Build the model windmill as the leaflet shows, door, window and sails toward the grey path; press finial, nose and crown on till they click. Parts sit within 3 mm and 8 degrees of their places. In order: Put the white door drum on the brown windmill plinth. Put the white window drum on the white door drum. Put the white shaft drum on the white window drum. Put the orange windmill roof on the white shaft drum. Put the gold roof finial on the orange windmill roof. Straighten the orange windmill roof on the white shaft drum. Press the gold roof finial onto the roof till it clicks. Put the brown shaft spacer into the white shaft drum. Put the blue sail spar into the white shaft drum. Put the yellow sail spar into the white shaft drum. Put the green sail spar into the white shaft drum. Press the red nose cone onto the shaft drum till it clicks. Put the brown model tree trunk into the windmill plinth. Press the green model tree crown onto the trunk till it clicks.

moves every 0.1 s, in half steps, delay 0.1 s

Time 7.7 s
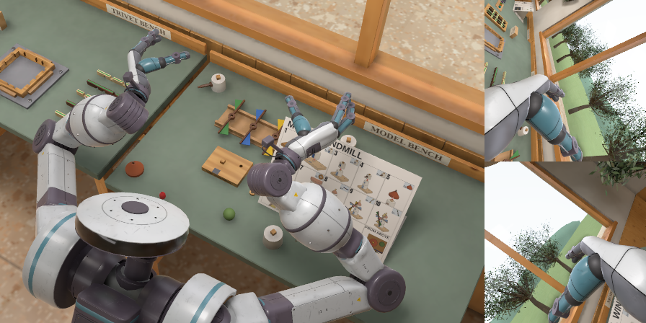C554 R547796515507498600599489493119t521486652i530630654m506630655e589883432 L450806576576494565563481425119t521513652i530370654m506370654e357887554

hold
R500496500e493506511 L500496500e513508500
R499488498e477520533 L499488498e542524499
R499478498e465524547 L499478498e559528495
R500468500e459516549 L500468500e565518491
R500458500e457504548 L500458500e565508487
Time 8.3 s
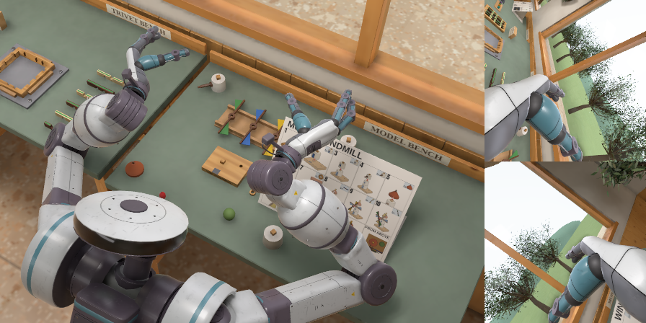C554 R547792515506498600599489494119t521486652i530630654m506630655e584886438 L450803575576494564563481424119t521513652i530370654m506370654e365891554

R497450499e455496549 L499450498e567498486
R497444499e454486551 L499444498502498499500e570490487
R498448501e459482541 L500448500e561484486
R501456502e467482528 L501456502e544482485
R500456500502502499500e468480525 L500454500e540478487
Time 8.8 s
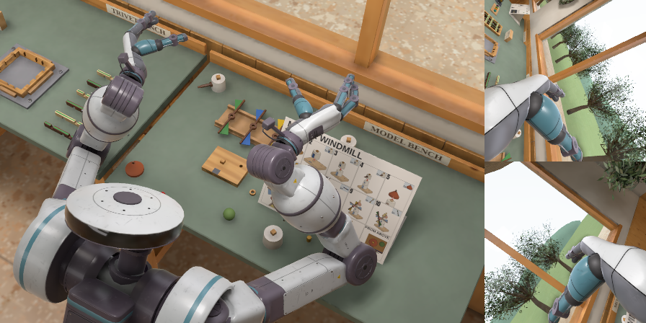C554 R547778515506498600599489494119t521486652i530630654m506630655e573883451 L450788575576494565563482424119t521514652i530370654m506370654e383889550

R499458498e471480520 L499458498e535478486
R498458501e472476518 L500458500e535478484
R498454501e470472523 L500454500e539474485
R500452500e468470523 L502454499e541472484
R500456500e469472521 L499454498e537472484
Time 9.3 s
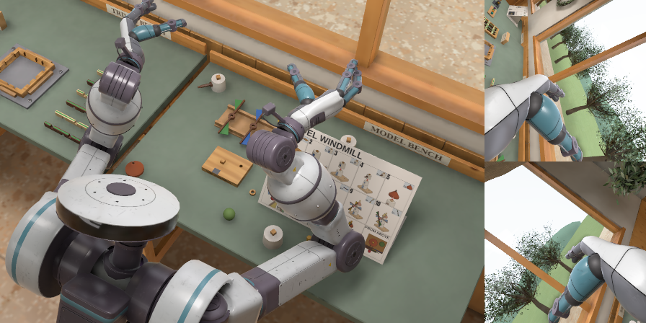C554 R547765514507497600599488493119t521486652i530630654m506630655e564876457 L450776575576494565563482424119t521514652i530370654m506370654e393882547

R500456500e468474517 L499456498e534472482
R499456498e469472515 L500458500e532472481
R498456501e467472515 L500456500e535472478
R500454500500500500500e462470519 L500452500501500497500e540470476
R500456500e460472518 L500456500e540470474
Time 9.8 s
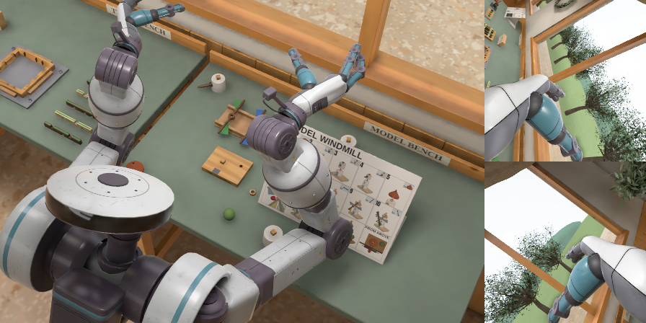C554 R547752514507497600599488493119t521486652i530630654m506630655e555868462 L449763575576493564563482424119t521514652i530370654m506370654e403874541

R498460501e458474514 L500460500e539472472
R500462500e453476516 L500462500500498500500e546472466
R501466502e444482516 L501466502e548476461
R501476504e442490509 L503476503e544486454
R502488506e442500509 L501490504498500501500e545496451
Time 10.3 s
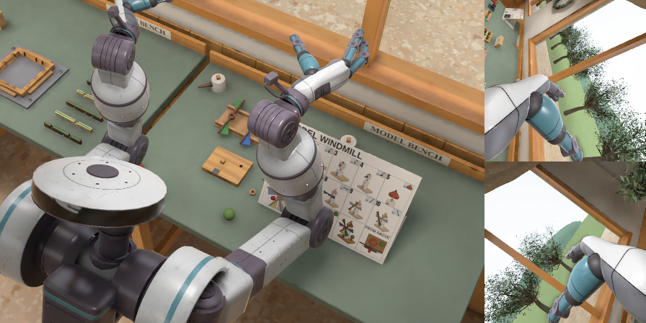C554 R547742514506497600599488493119t521486652i530630654m506630655e543860467 L449753575576493565563482424119t521514652i530370654m506370654e415866533

R502500506498500501500e450506515 L501502504e546504461
R501506504e473506513 L503506503e530506482
L503500503500498500500e511500496
hold
hold
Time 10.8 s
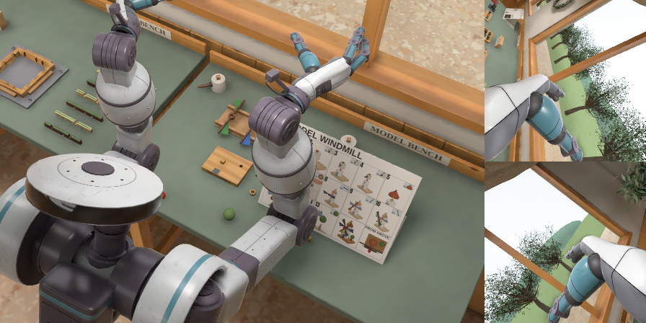C554 R547742516506498600599489494119t521486652i530630654m506630655e533862469 L450753576576494565563481425119t521514652i530370654m506370654e423867525

hold
hold
L504498501501502502500
L509500501502502506500e485500507
L513502502505504509500e474502511
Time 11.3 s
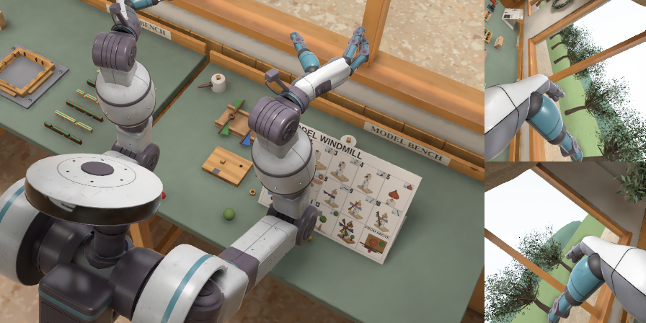C554 R547742515506498600599489494119t521486652i530630654m506630655e533861469 L451753576577495564563482424119t521514652i530370654m506370654e423866525

L518504503506506511500e468504513
L522506503507506515500e462504513
L527508504508508516500e454502515
L533516504506510519500e446504516
L536522507508512523500e440504516
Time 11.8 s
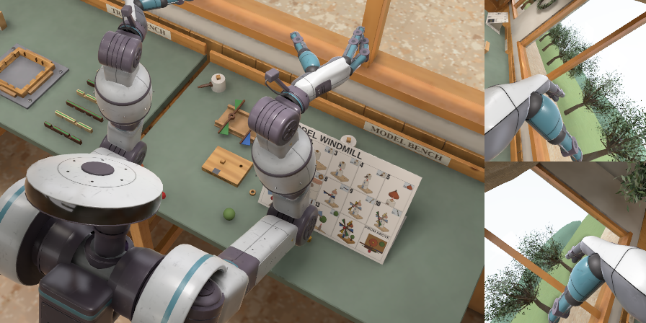C554 R547742515506498600599489494119t521486652i530630654m506630655e533861469 L457756577580501560560495420119t521514652i530370654m506370654e414867528

L537528509508514525500e434502516
L539538508506514525500e427502516
L539546510505516528500e423498515
L539554510503516528500e416496513
L535566511501516529500e411496511
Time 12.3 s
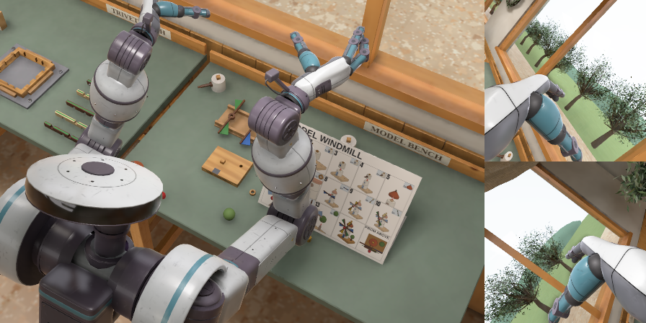C554 R547742515506498600599489494119t521486652i530630654m506630655e533861469 L468767579584519550549513414119t521514652i530370654m506370654e395868533

L532576513500518532500e408494508
L526584515498518532500e407490506
L520590515496518531500e406486504
L511598515493518530500e405486500
L503602514490516528500e406482497
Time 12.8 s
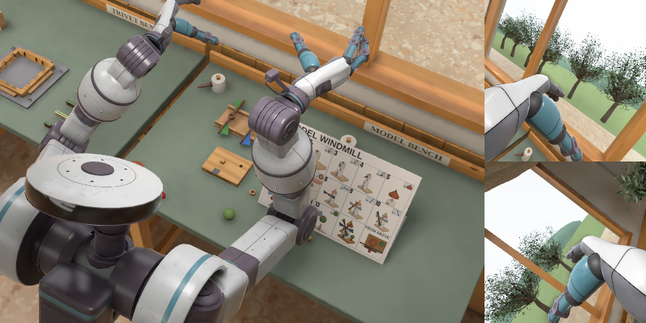C554 R547742515506498600599489494119t521486652i530630654m506630655e533861469 L476791582582544537529523407119t521514652i530370654m506370654e371865535

L496604512490514527500e408478495
L487604513487514525500e411476492
L481604513485512524500e417474490
L474598511486512521500e420472489
L469594508486510521500e424472487
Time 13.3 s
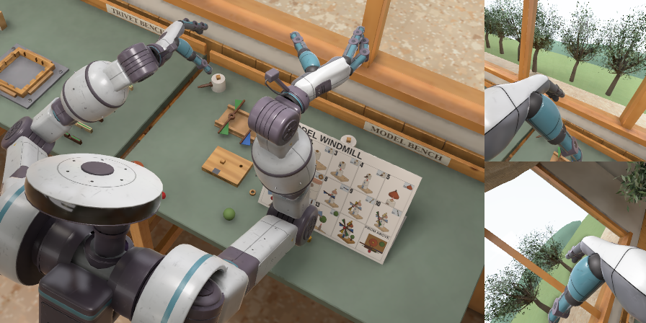C554 R547742515506498600599488494119t521486652i530630654m506630655e533861469 L473820585572566522513518402119t521514652i530370654m506370654e347860533

L464588506485508520500e432472487
L464578506486506515500e439474487
L463574504485504513500e447476486
L465562503487504513500e454478488
L469552502489504510500e460478488
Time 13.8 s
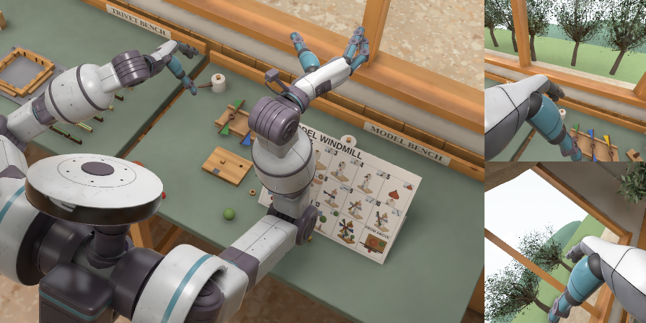C554 R547742515506498600599488494119t521486652i530630654m506630655e533861469 L463843585562578508505507400119t521514652i530370654m506370654e329853529

L473544501490502508500e469484489
L477530501494500506500e476486491
L484524501496500506500e484490495
L492514501
L497506499
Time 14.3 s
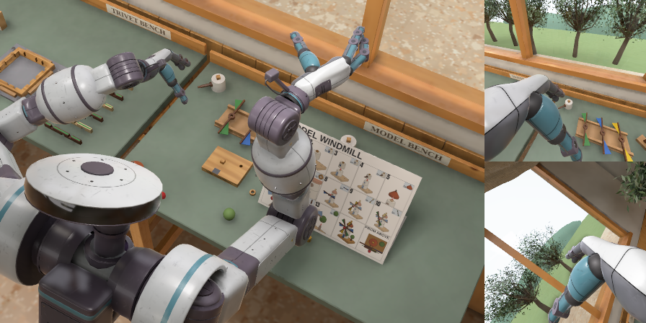C554 R547742515506498600599489494119t521486652i530630654m506630655e533861469 L456853586557582502504500400119t521514652i530370654m506370654e321849526

hold
hold
hold
R499506498499496498500t500503501i500497501m500497500e513506489
R501512496498490494500t500506501i500494501m500493500e530514471
R503526495496482489500t500509501i500491501m500490500e549528444
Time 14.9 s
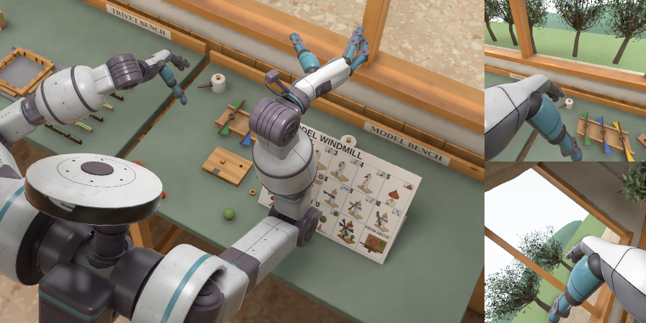C554 R547743515504499600599487496119t521488652i530628654m506629654e534862468 L456853585557582502504500400119t521514652i530370654m506370654e321849526

R503538491495476485500t500511501i500490500m500489500e563538416
R503552491492470484500t500511500i500490500m500489500e563550399
R501556489492468484500t500511500i500490500m500489500e542554404
R499562490492466482500t500503500i500500499m500499500
R495564491492466482500t500508500i500494500m500496500
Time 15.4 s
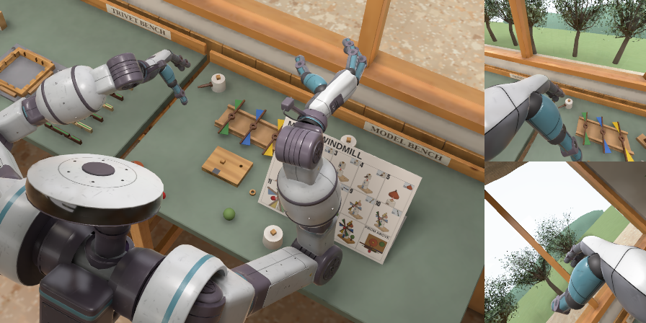C554 R546755513480506598594474520087t522504653i530612655m506612654e548872447 L456853585557582502504500400119t521514652i530370654m506370654e321849526

R497568491492466482500t500501500i500499500m500499500
R499572490494466481500t500503500i500495500m500495500
R499576490494468481500t500503500i500497500m500498500
R497576491492468482500t500517500i500488500m500494500
R495578491492466482500t500501500i500499500m500498500
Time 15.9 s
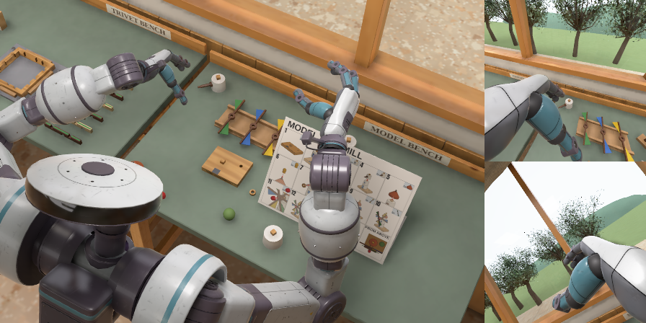C554 R544775511455520587577460549080t522509654i530608655m506609655e550887423 L456853585557582502504500400119t521514652i530370654m506370654e321849526

R495580491494466481500t500507500i500495500m500495500
R495584491492468482500t500492500i500505500m500501500
R495584491492468482500e496520436
R495586491492466482500e494518449
R493588492492466482500e496512455
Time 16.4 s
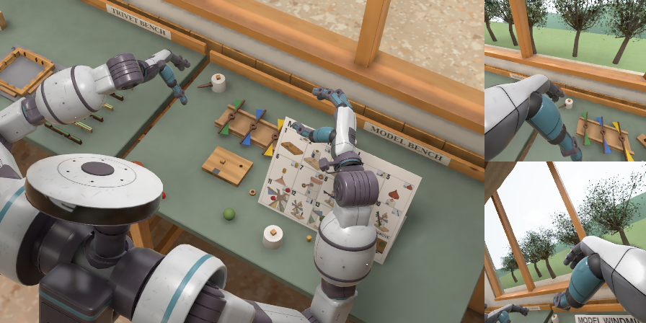C554 R541798508436536568551453572076t522510654i530606655m506607655e550894402 L456853585557582502504500400119t521514652i530370654m506370654e321849526

R493588492492466482500e497508461
R493586492492468482500e501504470
R491588492492468482500e503502476
R489588493492466482500e504498482
R489586493491468480500e506494487
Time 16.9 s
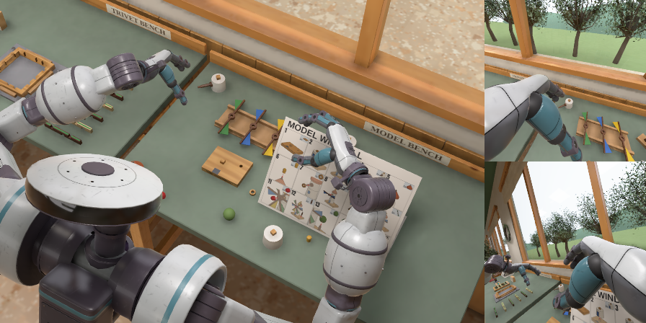C554 R538823504427552544518453586078t522509654i530607655m506607654e549897392 L456853585557582502504500400119t521514652i530370654m506370654e321849526

R490586495489468480500e508494491
R490584495489468480500e511492496
R491582492491468480500
R489582493492468482500
R490580495492468482500
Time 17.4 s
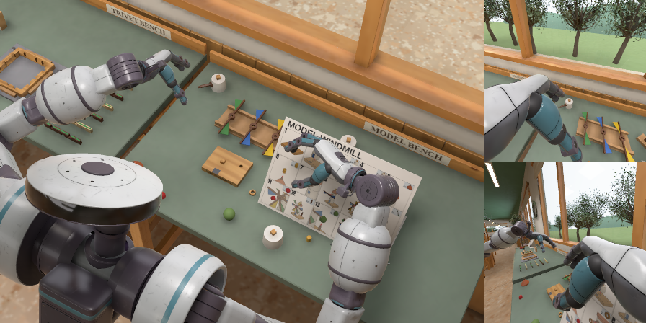C554 R536847501429568517483460590078t522509654i530607655m506607654e550896390 L456853585557582502504500400119t521514652i530370654m506370654e321849526

R490578495491468480500
R488574496491468480500
R487572494491468480500
R487572494491470480500
R488568496491470480500
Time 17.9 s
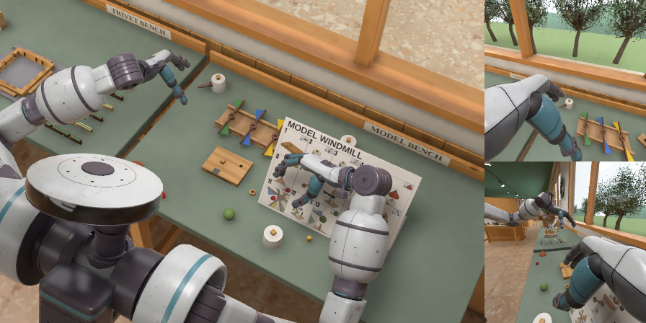C554 R533869499441581491450473583078t522509654i530607655m506607654e554893392 L456853585557582502504500400119t521514652i530370654m506370654e321849526

R489564497491468480500e532468513
R489560497491468480500e541456510
R490558495491470480500e541454510
R491552497494472481500e528466516
R491544497495474485500e521472520
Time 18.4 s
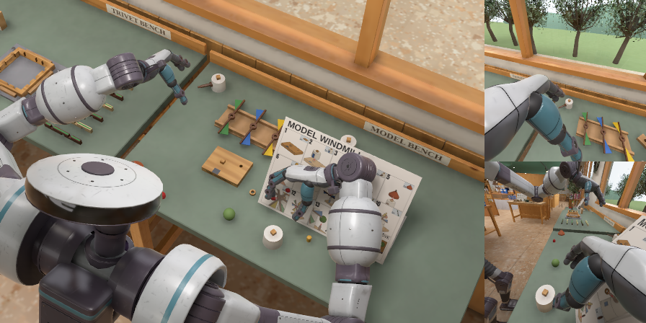C554 R531887497463588469425491565078t522509654i530607655m506607654e562884395 L456853585557582502504500400119t521514652i530370654m506370654e321849526

R493530498496480489500e520474516
R496518499497488492500e516478509
R497508499499494496500e508488504
R500502500
hold
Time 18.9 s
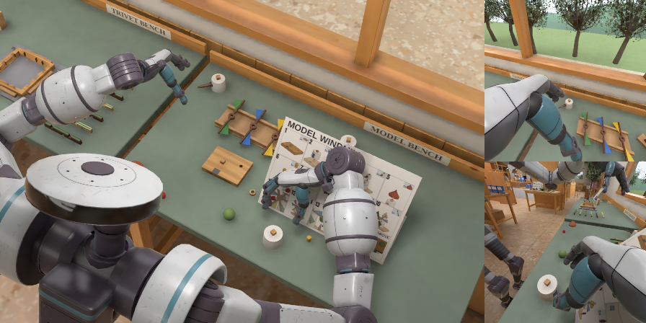C554 R530893496475589462416499554078t522509654i530607655m506607654e566878399 L456853585557582502504500400119t521514652i530370654m506370654e321849526

hold
R496508493
R491518484
R484530472
R479538463
R479542463
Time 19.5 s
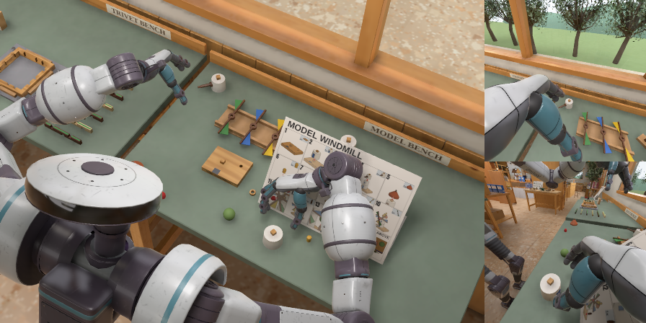C554 R528897493475589463416499555078t522509654i530607655m506607654e566880395 L456853586557582502504500400119t521514652i530370654m506370654e321849526

R484540470
R489538480
R492534490
R496524495
R499516496
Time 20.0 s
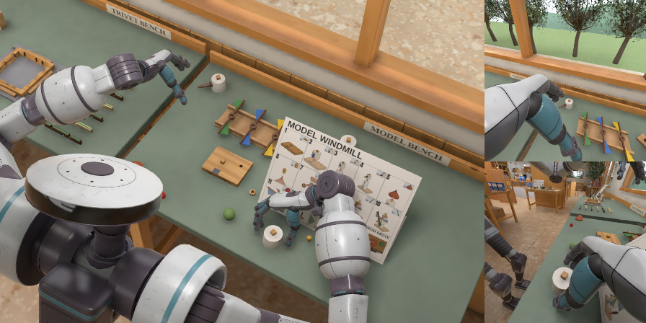C554 R524907486475589463416499555078t522509654i530607655m506607654e564883386 L456853585557582502504500400119t521514652i530370654m506370654e321849526

R499508498
hold
Rt500501500i500499500m500498500
Rt500504500i500495500m500495500
hold
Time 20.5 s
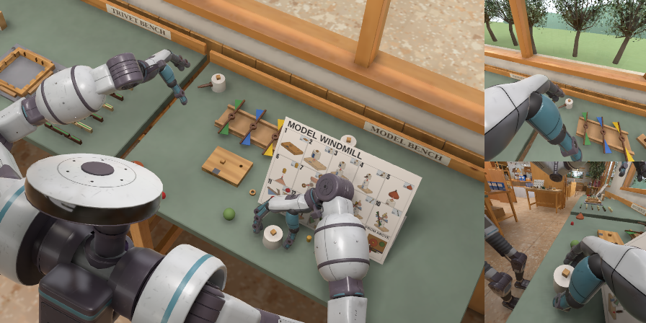C554 R524909485475589463416499555077t522509654i530607655m506607655e563884385 L456853585557582502504500400119t521514652i530370654m506370654e321849526

Ri500495500m500495500
Rt500503500i500495500m500495500
Ri500495500m500495500
Rt500503500i500495500m500495500
Rt500503500i500495500m500495500
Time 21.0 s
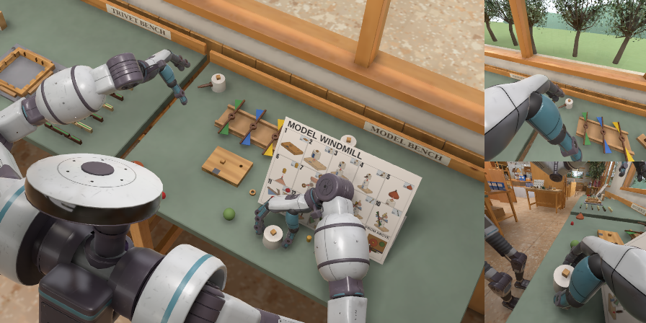C554 R524909485475589463416499555064t522514654i530598655m506599655e563884385 L456853585557582502504500400119t521514652i530370654m506370654e321849526

Rt500503500i500495500m500495500
Rt500504500i500495500m500495500
Rt500504500i500495500m500495500
Rt500505500i500494500m500495500
Rt500501500i500499500m500499500
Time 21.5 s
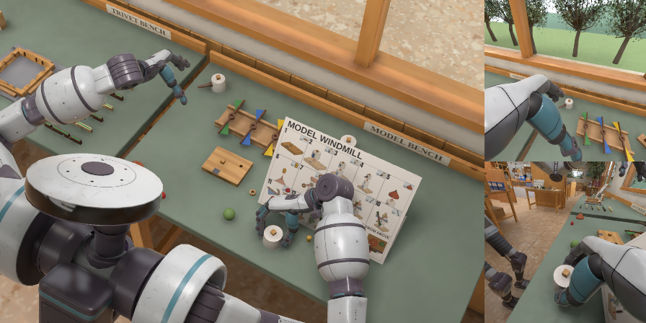C554 R524909485475589463416499555053t522518654i530592655m506592655e563884385 L456853585557582502504500400119t521514652i530370654m506370654e321849526

Rt500514498i500492499m500496499
Rt501527494i500485496m500492497
Rt502537491i500478494m500488496
hold
R500492500t503537491i499476494m500486496
R500484500
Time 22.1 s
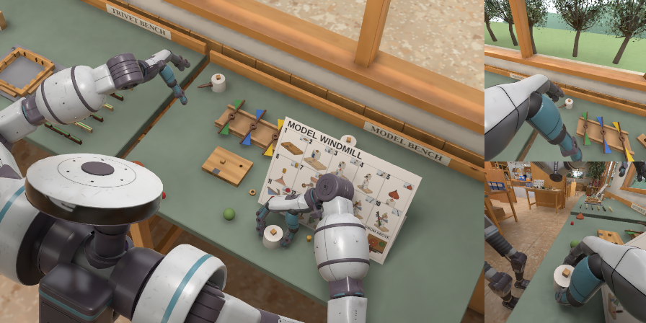C554 R524909485475589463416499555049t521521653i530590655m506591654e563884385 L456853585557582502504500400119t521514652i530370654m506370654e321849526

R500474500m501486496
R500468500
R500472500
R500482500
R500490500
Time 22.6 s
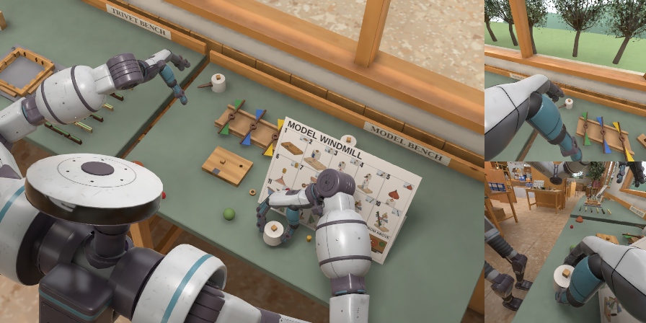C554 R524903485475589463416499555049t521520653i530589655m506591654e565882386 L456853585557582502504500400119t521514652i530370654m506370654e321849526

hold
hold
hold
B500501499
B501504495
B501508490
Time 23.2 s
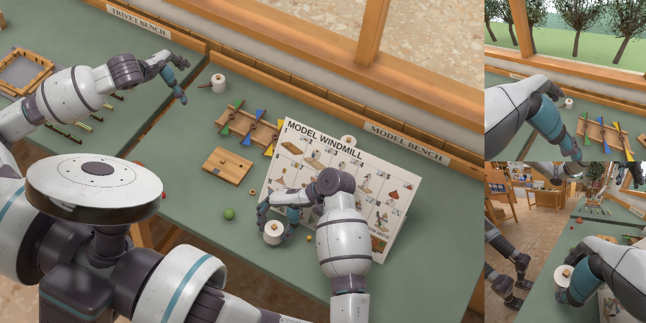C554 R524902485475589463416499555049t521520653i530589655m506591654e565882386 L456853585557582502503500400119t521514652i530370654m506370654e321849526

R499500503 B502512485
B503517480
B504521475
B504524471
B505527468
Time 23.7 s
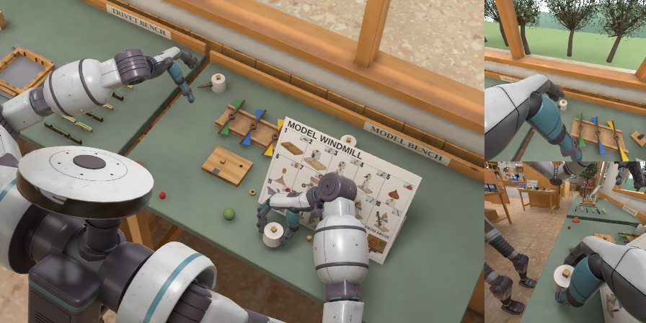C554 R523902483472589465421499561049t521520653i530589655m506591654e558882382 L463853588557582498496500400119t521514652i530370654m506370654e324849537

B506529464
B506532461
B507534458
R498500501499500498500 B507536456
Rt505537490 B507537455
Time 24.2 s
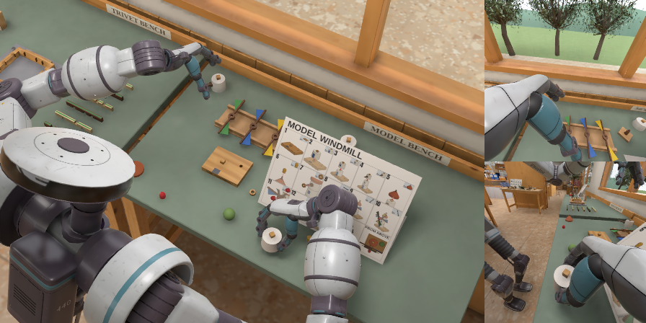C554 R522902478467589469430499572049t521520653i530589655m506591654e542882374 L478853591556582490481500402119t521514652i530370654m506370654e332849560

B507537455
B508537455
B508537455
B507536455
B507534457
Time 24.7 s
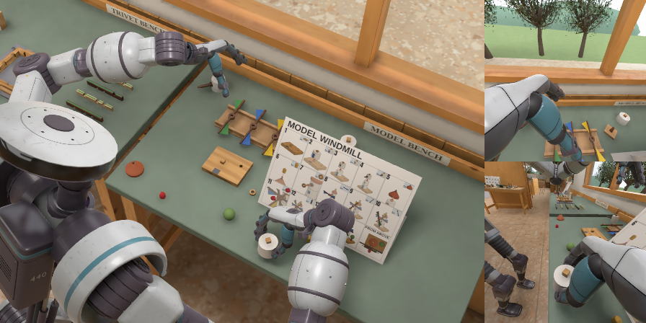C554 R519902474463589475444500583049t523521653i530590655m506591654e521882367 L496853592554582480465500406119t521514652i530370654m506370654e347849587

B506533460
B506531463
Rt502536491 B505528466
B505524470
B504521474
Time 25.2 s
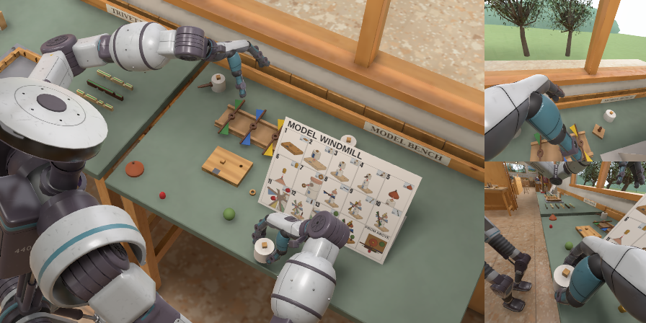C554 R517902470460589481457500590049t522521653i530590655m506591654e503882364 L510853591550582472452500413119t521514652i530370654m506370654e363849608

B503518478
R501500498 B502514483
B502510488
B501505493
hold
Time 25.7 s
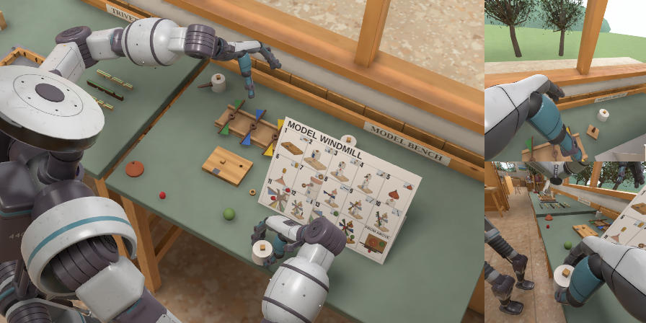C554 R515902468458589483463500593049t522521653i530590655m506591654e493882364 L517853589548582469446500416119t521514652i530370654m506370654e373849617

hold
hold
hold
hold
hold
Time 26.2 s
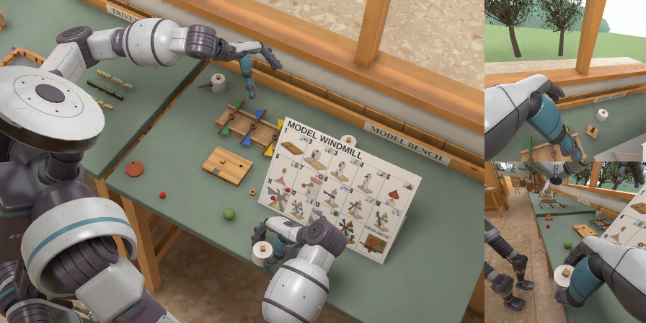C554 R515902468458589483463500593049t522521653i530590655m506591654e493882363 L518853588548582469446500416119t521514652i530370654m506370654e373849617

hold
hold
R498498503500506500500 L489506502
R496498509500512500500 L474514505500502500500
R491496516500520500500 L453524510
R488494523500528500500 L436534512500504500500
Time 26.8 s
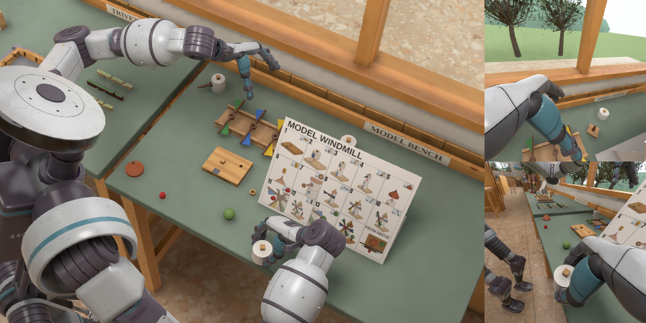C554 R515902469458589485467500594049t522521653i530590655m506591654e492882363 L515855589548582469445500416119t521514652i530370654m506370654e370849618

R487492528501532498500 L422542514
R486490532501536498500 L415546514499504502500
R485488534500538500500 L415546514497504500500
R485488534500536500500 L415548514498504499500e391412499
R487486535501536498500 L414548516500504500500e400392498
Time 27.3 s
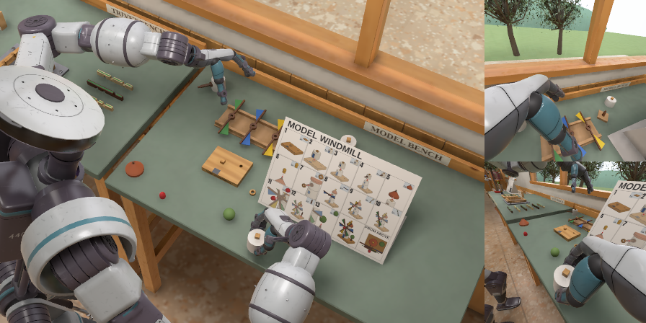C554 R511900477455589499497500600049t522521653i530590655m506591654e487885359 L494866593547582467443500418119t521514652i530370654m506370654e342838619

R484484538501538498500 L415546517499506502500
R483484540501538498500 L422544514
R485484541501536498500 L430538513499504502500
R485484544501536498500 L447530511
R484484545501538498500 L467518508499502502500
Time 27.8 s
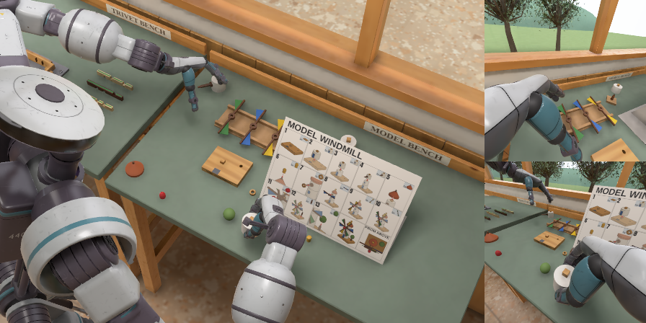C554 R507895489458590514532500595049t522521653i530590655m506591654e482888358 L472878597546582465439500420119t521514652i530370654m506370654e321808617

R483486547500538500500 L485510504
R483486547500536500500e481536543
R481486549500536497500
R480486550500536497500
R479490552500536497500
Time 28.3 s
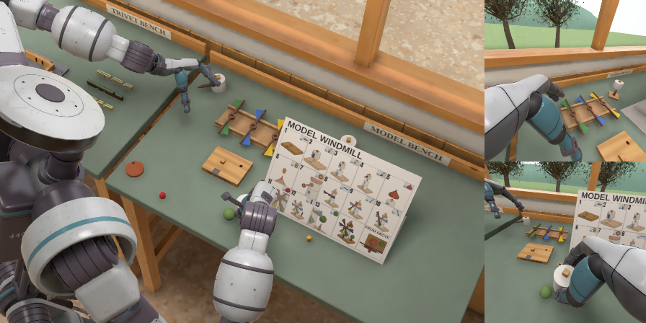C554 R503891502466590528563500578049t522521653i530590655m506591654e478897368 L468881598545582465439500421119t521514652i530370654m506370654e319801616

R479492555500538497500
R480494557498538499500
R480494557498536499500
R479498559500536497500
R476502559500536497500
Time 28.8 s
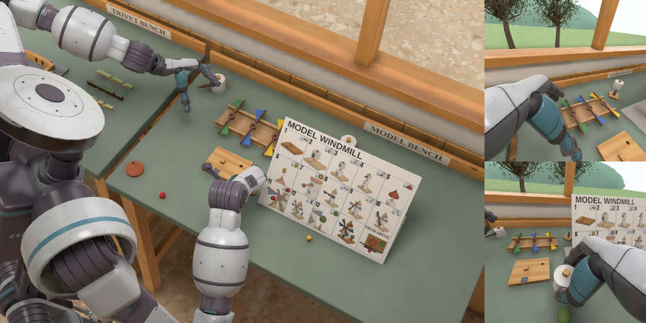C554 R499889517478590538586499551049t522521653i530590655m506591654e472907389 L468881598545582465439499421119t521514652i530370654m506370654e319802616

R475506561498536499500
R476510562498538499500
R475514564497538498500e476512592
R474518565497536498500e503498580
R474522568498536499500e495498581
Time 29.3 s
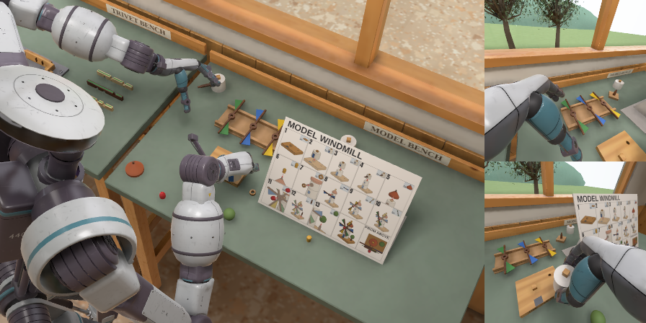C554 R493891534493590544598499518049t522521653i530590655m506591654e463914414 L468881598545582465439499421119t521514652i530370654m506370654e319802616

R476528567498536499500e468504586
R474528563498534499500e458504583
R474528558498530499500e458502573
R482524544500522497500t501536491i500476493e467500555
R490516527500516500500e479500535
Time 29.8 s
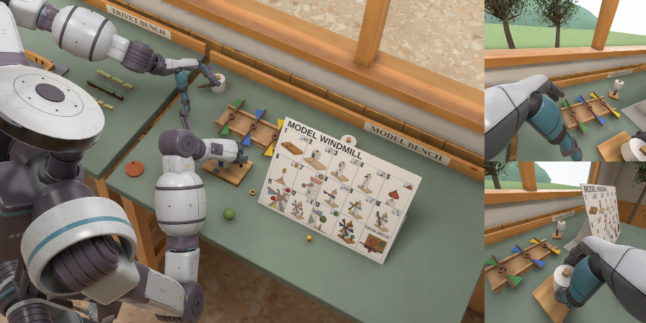C554 R488898551508590543599499486049t522521653i530590655m506591654e456915436 L468881598545582465439499421119t521514652i530370654m506370654e319802616

R496508512500508500500e490500517
hold
hold
hold
R496502495
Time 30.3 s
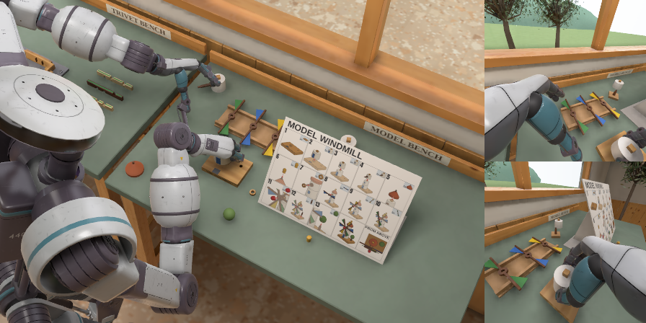C554 R487900555511590543598498478049t521521653i531589655m506591654e453915441 L468881598545582465439499421119t521514652i530370654m506370654e319802616

R497502490502500501500
R499500492
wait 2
Rt504536491
hold
R500502500
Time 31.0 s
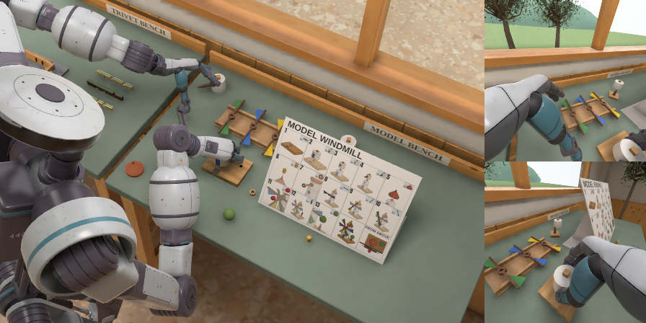C554 R486900553511590543598499478049t521521653i531589655m506591654e452915439 L468881598545582465439499421119t521514652i530370654m506370654e319802616

R500504500
R500506500
R500506500
R500506500
R500508500
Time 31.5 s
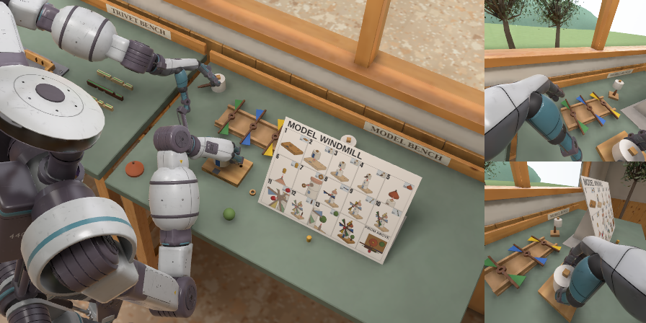C554 R486902554511590543598499478049t522521653i531589655m506591654e452916439 L468881598545582465439499421119t521514652i530370654m506370654e319802616

R500510500
R500510500
R500510500
R500510500
R500510500
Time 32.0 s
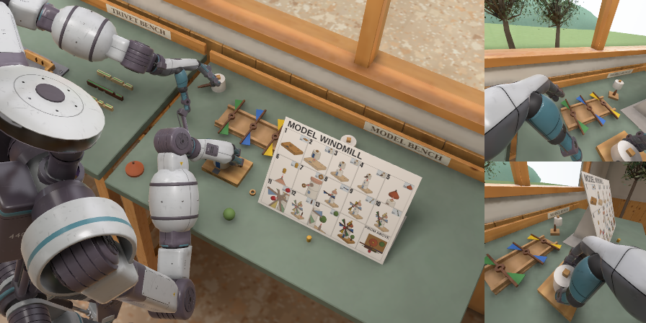C554 R486904554511590543598499478049t522521653i531589655m506591654e451916437 L468881598545582465439499421119t521514652i530370654m506370654e319802616

R500508500
hold
hold
R500500500
hold
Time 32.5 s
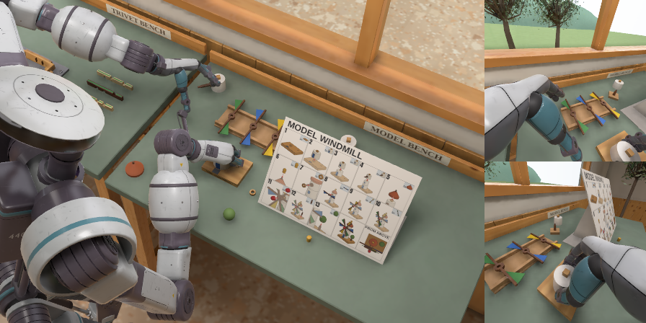C554 R486905553511589543598499479049t522521653i531589655m506591654e450916437 L468881598545582465439499421119t521514652i530370654m506370654e319802616

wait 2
Rt503531493i499479495m500488497
Rt501513498i499491498m500495499
Rt500499500i500501500m500501500
hold
Ri500501500m500501500
Rt500500499m500501500
Rt500499500i500502500m500502500
Rt500496500i500507500m500506500
Rt500493501i500511500m500509500
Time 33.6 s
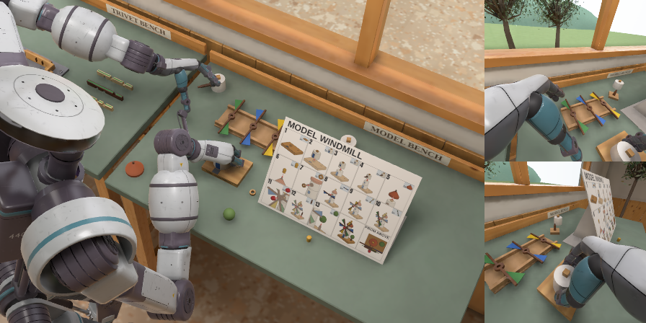C554 R486905553511590543598499478054t522518653i530592655m506593655e450916437 L468881598545582465439499421119t521514652i530370654m506370654e319802616

Rt499495500m500508500
Rt499498500
hold
Rt500501500i499500500 Lt500499500i500501500m500501500
R502496504 L506498502498504499500t500496501i500504501m500505500
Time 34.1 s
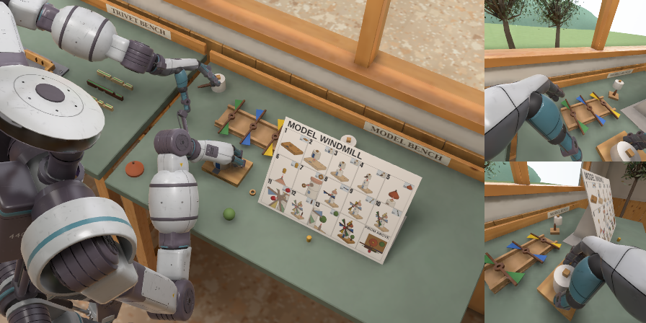C554 R486905553511590543598499478070t521513653i530603655m506602655e450916437 L468881598545582465439499421119t521514652i530370654m506370654e319802616

R501490508 L518498503498510499500t500493501i500507501m500508500
R502476517 L537496507498518499500t500490501i500509501m500510500
R505464524e529482534 L556494512497526498500t500489500i500510500m500511500
R506460519500496500500e554474525 L572492514497530498500t500489500i500510500m500511500
R507464508502492501500e548478509 L584492515497532498500t500489500i500510500m500511500
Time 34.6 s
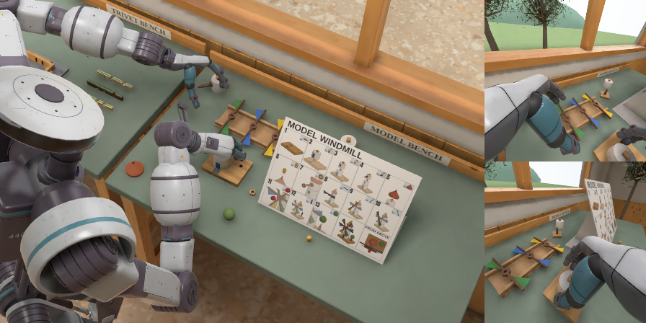C554 R487899557511589543598498479069t521513653i530603655m506603655e453914442 L477880599539581456427499432098t522501653i530383655m506383654e322812617

R506470489503486502500e534490485 L592490514497532498500t500494500i500510500m500510500
R503476470503476502500 L600488512495534496500t500494500i500504500m500505500
R503482450505470504500 L606488511495536496500t500496500i500504500m500504500
R502488437505466504500 L608488513497536498500t500495500i500501500m500501500
R501492428506464502500e525504392 L605490513497534498500t500487500i500508500m500504500
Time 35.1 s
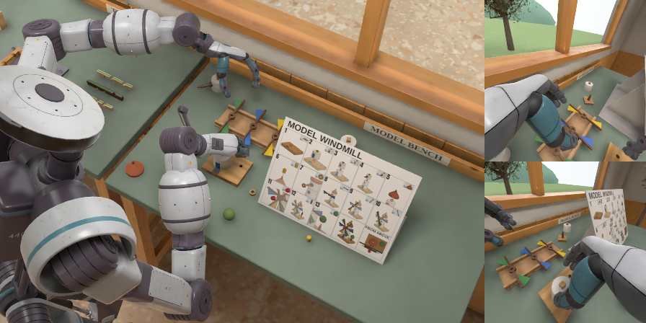C554 R487892550501588547600500498069t521513653i530603655m506603655e463912434 L503877602524577441409498460077t522491653i530393655m506394654e348843618

R500492423508464503500e527498380 L600490512497534498500t500499500i500501500m500501500
R500490420506464505500e523492378 L590492510497534498500
R501490418506464505500e522484377 L577492507497532498500
R501490418508464503500e522478372 L557494507498524496500
R498490422508464503500e521470371 L536496505500516497500
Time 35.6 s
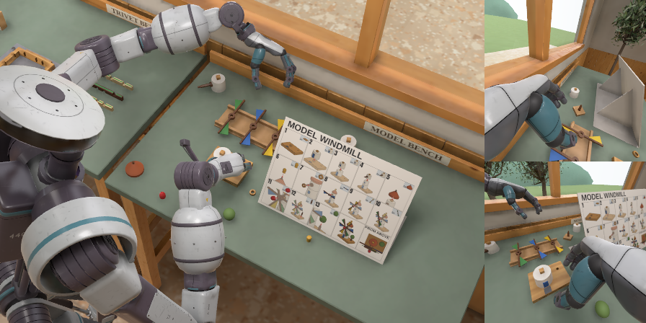C554 R486889530483586548595501532069t521513653i530603655m506603655e470911403 L527874604505574433400499491073t522488653i530395655m506395654e387854614

R498490426505464504500e520460375 L516498502500508500500
R498490429505466504500e521452381
R499494437506466505500 L500502500
R499496447506468505500
R501496461505476504500
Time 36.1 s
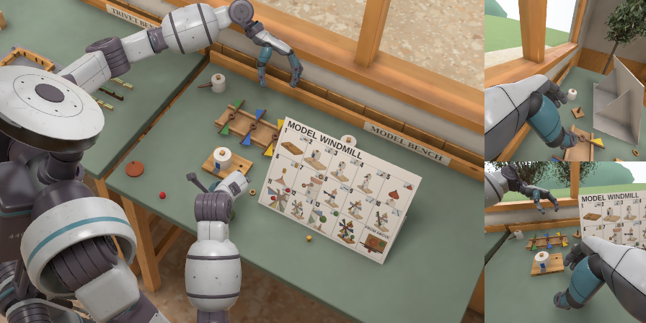C554 R485887511466583544579500561069t521513653i529603655m506603655e475900372 L530874604502574433400499497074t522489653i530395655m506395654e396854612

R503498475503484502500
R502498487502490501500
R501498496502496501500
hold
R500502500
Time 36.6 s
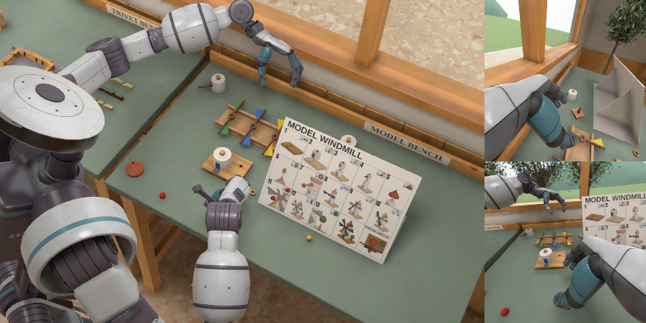C554 R484886506461582542572499569069t521513653i529603655m506603655e477893361 L530874605502574433400499496074t522489653i530395655m506395654e396854612

hold
hold
L508502496504504498500
L517504490508508496500
L533510482514514495500
L549516474519518494500
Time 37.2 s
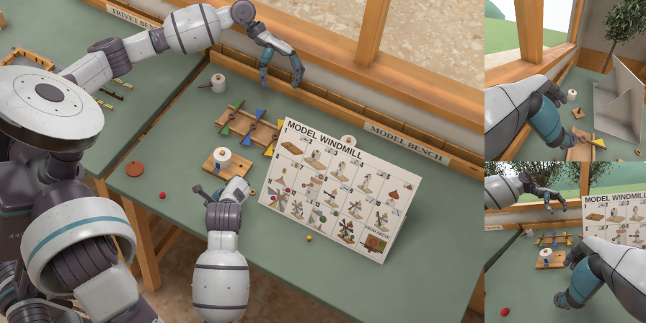C554 R484886506461582542572500569069t521513653i529603655m506603655e477893361 L532874603501576435400501499074t522489653i530395655m506395654e398854611

L563520465522520494500
L573522459526522492500
L581524455528522493500
L583526452526522492500e587480463
L586528452527524490500e588478458
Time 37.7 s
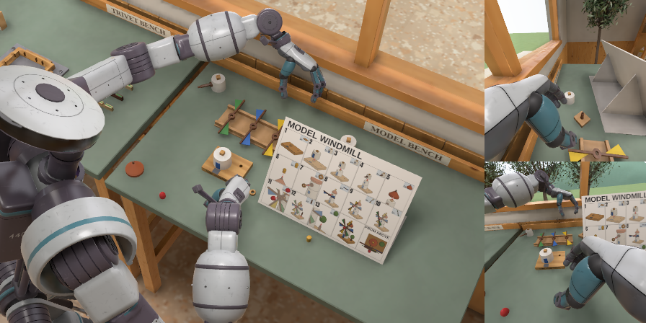C554 R484886506461582542572500569069t521513653i529603655m506603655e477893361 L549880595495588452402505520074t522489653i530395655m506395654e419852603

L587530453527524490500e590478450
L586530452527522490500
L585526453527522490500
L579526454527522490500
L575526456527522490500
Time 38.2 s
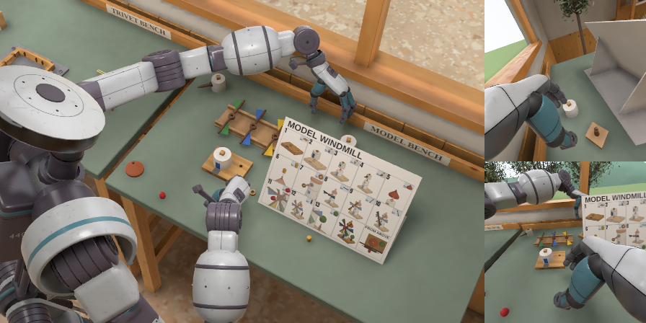C554 R484886506461582542572500569069t521513653i529603655m506603655e477893361 L572889583494597476410505543074t522489653i530395655m506395654e444846589

L565524463526522492500
L553518469523518492500
L535512479518514493500
L521508488511508496500
L510502497507504498500
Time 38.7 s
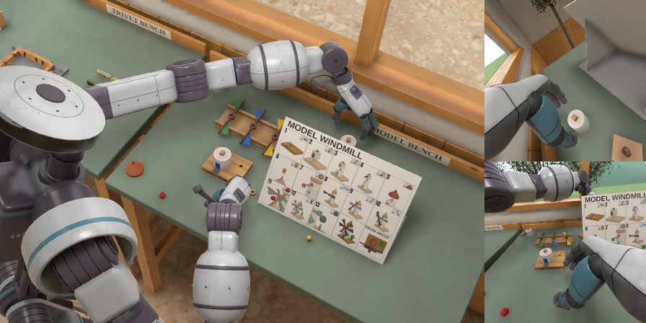C554 R485886506461582542572500569069t521513653i529603655m506603655e477893361 L588895574498600497420500560074t522489653i530395655m506395654e461838572

hold
hold
hold
L496512495
L494528491
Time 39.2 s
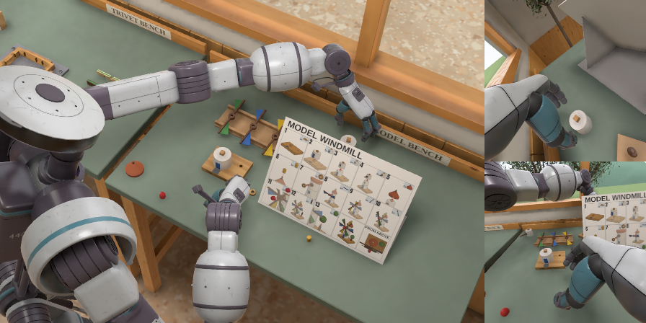C554 R484886506461582542572500569069t521513653i529603655m506603655e477893361 L590895574499600500421499561074t522489653i530395655m506395654e462838571

L490544487
L490550487
L492548491
L496540495e499510494
L500528497e502502494
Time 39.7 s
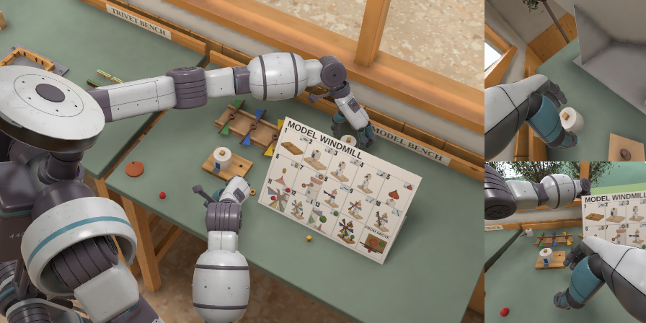C554 R484886506461582542572500569069t521513653i529603655m506603655e477893361 L587906571499600500421499561074t522489653i530395655m506395654e460845571

L500518500e502502494
L498512499e501504498
Le500502500
hold
Lt500498500i500501500m500502500
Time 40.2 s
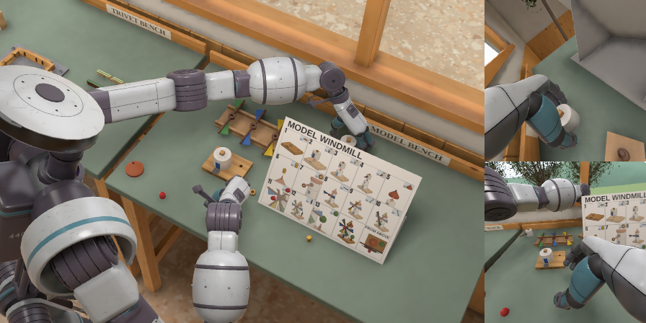C554 R484886506461582542572500569069t521513653i529603655m506603655e477893361 L587910571499600500421499561074t522489653i530395655m506395654e460845570

Lt500495500i500504500m500505500
hold
Lt500495500i500504500m500505500
Lt500496500i500505500m500505500
Lt500496500i500505500m500505500
Lt500496500i500505500m500505500
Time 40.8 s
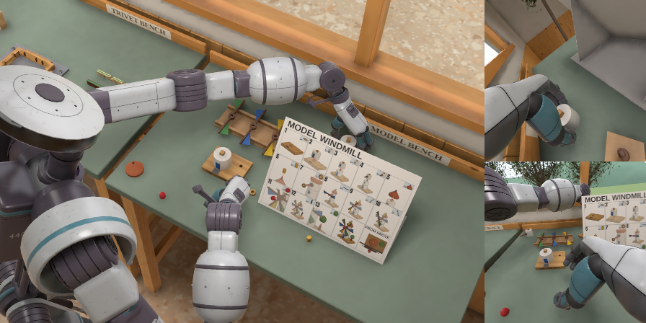C554 R484886506461582542572500569069t521513653i529603655m506603655e477893361 L587911570499600500421499561062t522483653i530400655m506401655e460845570

Lt500496500i500505500m500505500
Lt500496500i500506500m500505500
Lt499496500i500506500m500505500
Lt499496500i500506500m500505500
Lt499500500i500502500m499500500
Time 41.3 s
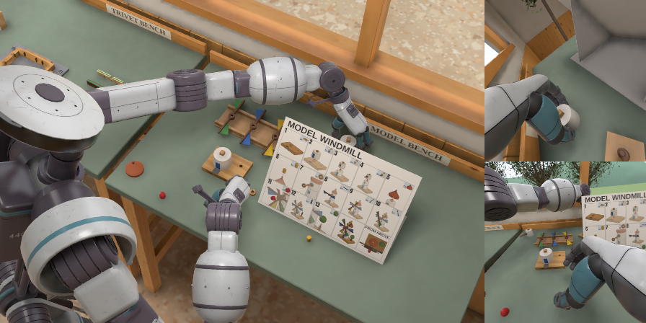C554 R484886506461582542572500569069t521513653i529603655m506603655e477893361 L587910570499600500421499561050t522478653i530408655m506409655e460845570

Lt501487498i500509498m500503499
Lt502473494i500516496m500507497
L500498500t504464491i500523494m501511497
L500492500m500511497
L500484500t504465491i499524494m500513497
L500474500
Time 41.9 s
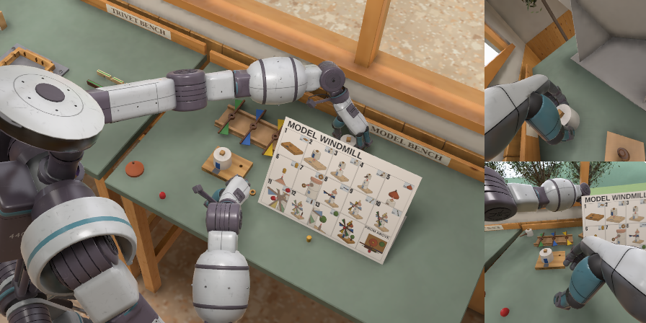C554 R485886506460582542572500569069t521513653i529603655m506603655e477893361 L587910571499600500421499561045t522476653i530410655m506411654e460845570

L500468500t503465490
L500472500
L500480500
L500490500
hold
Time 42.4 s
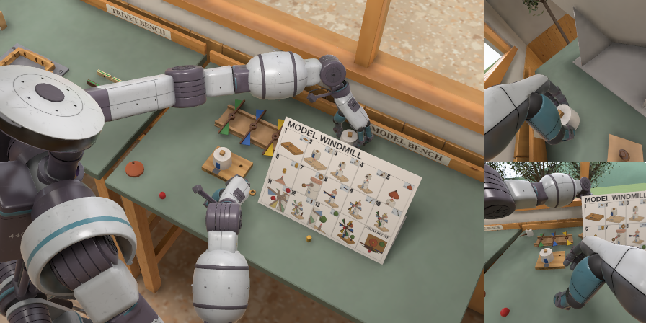C554 R484886506461582542572500569069t521513653i529603655m506603655e477893361 L587903570499600500421500561045t522476653i530411655m505411655e459843572

hold
L500488500
L500472500
L500450500
L500436500
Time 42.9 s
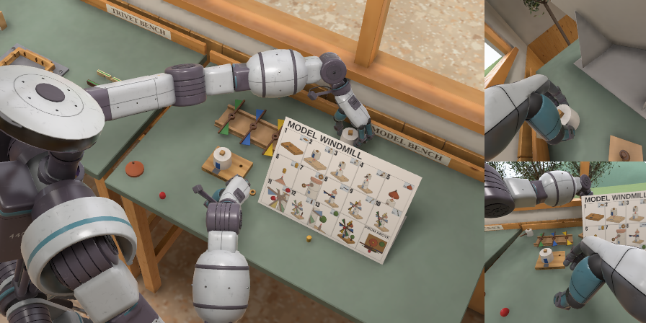C554 R485886506461582542572500569069t521513653i529603655m506603655e477893361 L587900571499600500421500561045t522476653i530411655m505411655e459842573

L500418500
L500410500e501460518
L500416500e502458517
L500428500
L501446498
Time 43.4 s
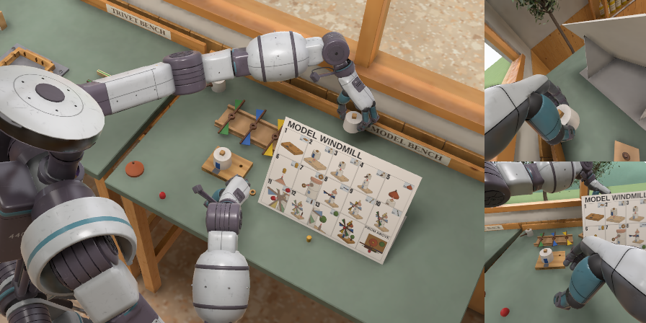C554 R484886506460582542572500569069t521513653i529603655m506603655e477893361 L587879571500600500421499561045t522476653i530411655m505411655e459834578

L501464498
L500484500
L500494500
hold
hold
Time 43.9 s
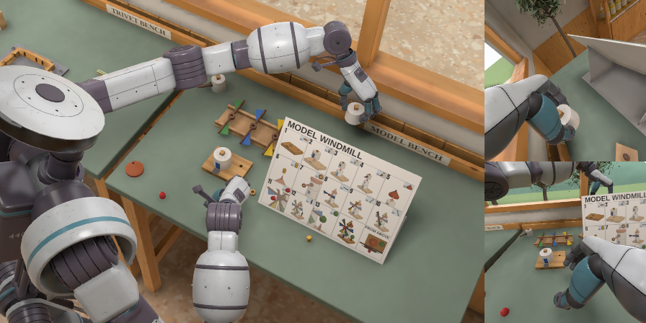C554 R484886506461582542572500569069t521513653i529603655m506603655e477893361 L587870571499600500421500561045t522476653i530411655m505411655e459830579

B499499502
B496494506
B491487513
Lt501465490m502512495 B487481521
B483475527
B480471531
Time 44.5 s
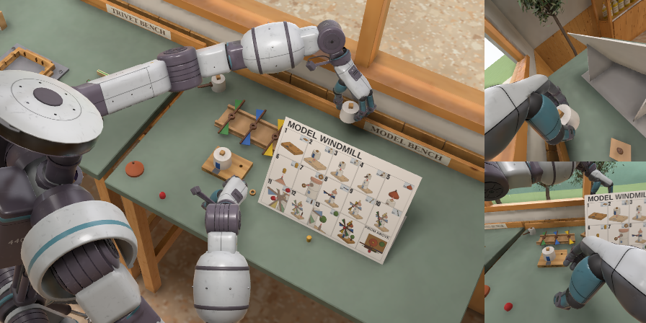C554 R482887505459582540570500572069t521513653i529603655m506603655e480893359 L582871573499600500419499558045t522476653i530411655m505411655e454830576

B478468534
B477466537
B477465538
B477466537
B479468535
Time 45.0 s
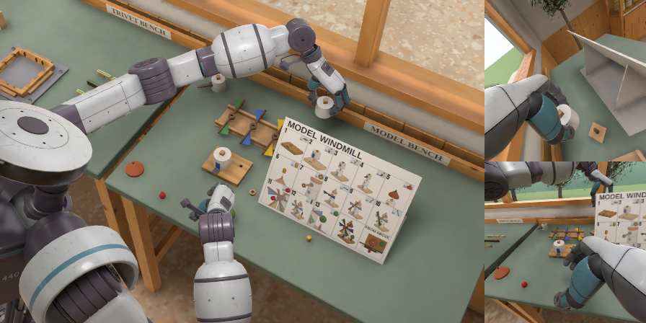C554 R472886496454582534559500580069t521513653i529603655m506603655e489893352 L562870577499600500412500547045t521475653i530411655m505411654e435830563

B481471531
B483475527
B487481521
B491487514
B495494507
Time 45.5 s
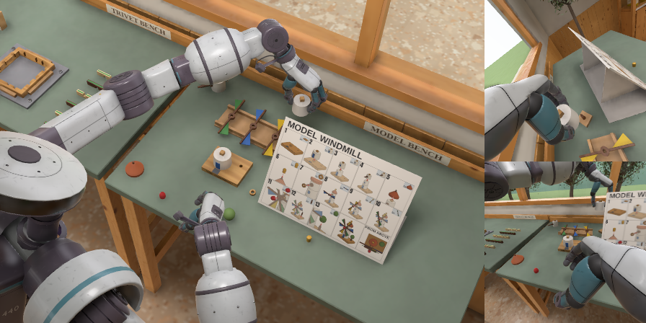C554 R465886488450582529550499587069t521513653i529603655m506603655e498893347 L546870579499600500407500537045t521475653i530411655m505411654e420830551

hold
hold
hold
hold
hold
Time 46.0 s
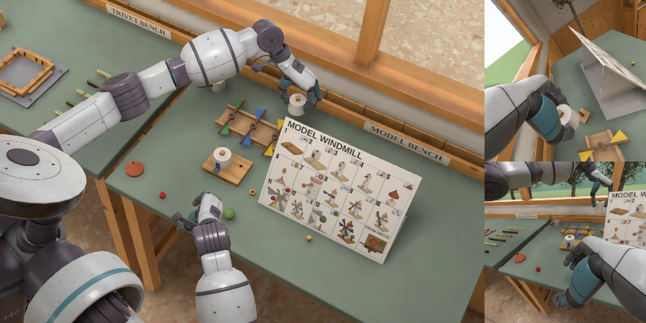C554 R464887488450582528549500587069t521513653i529603655m506603655e499893347 L544871580499600500407500536045t521475653i530411655m505411654e419830550

L498500497500496500500
L493502498500488500500
L486504498500480500500
L482504496500472500500t503465490m502513496
L478504491500468500500
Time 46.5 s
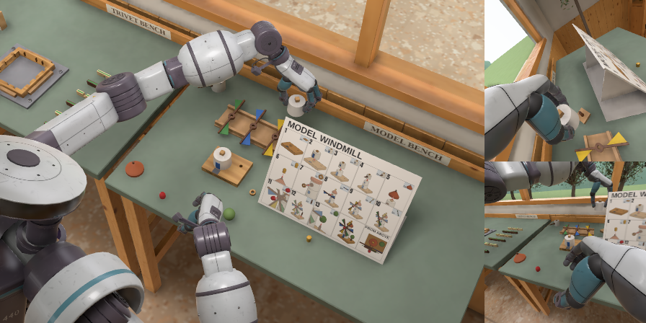C554 R464886487450582529549500587069t521513653i529603655m506603655e499893346 L542871579499600500404499527045t521475653i530411655m505411654e415833552

L476504488499466498500
L472506486499464498500
L470506487502464499500
L470504487500464500500e451510519
L469506485500464500500
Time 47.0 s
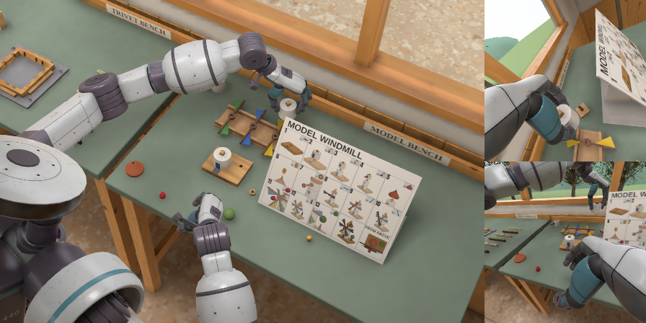C554 R464886487450582529549500587069t521513653i529603655m506603655e499893346 L535872576500600500400500495045t521475653i530411655m506411654e400839558

L468506487500466500500
L466506485500466500500
L465506483500464500500
L465506483500464500500
L463508483498464501500
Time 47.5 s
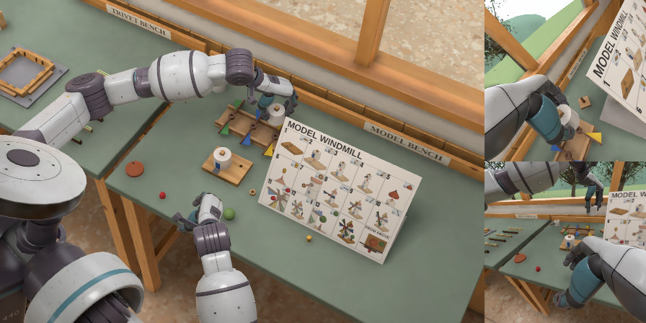C554 R464886487450582529549500587069t521513653i529603655m506603655e499893346 L526874572500600500408500461045t521475653i530411655m506411654e389843561

L463508483498464501500t504465490i498524493
L464506485501464502500e484506502
L464508482501464502500e488506501
L464508482500464503500
L463512483500466503500
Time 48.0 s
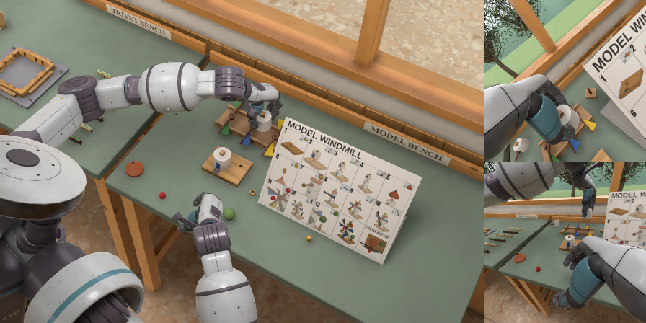C554 R464886487450582529549500587069t521513653i529603655m506603655e499893346 L516876567501600501427501432045t522476653i529410655m506411654e384846561

L463508483501466502500
L463510483500464503500
L464510485500464503500
L465510483500464503500e505510494
L465512483500464503500e510510493
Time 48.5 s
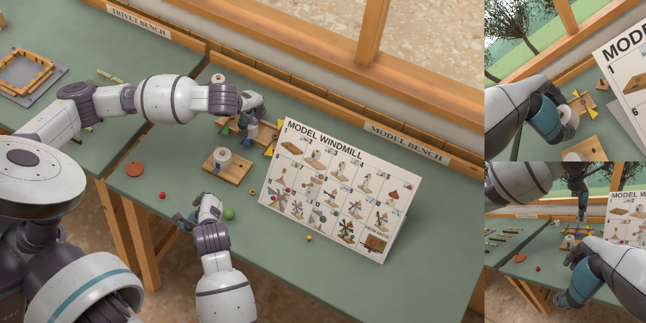C554 R464886487450582529549500587069t521513653i529603655m506603655e499893346 L506878563501600501454501411045t522476653i529410655m506411654e382851560

L466514485500464503500e510514490
L468514484500464503500
L469512485500464503500
L472514486500464503500e516510491
L475514486500464503500e514462515
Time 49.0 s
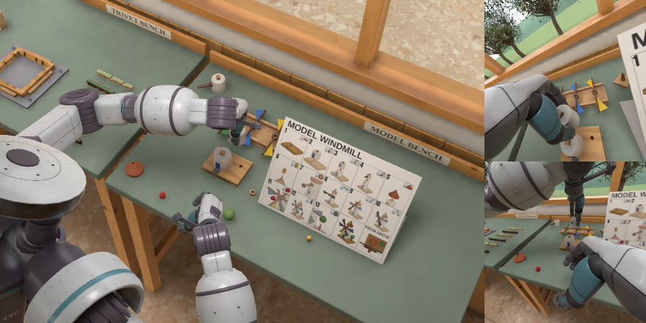C554 R464886487450582529549500587069t521513653i529603655m506603655e499893346 L496882558501600501487501401045t522476653i529410655m506411654e383856557

L476514488500464503500e512410536
L476514491500464503500e513390538
L476514491498464504500e519398529
L478514494497464502500e523414518
L482514496497466502500e524434509
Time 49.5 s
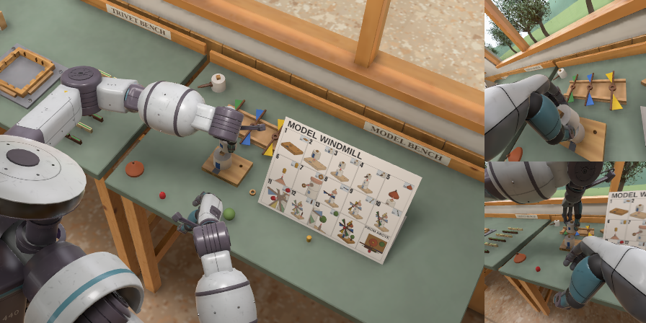C554 R464886487450582529549500587069t521513653i529603655m506603655e499893346 L490886555501600502521502402045t523476653i529410655m506411654e386836564

L485512496498470501500e522448503
L490510497500478503500e520464500
L494504499500486503500e514478499
L497502500498492501500t501465490
hold
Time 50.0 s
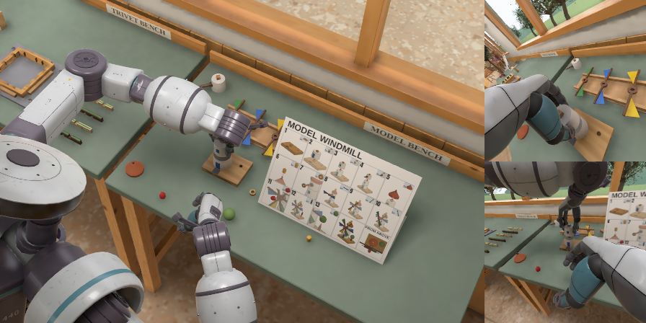C554 R464887487450582528549500587069t521513653i529603655m506603655e499893346 L486889554500600502544502410045t523476653i529410655m506411654e391825565

L500500500498500501500
hold
hold
L500504500500498500500e504492499
L500508500498496501500e506484501
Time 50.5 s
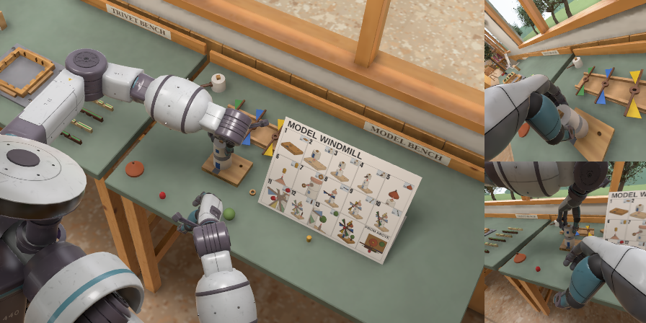C554 R464886487450582529549500587069t521513653i529603655m506603655e499893346 L486889554499600501545501411045t522476653i529411655m506411654e391824565

L500506500e506482501
L501506502e504484502
L501504502e503482500
L500508500e503484500
L500506500e503482500
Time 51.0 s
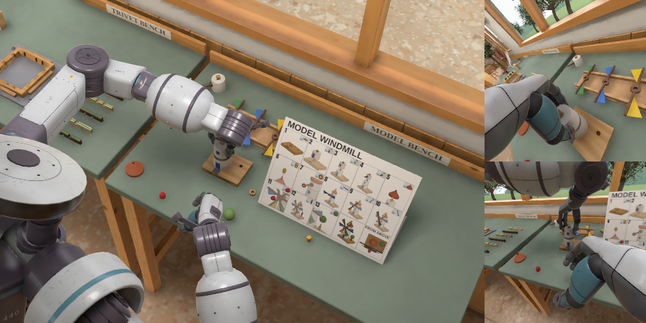C554 R464887487450582529549500587069t521513653i529603655m506603655e499893346 L486892554499600500547501412045t522476653i529411655m506411654e393820565

L499512498e504486502
L500510500e504484502
L500512500e504486499
L500506500e504482499
L499506498e504484499
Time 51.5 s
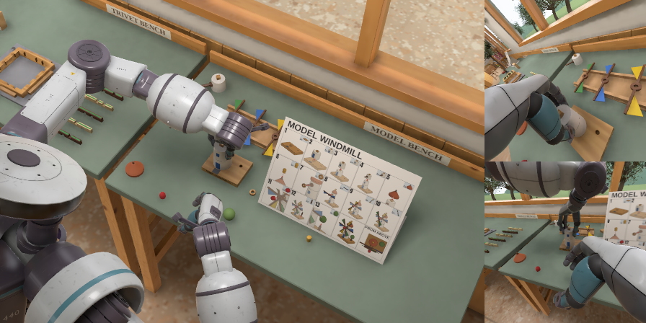C554 R464886487450582529549500587069t521513653i529603655m506603655e499893346 L486894554499600500547501412045t522476653i529411655m506411654e394816565

Le503492500
L500504500
hold
hold
L500500500
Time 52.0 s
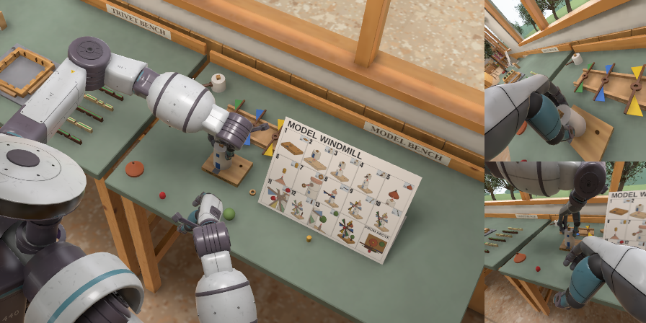C554 R464886487450582529549500587069t521513653i529603655m506603655e499893346 L486894554499600500547501412045t522476653i529411655m506411654e395814565

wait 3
Lt500478495i500514497m500507498
Lt500496500i500503500m500501500
Lt500501500i500499500m500499500
hold
Lt500500499i500499500m500499500
Li500499500m500499500
Lt500503500i499496500m500496500
Lt500507500i500492499m500492499
Lt500509501i500490500m500490500
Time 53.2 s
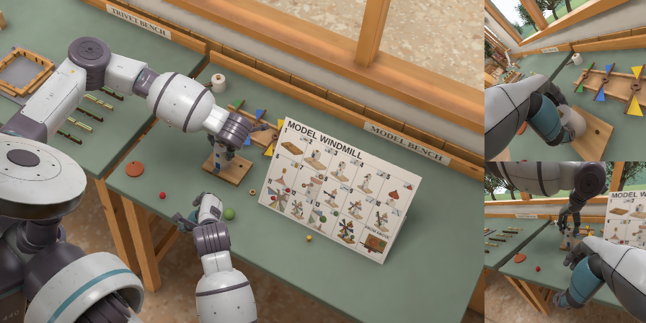C554 R464886487450582529549500587069t521513653i529603655m506603655e499893346 L486894554499600500547501412053t522479653i529406655m506407654e395814565

Lt500505500i501494500m500494500
hold
Lt500499500
L500498500i500501500
L500492500e503484500
L500480500e503464500
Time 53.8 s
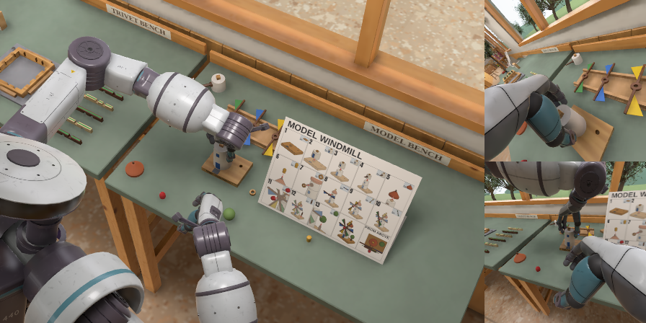C554 R464886487450582529549500587069t521513653i529603655m506603655e499893346 L486894554499600500547501412066t522485653i530399655m506399654e395814565

L500460500e503446500
L498448507500502497500t500502500i500497500m500497500e497440502
L491448519499506496500e474452509
L483454540500512493500e450466517
L474464566502518489500e421476524
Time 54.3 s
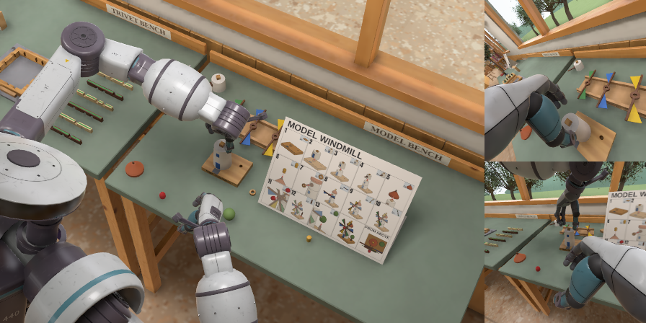C554 R464886487450582529549499587069t521513653i529603655m506603655e499893346 L485883557501600501544500410069t522487653i530397655m506397654e393801566

L467480584499522486500e400488527
L467488599500524483500e391494524
L466502602500524483500e390504519
L469510603501524482500e398510513
L472514603503524483500e404514509
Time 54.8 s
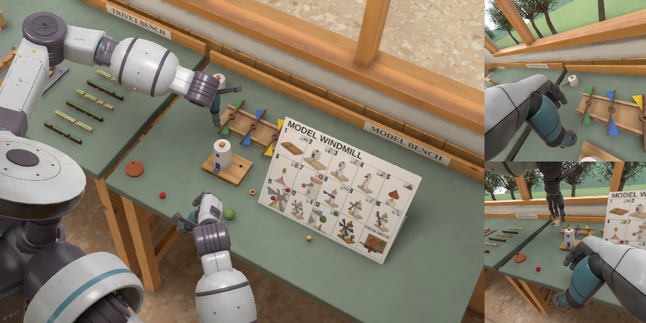C554 R464886487450582529549499587069t521513653i529603655m506603655e499893346 L477879582515599499523495403070t522487653i530397655m506397654e367798572

L473518605503522483500e409520505
L475522603501522482500e418522501
L475526603501522482500e432522498
L476526605501522482500e438522496
L476534602501522482500e448528496
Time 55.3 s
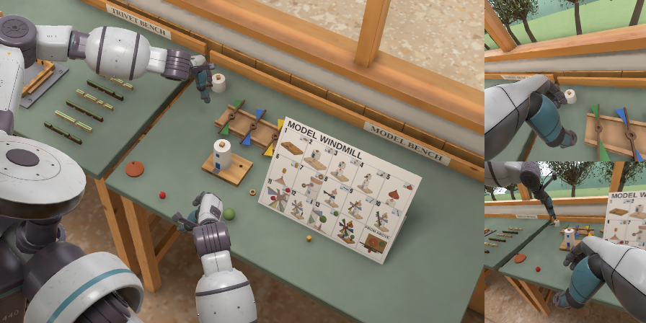C554 R464886487450582529549499587069t521513653i529603655m506603655e499893346 L471884610528596495501494400070t522487653i530397655m506397654e345802573

L479532603503524480500e458526497
L479536603501524482500e469526495
L479536600500526480500e483526497
L481534591502526479500e492524499
L483530577503520480500
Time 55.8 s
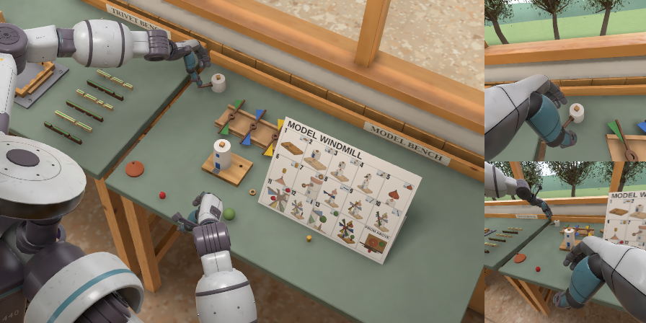C554 R464886487450582529549500587069t521513653i529603655m506603655e499893346 L466894636540590486476496403070t522487653i530397655m506397654e337808573

L488518554502514486500
L494510532501508492500
L498506514502504496500
hold
hold
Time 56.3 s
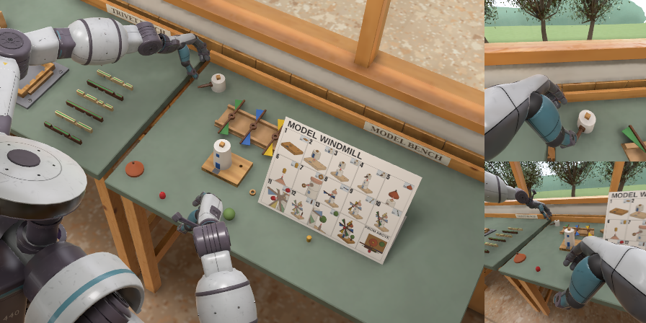C554 R464886487450582529549500587069t521513653i529603655m506603655e499894347 L464897646546587482466499406070t522487653i530397655m506397654e338813573

hold
L510506497
L523512491
L541520485
L553526481
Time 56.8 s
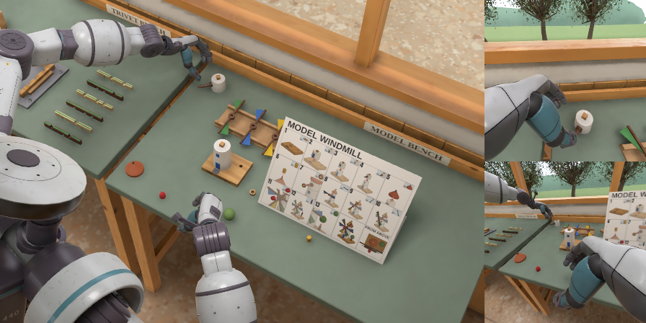C554 R464886487450582529549500587069t521513653i529603655m506603655e499894347 L467899645547587483466499406070t522487653i530397655m506397654e339814573

L552530479e546510501
L542532483e542510499
L530530490e532514499
L515532494e522516499
L508526497
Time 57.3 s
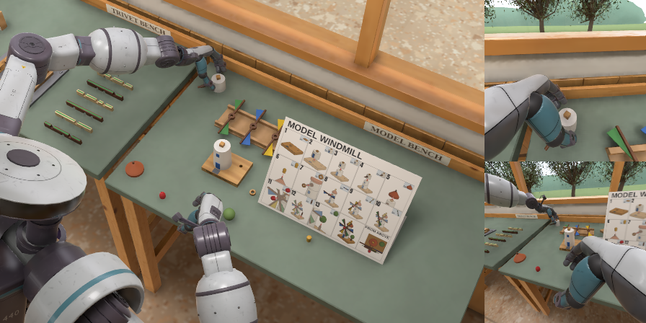C554 R464887487450582528549500587069t521513653i529603655m506603655e499893346 L479907641546587483466499406070t522487653i530397655m506397654e351817573

L504514499
hold
L500502500
hold
Lt500498500i500501500m500502500
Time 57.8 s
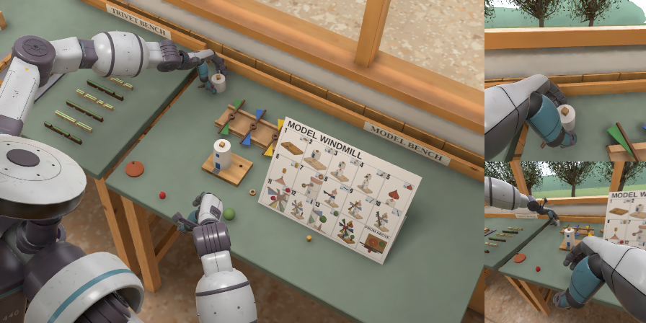C554 R464886487450582529549500587069t521513653i529603655m506603655e499893346 L479910641546587483466500406070t522487653i530397655m506397654e352819573

Lt500495500i500505500m500505500
hold
Lt500495500i500505500m500505500
Lt500496500i500505500m500505500
Li500505500m500505500
Lt500497500i500505500m500505500
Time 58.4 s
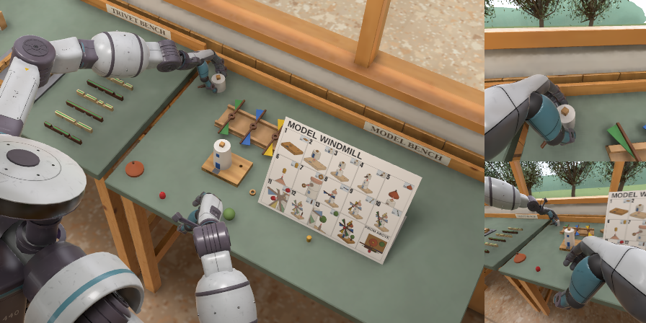C554 R464886487450582529549500587069t521513653i529603655m506603655e499893346 L479910641546587483466500406057t522481653i530404655m506404654e352819573

Lt500496500i500506500m500505500
Li500506500m500505500
Lt499496500i500506500m500505500
Lt499496500i500506500m500505500
Lt499500500i500501500m500505500
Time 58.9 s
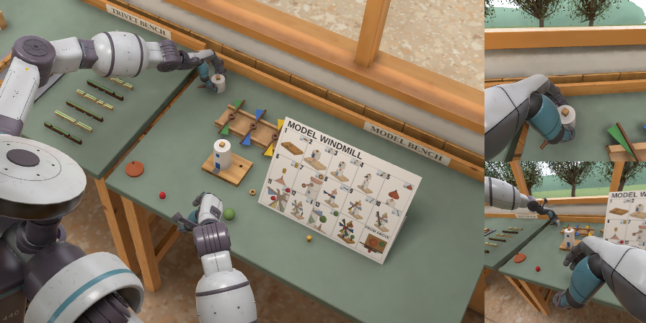C554 R464886487450582529549500587069t521513653i529603655m506603655e499893346 L479910641546587483466500406045t522477653i530411655m506411654e352819573

Lt500493499i500505499m500501500
Lt502479496i500513497m500505498
Lt503466491i500521494m500508497
Lt503465490i500522493m500511496
Lt503464490i499524493m500513496
L500494500
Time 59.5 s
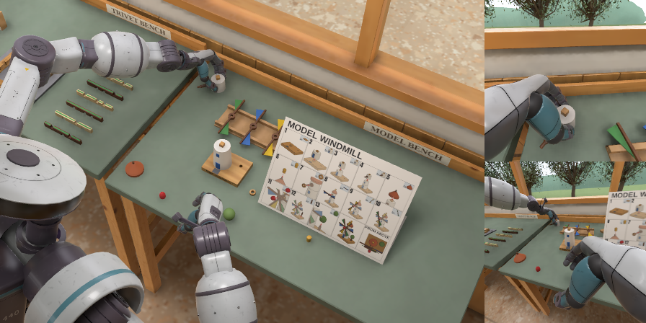C554 R464886487450582529549500587069t521513653i529603655m506603655e499893346 L479910641546587483466500406041t521474653i530413655m505413654e352819573

L500486500i499524493
L500474500
L500466500
L500470500
L502480499
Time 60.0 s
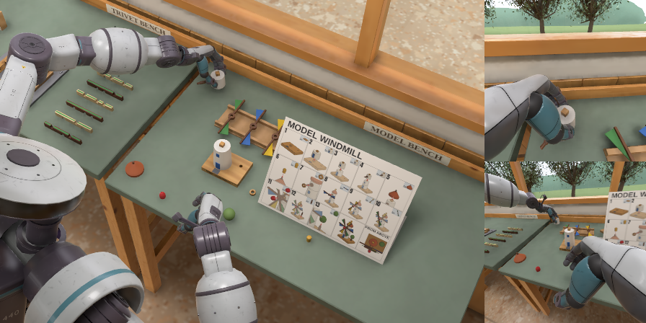C554 R464886487450582529549500587069t521513653i529603655m506603655e499893346 L479904641547587483466500406041t521474653i530414655m505413654e351817573

hold
L500498500
hold
hold
L500494487500496500500
L500486470500490500500
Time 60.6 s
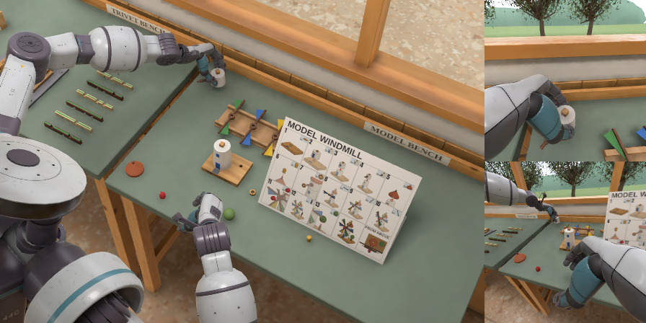C554 R464886487450582529549500587069t521513653i529603655m506603655e499893346 L479903641546587483466500406041t521474653i530414655m505413654e350816573

L502474446498484501500e473484500
L504464428498480501500e470484500
L506454414500478500500e470488500
L505452409501478502500e477488499
L505450406500478503500e487486500
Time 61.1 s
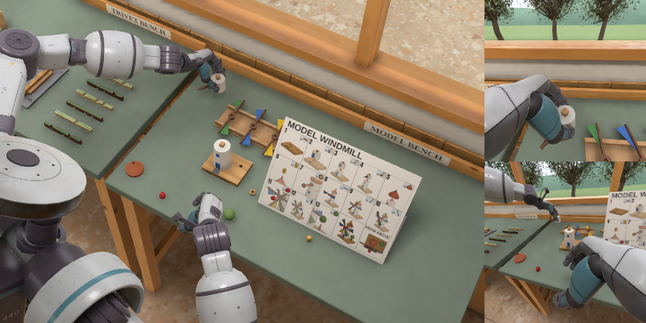C554 R464886487450582529549500587069t521513653i529603655m506603655e499893346 L480895625549587490481499402041t521474653i530414655m505413654e343813573

L507448405498480501500e496484501
L507452405498482501500e508484501
L507454405498482504500e517486503
L507454402498480504500e527484503
L508462400498480504500e532488503
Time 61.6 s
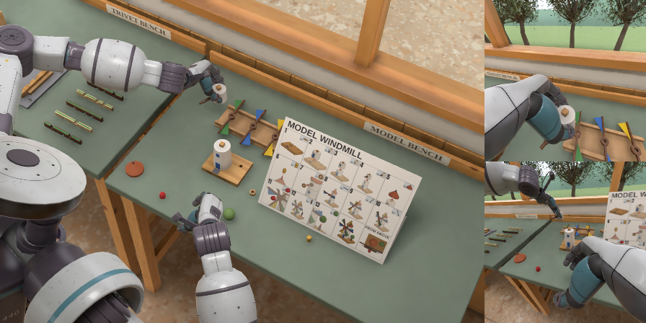C554 R464886487450582529549499587069t521513653i529603655m506603655e499893347 L482881601549587500501500400041t521474653i530414655m505413654e342810573

L511462400498480501500e544488502
L508474397498480504500e554492502
L507486395498478504500e572496499
L508498397498476504500e582504496
L510514406498476504500e585512494
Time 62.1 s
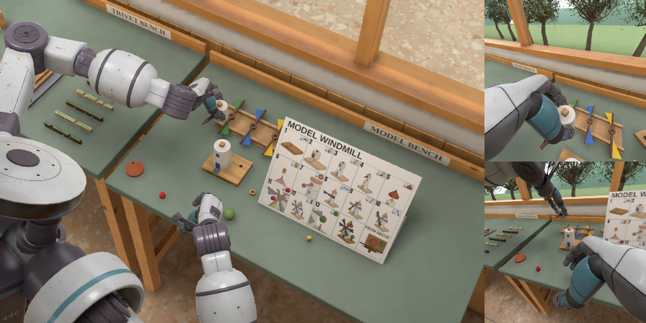C554 R464887487450582528549500587069t521513653i529603655m506603655e499893346 L483872574548587510521499402041t521474653i530414655m505413654e354808574

L508526417498478504500e583520491
L505530439498482504500e567520490
L504522465500488503500
L503514483
hold
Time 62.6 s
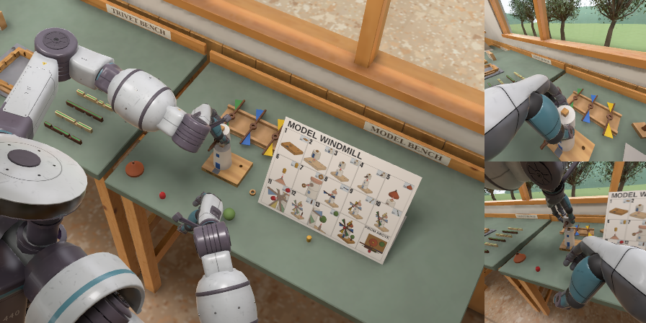C554 R464886487450582529549500587069t521513653i529603655m506603655e499893347 L485877555545588518539499408041t521474653i530414655m505413654e372812572

L499502498
hold
Lt504464489m502511496
hold
L500502500
L502506499
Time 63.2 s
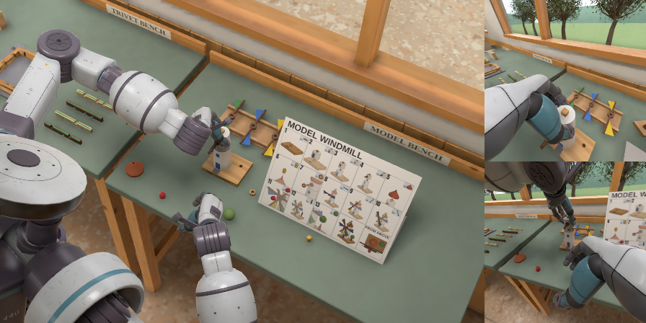C554 R464886487450582529549500587069t521513653i529603655m506603655e499893347 L485878554544588518539499408041t521474653i530414655m506413654e373812571

L502508499
L500506500
L500506500
L500506500
L500508500
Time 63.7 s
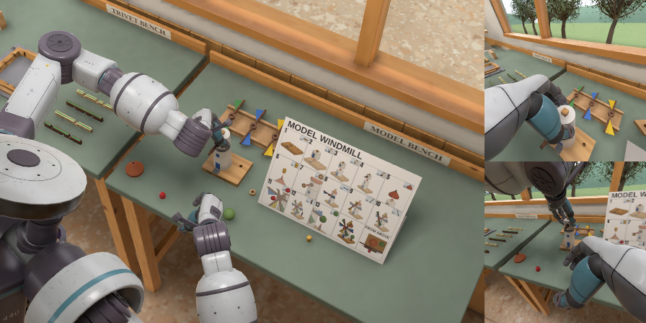C554 R464886487450582529549500587069t521513653i529603655m506603655e499893347 L485880554544588518539499408041t521474653i530414655m506413654e373814571

L500510500
L500512500
L500512500
L500510500
L499508498
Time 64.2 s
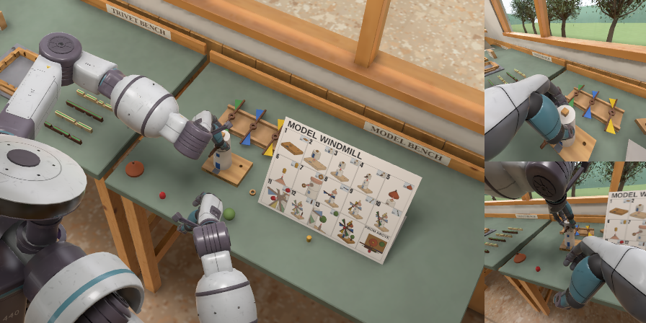C554 R464886487450582529549500587069t521513653i529603655m506603655e499893347 L485883554544588518539499408041t522474653i530414655m506413654e373815571

L500504500
L500504500
hold
Lt505464490
hold
Rt500499500i500502500m500499500
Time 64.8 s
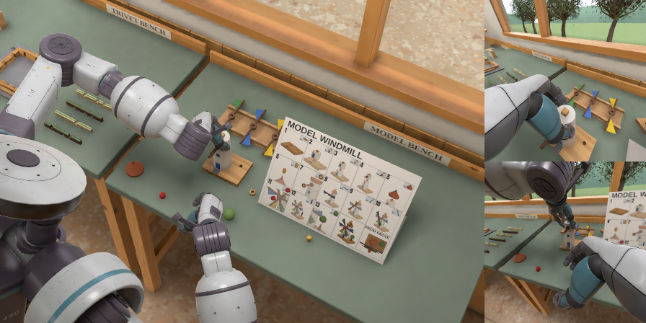C554 R464886487450582529549500587069t521513653i529603655m506603655e499893347 L485883554544588518539499408041t522474653i531414655m506413654e373816571

Rt500494501i498508501m500486495
Rt500484501i496515501m501464476
Rt500478499i493523498m502456453
Rt500480498i494515498m502467450
Ri496511497
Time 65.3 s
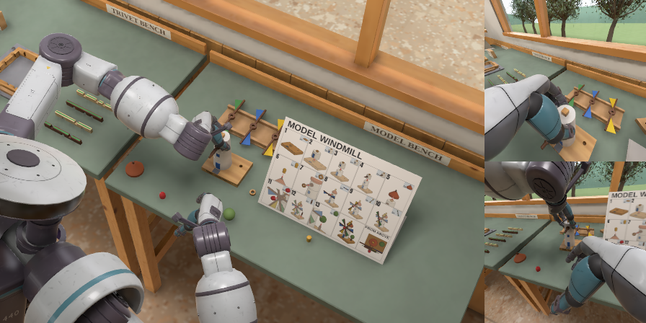C554 R464886487450582529549500587076t521495654i524622655m507561620e499893347 L485883554544588518539500408041t523474653i531414655m506413654e373816571

Rt500494499
Rm501499493
Rm500501494
hold
hold
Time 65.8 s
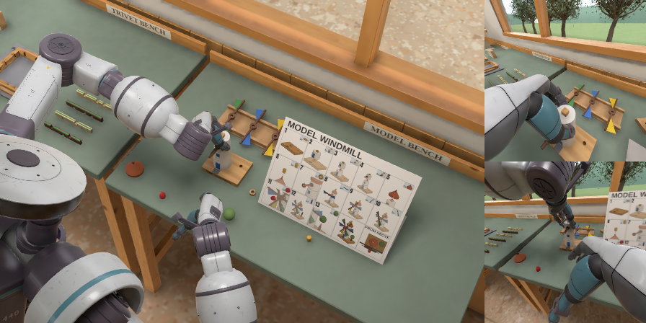C554 R464886487450582529549500587085t521486652i522629653m508554594e499893347 L485883554544588518539500408041t523474653i531414655m506413654e373816571

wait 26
Lt503464489
hold
hold
hold
hold
hold
hold
hold
hold
hold
hold
hold
L500500500
hold
hold
hold
R499500498 L500502500t502473493i499518495m500509498
Rt500505502i500491502 Lt501491499i499506499m500503500
R493502510t500508502i500488502 L494498499t500501500i500499500m500499500
R485504524499500498500t500511502i500486502 L488490494
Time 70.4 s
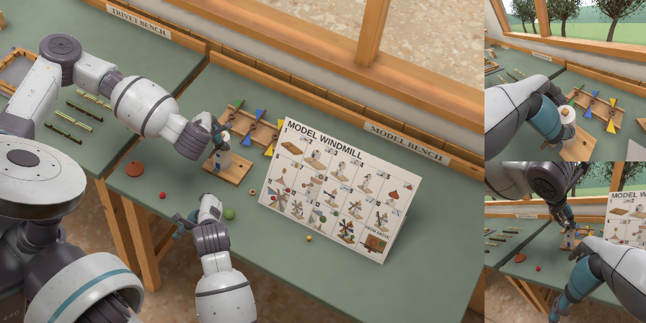C554 R464886487450582529549499587081t521488652i522625654m508555593e499893346 L484883554544588518539499408042t522475653i530413655m506413655e373816571

R472506543498498497500t500512500i500488500 L478476491i500499500
R460508560496498495500t500509500i499489500 L470464490t500500499m500499500
R450510574498498494500i500489500 L465462493500506500500t500502500i500498500m500497500e463476507
R447512579498498494500t500502498i500489500 L468464501499512498500t500506500i500493500m500493500e449472508
R445512580498498494500t500505499i500489500 L474470519500520497500t499508500i500490500m500490500e427478509
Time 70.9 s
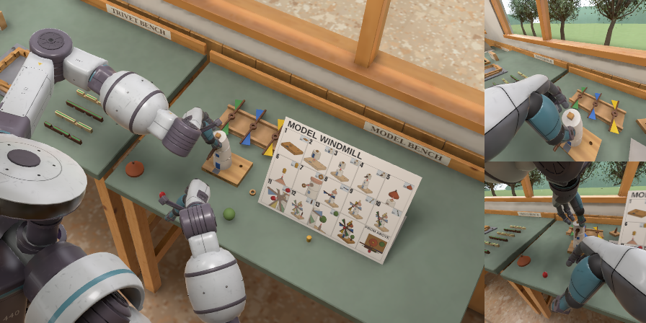C554 R454889502452584526548500588058t521502654i521605655m508555593e496900365 L478875552545588517536499407047t522477653i531411655m506410654e368813572

R443510582498498494500t500509500i500489500 L478476534499528496500t499506500e412478505
R443512582498498494500t500511500i501489500 L477482549499534496500t499502500i499496500
R446512582498500494500t500511500i501489500 L476480562499536496500
R445512580498500494500t500511500i501494500 L471484569498536494500
R445510580498498494500t500511500i500495500e468500591 L470484574500538493500e378488483
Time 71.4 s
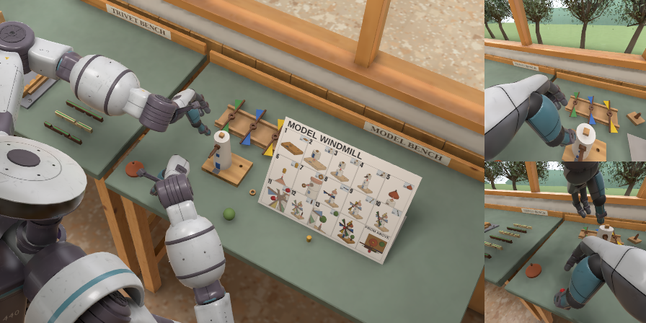C554 R439892525456587523546500589036t521515653i522589655m508555592e487906393 L472869563550587503509498400062t521483653i530401655m506401654e343807573

R450510574498498494500t500511500i500496500e471496581 L470486577500538493500
R459510565t500510500e471494569 L471486579500536493500
R470508547500500497500t500499500i500499500 L470488577500536493500
R480504530500500497500t500507499i501490498m500500499 L472488573500536493500
R492502513t500501500i500499500m500500501 L476490565498534494500
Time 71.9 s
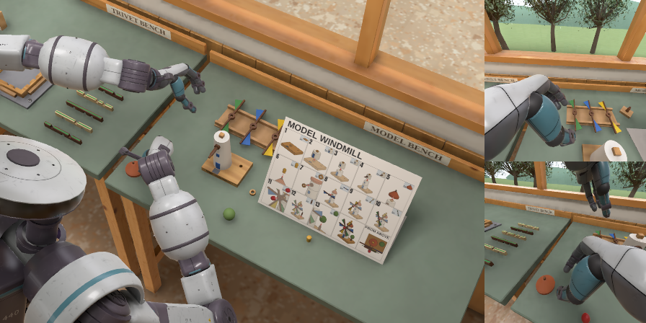C554 R428895542459589521545500589023t521526653i523585655m508555592e480905414 L464866583552584484474498403062t521483653i530401655m506401654e316805568

Rt500505500 L480492554498530494500
R502500499500500500500t500501500i500502500m500500501 L489494538501524494500
Rt501512498i502489498m500500497 L493496525502514496500
Rt500501500i500501500m501500500 L497498512500506497500
Rt500502500i499500500
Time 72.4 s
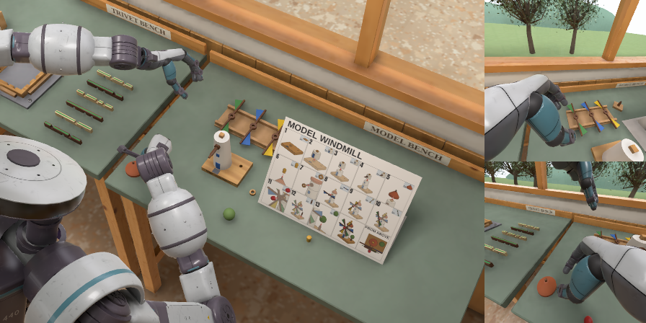C554 R428895543459589521545500589011t522535652i524577654m508555592e479904416 L460864593550582473454499411062t521483653i530401655m506401654e307804565

Rt499496501i498508501m500500502
hold
R498502501
R489506506
R478512511
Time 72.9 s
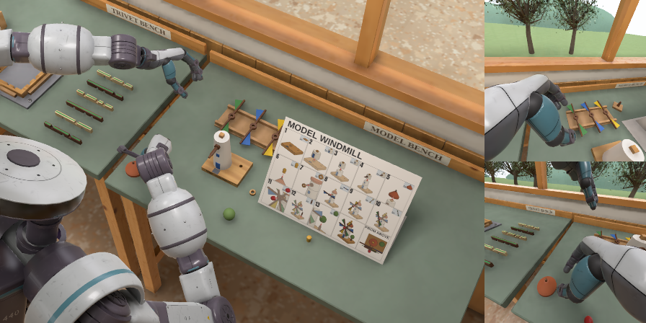C554 R427895543459589521545500589016t521532653i523584654m508555593e478905416 L460864593551582473453499412062t521483653i530401655m506401654e307804565

R463522520
R452530526
R458534521
R471532514
R485524506
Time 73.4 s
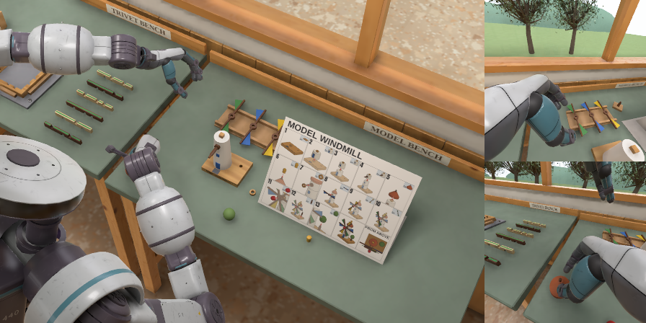C554 R417903548459589520545500589016t521532653i523584654m508555593e471907419 L460864593551582473453499412062t521483653i530401655m506401654e307804565

R494518502
hold
hold
R500500500
Rt500504500i500498500
Rt500505500i500496500
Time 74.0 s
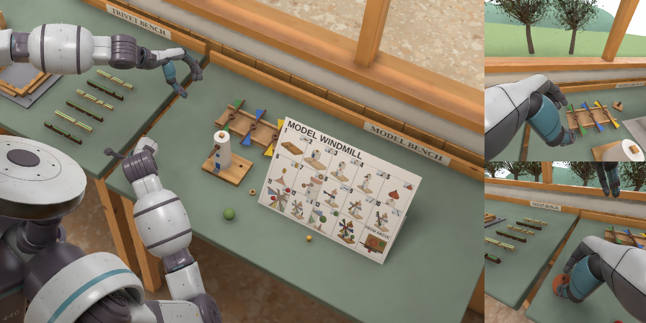C554 R416906549459589521545500589016t521532653i523584654m508555593e469908419 L460864593551582473453499412062t521483653i530401655m506401654e307804565

Rt500505500
Rt500504500i500496500
Rt500504500i500496500
Rt500504500
Rt500504500i501496500
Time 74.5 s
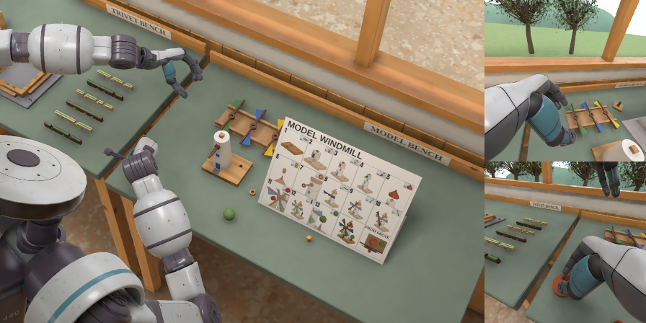C554 R416906549459589521545500589007t521539653i523578655m508555593e469908419 L460864593551582473453499412062t521483653i530401655m506401654e307804565

Rt500504500i501496500
Rt500504500i501496500
Rt500504500i500496500
Rt500500499i499500500
Rt500504499i500497499m500500498
Rt500505498i501495498m500499496
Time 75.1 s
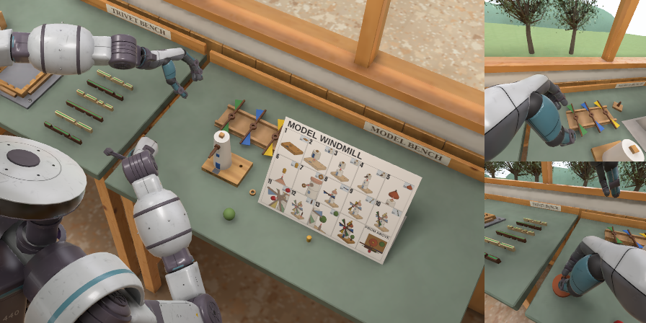C554 R416906549459589521545500589001t522543653i524574655m508555593e469908419 L460864593551582473453499412062t521483653i530401655m506401654e307804565

hold
R500500500t500505499m500500496
R500498500m500500496e508496504
R498494501m500500496
R500490500m500500496
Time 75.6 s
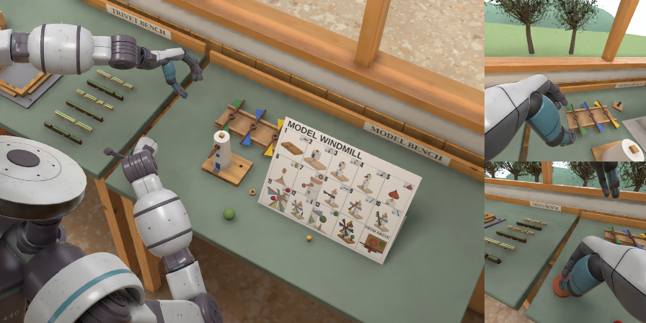C554 R416905549459589521545500589000t522546653i525571654m508554587e470908419 L460864593551582473453499412062t521483653i530401655m506401654e307804565

R500482500i500497499
R500470500m500500497
R500468500m500501497
R500476500m500501497
R498486501t501503499
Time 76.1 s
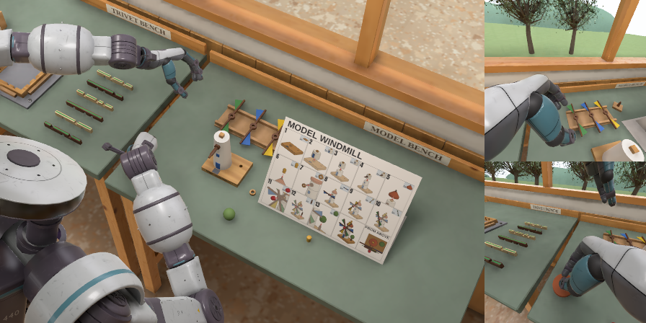C554 R416899549459589521545500589000t521547653i524571654m509555582e470906422 L460864593551582473453499412062t521483653i530401655m506401654e307804565

Rm500500498
hold
hold
R514492505498502504500
R530482510496504508500
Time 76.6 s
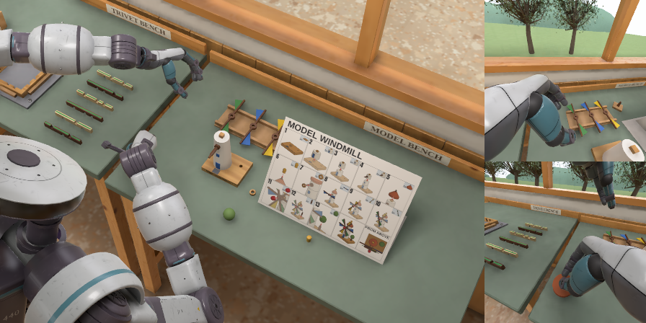C554 R416898549459589520545500589000t522547652i524571654m509555580e470906423 L460864593551582473453499412062t521483653i530401655m506401654e307804565

R550470518492506516500
R567462523488510521500e528474524
R581452529486512525500e561452529
R590448531485512526500t500504499i500496499e583436528
R593448531485512526500e583432525
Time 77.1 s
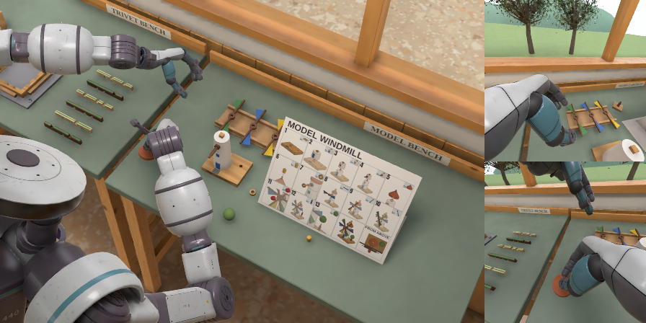C554 R432887555445582516551517584000t522547652i524571654m509555580e478899428 L460864593551582473453500411062t521483653i530401655m506401654e307804565

R591448529487514527500t501505499i501495499m500500499e583428521
R590448531487514527500t501506498i501494498e569434519
R591448529486512525500t501508498i501492498e565430517
R589450529486512525500t501506498i501494498e550438518
R591450529488512524500t501504499i501496499m500501499e531450522
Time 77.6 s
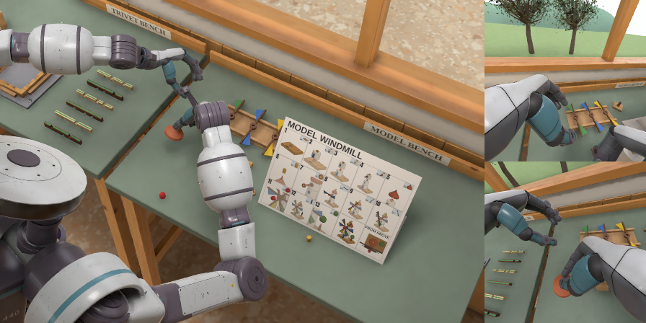C554 R456872563428568513553541574000t521548652i524570654m509555579e498880434 L460864593551582473453500411062t521483653i530401655m506401654e307804565

R591454529488512524500t501503499i501497499
R590452528488512524500t501502499i500498499
R589452529488512521500t501504499i500497499m500500501
R589452529490512520500
R589452529490510520500i501496499
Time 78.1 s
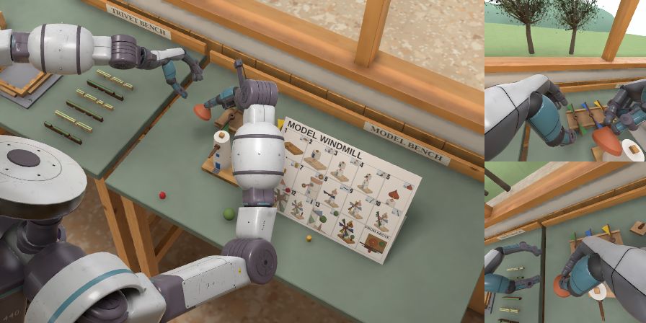C554 R481858571416551515548561563000t522547652i524571654m509556579e504867441 L460864593551582473453499412062t521483653i530401655m506401654e307804565

R590454528490510517500t501506498i501494498
R590454528491510514500t501504499i501495499
R587454527492508513500
R581454525494506512500t501505498i501494498
R572460524494506509500t501507498i501493498
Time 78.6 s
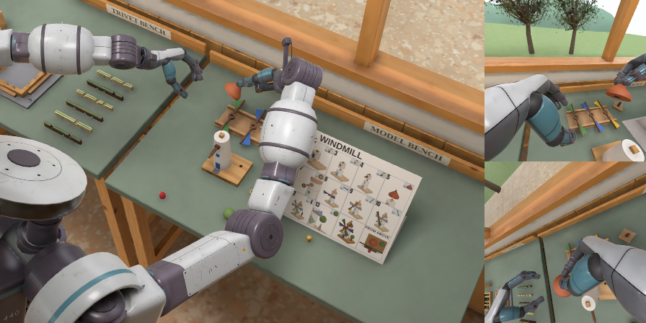C554 R505845579409538518541574554000t522547653i525570654m509556579e508849452 L460864593551582473453499412062t521483653i530401655m506401654e307804565

R553470518496506505500t501509497i501492497m500500499
R534480512498504501500t502510497i501491497
R516490505t502511496i502489496
Rt502507498i501494498
Rt501505499i500495499
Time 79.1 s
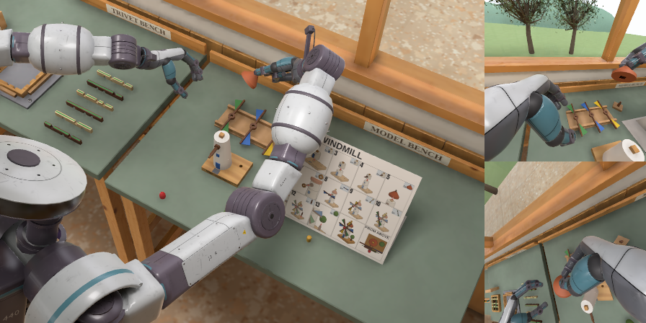C554 R515838582408535519539577551000t522548652i525570654m509556578e508834458 L460864593551582473453499412062t521483653i530401655m506401654e307804565

Rt501503499i500497499
Rt501503499m500500501
R496504498503496498500
R492506493505492494500t501504499i500496499
R486510488510488487500
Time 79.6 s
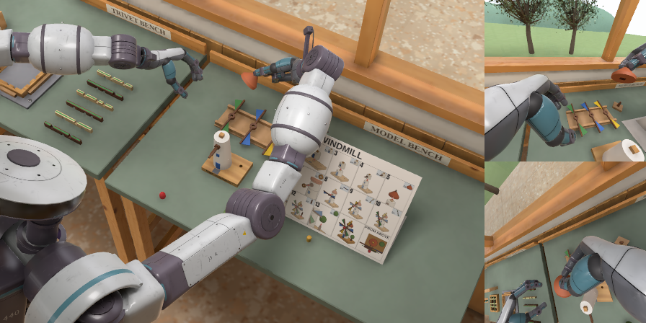C554 R515839582408536518540575553000t522547652i525571654m509556579e508835458 L460864593551582473453499412062t521483653i530401655m506401654e307804565

R481512481517484483500
R475516476517480480500e512538469
R471520471519478479500e512540466
R469522471519478479500e508546464
R466526468519478479500t501506498i501494498e507550462
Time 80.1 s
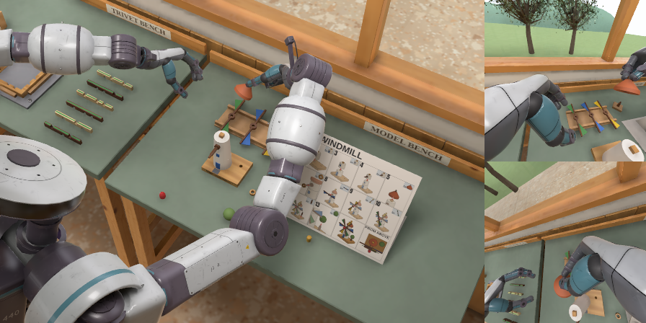C554 R509844575414551510542558570000t522547652i524571654m509556579e510844451 L460864593551582473453499412062t521483653i530401655m506401654e307804565

R463526467520478480500t501504499i500496499e506548461
R464524465520478480500t502505499i501495499
R463526463519478479500t501504499i500496499
R463528463519478479500t501506498i501494498
R464526465519476479500t501504499i501496499
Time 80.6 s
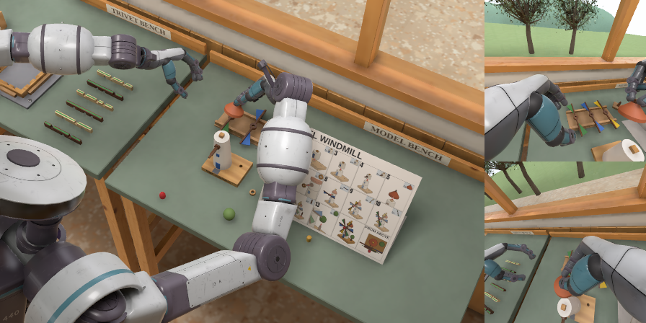C554 R499852566426567504536534587000t522547653i524570655m509556579e512857440 L460864593551582473453499412062t521483653i530401655m506401654e307804565

R465524466519476479500t501506498i501495498
R466524468519478479500t501504499i500496499
R467524469520478480500
R470520473519478481500
R478516477516482481500t501505499
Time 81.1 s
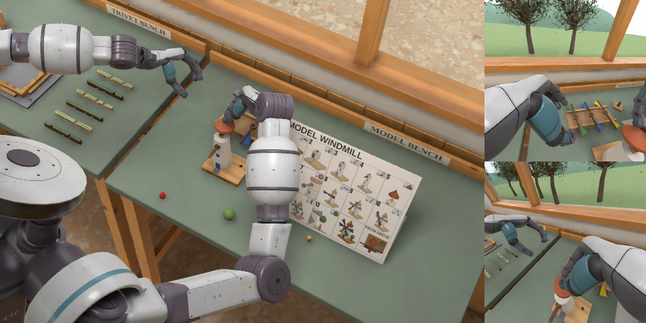C554 R490859557442581504521510597000t522547653i524570655m509556579e512868429 L460864593551582473453499412062t521483653i530401655m506401654e307804565

R484510485512486486500
R490506490507490492500
R495504496503494498500i501495498
hold
hold
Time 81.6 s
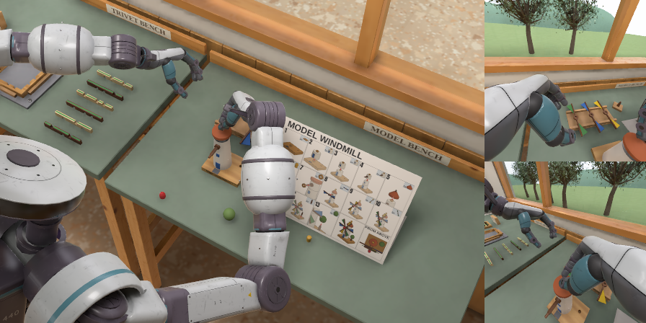C554 R487862554449586506512501599000t522547653i524570654m509556579e513871425 L460864593551582473453499412062t521483653i530401655m506401654e307804565

hold
hold
R502502499499500498500
R500502497498500497500
R499504498
R500504500
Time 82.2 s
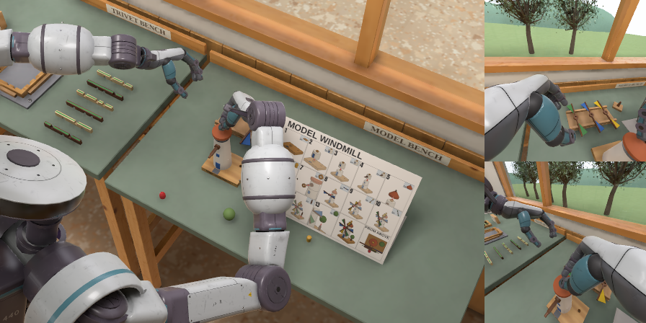C554 R487862553450586505512501599000t522547653i525570654m509556579e513871425 L460864593551582473453499412062t521483653i530401655m506401654e307804565

R500508500
R500508500
R500510500
R500510500
R500510500
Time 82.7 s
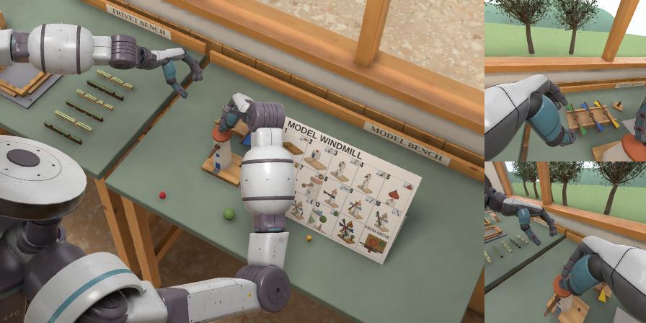C554 R487864553450587505512502599000t522547653i525570654m509556579e512872424 L460864593551582473453499412062t521483653i530401655m506401654e307804565

R500510500
R500508500
R500508500
hold
Rt501506498
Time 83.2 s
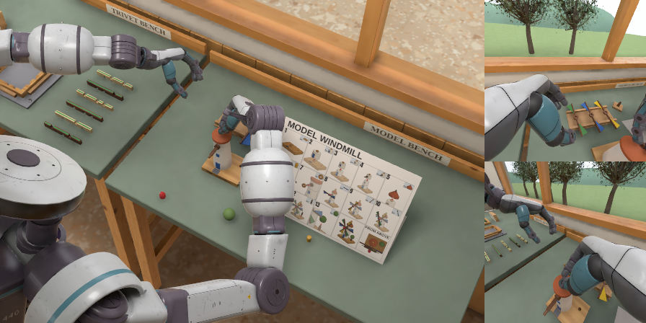C554 R487866553450587505512501599000t522547653i525570654m509556579e512873424 L460864593551582473453499412062t521483653i530401655m506401654e307804565

Rt501508498i501493498
Rt501509497i501492497
Rt501507498i501493498
Rt500502499i500498499
Rt500499500i500501500
hold
Rt500499500i500501500
Rt500499500i500501500
Rt500496500i500503500
Rt500491500i499508500m500499503
Rt499489500i498510500m500499504
Rt499493500m500499509
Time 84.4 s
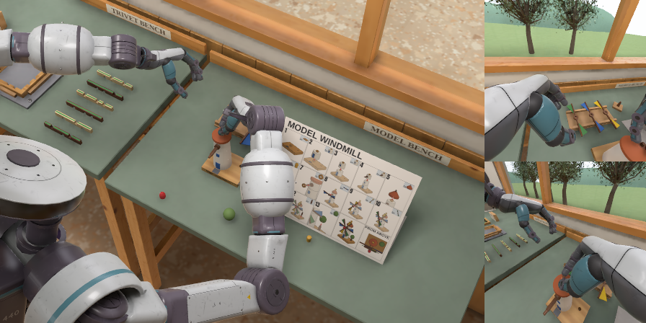C554 R487867553450587505512502599002t522543653i524575654m509556580e512873423 L460864593551582473453499412062t521483653i530401655m506401654e307804565

R500498500t500498500i500502500m500500506
R503490500m500501505
R506482501i500498500m500500503
R510472497500502500500m500500503
R514466492500506500500t500496500i499503500
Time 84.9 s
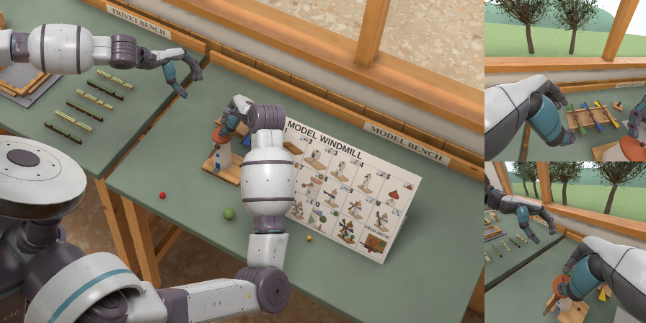C554 R488865553450587505512502599011t522536653i524581654m509555589e512872424 L460864593551582473453499412062t521483653i530401655m506401654e307804565

R518472484500512500500t500494500i499505500m500500502
R524488475499518498500m500500502
R531508462498526497500
R537520453498532497500m500499502
R540528446499536498500
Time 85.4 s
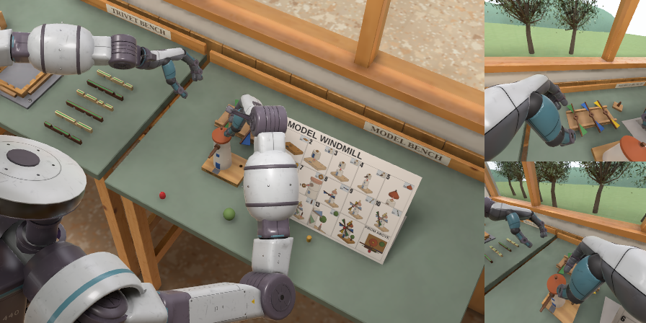C554 R494860548452587511526502596019t522531653i523585654m509555592e515872418 L460864593551582473453499412062t521483653i530401655m506401654e307804565

R542532442499536498500
R544538438496534498500
R545538437496534498500
R548540434498534497500
R549540431498534497500
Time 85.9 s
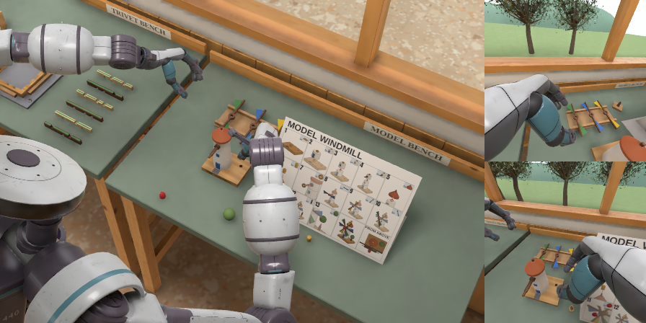C554 R506869532460588525557503582018t522531653i523585654m509554593e516879397 L460864593551582473453499412062t521483653i530401655m506401654e307804565

R550542430496536498500e497516422
R552542429496536498500
R552542429495534496500
R550542430495534496500
R550542430496536498500
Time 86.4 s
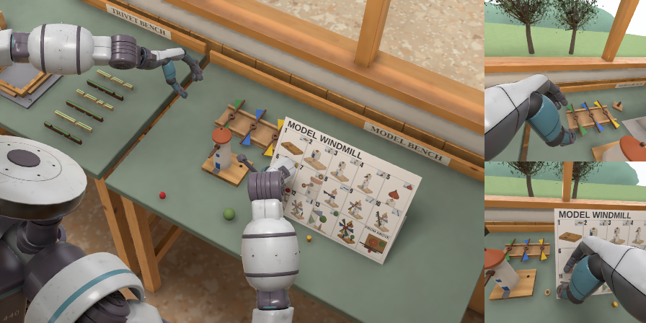C554 R520881513472590534581503558018t522531653i523585654m509554593e514885376 L460864593551582473453499412062t521483653i530401655m506401654e307804565

R550544430496536498500
R550542433498534497500
R547542435496534495500e484506447
R546540438495536496500
R544538442496536498500
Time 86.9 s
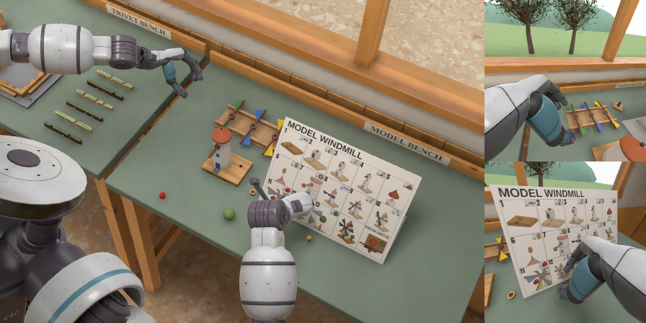C554 R535892495486591540596502528018t522531653i523585654m509554593e509888359 L460864593551582473453499412062t521483653i530401655m506401654e307804565

R540536446496536498500
R538532450495536496500
R532530456496532498500e487510490
R527526465496530498500e489508496
R519518476496522498500
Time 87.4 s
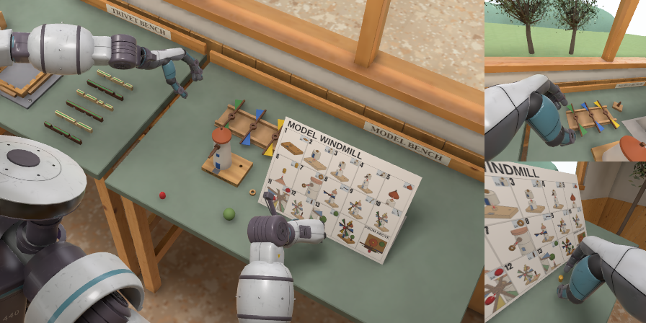C554 R546901480501592540600501496018t522531653i523585654m509554593e504891352 L460864593551582473453499412062t521483653i530401655m506401654e307804565

R512510486498514497500
R505506494499508498500
hold
hold
R502506509
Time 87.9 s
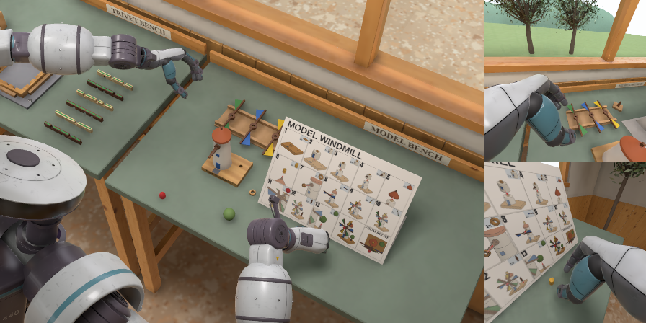C554 R550903476507592539599500483018t522531653i523585654m509554593e502893352 L460864593551582473453499412062t521483653i530401655m506401654e307804565

R503512518
R505520526
R504526532
R502530526
R502526516
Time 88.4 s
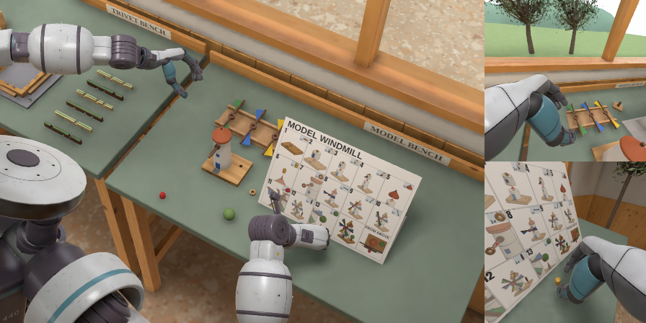C554 R550908482506592538599500483018t522531653i523585654m509554593e501894357 L460864593551582473453499412062t521483653i530401655m506401654e307804565

R502520509
R500514503
R498508501
hold
Rt499500500
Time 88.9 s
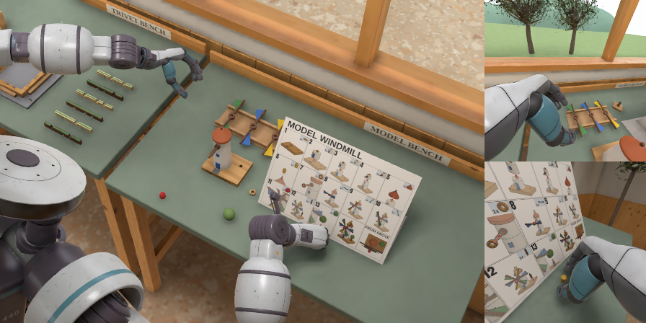C554 R551912484507592539599500483018t522531653i523585654m509554593e500896358 L460864593551582473453500412062t521483653i530401655m506401654e307804565

Rt499503501i500497501
hold
Ri501496500
Rt500505500i501494500
Rt500506500i501493500
R503506500t500506499
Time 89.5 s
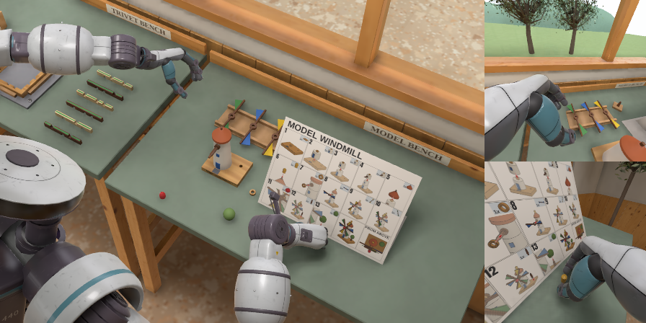C554 R550912484506592539599500483014t522533654i523581655m509554593e500896359 L460864593551582473453499412062t521483653i530401655m506401654e307804565

Rt500507500i501494500
Rt499507500i500494500
Rt499506500i500494500
Rt499508499i501493500
Rt499510497i501492497m500500499
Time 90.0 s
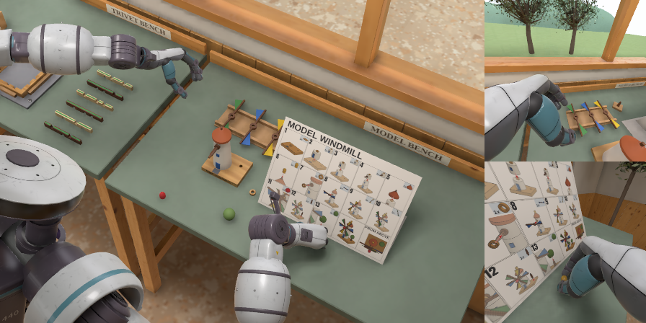C554 R551912484506592539599500483004t522538655i524572656m509554593e500896359 L460864593551582473453499412062t521483653i530401655m506401654e307804565

Rt501522492i504480492m500500497
Rt503534486i506469485m500499496
R502504499t503537484i506466483m500499496
R502496499t503536485i506466483m500500496
R502486499m500500496
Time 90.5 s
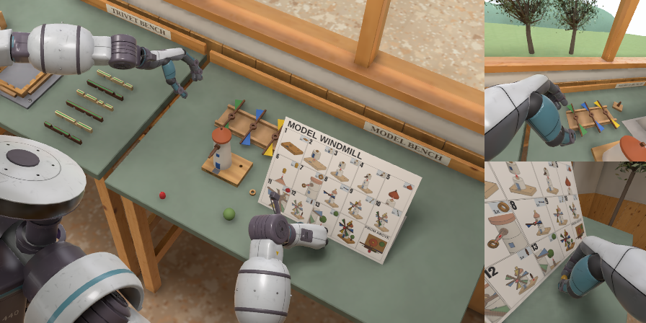C554 R551912484506592539599500483000t523542653i525570655m509553590e500896359 L460864593551582473453499412062t521483653i530401655m506401654e307804565

R500474500t504532488i505468485m500500496e515490504
R500468500t505525491i504475489m500500496
R500472500t507519495i503481493m500500496
R498480501t508516496i502484494m500500496
R500492500m500500496
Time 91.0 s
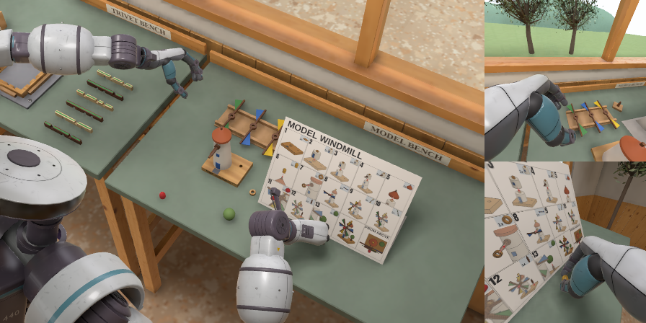C554 R551906484507592539599500483000t518543653i527570655m509554583e502894360 L460864593551582473453499412062t521483653i530401655m506401654e307804565

Rt507517495m500501497
hold
hold
R489492506500494500500i501483494m500502499
R475480513500488500500
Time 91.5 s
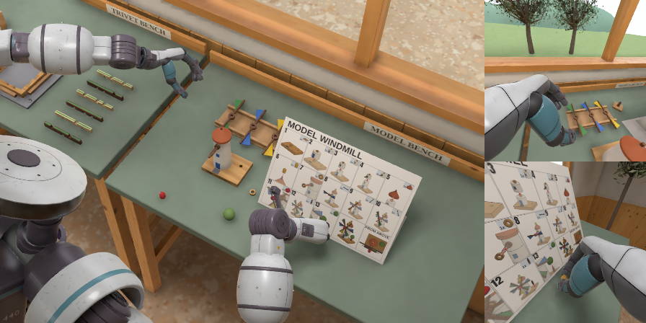C554 R551904484507592538599500483001t522541654i526571655m509555579e503894360 L460864593551582473453499412062t521483653i530401655m506401654e307804565

R459466525500480500500
R445454536500470500500e517486513
R435446543500464500500e521482519
R432444546501462502500t502521493i504480492e520484527
R431446551500462503500t502524491i504476490e520486537
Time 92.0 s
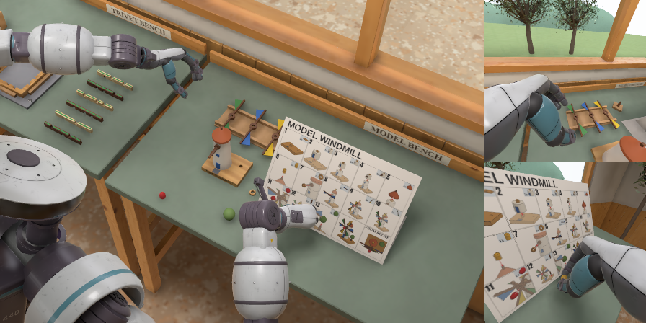C554 R538894492499592539600499505002t524541654i524571655m509556578e506892363 L460864593551582473453499412062t521483653i530401655m506401654e307804565

R430446557501462502500t503527490i505473488e521484545
R432446560501462502500t503531488i506470487
R434452562501460502500t504534486i507467484
R434452566501460502500t504535485i507466483
R437454569501462502500
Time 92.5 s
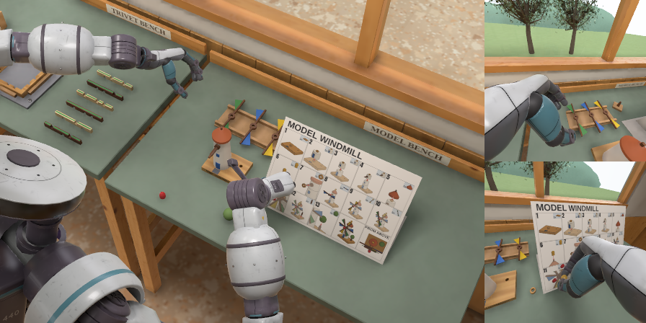C554 R519880507485592535592499540001t524542653i524571655m509556578e511888376 L460864593551582473453499412062t521483653i530401655m506401654e307804565

R439456572501462502500e515478574
R442460576501462502500e513474575
R444462579501462502500
R446464582501462502500
R449468585501462502500
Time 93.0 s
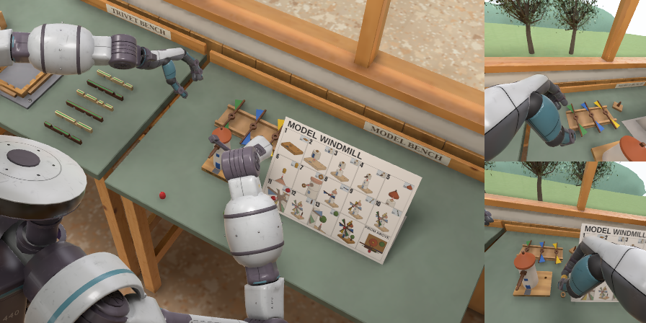C554 R502869526474592528572500570001t524542653i524571655m509556578e514882397 L460864593551582473453499412062t521483653i530401655m506401654e307804565

R453470587501462502500
R459474585501464502500
R465478581503468500500
R474486562503476500500
R484490539501484502500
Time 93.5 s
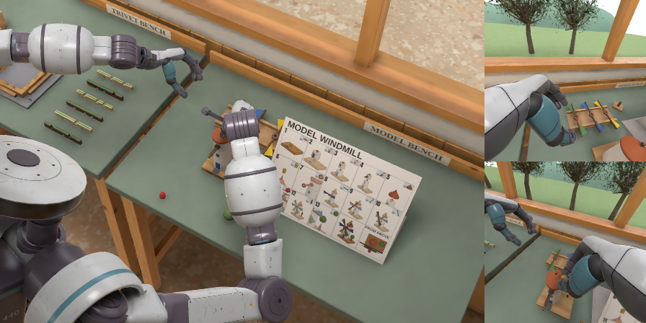C554 R489862548466593516544500590001t524542653i524571655m509556578e513874420 L460864593551582473453499412062t521483653i530401655m506401654e307804565

R493496518501492502500t503534486
Rt502532487i506468485
Rt502525491i505474489m500500499
Rt501518494i503480492m500500498
Rt501516495i503483493m500500499
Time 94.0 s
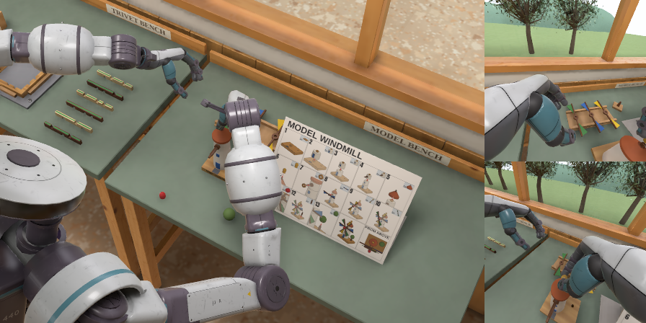C554 R487860554464592514537500593001t523542653i524571655m509556578e512872425 L460864593551582473453499412062t521483653i530401655m506401654e307804565

R501504502i503483494
R500508500501500502500m500500501
R500508500
R500506500
R500506500
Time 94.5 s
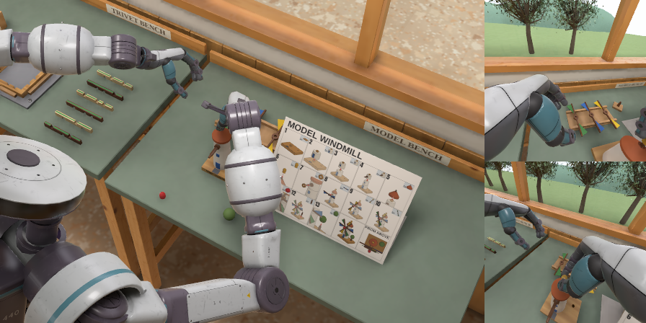C554 R487862554463592515537500593002t523542653i524571655m509556578e512873424 L460864593551582473453499412062t521483653i530401655m506401654e307804565

R500510500
R500510500
R500510500
R500512500i503482493
R500512500
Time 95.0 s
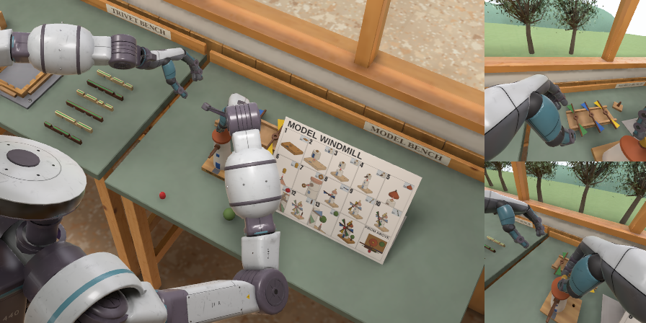C554 R487864554464592515537500593002t523542653i524571655m509556578e511874423 L460864593551582473453499412062t521483653i530401655m506401654e307804565

R500508500
R500506500t501519494i504480493
Rt501523493i504477491
R501500502t502527490i505473488
Rt502528490i504471487
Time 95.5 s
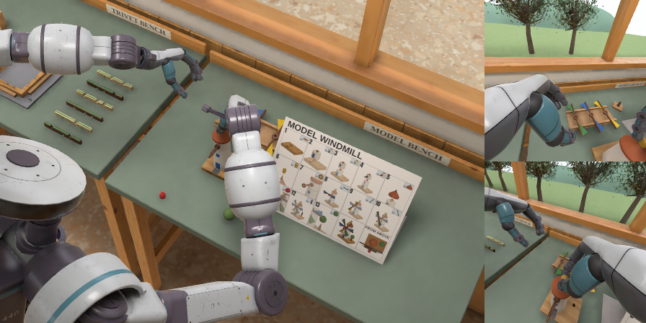C554 R487865554464592515537500593002t523542653i525571655m509556578e511874423 L460864593551582473453499412062t521483653i530401655m506401654e307804565

hold
hold
hold
R500502500
Rt506530489i503470486
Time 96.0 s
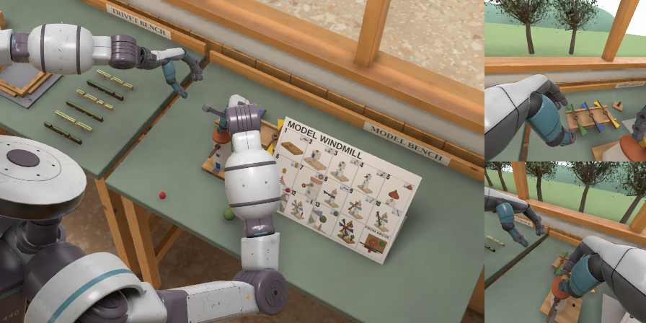C554 R487865554463592515537500593001t521542653i527570655m509556578e511874423 L460864593551582473453499412062t521483653i530401655m506401654e307804565

Rt508531488i504469485
R500506500t509534486i504466483
R500512500
R500514500t508531488i506471486
R500514500t508534486i506468484
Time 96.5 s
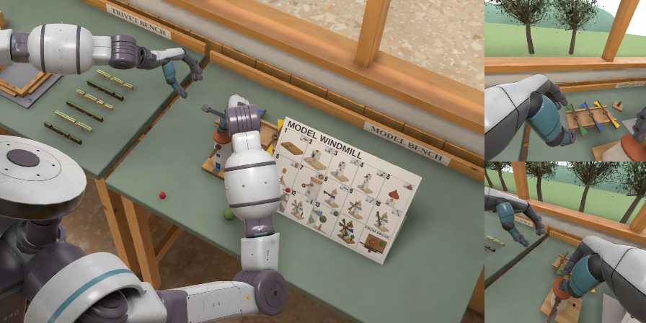C554 R487865554463592515537500593000t521543653i525568655m509556578e511874423 L460864593551582473453499412062t521483653i530401655m506401654e307804565

R501506502t504529487i505475487
R500508500t500496502i499508503m500498507
R500512500i499505503m500498515
R502514499i499502502
Rt502513496i501492497m500500507
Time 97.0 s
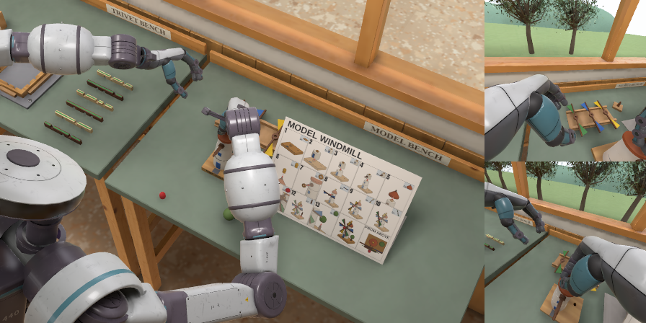C554 R486868554463592515537500593000t521546653i525564654m509554584e510876422 L460864593551582473453499412062t521483653i530401655m506401654e307804565

R503512500t503528490i504479490m500501499
R501502502500500500500t504536484i506470483m500500496
Ri506471484m500500496
R501502502t504529488i505474487m500500496
Rt503523490i504479490m500500496
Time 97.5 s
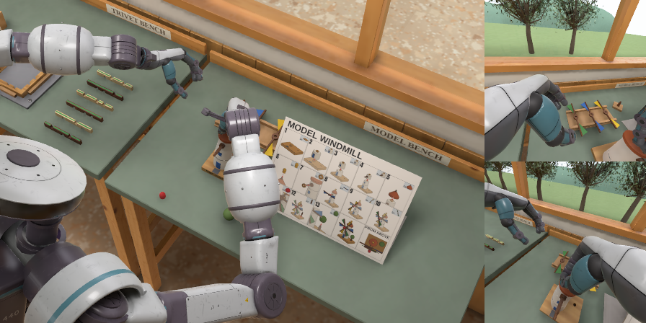C554 R487868554464592516537499593000t521550652i526563654m509554586e510876422 L460864593551582473453499412062t521483653i530401655m506401654e307804565

Rt503518492i503484492
Rt502514495i502488495m500501498
R497500500t502509497i502492497m500501500
R494500499t501505499i500496499m500500502
R493500500t501503499i500497499m500500504
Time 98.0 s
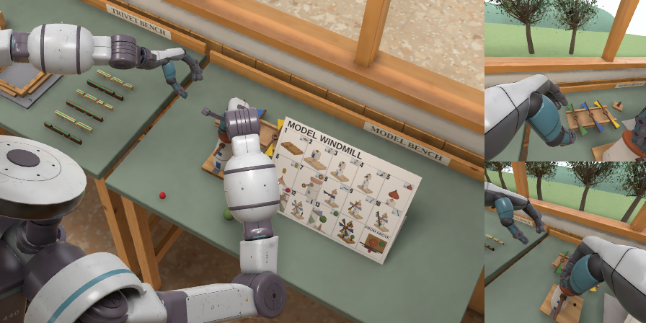C554 R486868554464592515537499593000t521550652i526564654m509555582e510876422 L460864593551582473453499412062t521483653i530401655m506401654e307804565

R490500500t501505499i500496499
R490500500t502507498i501494498
R492500499t502508498i501493498
R492500499t502509497i501492497m500500498
R492500499i501491497
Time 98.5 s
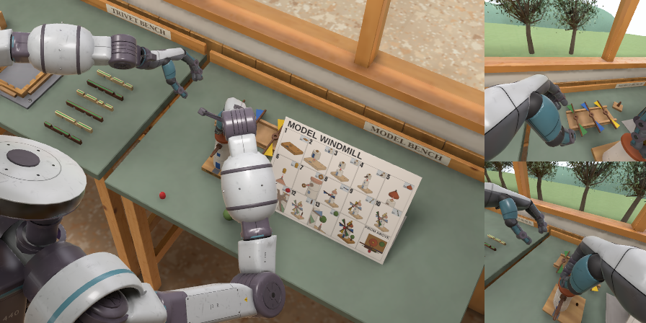C554 R484868554464592515537499593000t521550653i526565654m509555586e509877422 L460864593551582473453499412062t521483653i530401655m506401654e307804565

R491500502t502510497m500500497
R490500500t502511496i502490496m500500497
R487498500t502512496i502489496
R487492500t502513496i502488495
R490482500t503514495i502487495
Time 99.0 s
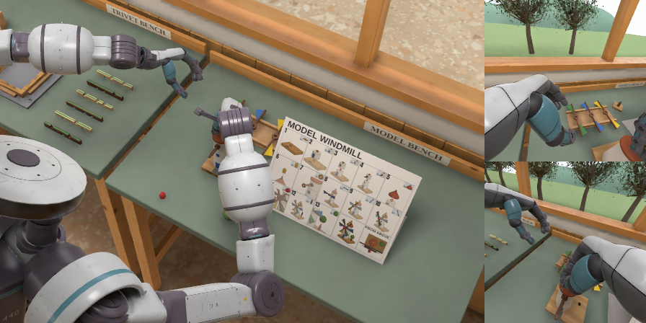C554 R481868554464592515537499593000t520550652i526564654m509555582e509877423 L460864593551582473453499412062t521483653i530401655m506401654e307804565

R494474499t503515495i502486494m500500501
R500470500t503516494i502485494
R508470501t502513495i502488495m500500499
R518474501t502505498i501496498m500500496
R527482500t501500499i500501500
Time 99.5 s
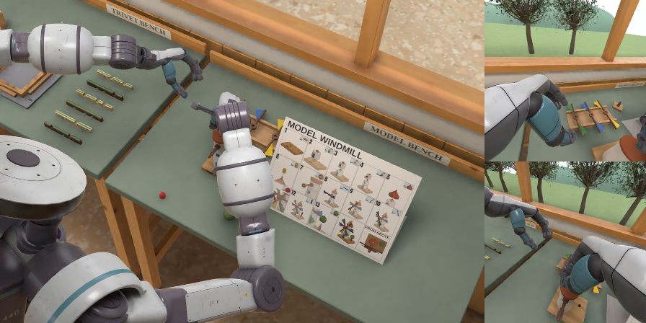C554 R481861554464592515537499593000t520550652i525564654m509555582e510874426 L460864593551582473453499412062t521483653i530401655m506401654e307804565

R535490497m500501500
R529496496t501500499m500500504
R515500496t501501500m500500505
hold
Rt501495501i500503501m499499510
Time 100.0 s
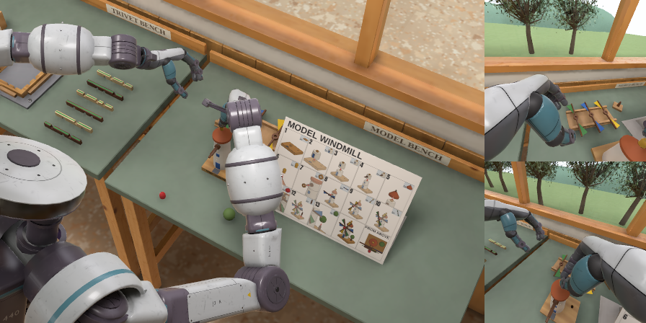C554 R487858553464592515537499593000t520548652i525566654m509555583e512872425 L460864593551582473453499412062t521483653i530401655m506401654e307804565

Rt501499501i500500501
R500502503t501501501
R500506503t500502500
R499510506t500504500
R498510504t501507498i502491497
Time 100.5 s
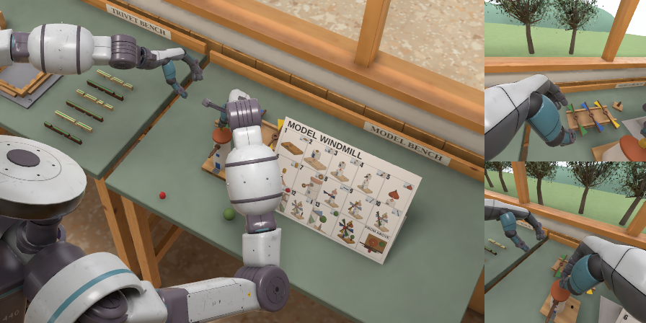C554 R487859553464592515537499593000t521548653i525567656m508554592e512872425 L460864593551582473453499412062t521483653i530401655m506401654e307804565

R498508501t503519492i504478491m501500497
R500508500t504530486i506467484m501500496
R500508500t503523490i505476489
R500508500i505478490m500500496
R498510501t504522491i505476489m500500496
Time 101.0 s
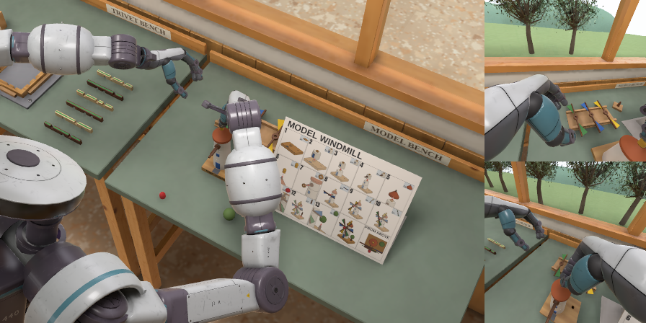C554 R487861554464592516537499593000t520551652i525562654m509554589e511873424 L460864593551582473453500412062t521483653i530401655m506401654e307804565

R498512501t505524490m500500496
R498514501t505525490i505474488m500500496
R500516500t505526489i505473487m500500496
R500518500t506526489i505473486
R498518501i505472486m500501497
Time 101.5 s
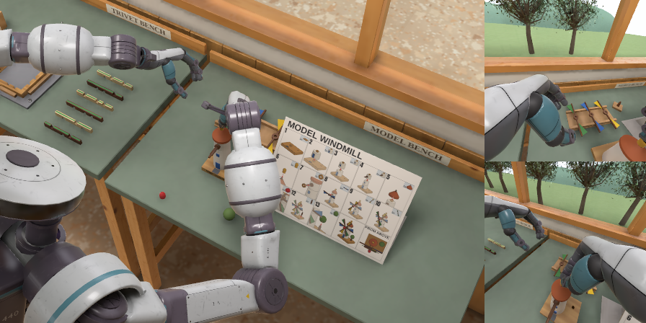C554 R487861554464592516537498593000t519552651i526561654m509554583e511873424 L460864593551582473453500412062t521483653i530401655m506401654e307804565

R500518503t507527488i505471485
R500518503t507528487i505470484
Rt508529487m500501499
Ri505469483
hold
R498518501m500500499
Ri505469483
hold
Lt500501500i500498500m500502500
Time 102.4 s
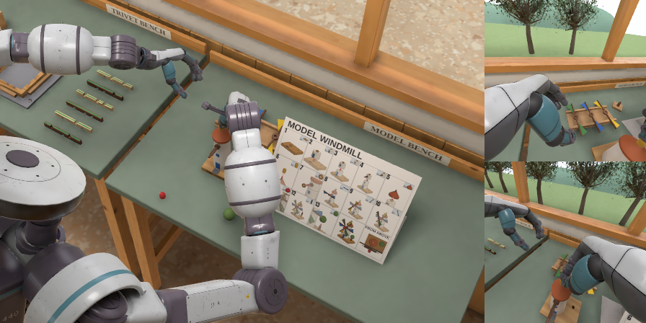C554 R487861554464592516537498593000t517552651i526561654m509556579e511873424 L460864593551582473453500412062t521483653i530401655m506401654e307804565

Lt500508501i498490501m500515494
Lt500519501i495479501m500532475
Lt500526499i493474498m501539453
Lt500523498i494483498m502529452
Rt508529486 Li496489497m502513465
Rt508528486i506470484
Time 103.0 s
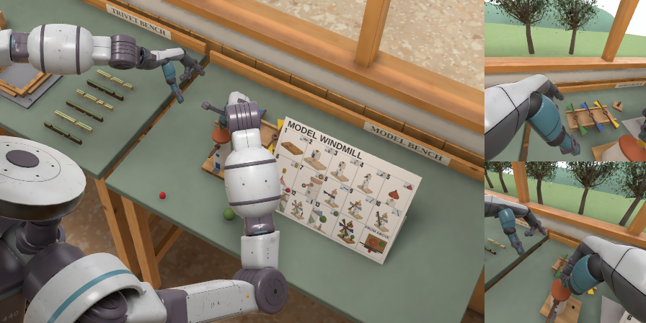C554 R487861554464592516537498593000t517552651i526561654m509556579e511873424 L460864593551582473453500412079t521508653i523375654m507442611e307804565

Lm501501493
Rt508527486i507471484 Li500499500m500500497
R500510500 L501500502
R500500500t508527487i507471484
R500496500t508523490i506476488m500500501 L500500500
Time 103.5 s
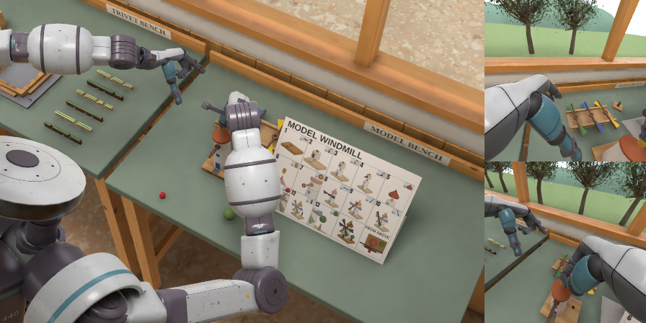C554 R487861554464592516537498593000t516553650i526561654m509556579e511873424 L460864593551582473453500412085t521514652i521371653m508446593e307804565

R500496500t507505498i502495496m500499506
Rt506487502i498515501m500497510
Rt506482504i497521503m500498510
Rt506483504i497518502m500500509
Rt502491502
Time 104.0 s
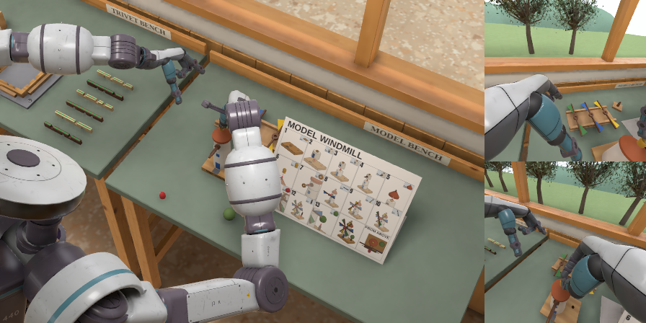C554 R487860554464592515537499593000t519544651i525571654m509553588e511873425 L460863593551582473453500412085t521514652i521372653m508446593e307804565

hold
hold
hold
Lt500496501i500501500
R500498500 L507498492501500502500t500492501i500504501
R503494500 L515494479504500505500t500489501i500507501
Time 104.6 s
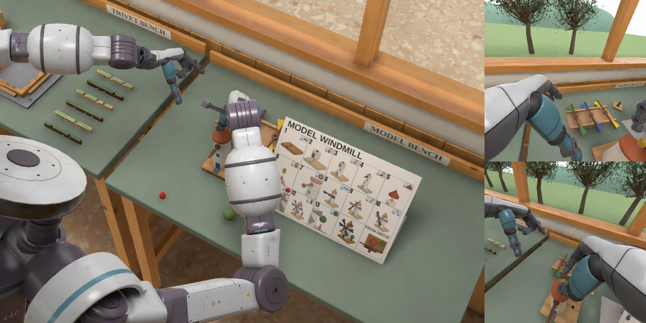C554 R487860554464592515537499593011t521535653i523580655m509554593e511873425 L460864593551582473453499412084t521513652i521373654m508446593e307804565

R508480497 L527488460507500512500t500489501i500506500
R511466492 L541482437507500517500t500489500i500506499
R524458482 L552478422510500520500t500489500i500504498e571476522
R538460467 L557480413513502520500t500489500e582470524
R551464452 L562484409511502519500t500491498i499503499e594472523
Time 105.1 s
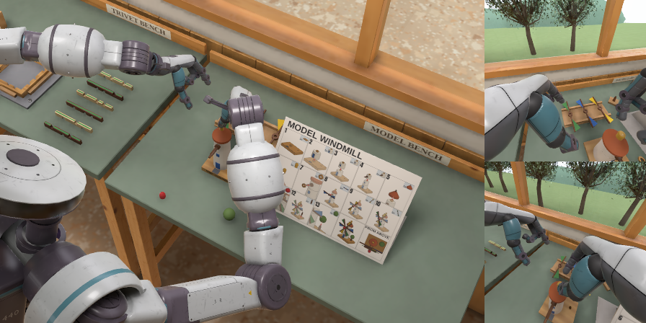C554 R489854552464592515537499593011t521535653i523580655m509554593e513869425 L468860580541588478454499411059t521496653i522388656m508446593e317801569

R563474441 L561494408510500520500t501490491i500506500e607478520
R570472436 L562500409509500518500t502489485i500509496e614478515
R569478432 L562514412509500518500t503490482i501511491e622480510
R566478434 L560528416509502518500t502493488i502510486e624486503
R562478439 L559540419509502516500t501493494i503509484e626496496
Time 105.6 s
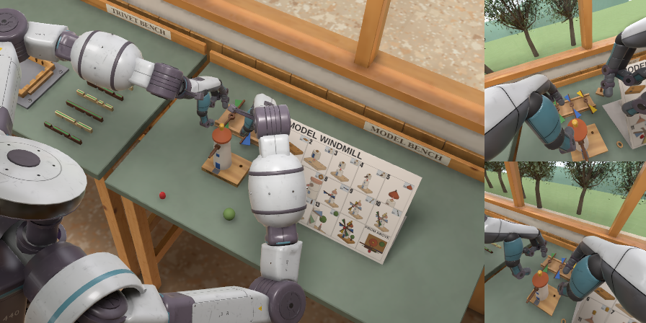C554 R506846536464592516537499593011t521535653i523580655m509554593e522866412 L484860556525596486453500412036t523479639i522399651m508446593e346795573

R550486453 L555556427509500516500t500494498i503509489e621506492
R533492471 L552566436508500514500t500494499i502509494e616514486
R516494485500500500500 L547574445508500514500t500502501i500500501e604522483
L543584453507500512500t500495498i500506498m500500497e599530479
R500500500 L537592460506500511500t500504500i500502500m500500499e588538477
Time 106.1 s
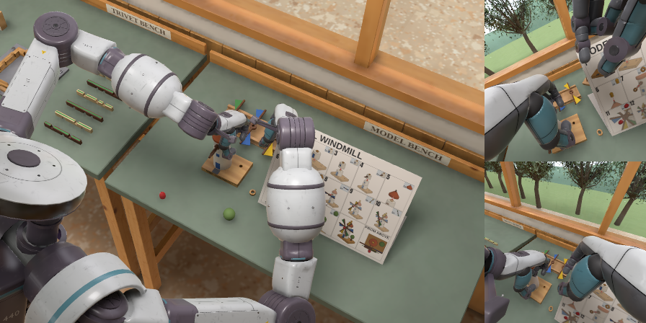C554 R517842525464592516537499593011t521535653i523580655m509554593e526864402 L498875538511599494453500412022t524471633i525412635m508446593e378797570

L535596467506502511500t500500499i501504499m500500501e575546477
L531590472506502508500t500499501i500501501m500500502e567544476
L525590477505500506500t500493498i501506498m500500499e559546476
L518574484504500505500t500499500i500501500m501500500e543538481
L512548493502500503500t500499500i500501500m501500500
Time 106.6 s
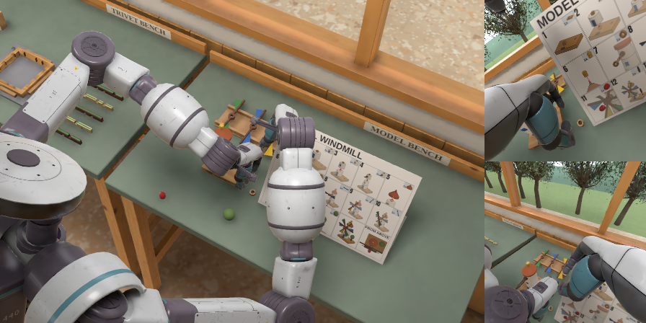C554 R518842525464592515537499593011t521535653i523580655m509554593e526864402 L506901529501600499452500412018t524469633i526416635m508446593e399809564

L505524496i500497501m500500501
L500512497i500498500
hold
hold
L500502500
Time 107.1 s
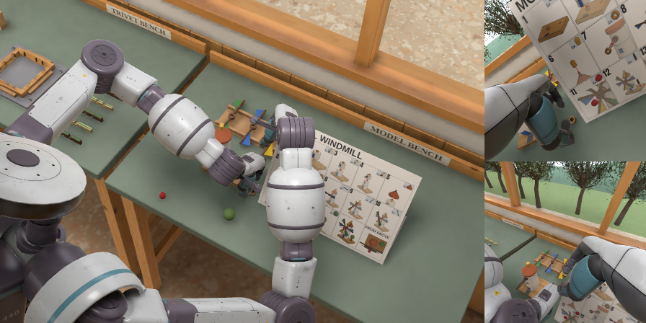C554 R517842525464592516537499593011t521535653i523580655m509554593e526864402 L508907528500600500452500412018t524468633i526415635m509446593e403813562

L500512500
L498526501
L497540500
L499544498e508522494
L500534500e508514494
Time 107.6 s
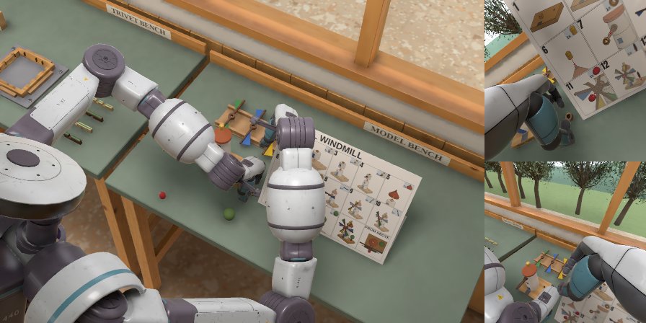C554 R517842525464592516537499593011t521535653i523580655m509554593e526864402 L508914527500600500452500412018t524468633i526415635m509446593e403817561

L500520500
L500510500
hold
hold
L500500500
L500504500
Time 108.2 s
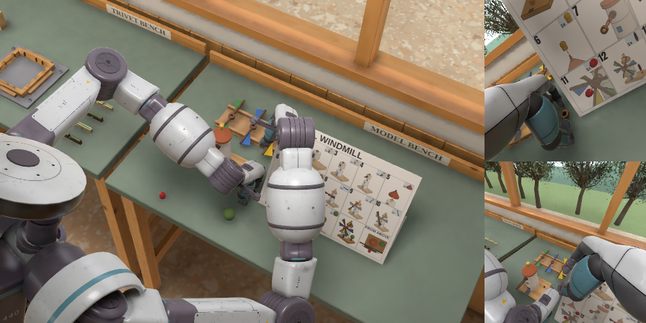C554 R517842525464592516537499593011t521535653i523580655m509554593e526864402 L508918528500600500452500412018t524468633i526415635m509446593e404819561

L500508500
L500510500
L500508500
L500500500
Li499500501
Li499500501
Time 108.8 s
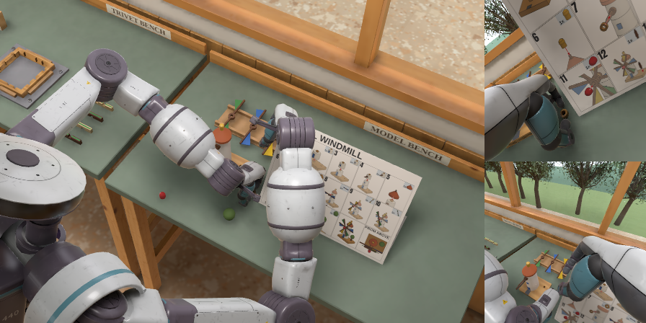C554 R517842525464592516537499593011t521535653i523580655m509554593e526864402 L508919528500600500452500412017t524468633i526415634m509446593e404820560

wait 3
Lt500499500i500500501
Lt500496500i501504500
Lt500495500i501505500
hold
Li500504500
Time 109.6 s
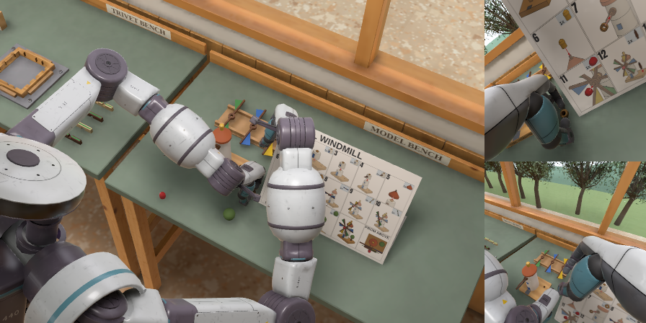C554 R517842525464592516537499593011t521535653i523580655m509554593e526864402 L508919528500600500452500412012t524464633i526420635m509446593e404820560

Li500504501
Lt500499500i500504501
Lt500498500i501504501
Lt500497500i501505500
Lt500496500i501505500
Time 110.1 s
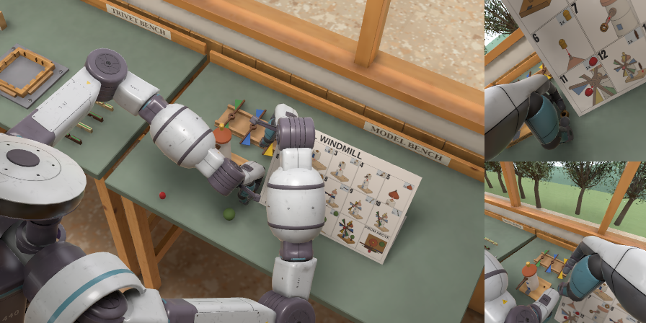C554 R517842525464592516537499593011t521535653i523580655m509554593e526864402 L508919528500600500452500412007t524462633i527425635m509446593e404820560

Lt500500499i500501499
Lt500498498i500502498m500500498
Lt500496497i500504497m500501496
hold
Lt501495499i501505499m500500496
Lt501495499m500500496
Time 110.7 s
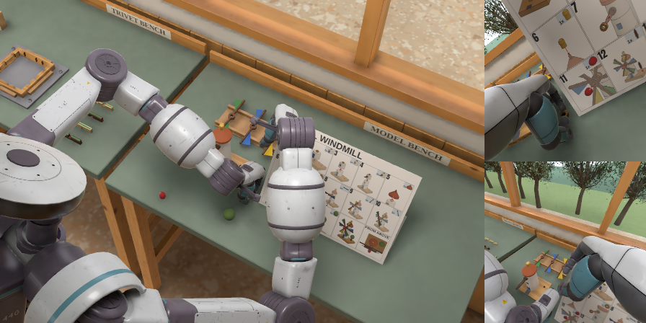C554 R517842525464592516537499593011t521535653i523580655m509554593e526864402 L508919528500600500452500412004t524461632i527427634m509446590e404820560

Lm500500496
L500496500t501494498i501505498m500500496
L500488500
L500476500m500500496
L497468500
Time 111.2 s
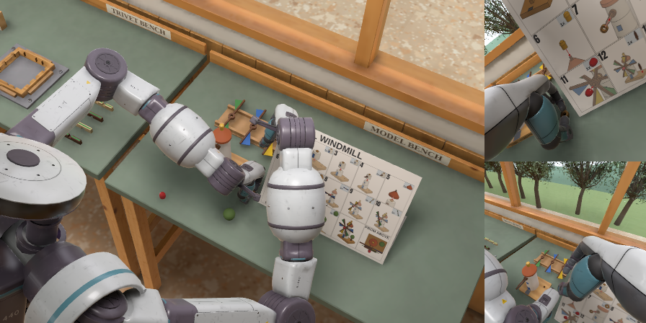C554 R517842525464592516537499593011t521535653i523580655m509554593e526864402 L508918528500600500452500412004t524460633i527427635m509446584e404819561

L497472500m500500496
L500480500
Lm500499498
hold
L500500500
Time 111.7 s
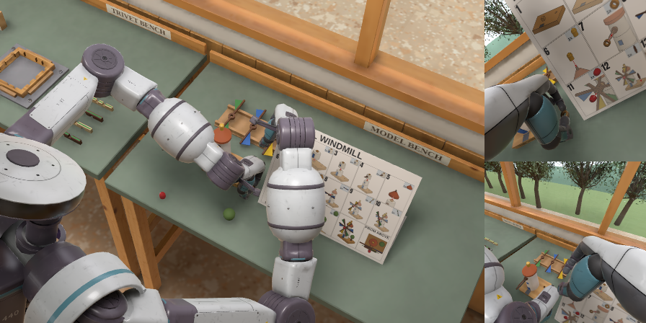C554 R517842525464592516537499593011t521535653i523580655m509554593e526864402 L508912528500600500452500412004t525460633i527427635m509446579e402817562

hold
hold
hold
L497498502503504500500e498490501
L491496504506510501500e495484504
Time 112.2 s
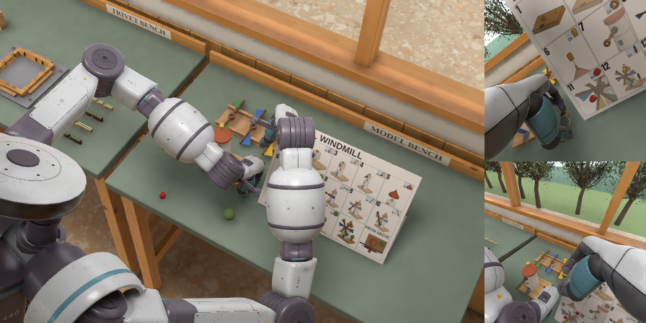C554 R517842525464592516537499593011t521535653i523580655m509554593e526864402 L508912528500600500452500412004t525460633i527427635m509445579e402817562

L484492505510516503500
L475490506514522505500
L472488509516528505500
L472486509518530504500
L470488507518530504500e478468511
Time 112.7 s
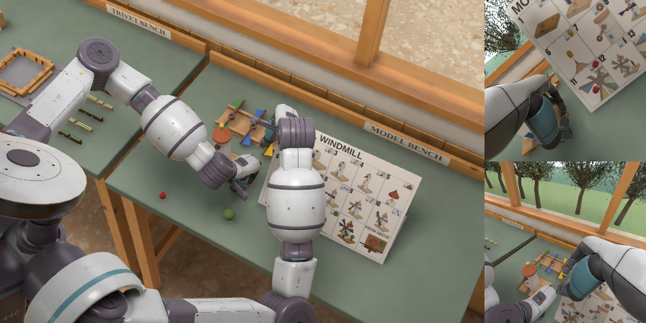C554 R518842525464592516537499593011t521535653i523580655m509554593e526864402 L503909530498599511437507422004t525460633i527427635m509445579e399811564

L469488505519528506500e482466509
L471488504521528505500e482474506
L471488501521528505500e484476505
L470490500522526506500e486476505
L470488500524526505500e488476504
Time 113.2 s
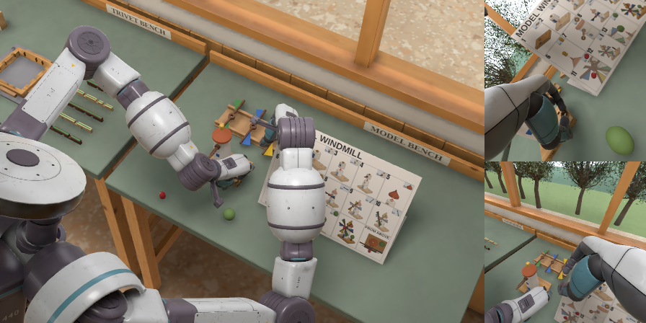C554 R518842525464592516537499593011t521535653i523580655m509554593e526864402 L495906532500595530418517445004t525460633i527427635m509445579e393804566

L471486501525526504500
L473488500525524504500e482496506
L474488499526522505500e476512511
L474490499526522505500e471522511
L476488501528522504500e470526510
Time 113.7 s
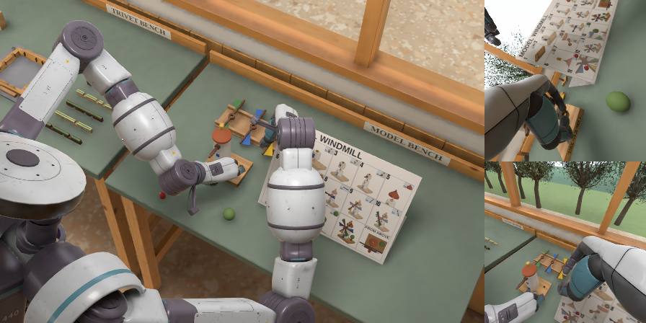C554 R517842525464592516537499593011t521535653i523580655m509554593e526864402 L487902533505586552407523471004t525460633i527427635m509445579e389801568

L476488501528522504500e470526507
L476488498529520506500e472530506
L479488498531518505500e475528506
L480488497530518503500e476528505
L482488499532518503500e476528505
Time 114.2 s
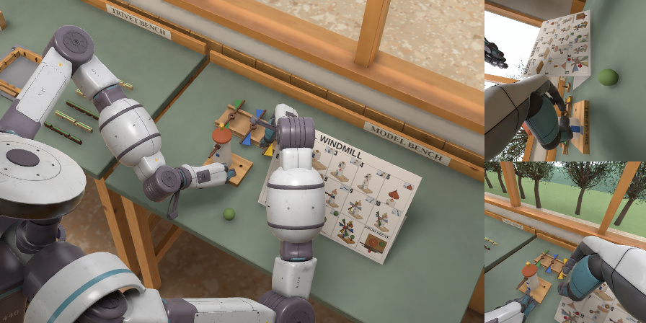C554 R517842525464592516537499593011t521535653i523580655m509554593e526864402 L481897533514569571403523497004t525460633i527427635m509445579e380808570

L483488500532516503500e477530502
L484486502532516503500e476530501
L486488501532514503500e477530502
L488488501534512502500e480532503
L490486503535512504500e478530501
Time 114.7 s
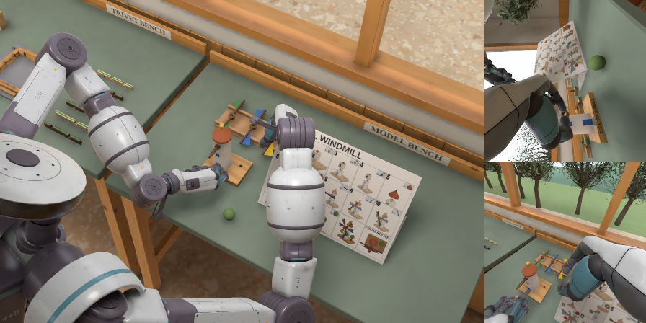C554 R517842525464592516537499593011t521535653i523580655m509554593e526864402 L477893534524546585403517518004t525460633i527427635m509445579e374816571

L490488503535512504500t501495499i501506497m500499500e477530499
L492486503536510501500e477532499
L495486506536508501500e479530498
L495490506534506502500e482528499
L498490507530506503500e490516500
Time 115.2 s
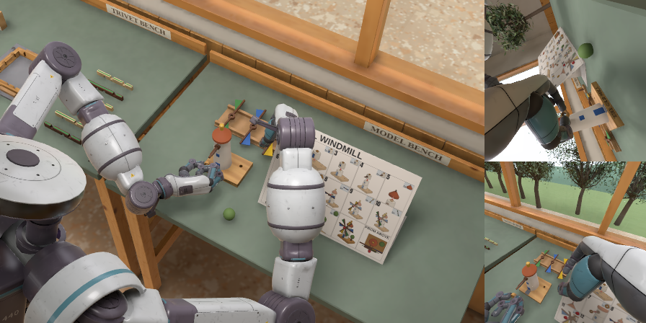C554 R517842525464592516537499593011t521535653i523580655m509554593e526864402 L475887535533517593405506532005t525461633i527427635m509444579e368824571

L501494504521504502500e493512500
L502494503514502499500
L500496500509502498500
Le493506500
hold
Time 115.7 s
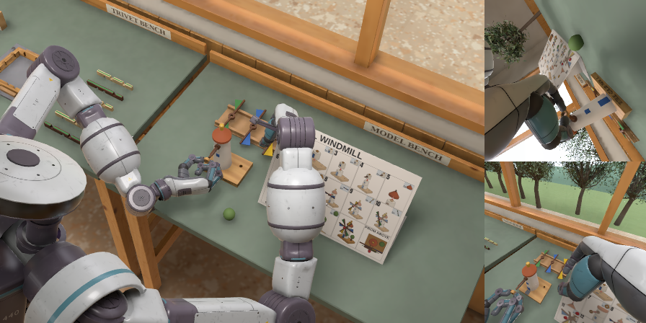C554 R517842525464592516537499593011t521535653i523580655m509554593e526864402 L475885536536500593407499536005t525461633i527427635m509444579e366827571

hold
L501500504
L503502508500502500500
L503502508
L503500508
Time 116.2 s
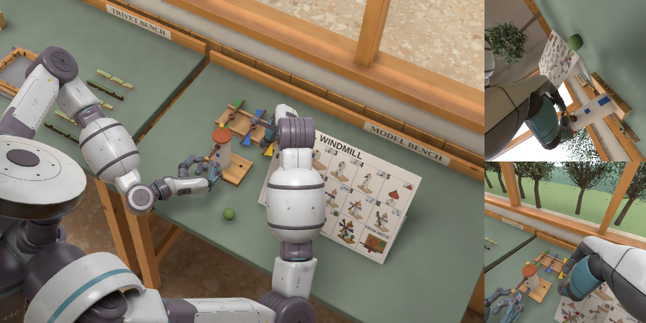C554 R518842525464592516537499593011t521535653i523580655m509554593e526864402 L475885537536500593407499536005t525461633i527427635m509444579e365827571

L503498508
L504500509
L506502511
L506500511
L506500508
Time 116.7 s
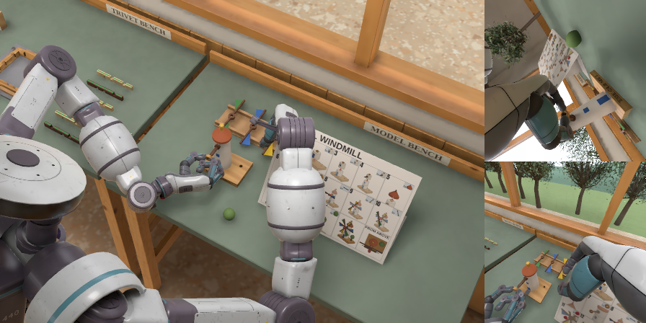C554 R517842525464592516537499593011t521535653i523580655m509554593e526864402 L476885539537500593407499537005t525461633i527427635m509444579e364827571

L506500508
hold
hold
hold
L502500506500504500500
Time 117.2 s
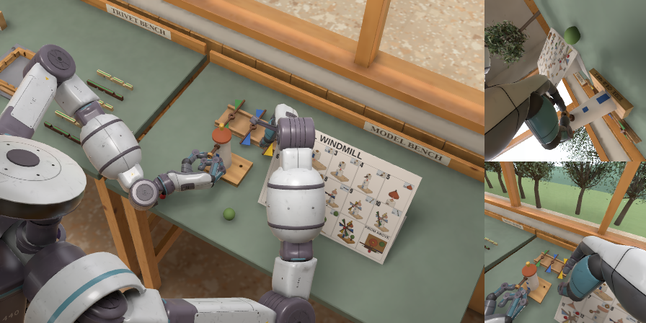C554 R517842525464592516537499593011t521535653i523580655m509554593e526864402 L477885541537500593407499537005t525461633i527427635m509444579e363826571

L504500512500508500500e475496503
L507500517e471506501
L509500518e477512499
L511500519e490504500
L511500519
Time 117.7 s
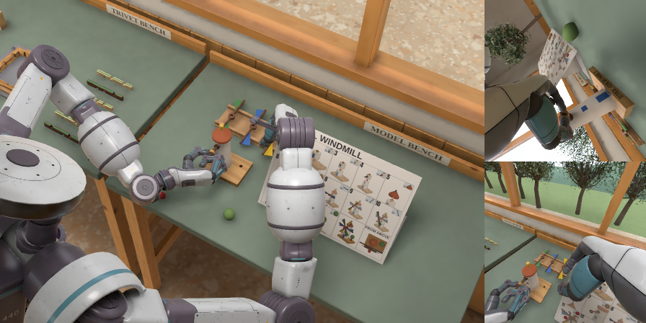C554 R517842525464592516537499593011t521535653i523580655m509554593e526864402 L479885544540500592408499540005t525461633i527427635m509444579e359827571

L510500517
L507500512
L503500508
hold
hold
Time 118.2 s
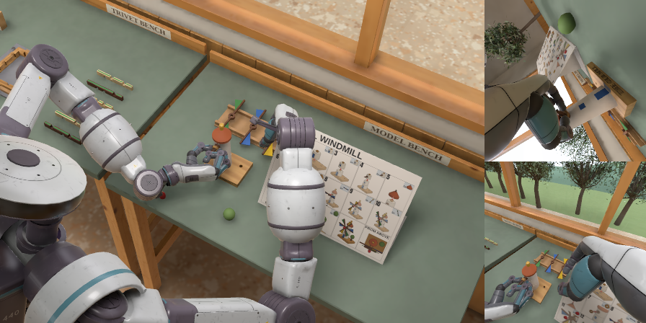C554 R517842525464592516537499593011t521535653i523580655m509554593e526864402 L481885548540500592408499540005t525461633i527427635m509444579e358827571

hold
Lt500497499i500503499
Lt501500500i500501500
Lt500501500i500499500
hold
Lt500501500i500498500
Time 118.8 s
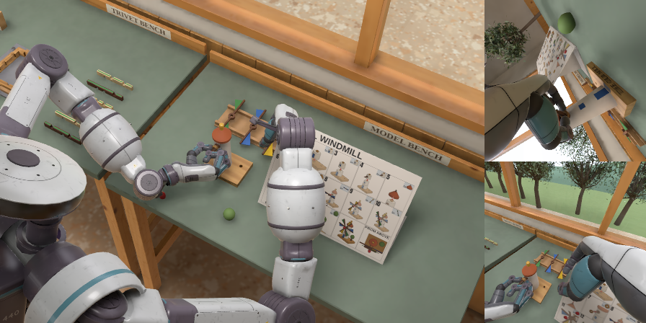C554 R517842525464592516537499593011t521535653i523580655m509554593e526864402 L481885548540500592408499540006t525462634i527427636m509444579e358826571

Lt500502500
Lt500506500i500495500m500500501
Lt500508501i499492500m500501506
Lt500504500m500502509
Lt499500500m500502509
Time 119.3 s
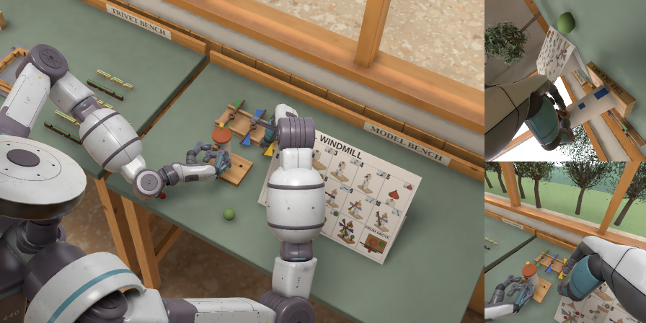C554 R517842525464592516537499593011t521535653i523580655m509554593e526864402 L481885548540500592408499540014t525467634i527421636m509445580e358826571

Lt499498499m500500507
Lm500499505
L499496496
L496490491m500500502
L495478486
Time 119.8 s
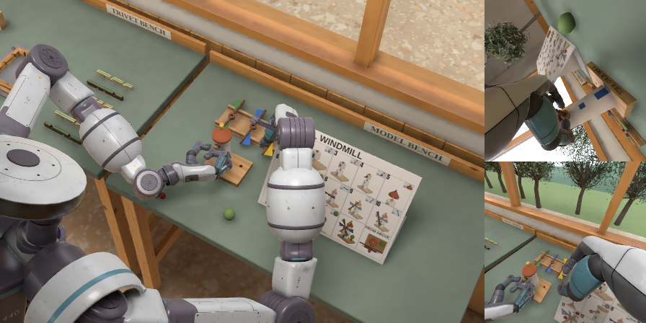C554 R517842525464592516537499593011t521535653i523580655m509554593e526864402 L481885547540500592408499540016t524467633i526417636m509445592e358826571

L496462481501498502500e507482502
L509448481500492507500t500503500i499497499e528472501
L529440489500486513500e553466501
L548438501499480518500t500503500i499497500e572460499
L559442519495474524500e582456494
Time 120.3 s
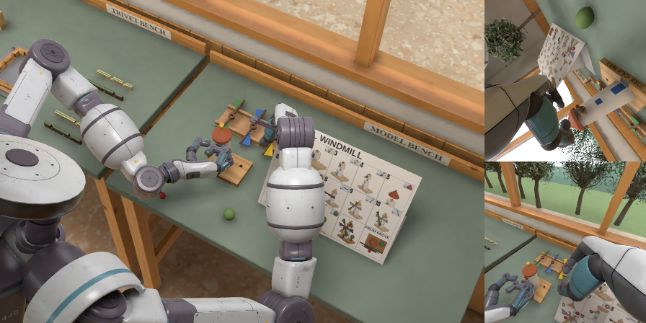C554 R517841525464592516537499593011t521535653i523580655m509554593e526864402 L483873544535502594407494535018t524469633i525415635m509446593e363821572

L562448534491472524500e577452490
L555460544488472524500e564456490
L546470553485474524500e550462490
L540482560479476523500e537470493
L535494564474478519500e524478495
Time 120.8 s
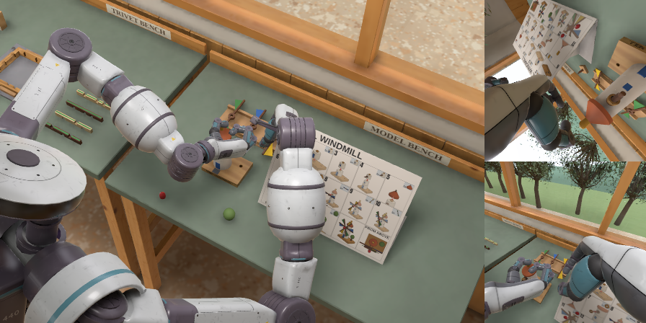C554 R518842525464592516537499593011t521535653i523580655m509554593e526864402 L496862554510514599404475513020t524470633i525414635m509446593e382809570

L527504567473480517500e515486496
L521512569472482516500e508492497
L518522569470484513500e502500499
L516528568467486509500e500504500
L512538566464488509500
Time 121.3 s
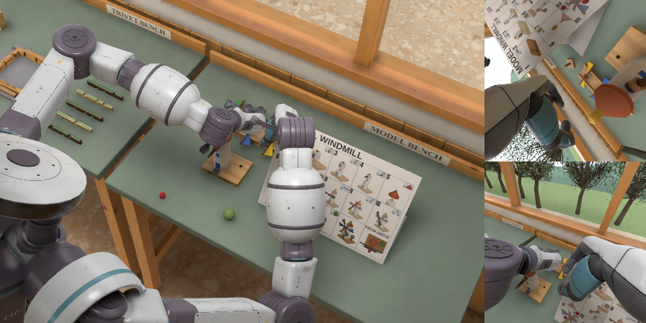C554 R518841525464592516537499593011t521535653i523580655m509554593e526864402 L503864572487538592408461503020t524470633i525414635m509446593e386806568

L509540563465490506500
L508540558464490502500
L506544552463492500500
L507544547462494499500
L508544544464494495500
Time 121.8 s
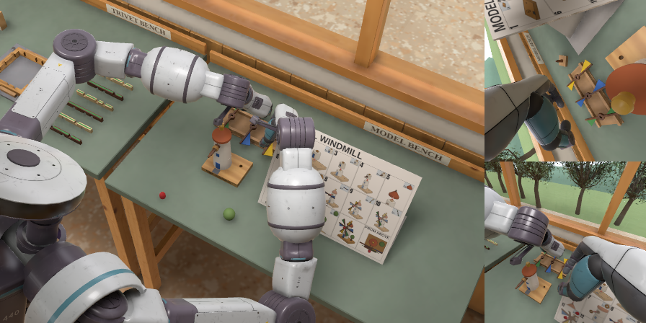C554 R517842525464592516537499593011t521535653i523580655m509554593e526864402 L505877587475565572410457508020t524470633i525414635m509446593e386811568

L509544538464496492500
L508542534463496490500e494528499
L507538530464496489500e496528498
L509536526465498486500e495534496
L508536521466498485500
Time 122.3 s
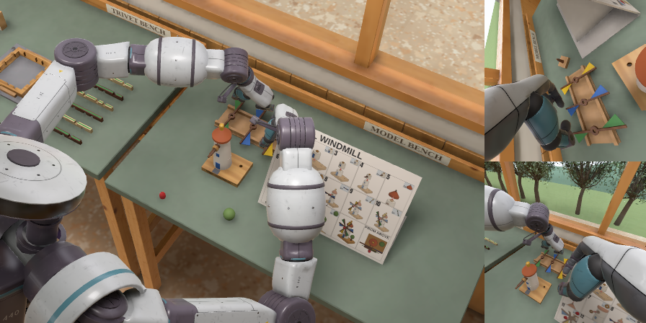C554 R517842525464592516537499593011t521535653i523580655m509554593e526864402 L507889596477587544407467516020t524470633i525414635m509446593e385818568

L509530518466496485500
L508526514467496482500
L508522511469496481500
L506518508471496481500
L505512504477496482500
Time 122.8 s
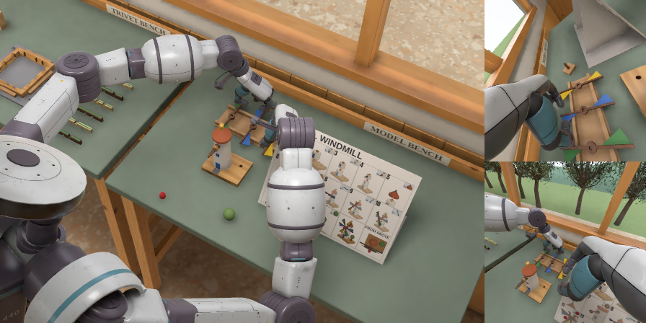C554 R518842525464592516537499593011t521535653i523580655m509554593e526864402 L510898599491599513403488521020t524470633i525414635m509446593e385829566

L504508502483498487500
hold
L502502499498500497500
hold
hold
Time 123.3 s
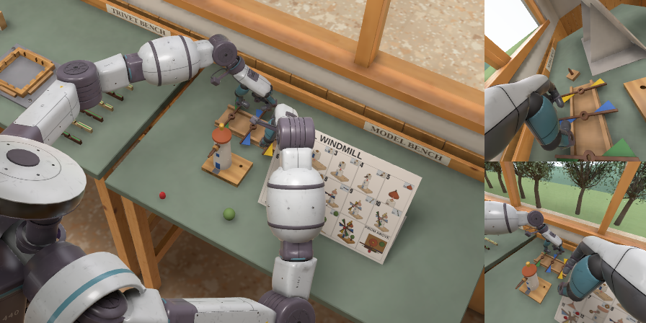C554 R517842525464592516537499593011t521535653i523580655m509554593e526864402 L512900599500600500402500520020t524470633i525414635m509446593e384835565

hold
hold
hold
L500512493
L496524485
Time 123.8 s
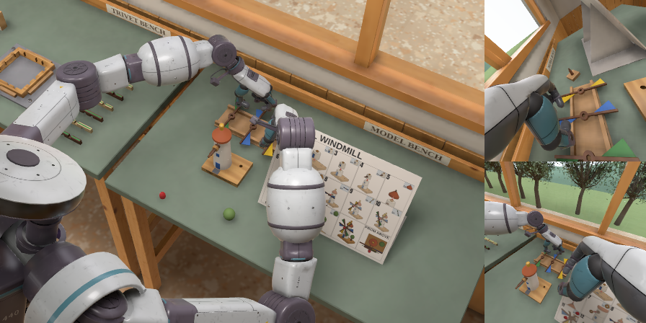C554 R517842525464592516537499593011t521535653i523580655m509554593e526864402 L512900599500600500402500520020t524470633i525414635m509446593e384835565

L494538475e486512501
L493546470e484514499
L494550475e489522496
L496546481e494522495
L499532488
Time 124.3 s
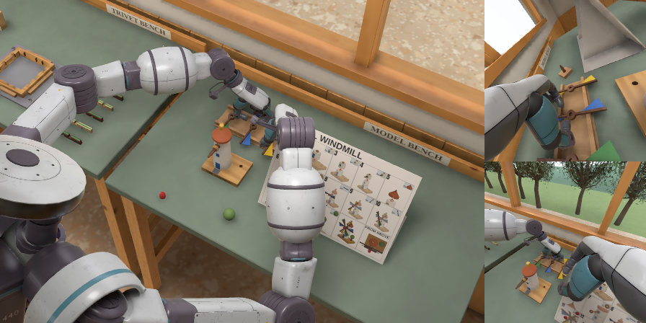C554 R517842525464592516537499593011t521535653i523580655m509554593e526864402 L510910593500600500402500520020t524470633i525414635m509446593e381839565

L500518497
hold
L500502500
hold
Lt500497500i500504500
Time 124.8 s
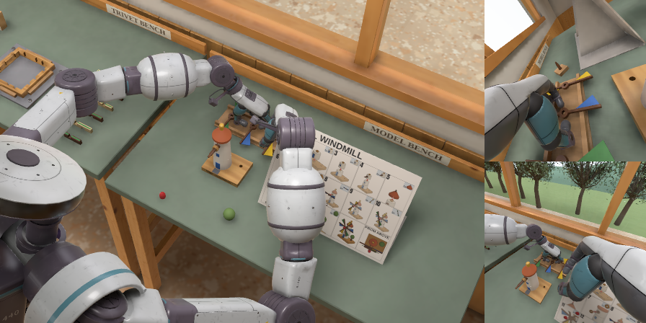C554 R517842525464592516537499593011t521535653i523580655m509554593e526864402 L510915592500600500402500520020t524470633i525414635m509446593e381842564

Lt500495500i501505500
Li501505500
Li501505500
Li500505500
Lt500499500i500505500
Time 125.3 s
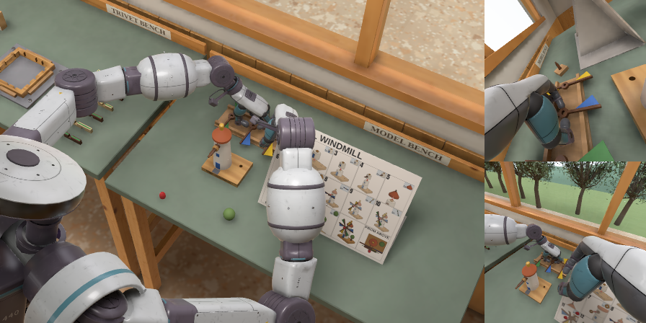C554 R517842525464592516537499593011t521535653i523580655m509554593e526864402 L510915592500600500402500520013t524465633i526419635m509446593e381842564

Lt500498500i500505500
Lt500497500i501505500
Lt500500499i500501499
Lt500498499i500502498m500500499
Lt501496498i501504497m500501496
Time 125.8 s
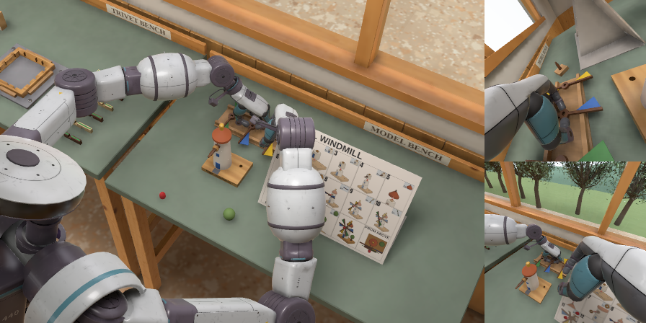C554 R517842525464592516537499593011t521535653i523580655m509554593e526864402 L510915592500600500402500520009t524464633i527425636m509446593e381842564

hold
L500496500t501495498i501505498m500500496
L500490500m500500496
L500480500t500495499m500500496
L500470500i500505499m500500496
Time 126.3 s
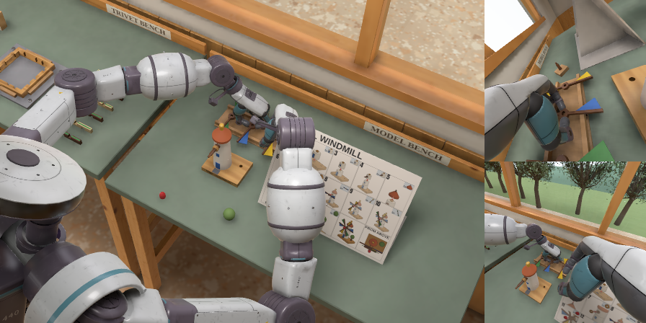C554 R517842525464592516537499593011t521535653i523580655m509554593e526864402 L510914592500600500402500520007t524463632i527425635m509446587e380841564

L500470500m500500496
L499478498
L499488498i501505498m500500496
hold
L501498502
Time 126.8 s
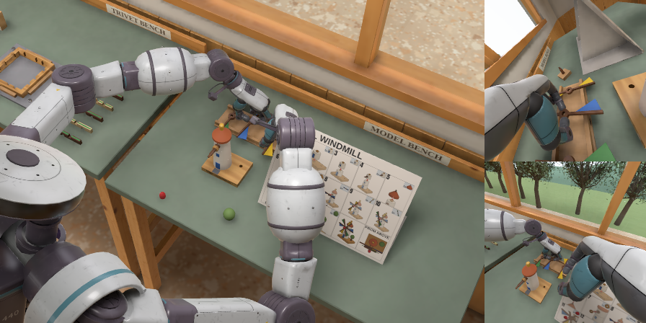C554 R517842525464592516537499593011t521535653i523580655m509554593e526864402 L510908591500600500402500520007t524463633i527425636m509446582e379839565

Lt501495498m500498499
hold
hold
hold
hold
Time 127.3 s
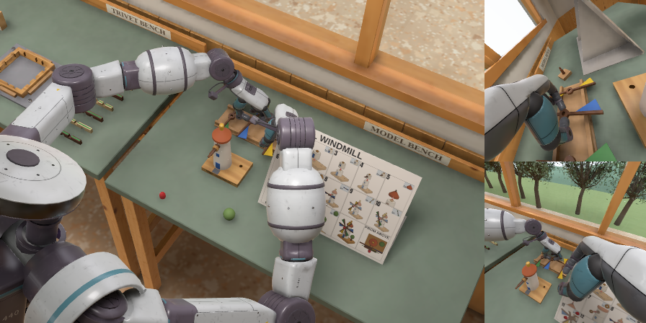C554 R517842525464592516537499593011t521535653i523580655m509554593e526864402 L510907592500600500402500520008t524463633i527425636m509444579e380839565

hold
hold
hold
hold
hold
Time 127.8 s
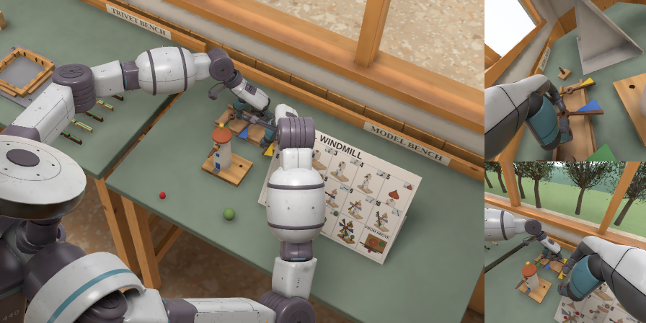C554 R517842525464592516537499593011t521535653i523580655m509554593e526864402 L510907592500600500402500520008t524463633i527425636m509444579e380839565

hold
hold
hold
hold
hold
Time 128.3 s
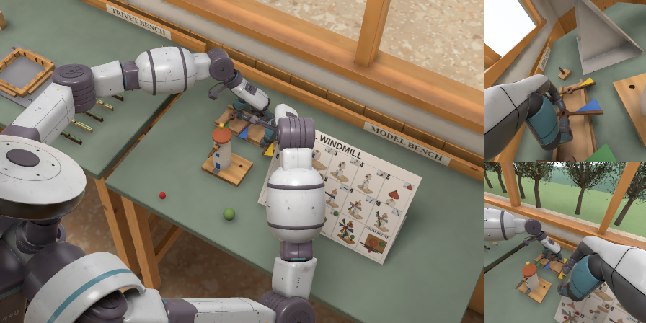C554 R517842525464592516537499593011t521535653i523580655m509554593e526864402 L510908592500600500402500520008t524463633i527425636m509444579e380839565

hold
hold
hold
hold
hold
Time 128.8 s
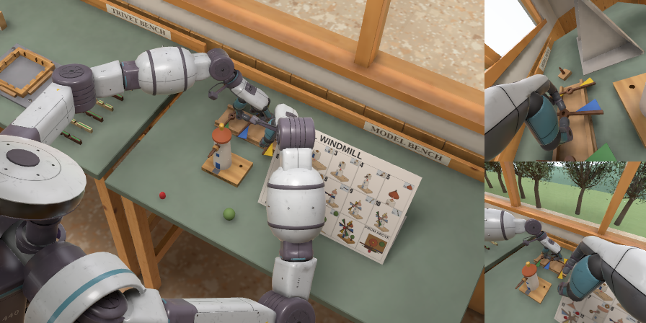C554 R517842525464592516537499593011t521535653i523580655m509554593e526864402 L510907592500600500402500520008t524463633i527425636m509444579e380839565

L494488502503502500500
L485472506507504502500t502495499m500500499
L474450512512508503500
L466432511517512503500e463454520
L459418505522514503500e457446522
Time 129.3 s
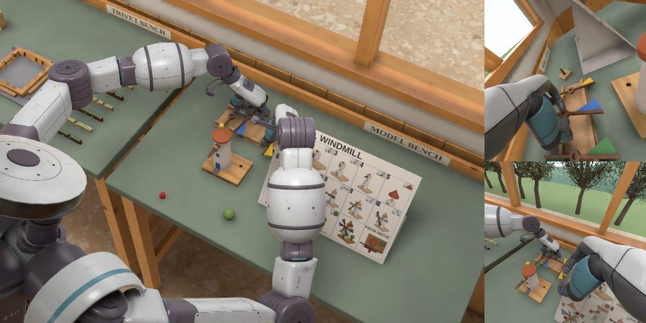C554 R518842525464592516537499593011t521535653i523580655m509554593e526864402 L507902593499600505403498523008t524463633i527425636m509444579e376835567

L458412501524516505500e457444519
L463412490526520505500
L467416479528520507500
L471422467528520507500
L476428458528520507500
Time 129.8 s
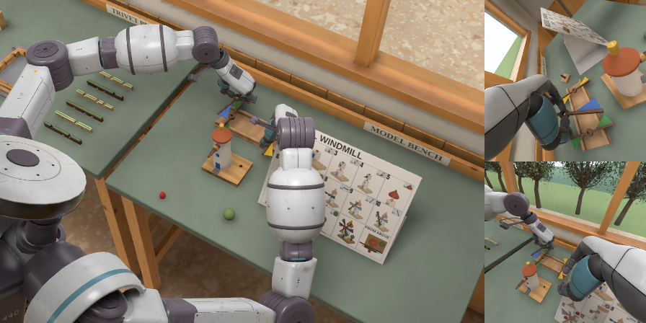C554 R517842525464592516537499593011t521535653i523580655m509554593e526864402 L497878593499596530408487537008t524463633i527425636m509444578e364821572

L482436449529520506500e485456506
L489444441529520506500
L491454434528520507500
L495460429528518507500
L497468425530518507500
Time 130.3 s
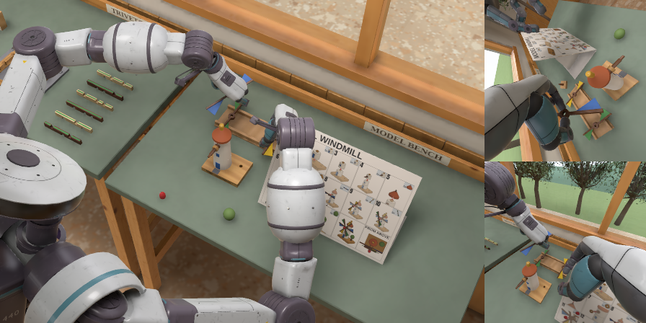C554 R517842525464592516537499593011t521535653i523580655m509554593e526864402 L492861580503584555417471548008t524463633i527425636m509444578e359811573

L499474421529520506500
L500484420528520507500e526476498
L499490421528520507500
L500496420529520506500
L500504423529518506500
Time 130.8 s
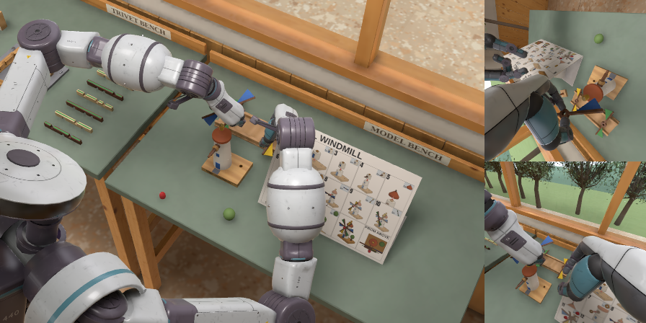C554 R517842525464592516537499593011t521535653i523580655m509554593e526864402 L492854560511566575429453552008t524463633i527425636m509444578e365805573

L498512427529518506500
L497518432529520506500
L494526438529520506500e541498492
L490532443529518506500e538500491
L486538451529518506500e534508492
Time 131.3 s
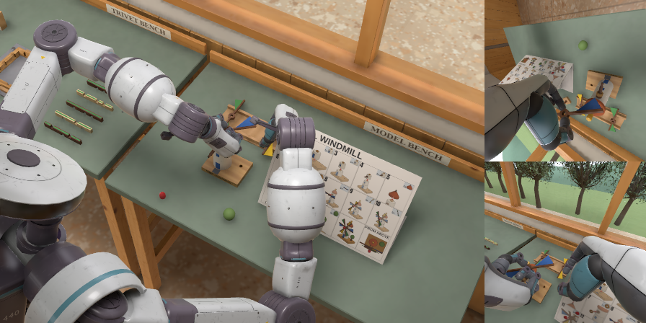C554 R517842525464592516537499593011t521535653i523580655m509554593e526864402 L492857541524543587441435548008t525463633i527425636m509444578e376804571

L483544460529520506500
L477554472528520507500
L473554483528520504500
L465560496528520504500
L459566508529518506500e481524504
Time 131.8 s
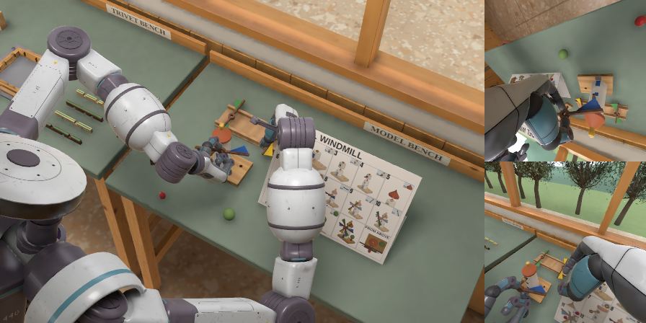C554 R518842525464592516537499593011t521535653i523580655m509554593e526864402 L487868531539520590453420538008t525463633i527425636m509444578e381809570

L456566518526518505500e471522504
L459562525524516505500e460522507
L465548523518512504500e465518506
L476532518511508502500e475512503
L489516508
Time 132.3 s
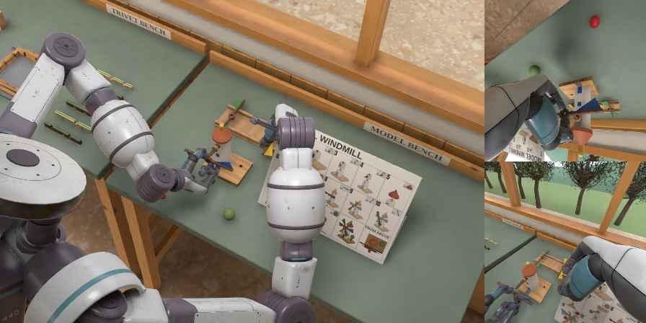C554 R517842525464592516537499593011t521535653i523580655m509554593e526864402 L477884536552501585461411525008t525463633i527425636m509444578e373815571

hold
hold
hold
hold
L502498503501502504500
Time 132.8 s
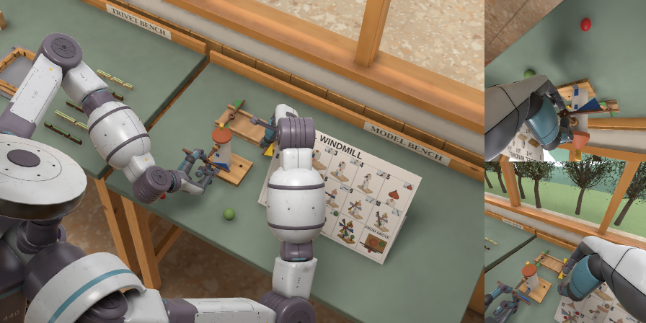C554 R518842525464592516537499593011t521535653i523580655m509554593e526864402 L476886537553499585462411524008t525463633i527425636m509444578e371816571

L505496506502502506500
L505498506501502504500
L505502506
L503500508
L504500509
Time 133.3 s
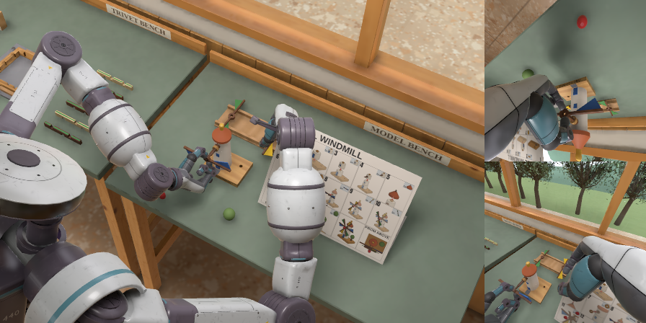C554 R518842525464592516537499593011t521535653i523580655m509554593e526864402 L477886538555500584465409523008t525463633i527425636m509444578e371814572

L507500510
L507500510
L507500510
L504500509
L502498506
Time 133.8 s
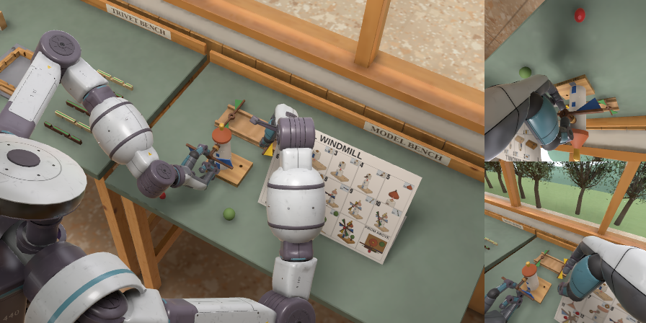C554 R517842525464592516537499593011t521535653i523580655m509554593e526864402 L478886541555500584465409523008t525463633i527425636m509444578e371814572

hold
hold
hold
hold
hold
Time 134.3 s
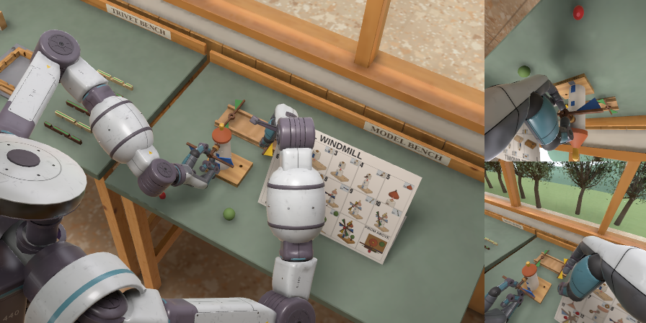C554 R517842525464592516537499593011t521535653i523580655m509554593e526864402 L479885541555501584465409523008t525463633i527425636m509444578e370814572

L504502505
L507502510502502499500
L511502514
L510500517
L509500516
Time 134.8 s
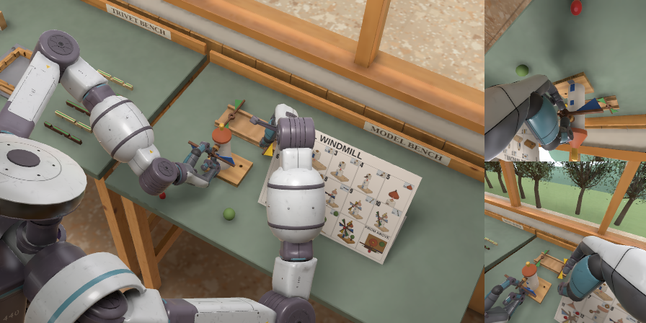C554 R517842525464592516537499593011t521535653i523580655m509554593e526864402 L480886543555500583465409523008t525463633i527425636m509444578e370814572

L507500510
L505500506
hold
hold
hold
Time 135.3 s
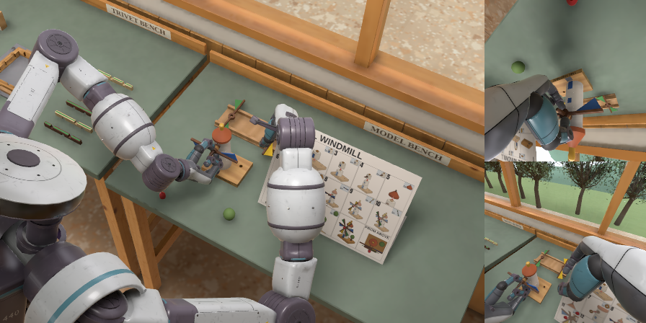C554 R517842525464592516537499593011t521535653i523580655m509554593e526864402 L482886546555500583465409523008t525463633i527425636m509444578e369813572

hold
Lt500498499i500503499
Lt500501500i500501500
Li500499500
Lt500501500
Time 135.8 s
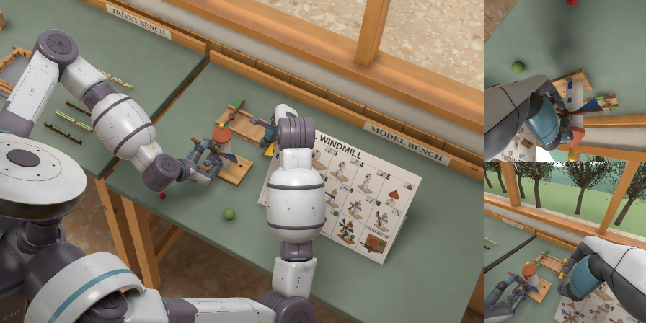C554 R517842525464592516537499593011t521535653i523580655m509554593e526864402 L482886546555500583465409523009t524463633i526425636m509444578e369813572

Lt500501500i500499500
Lt500502500i500498500
Lt500506500i499494500m500500502
Lt500507500i499490499m500501507
Lt500504500i499493499
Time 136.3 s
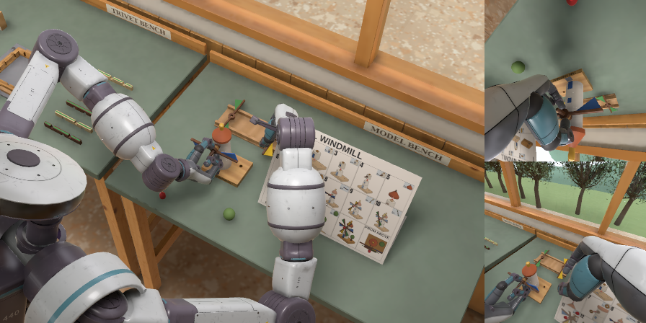C554 R517842525464592516537499593011t521535653i523580655m509554593e526864402 L482886546555500583465409523014t524467633i526422636m509444579e369813572

Lt500499500m500500507
R498506497500502500500 L502498496m500500507
R494512489501506502500 L503494488m500500507e513492498
R485524476502512503500 L505486474497500500500
R477534462504518505500 L507476462496498501500t500501500i500499500
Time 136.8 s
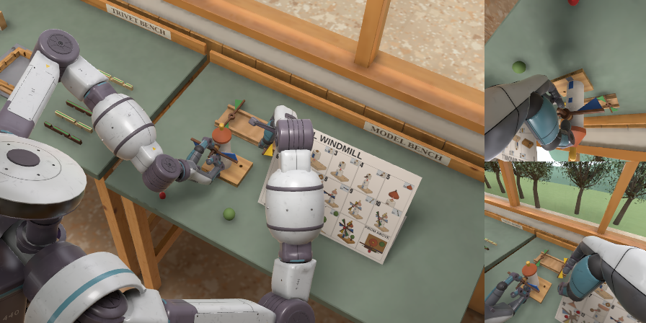C554 R517843524464592517539499592011t521535653i523580655m509554593e525865401 L482885545555500583465409523019t524469633i525415635m509445590e370813572

R469548451504522505500 L503462463491494502500m500500501
R462556446505526506500 L499442476483490500500
R461556447505526506500 L495432494476486501500t500501500i500499500e486454505
R464550452504524505500 L496430511470484500500
R473538463502518506500 L501434522467482499500
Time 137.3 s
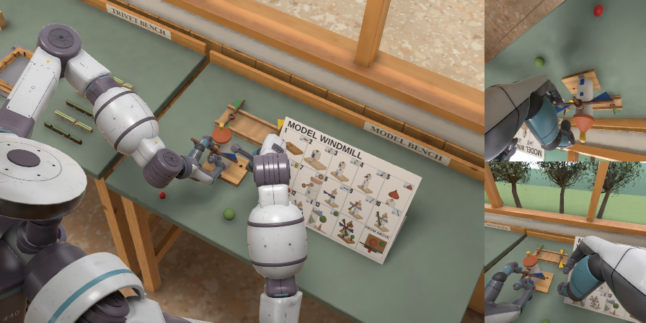C554 R508856512464589529558497581011t521535653i523580655m509554593e519879383 L482874538550511586463413532020t524470633i525414635m509445593e373806572

R483526477501512504500 L509446528467480499500
R492514489 L518460534467480499500
R498506497498502501500 L526474538466482501500
L533484541466482501500
R501500502500500500500 L538492544467482499500e502492499
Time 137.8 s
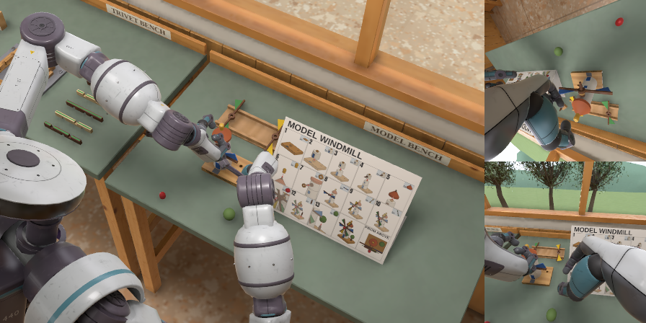C554 R504862506465587534566498575011t521535653i523580655m509554593e514885375 L484862545535538586456426551021t524470633i525413635m509445593e366798573

L543502548467482499500
L547508550467482499500
L548520551466482501500
L553524555467482499500
L556530556467482499500
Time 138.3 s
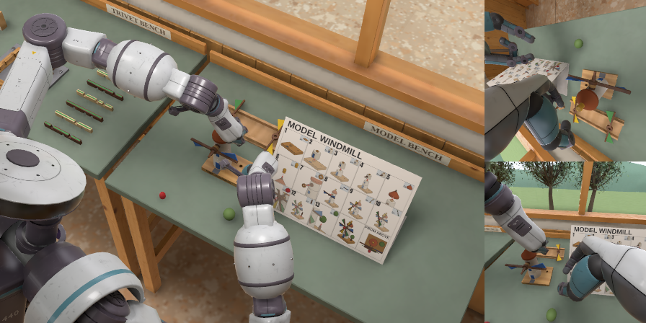C554 R504862506465587534566498575011t521535653i523580655m509554593e514884375 L496864558520564574446444563021t524470633i525413635m509445593e369800572

L558534554467484499500e540526493
L558538554469484498500e543528491
L558542554469482498500e549536489
L558544554469482498500e554542485
L558546554469482498500e559544482
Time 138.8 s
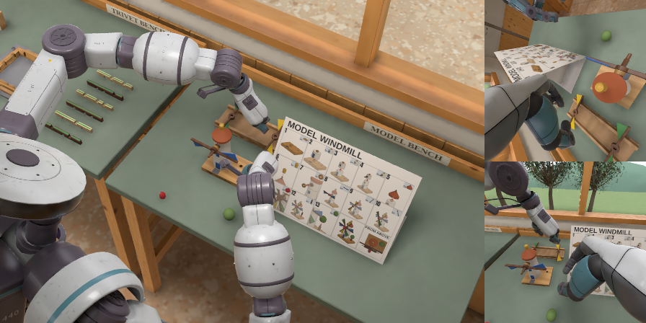C554 R504862506465587534566498575011t521535653i523580655m509554593e514884375 L511874572508585553435465567021t524470633i525413635m509445593e381808570

L557542550469482498500
L555546547470482500500
L552542544470482500500
L548540541469482498500
L542536536472484499500
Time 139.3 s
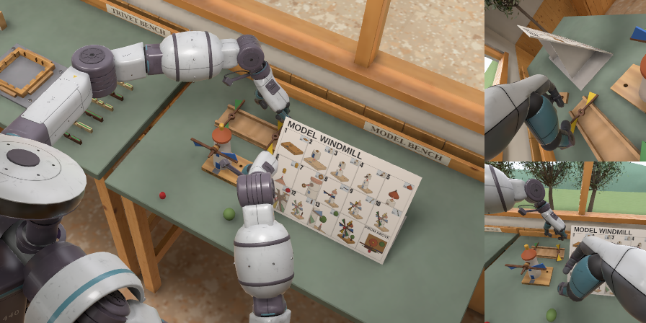C554 R504862506465587534566498575011t521535653i523580655m509554593e514884375 L526887584501597525423485562021t524470633i525413635m509445593e400820562

L535532531473484500500
L528522521477486499500
L520516513487492500500
L509508506496496501500
hold
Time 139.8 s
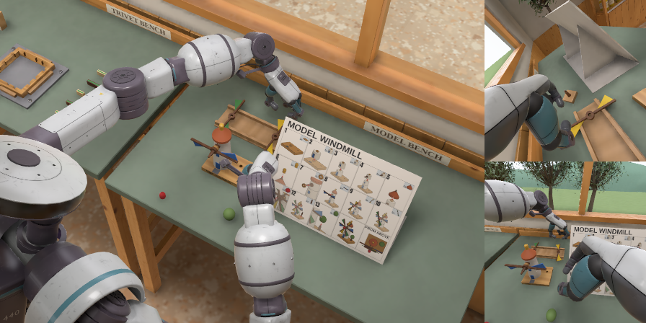C554 R504862506465587534566498575011t521535653i523580655m509554593e514884375 L535894590500600500415500553021t524470633i525413635m509445593e421826549

hold
L501498502500500500500
L501500502
L502500499
hold
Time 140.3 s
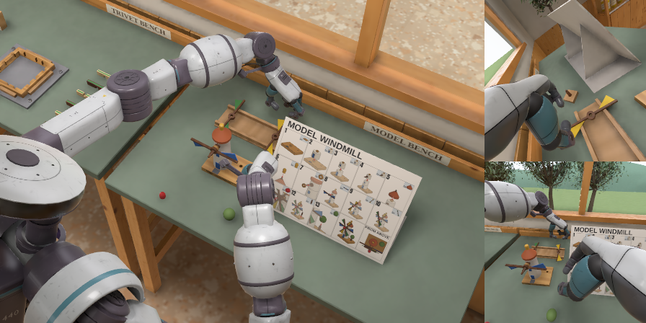C554 R504862506465587534566498575011t521535653i523580655m509554593e514884375 L535895590500600499415500553021t524470633i525413635m509445593e423826547

hold
hold
L496510495
L493522488
L486536478e456522525
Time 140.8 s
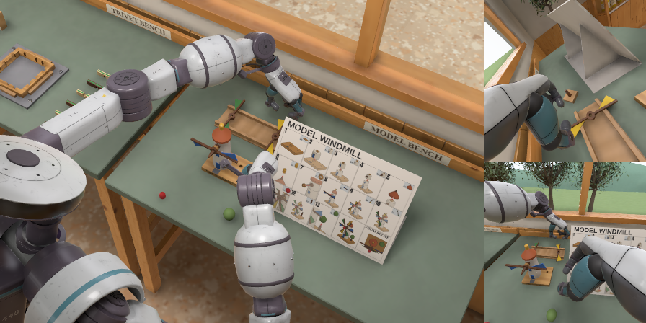C554 R504862506465587534566498575011t521535653i523580655m509554593e514884375 L535895590500600500415500553021t524470633i525413635m509445593e422827548

L481546471e449526528
L479554468e451532521
L480554470e459532515
L485550476
L491542484
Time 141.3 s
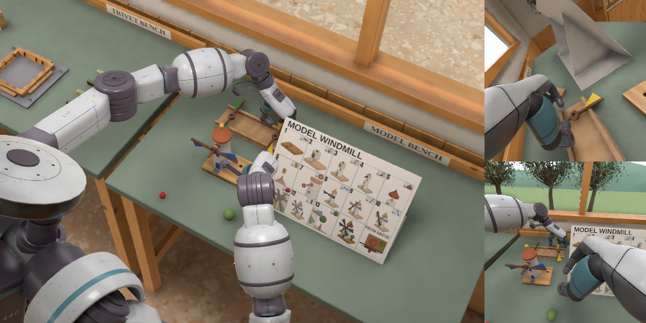C554 R504862506465587534566498575011t521535653i523580655m509554593e514885375 L530908582499600500415499553021t524470633i525413635m509445593e411834554

R500500500 L497528492
L499516498
L500508500
hold
hold
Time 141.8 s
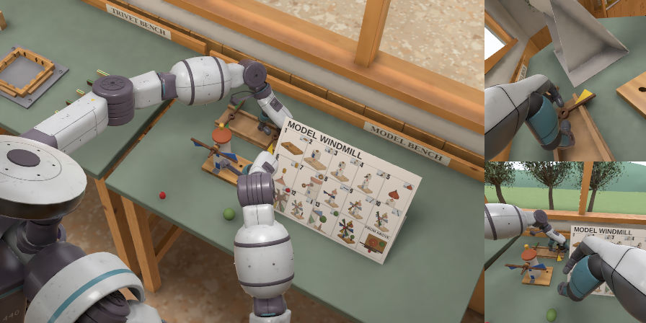C554 R504862506465587534566498575011t521535653i523580655m509554593e514885375 L529915580500600500415500553021t524470633i525413635m509445593e409838553

Lt500498500i500502500
Lt500495500i500505500
hold
Li501505500
Li501505500
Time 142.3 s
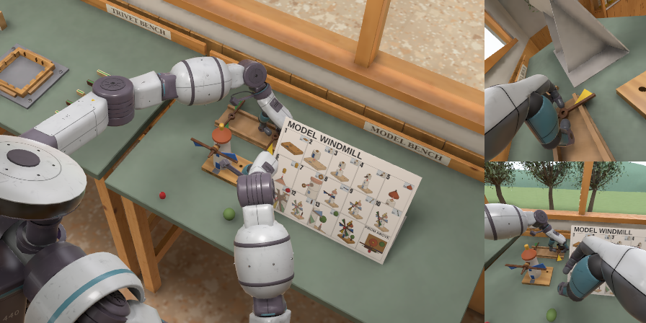C554 R504862506465587534566498575011t521535653i523580655m509554593e514885375 L529915580500600499415500553015t524466633i526417635m509445593e409838553

Lt500499500i501505500
Lt500498500i500505500
Lt500501500i499500500
Lt500500499i500501499m500500499
L500500500t501497498i501503498m500500496
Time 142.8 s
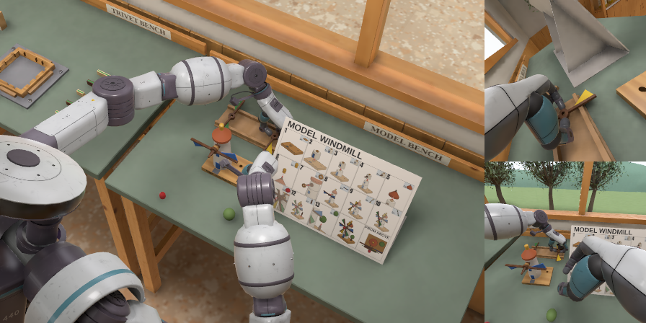C554 R504862506465587534566498575011t521535653i523580655m509554593e514885375 L529915580500600499415500553011t524465634i526422636m509445593e409838553

L500498500t501495498i501505498
L500492500m500500496
L500486500t500495499i501505499m500500496
L500476500m500500496
L500468500m500500496
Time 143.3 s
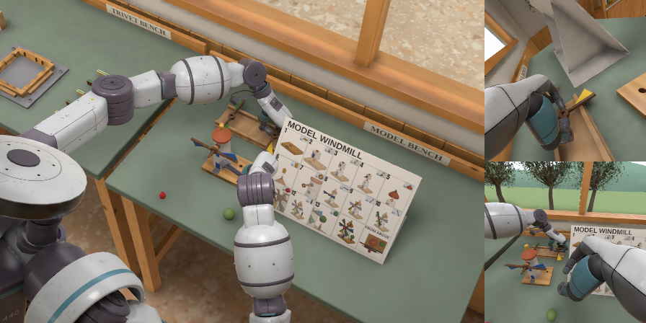C554 R504862506465587534566498575011t521535653i523580655m509554593e514885375 L529913580500600500415500553010t525464633i527423635m509445587e409838554

L500470500t500495499i500506498m500500496
L500482500m500500496
L500492500t500495498m500500496
Li501505498
Lt501494498m500499497
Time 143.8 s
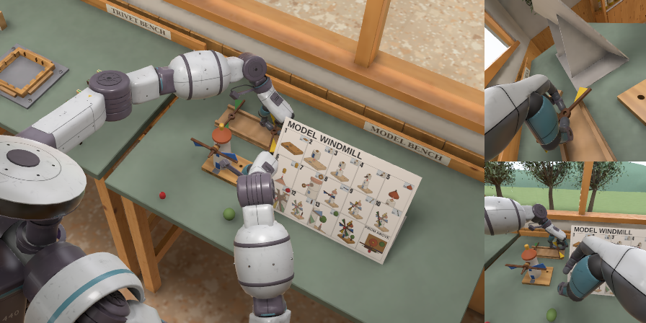C554 R504862506465587534566498575011t521535653i523580655m509554593e514885375 L529907580500600500415500553008t524463633i527425635m509445581e407835555

hold
L499498498
L492488496
L484474495502500499500e468482521
L472450489
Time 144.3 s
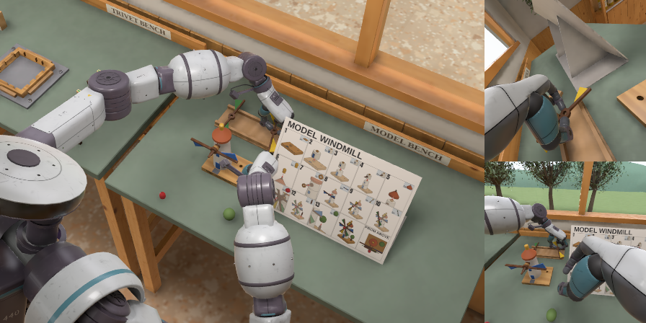C554 R504862506465587534566498575011t521535653i523580655m509554593e514885375 L528906580500600500415500553008t524462633i527425635m509444578e406835556

L460430480504502499500
L451420474506504501500
L446414470507504500500e423452537
L445414466507504500500e425448533
L444416462509506498500e429452528
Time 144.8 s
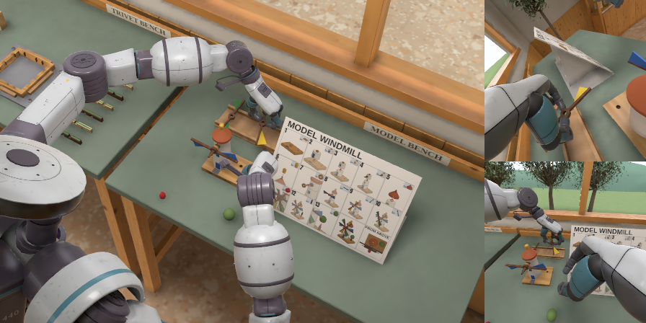C554 R504862506465587534566498575011t521535653i523580655m509554593e514885375 L517888575501600506416497554008t524462633i527425635m509444578e388825566

L442422456512506499500e429454522
L441422451513508498500e431452518
L442428446518510497500
L440438440523510498500
L444448437528512497500
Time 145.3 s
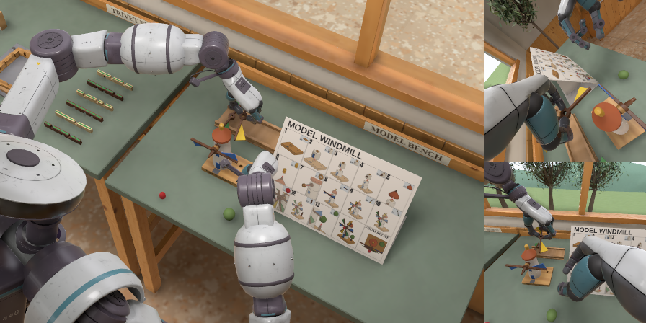C554 R504862506465587534566498575011t521535653i523580655m509554593e514884375 L502867563504598519419492559008t524462633i527425635m509444578e368811572

L446458438529514496500e456462505
L452472441530514497500e465466503
L458484447532514496500e476476501
L464496452532514496500e483484500
L468506457532514496500
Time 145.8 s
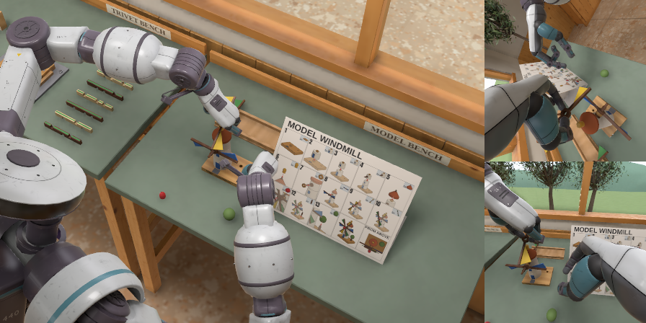C554 R504862506465587534566498575011t521535653i523580655m509554593e514885375 L488856548513588546426477564008t524462633i527425635m509444578e357803574

L473514460532514496500
L477518465532514496500
L479524471532514496500
L481530474534514495500
L483534480534514495500
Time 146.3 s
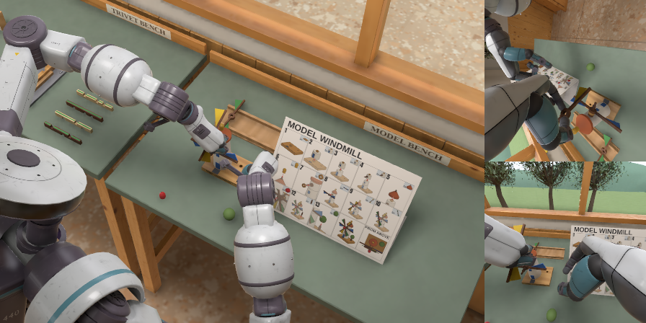C554 R504862506465587534566498575011t521535653i523580655m509554593e514885375 L481859539524569568433460563008t524462633i527425635m509444578e355803574

L485536484534514495500
L488538487534514495500
L489542488534514495500e507526500
L490544493534514495500e509526498
L491548494534514495500
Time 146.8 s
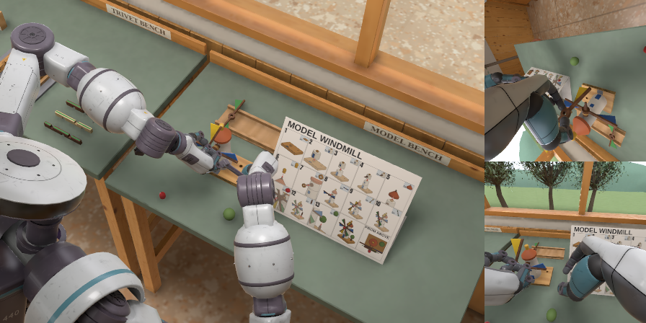C554 R504862506465587534566498575011t521535653i523580655m509554593e514885375 L478869535537543582439444557008t524462633i527425635m509444578e357809573

L492550499534514495500
L494548505534514495500
L495550506532514496500
L496546505528512497500
L496534505520510497500
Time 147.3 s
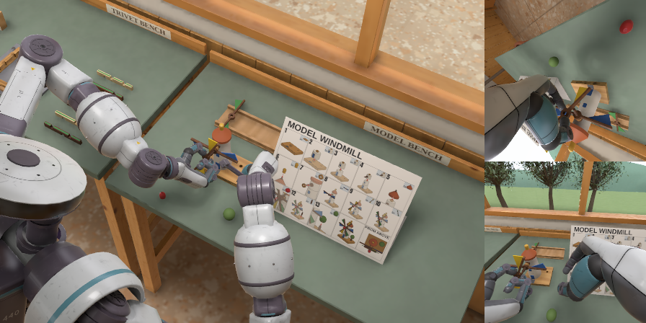C554 R504862506465587534566498575011t521535653i523580655m509554593e514885375 L477880536550515586443431545008t524462633i527425635m509444578e358820573

L498522504513506498500
L498510501506504498500e497502500
hold
L500500500
hold
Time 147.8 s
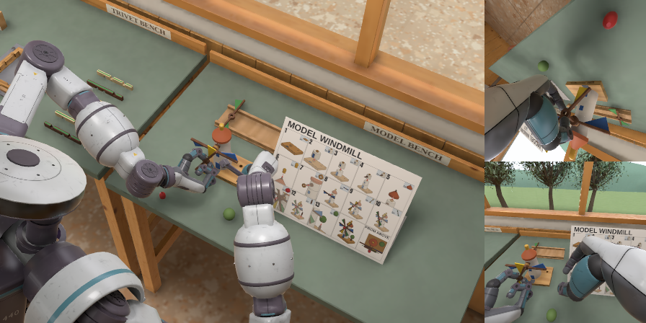C554 R504862506465587534566498575011t521535653i523580655m509554593e514884375 L476885536555504584444427540008t524462633i527425635m509444578e357823572

hold
hold
hold
hold
L502498506503502500500
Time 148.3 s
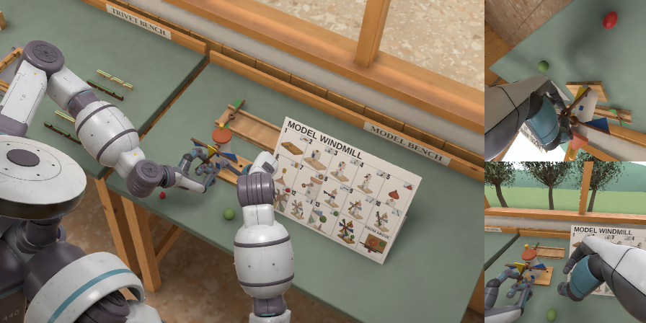C554 R504862506465587534566498575011t521535653i523580655m509554593e514884375 L476885536555504584444427540008t524462633i527425635m509444578e357823572

L504498509504504502500
L504498509
L505498506
L505500506
L506500508
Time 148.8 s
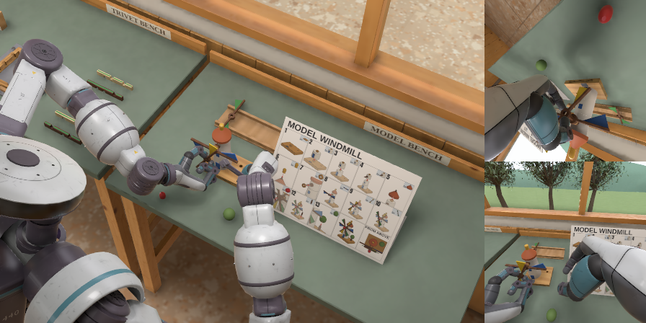C554 R504862506465587534566498575011t521535653i523580655m509554593e514884375 L477885538556503583446426540008t524462633i527425635m509444578e356822572

L506500511
L506500511
L504500509
L506500508
hold
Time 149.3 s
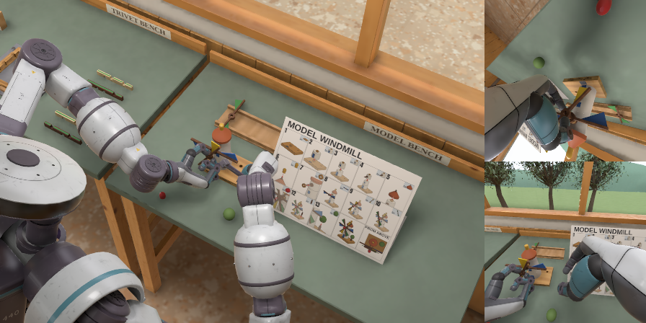C554 R504862506465587534566498575011t521535653i523580655m509554593e514884375 L479885540556503583446426540008t524462633i527425635m509444578e356822572

L501500502
Lt501495499i501506497
hold
hold
hold
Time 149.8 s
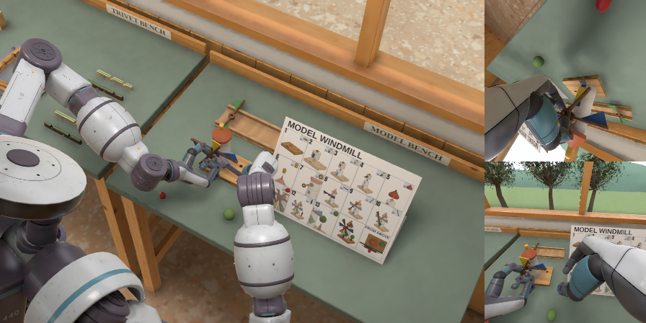C554 R504862506465587534566498575011t521535653i523580655m509554593e514884375 L479885541556503583446426540008t525463633i527425635m509444578e356822572

L502500506
L506500511503500500500
L508500514
L510500513500500500500
L506500508
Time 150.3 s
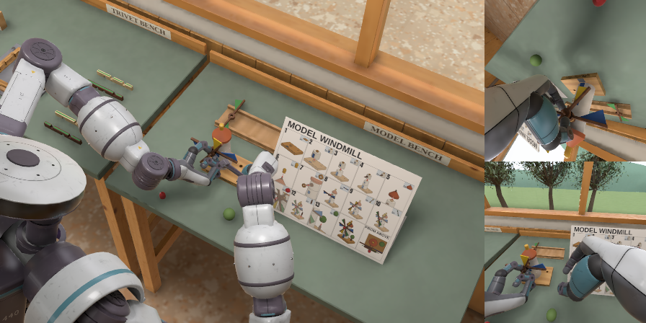C554 R504862506465587534566498575011t521535653i523580655m509554593e514884375 L480885543556502583446426539008t525463633i527425635m509444578e356822572

L502500503
hold
hold
Lt500496499i501504499
Lt500499500i500501500
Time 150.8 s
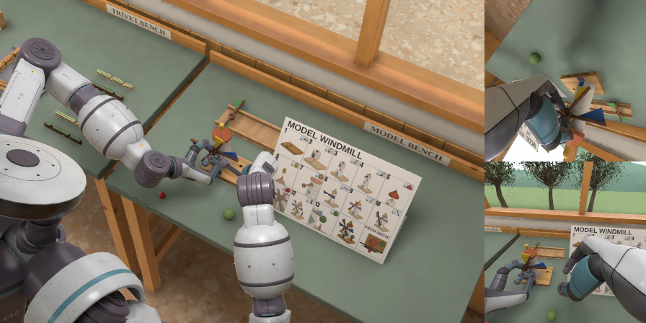C554 R504862506465587534566498575011t521535653i523580655m509554593e514884375 L481885544556503583446426539008t525463633i527425634m509444578e356821572

Lt500501500i500499500
hold
Lt500501500
Lt500501500i500499500
Lt500504500i499497500
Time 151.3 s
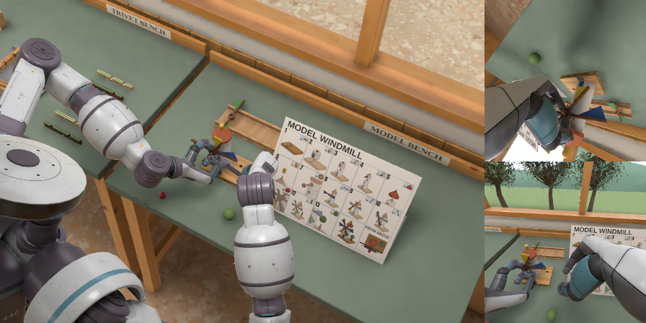C554 R504862506465587534566498575011t521535653i523580655m509554593e514884375 L481885544556503583446426539010t524464633i527424635m509444578e356821572

Lt500507500i499491500m500501504
Lt500505500m500502508
Lt500501500m500502509
L499500498m500501509
L498498491m500499507
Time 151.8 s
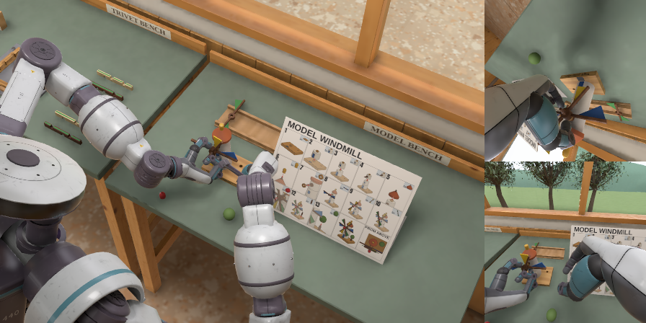C554 R504862506465587534566498575011t521535653i523580655m509554593e514884375 L481885544556503583446426539019t524470633i526415635m509446585e356821572

L497494482e510494500
L495484469498500501500e516490501
L495470459496500501500t500502500i500499500m500500501e517492500
L497450460490496503500e521476502
L505428469484492505500t500501500e524452505
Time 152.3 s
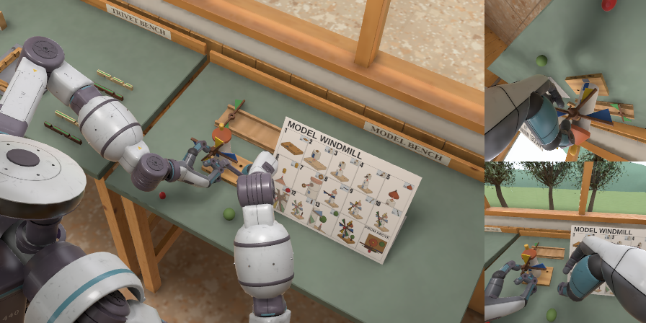C554 R504862506465587534566498575011t521535653i523580655m509554593e514885375 L480881538556504583446426540019t524469633i526414635m509445592e358820572

L514414485475490506500
L518412501470490507500
L523420518467488509500
L523436531466488511500
L524454542464488509500
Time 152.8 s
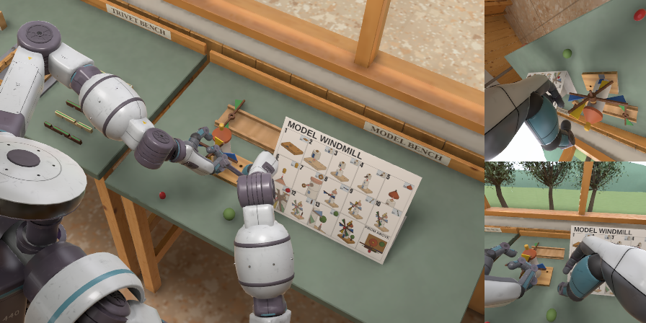C554 R504862506465587534566498575011t521535653i523580655m509554593e514885375 L483861535548527584446433552020t524470633i526414635m509446592e361805573

L526470553466486508500e487466500
L526488563466488508500e489476498
L527502570464488509500
L526516578464488509500
L525528584466488508500
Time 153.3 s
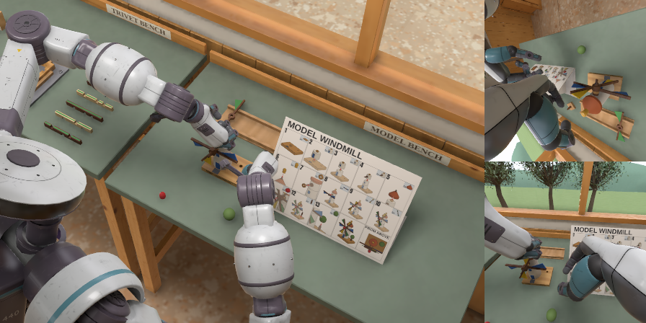C554 R504862506465587534566498575011t521535653i523580655m509554593e514885375 L489856549535557575445448565020t524470633i526414635m509446592e357798573

L523538588466488508500
L522544591466488508500
L522550591469490508500e522526499
L522554591469490508500e526528498
L521558592469488508500
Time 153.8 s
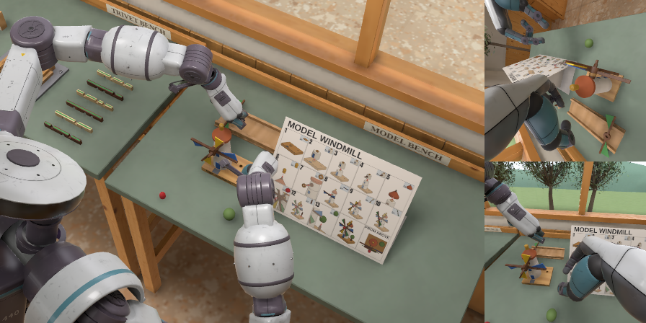C554 R504862506465587534566498575011t521535653i523580655m509554593e514884375 L495868572521580555441466573020t524470633i526414635m509446592e360803573

L518560591467488509500
L515558588468488507500
L513556585469488508500
L511552579469488508500
L512546573469486508500e587532476
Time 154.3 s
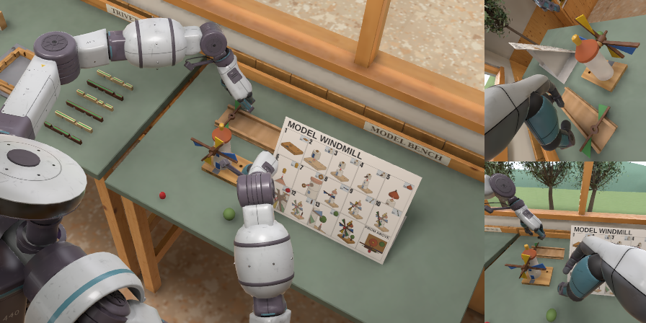C554 R504862506465587534566498575011t521535653i523580655m509554593e514885375 L499884596509595528435484574020t524470633i526414635m509446592e374816571

L508540564472488509500
L505530551474490509500
L503522535480492507500
L503512520489494506500
L499504508
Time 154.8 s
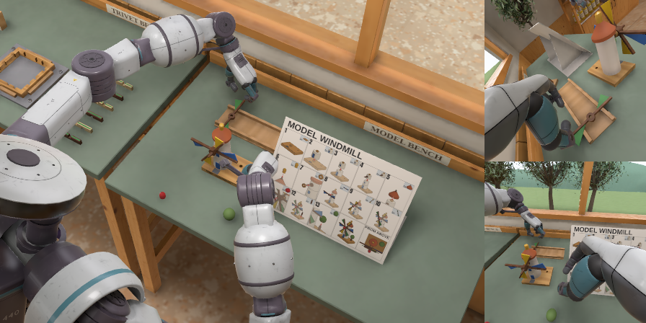C554 R504862506465587534566498575011t521535653i523580655m509554593e514884375 L501894610501600501428500570020t524470633i526414635m509446592e399824562

hold
hold
hold
L498510497
L493520490
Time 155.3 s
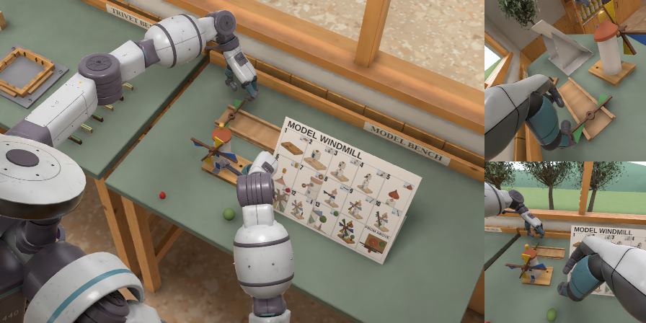C554 R504862506465587534566498575011t521535653i523580655m509554593e514884375 L500895611500600500427500569020t524470633i526414635m509446592e402824561

L483536480
L477546475
L472552476
L475552476e453522510
L483548480e468518507
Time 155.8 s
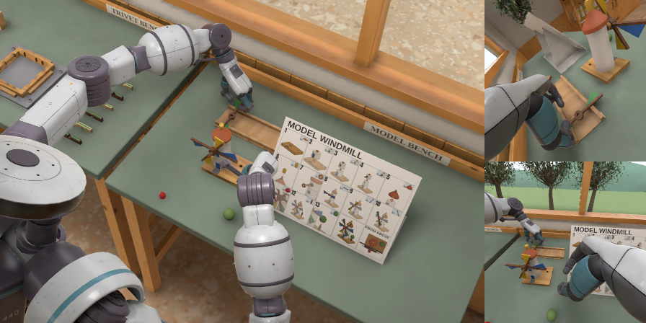C554 R504862506465587534566498575011t521535653i523580655m509554593e514884375 L496905606499600500427499569020t524470633i526414635m509446592e391830564

L489542486e483518500
L495528494
L499514498
L500508500
L500504500
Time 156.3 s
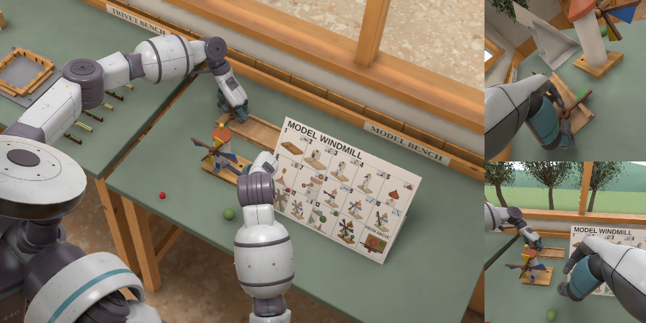C554 R504862506465587534566498575011t521535653i523580655m509554593e514884375 L493914602500600500427500569020t524470633i526414635m509446592e387834565

L500500500
Lt500498500i500501500
Lt500495500i500505500
hold
Li500505501
Lt500498500i501505501
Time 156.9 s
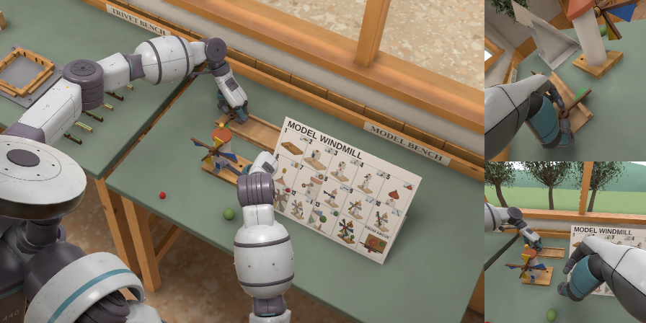C554 R504862506465587534566498575011t521535653i523580655m509554593e514885375 L493915602500600500427500569015t524466633i526417635m509446592e387834564

Li501505500
Lt500498500i501506500
Lt500497500i501506500
Lt500501500i500501500
Lt500499498i500501498m500500499
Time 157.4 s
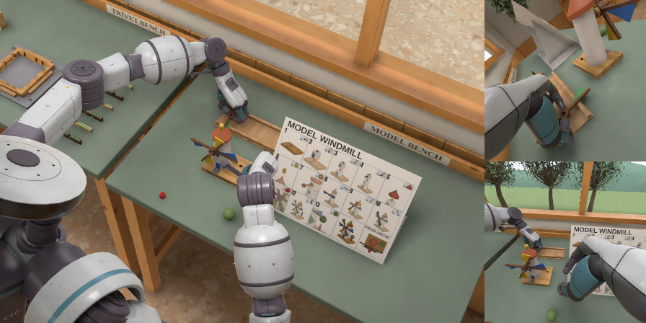C554 R504862506465587534566498575011t521535653i523580655m509554593e514885375 L493915602500600500427500569009t524464634i527424636m509446592e387834564

Lt500497497i500503497m500500496
Lt500495498
L500498500m500500496
L500492500t500495499i501505498m500500496
L500486500m500500496
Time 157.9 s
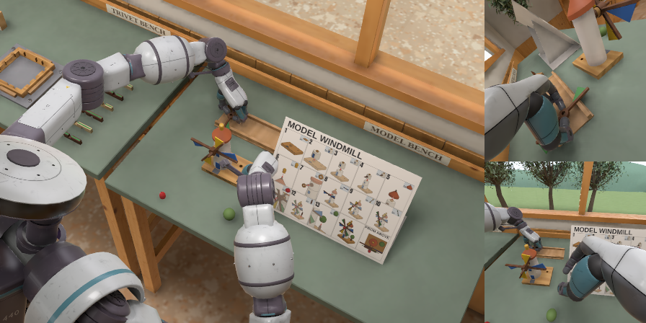C554 R504862506465587534566498575011t521535653i523580655m509554593e514885375 L493915602500600500427500569008t524463632i527425635m509446589e387834564

L500476500m500500496
L500470500i501506499m500500496
L500472500m500500496
L500482500
L500490500m500499497
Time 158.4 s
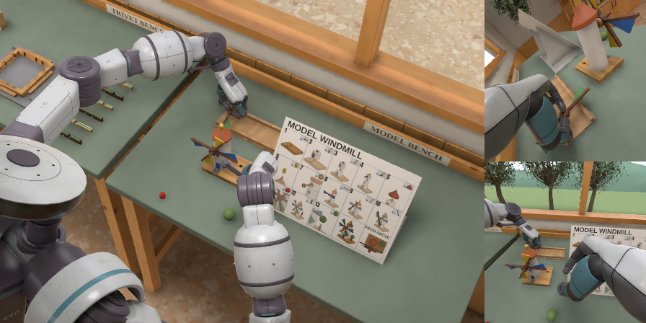C554 R504862506465587534566498575011t521535653i523580655m509554593e514885375 L493909602500600500427500569007t524463633i527425636m509445582e385831566

hold
hold
hold
L494494495502498496500
L483488487508498491500e437488519
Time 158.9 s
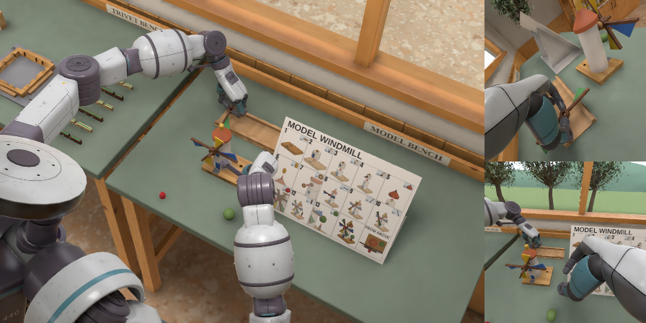C554 R504862506465587534566498575011t521535653i523580655m509554593e514885375 L493907602500600500427500569008t524463633i527425636m509444579e385831566

L465478479515496486500e393480527
L449466468519494481500e365478526
L437460462522494476500e347478519
L432454458524496475500e344474508
L425456456524496475500e350474499
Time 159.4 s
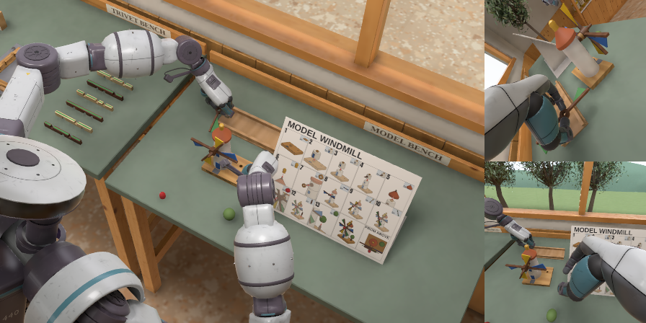C554 R504862506465587534566498575011t521535653i523580655m509554593e514884375 L482899596515597518424499565008t524463633i527426636m509444579e356825572

L425452456523494473500e354474488
L425452456523494473500e363474480
L427452455524496475500e373474472
L431454454524496475500e383478467
L437458455524494475500e394482464
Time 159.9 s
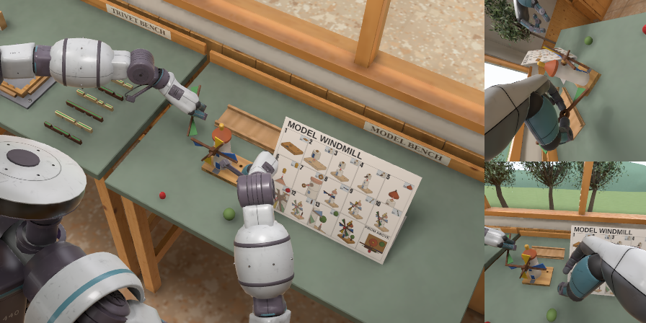C554 R504862506465587534566498575011t521535653i523580655m509554593e514885375 L462885585535584542421503561008t524463633i527426636m509444579e318818568

L445466456522494476500e408490463
L453470457521496477500e420504462
L465474459520496480500e435510466
L473484463519496481500
L479484465517496483500
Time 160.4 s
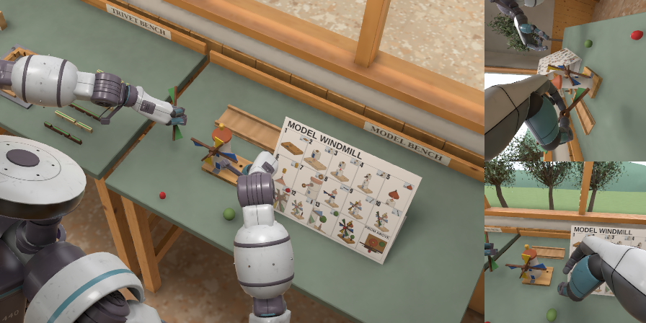C554 R504862506465587534566498575011t521535653i523580655m509554593e514884375 L450876574548565559419507558008t524463633i527426636m509444579e294816558

L485490466518496484500
L494494465518496484500
L497496465518496484500
L505498459520496483500
L516504451522496479500
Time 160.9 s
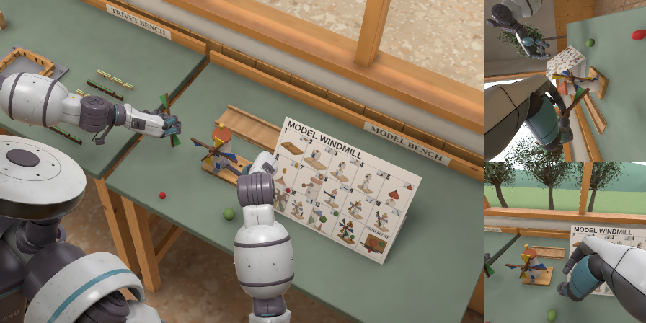C554 R504862506465587534566498575011t521535653i523580655m509554593e514884375 L447873565554546570418510556008t524463633i527426636m509444579e287821554

L528512444523496478500
L543520441525494477500e546598501
L558528437524494475500e563620498
L570536436523494478500e576636488
L573540441521494482500e583634478
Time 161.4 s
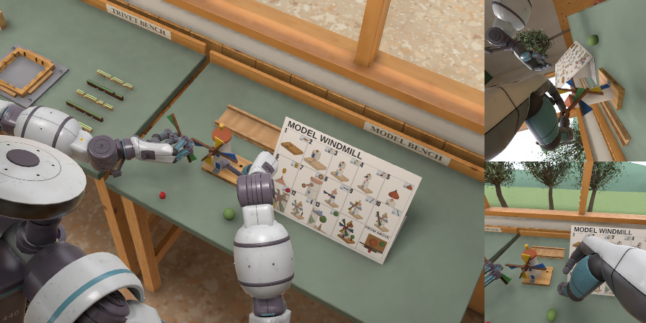C554 R504862506465587534566498575011t521535653i523580655m509554593e514885375 L458876549558519579418516555008t524463633i527426636m509444579e296843553

L574540448518494484500e581620472
L562536456515496486500e570596470
L545526469510498490500t502495499i501506497m500500499e551564478
L527516483506500495500
L512508493503500498500
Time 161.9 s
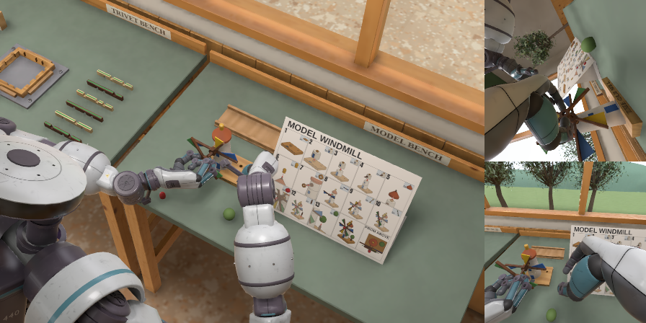C554 R504862506465587534566498575011t521535653i523580655m509554593e514884375 L474884537556501583418519554008t525463633i527426636m509444579e315871546

hold
hold
hold
L501498504504498505500
L502496509506496508500
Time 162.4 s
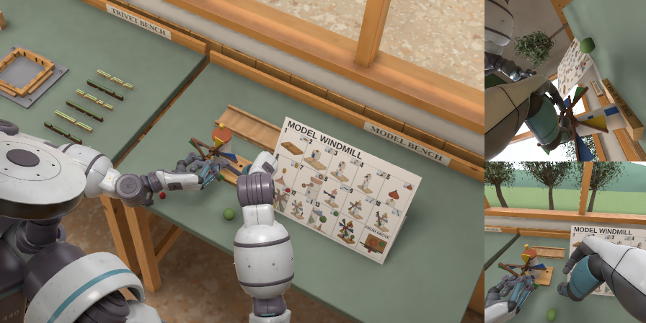C554 R504862506465587534566498575011t521535653i523580655m509554593e514884375 L475885537555500583418519554008t525463633i527426635m509444578e317873546

L503498508
L504500505
L505500506
L506500511
L506500511
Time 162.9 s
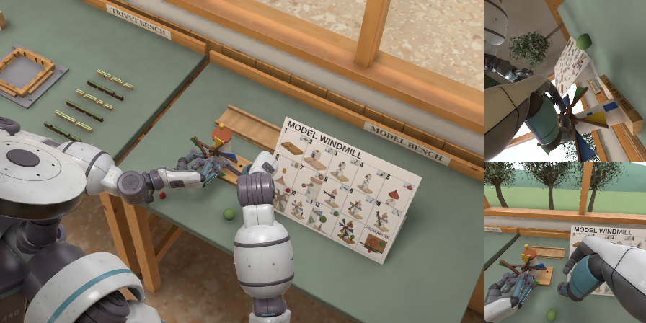C554 R504862506465587534566498575011t521535653i523580655m509554593e514884375 L476884539554500584417515554008t525463633i527426635m509444578e318872547

L507500510
L506500508
L506500508
L506500511
L506500511
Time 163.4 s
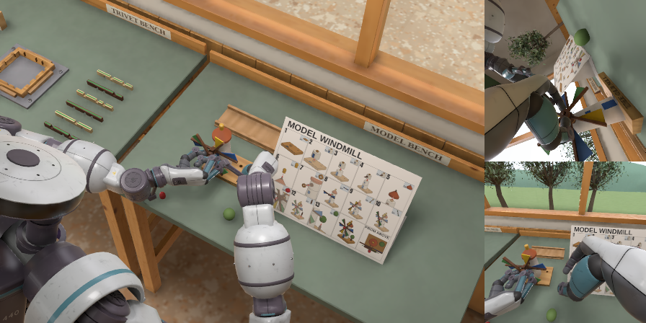C554 R504862506465587534566498575011t521535653i523580655m509554593e514884375 L478884542554500584417515554008t525463633i527426635m509444578e319872547

L505500506
L502502503
hold
L501502502
Lt499495498
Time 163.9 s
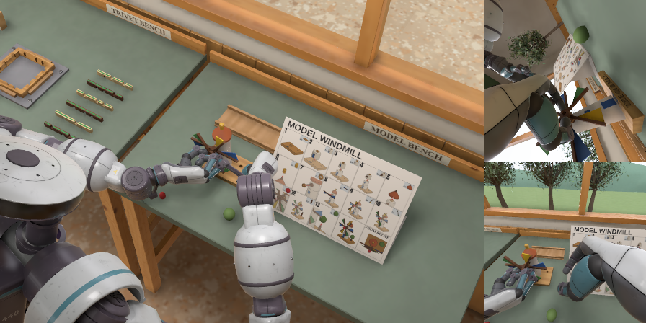C554 R504862506465587534566498575011t521535653i523580655m509554593e514884375 L479884543554500584417515554008t525463633i527426635m509444578e319872547

hold
hold
Rt500496501i499506501
Rt500482503i498522503
Rt500468502i498534501
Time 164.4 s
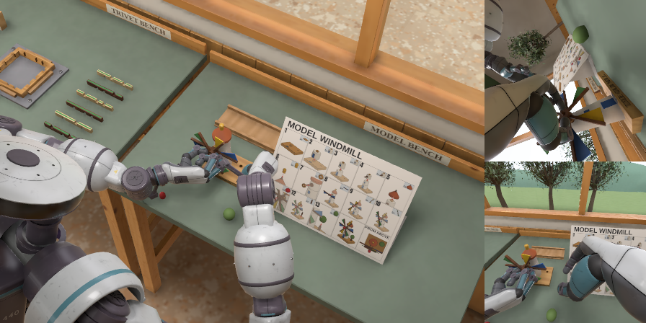C554 R504862506465587534566498575015t521534654i523583656m509554593e514884375 L479884543554500584417515554008t524463633i527426635m509444578e319872547

Rt500458498i499541497
Rt500467496i500529495
Rt501480496
hold
hold
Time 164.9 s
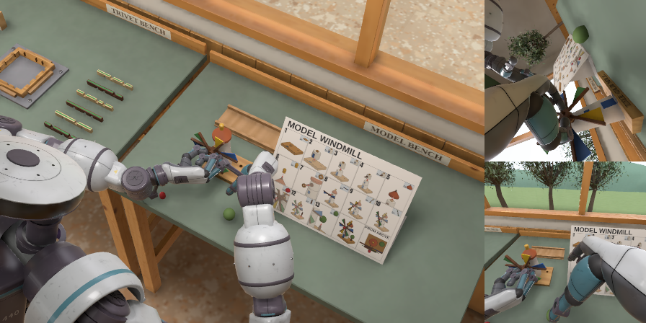C554 R504862506465587534566498575082t521488652i521627654m509554593e514884375 L479884543554500584417515554008t524463633i527426635m509444578e319872547

Rt500499500
hold
hold
L501500502t501496499i501504498
Rt500503501i500498501 L500502503t500498499i500502499
Rt500507501i500495501 L493502498t500501500i500499500
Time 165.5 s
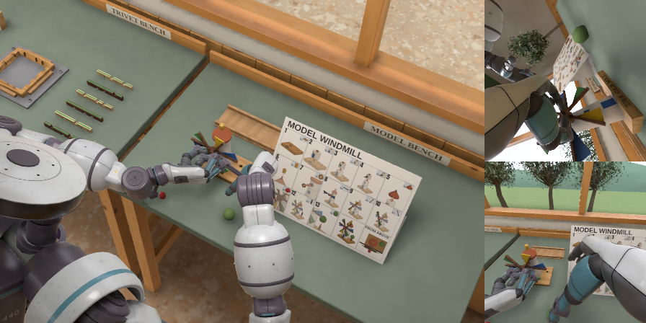C554 R504862506465587534566498575084t521486652i521627654m509554593e514884375 L479884543554500584417515554008t524463633i527426635m509444578e319872547

Rt500510501i500491501 L483502490
Rt500511500i500490500 L473498483t500501500
Rt500510500i500490500 L465496479497498500500t500501500i500499500e476490498
Rt500511500i500490500 L467488479489496498500t500503500i500498500e481490501
Rt500511500i500490500 L475480486480494497500t500506500i499491499m500501504e488492501
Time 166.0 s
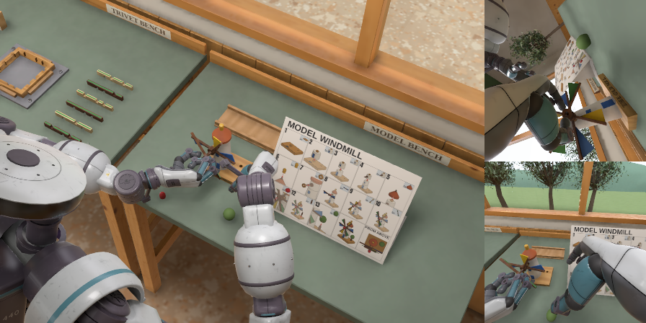C554 R504862506465587534566498575062t522501653i522613655m509554593e514884375 L472884539553502585416516552011t524465633i527424636m509444578e315871547

Rt500510499i500489495 L486470495472490496500m500502508
Rt500510493i501489489 L493464500468490494500t500502500i499493500m500501511
Rt501512485i502490484 L496464501466490495500
Rt502511482i503491485 L495464504466488495500m500499506
Rt502506487i503491491 L495466504466488495500t500499500m500500504
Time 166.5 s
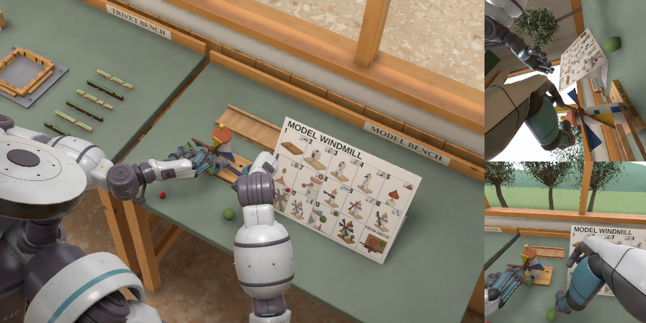C554 R504862506465587534566498575035t523520643i523595641m509554593e514885375 L469876539547523585414533538019t524470633i526415635m509446589e315870548

Rt501505493i501495496 L495468504466490495500
Rt500505497i500497499 L495468506465490493500e513490510
Rt500504499i500497500 L495470506464488495500
R493504500499496498500 L494472509465488496500
R486508501499490496500t500502500 L494474509466490495500
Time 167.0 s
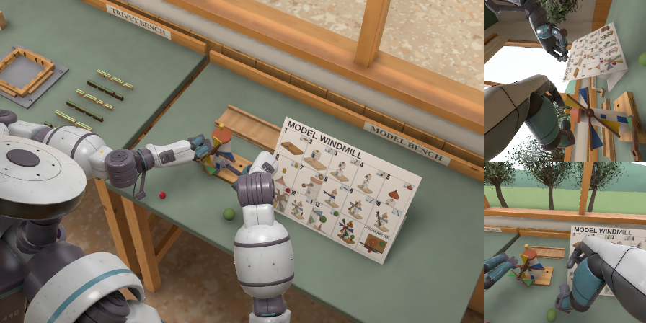C554 R504862506465587534566498575023t524527633i525587635m509554593e514884375 L467869540540549578413546515019t524469633i526415635m509446593e318868550

R474512505498484491500t500501500 L494476509466490495500
R460520507497476490500t500503499i500496499m500500499 L493476510466490495500
R448528511498472487500t500501500i500499500m499500500 L494476512466488495500
R441536514498470487500 L492478513466488495500e506486511
R435540516498468487500t500501500 L492480513465490493500
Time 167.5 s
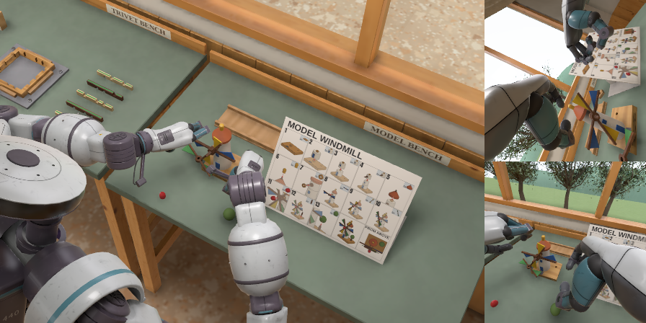C554 R494868508468591525549494587019t524530633i526584635m508554592e514885376 L465863542535570562415552490019t524469633i526415635m509446593e321866552

R433544517496468485500t500501500i500501500 L494480515465490493500
R428548521496468485500 L494482515465490496500
R428548524498468487500 L492482516465490496500
R425550523498468487500 L492484516466488495500
R423552524498468487500 L491486514466488495500
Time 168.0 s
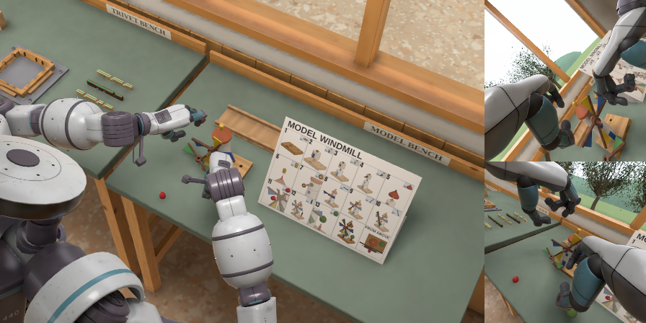C554 R475881513475596513520492598018t524531633i525585635m508554593e511887383 L463859545534585539420548465019t524469633i526415635m509446593e320862554

R423552524498470487500 L489486516465490493500
R426552525498470487500 L490488517465490493500
R428552524496468485500 L490490517466490495500e486484505
R431550521498468487500 L490490517466490495500
R435544520499468486500 L489488518466490495500
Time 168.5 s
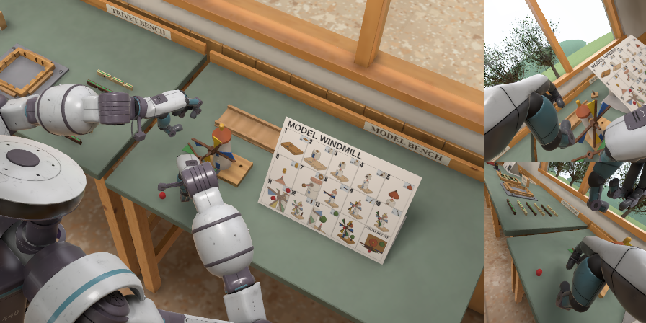C554 R455896519487599504489495599018t524531633i525585635m508554593e507890394 L460856548536592514427537443019t524469633i526415635m509446593e318860555

R440542520498470487500 L489490518464490495500
R448536516498472487500 L489492518464490495500
R458530514499474488500 L489494518466488495500
R470518510500480493500 L487494517466488495500
R482512506499488496500 L487494517466490495500
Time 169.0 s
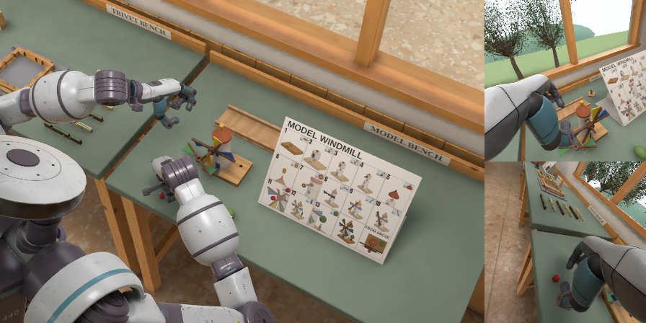C554 R441905524499600500462499593018t524531633i525585635m508554593e504890405 L457854552541590487435518426019t524469633i526415635m509446593e314858554

R491506502499494498500 L489494516468492494500
L489496516471492494500
R500500500 L491498512478492497500
L496498508486494498500
L498498504494498499500
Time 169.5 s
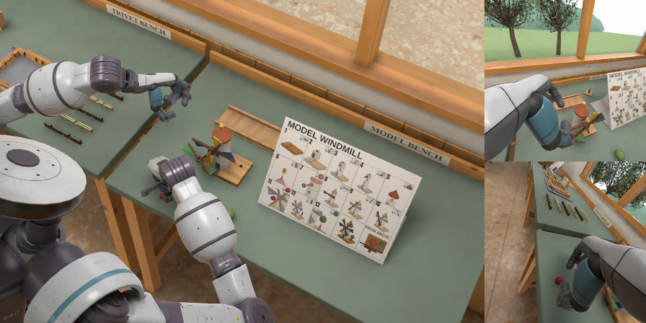C554 R440907524500600500459500591018t524531633i525585635m508554593e503890407 L455852555547582467442501419019t524469633i526415635m509446593e309857553

hold
hold
hold
R500512500
R500524500
R500536503
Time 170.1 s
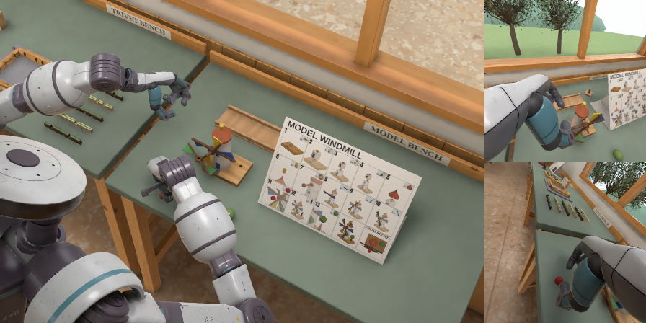C554 R440908524500600500459500591018t524531633i525585635m508554593e503890407 L455852555547582466442500418019t524469633i526415635m509446593e308857552

R500542503
R500536500
R500520500
R500508500
hold
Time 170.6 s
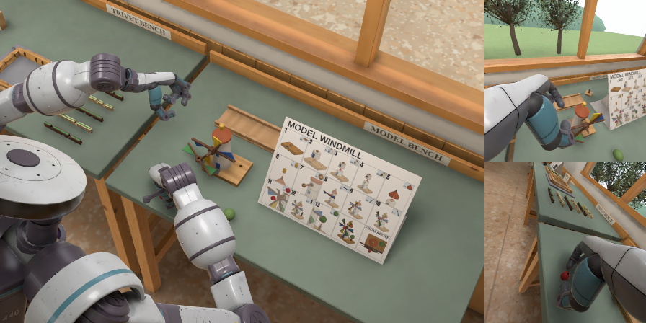C554 R440916524500600499459500591018t524531633i525585635m508554593e501893404 L455852555547582466442500418019t524469633i526415635m509446593e309857553

hold
hold
R500504500
R499506498
R499508498
R500506500
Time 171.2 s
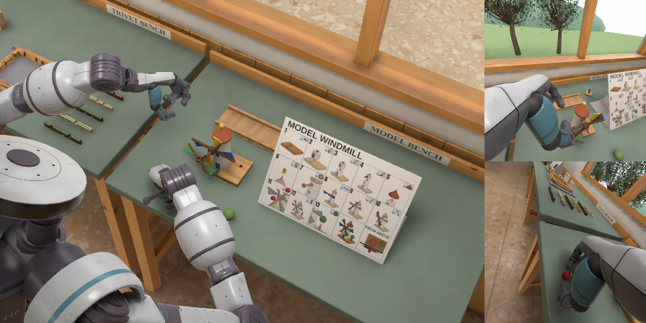C554 R440917524500600500459500591018t524531633i525585635m508554593e501893404 L455852555547582466442500418019t524469633i526415635m509446593e309857552

R500500500
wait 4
Ri500500501
hold
Rt500504500i500496500
Rt500505500i500495500
hold
Ri501495500
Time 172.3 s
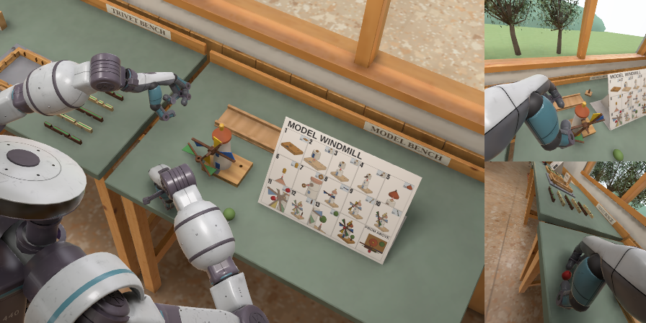C554 R440917524500600500459500591014t524534633i526582635m508554593e501893404 L455852555547582466442500418019t524469633i526415635m509446593e309857552

Ri501495500
Rt500501500
Rt500502500i500495500
Rt500503500i500495500
Rt500504500
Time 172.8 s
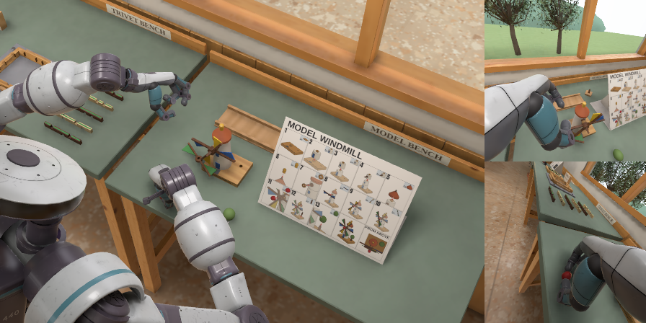C554 R440917524500600500459500591008t524537633i527576635m508554593e501893404 L455852555547582466442500418019t524469633i526415635m509446593e309857552

Rt500500499i500500499
Rt500502498i500498498m501500497
Rt501504497i501496497m501499496
Rt501505498i501496498
Rt501505499i501495499m500500496
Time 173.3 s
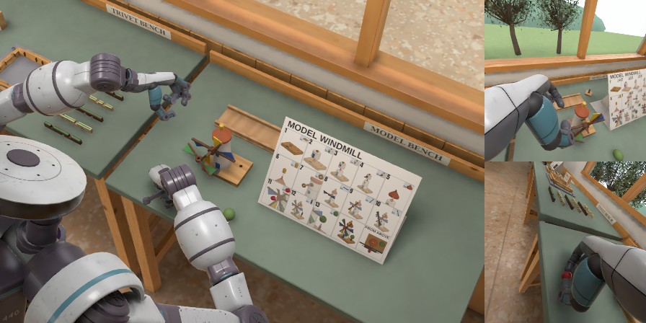C554 R440918524500600500459500591006t524538632i527574634m509554590e501893404 L455852555547582466442500418019t524469633i526415635m509446593e309857552

R500494500m500500496
R500488500m500500496
R500478500t501506498i501494498m500500496
R500470500
R501470502m500500496
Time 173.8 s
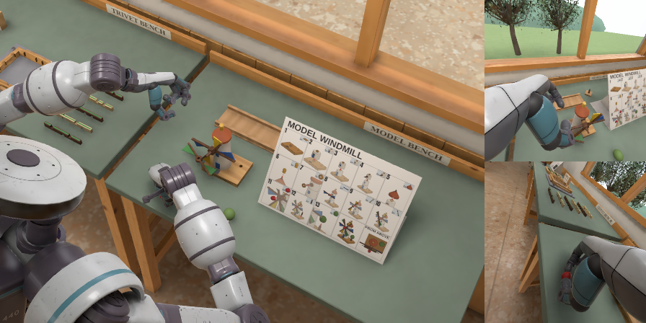C554 R440915524500600500459500591005t524538633i527573635m509554585e501893405 L455852555547582466442500418019t524469633i526415635m509446593e309857552

R501478502
R500488500m500501497
hold
hold
R501498502502498496500m500501499
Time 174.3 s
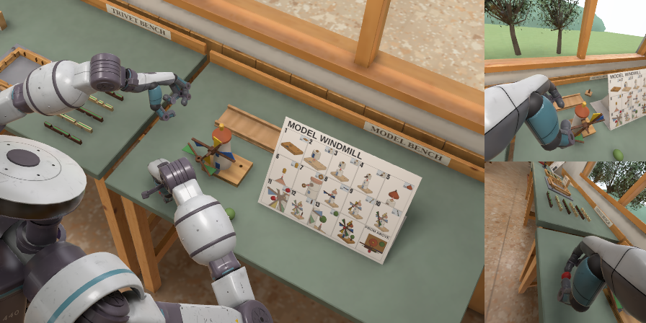C554 R440910524500600500459500591005t524538633i527573635m509555580e502891406 L455852555547582466442500418019t524469633i526415635m509446593e309857552

R504496502504494489500
R507492502507490482500
R510490503511488477500
R511488504513484473500
R514486505511482472500
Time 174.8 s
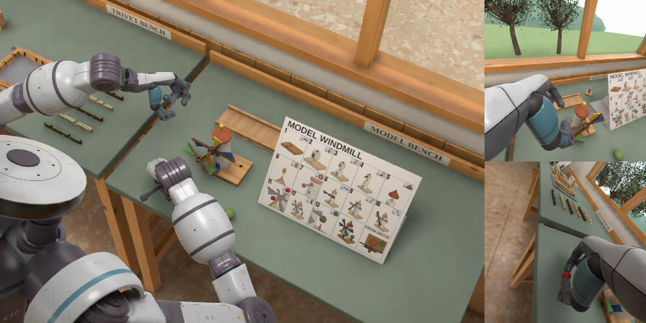C554 R442908525512599505453501588006t524538633i527573635m509556579e504889408 L455852555547582466442500418019t524469633i526415635m509446593e309857552

R516484505513482470500
R516484505514482472500
R519484506514484472500
R522482506513484470500
R520482507513482470500
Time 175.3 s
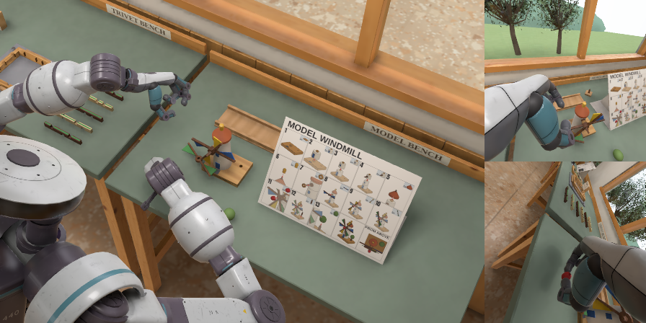C554 R447904527536591522440505580006t524538633i527573635m509556579e510883409 L455852555547582466442500418019t524469633i526415635m509446593e309857552

R520482507513482470500
R523484508513482470500
R526482508513482470500
R525482507513484470500
R525482507513484470500
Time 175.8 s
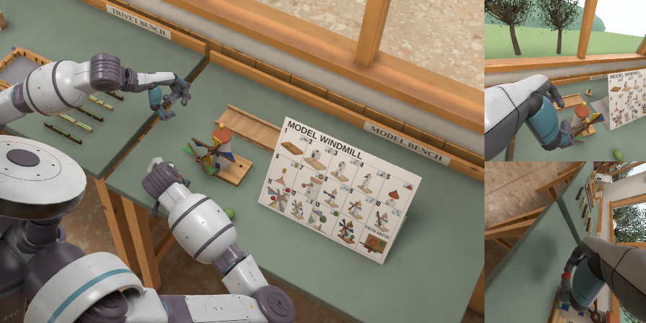C554 R454898530555574540430514570006t524538633i527573635m509556579e515876409 L455852555547582466442500418019t524469633i526415635m509446593e309857552

R526484508513482470500
R526484508514482472500
R525484507514482472500e524472482
R526484505513482470500
R526484508513482470500
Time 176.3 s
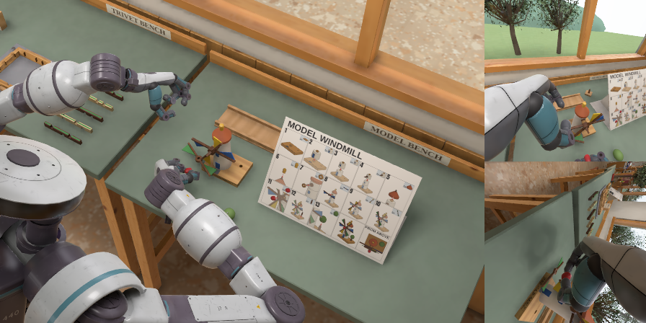C554 R461893533564551558425526560006t524538633i527573635m509556579e521870405 L455852555547582466442500418019t524469633i526415635m509446593e308857552

R526488508513482470500
R525488507516482471500
R525488507514484472500
R524488505513484470500
R522490506513482470500
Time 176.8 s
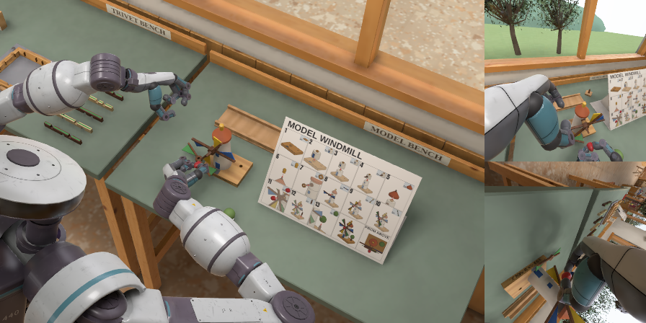C554 R468887536564524573425540552006t524538633i527573635m509556579e526864399 L455852555547582466442500418019t524469633i526415635m509446593e308857552

R521492505514482472500
R517494503512484476500
R511496502509490481500
R507496502506494488500
R504500502502496493500
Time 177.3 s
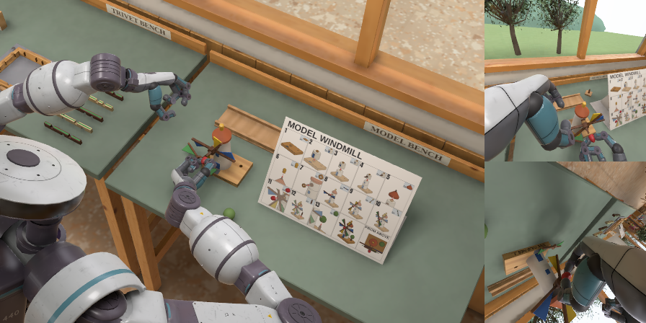C554 R473884537556501583429553547006t524538633i527573635m509556579e529861393 L455852555547582466442500418019t524469633i526415635m509446593e308857552

hold
R500500500
hold
hold
Le489474508
Le477448517
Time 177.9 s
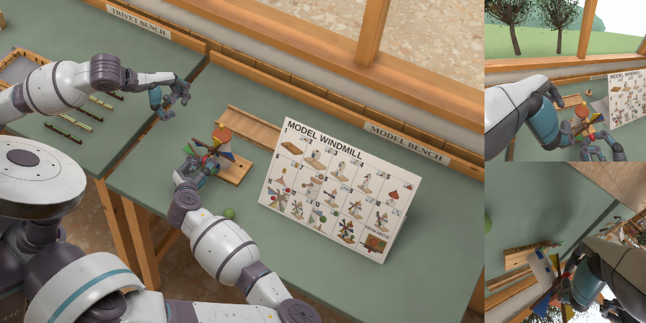C554 R473884538554498584430554546006t524538633i527573635m509556579e529861392 L455852555547582466442500419019t524469633i526415635m509446593e309857552

L500498500e476438518
Le476440515
Le480442513
Le483448510
Le484450509
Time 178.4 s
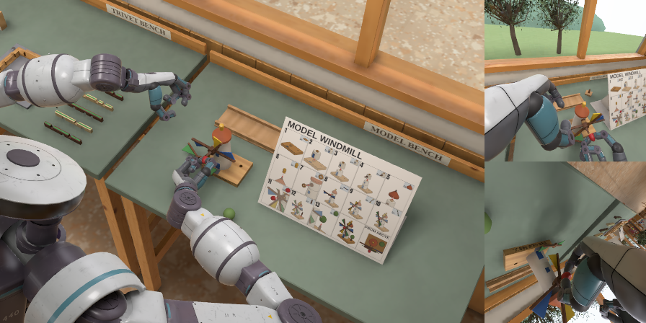C554 R473884538554498584430554547006t524538633i527573635m509556579e529861393 L455852555547582467442500418019t524469633i526415635m509446593e303842557

Le486452508
Le490458507
Le490460507
Le492462506
Le491462504
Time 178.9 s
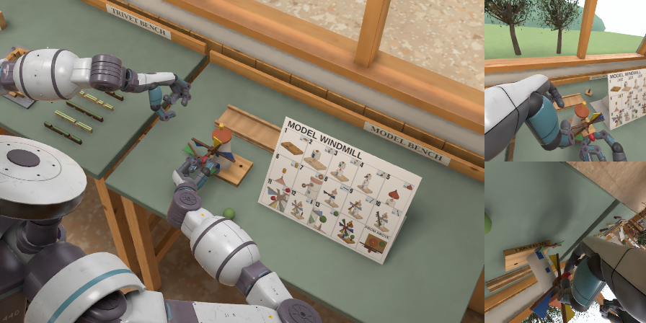C554 R473884538554498584430554546006t524538633i527573635m509556579e529861393 L455852555547582467442500418019t524469633i526415635m509446593e300830559

Le495466504
Le495470504
Le497472502
L500500500e497472502
Le497472502
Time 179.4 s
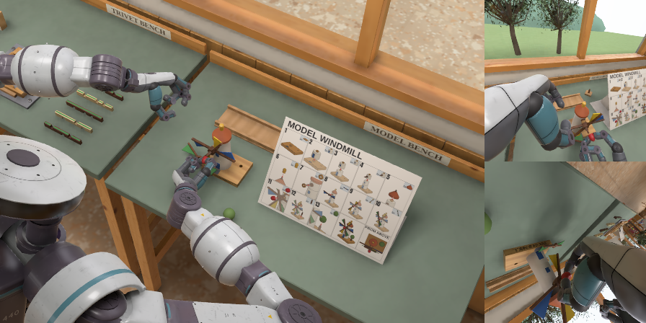C554 R473884538554498584430554547006t524538633i527573635m509556579e529861393 L455852555547582467442500418019t524469633i526415635m509446593e299821560

hold
hold
hold
hold
R495500494 L500512503501502502500
R489500486501500502500 L499526508503506500500
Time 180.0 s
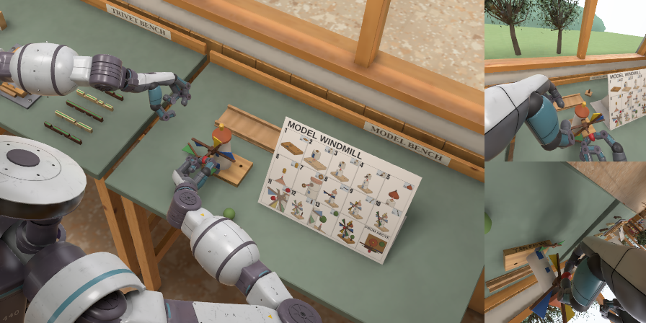C554 R473884538554498584430554546006t524538633i527573635m509556579e529861393 L455852555547582467442500418019t524469633i526415635m509446593e298818560

R489500478502502506500e496508488 L499546516506508501500
R489498476503506510500 L498562521507510500500
R497498475503512518500 L499578523507514500500
R506496478503514525500 L499588528508514501500
R515494484506516528500 L499590528508512501500
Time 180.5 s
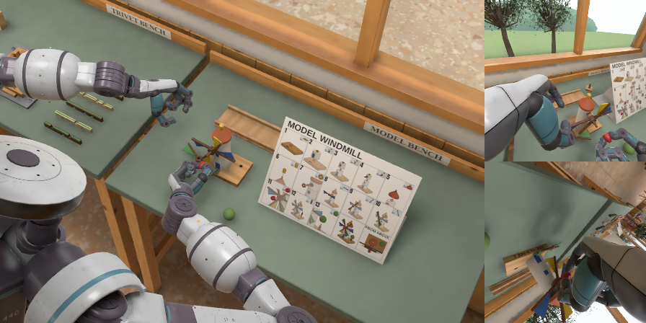C554 R471884532558501581428547551006t524538633i527573635m509556579e528864388 L454866560543584467435503424019t524469633i526415635m509446593e297821560

R521494485506518528500 L499590528508512501500e508516501
R524496482506518528500 L499590528508512501500
R527494480507518530500 L497586530508512501500
R527494480507518530500 L497582527508512501500
R529494479507518530500 L499570523508510501500
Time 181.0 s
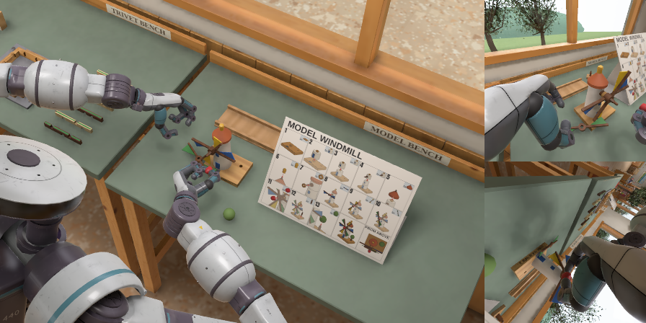C554 R478883526568516571427524564006t524538633i527573635m509556579e524871380 L454891568538587468426508433019t524469633i526415635m509446593e300826560

R531494477507520530500e489512468 L499552516506508501500
R531492477507520530500e490510470 L499532508503506500500
R531492477507518530500e490512470 L499514506
R531496475504518529500e491514467
R532492476506518528500e490510470
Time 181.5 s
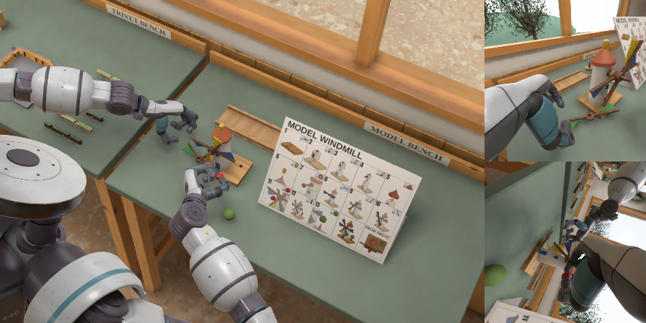C554 R486882520573533560436500577006t524538633i527573635m509556579e522875371 L453904571535589469421510439019t524469633i526415635m509446593e303830560

R533490478507518530500t502506499 L500498500
R532494479507518530500 L500502500
R532492479506518528500
R530494480504518529500
R530492480505520531500
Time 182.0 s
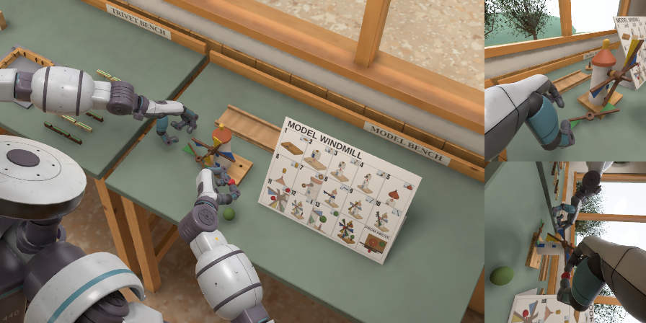C554 R495880513570550551453479586006t525538634i527573635m509556579e519877363 L453904572535589470421510439019t524469633i526415635m509446593e303830560

R529494481507520530500
R525494484506518528500
R522494486505516526500
R519494489505516524500
R514498489503512518500
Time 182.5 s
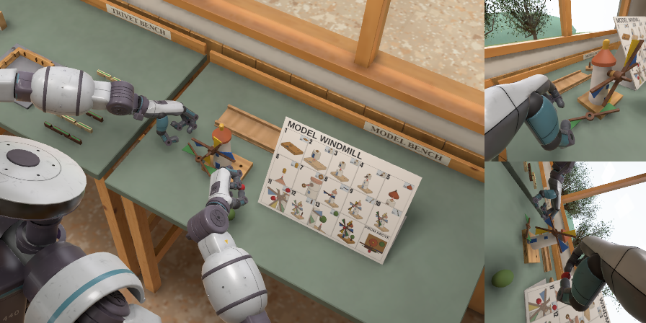C554 R502879508561567542476464590006t525538634i527573635m509556579e517879359 L453904572535589470421510439019t524469633i526415635m509446593e303830560

R508498494503508510500
R503498498501504504500
hold
R501500502500500500500
hold
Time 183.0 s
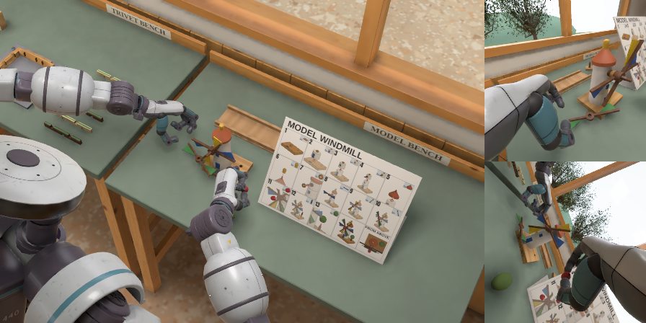C554 R504879506557572540486461591006t525538634i527573635m509556579e516880358 L453904572535589470421510439019t524469633i526415635m509446593e303830560

R500500500 L502500499
L508506491
L516512481502502499500
L528520467
L538528457
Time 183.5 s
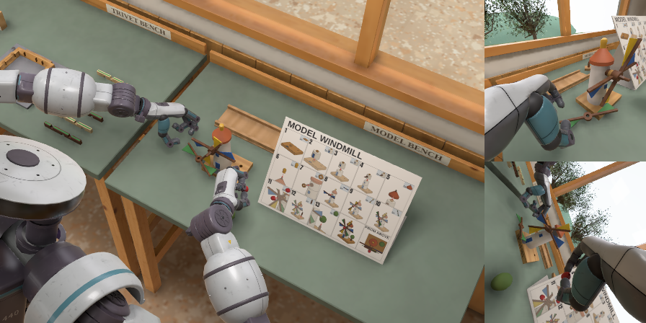C554 R504879506557572540486461591006t525538634i527573635m509556579e516880358 L455905570535589470421510439019t524469633i526415635m509446593e304832560

L541532452502502499500e535536504
L538530457
L527530470
L516530481
L508522491
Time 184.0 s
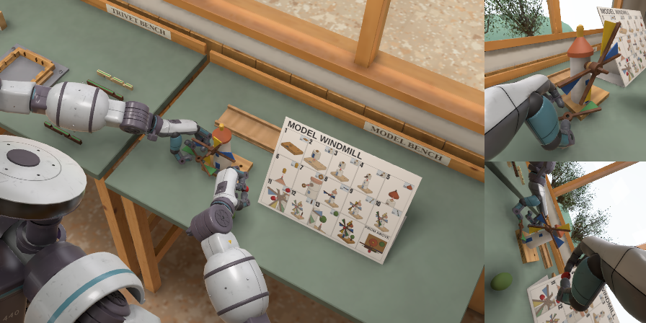C554 R504879506557572540486461591006t525538634i527573635m509556579e516880358 L465913559535589470420511441019t524469633i526415635m509446593e312841561

L503514498
hold
L500502500
Lt500499500i500502500
Lt500495500i500505500
hold
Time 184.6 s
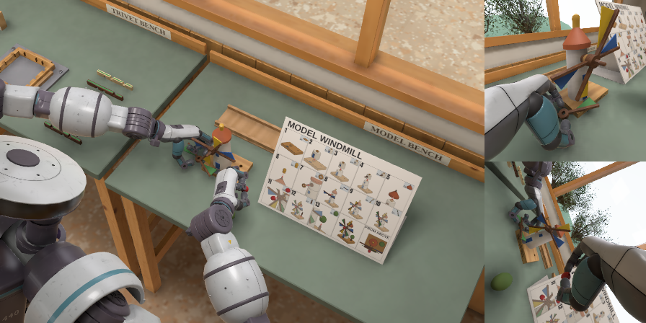C554 R504879506557572540486461591006t525538634i527573635m509556579e516880358 L466916558535589470420512440018t524469633i526415635m509446593e314844560

Li501505500
Rt500506498 Li501505500
Lt500499500i501505500
Lt500503500i500501500
Lt500500499i500501499m500500499
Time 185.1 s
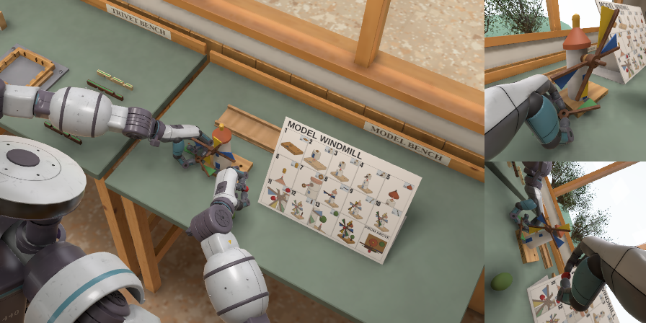C554 R504879506557572540486461591006t525538634i527573635m509556579e516880358 L466916558535589470420512440010t524464633i527422636m509446593e314844560

Lt500497498i500503498m500500496
Li500504497
Lm500500496
L500496500t501496499i501505499m500500496
L497492500t500497500i500503500m500500496
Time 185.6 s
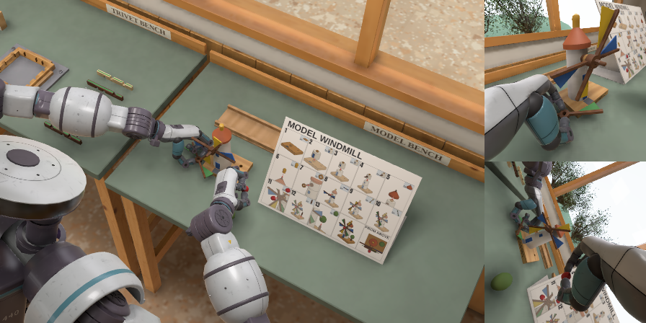C554 R504879506557572540486461591006t525538634i527573635m509556579e516880358 L466916558535589470420512440008t524463632i527424633m509446589e314844560

L494488499t500499501i500501501m500500496
L491484502m500500496
L490488503t500498500i500502500m500499497
L491492502m500499499
hold
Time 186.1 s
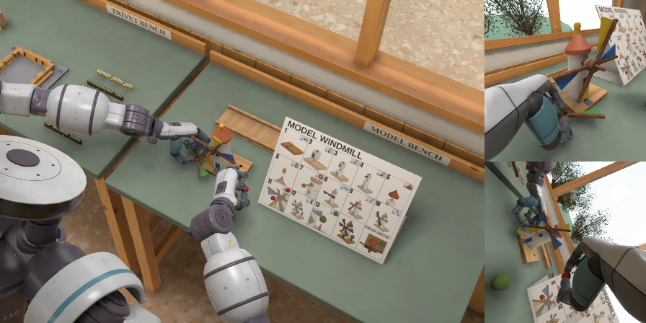C554 R504879506557572540486461591006t525538634i527573635m509556579e516880358 L464913558535589470421512440007t524462633i527425635m509446582e312842560

Li500503499m500500501
Lt500498499m500500501
hold
L498500501
L493500500
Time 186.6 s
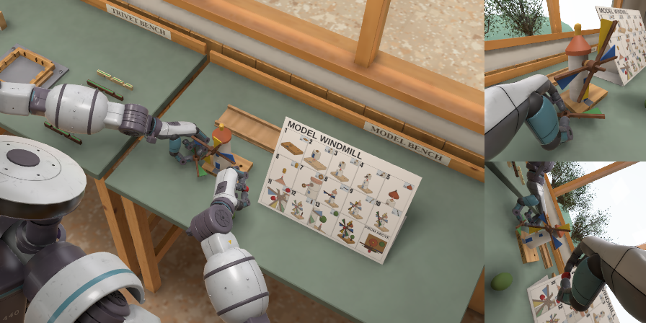C554 R504879506557572540486461591006t525538634i527573635m509556579e516880358 L464913558535589470420512440007t524462633i527426635m509445583e311841560

L484500499
L474500495503498500500
L464500492504494502500
L458504487505486504500
L454504485508480507500t500497500
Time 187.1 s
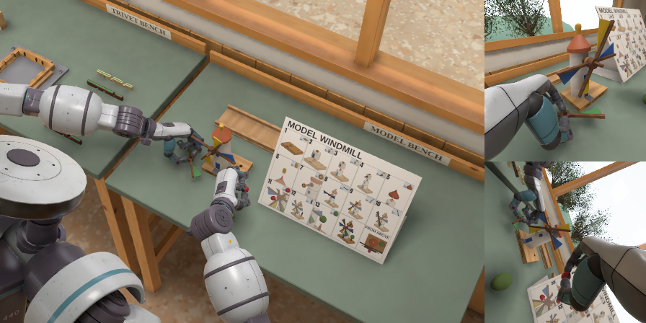C554 R504879507557572540486461591006t525538634i527573635m509556579e516880358 L458913557535589472422512439007t524462633i527426635m509445583e306840559

L455506479512476509500e472504486
Re506496501 L458504477514472509500i501504498m500500499
L463508480513474508500t501496499i501505498m500500498
L469510485510478507500m500500497
L481512491506486505500t501495498i501506497m500499497
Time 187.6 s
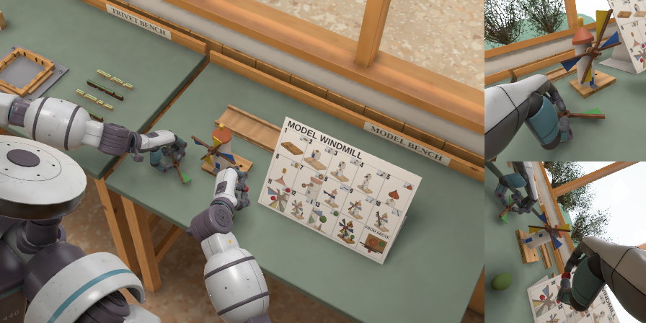C554 R504879506557572540486461591006t525538634i527573635m509556579e517879358 L446915553534594489436514424006t524462633i527426636m509445582e299842555

L491512494502492503500
L496512498t500494498i501507497m500499498
L499508498501500502500t500495498i501505498m500500499
L500504500t500498499i500502499m500501500
Lt500501500i500499500
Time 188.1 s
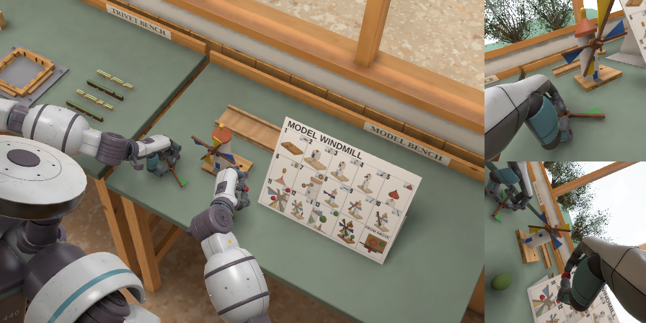C554 R504879507557572540486461591006t525538634i527573635m509556579e517879358 L443917552532595495442515420007t524462633i527426636m509444579e299844554

Lm500500501
Lt500502500
Lt500502500i500498499
Lt500504500i499496500
Lt500506501i499492500m500501506
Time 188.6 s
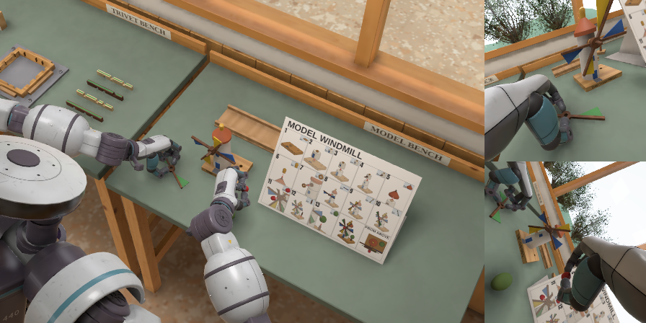C554 R504879506557572540486461591006t525538634i527573635m509556579e517879358 L443918552532595495442515420009t524463633i527425636m509444580e299845554

Lt500509502i499490500m500500507
Lt500505500m500500507
Lt500502499m500500507
Lm500501506
hold
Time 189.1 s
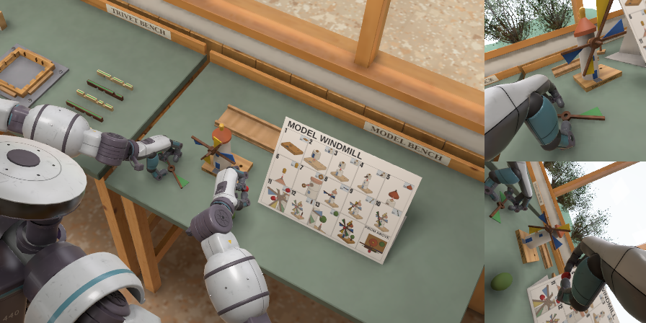C554 R504879506557572540486461591006t525538634i527573635m509556579e517879358 L443918552532595495442515420022t524471634i525414635m509445588e299845554

L500494500
L500488500
L500484500501506502500
L500484500504512505500
L500488500504520509500
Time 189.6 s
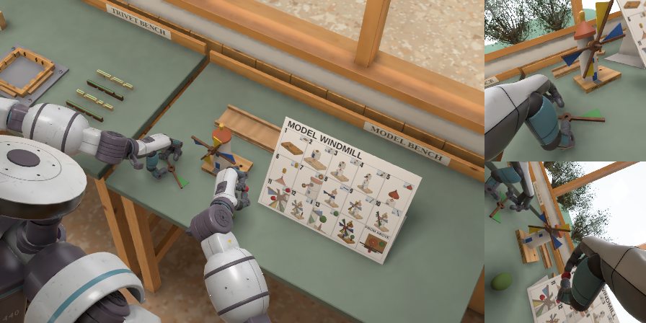C554 R504879506557572540486461591006t525538634i527573635m509556579e517879358 L443915552531595495440515421021t524471633i525413635m509446592e298843554

L503494500507528512500
L503498500507532512500
L503498500505532514500
L503496500505532514500
L503496500507532512500
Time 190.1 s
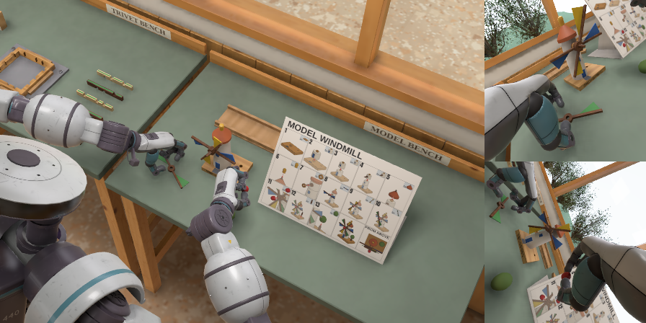C554 R504879506557572540486461591006t525538634i527573635m509556579e516879358 L443914552519598494421512440021t524471633i525413635m509446592e300838556

L502498499507532512500e514480512
L502498499507530512500
L503498500507530512500
L502500499505530514500
L502498499503522510500
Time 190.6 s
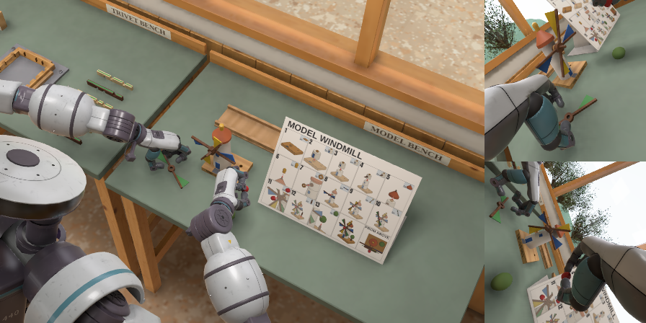C554 R504879506557572540486461591006t525538634i527573635m509556579e516879358 L443913551506600498406504467021t524471633i525413635m509446592e303834559

L502498499502514506500
L500500500502508503500
hold
hold
L500506500500500497500
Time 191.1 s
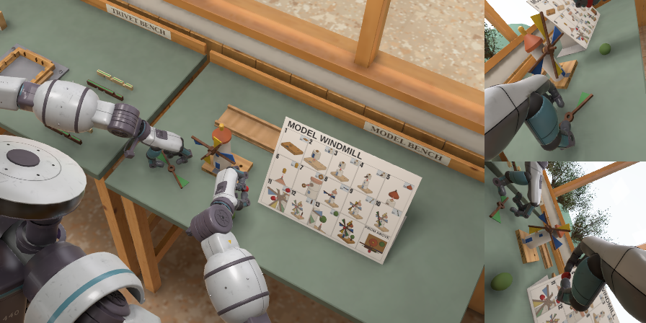C554 R504879506557572540486461591006t525538634i527573635m509556579e516879358 L443913551500600500402500479021t524471633i525413635m509446592e306833561

L500512500
L498518501501500494500
L498520501
L500518500500500497500
L502512499
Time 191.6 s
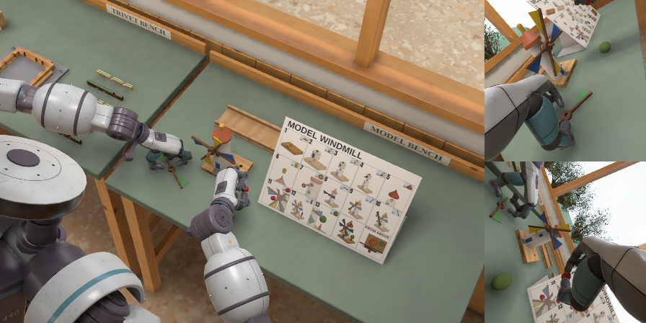C554 R504879506557572540486461591006t525538634i527573635m509556579e516879358 L443917552503600500402503479021t524471633i525413635m509446592e305835560

L501506502
hold
hold
hold
L499502498
L502506499
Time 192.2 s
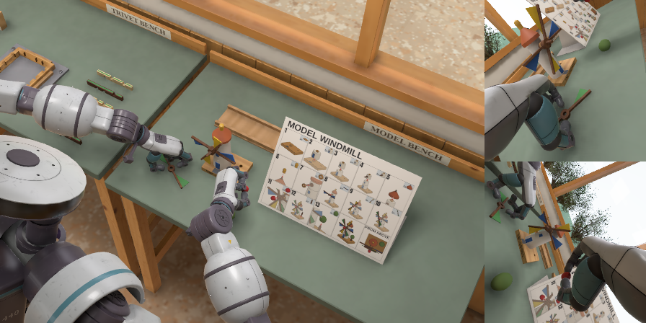C554 R504879506557572540486461591006t525538634i527573635m509556579e516879358 L443918552503600500402503479021t524471633i525413635m509446592e305835560

L502508499
L502510499
L500500500
hold
hold
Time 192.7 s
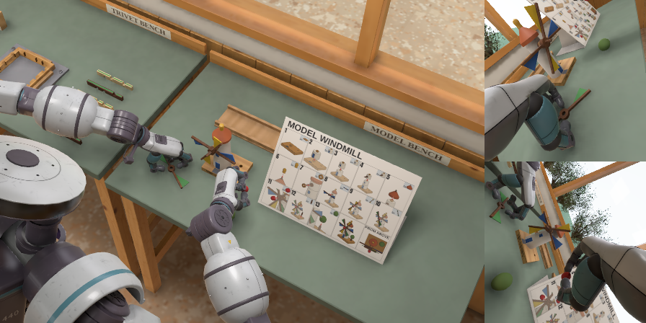C554 R504879506557572540486461591006t525538634i527573635m509556579e516879358 L443919552503600500402503479021t524470633i525413635m509446592e305836560

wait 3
Lt500499501i500502500
Lt500495500i500505500
hold
Li500505500
Lt500498500i500505500
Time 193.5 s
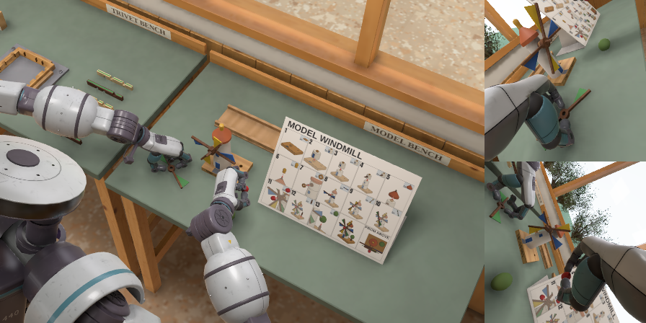C554 R504879506557572540486461591006t525538634i527573635m509556579e516879358 L443919552503600500402503479015t524467633i526418635m509446592e305836560

Li501505500
Lt500498500i501505500
Lt500497500i501505500
Lt500496500i500505500
Lt500501500i500501500
Lt500499499i500502499m500500499
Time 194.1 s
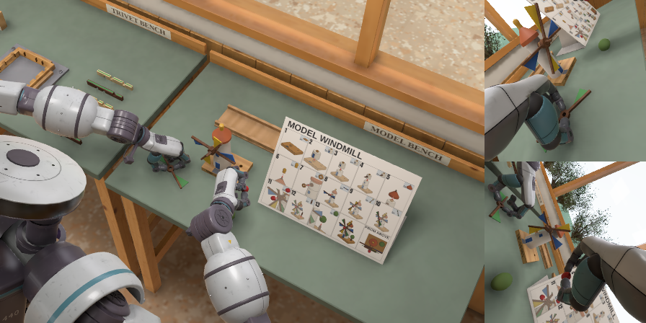C554 R504879506557572540486461591006t525538634i527573635m509556579e516879358 L443919552504600500402504479008t524464633i527425636m509446592e305836560

Lt501496498i501504497m500501496
Lt501495498
Lt501494498i501506498m500500496
Lm500500496
L500494500m500500496
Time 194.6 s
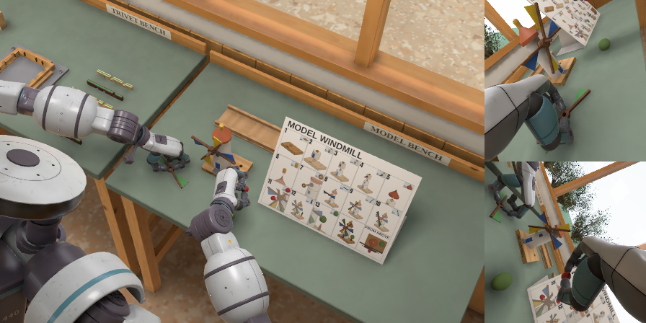C554 R504879506557572540486461591006t525538634i527573635m509556579e516879358 L443919552503600500402503479007t524463633i527426635m509446588e305836560

L499486498m500500496
L500474500t500494498i501506497m500500496
L498468501
L500472503m500500496
L500482500
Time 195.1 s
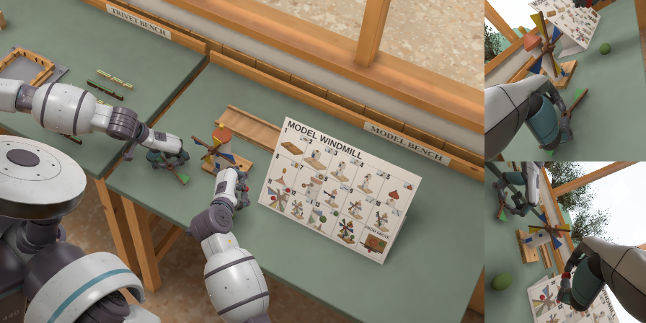C554 R504879506557572540486461591006t525538634i527573635m509556579e516879358 L443914552504600500402504479006t524463633i527426635m509446582e304834560

L502492499
Lt500494498m500498499
L500500500
hold
hold
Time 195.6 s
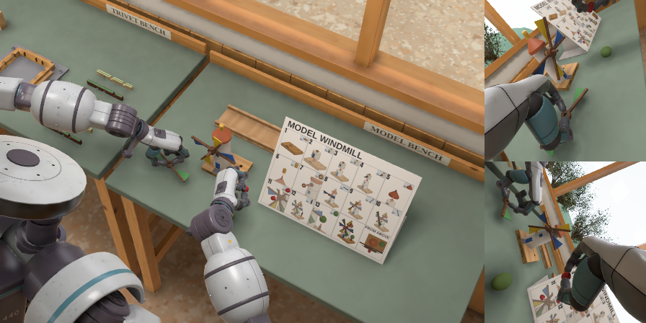C554 R504879506557572540486461591006t525538634i527573635m509556579e516879358 L443912552503600500402503479007t524463633i527426635m509445579e304833560

L502498499506500498500
L505494496510502497500
L507490492519506496500
L509486488528510494500
L512482486532512493500
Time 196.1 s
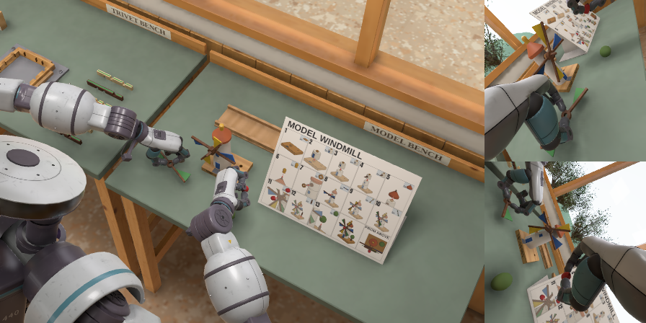C554 R504879507557572540486461591006t525538634i527573635m509556579e516879358 L444910551506599509402507482007t524462633i527426635m509444579e304834560

L514478485534512492500
L515478484534512492500
Rt501506497i500495498 L515476484534512492500
L516476481534512492500
L517478480537512493500e514516502
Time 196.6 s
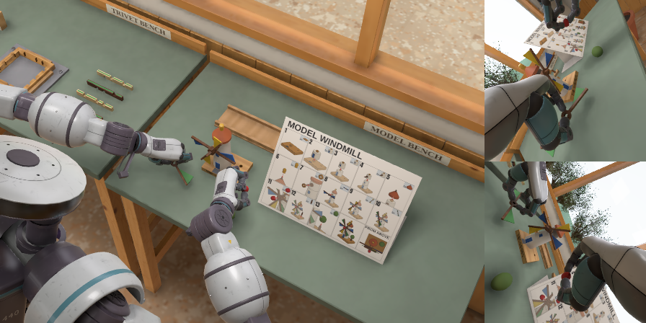C554 R504879506557572540486461591006t525538634i527573635m509556579e516879358 L448904548515591538402517497007t524462633i527426635m509444579e305838559

L519476481537512493500e516518501
L519476481534512492500
L520478480534512492500
L520478480534512492500
L521478482536512491500
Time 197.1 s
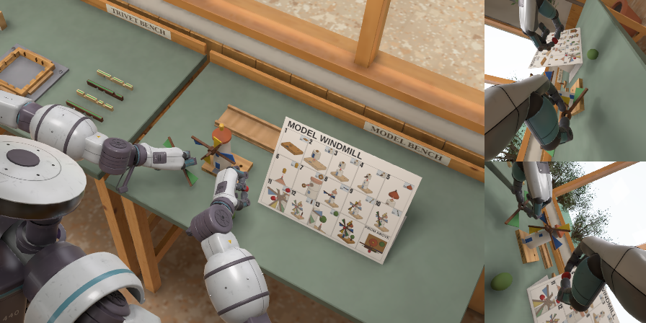C554 R504879506557572540486461591006t525538633i527573636m509556579e516879358 L454897544527573563404522515007t524462633i527426635m509444579e309844559

L521480482537512493500
L523482483535512494500
L525482484534514492500
L526484485536514491500e519518499
L526486485536512491500
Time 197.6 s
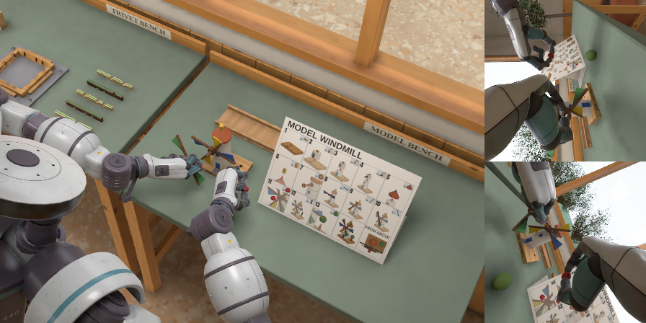C554 R504879506557572540486461591006t525538633i527573636m509556579e516879358 L461890540540547579408521534007t524462633i527426635m509444579e314851558

L529488489534512492500
L528490491534512492500
L528492491533512491500
L525496494530512493500
L519498496522508496500
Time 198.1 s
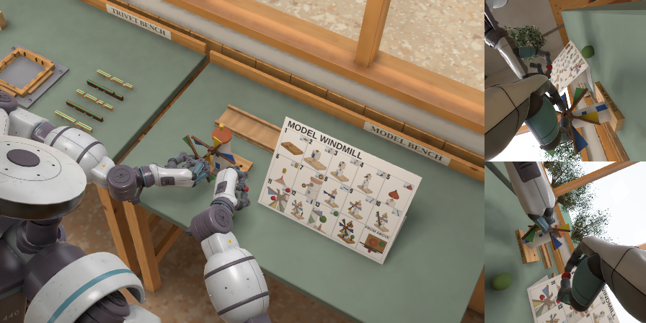C554 R504879506557572540486461591006t525538633i527573636m509556579e516879358 L469885537552516584415514550007t524462633i527426635m509444579e318856557

L513498498515504496500
L507498500508504497500
L501500502502502499500
hold
hold
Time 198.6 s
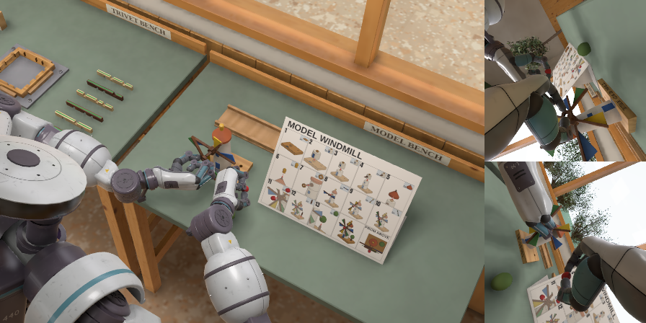C554 R504879506557572540486461591006t525538633i527573636m509556579e516879358 L473884537556505583417510556007t524462633i527426635m509444579e320858556

L502500503500498500500
L506500505
L506500505500498500500
L504500505
L505500506
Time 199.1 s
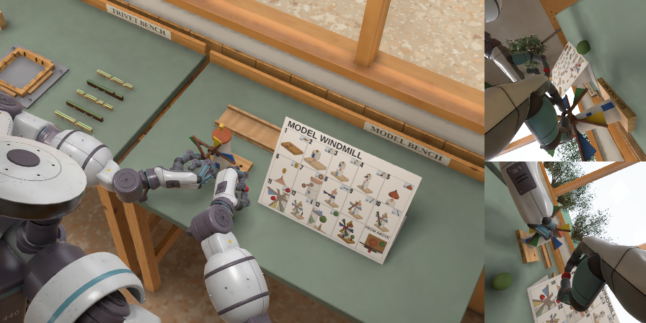C554 R504879506557572540486461591006t525538633i527573636m509556579e516879358 L473884538555505583417510554007t524462633i527426635m509444579e321859556

L506498508e506494505
L506500508e506492505
L507500510
L507502510
L506502508
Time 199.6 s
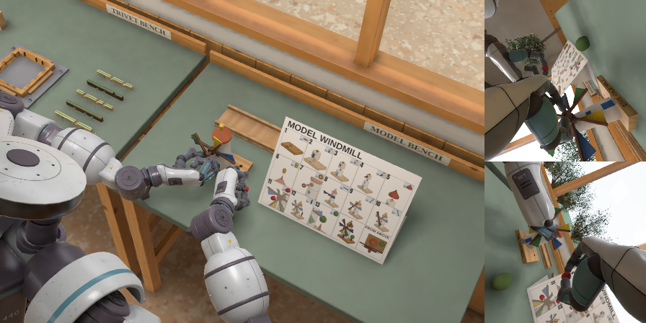C554 R504879506557572540486461591006t525538633i527573636m509556579e516879358 L475884540555505583417510554007t524462633i527426635m509444579e322858557

L506500508
L506500508
L505500506
L504500505
hold
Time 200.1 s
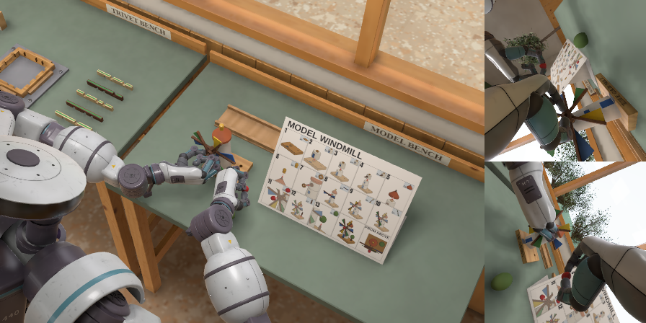C554 R504879506557572540486461591006t525538633i527573636m509556579e516879358 L477885542555505583417510554007t524462633i527426635m509444579e323858557

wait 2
Lt500497499i500503499
Lt500500499i500501500
Lt500501500i500499500
hold
Lt500502501i500498500
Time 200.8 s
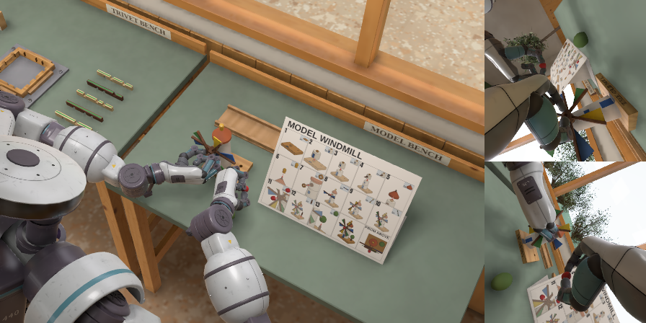C554 R504879506557572540486461591006t525538633i527573636m509556579e516879358 L477885542555505583417510554008t524463633i527426636m509444579e323858557

Lt500502500i500498500
Lt500505500i499493500m500501503
Lt500507501i498490500m500501508
Lt500507501i498490500m500502509
Lt500503500i499494500m500501509
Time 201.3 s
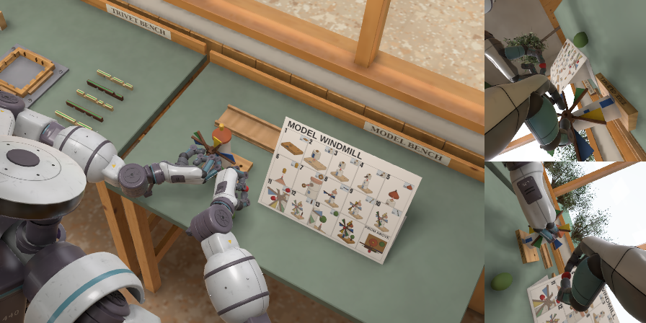C554 R504879506557572540486461591006t525538633i527573636m509556579e516879358 L477885542555505583417510554016t524468633i526419636m509445582e323858557

Lm500500506
Lt500499499
L498500497m500499502
L495500494
L488500484
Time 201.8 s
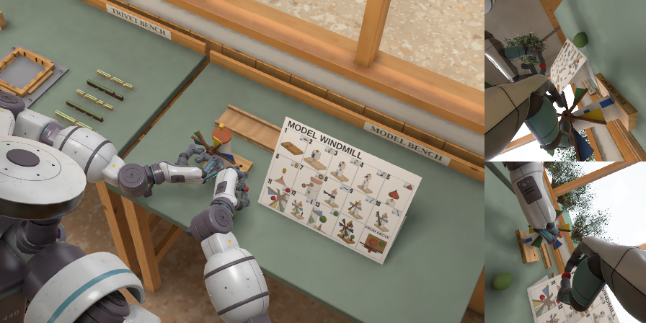C554 R504879506557572540486461591006t525538633i527573636m509556579e516879358 L477885542555505583417510554021t524471633i525414636m509446592e323858557

L477500469
R500500500 L466500458
L457502452497498500500e480504493
L452504459491496502500e475498493
L451510474482494503500e470494493
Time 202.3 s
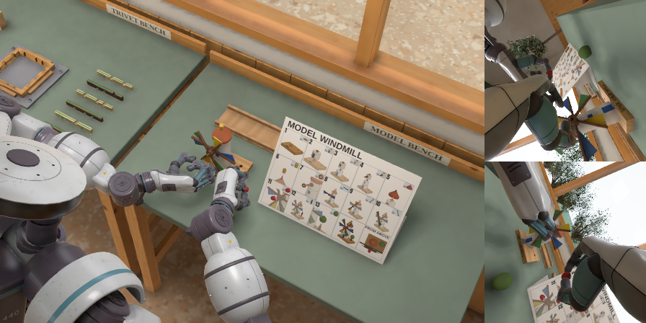C554 R504879507557572540486461591006t525538633i527573636m509556579e516879358 L469885533555506584416510554021t524471633i525413636m509445592e319859555

Rt500506498i501494497 L452512493474492502500e464486495
L453514510468490501500e460478497
R497500502500498497500 L456510518467490502500
R494502505500496493500 L457508519464488502500
R488502511499494486500 L460506520464486502500
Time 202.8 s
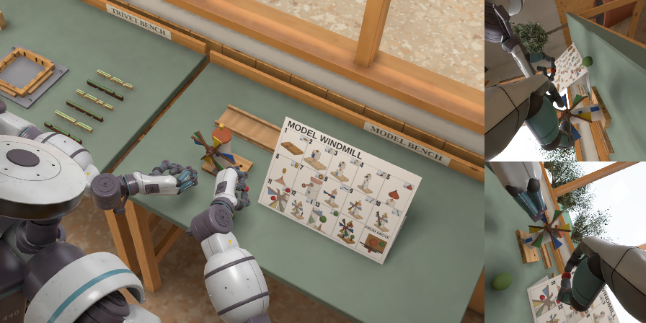C554 R503879507557571540485461591005t524538633i527573635m509556579e516879358 L456889532548528583413521544021t524471633i525413636m509445592e309854554

R480504517501490477500 L461506519464488502500
R472506523501486472500 L463502520464488499500
R467506527502486469500 L465498521466486498500
R464506529502484466500 L468498521466484498500
R461506531502484466500 L468496521464486499500
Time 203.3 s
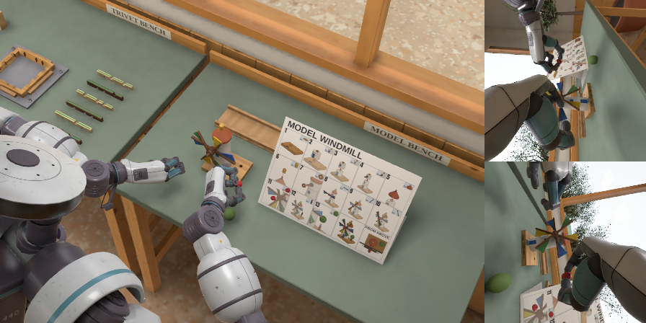C554 R498879512567557547468466588005t524538633i527573635m509556579e515882362 L445891537538555574408533523021t524471633i525413636m509445592e299845554

R459506535501484467500 L471492521466486498500
R459508535501484467500e499504533 L474492522466484495500
R459508535501484467500 L477492522466484495500
R460508537502482466500 L478488521466484495500
R459510535501482467500 L479486523466484495500
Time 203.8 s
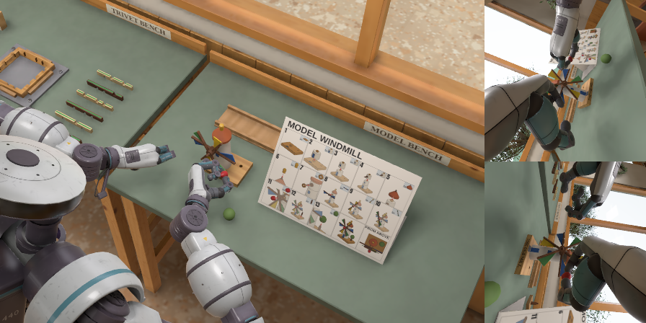C554 R487880522574534558446479582005t524538633i527573635m509556579e514884370 L437890542531576558408539498021t524471633i525413636m509445592e291834553

R461510534501484467500 L482486523466484495500
R463508535502484466500 L484486522466484495500
R468512534501484467500 L485484524468482494500
R470512530501484467500e512488526 L488484524468482494500
R475512526500484470500 L491484524468482494500
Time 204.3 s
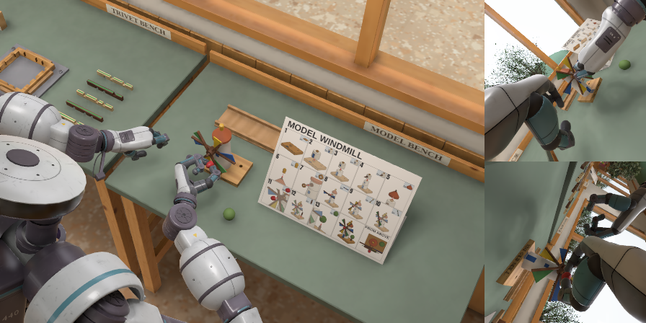C554 R477882532572509569431498572005t524538633i527573635m509556579e513886378 L432887547528589536413539471021t524471633i525413636m509445592e284823551

R481510521499486476500 L494484522468482491500
R488508514500490483500 L495482524468482491500
R495504506500494490500 L495484524468482491500
R498502501 L498484524468482491500
L499484523468482491500
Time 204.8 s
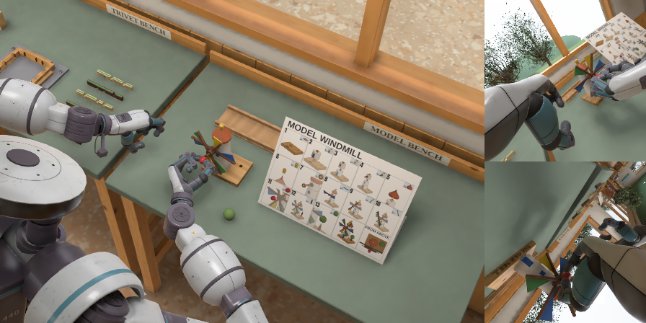C554 R472883537565495576425513565005t524538633i527573635m509556579e515883383 L430882553530594513423532445021t524471633i525413636m509445592e281816550

L499486523470480493500
L502486523471480491500
L503488525470480490500
L505490524470480490500
L505492521470482490500
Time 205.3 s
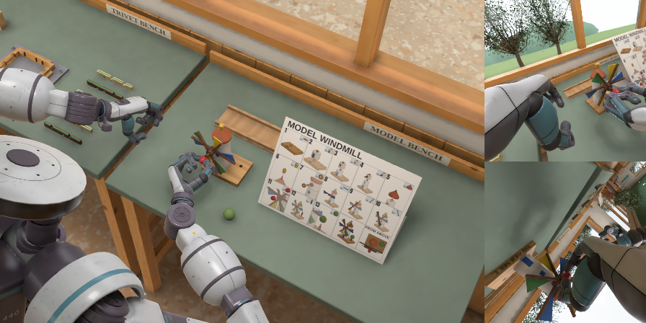C554 R472884537564495576425513564005t524538633i527573635m509556579e515883383 L431879558538592491438519424021t524471633i525413636m509445592e279813549

L505494521470482490500
L505496521473482490500
L506498515480484493500
L506498511485490496500
L503498508490494497500
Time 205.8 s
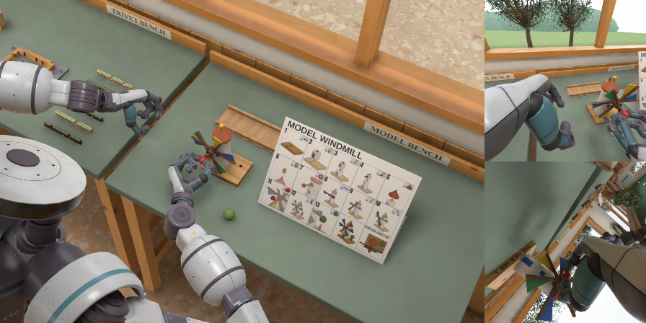C554 R472883537564495576425513564005t524538633i527573635m509556579e515883383 L433877563549584476453502412021t524471633i525413636m509445592e279813549

hold
hold
hold
Lt501500502i500498502m499500502
Lt501507510i499490511m499499514
Lt501521519i501474519m498486540
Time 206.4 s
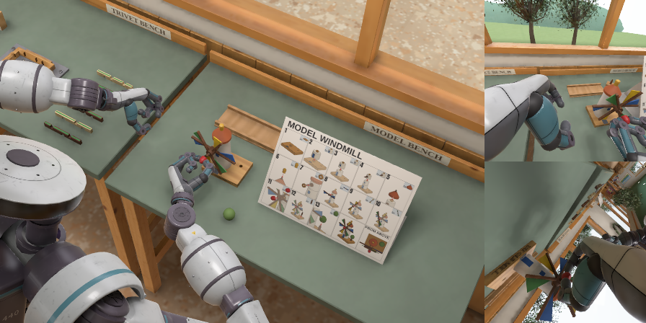C554 R472883537564495576425513564005t524538633i527573635m509556579e515883383 L433876564551582474455499411021t524471633i525413636m509445593e279813549

Lt501535518i503466516m497450557
Lt499534509i505472507m498434547
Lt497522501i505486500m499445522
Li503493498m500471502
Lt498505499m500485499
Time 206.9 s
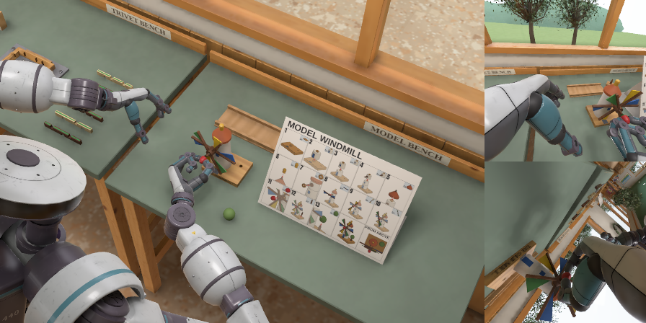C554 R472883537564495576425513564005t524538633i527573635m509556579e515883383 L433876564551582474455499411109t524509653i529374655m506385655e279813549

Lt499502499
R501500502500502500500 L503500500t499495501i500501500m500505501
R501498504498506501500 L508500504499506498500t500491501i500503500m500512500
R502496506498508501500 L516498511496512498500t500488501i500506499m500512500
R502498506 L528498521493518498500t500489501i500505499m500509500
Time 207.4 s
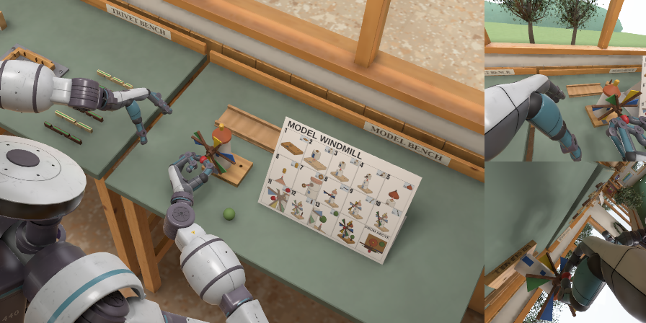C554 R472883538566495575426513566005t524538633i527573635m509556579e515883384 L434876564550582472453499412111t521509653i530378656m506379655e280814550

R502500506 L542496526489524496500i500504498m500509500e534518522
R506500508 L549496529488530494500t500496499i500505499m500510500e542522526
R509498508 L550492530490532493500t500499498i500507500m500511500e546532525
R507502510 L547496527490532493500t500496499i500510500m500505500
R506502508 L547498523490532493500t500492500i500511500m500505500
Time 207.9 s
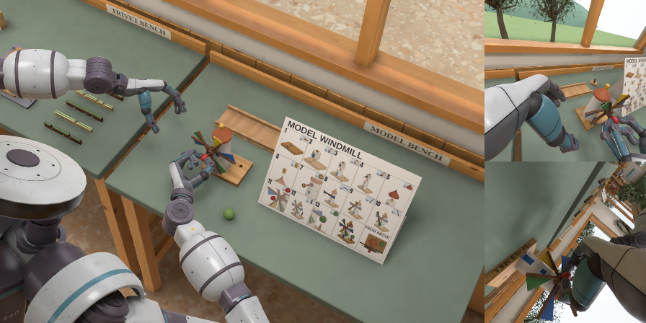C554 R474883539567496574427513567005t524538633i527573635m509556579e514883386 L445875570545577454433494426087t521497654i530387655m506394655e289820555

L546498518488532494500t500490500i500504500
L546500515488532494500t500496500i500504500
L548502511488534491500t500497500i500503500
L549502509488534491500t500497500
L549504506488532494500e590544518
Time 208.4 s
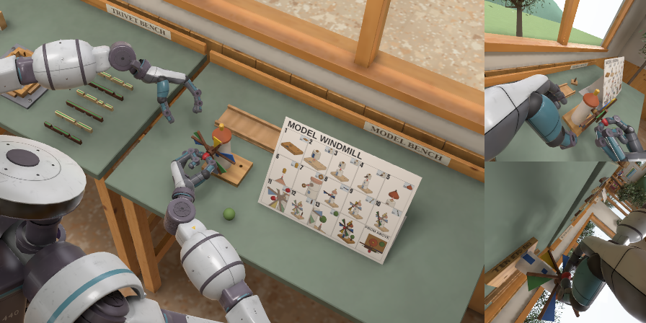C554 R474883540567496574427513567005t524538633i527573635m509556579e514883386 L457874573531568433413492451071t521489653i530397655m506398655e308834562

L552504504489532496500i500502500m500501500e597538517
R500500500 L556504501490532493500i501500500m500501500e605538514
L558508497488532494500t500499500i500501500
L562506496488534494500i500499500m500499500
L564508492489534496500m500499500
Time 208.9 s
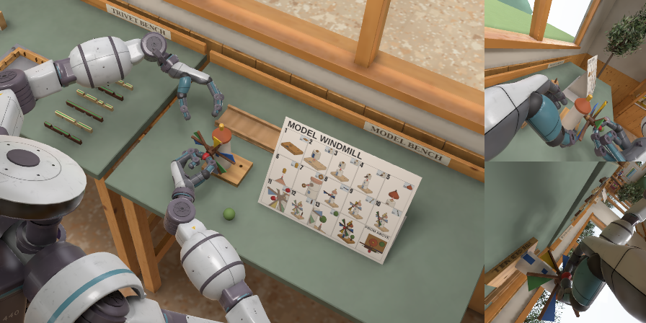C554 R474883540568496574427513567005t524538633i527573635m509556579e514884386 L471875573513558419402494481066t521486653i530399655m506399655e336845565

L564508490491530494500
L560506490492526496500
L544506492493520498500
L526502495496512498500
L512502499
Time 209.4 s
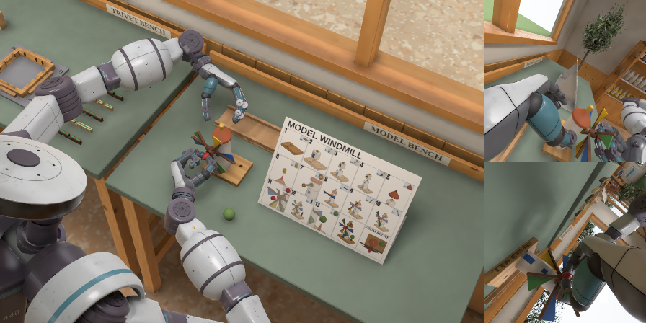C554 R474883540568496574427513567005t524538633i527573635m509556579e514884386 L486876571493549413400499508067t521485653i530399655m506398655e368850564

L503500500
hold
hold
hold
L498506491
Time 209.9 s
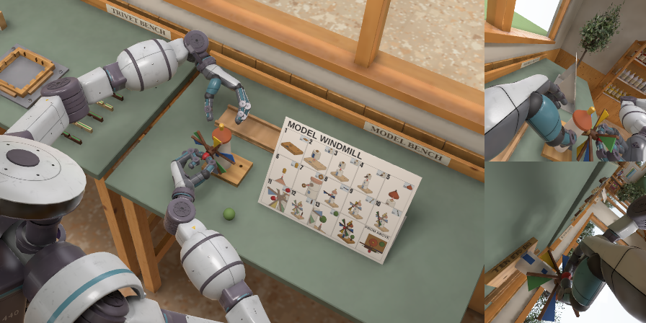C554 R474883540567496574427513567005t524538633i527573635m509556579e514883386 L487877571491549413400499510067t521485653i530399655m506398655e371850563

L497510482
L495518469
L495524459e473514497
L495526456
L496522461
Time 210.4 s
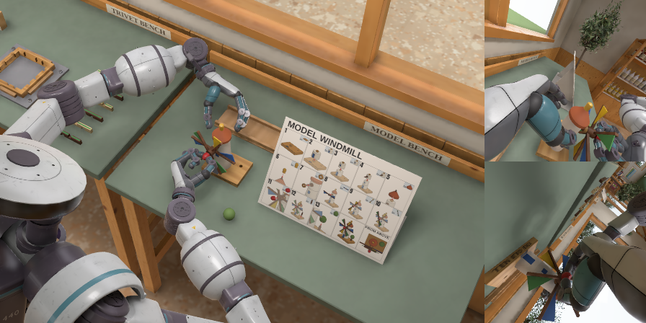C554 R474883540567496574427513567005t524538633i527573635m509556579e514883386 L486881564491549413400499510067t521485653i530399655m506398655e367852563

L496520468500500500500
L499514478
L498510484
L498506491
L499500496
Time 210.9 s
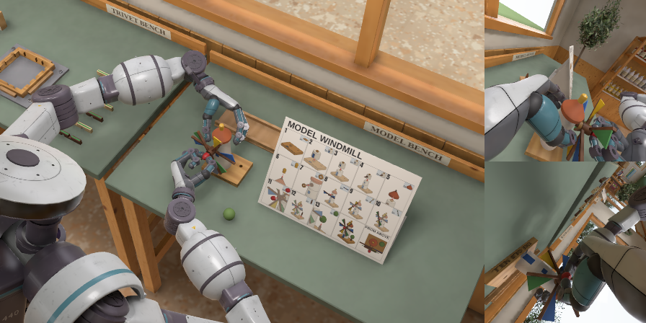C554 R474883540567496574427513567005t524538633i527573635m509556579e514883386 L485885556491549413400499510067t521485653i530399655m506398655e362856561

hold
Lt500497500i500503500m500504500
Lt500495500i500505500m500505500
Lm500505500
Lt500496500i500505500m500505500
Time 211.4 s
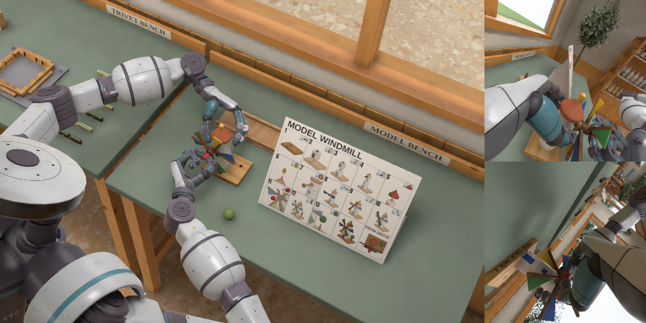C554 R474883540567496574427513567005t524538633i527573635m509556579e514883386 L485885556491549413400499510062t521483654i530401655m506401655e362856561

Lt500496500i500505500m500505500
Lt500496500i500505500m500505500
Lt500496500i500506500m500505500
Lt500496500i500506500m500505500
Lt500496500i500506500m500500499
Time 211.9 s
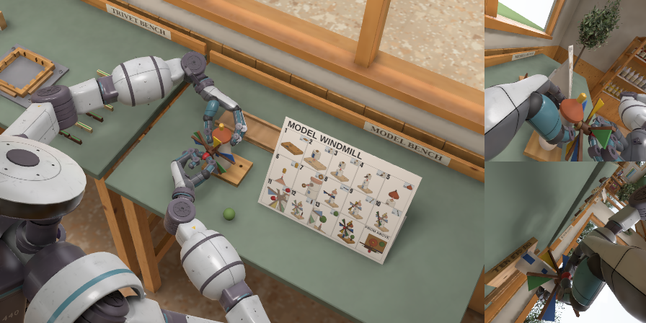C554 R474883540567496574427513567005t524538633i527573635m509556579e514883386 L485885556491549413400499510049t522477654i530409655m506408655e362856561

Lt500494499i500504499m500502499
Lt501481496i500512497m500506498
Lt502469491i500520494m500511497
Lt503466490i500523494m501512497
Lt503465490i500524493m501514496
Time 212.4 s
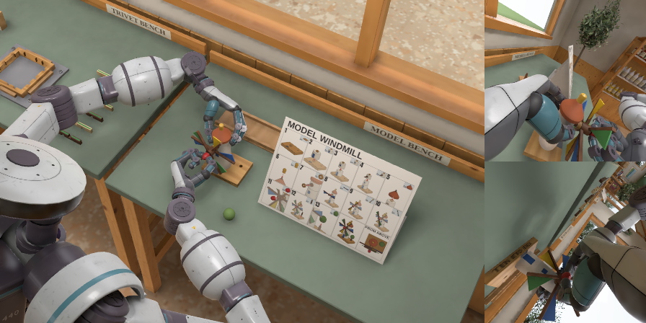C554 R474883540567496574427513567005t524538633i527573635m509556579e514883386 L485885556491549413400499510044t522474653i530411655m506410654e362856561

Lt503466490
L500500500
Lm500513497
hold
hold
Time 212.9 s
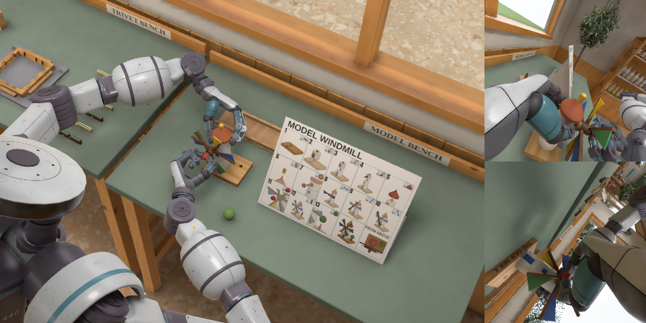C554 R474883541567496574427513567005t524538633i527573635m509556579e514883386 L485886556491549413400499510043t522474653i531411654m506410654e362856561

R502500503t502511495i502490495m500500501 L499500498
R505500506t503518492i503484491 L498500497
R505500506t503521490i504482489 L496500495
R508500507i504481489 L495500494
R509500508m500500499 L494502492
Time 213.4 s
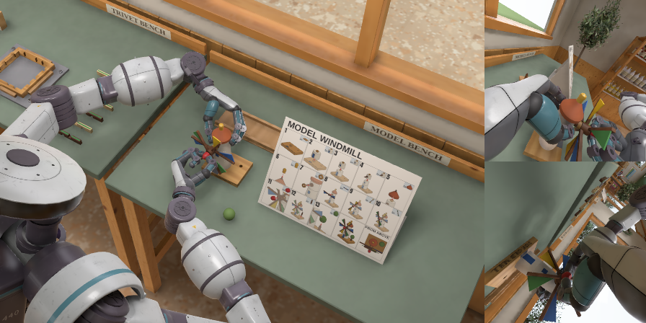C554 R474883541567496574427513567005t524539633i527573635m509556580e514883387 L485885556492550414400499509043t521474653i531411655m506410654e361856561

R512500509 L493502490
R512500509
hold
hold
R506498501 L499502496
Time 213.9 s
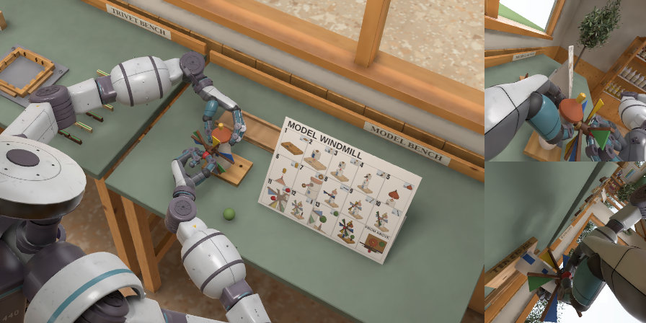C554 R474883542567496574427513567004t523539632i527573635m509556579e514883387 L485885556492550414400499509043t520473653i530410655m506409655e361856561

R501498494500502500500t503516494i503485493 L503502500t505468491i499525493m501515496
R499500496t501505498i501495498 L503502500
Rt500499499i500500499 L501500502500502500500
L500500500
Rt500499499i500501499
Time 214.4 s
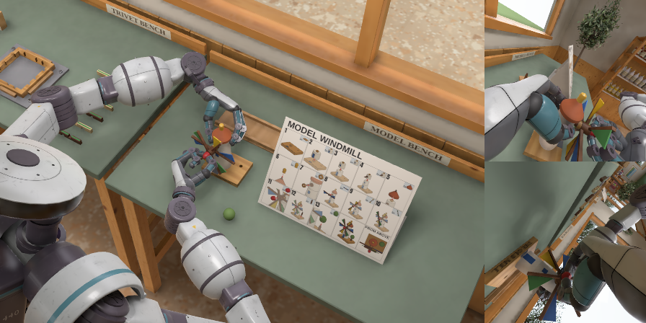C554 R475883541568496574427513568005t523539633i527574636m509556579e514884386 L485885556491550414400499510043t522473653i530411655m506410655e362856561

Rt500499500
Rt500496501i500503500
Rt500492502i498509500m500499504
Rt501492501i498511500m500499508
Rt501496500i499508500m500498509
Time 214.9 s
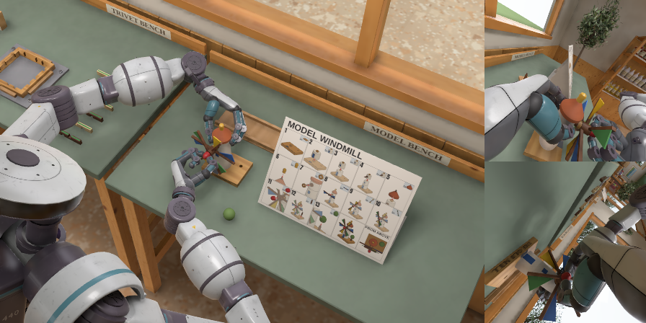C554 R474883541568496573427513568012t523534633i527578635m509555580e514884386 L485886556491550414401499510043t522474653i530411655m506410654e362856561

Rt501500499m500500509
hold
Rm500501504
hold
hold
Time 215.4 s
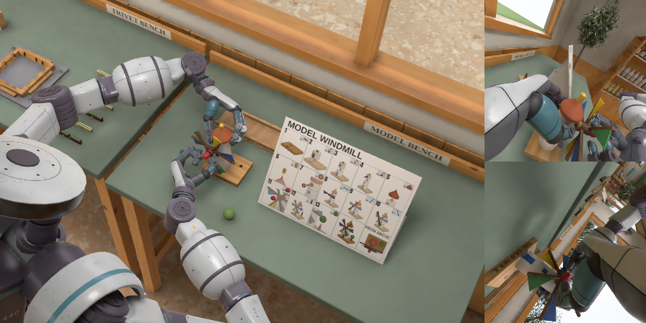C554 R474883541568496573427513568019t524531633i525586635m509554591e514884386 L485886556491550414401499510043t522474653i530411655m506410654e362856561

R496500495
R492500489
R483500477
R476498468e500502483
R473498453
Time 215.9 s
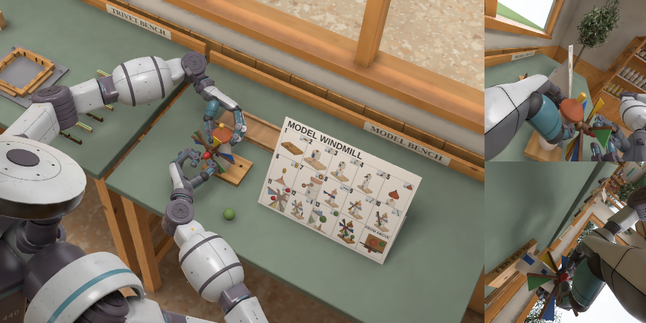C554 R473883538568496574427513568019t524531633i525586635m509555592e514884385 L485886556491550414401499510043t522474653i530411655m506410654e362856561

R476498441
R491496427 L500500500500498500500
R510490420 L498500501500494500500
R529488414e522466409 L497500500500492500500
R538488410 L497500500498490501500
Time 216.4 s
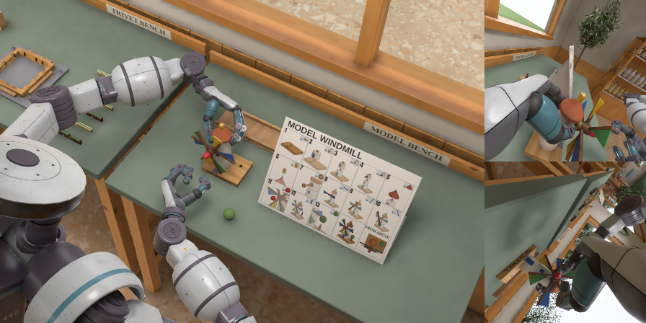C554 R469882521568496574427513567019t524531633i525586635m509555592e514883370 L485885556493550414400500508043t522474653i530411655m506410655e361856561

R542488409500500500500 L497500500498488501500
R542486412 L497500500500490500500
R539486419 L497500500500492500500e480496503
R534490428 L498500501500492500500
R525492447
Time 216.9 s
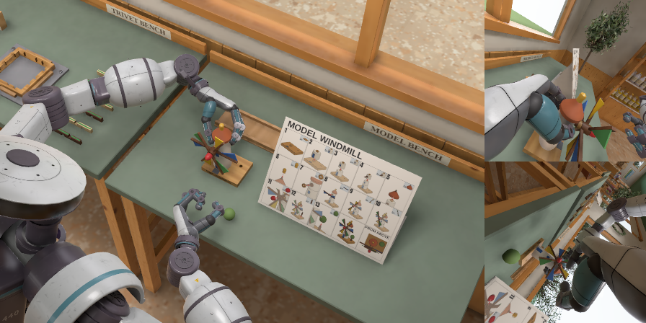C554 R480878497567497574427513567019t524531633i525586635m509555592e519870341 L485885556500550413400499499043t522474653i530411655m506410655e355857562

R517496465e503468460
R509496486e504482485
hold
hold
R500502500
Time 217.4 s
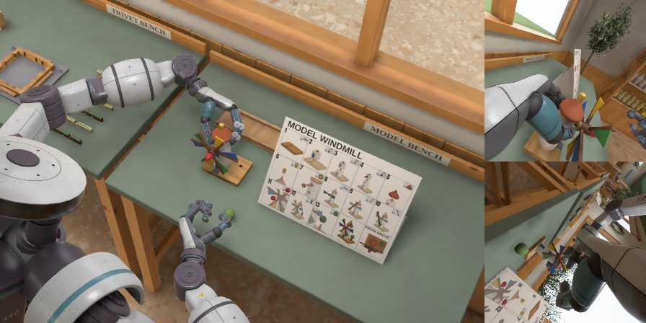C554 R483877488567496574427513567019t524531633i525586635m509555592e519862331 L485885556502550413400499497043t522474653i530411654m506410655e353856562

hold
hold
L502500499t502474494i499519496m500510497
Lt501491499i500506499m500504499
Lt500501500i500499500m500499500
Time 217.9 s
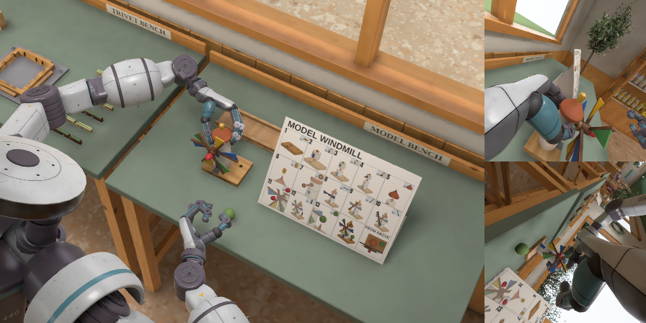C554 R484877488567496574427513567019t524531633i525586635m509555592e519863331 L485885556502550413400499497043t522474653i530411655m506410654e353856562

hold
Li500499500m500499500
Lt500500499i500499500m500499500
Lt500502500i500497500m500497500
Lt500506500i500493500m500493500
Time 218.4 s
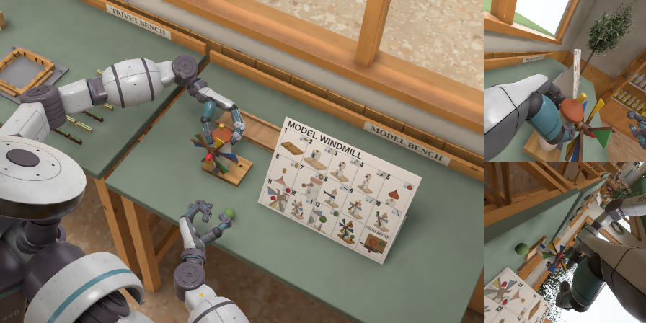C554 R484877488568496574427513567019t524531633i525586635m509555592e519863331 L485885556502550413400499497048t522477653i530409655m506408655e354856562

Lt500510500i500491500m500490500
Lt499507500m500494500
Lt499503500i500497500
hold
hold
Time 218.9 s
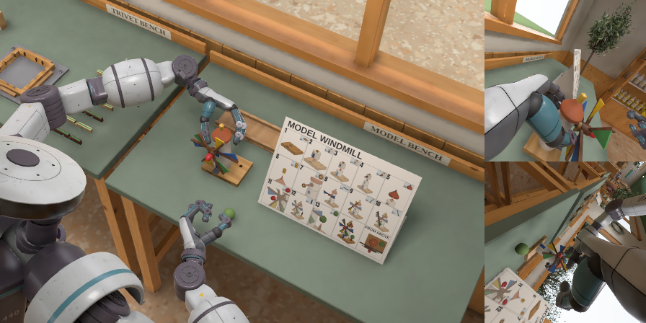C554 R484877488568496574427513567019t524531633i525586635m509555592e519863331 L485885556502550413400499497065t522485653i530400655m506399655e354856562

L500500510
L498500521
L499498538
L498496551
L502494560
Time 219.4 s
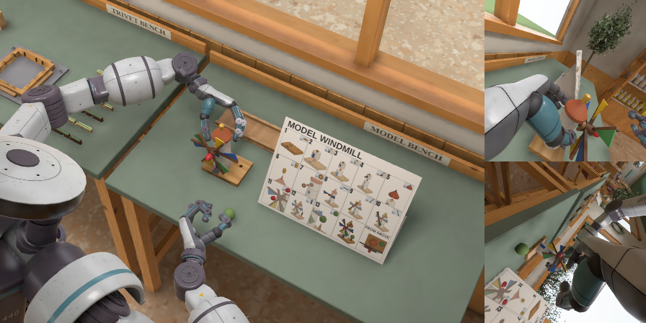C554 R483877488568496574427513567019t524531633i525586635m509555592e519863331 L485885560502550413400499497065t521485653i530400655m506400655e355856562

L512492560506498501500
L531488549512492503500e533472511
L546480535519488506500e527464513
L556478518526484505500e517464513
L559478506532482506500
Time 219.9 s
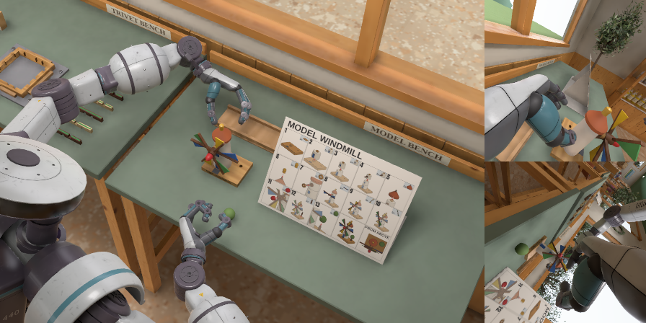C554 R484877489568496574427513567019t524531633i525586635m509555592e519863331 L491883575505556417400497492065t521485653i530400655m506400655e364850564

L554484495533480508500
L545486487535480507500
L536490481534480505500
L530490480534478505500
L527494480532480506500
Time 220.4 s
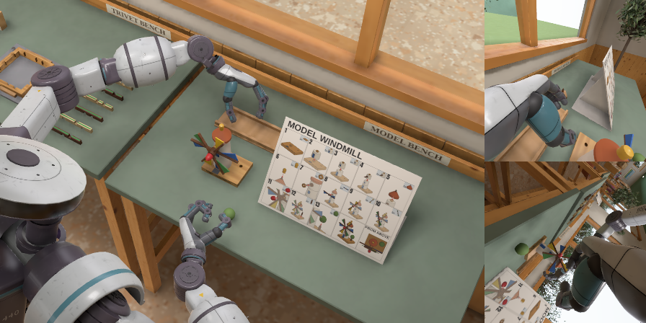C554 R484877488568496574427513567019t524531633i525586635m509555592e519863331 L505880575513578439404496474065t521485653i530400655m506400655e364841567

L523494481528484504500
L516496485521488505500e499470508
R500500500 L511496492514490502500
hold
hold
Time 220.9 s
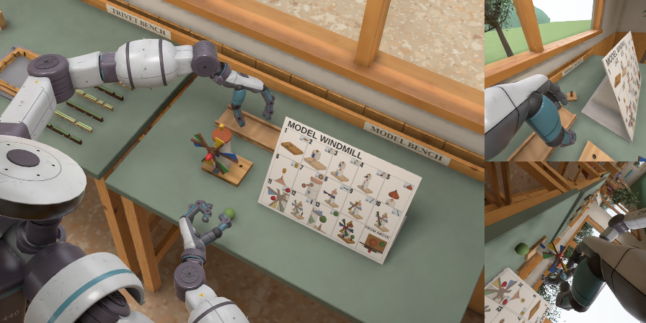C554 R484877488568496574427513567019t524531633i525586635m509555592e519863331 L511879572517590460409499460065t521485653i530400655m506400655e364833570

hold
hold
hold
B503504496
B508510490
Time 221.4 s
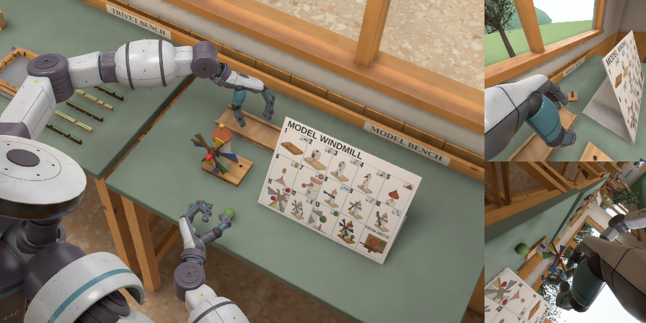C554 R484877488568496574427513567019t524531633i525586635m509555592e519863331 L511879572517590461409499459065t521485653i530400655m506400655e363833570

B514516483
L500504507500500500500 B520522476
B524528471
B527531468
B528532466
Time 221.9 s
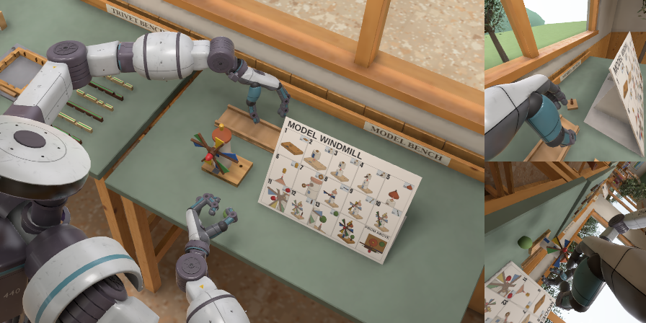C554 R490877494573496568433513573019t524531633i525586635m509555592e513863334 L524879575514590460406500467065t521485653i530400655m506400655e375833583

B528532465
B528531466
B526529469
B522525474
B517520479
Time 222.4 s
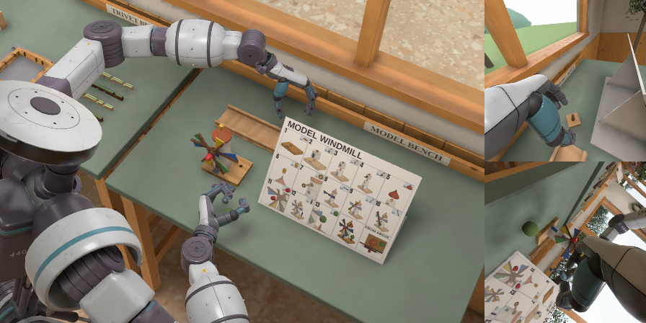C554 R500877502581496558443513581019t524531633i525586635m509555592e502863340 L544879578508590458402499479065t521485653i530400655m506400655e397833605

L498498496 B511514486
B505507493
hold
hold
hold
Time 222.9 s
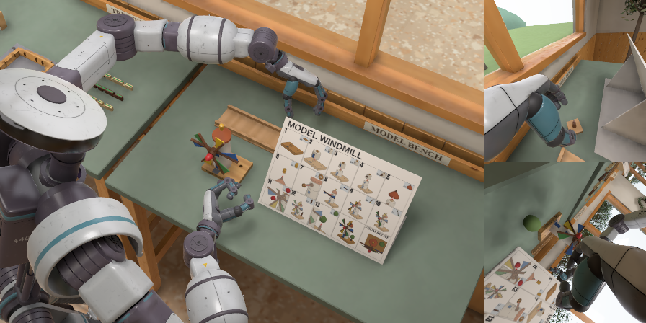C554 R503877504583496555446513583019t524531633i525586635m509555592e499863343 L549879578507590458402499483065t521485653i530400655m506400655e406833612

hold
hold
hold
hold
hold
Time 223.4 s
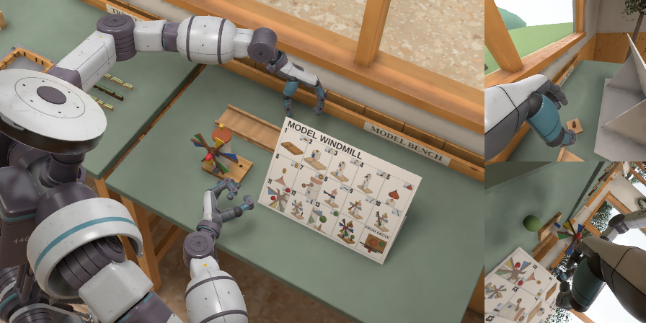C554 R503877504583496555446513583019t524531633i525586635m509555592e499863343 L549879579507590458402499483065t521485653i530400655m506400655e406833612

hold
hold
Lt500501500i499498500m500502499
Lt500508501i497490501m500517492
Lt500518501i495481501m501532475
Lt501521500i493475498m502539454
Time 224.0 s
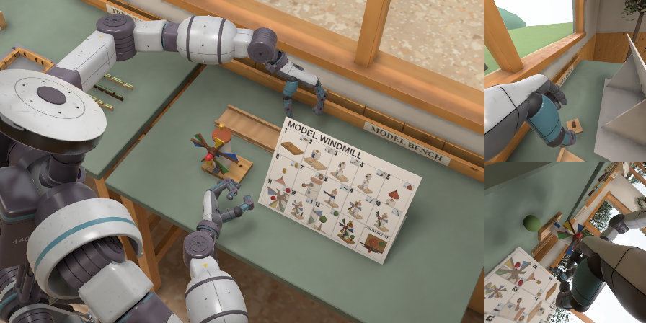C554 R503877504583496555446513583019t524531633i525586635m509555592e499863343 L549879578507590458402499483066t521486653i529397655m506404653e406833612

Lt500520498i494484498m502529453
Lt500514498i496489497m502514465
hold
Lm500501493
Lm500500497
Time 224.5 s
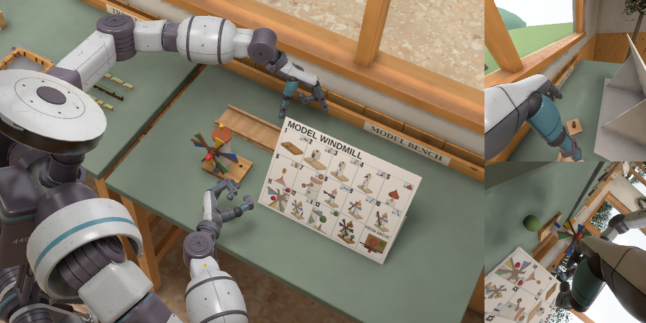C554 R503877504583496555446513583019t524531633i525586635m509555592e499863343 L549879578507590458402500483084t521513652i522371653m509446596e406833612

hold
hold
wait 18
L504514498t500492502i500503501
L508530496503500500500t500488502i500506502
L516554493507500501500t500486502i500509502
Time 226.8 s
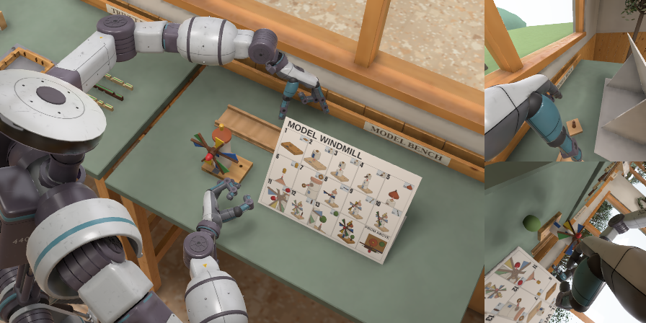C554 R502877504583496555446513583019t524531633i525586635m509555592e499863343 L550881578507591458402499483082t521511652i521372653m509446593e406833612

L525570492509500502500t500487500i500510501
L526582490509498502500t500490500i500511500e529526480
L525580489507498501500t500491499i500510499e526524480
L518560491506500499500t500492499i500510500
L511538496506500499500t500491494i500510498
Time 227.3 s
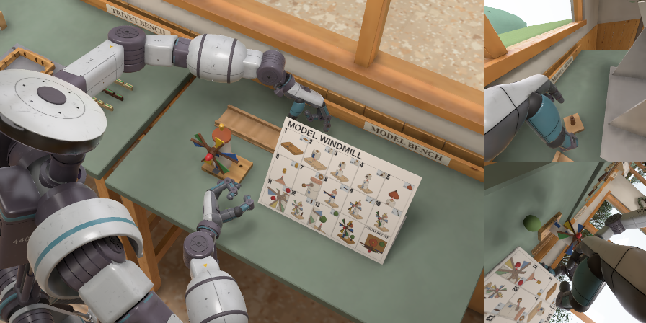C554 R503877504583496555446513583019t524531633i525586635m509555592e499863343 L556900576505593464402499482055t522492653i522389654m509446593e413840607

L504516498t501489487i500511492
L500506500t502489483i501511487
Lt502494488i503510483
Lt501495492i503509488
L500500500t500493496i502509494
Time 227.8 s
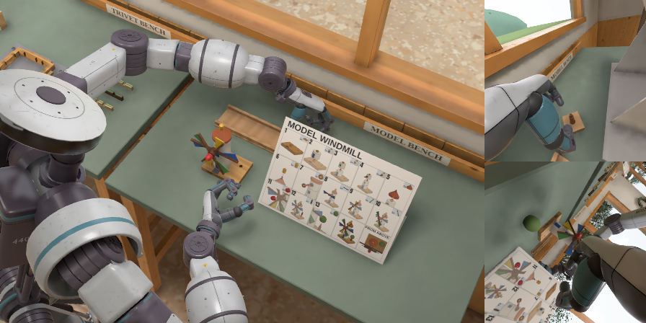C554 R503877504583496555446513583019t524531633i525586635m509555592e498863343 L557904576506594466402500482031t524477636i524407639m509446593e415842606

Lt500490497i501509498
Lt500491499i500505500
L501506496i501505500
L502518491t500499500i500504500
L501532486
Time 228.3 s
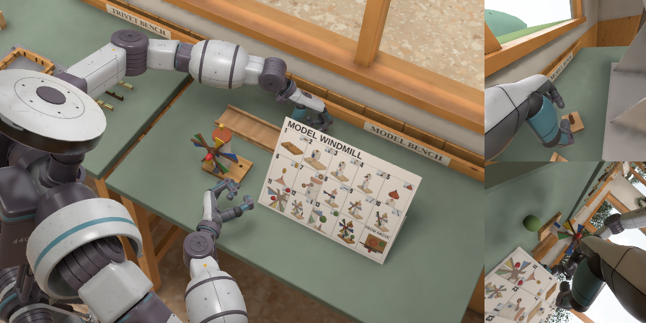C554 R503877504583496555446513583019t524531633i525586635m509555592e499863343 L557905575506594466402500482015t524466633i526417635m509446593e415842606

L503542484t500499500
L504540485t500501500
L503530490t501499499i501502499m500500499
L501516496t500499500i500499500m500500499
Lt500499500i500501500
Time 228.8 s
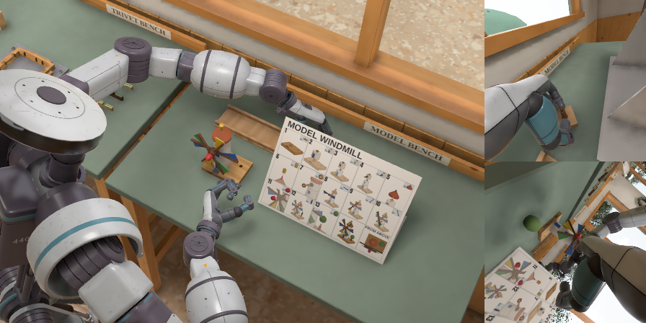C554 R503877504583496555446513583019t524531633i525586635m509555592e499863343 L558914572506594466402500482014t524467633i526420635m509446593e416847603

Lt500497499i500503499m500500498
Lt500499500i500501500m500500501
Lt500496500i500503500
Lt500496501i500504501
hold
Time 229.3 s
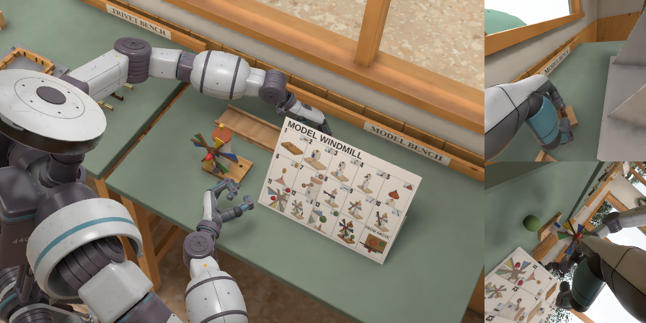C554 R503877504583496555446513583019t524531633i525586635m509555592e498863343 L557914572506594466402500482009t524463633i526422635m509446593e416847603

Lt500497500i501505500
Lt500497500i501505500
Lt500497500i501505500
Lt500496500i500505500
Lt500500499i500501499
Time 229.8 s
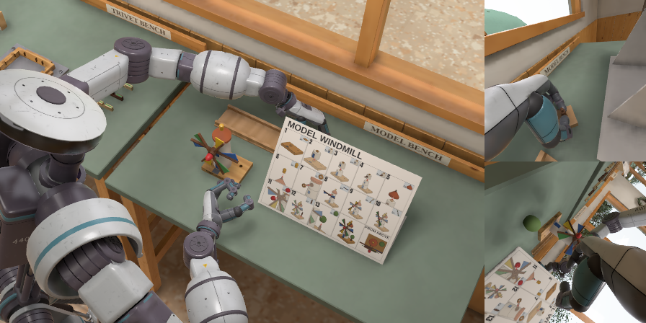C554 R503877504583496555446513583019t524531633i525586635m509555592e498863343 L557914572506594466402500482002t524459634i527429636m509446593e416847603

Lt500497498i500503498m500500497
Lt501495496i501505496m500501496
Lt501494497
L500498500t501493498i501507497m500500496
L500490500m500500496e502488504
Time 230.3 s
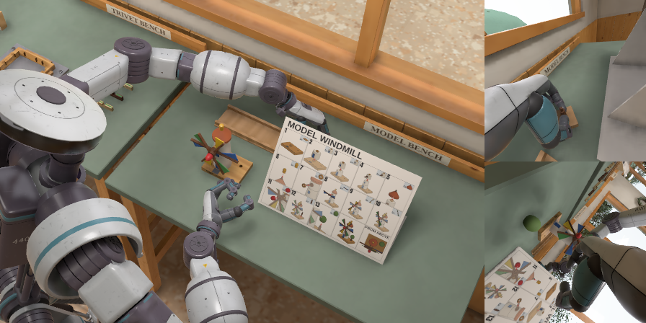C554 R503877504583496555446513583019t524531633i525586635m509555592e498863343 L557914572506594466402500482000t524458632i527429635m509446589e416847603

L500480500m500500496
L500466500m500500496
L498462499m500500496
L498464499
L500474500m500500496
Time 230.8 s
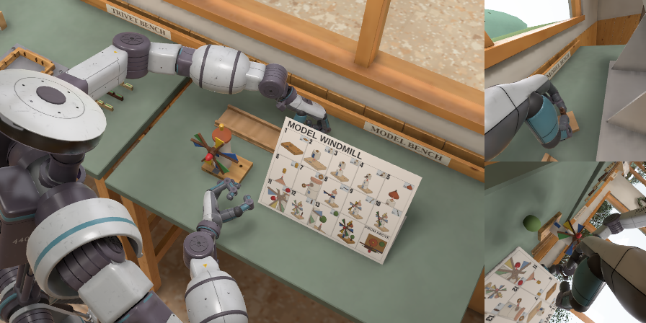C554 R503877504583496555446513583019t524531633i525586635m509555592e498863343 L557907572506594466402500482000t524458633i527429636m509446583e416844604

hold
L500496500
Lm500498498
hold
L498500499
L488500495500504500500
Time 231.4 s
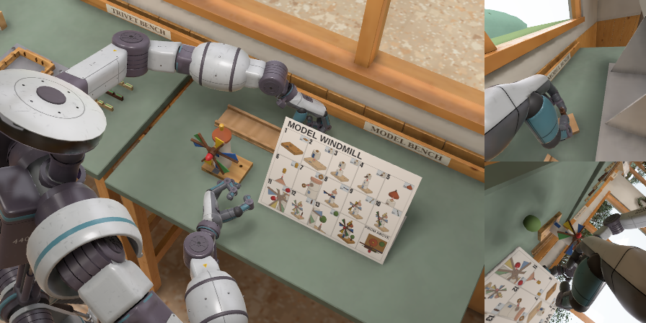C554 R503877504583496555446513583019t524531633i525586635m509555592e498863343 L557904572506594466402500482001t524458633i527429636m509444579e415843605

L473500488500510500500
L453498482500518500500
L437498476500524500500e459494521
L429498473500530500500
L429498470499536502500
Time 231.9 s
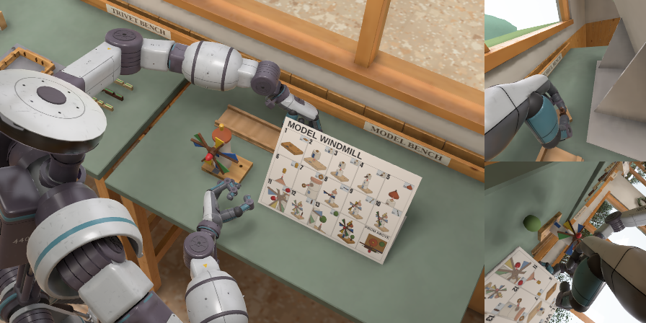C554 R503877504583496555446513583019t524531633i525586635m509555592e499863343 L548904568502594466400500494001t524458633i527429636m509444578e409842608

L435500472499538502500
L441502475499538502500
L445502476499538502500
L447500477499536502500e487500503
L450502479499536502500e492500504
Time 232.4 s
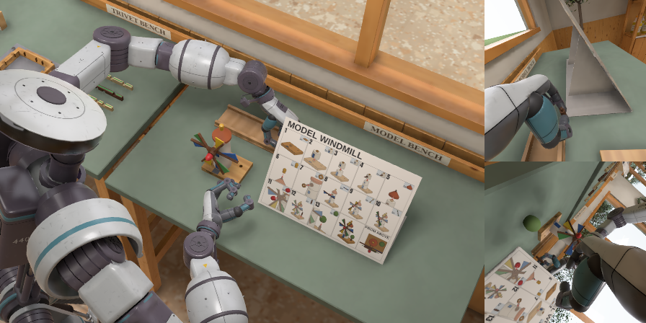C554 R503877504583496555446513583019t524531633i525586635m509555592e499863343 L530904561491594468404500528001t524458633i527429636m509444578e400844611

L453502482499538502500e497504500
L455504479499538504500
L458500481500536503500
L461506481499536502500
L463504482499538502500
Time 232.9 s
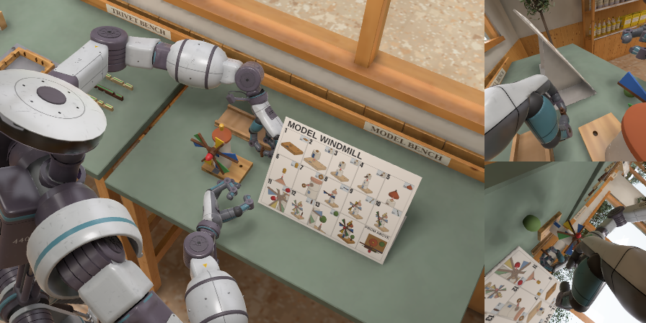C554 R503877504583496555446513583019t524531633i525586635m509555592e499863343 L516904555480594473419500559001t524458633i527429636m509444578e398844611

L464504484500538503500
L466504485500536503500
L469506485499536502500e519498495
L470506486499536502500
L473504486500534503500
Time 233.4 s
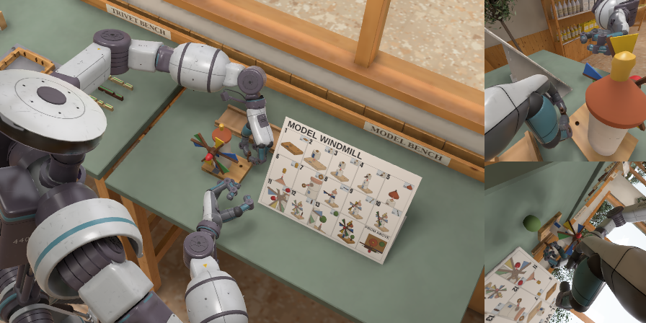C554 R503877504583496555446513583019t524531633i525586635m509555592e499863343 L506906551472594481444500583001t524458633i527429636m509444578e401846610

L476504488502532501500
L484502492502524501500
L489502494500514503500t500494498i502508496
L495502496499508502500
hold
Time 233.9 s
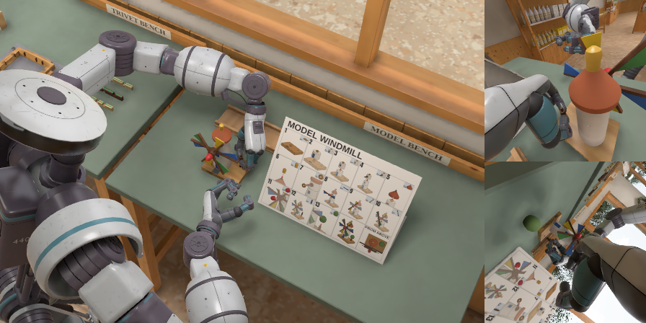C554 R503877504583496555446513583019t524531633i525586635m509555592e499863343 L500906549468594489465499594001t524458633i527430636m509444578e405846609

hold
hold
L502504504498500499500
L502508507497500497500
L502510507497498497500
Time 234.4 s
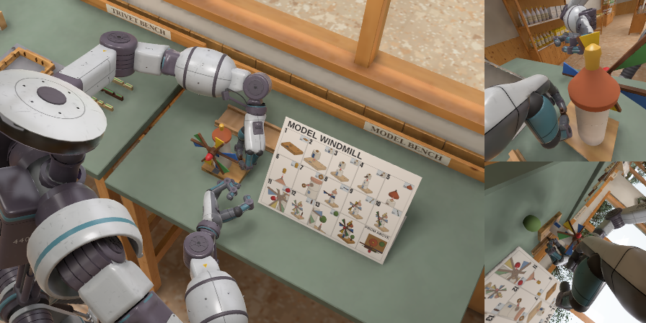C554 R503877504583496555446513583019t524531633i525586635m509555592e499863343 L500907549468594489467500594001t524458633i528430636m509444578e405846608

L502508504498498496500
L500506503
hold
hold
hold
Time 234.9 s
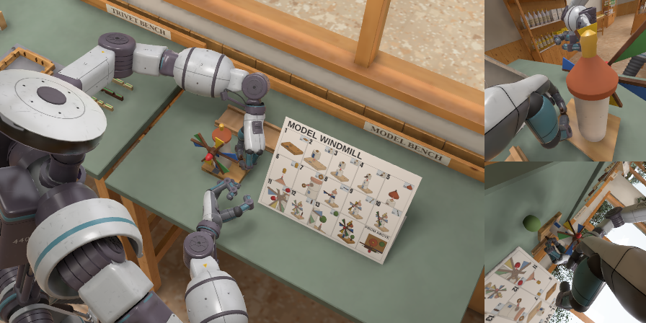C554 R503877504583496555446513583019t524531633i525586635m509555592e499863343 L500909550471595487466502594001t524458633i528430636m509444578e404848608

hold
L498502499
L498504499
L498504499
L500504500
L500504500
L500504500
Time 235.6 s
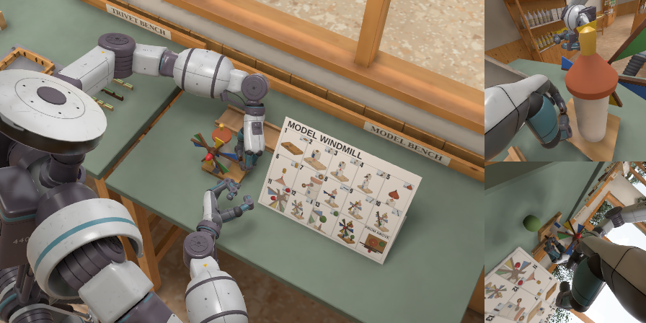C554 R503877504583496555446513583019t524531633i525586635m509555592e499863343 L500909550471595487466502594001t524458633i528430636m509444578e403848608

L500504500
L500504500
L500506500
L500508500
L500506500
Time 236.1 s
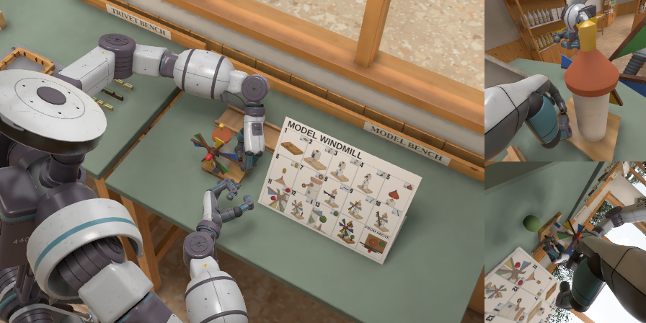C554 R503877504583496555446513583019t524531633i525586635m509555592e499863343 L500911550470595487466502594001t524458633i528430636m509444578e403849608

L500508500
L500508500
L500510500
L500510500
L500508500
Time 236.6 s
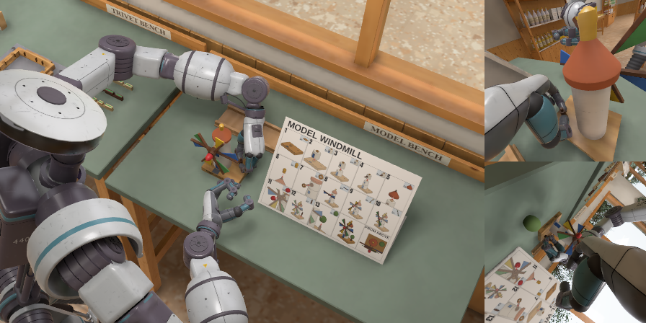C554 R503877504583496555446513583019t524531633i525586635m509555592e499863343 L500913550470595487466502594001t524458633i528430636m509444578e403850607

hold
hold
hold
L500500500
Lt502494498
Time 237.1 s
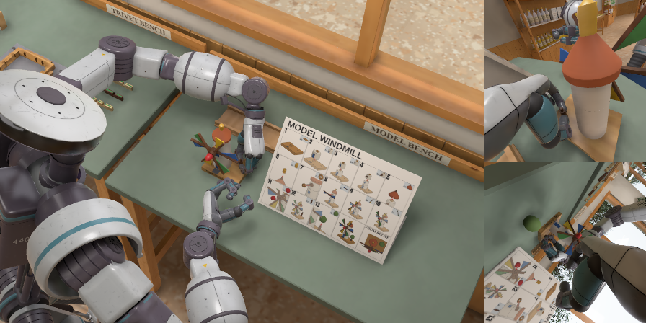C554 R502877504583496555446513583019t524531633i525586635m509555592e499863343 L500914550471595487466502594001t524458633i528430636m509444578e404850607

hold
hold
Lt501496499i500505497
Lt500499499i500502499
Lt499500500i500499500
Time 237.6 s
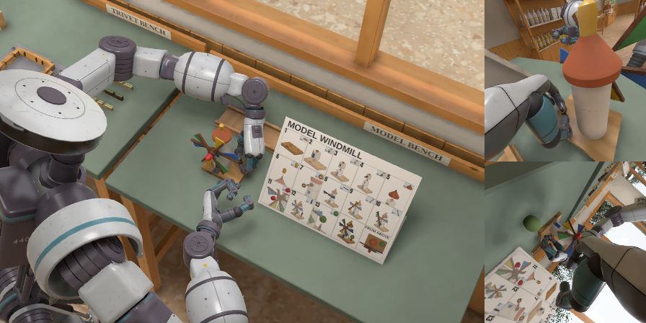C554 R503877504583496555446513583019t524531633i525586635m509555592e499863343 L500913550471595487466502594001t525458633i528430636m509444578e404850607

Lt500501500
Lt500501500i500499500
Lt500502500i500499500
Lt500504500i500496500
Lt500507500i499490500m500501505
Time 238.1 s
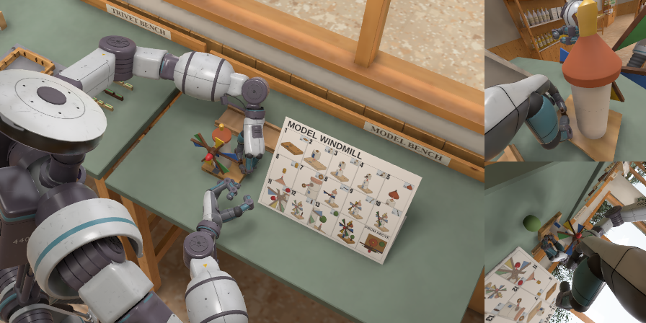C554 R503877504583496555446513583019t524531633i525586635m509555592e499863343 L500913550470595487466502594004t524460633i528428636m509444578e403850607

Lt500505500i499492500m500501507
Lt500502500m500500507
R503498500 L502500501t500498500i499500500m500500508
R512494495 L506494502m500500507
R525488489 L510486503m500501506
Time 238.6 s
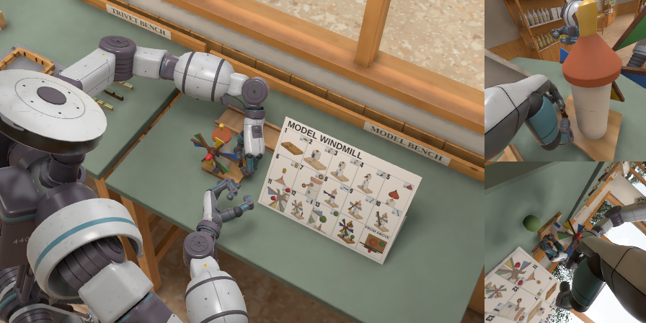C554 R503877504583496555446513583019t524531633i525586635m509555592e499863343 L500914550470595487466502594013t524465633i527420636m509445586e404850607

R542478480 L516470508
R560470471 L520454514500498500500t500502500i500497500
R574462467 L515438520500494500500t500506500i499494499m500500501
R578460465 L504426524499490502500t500510502i499491499e489464517
R572462469 L491412526499486502500t500511502i498490500e474456525
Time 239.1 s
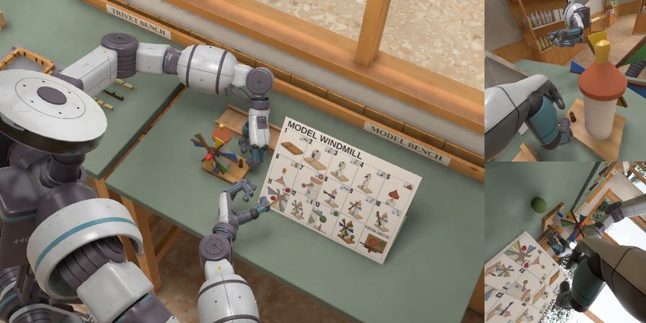C554 R516870498583496555446513583019t524531633i525586635m509555592e499851335 L504904553471595486464503593013t524465633i526418636m509446592e406846608

R563466471 L483404524500484500500t500509501i499492501e464456528
R545476480 L479402522500482500500e460458527
R529484487 L482398516499480502500t500502500i500498501e460458524
L481400508499478502500i500499501e462458521
R504498498 L482400500499478502500e462458518
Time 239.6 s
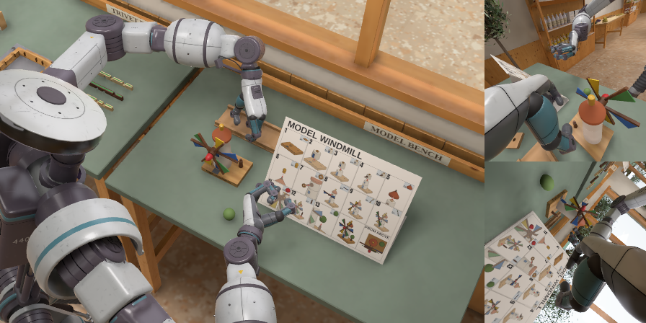C554 R530863492583496555446513583019t524531633i525586635m509555592e498839328 L500877559473595482450502586031t524477635i524407636m509446593e396834615

L481400492499476502500e463458516
L481404482499472502500e463460516
L481408469499470502500e466462513
L481414456499468502500e470462511
R500500500 L483428445499466502500e475464508
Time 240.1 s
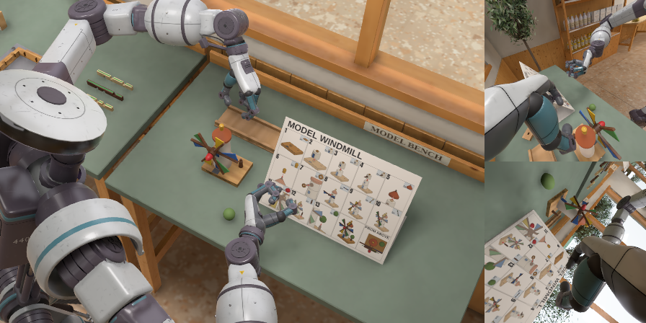C554 R531862491583496555446513583019t524531633i525586635m509555592e498839328 L496851555477594476430502571031t524477635i524407637m509446593e386823620

L486448435499466502500e479472506
L487466427498466499500
L489490421498464499500
L491516420499464502500
L494536422499466502500
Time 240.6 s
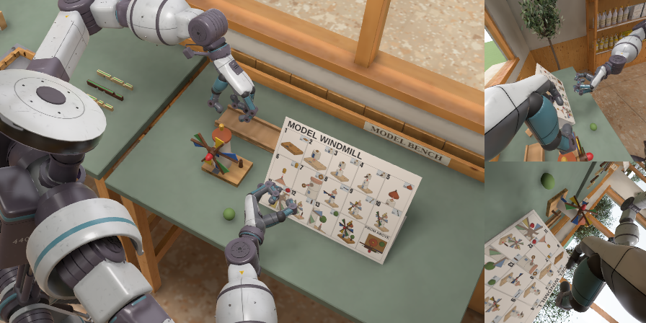C554 R531862491583496555446513583019t524531633i525586635m509555592e498839328 L492838536486594470410501544031t524477635i524407637m509446593e382815621

L494556428498466499500
L495572434498468499500
L494584444500472500500e518532494
L497594453500474500500e520542491
L496598463500476500500e515554489
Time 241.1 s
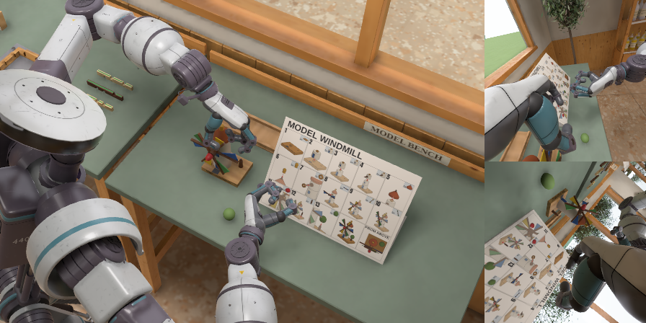C554 R531862491583496555446513583019t524531633i525586635m509555592e498839328 L491854517494594466401500515031t524477635i524407637m509446593e386820620

L496602471500478500500e510564488
L497602479501480498500e504566485
L496606483501480498500e500570482
L498604490500482500500e492568481
L497606495500484500500e488568480
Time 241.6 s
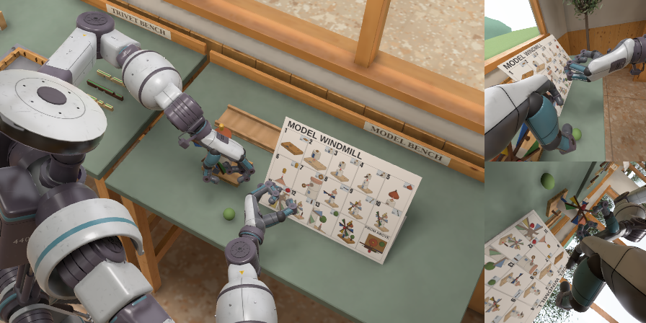C554 R531862491583496555446513583019t524531633i525586635m509555592e498839328 L491881510502594465400500494031t524477635i524407637m509446593e388836616

L496600499501484498500e487562481
L496588502503486500500
L499564502502492501500
L499542502500494500500
L499520502
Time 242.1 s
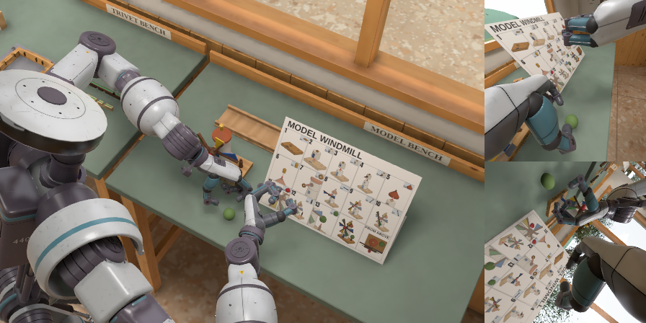C554 R531862491583496555446513583019t524531633i525586635m509555592e498839328 L490905509505594466402499482031t524477635i524407637m509446593e385851612

hold
L500500500
hold
L500504500
L501514496
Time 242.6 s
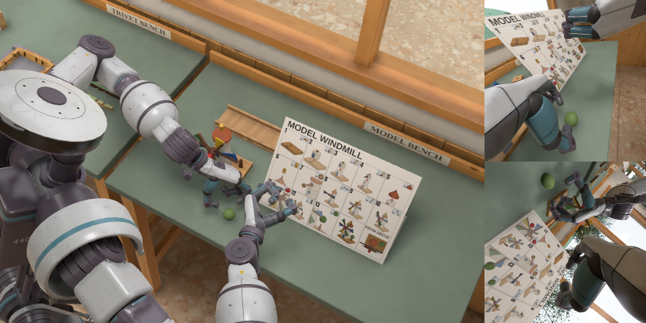C554 R531862491583496555446513583019t524531633i525586635m509555592e498839328 L490907509506594466402499480031t524477635i524407637m509446593e384853611

L502526488
L503538484
L504542485
L503534490e505514491
L501520496
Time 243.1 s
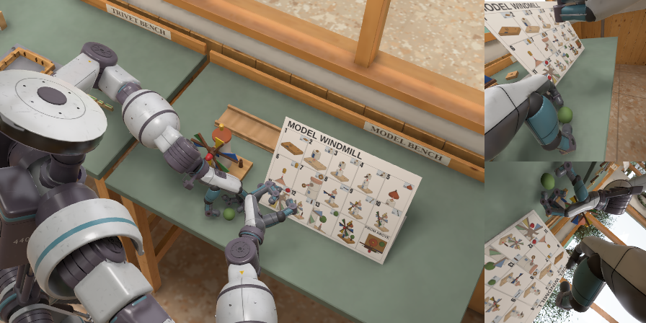C554 R531862491583496555446513583019t524531633i525586635m509555592e498839328 L490916506506594466402499480031t524477635i524407637m509446593e385859608

hold
hold
Lt500500499i500500499
Lt500496498i500504498
Lt500495498i500505498
hold
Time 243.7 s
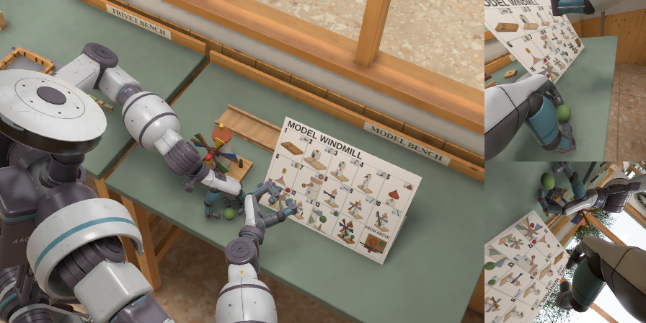C554 R531862491583496555446513583019t524531633i525586635m509555592e498839328 L490918506506594466402499480030t524476634i524407636m509446593e386859608

Li500505500
Lt500496500i501505500
hold
Lt500497500i500505500
Lt500502500i500501500
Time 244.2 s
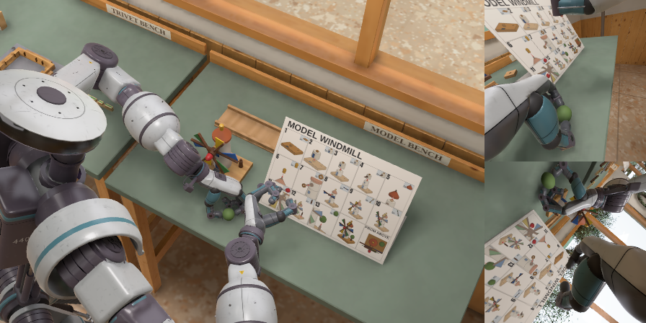C554 R531862491583496555446513583019t524531633i525586635m509555592e498839328 L490918506506594466402499480020t524470633i526415635m509446593e386859608

Lt500498499i500504499m500500498
Lt501494498i501506497m500501496
Lt501491498i501508497
Lm500500496
L501496498t501491497i502509497m500500496
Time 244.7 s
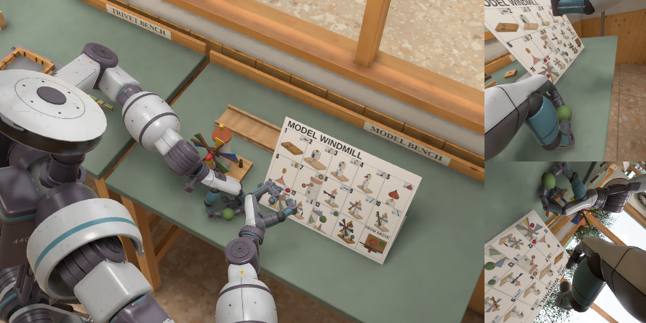C554 R531862491583496555446513583019t524531633i525586635m509555592e498839328 L490918506506594466402499480017t524469633i526417634m509446589e386859608

L500490500t501490497m500500496
L500480500i502510497m500500496
L500470500i501510497m500500496
L500470500
L500478500m500500496
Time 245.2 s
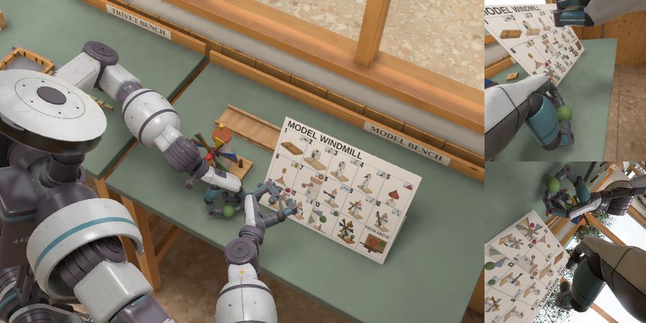C554 R531862491583496555446513583019t524531633i525586635m509555592e498839328 L491912506507594466402500480016t524468633i526417635m509446583e386858608

L500488500
L500494500
Lm500498498
hold
hold
L494494501500504500500
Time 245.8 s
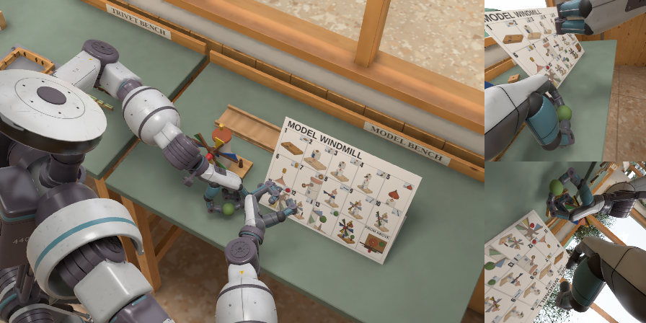C554 R531862491583496555446513583019t524531633i525586635m509555592e498839328 L490910506506594466402499480017t524468633i526417635m509444579e387856609

L487482503500508500500
L476462504500512500500
L462440505500520500500e479442529
L456424510499528502500e471422536
L456414516499532502500e464412535
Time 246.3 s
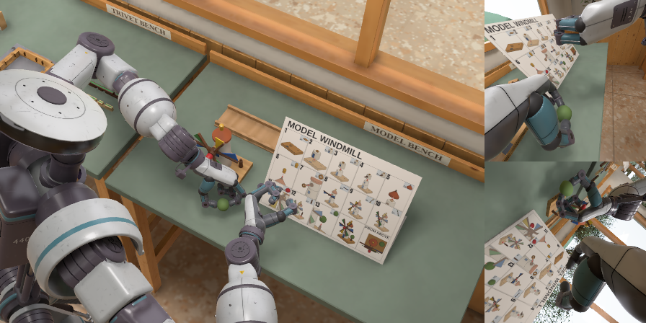C554 R531862491583496555446513583019t524531633i525586635m509555592e498839328 L485902507503594466400500490017t524468633i526417635m509444578e383849613

L464410522499534502500
L472410528499536502500
L482412534499538502500
L493412541499538502500
L505416548499536502500
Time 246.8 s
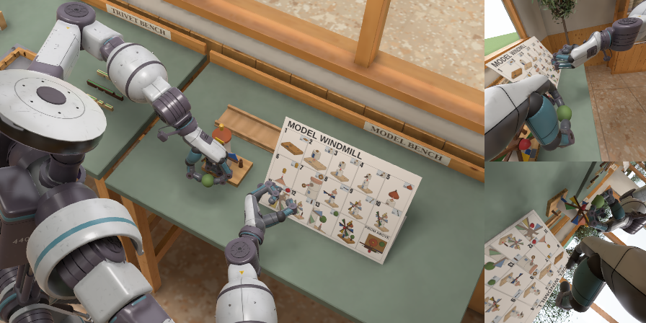C554 R531862491583496555446513583019t524531633i525586635m509555592e498839328 L476878513493594467402500522017t524468633i526417635m509444578e374827620

L518424554500536503500
L531432559499536502500
L542442565497538503500
L553456572497538503500e548490498
L563472572499536502500e562496494
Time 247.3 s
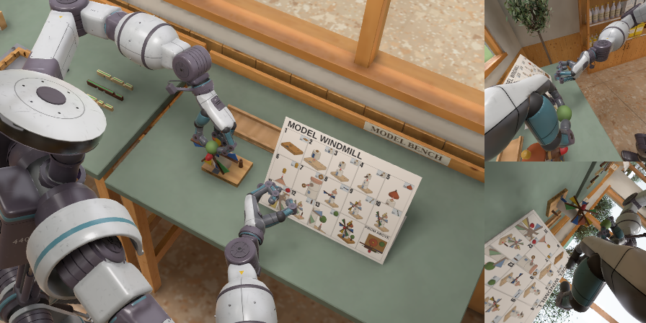C554 R531862491583496555446513583019t524531633i525586635m509555592e498839328 L481859528482594471416500554017t524468633i526417635m509444578e375817622

L568494571502532501500e570508490
L569514567502530501500e574516486
L563542559502528501500e571524483
L555562550502524501500e564528482
L540584536502520501500e551536482
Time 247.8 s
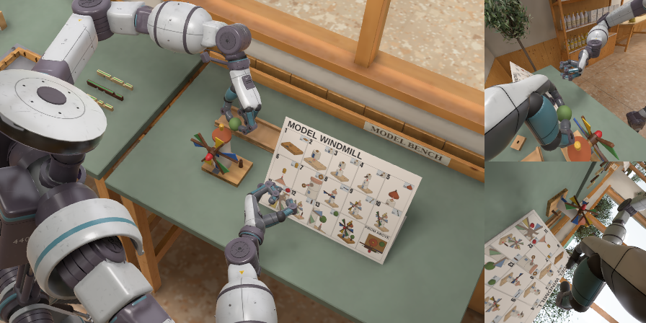C554 R531862491583496555446513583019t524531633i525586635m509555592e498839328 L497859547474594477435500576017t524468633i526417635m509444578e392819619

L528594523500516500500e537540484
L512598510501512498500e521540487
L499604502503508500500e509542489
L491598492503506500500e500540490
L486590489501504498500e495536491
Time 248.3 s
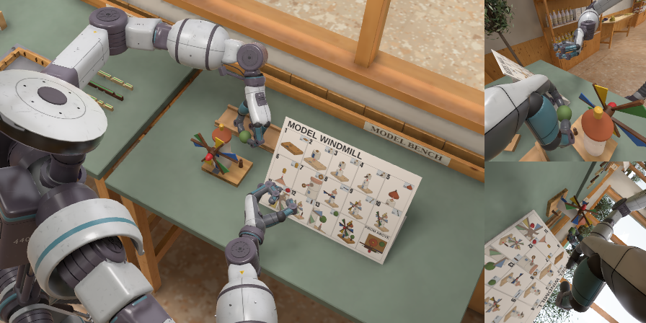C554 R531862491583496555446513583019t524531633i525586635m509555592e498839328 L503884553470594481447500585017t524468633i526417635m509444578e400830615

L485572490501504498500e492528494
L488550493e495520496
L494526495e496512499
L498508499e500502500
L500500500
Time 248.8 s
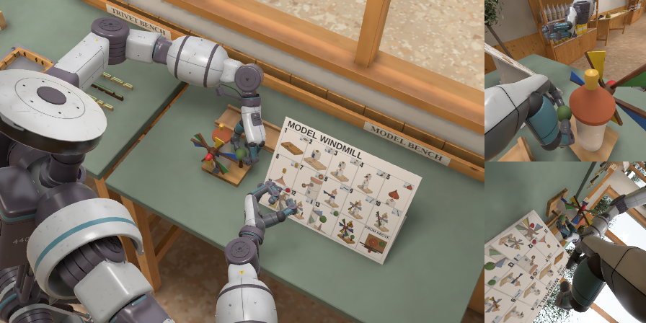C554 R531862491583496555446513583019t524531633i525586635m509555592e498839328 L500901550470594483449500586017t524468633i526417635m509444578e399837613

hold
hold
L500502500
L500504500
L500504500
L500504500
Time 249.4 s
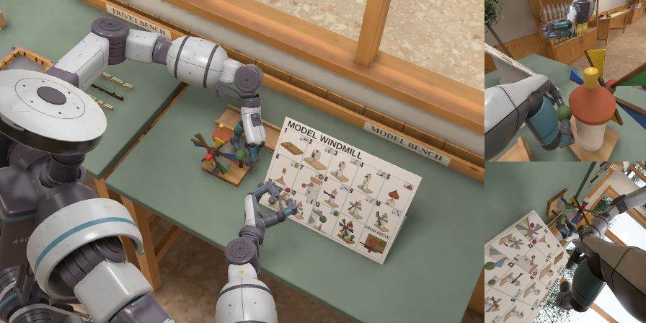C554 R531862491583496555446513583019t524531633i525586635m509555592e498839328 L500902550470594483449500586017t524468633i526417635m509444578e399837613

L500506500
L500508500
L500510500
L500512500
L500512500
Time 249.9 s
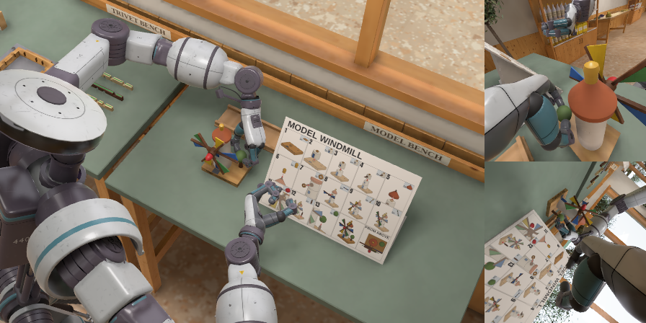C554 R531862491583496555446513583019t524531633i525586635m509555592e498839328 L500904550470594483449500586017t524468633i526417635m509444578e399838613

L500510500
L500508500
L500506500
hold
hold
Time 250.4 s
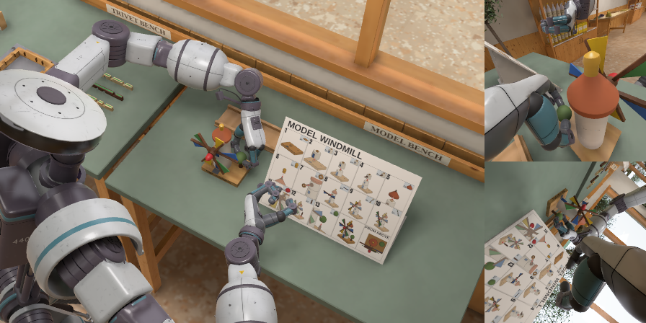C554 R531862491583496555446513583019t524531633i525586635m509555592e498839328 L500906551470594483449500586017t525468633i526417635m509444578e399839613

hold
L500506500t500487495i502514495m500500501
Lt501481492i504519492
L500508500i504520492
L500508500t501480492
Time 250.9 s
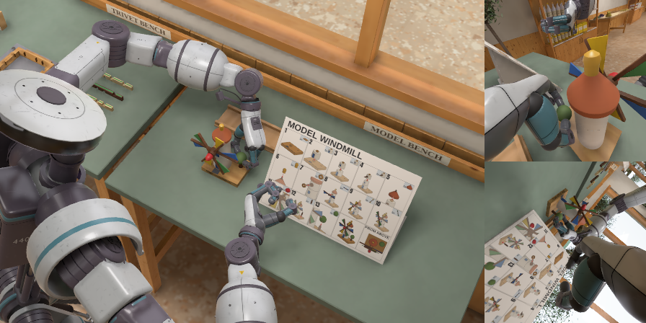C554 R531862491583496555446513583019t524531633i525586635m509555592e498839328 L500906550470594483449500586017t525468633i526417635m509444579e399840613

L500508500m500500499
hold
L498510499
hold
hold
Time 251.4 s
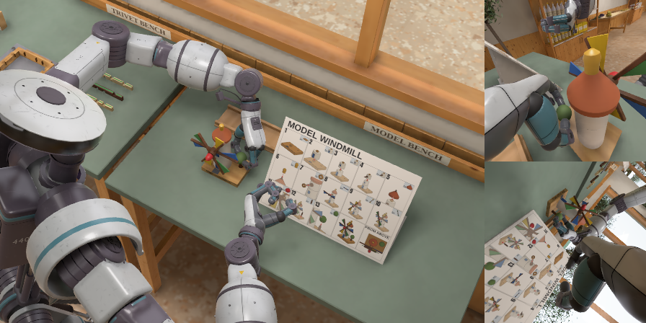C554 R531862491583496555446513583019t524531633i525586635m509555592e498839328 L500906551470594483449500586016t524467632i527417635m509444578e400840612

hold
L500502500
R502500501 L500496500t501486496i501516494
Lt500495498i500506498
L500498497t500500499i500501500
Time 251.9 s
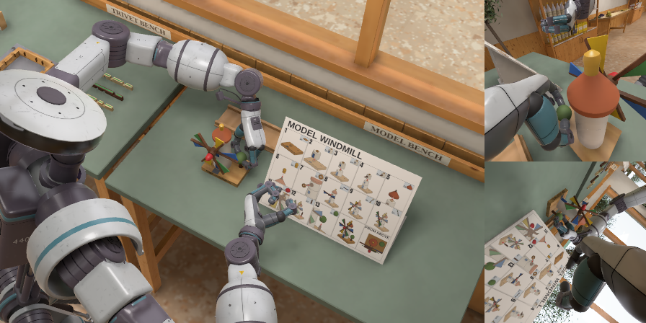C554 R531862491583496555446513583019t524531633i525586635m509555592e498839328 L500906551470594483449499586016t524467632i527417635m509444578e399840613

Lt500501499i501500499
Li501501499
Lt501502500i501500499
L502500501t500503500i500498499
Lt501508501i499493499m500501504
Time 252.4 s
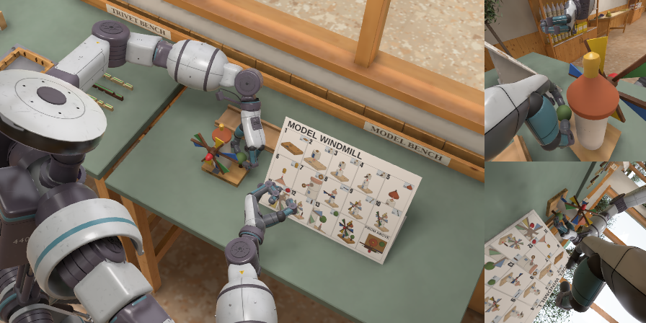C554 R531862491583496555446513583019t524531633i525586635m509555592e498839328 L500906550470594483449500586019t524469632i527415636m509444578e399840613

Lt499511505i497489503m500502508
Lt499508505i497492503m500502509
Lt500503503i498497503m500501509
Lm500500507
hold
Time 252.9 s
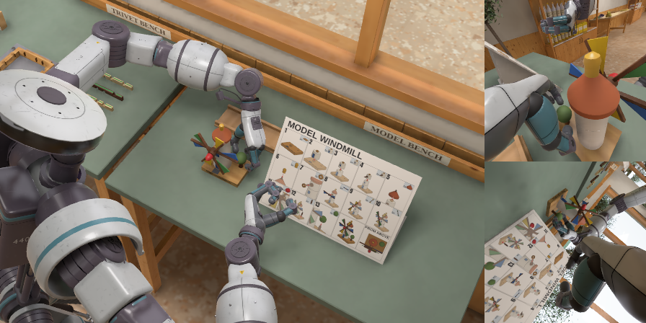C554 R531862491583496555446513583019t524531633i525586635m509555592e498839328 L500906550470594483449500586034t523479637i524404638m509446588e400840613

L500492500
L502482501
L505466507
L508454509
L512442520e505472507
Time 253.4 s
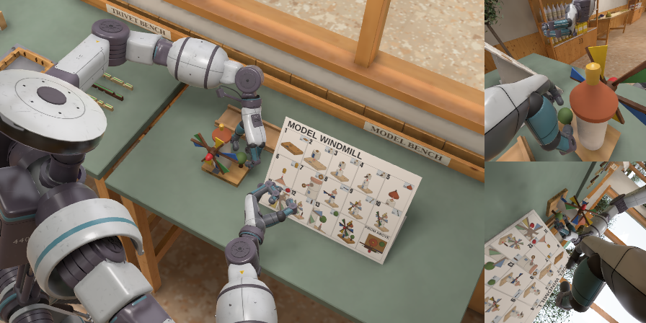C554 R531862492583496555446513583019t524531633i525586635m509555592e498839328 L501901551470594483449500586033t524479637i524405638m509446592e400838613

L513436531e505466507
L514430543e505466507
L515430548e506468505
L513434550e506472505
L514440545e507472504
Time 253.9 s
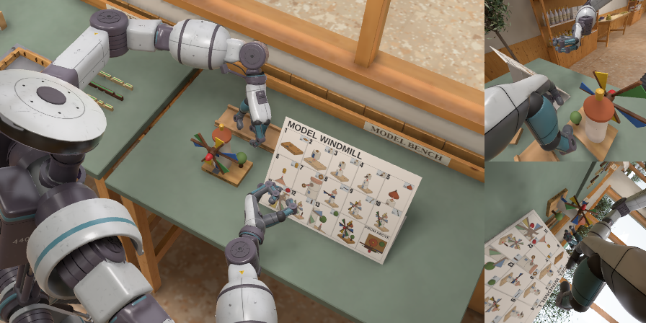C554 R531862491583496555446513583019t524531633i525586635m509555592e498839328 L504884560470594483449500586033t524479637i524405638m509446592e401830615

L512458533
L508470519
L502488510
hold
L500500500
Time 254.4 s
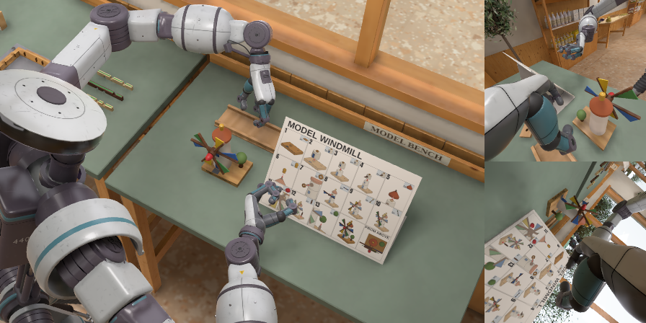C554 R531862491583496555446513583019t524531633i525586635m509555592e498839328 L507873568470594482449500586033t524479637i524405638m509446592e402825615

hold
hold
hold
hold
hold
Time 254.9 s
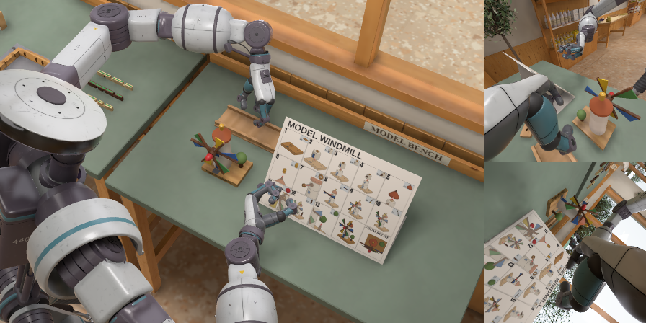C554 R531862492583496555446513583019t524531633i525586635m509555592e498839328 L507873568470594483449500586033t524479637i524405638m509446592e403825615

hold
hold
hold
hold
hold
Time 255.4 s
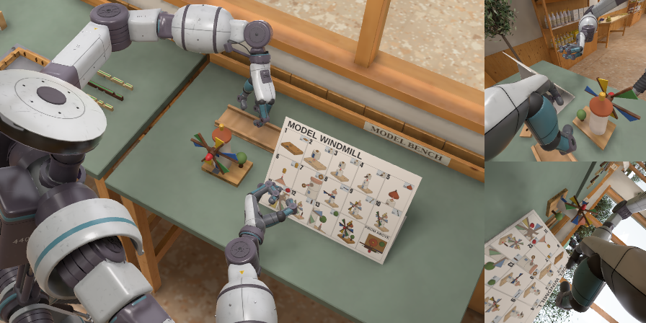C554 R531862492583496555446513583019t524531633i525586635m509555592e498839328 L507873568470594483449500586033t524479637i524405638m509446592e403825615

done
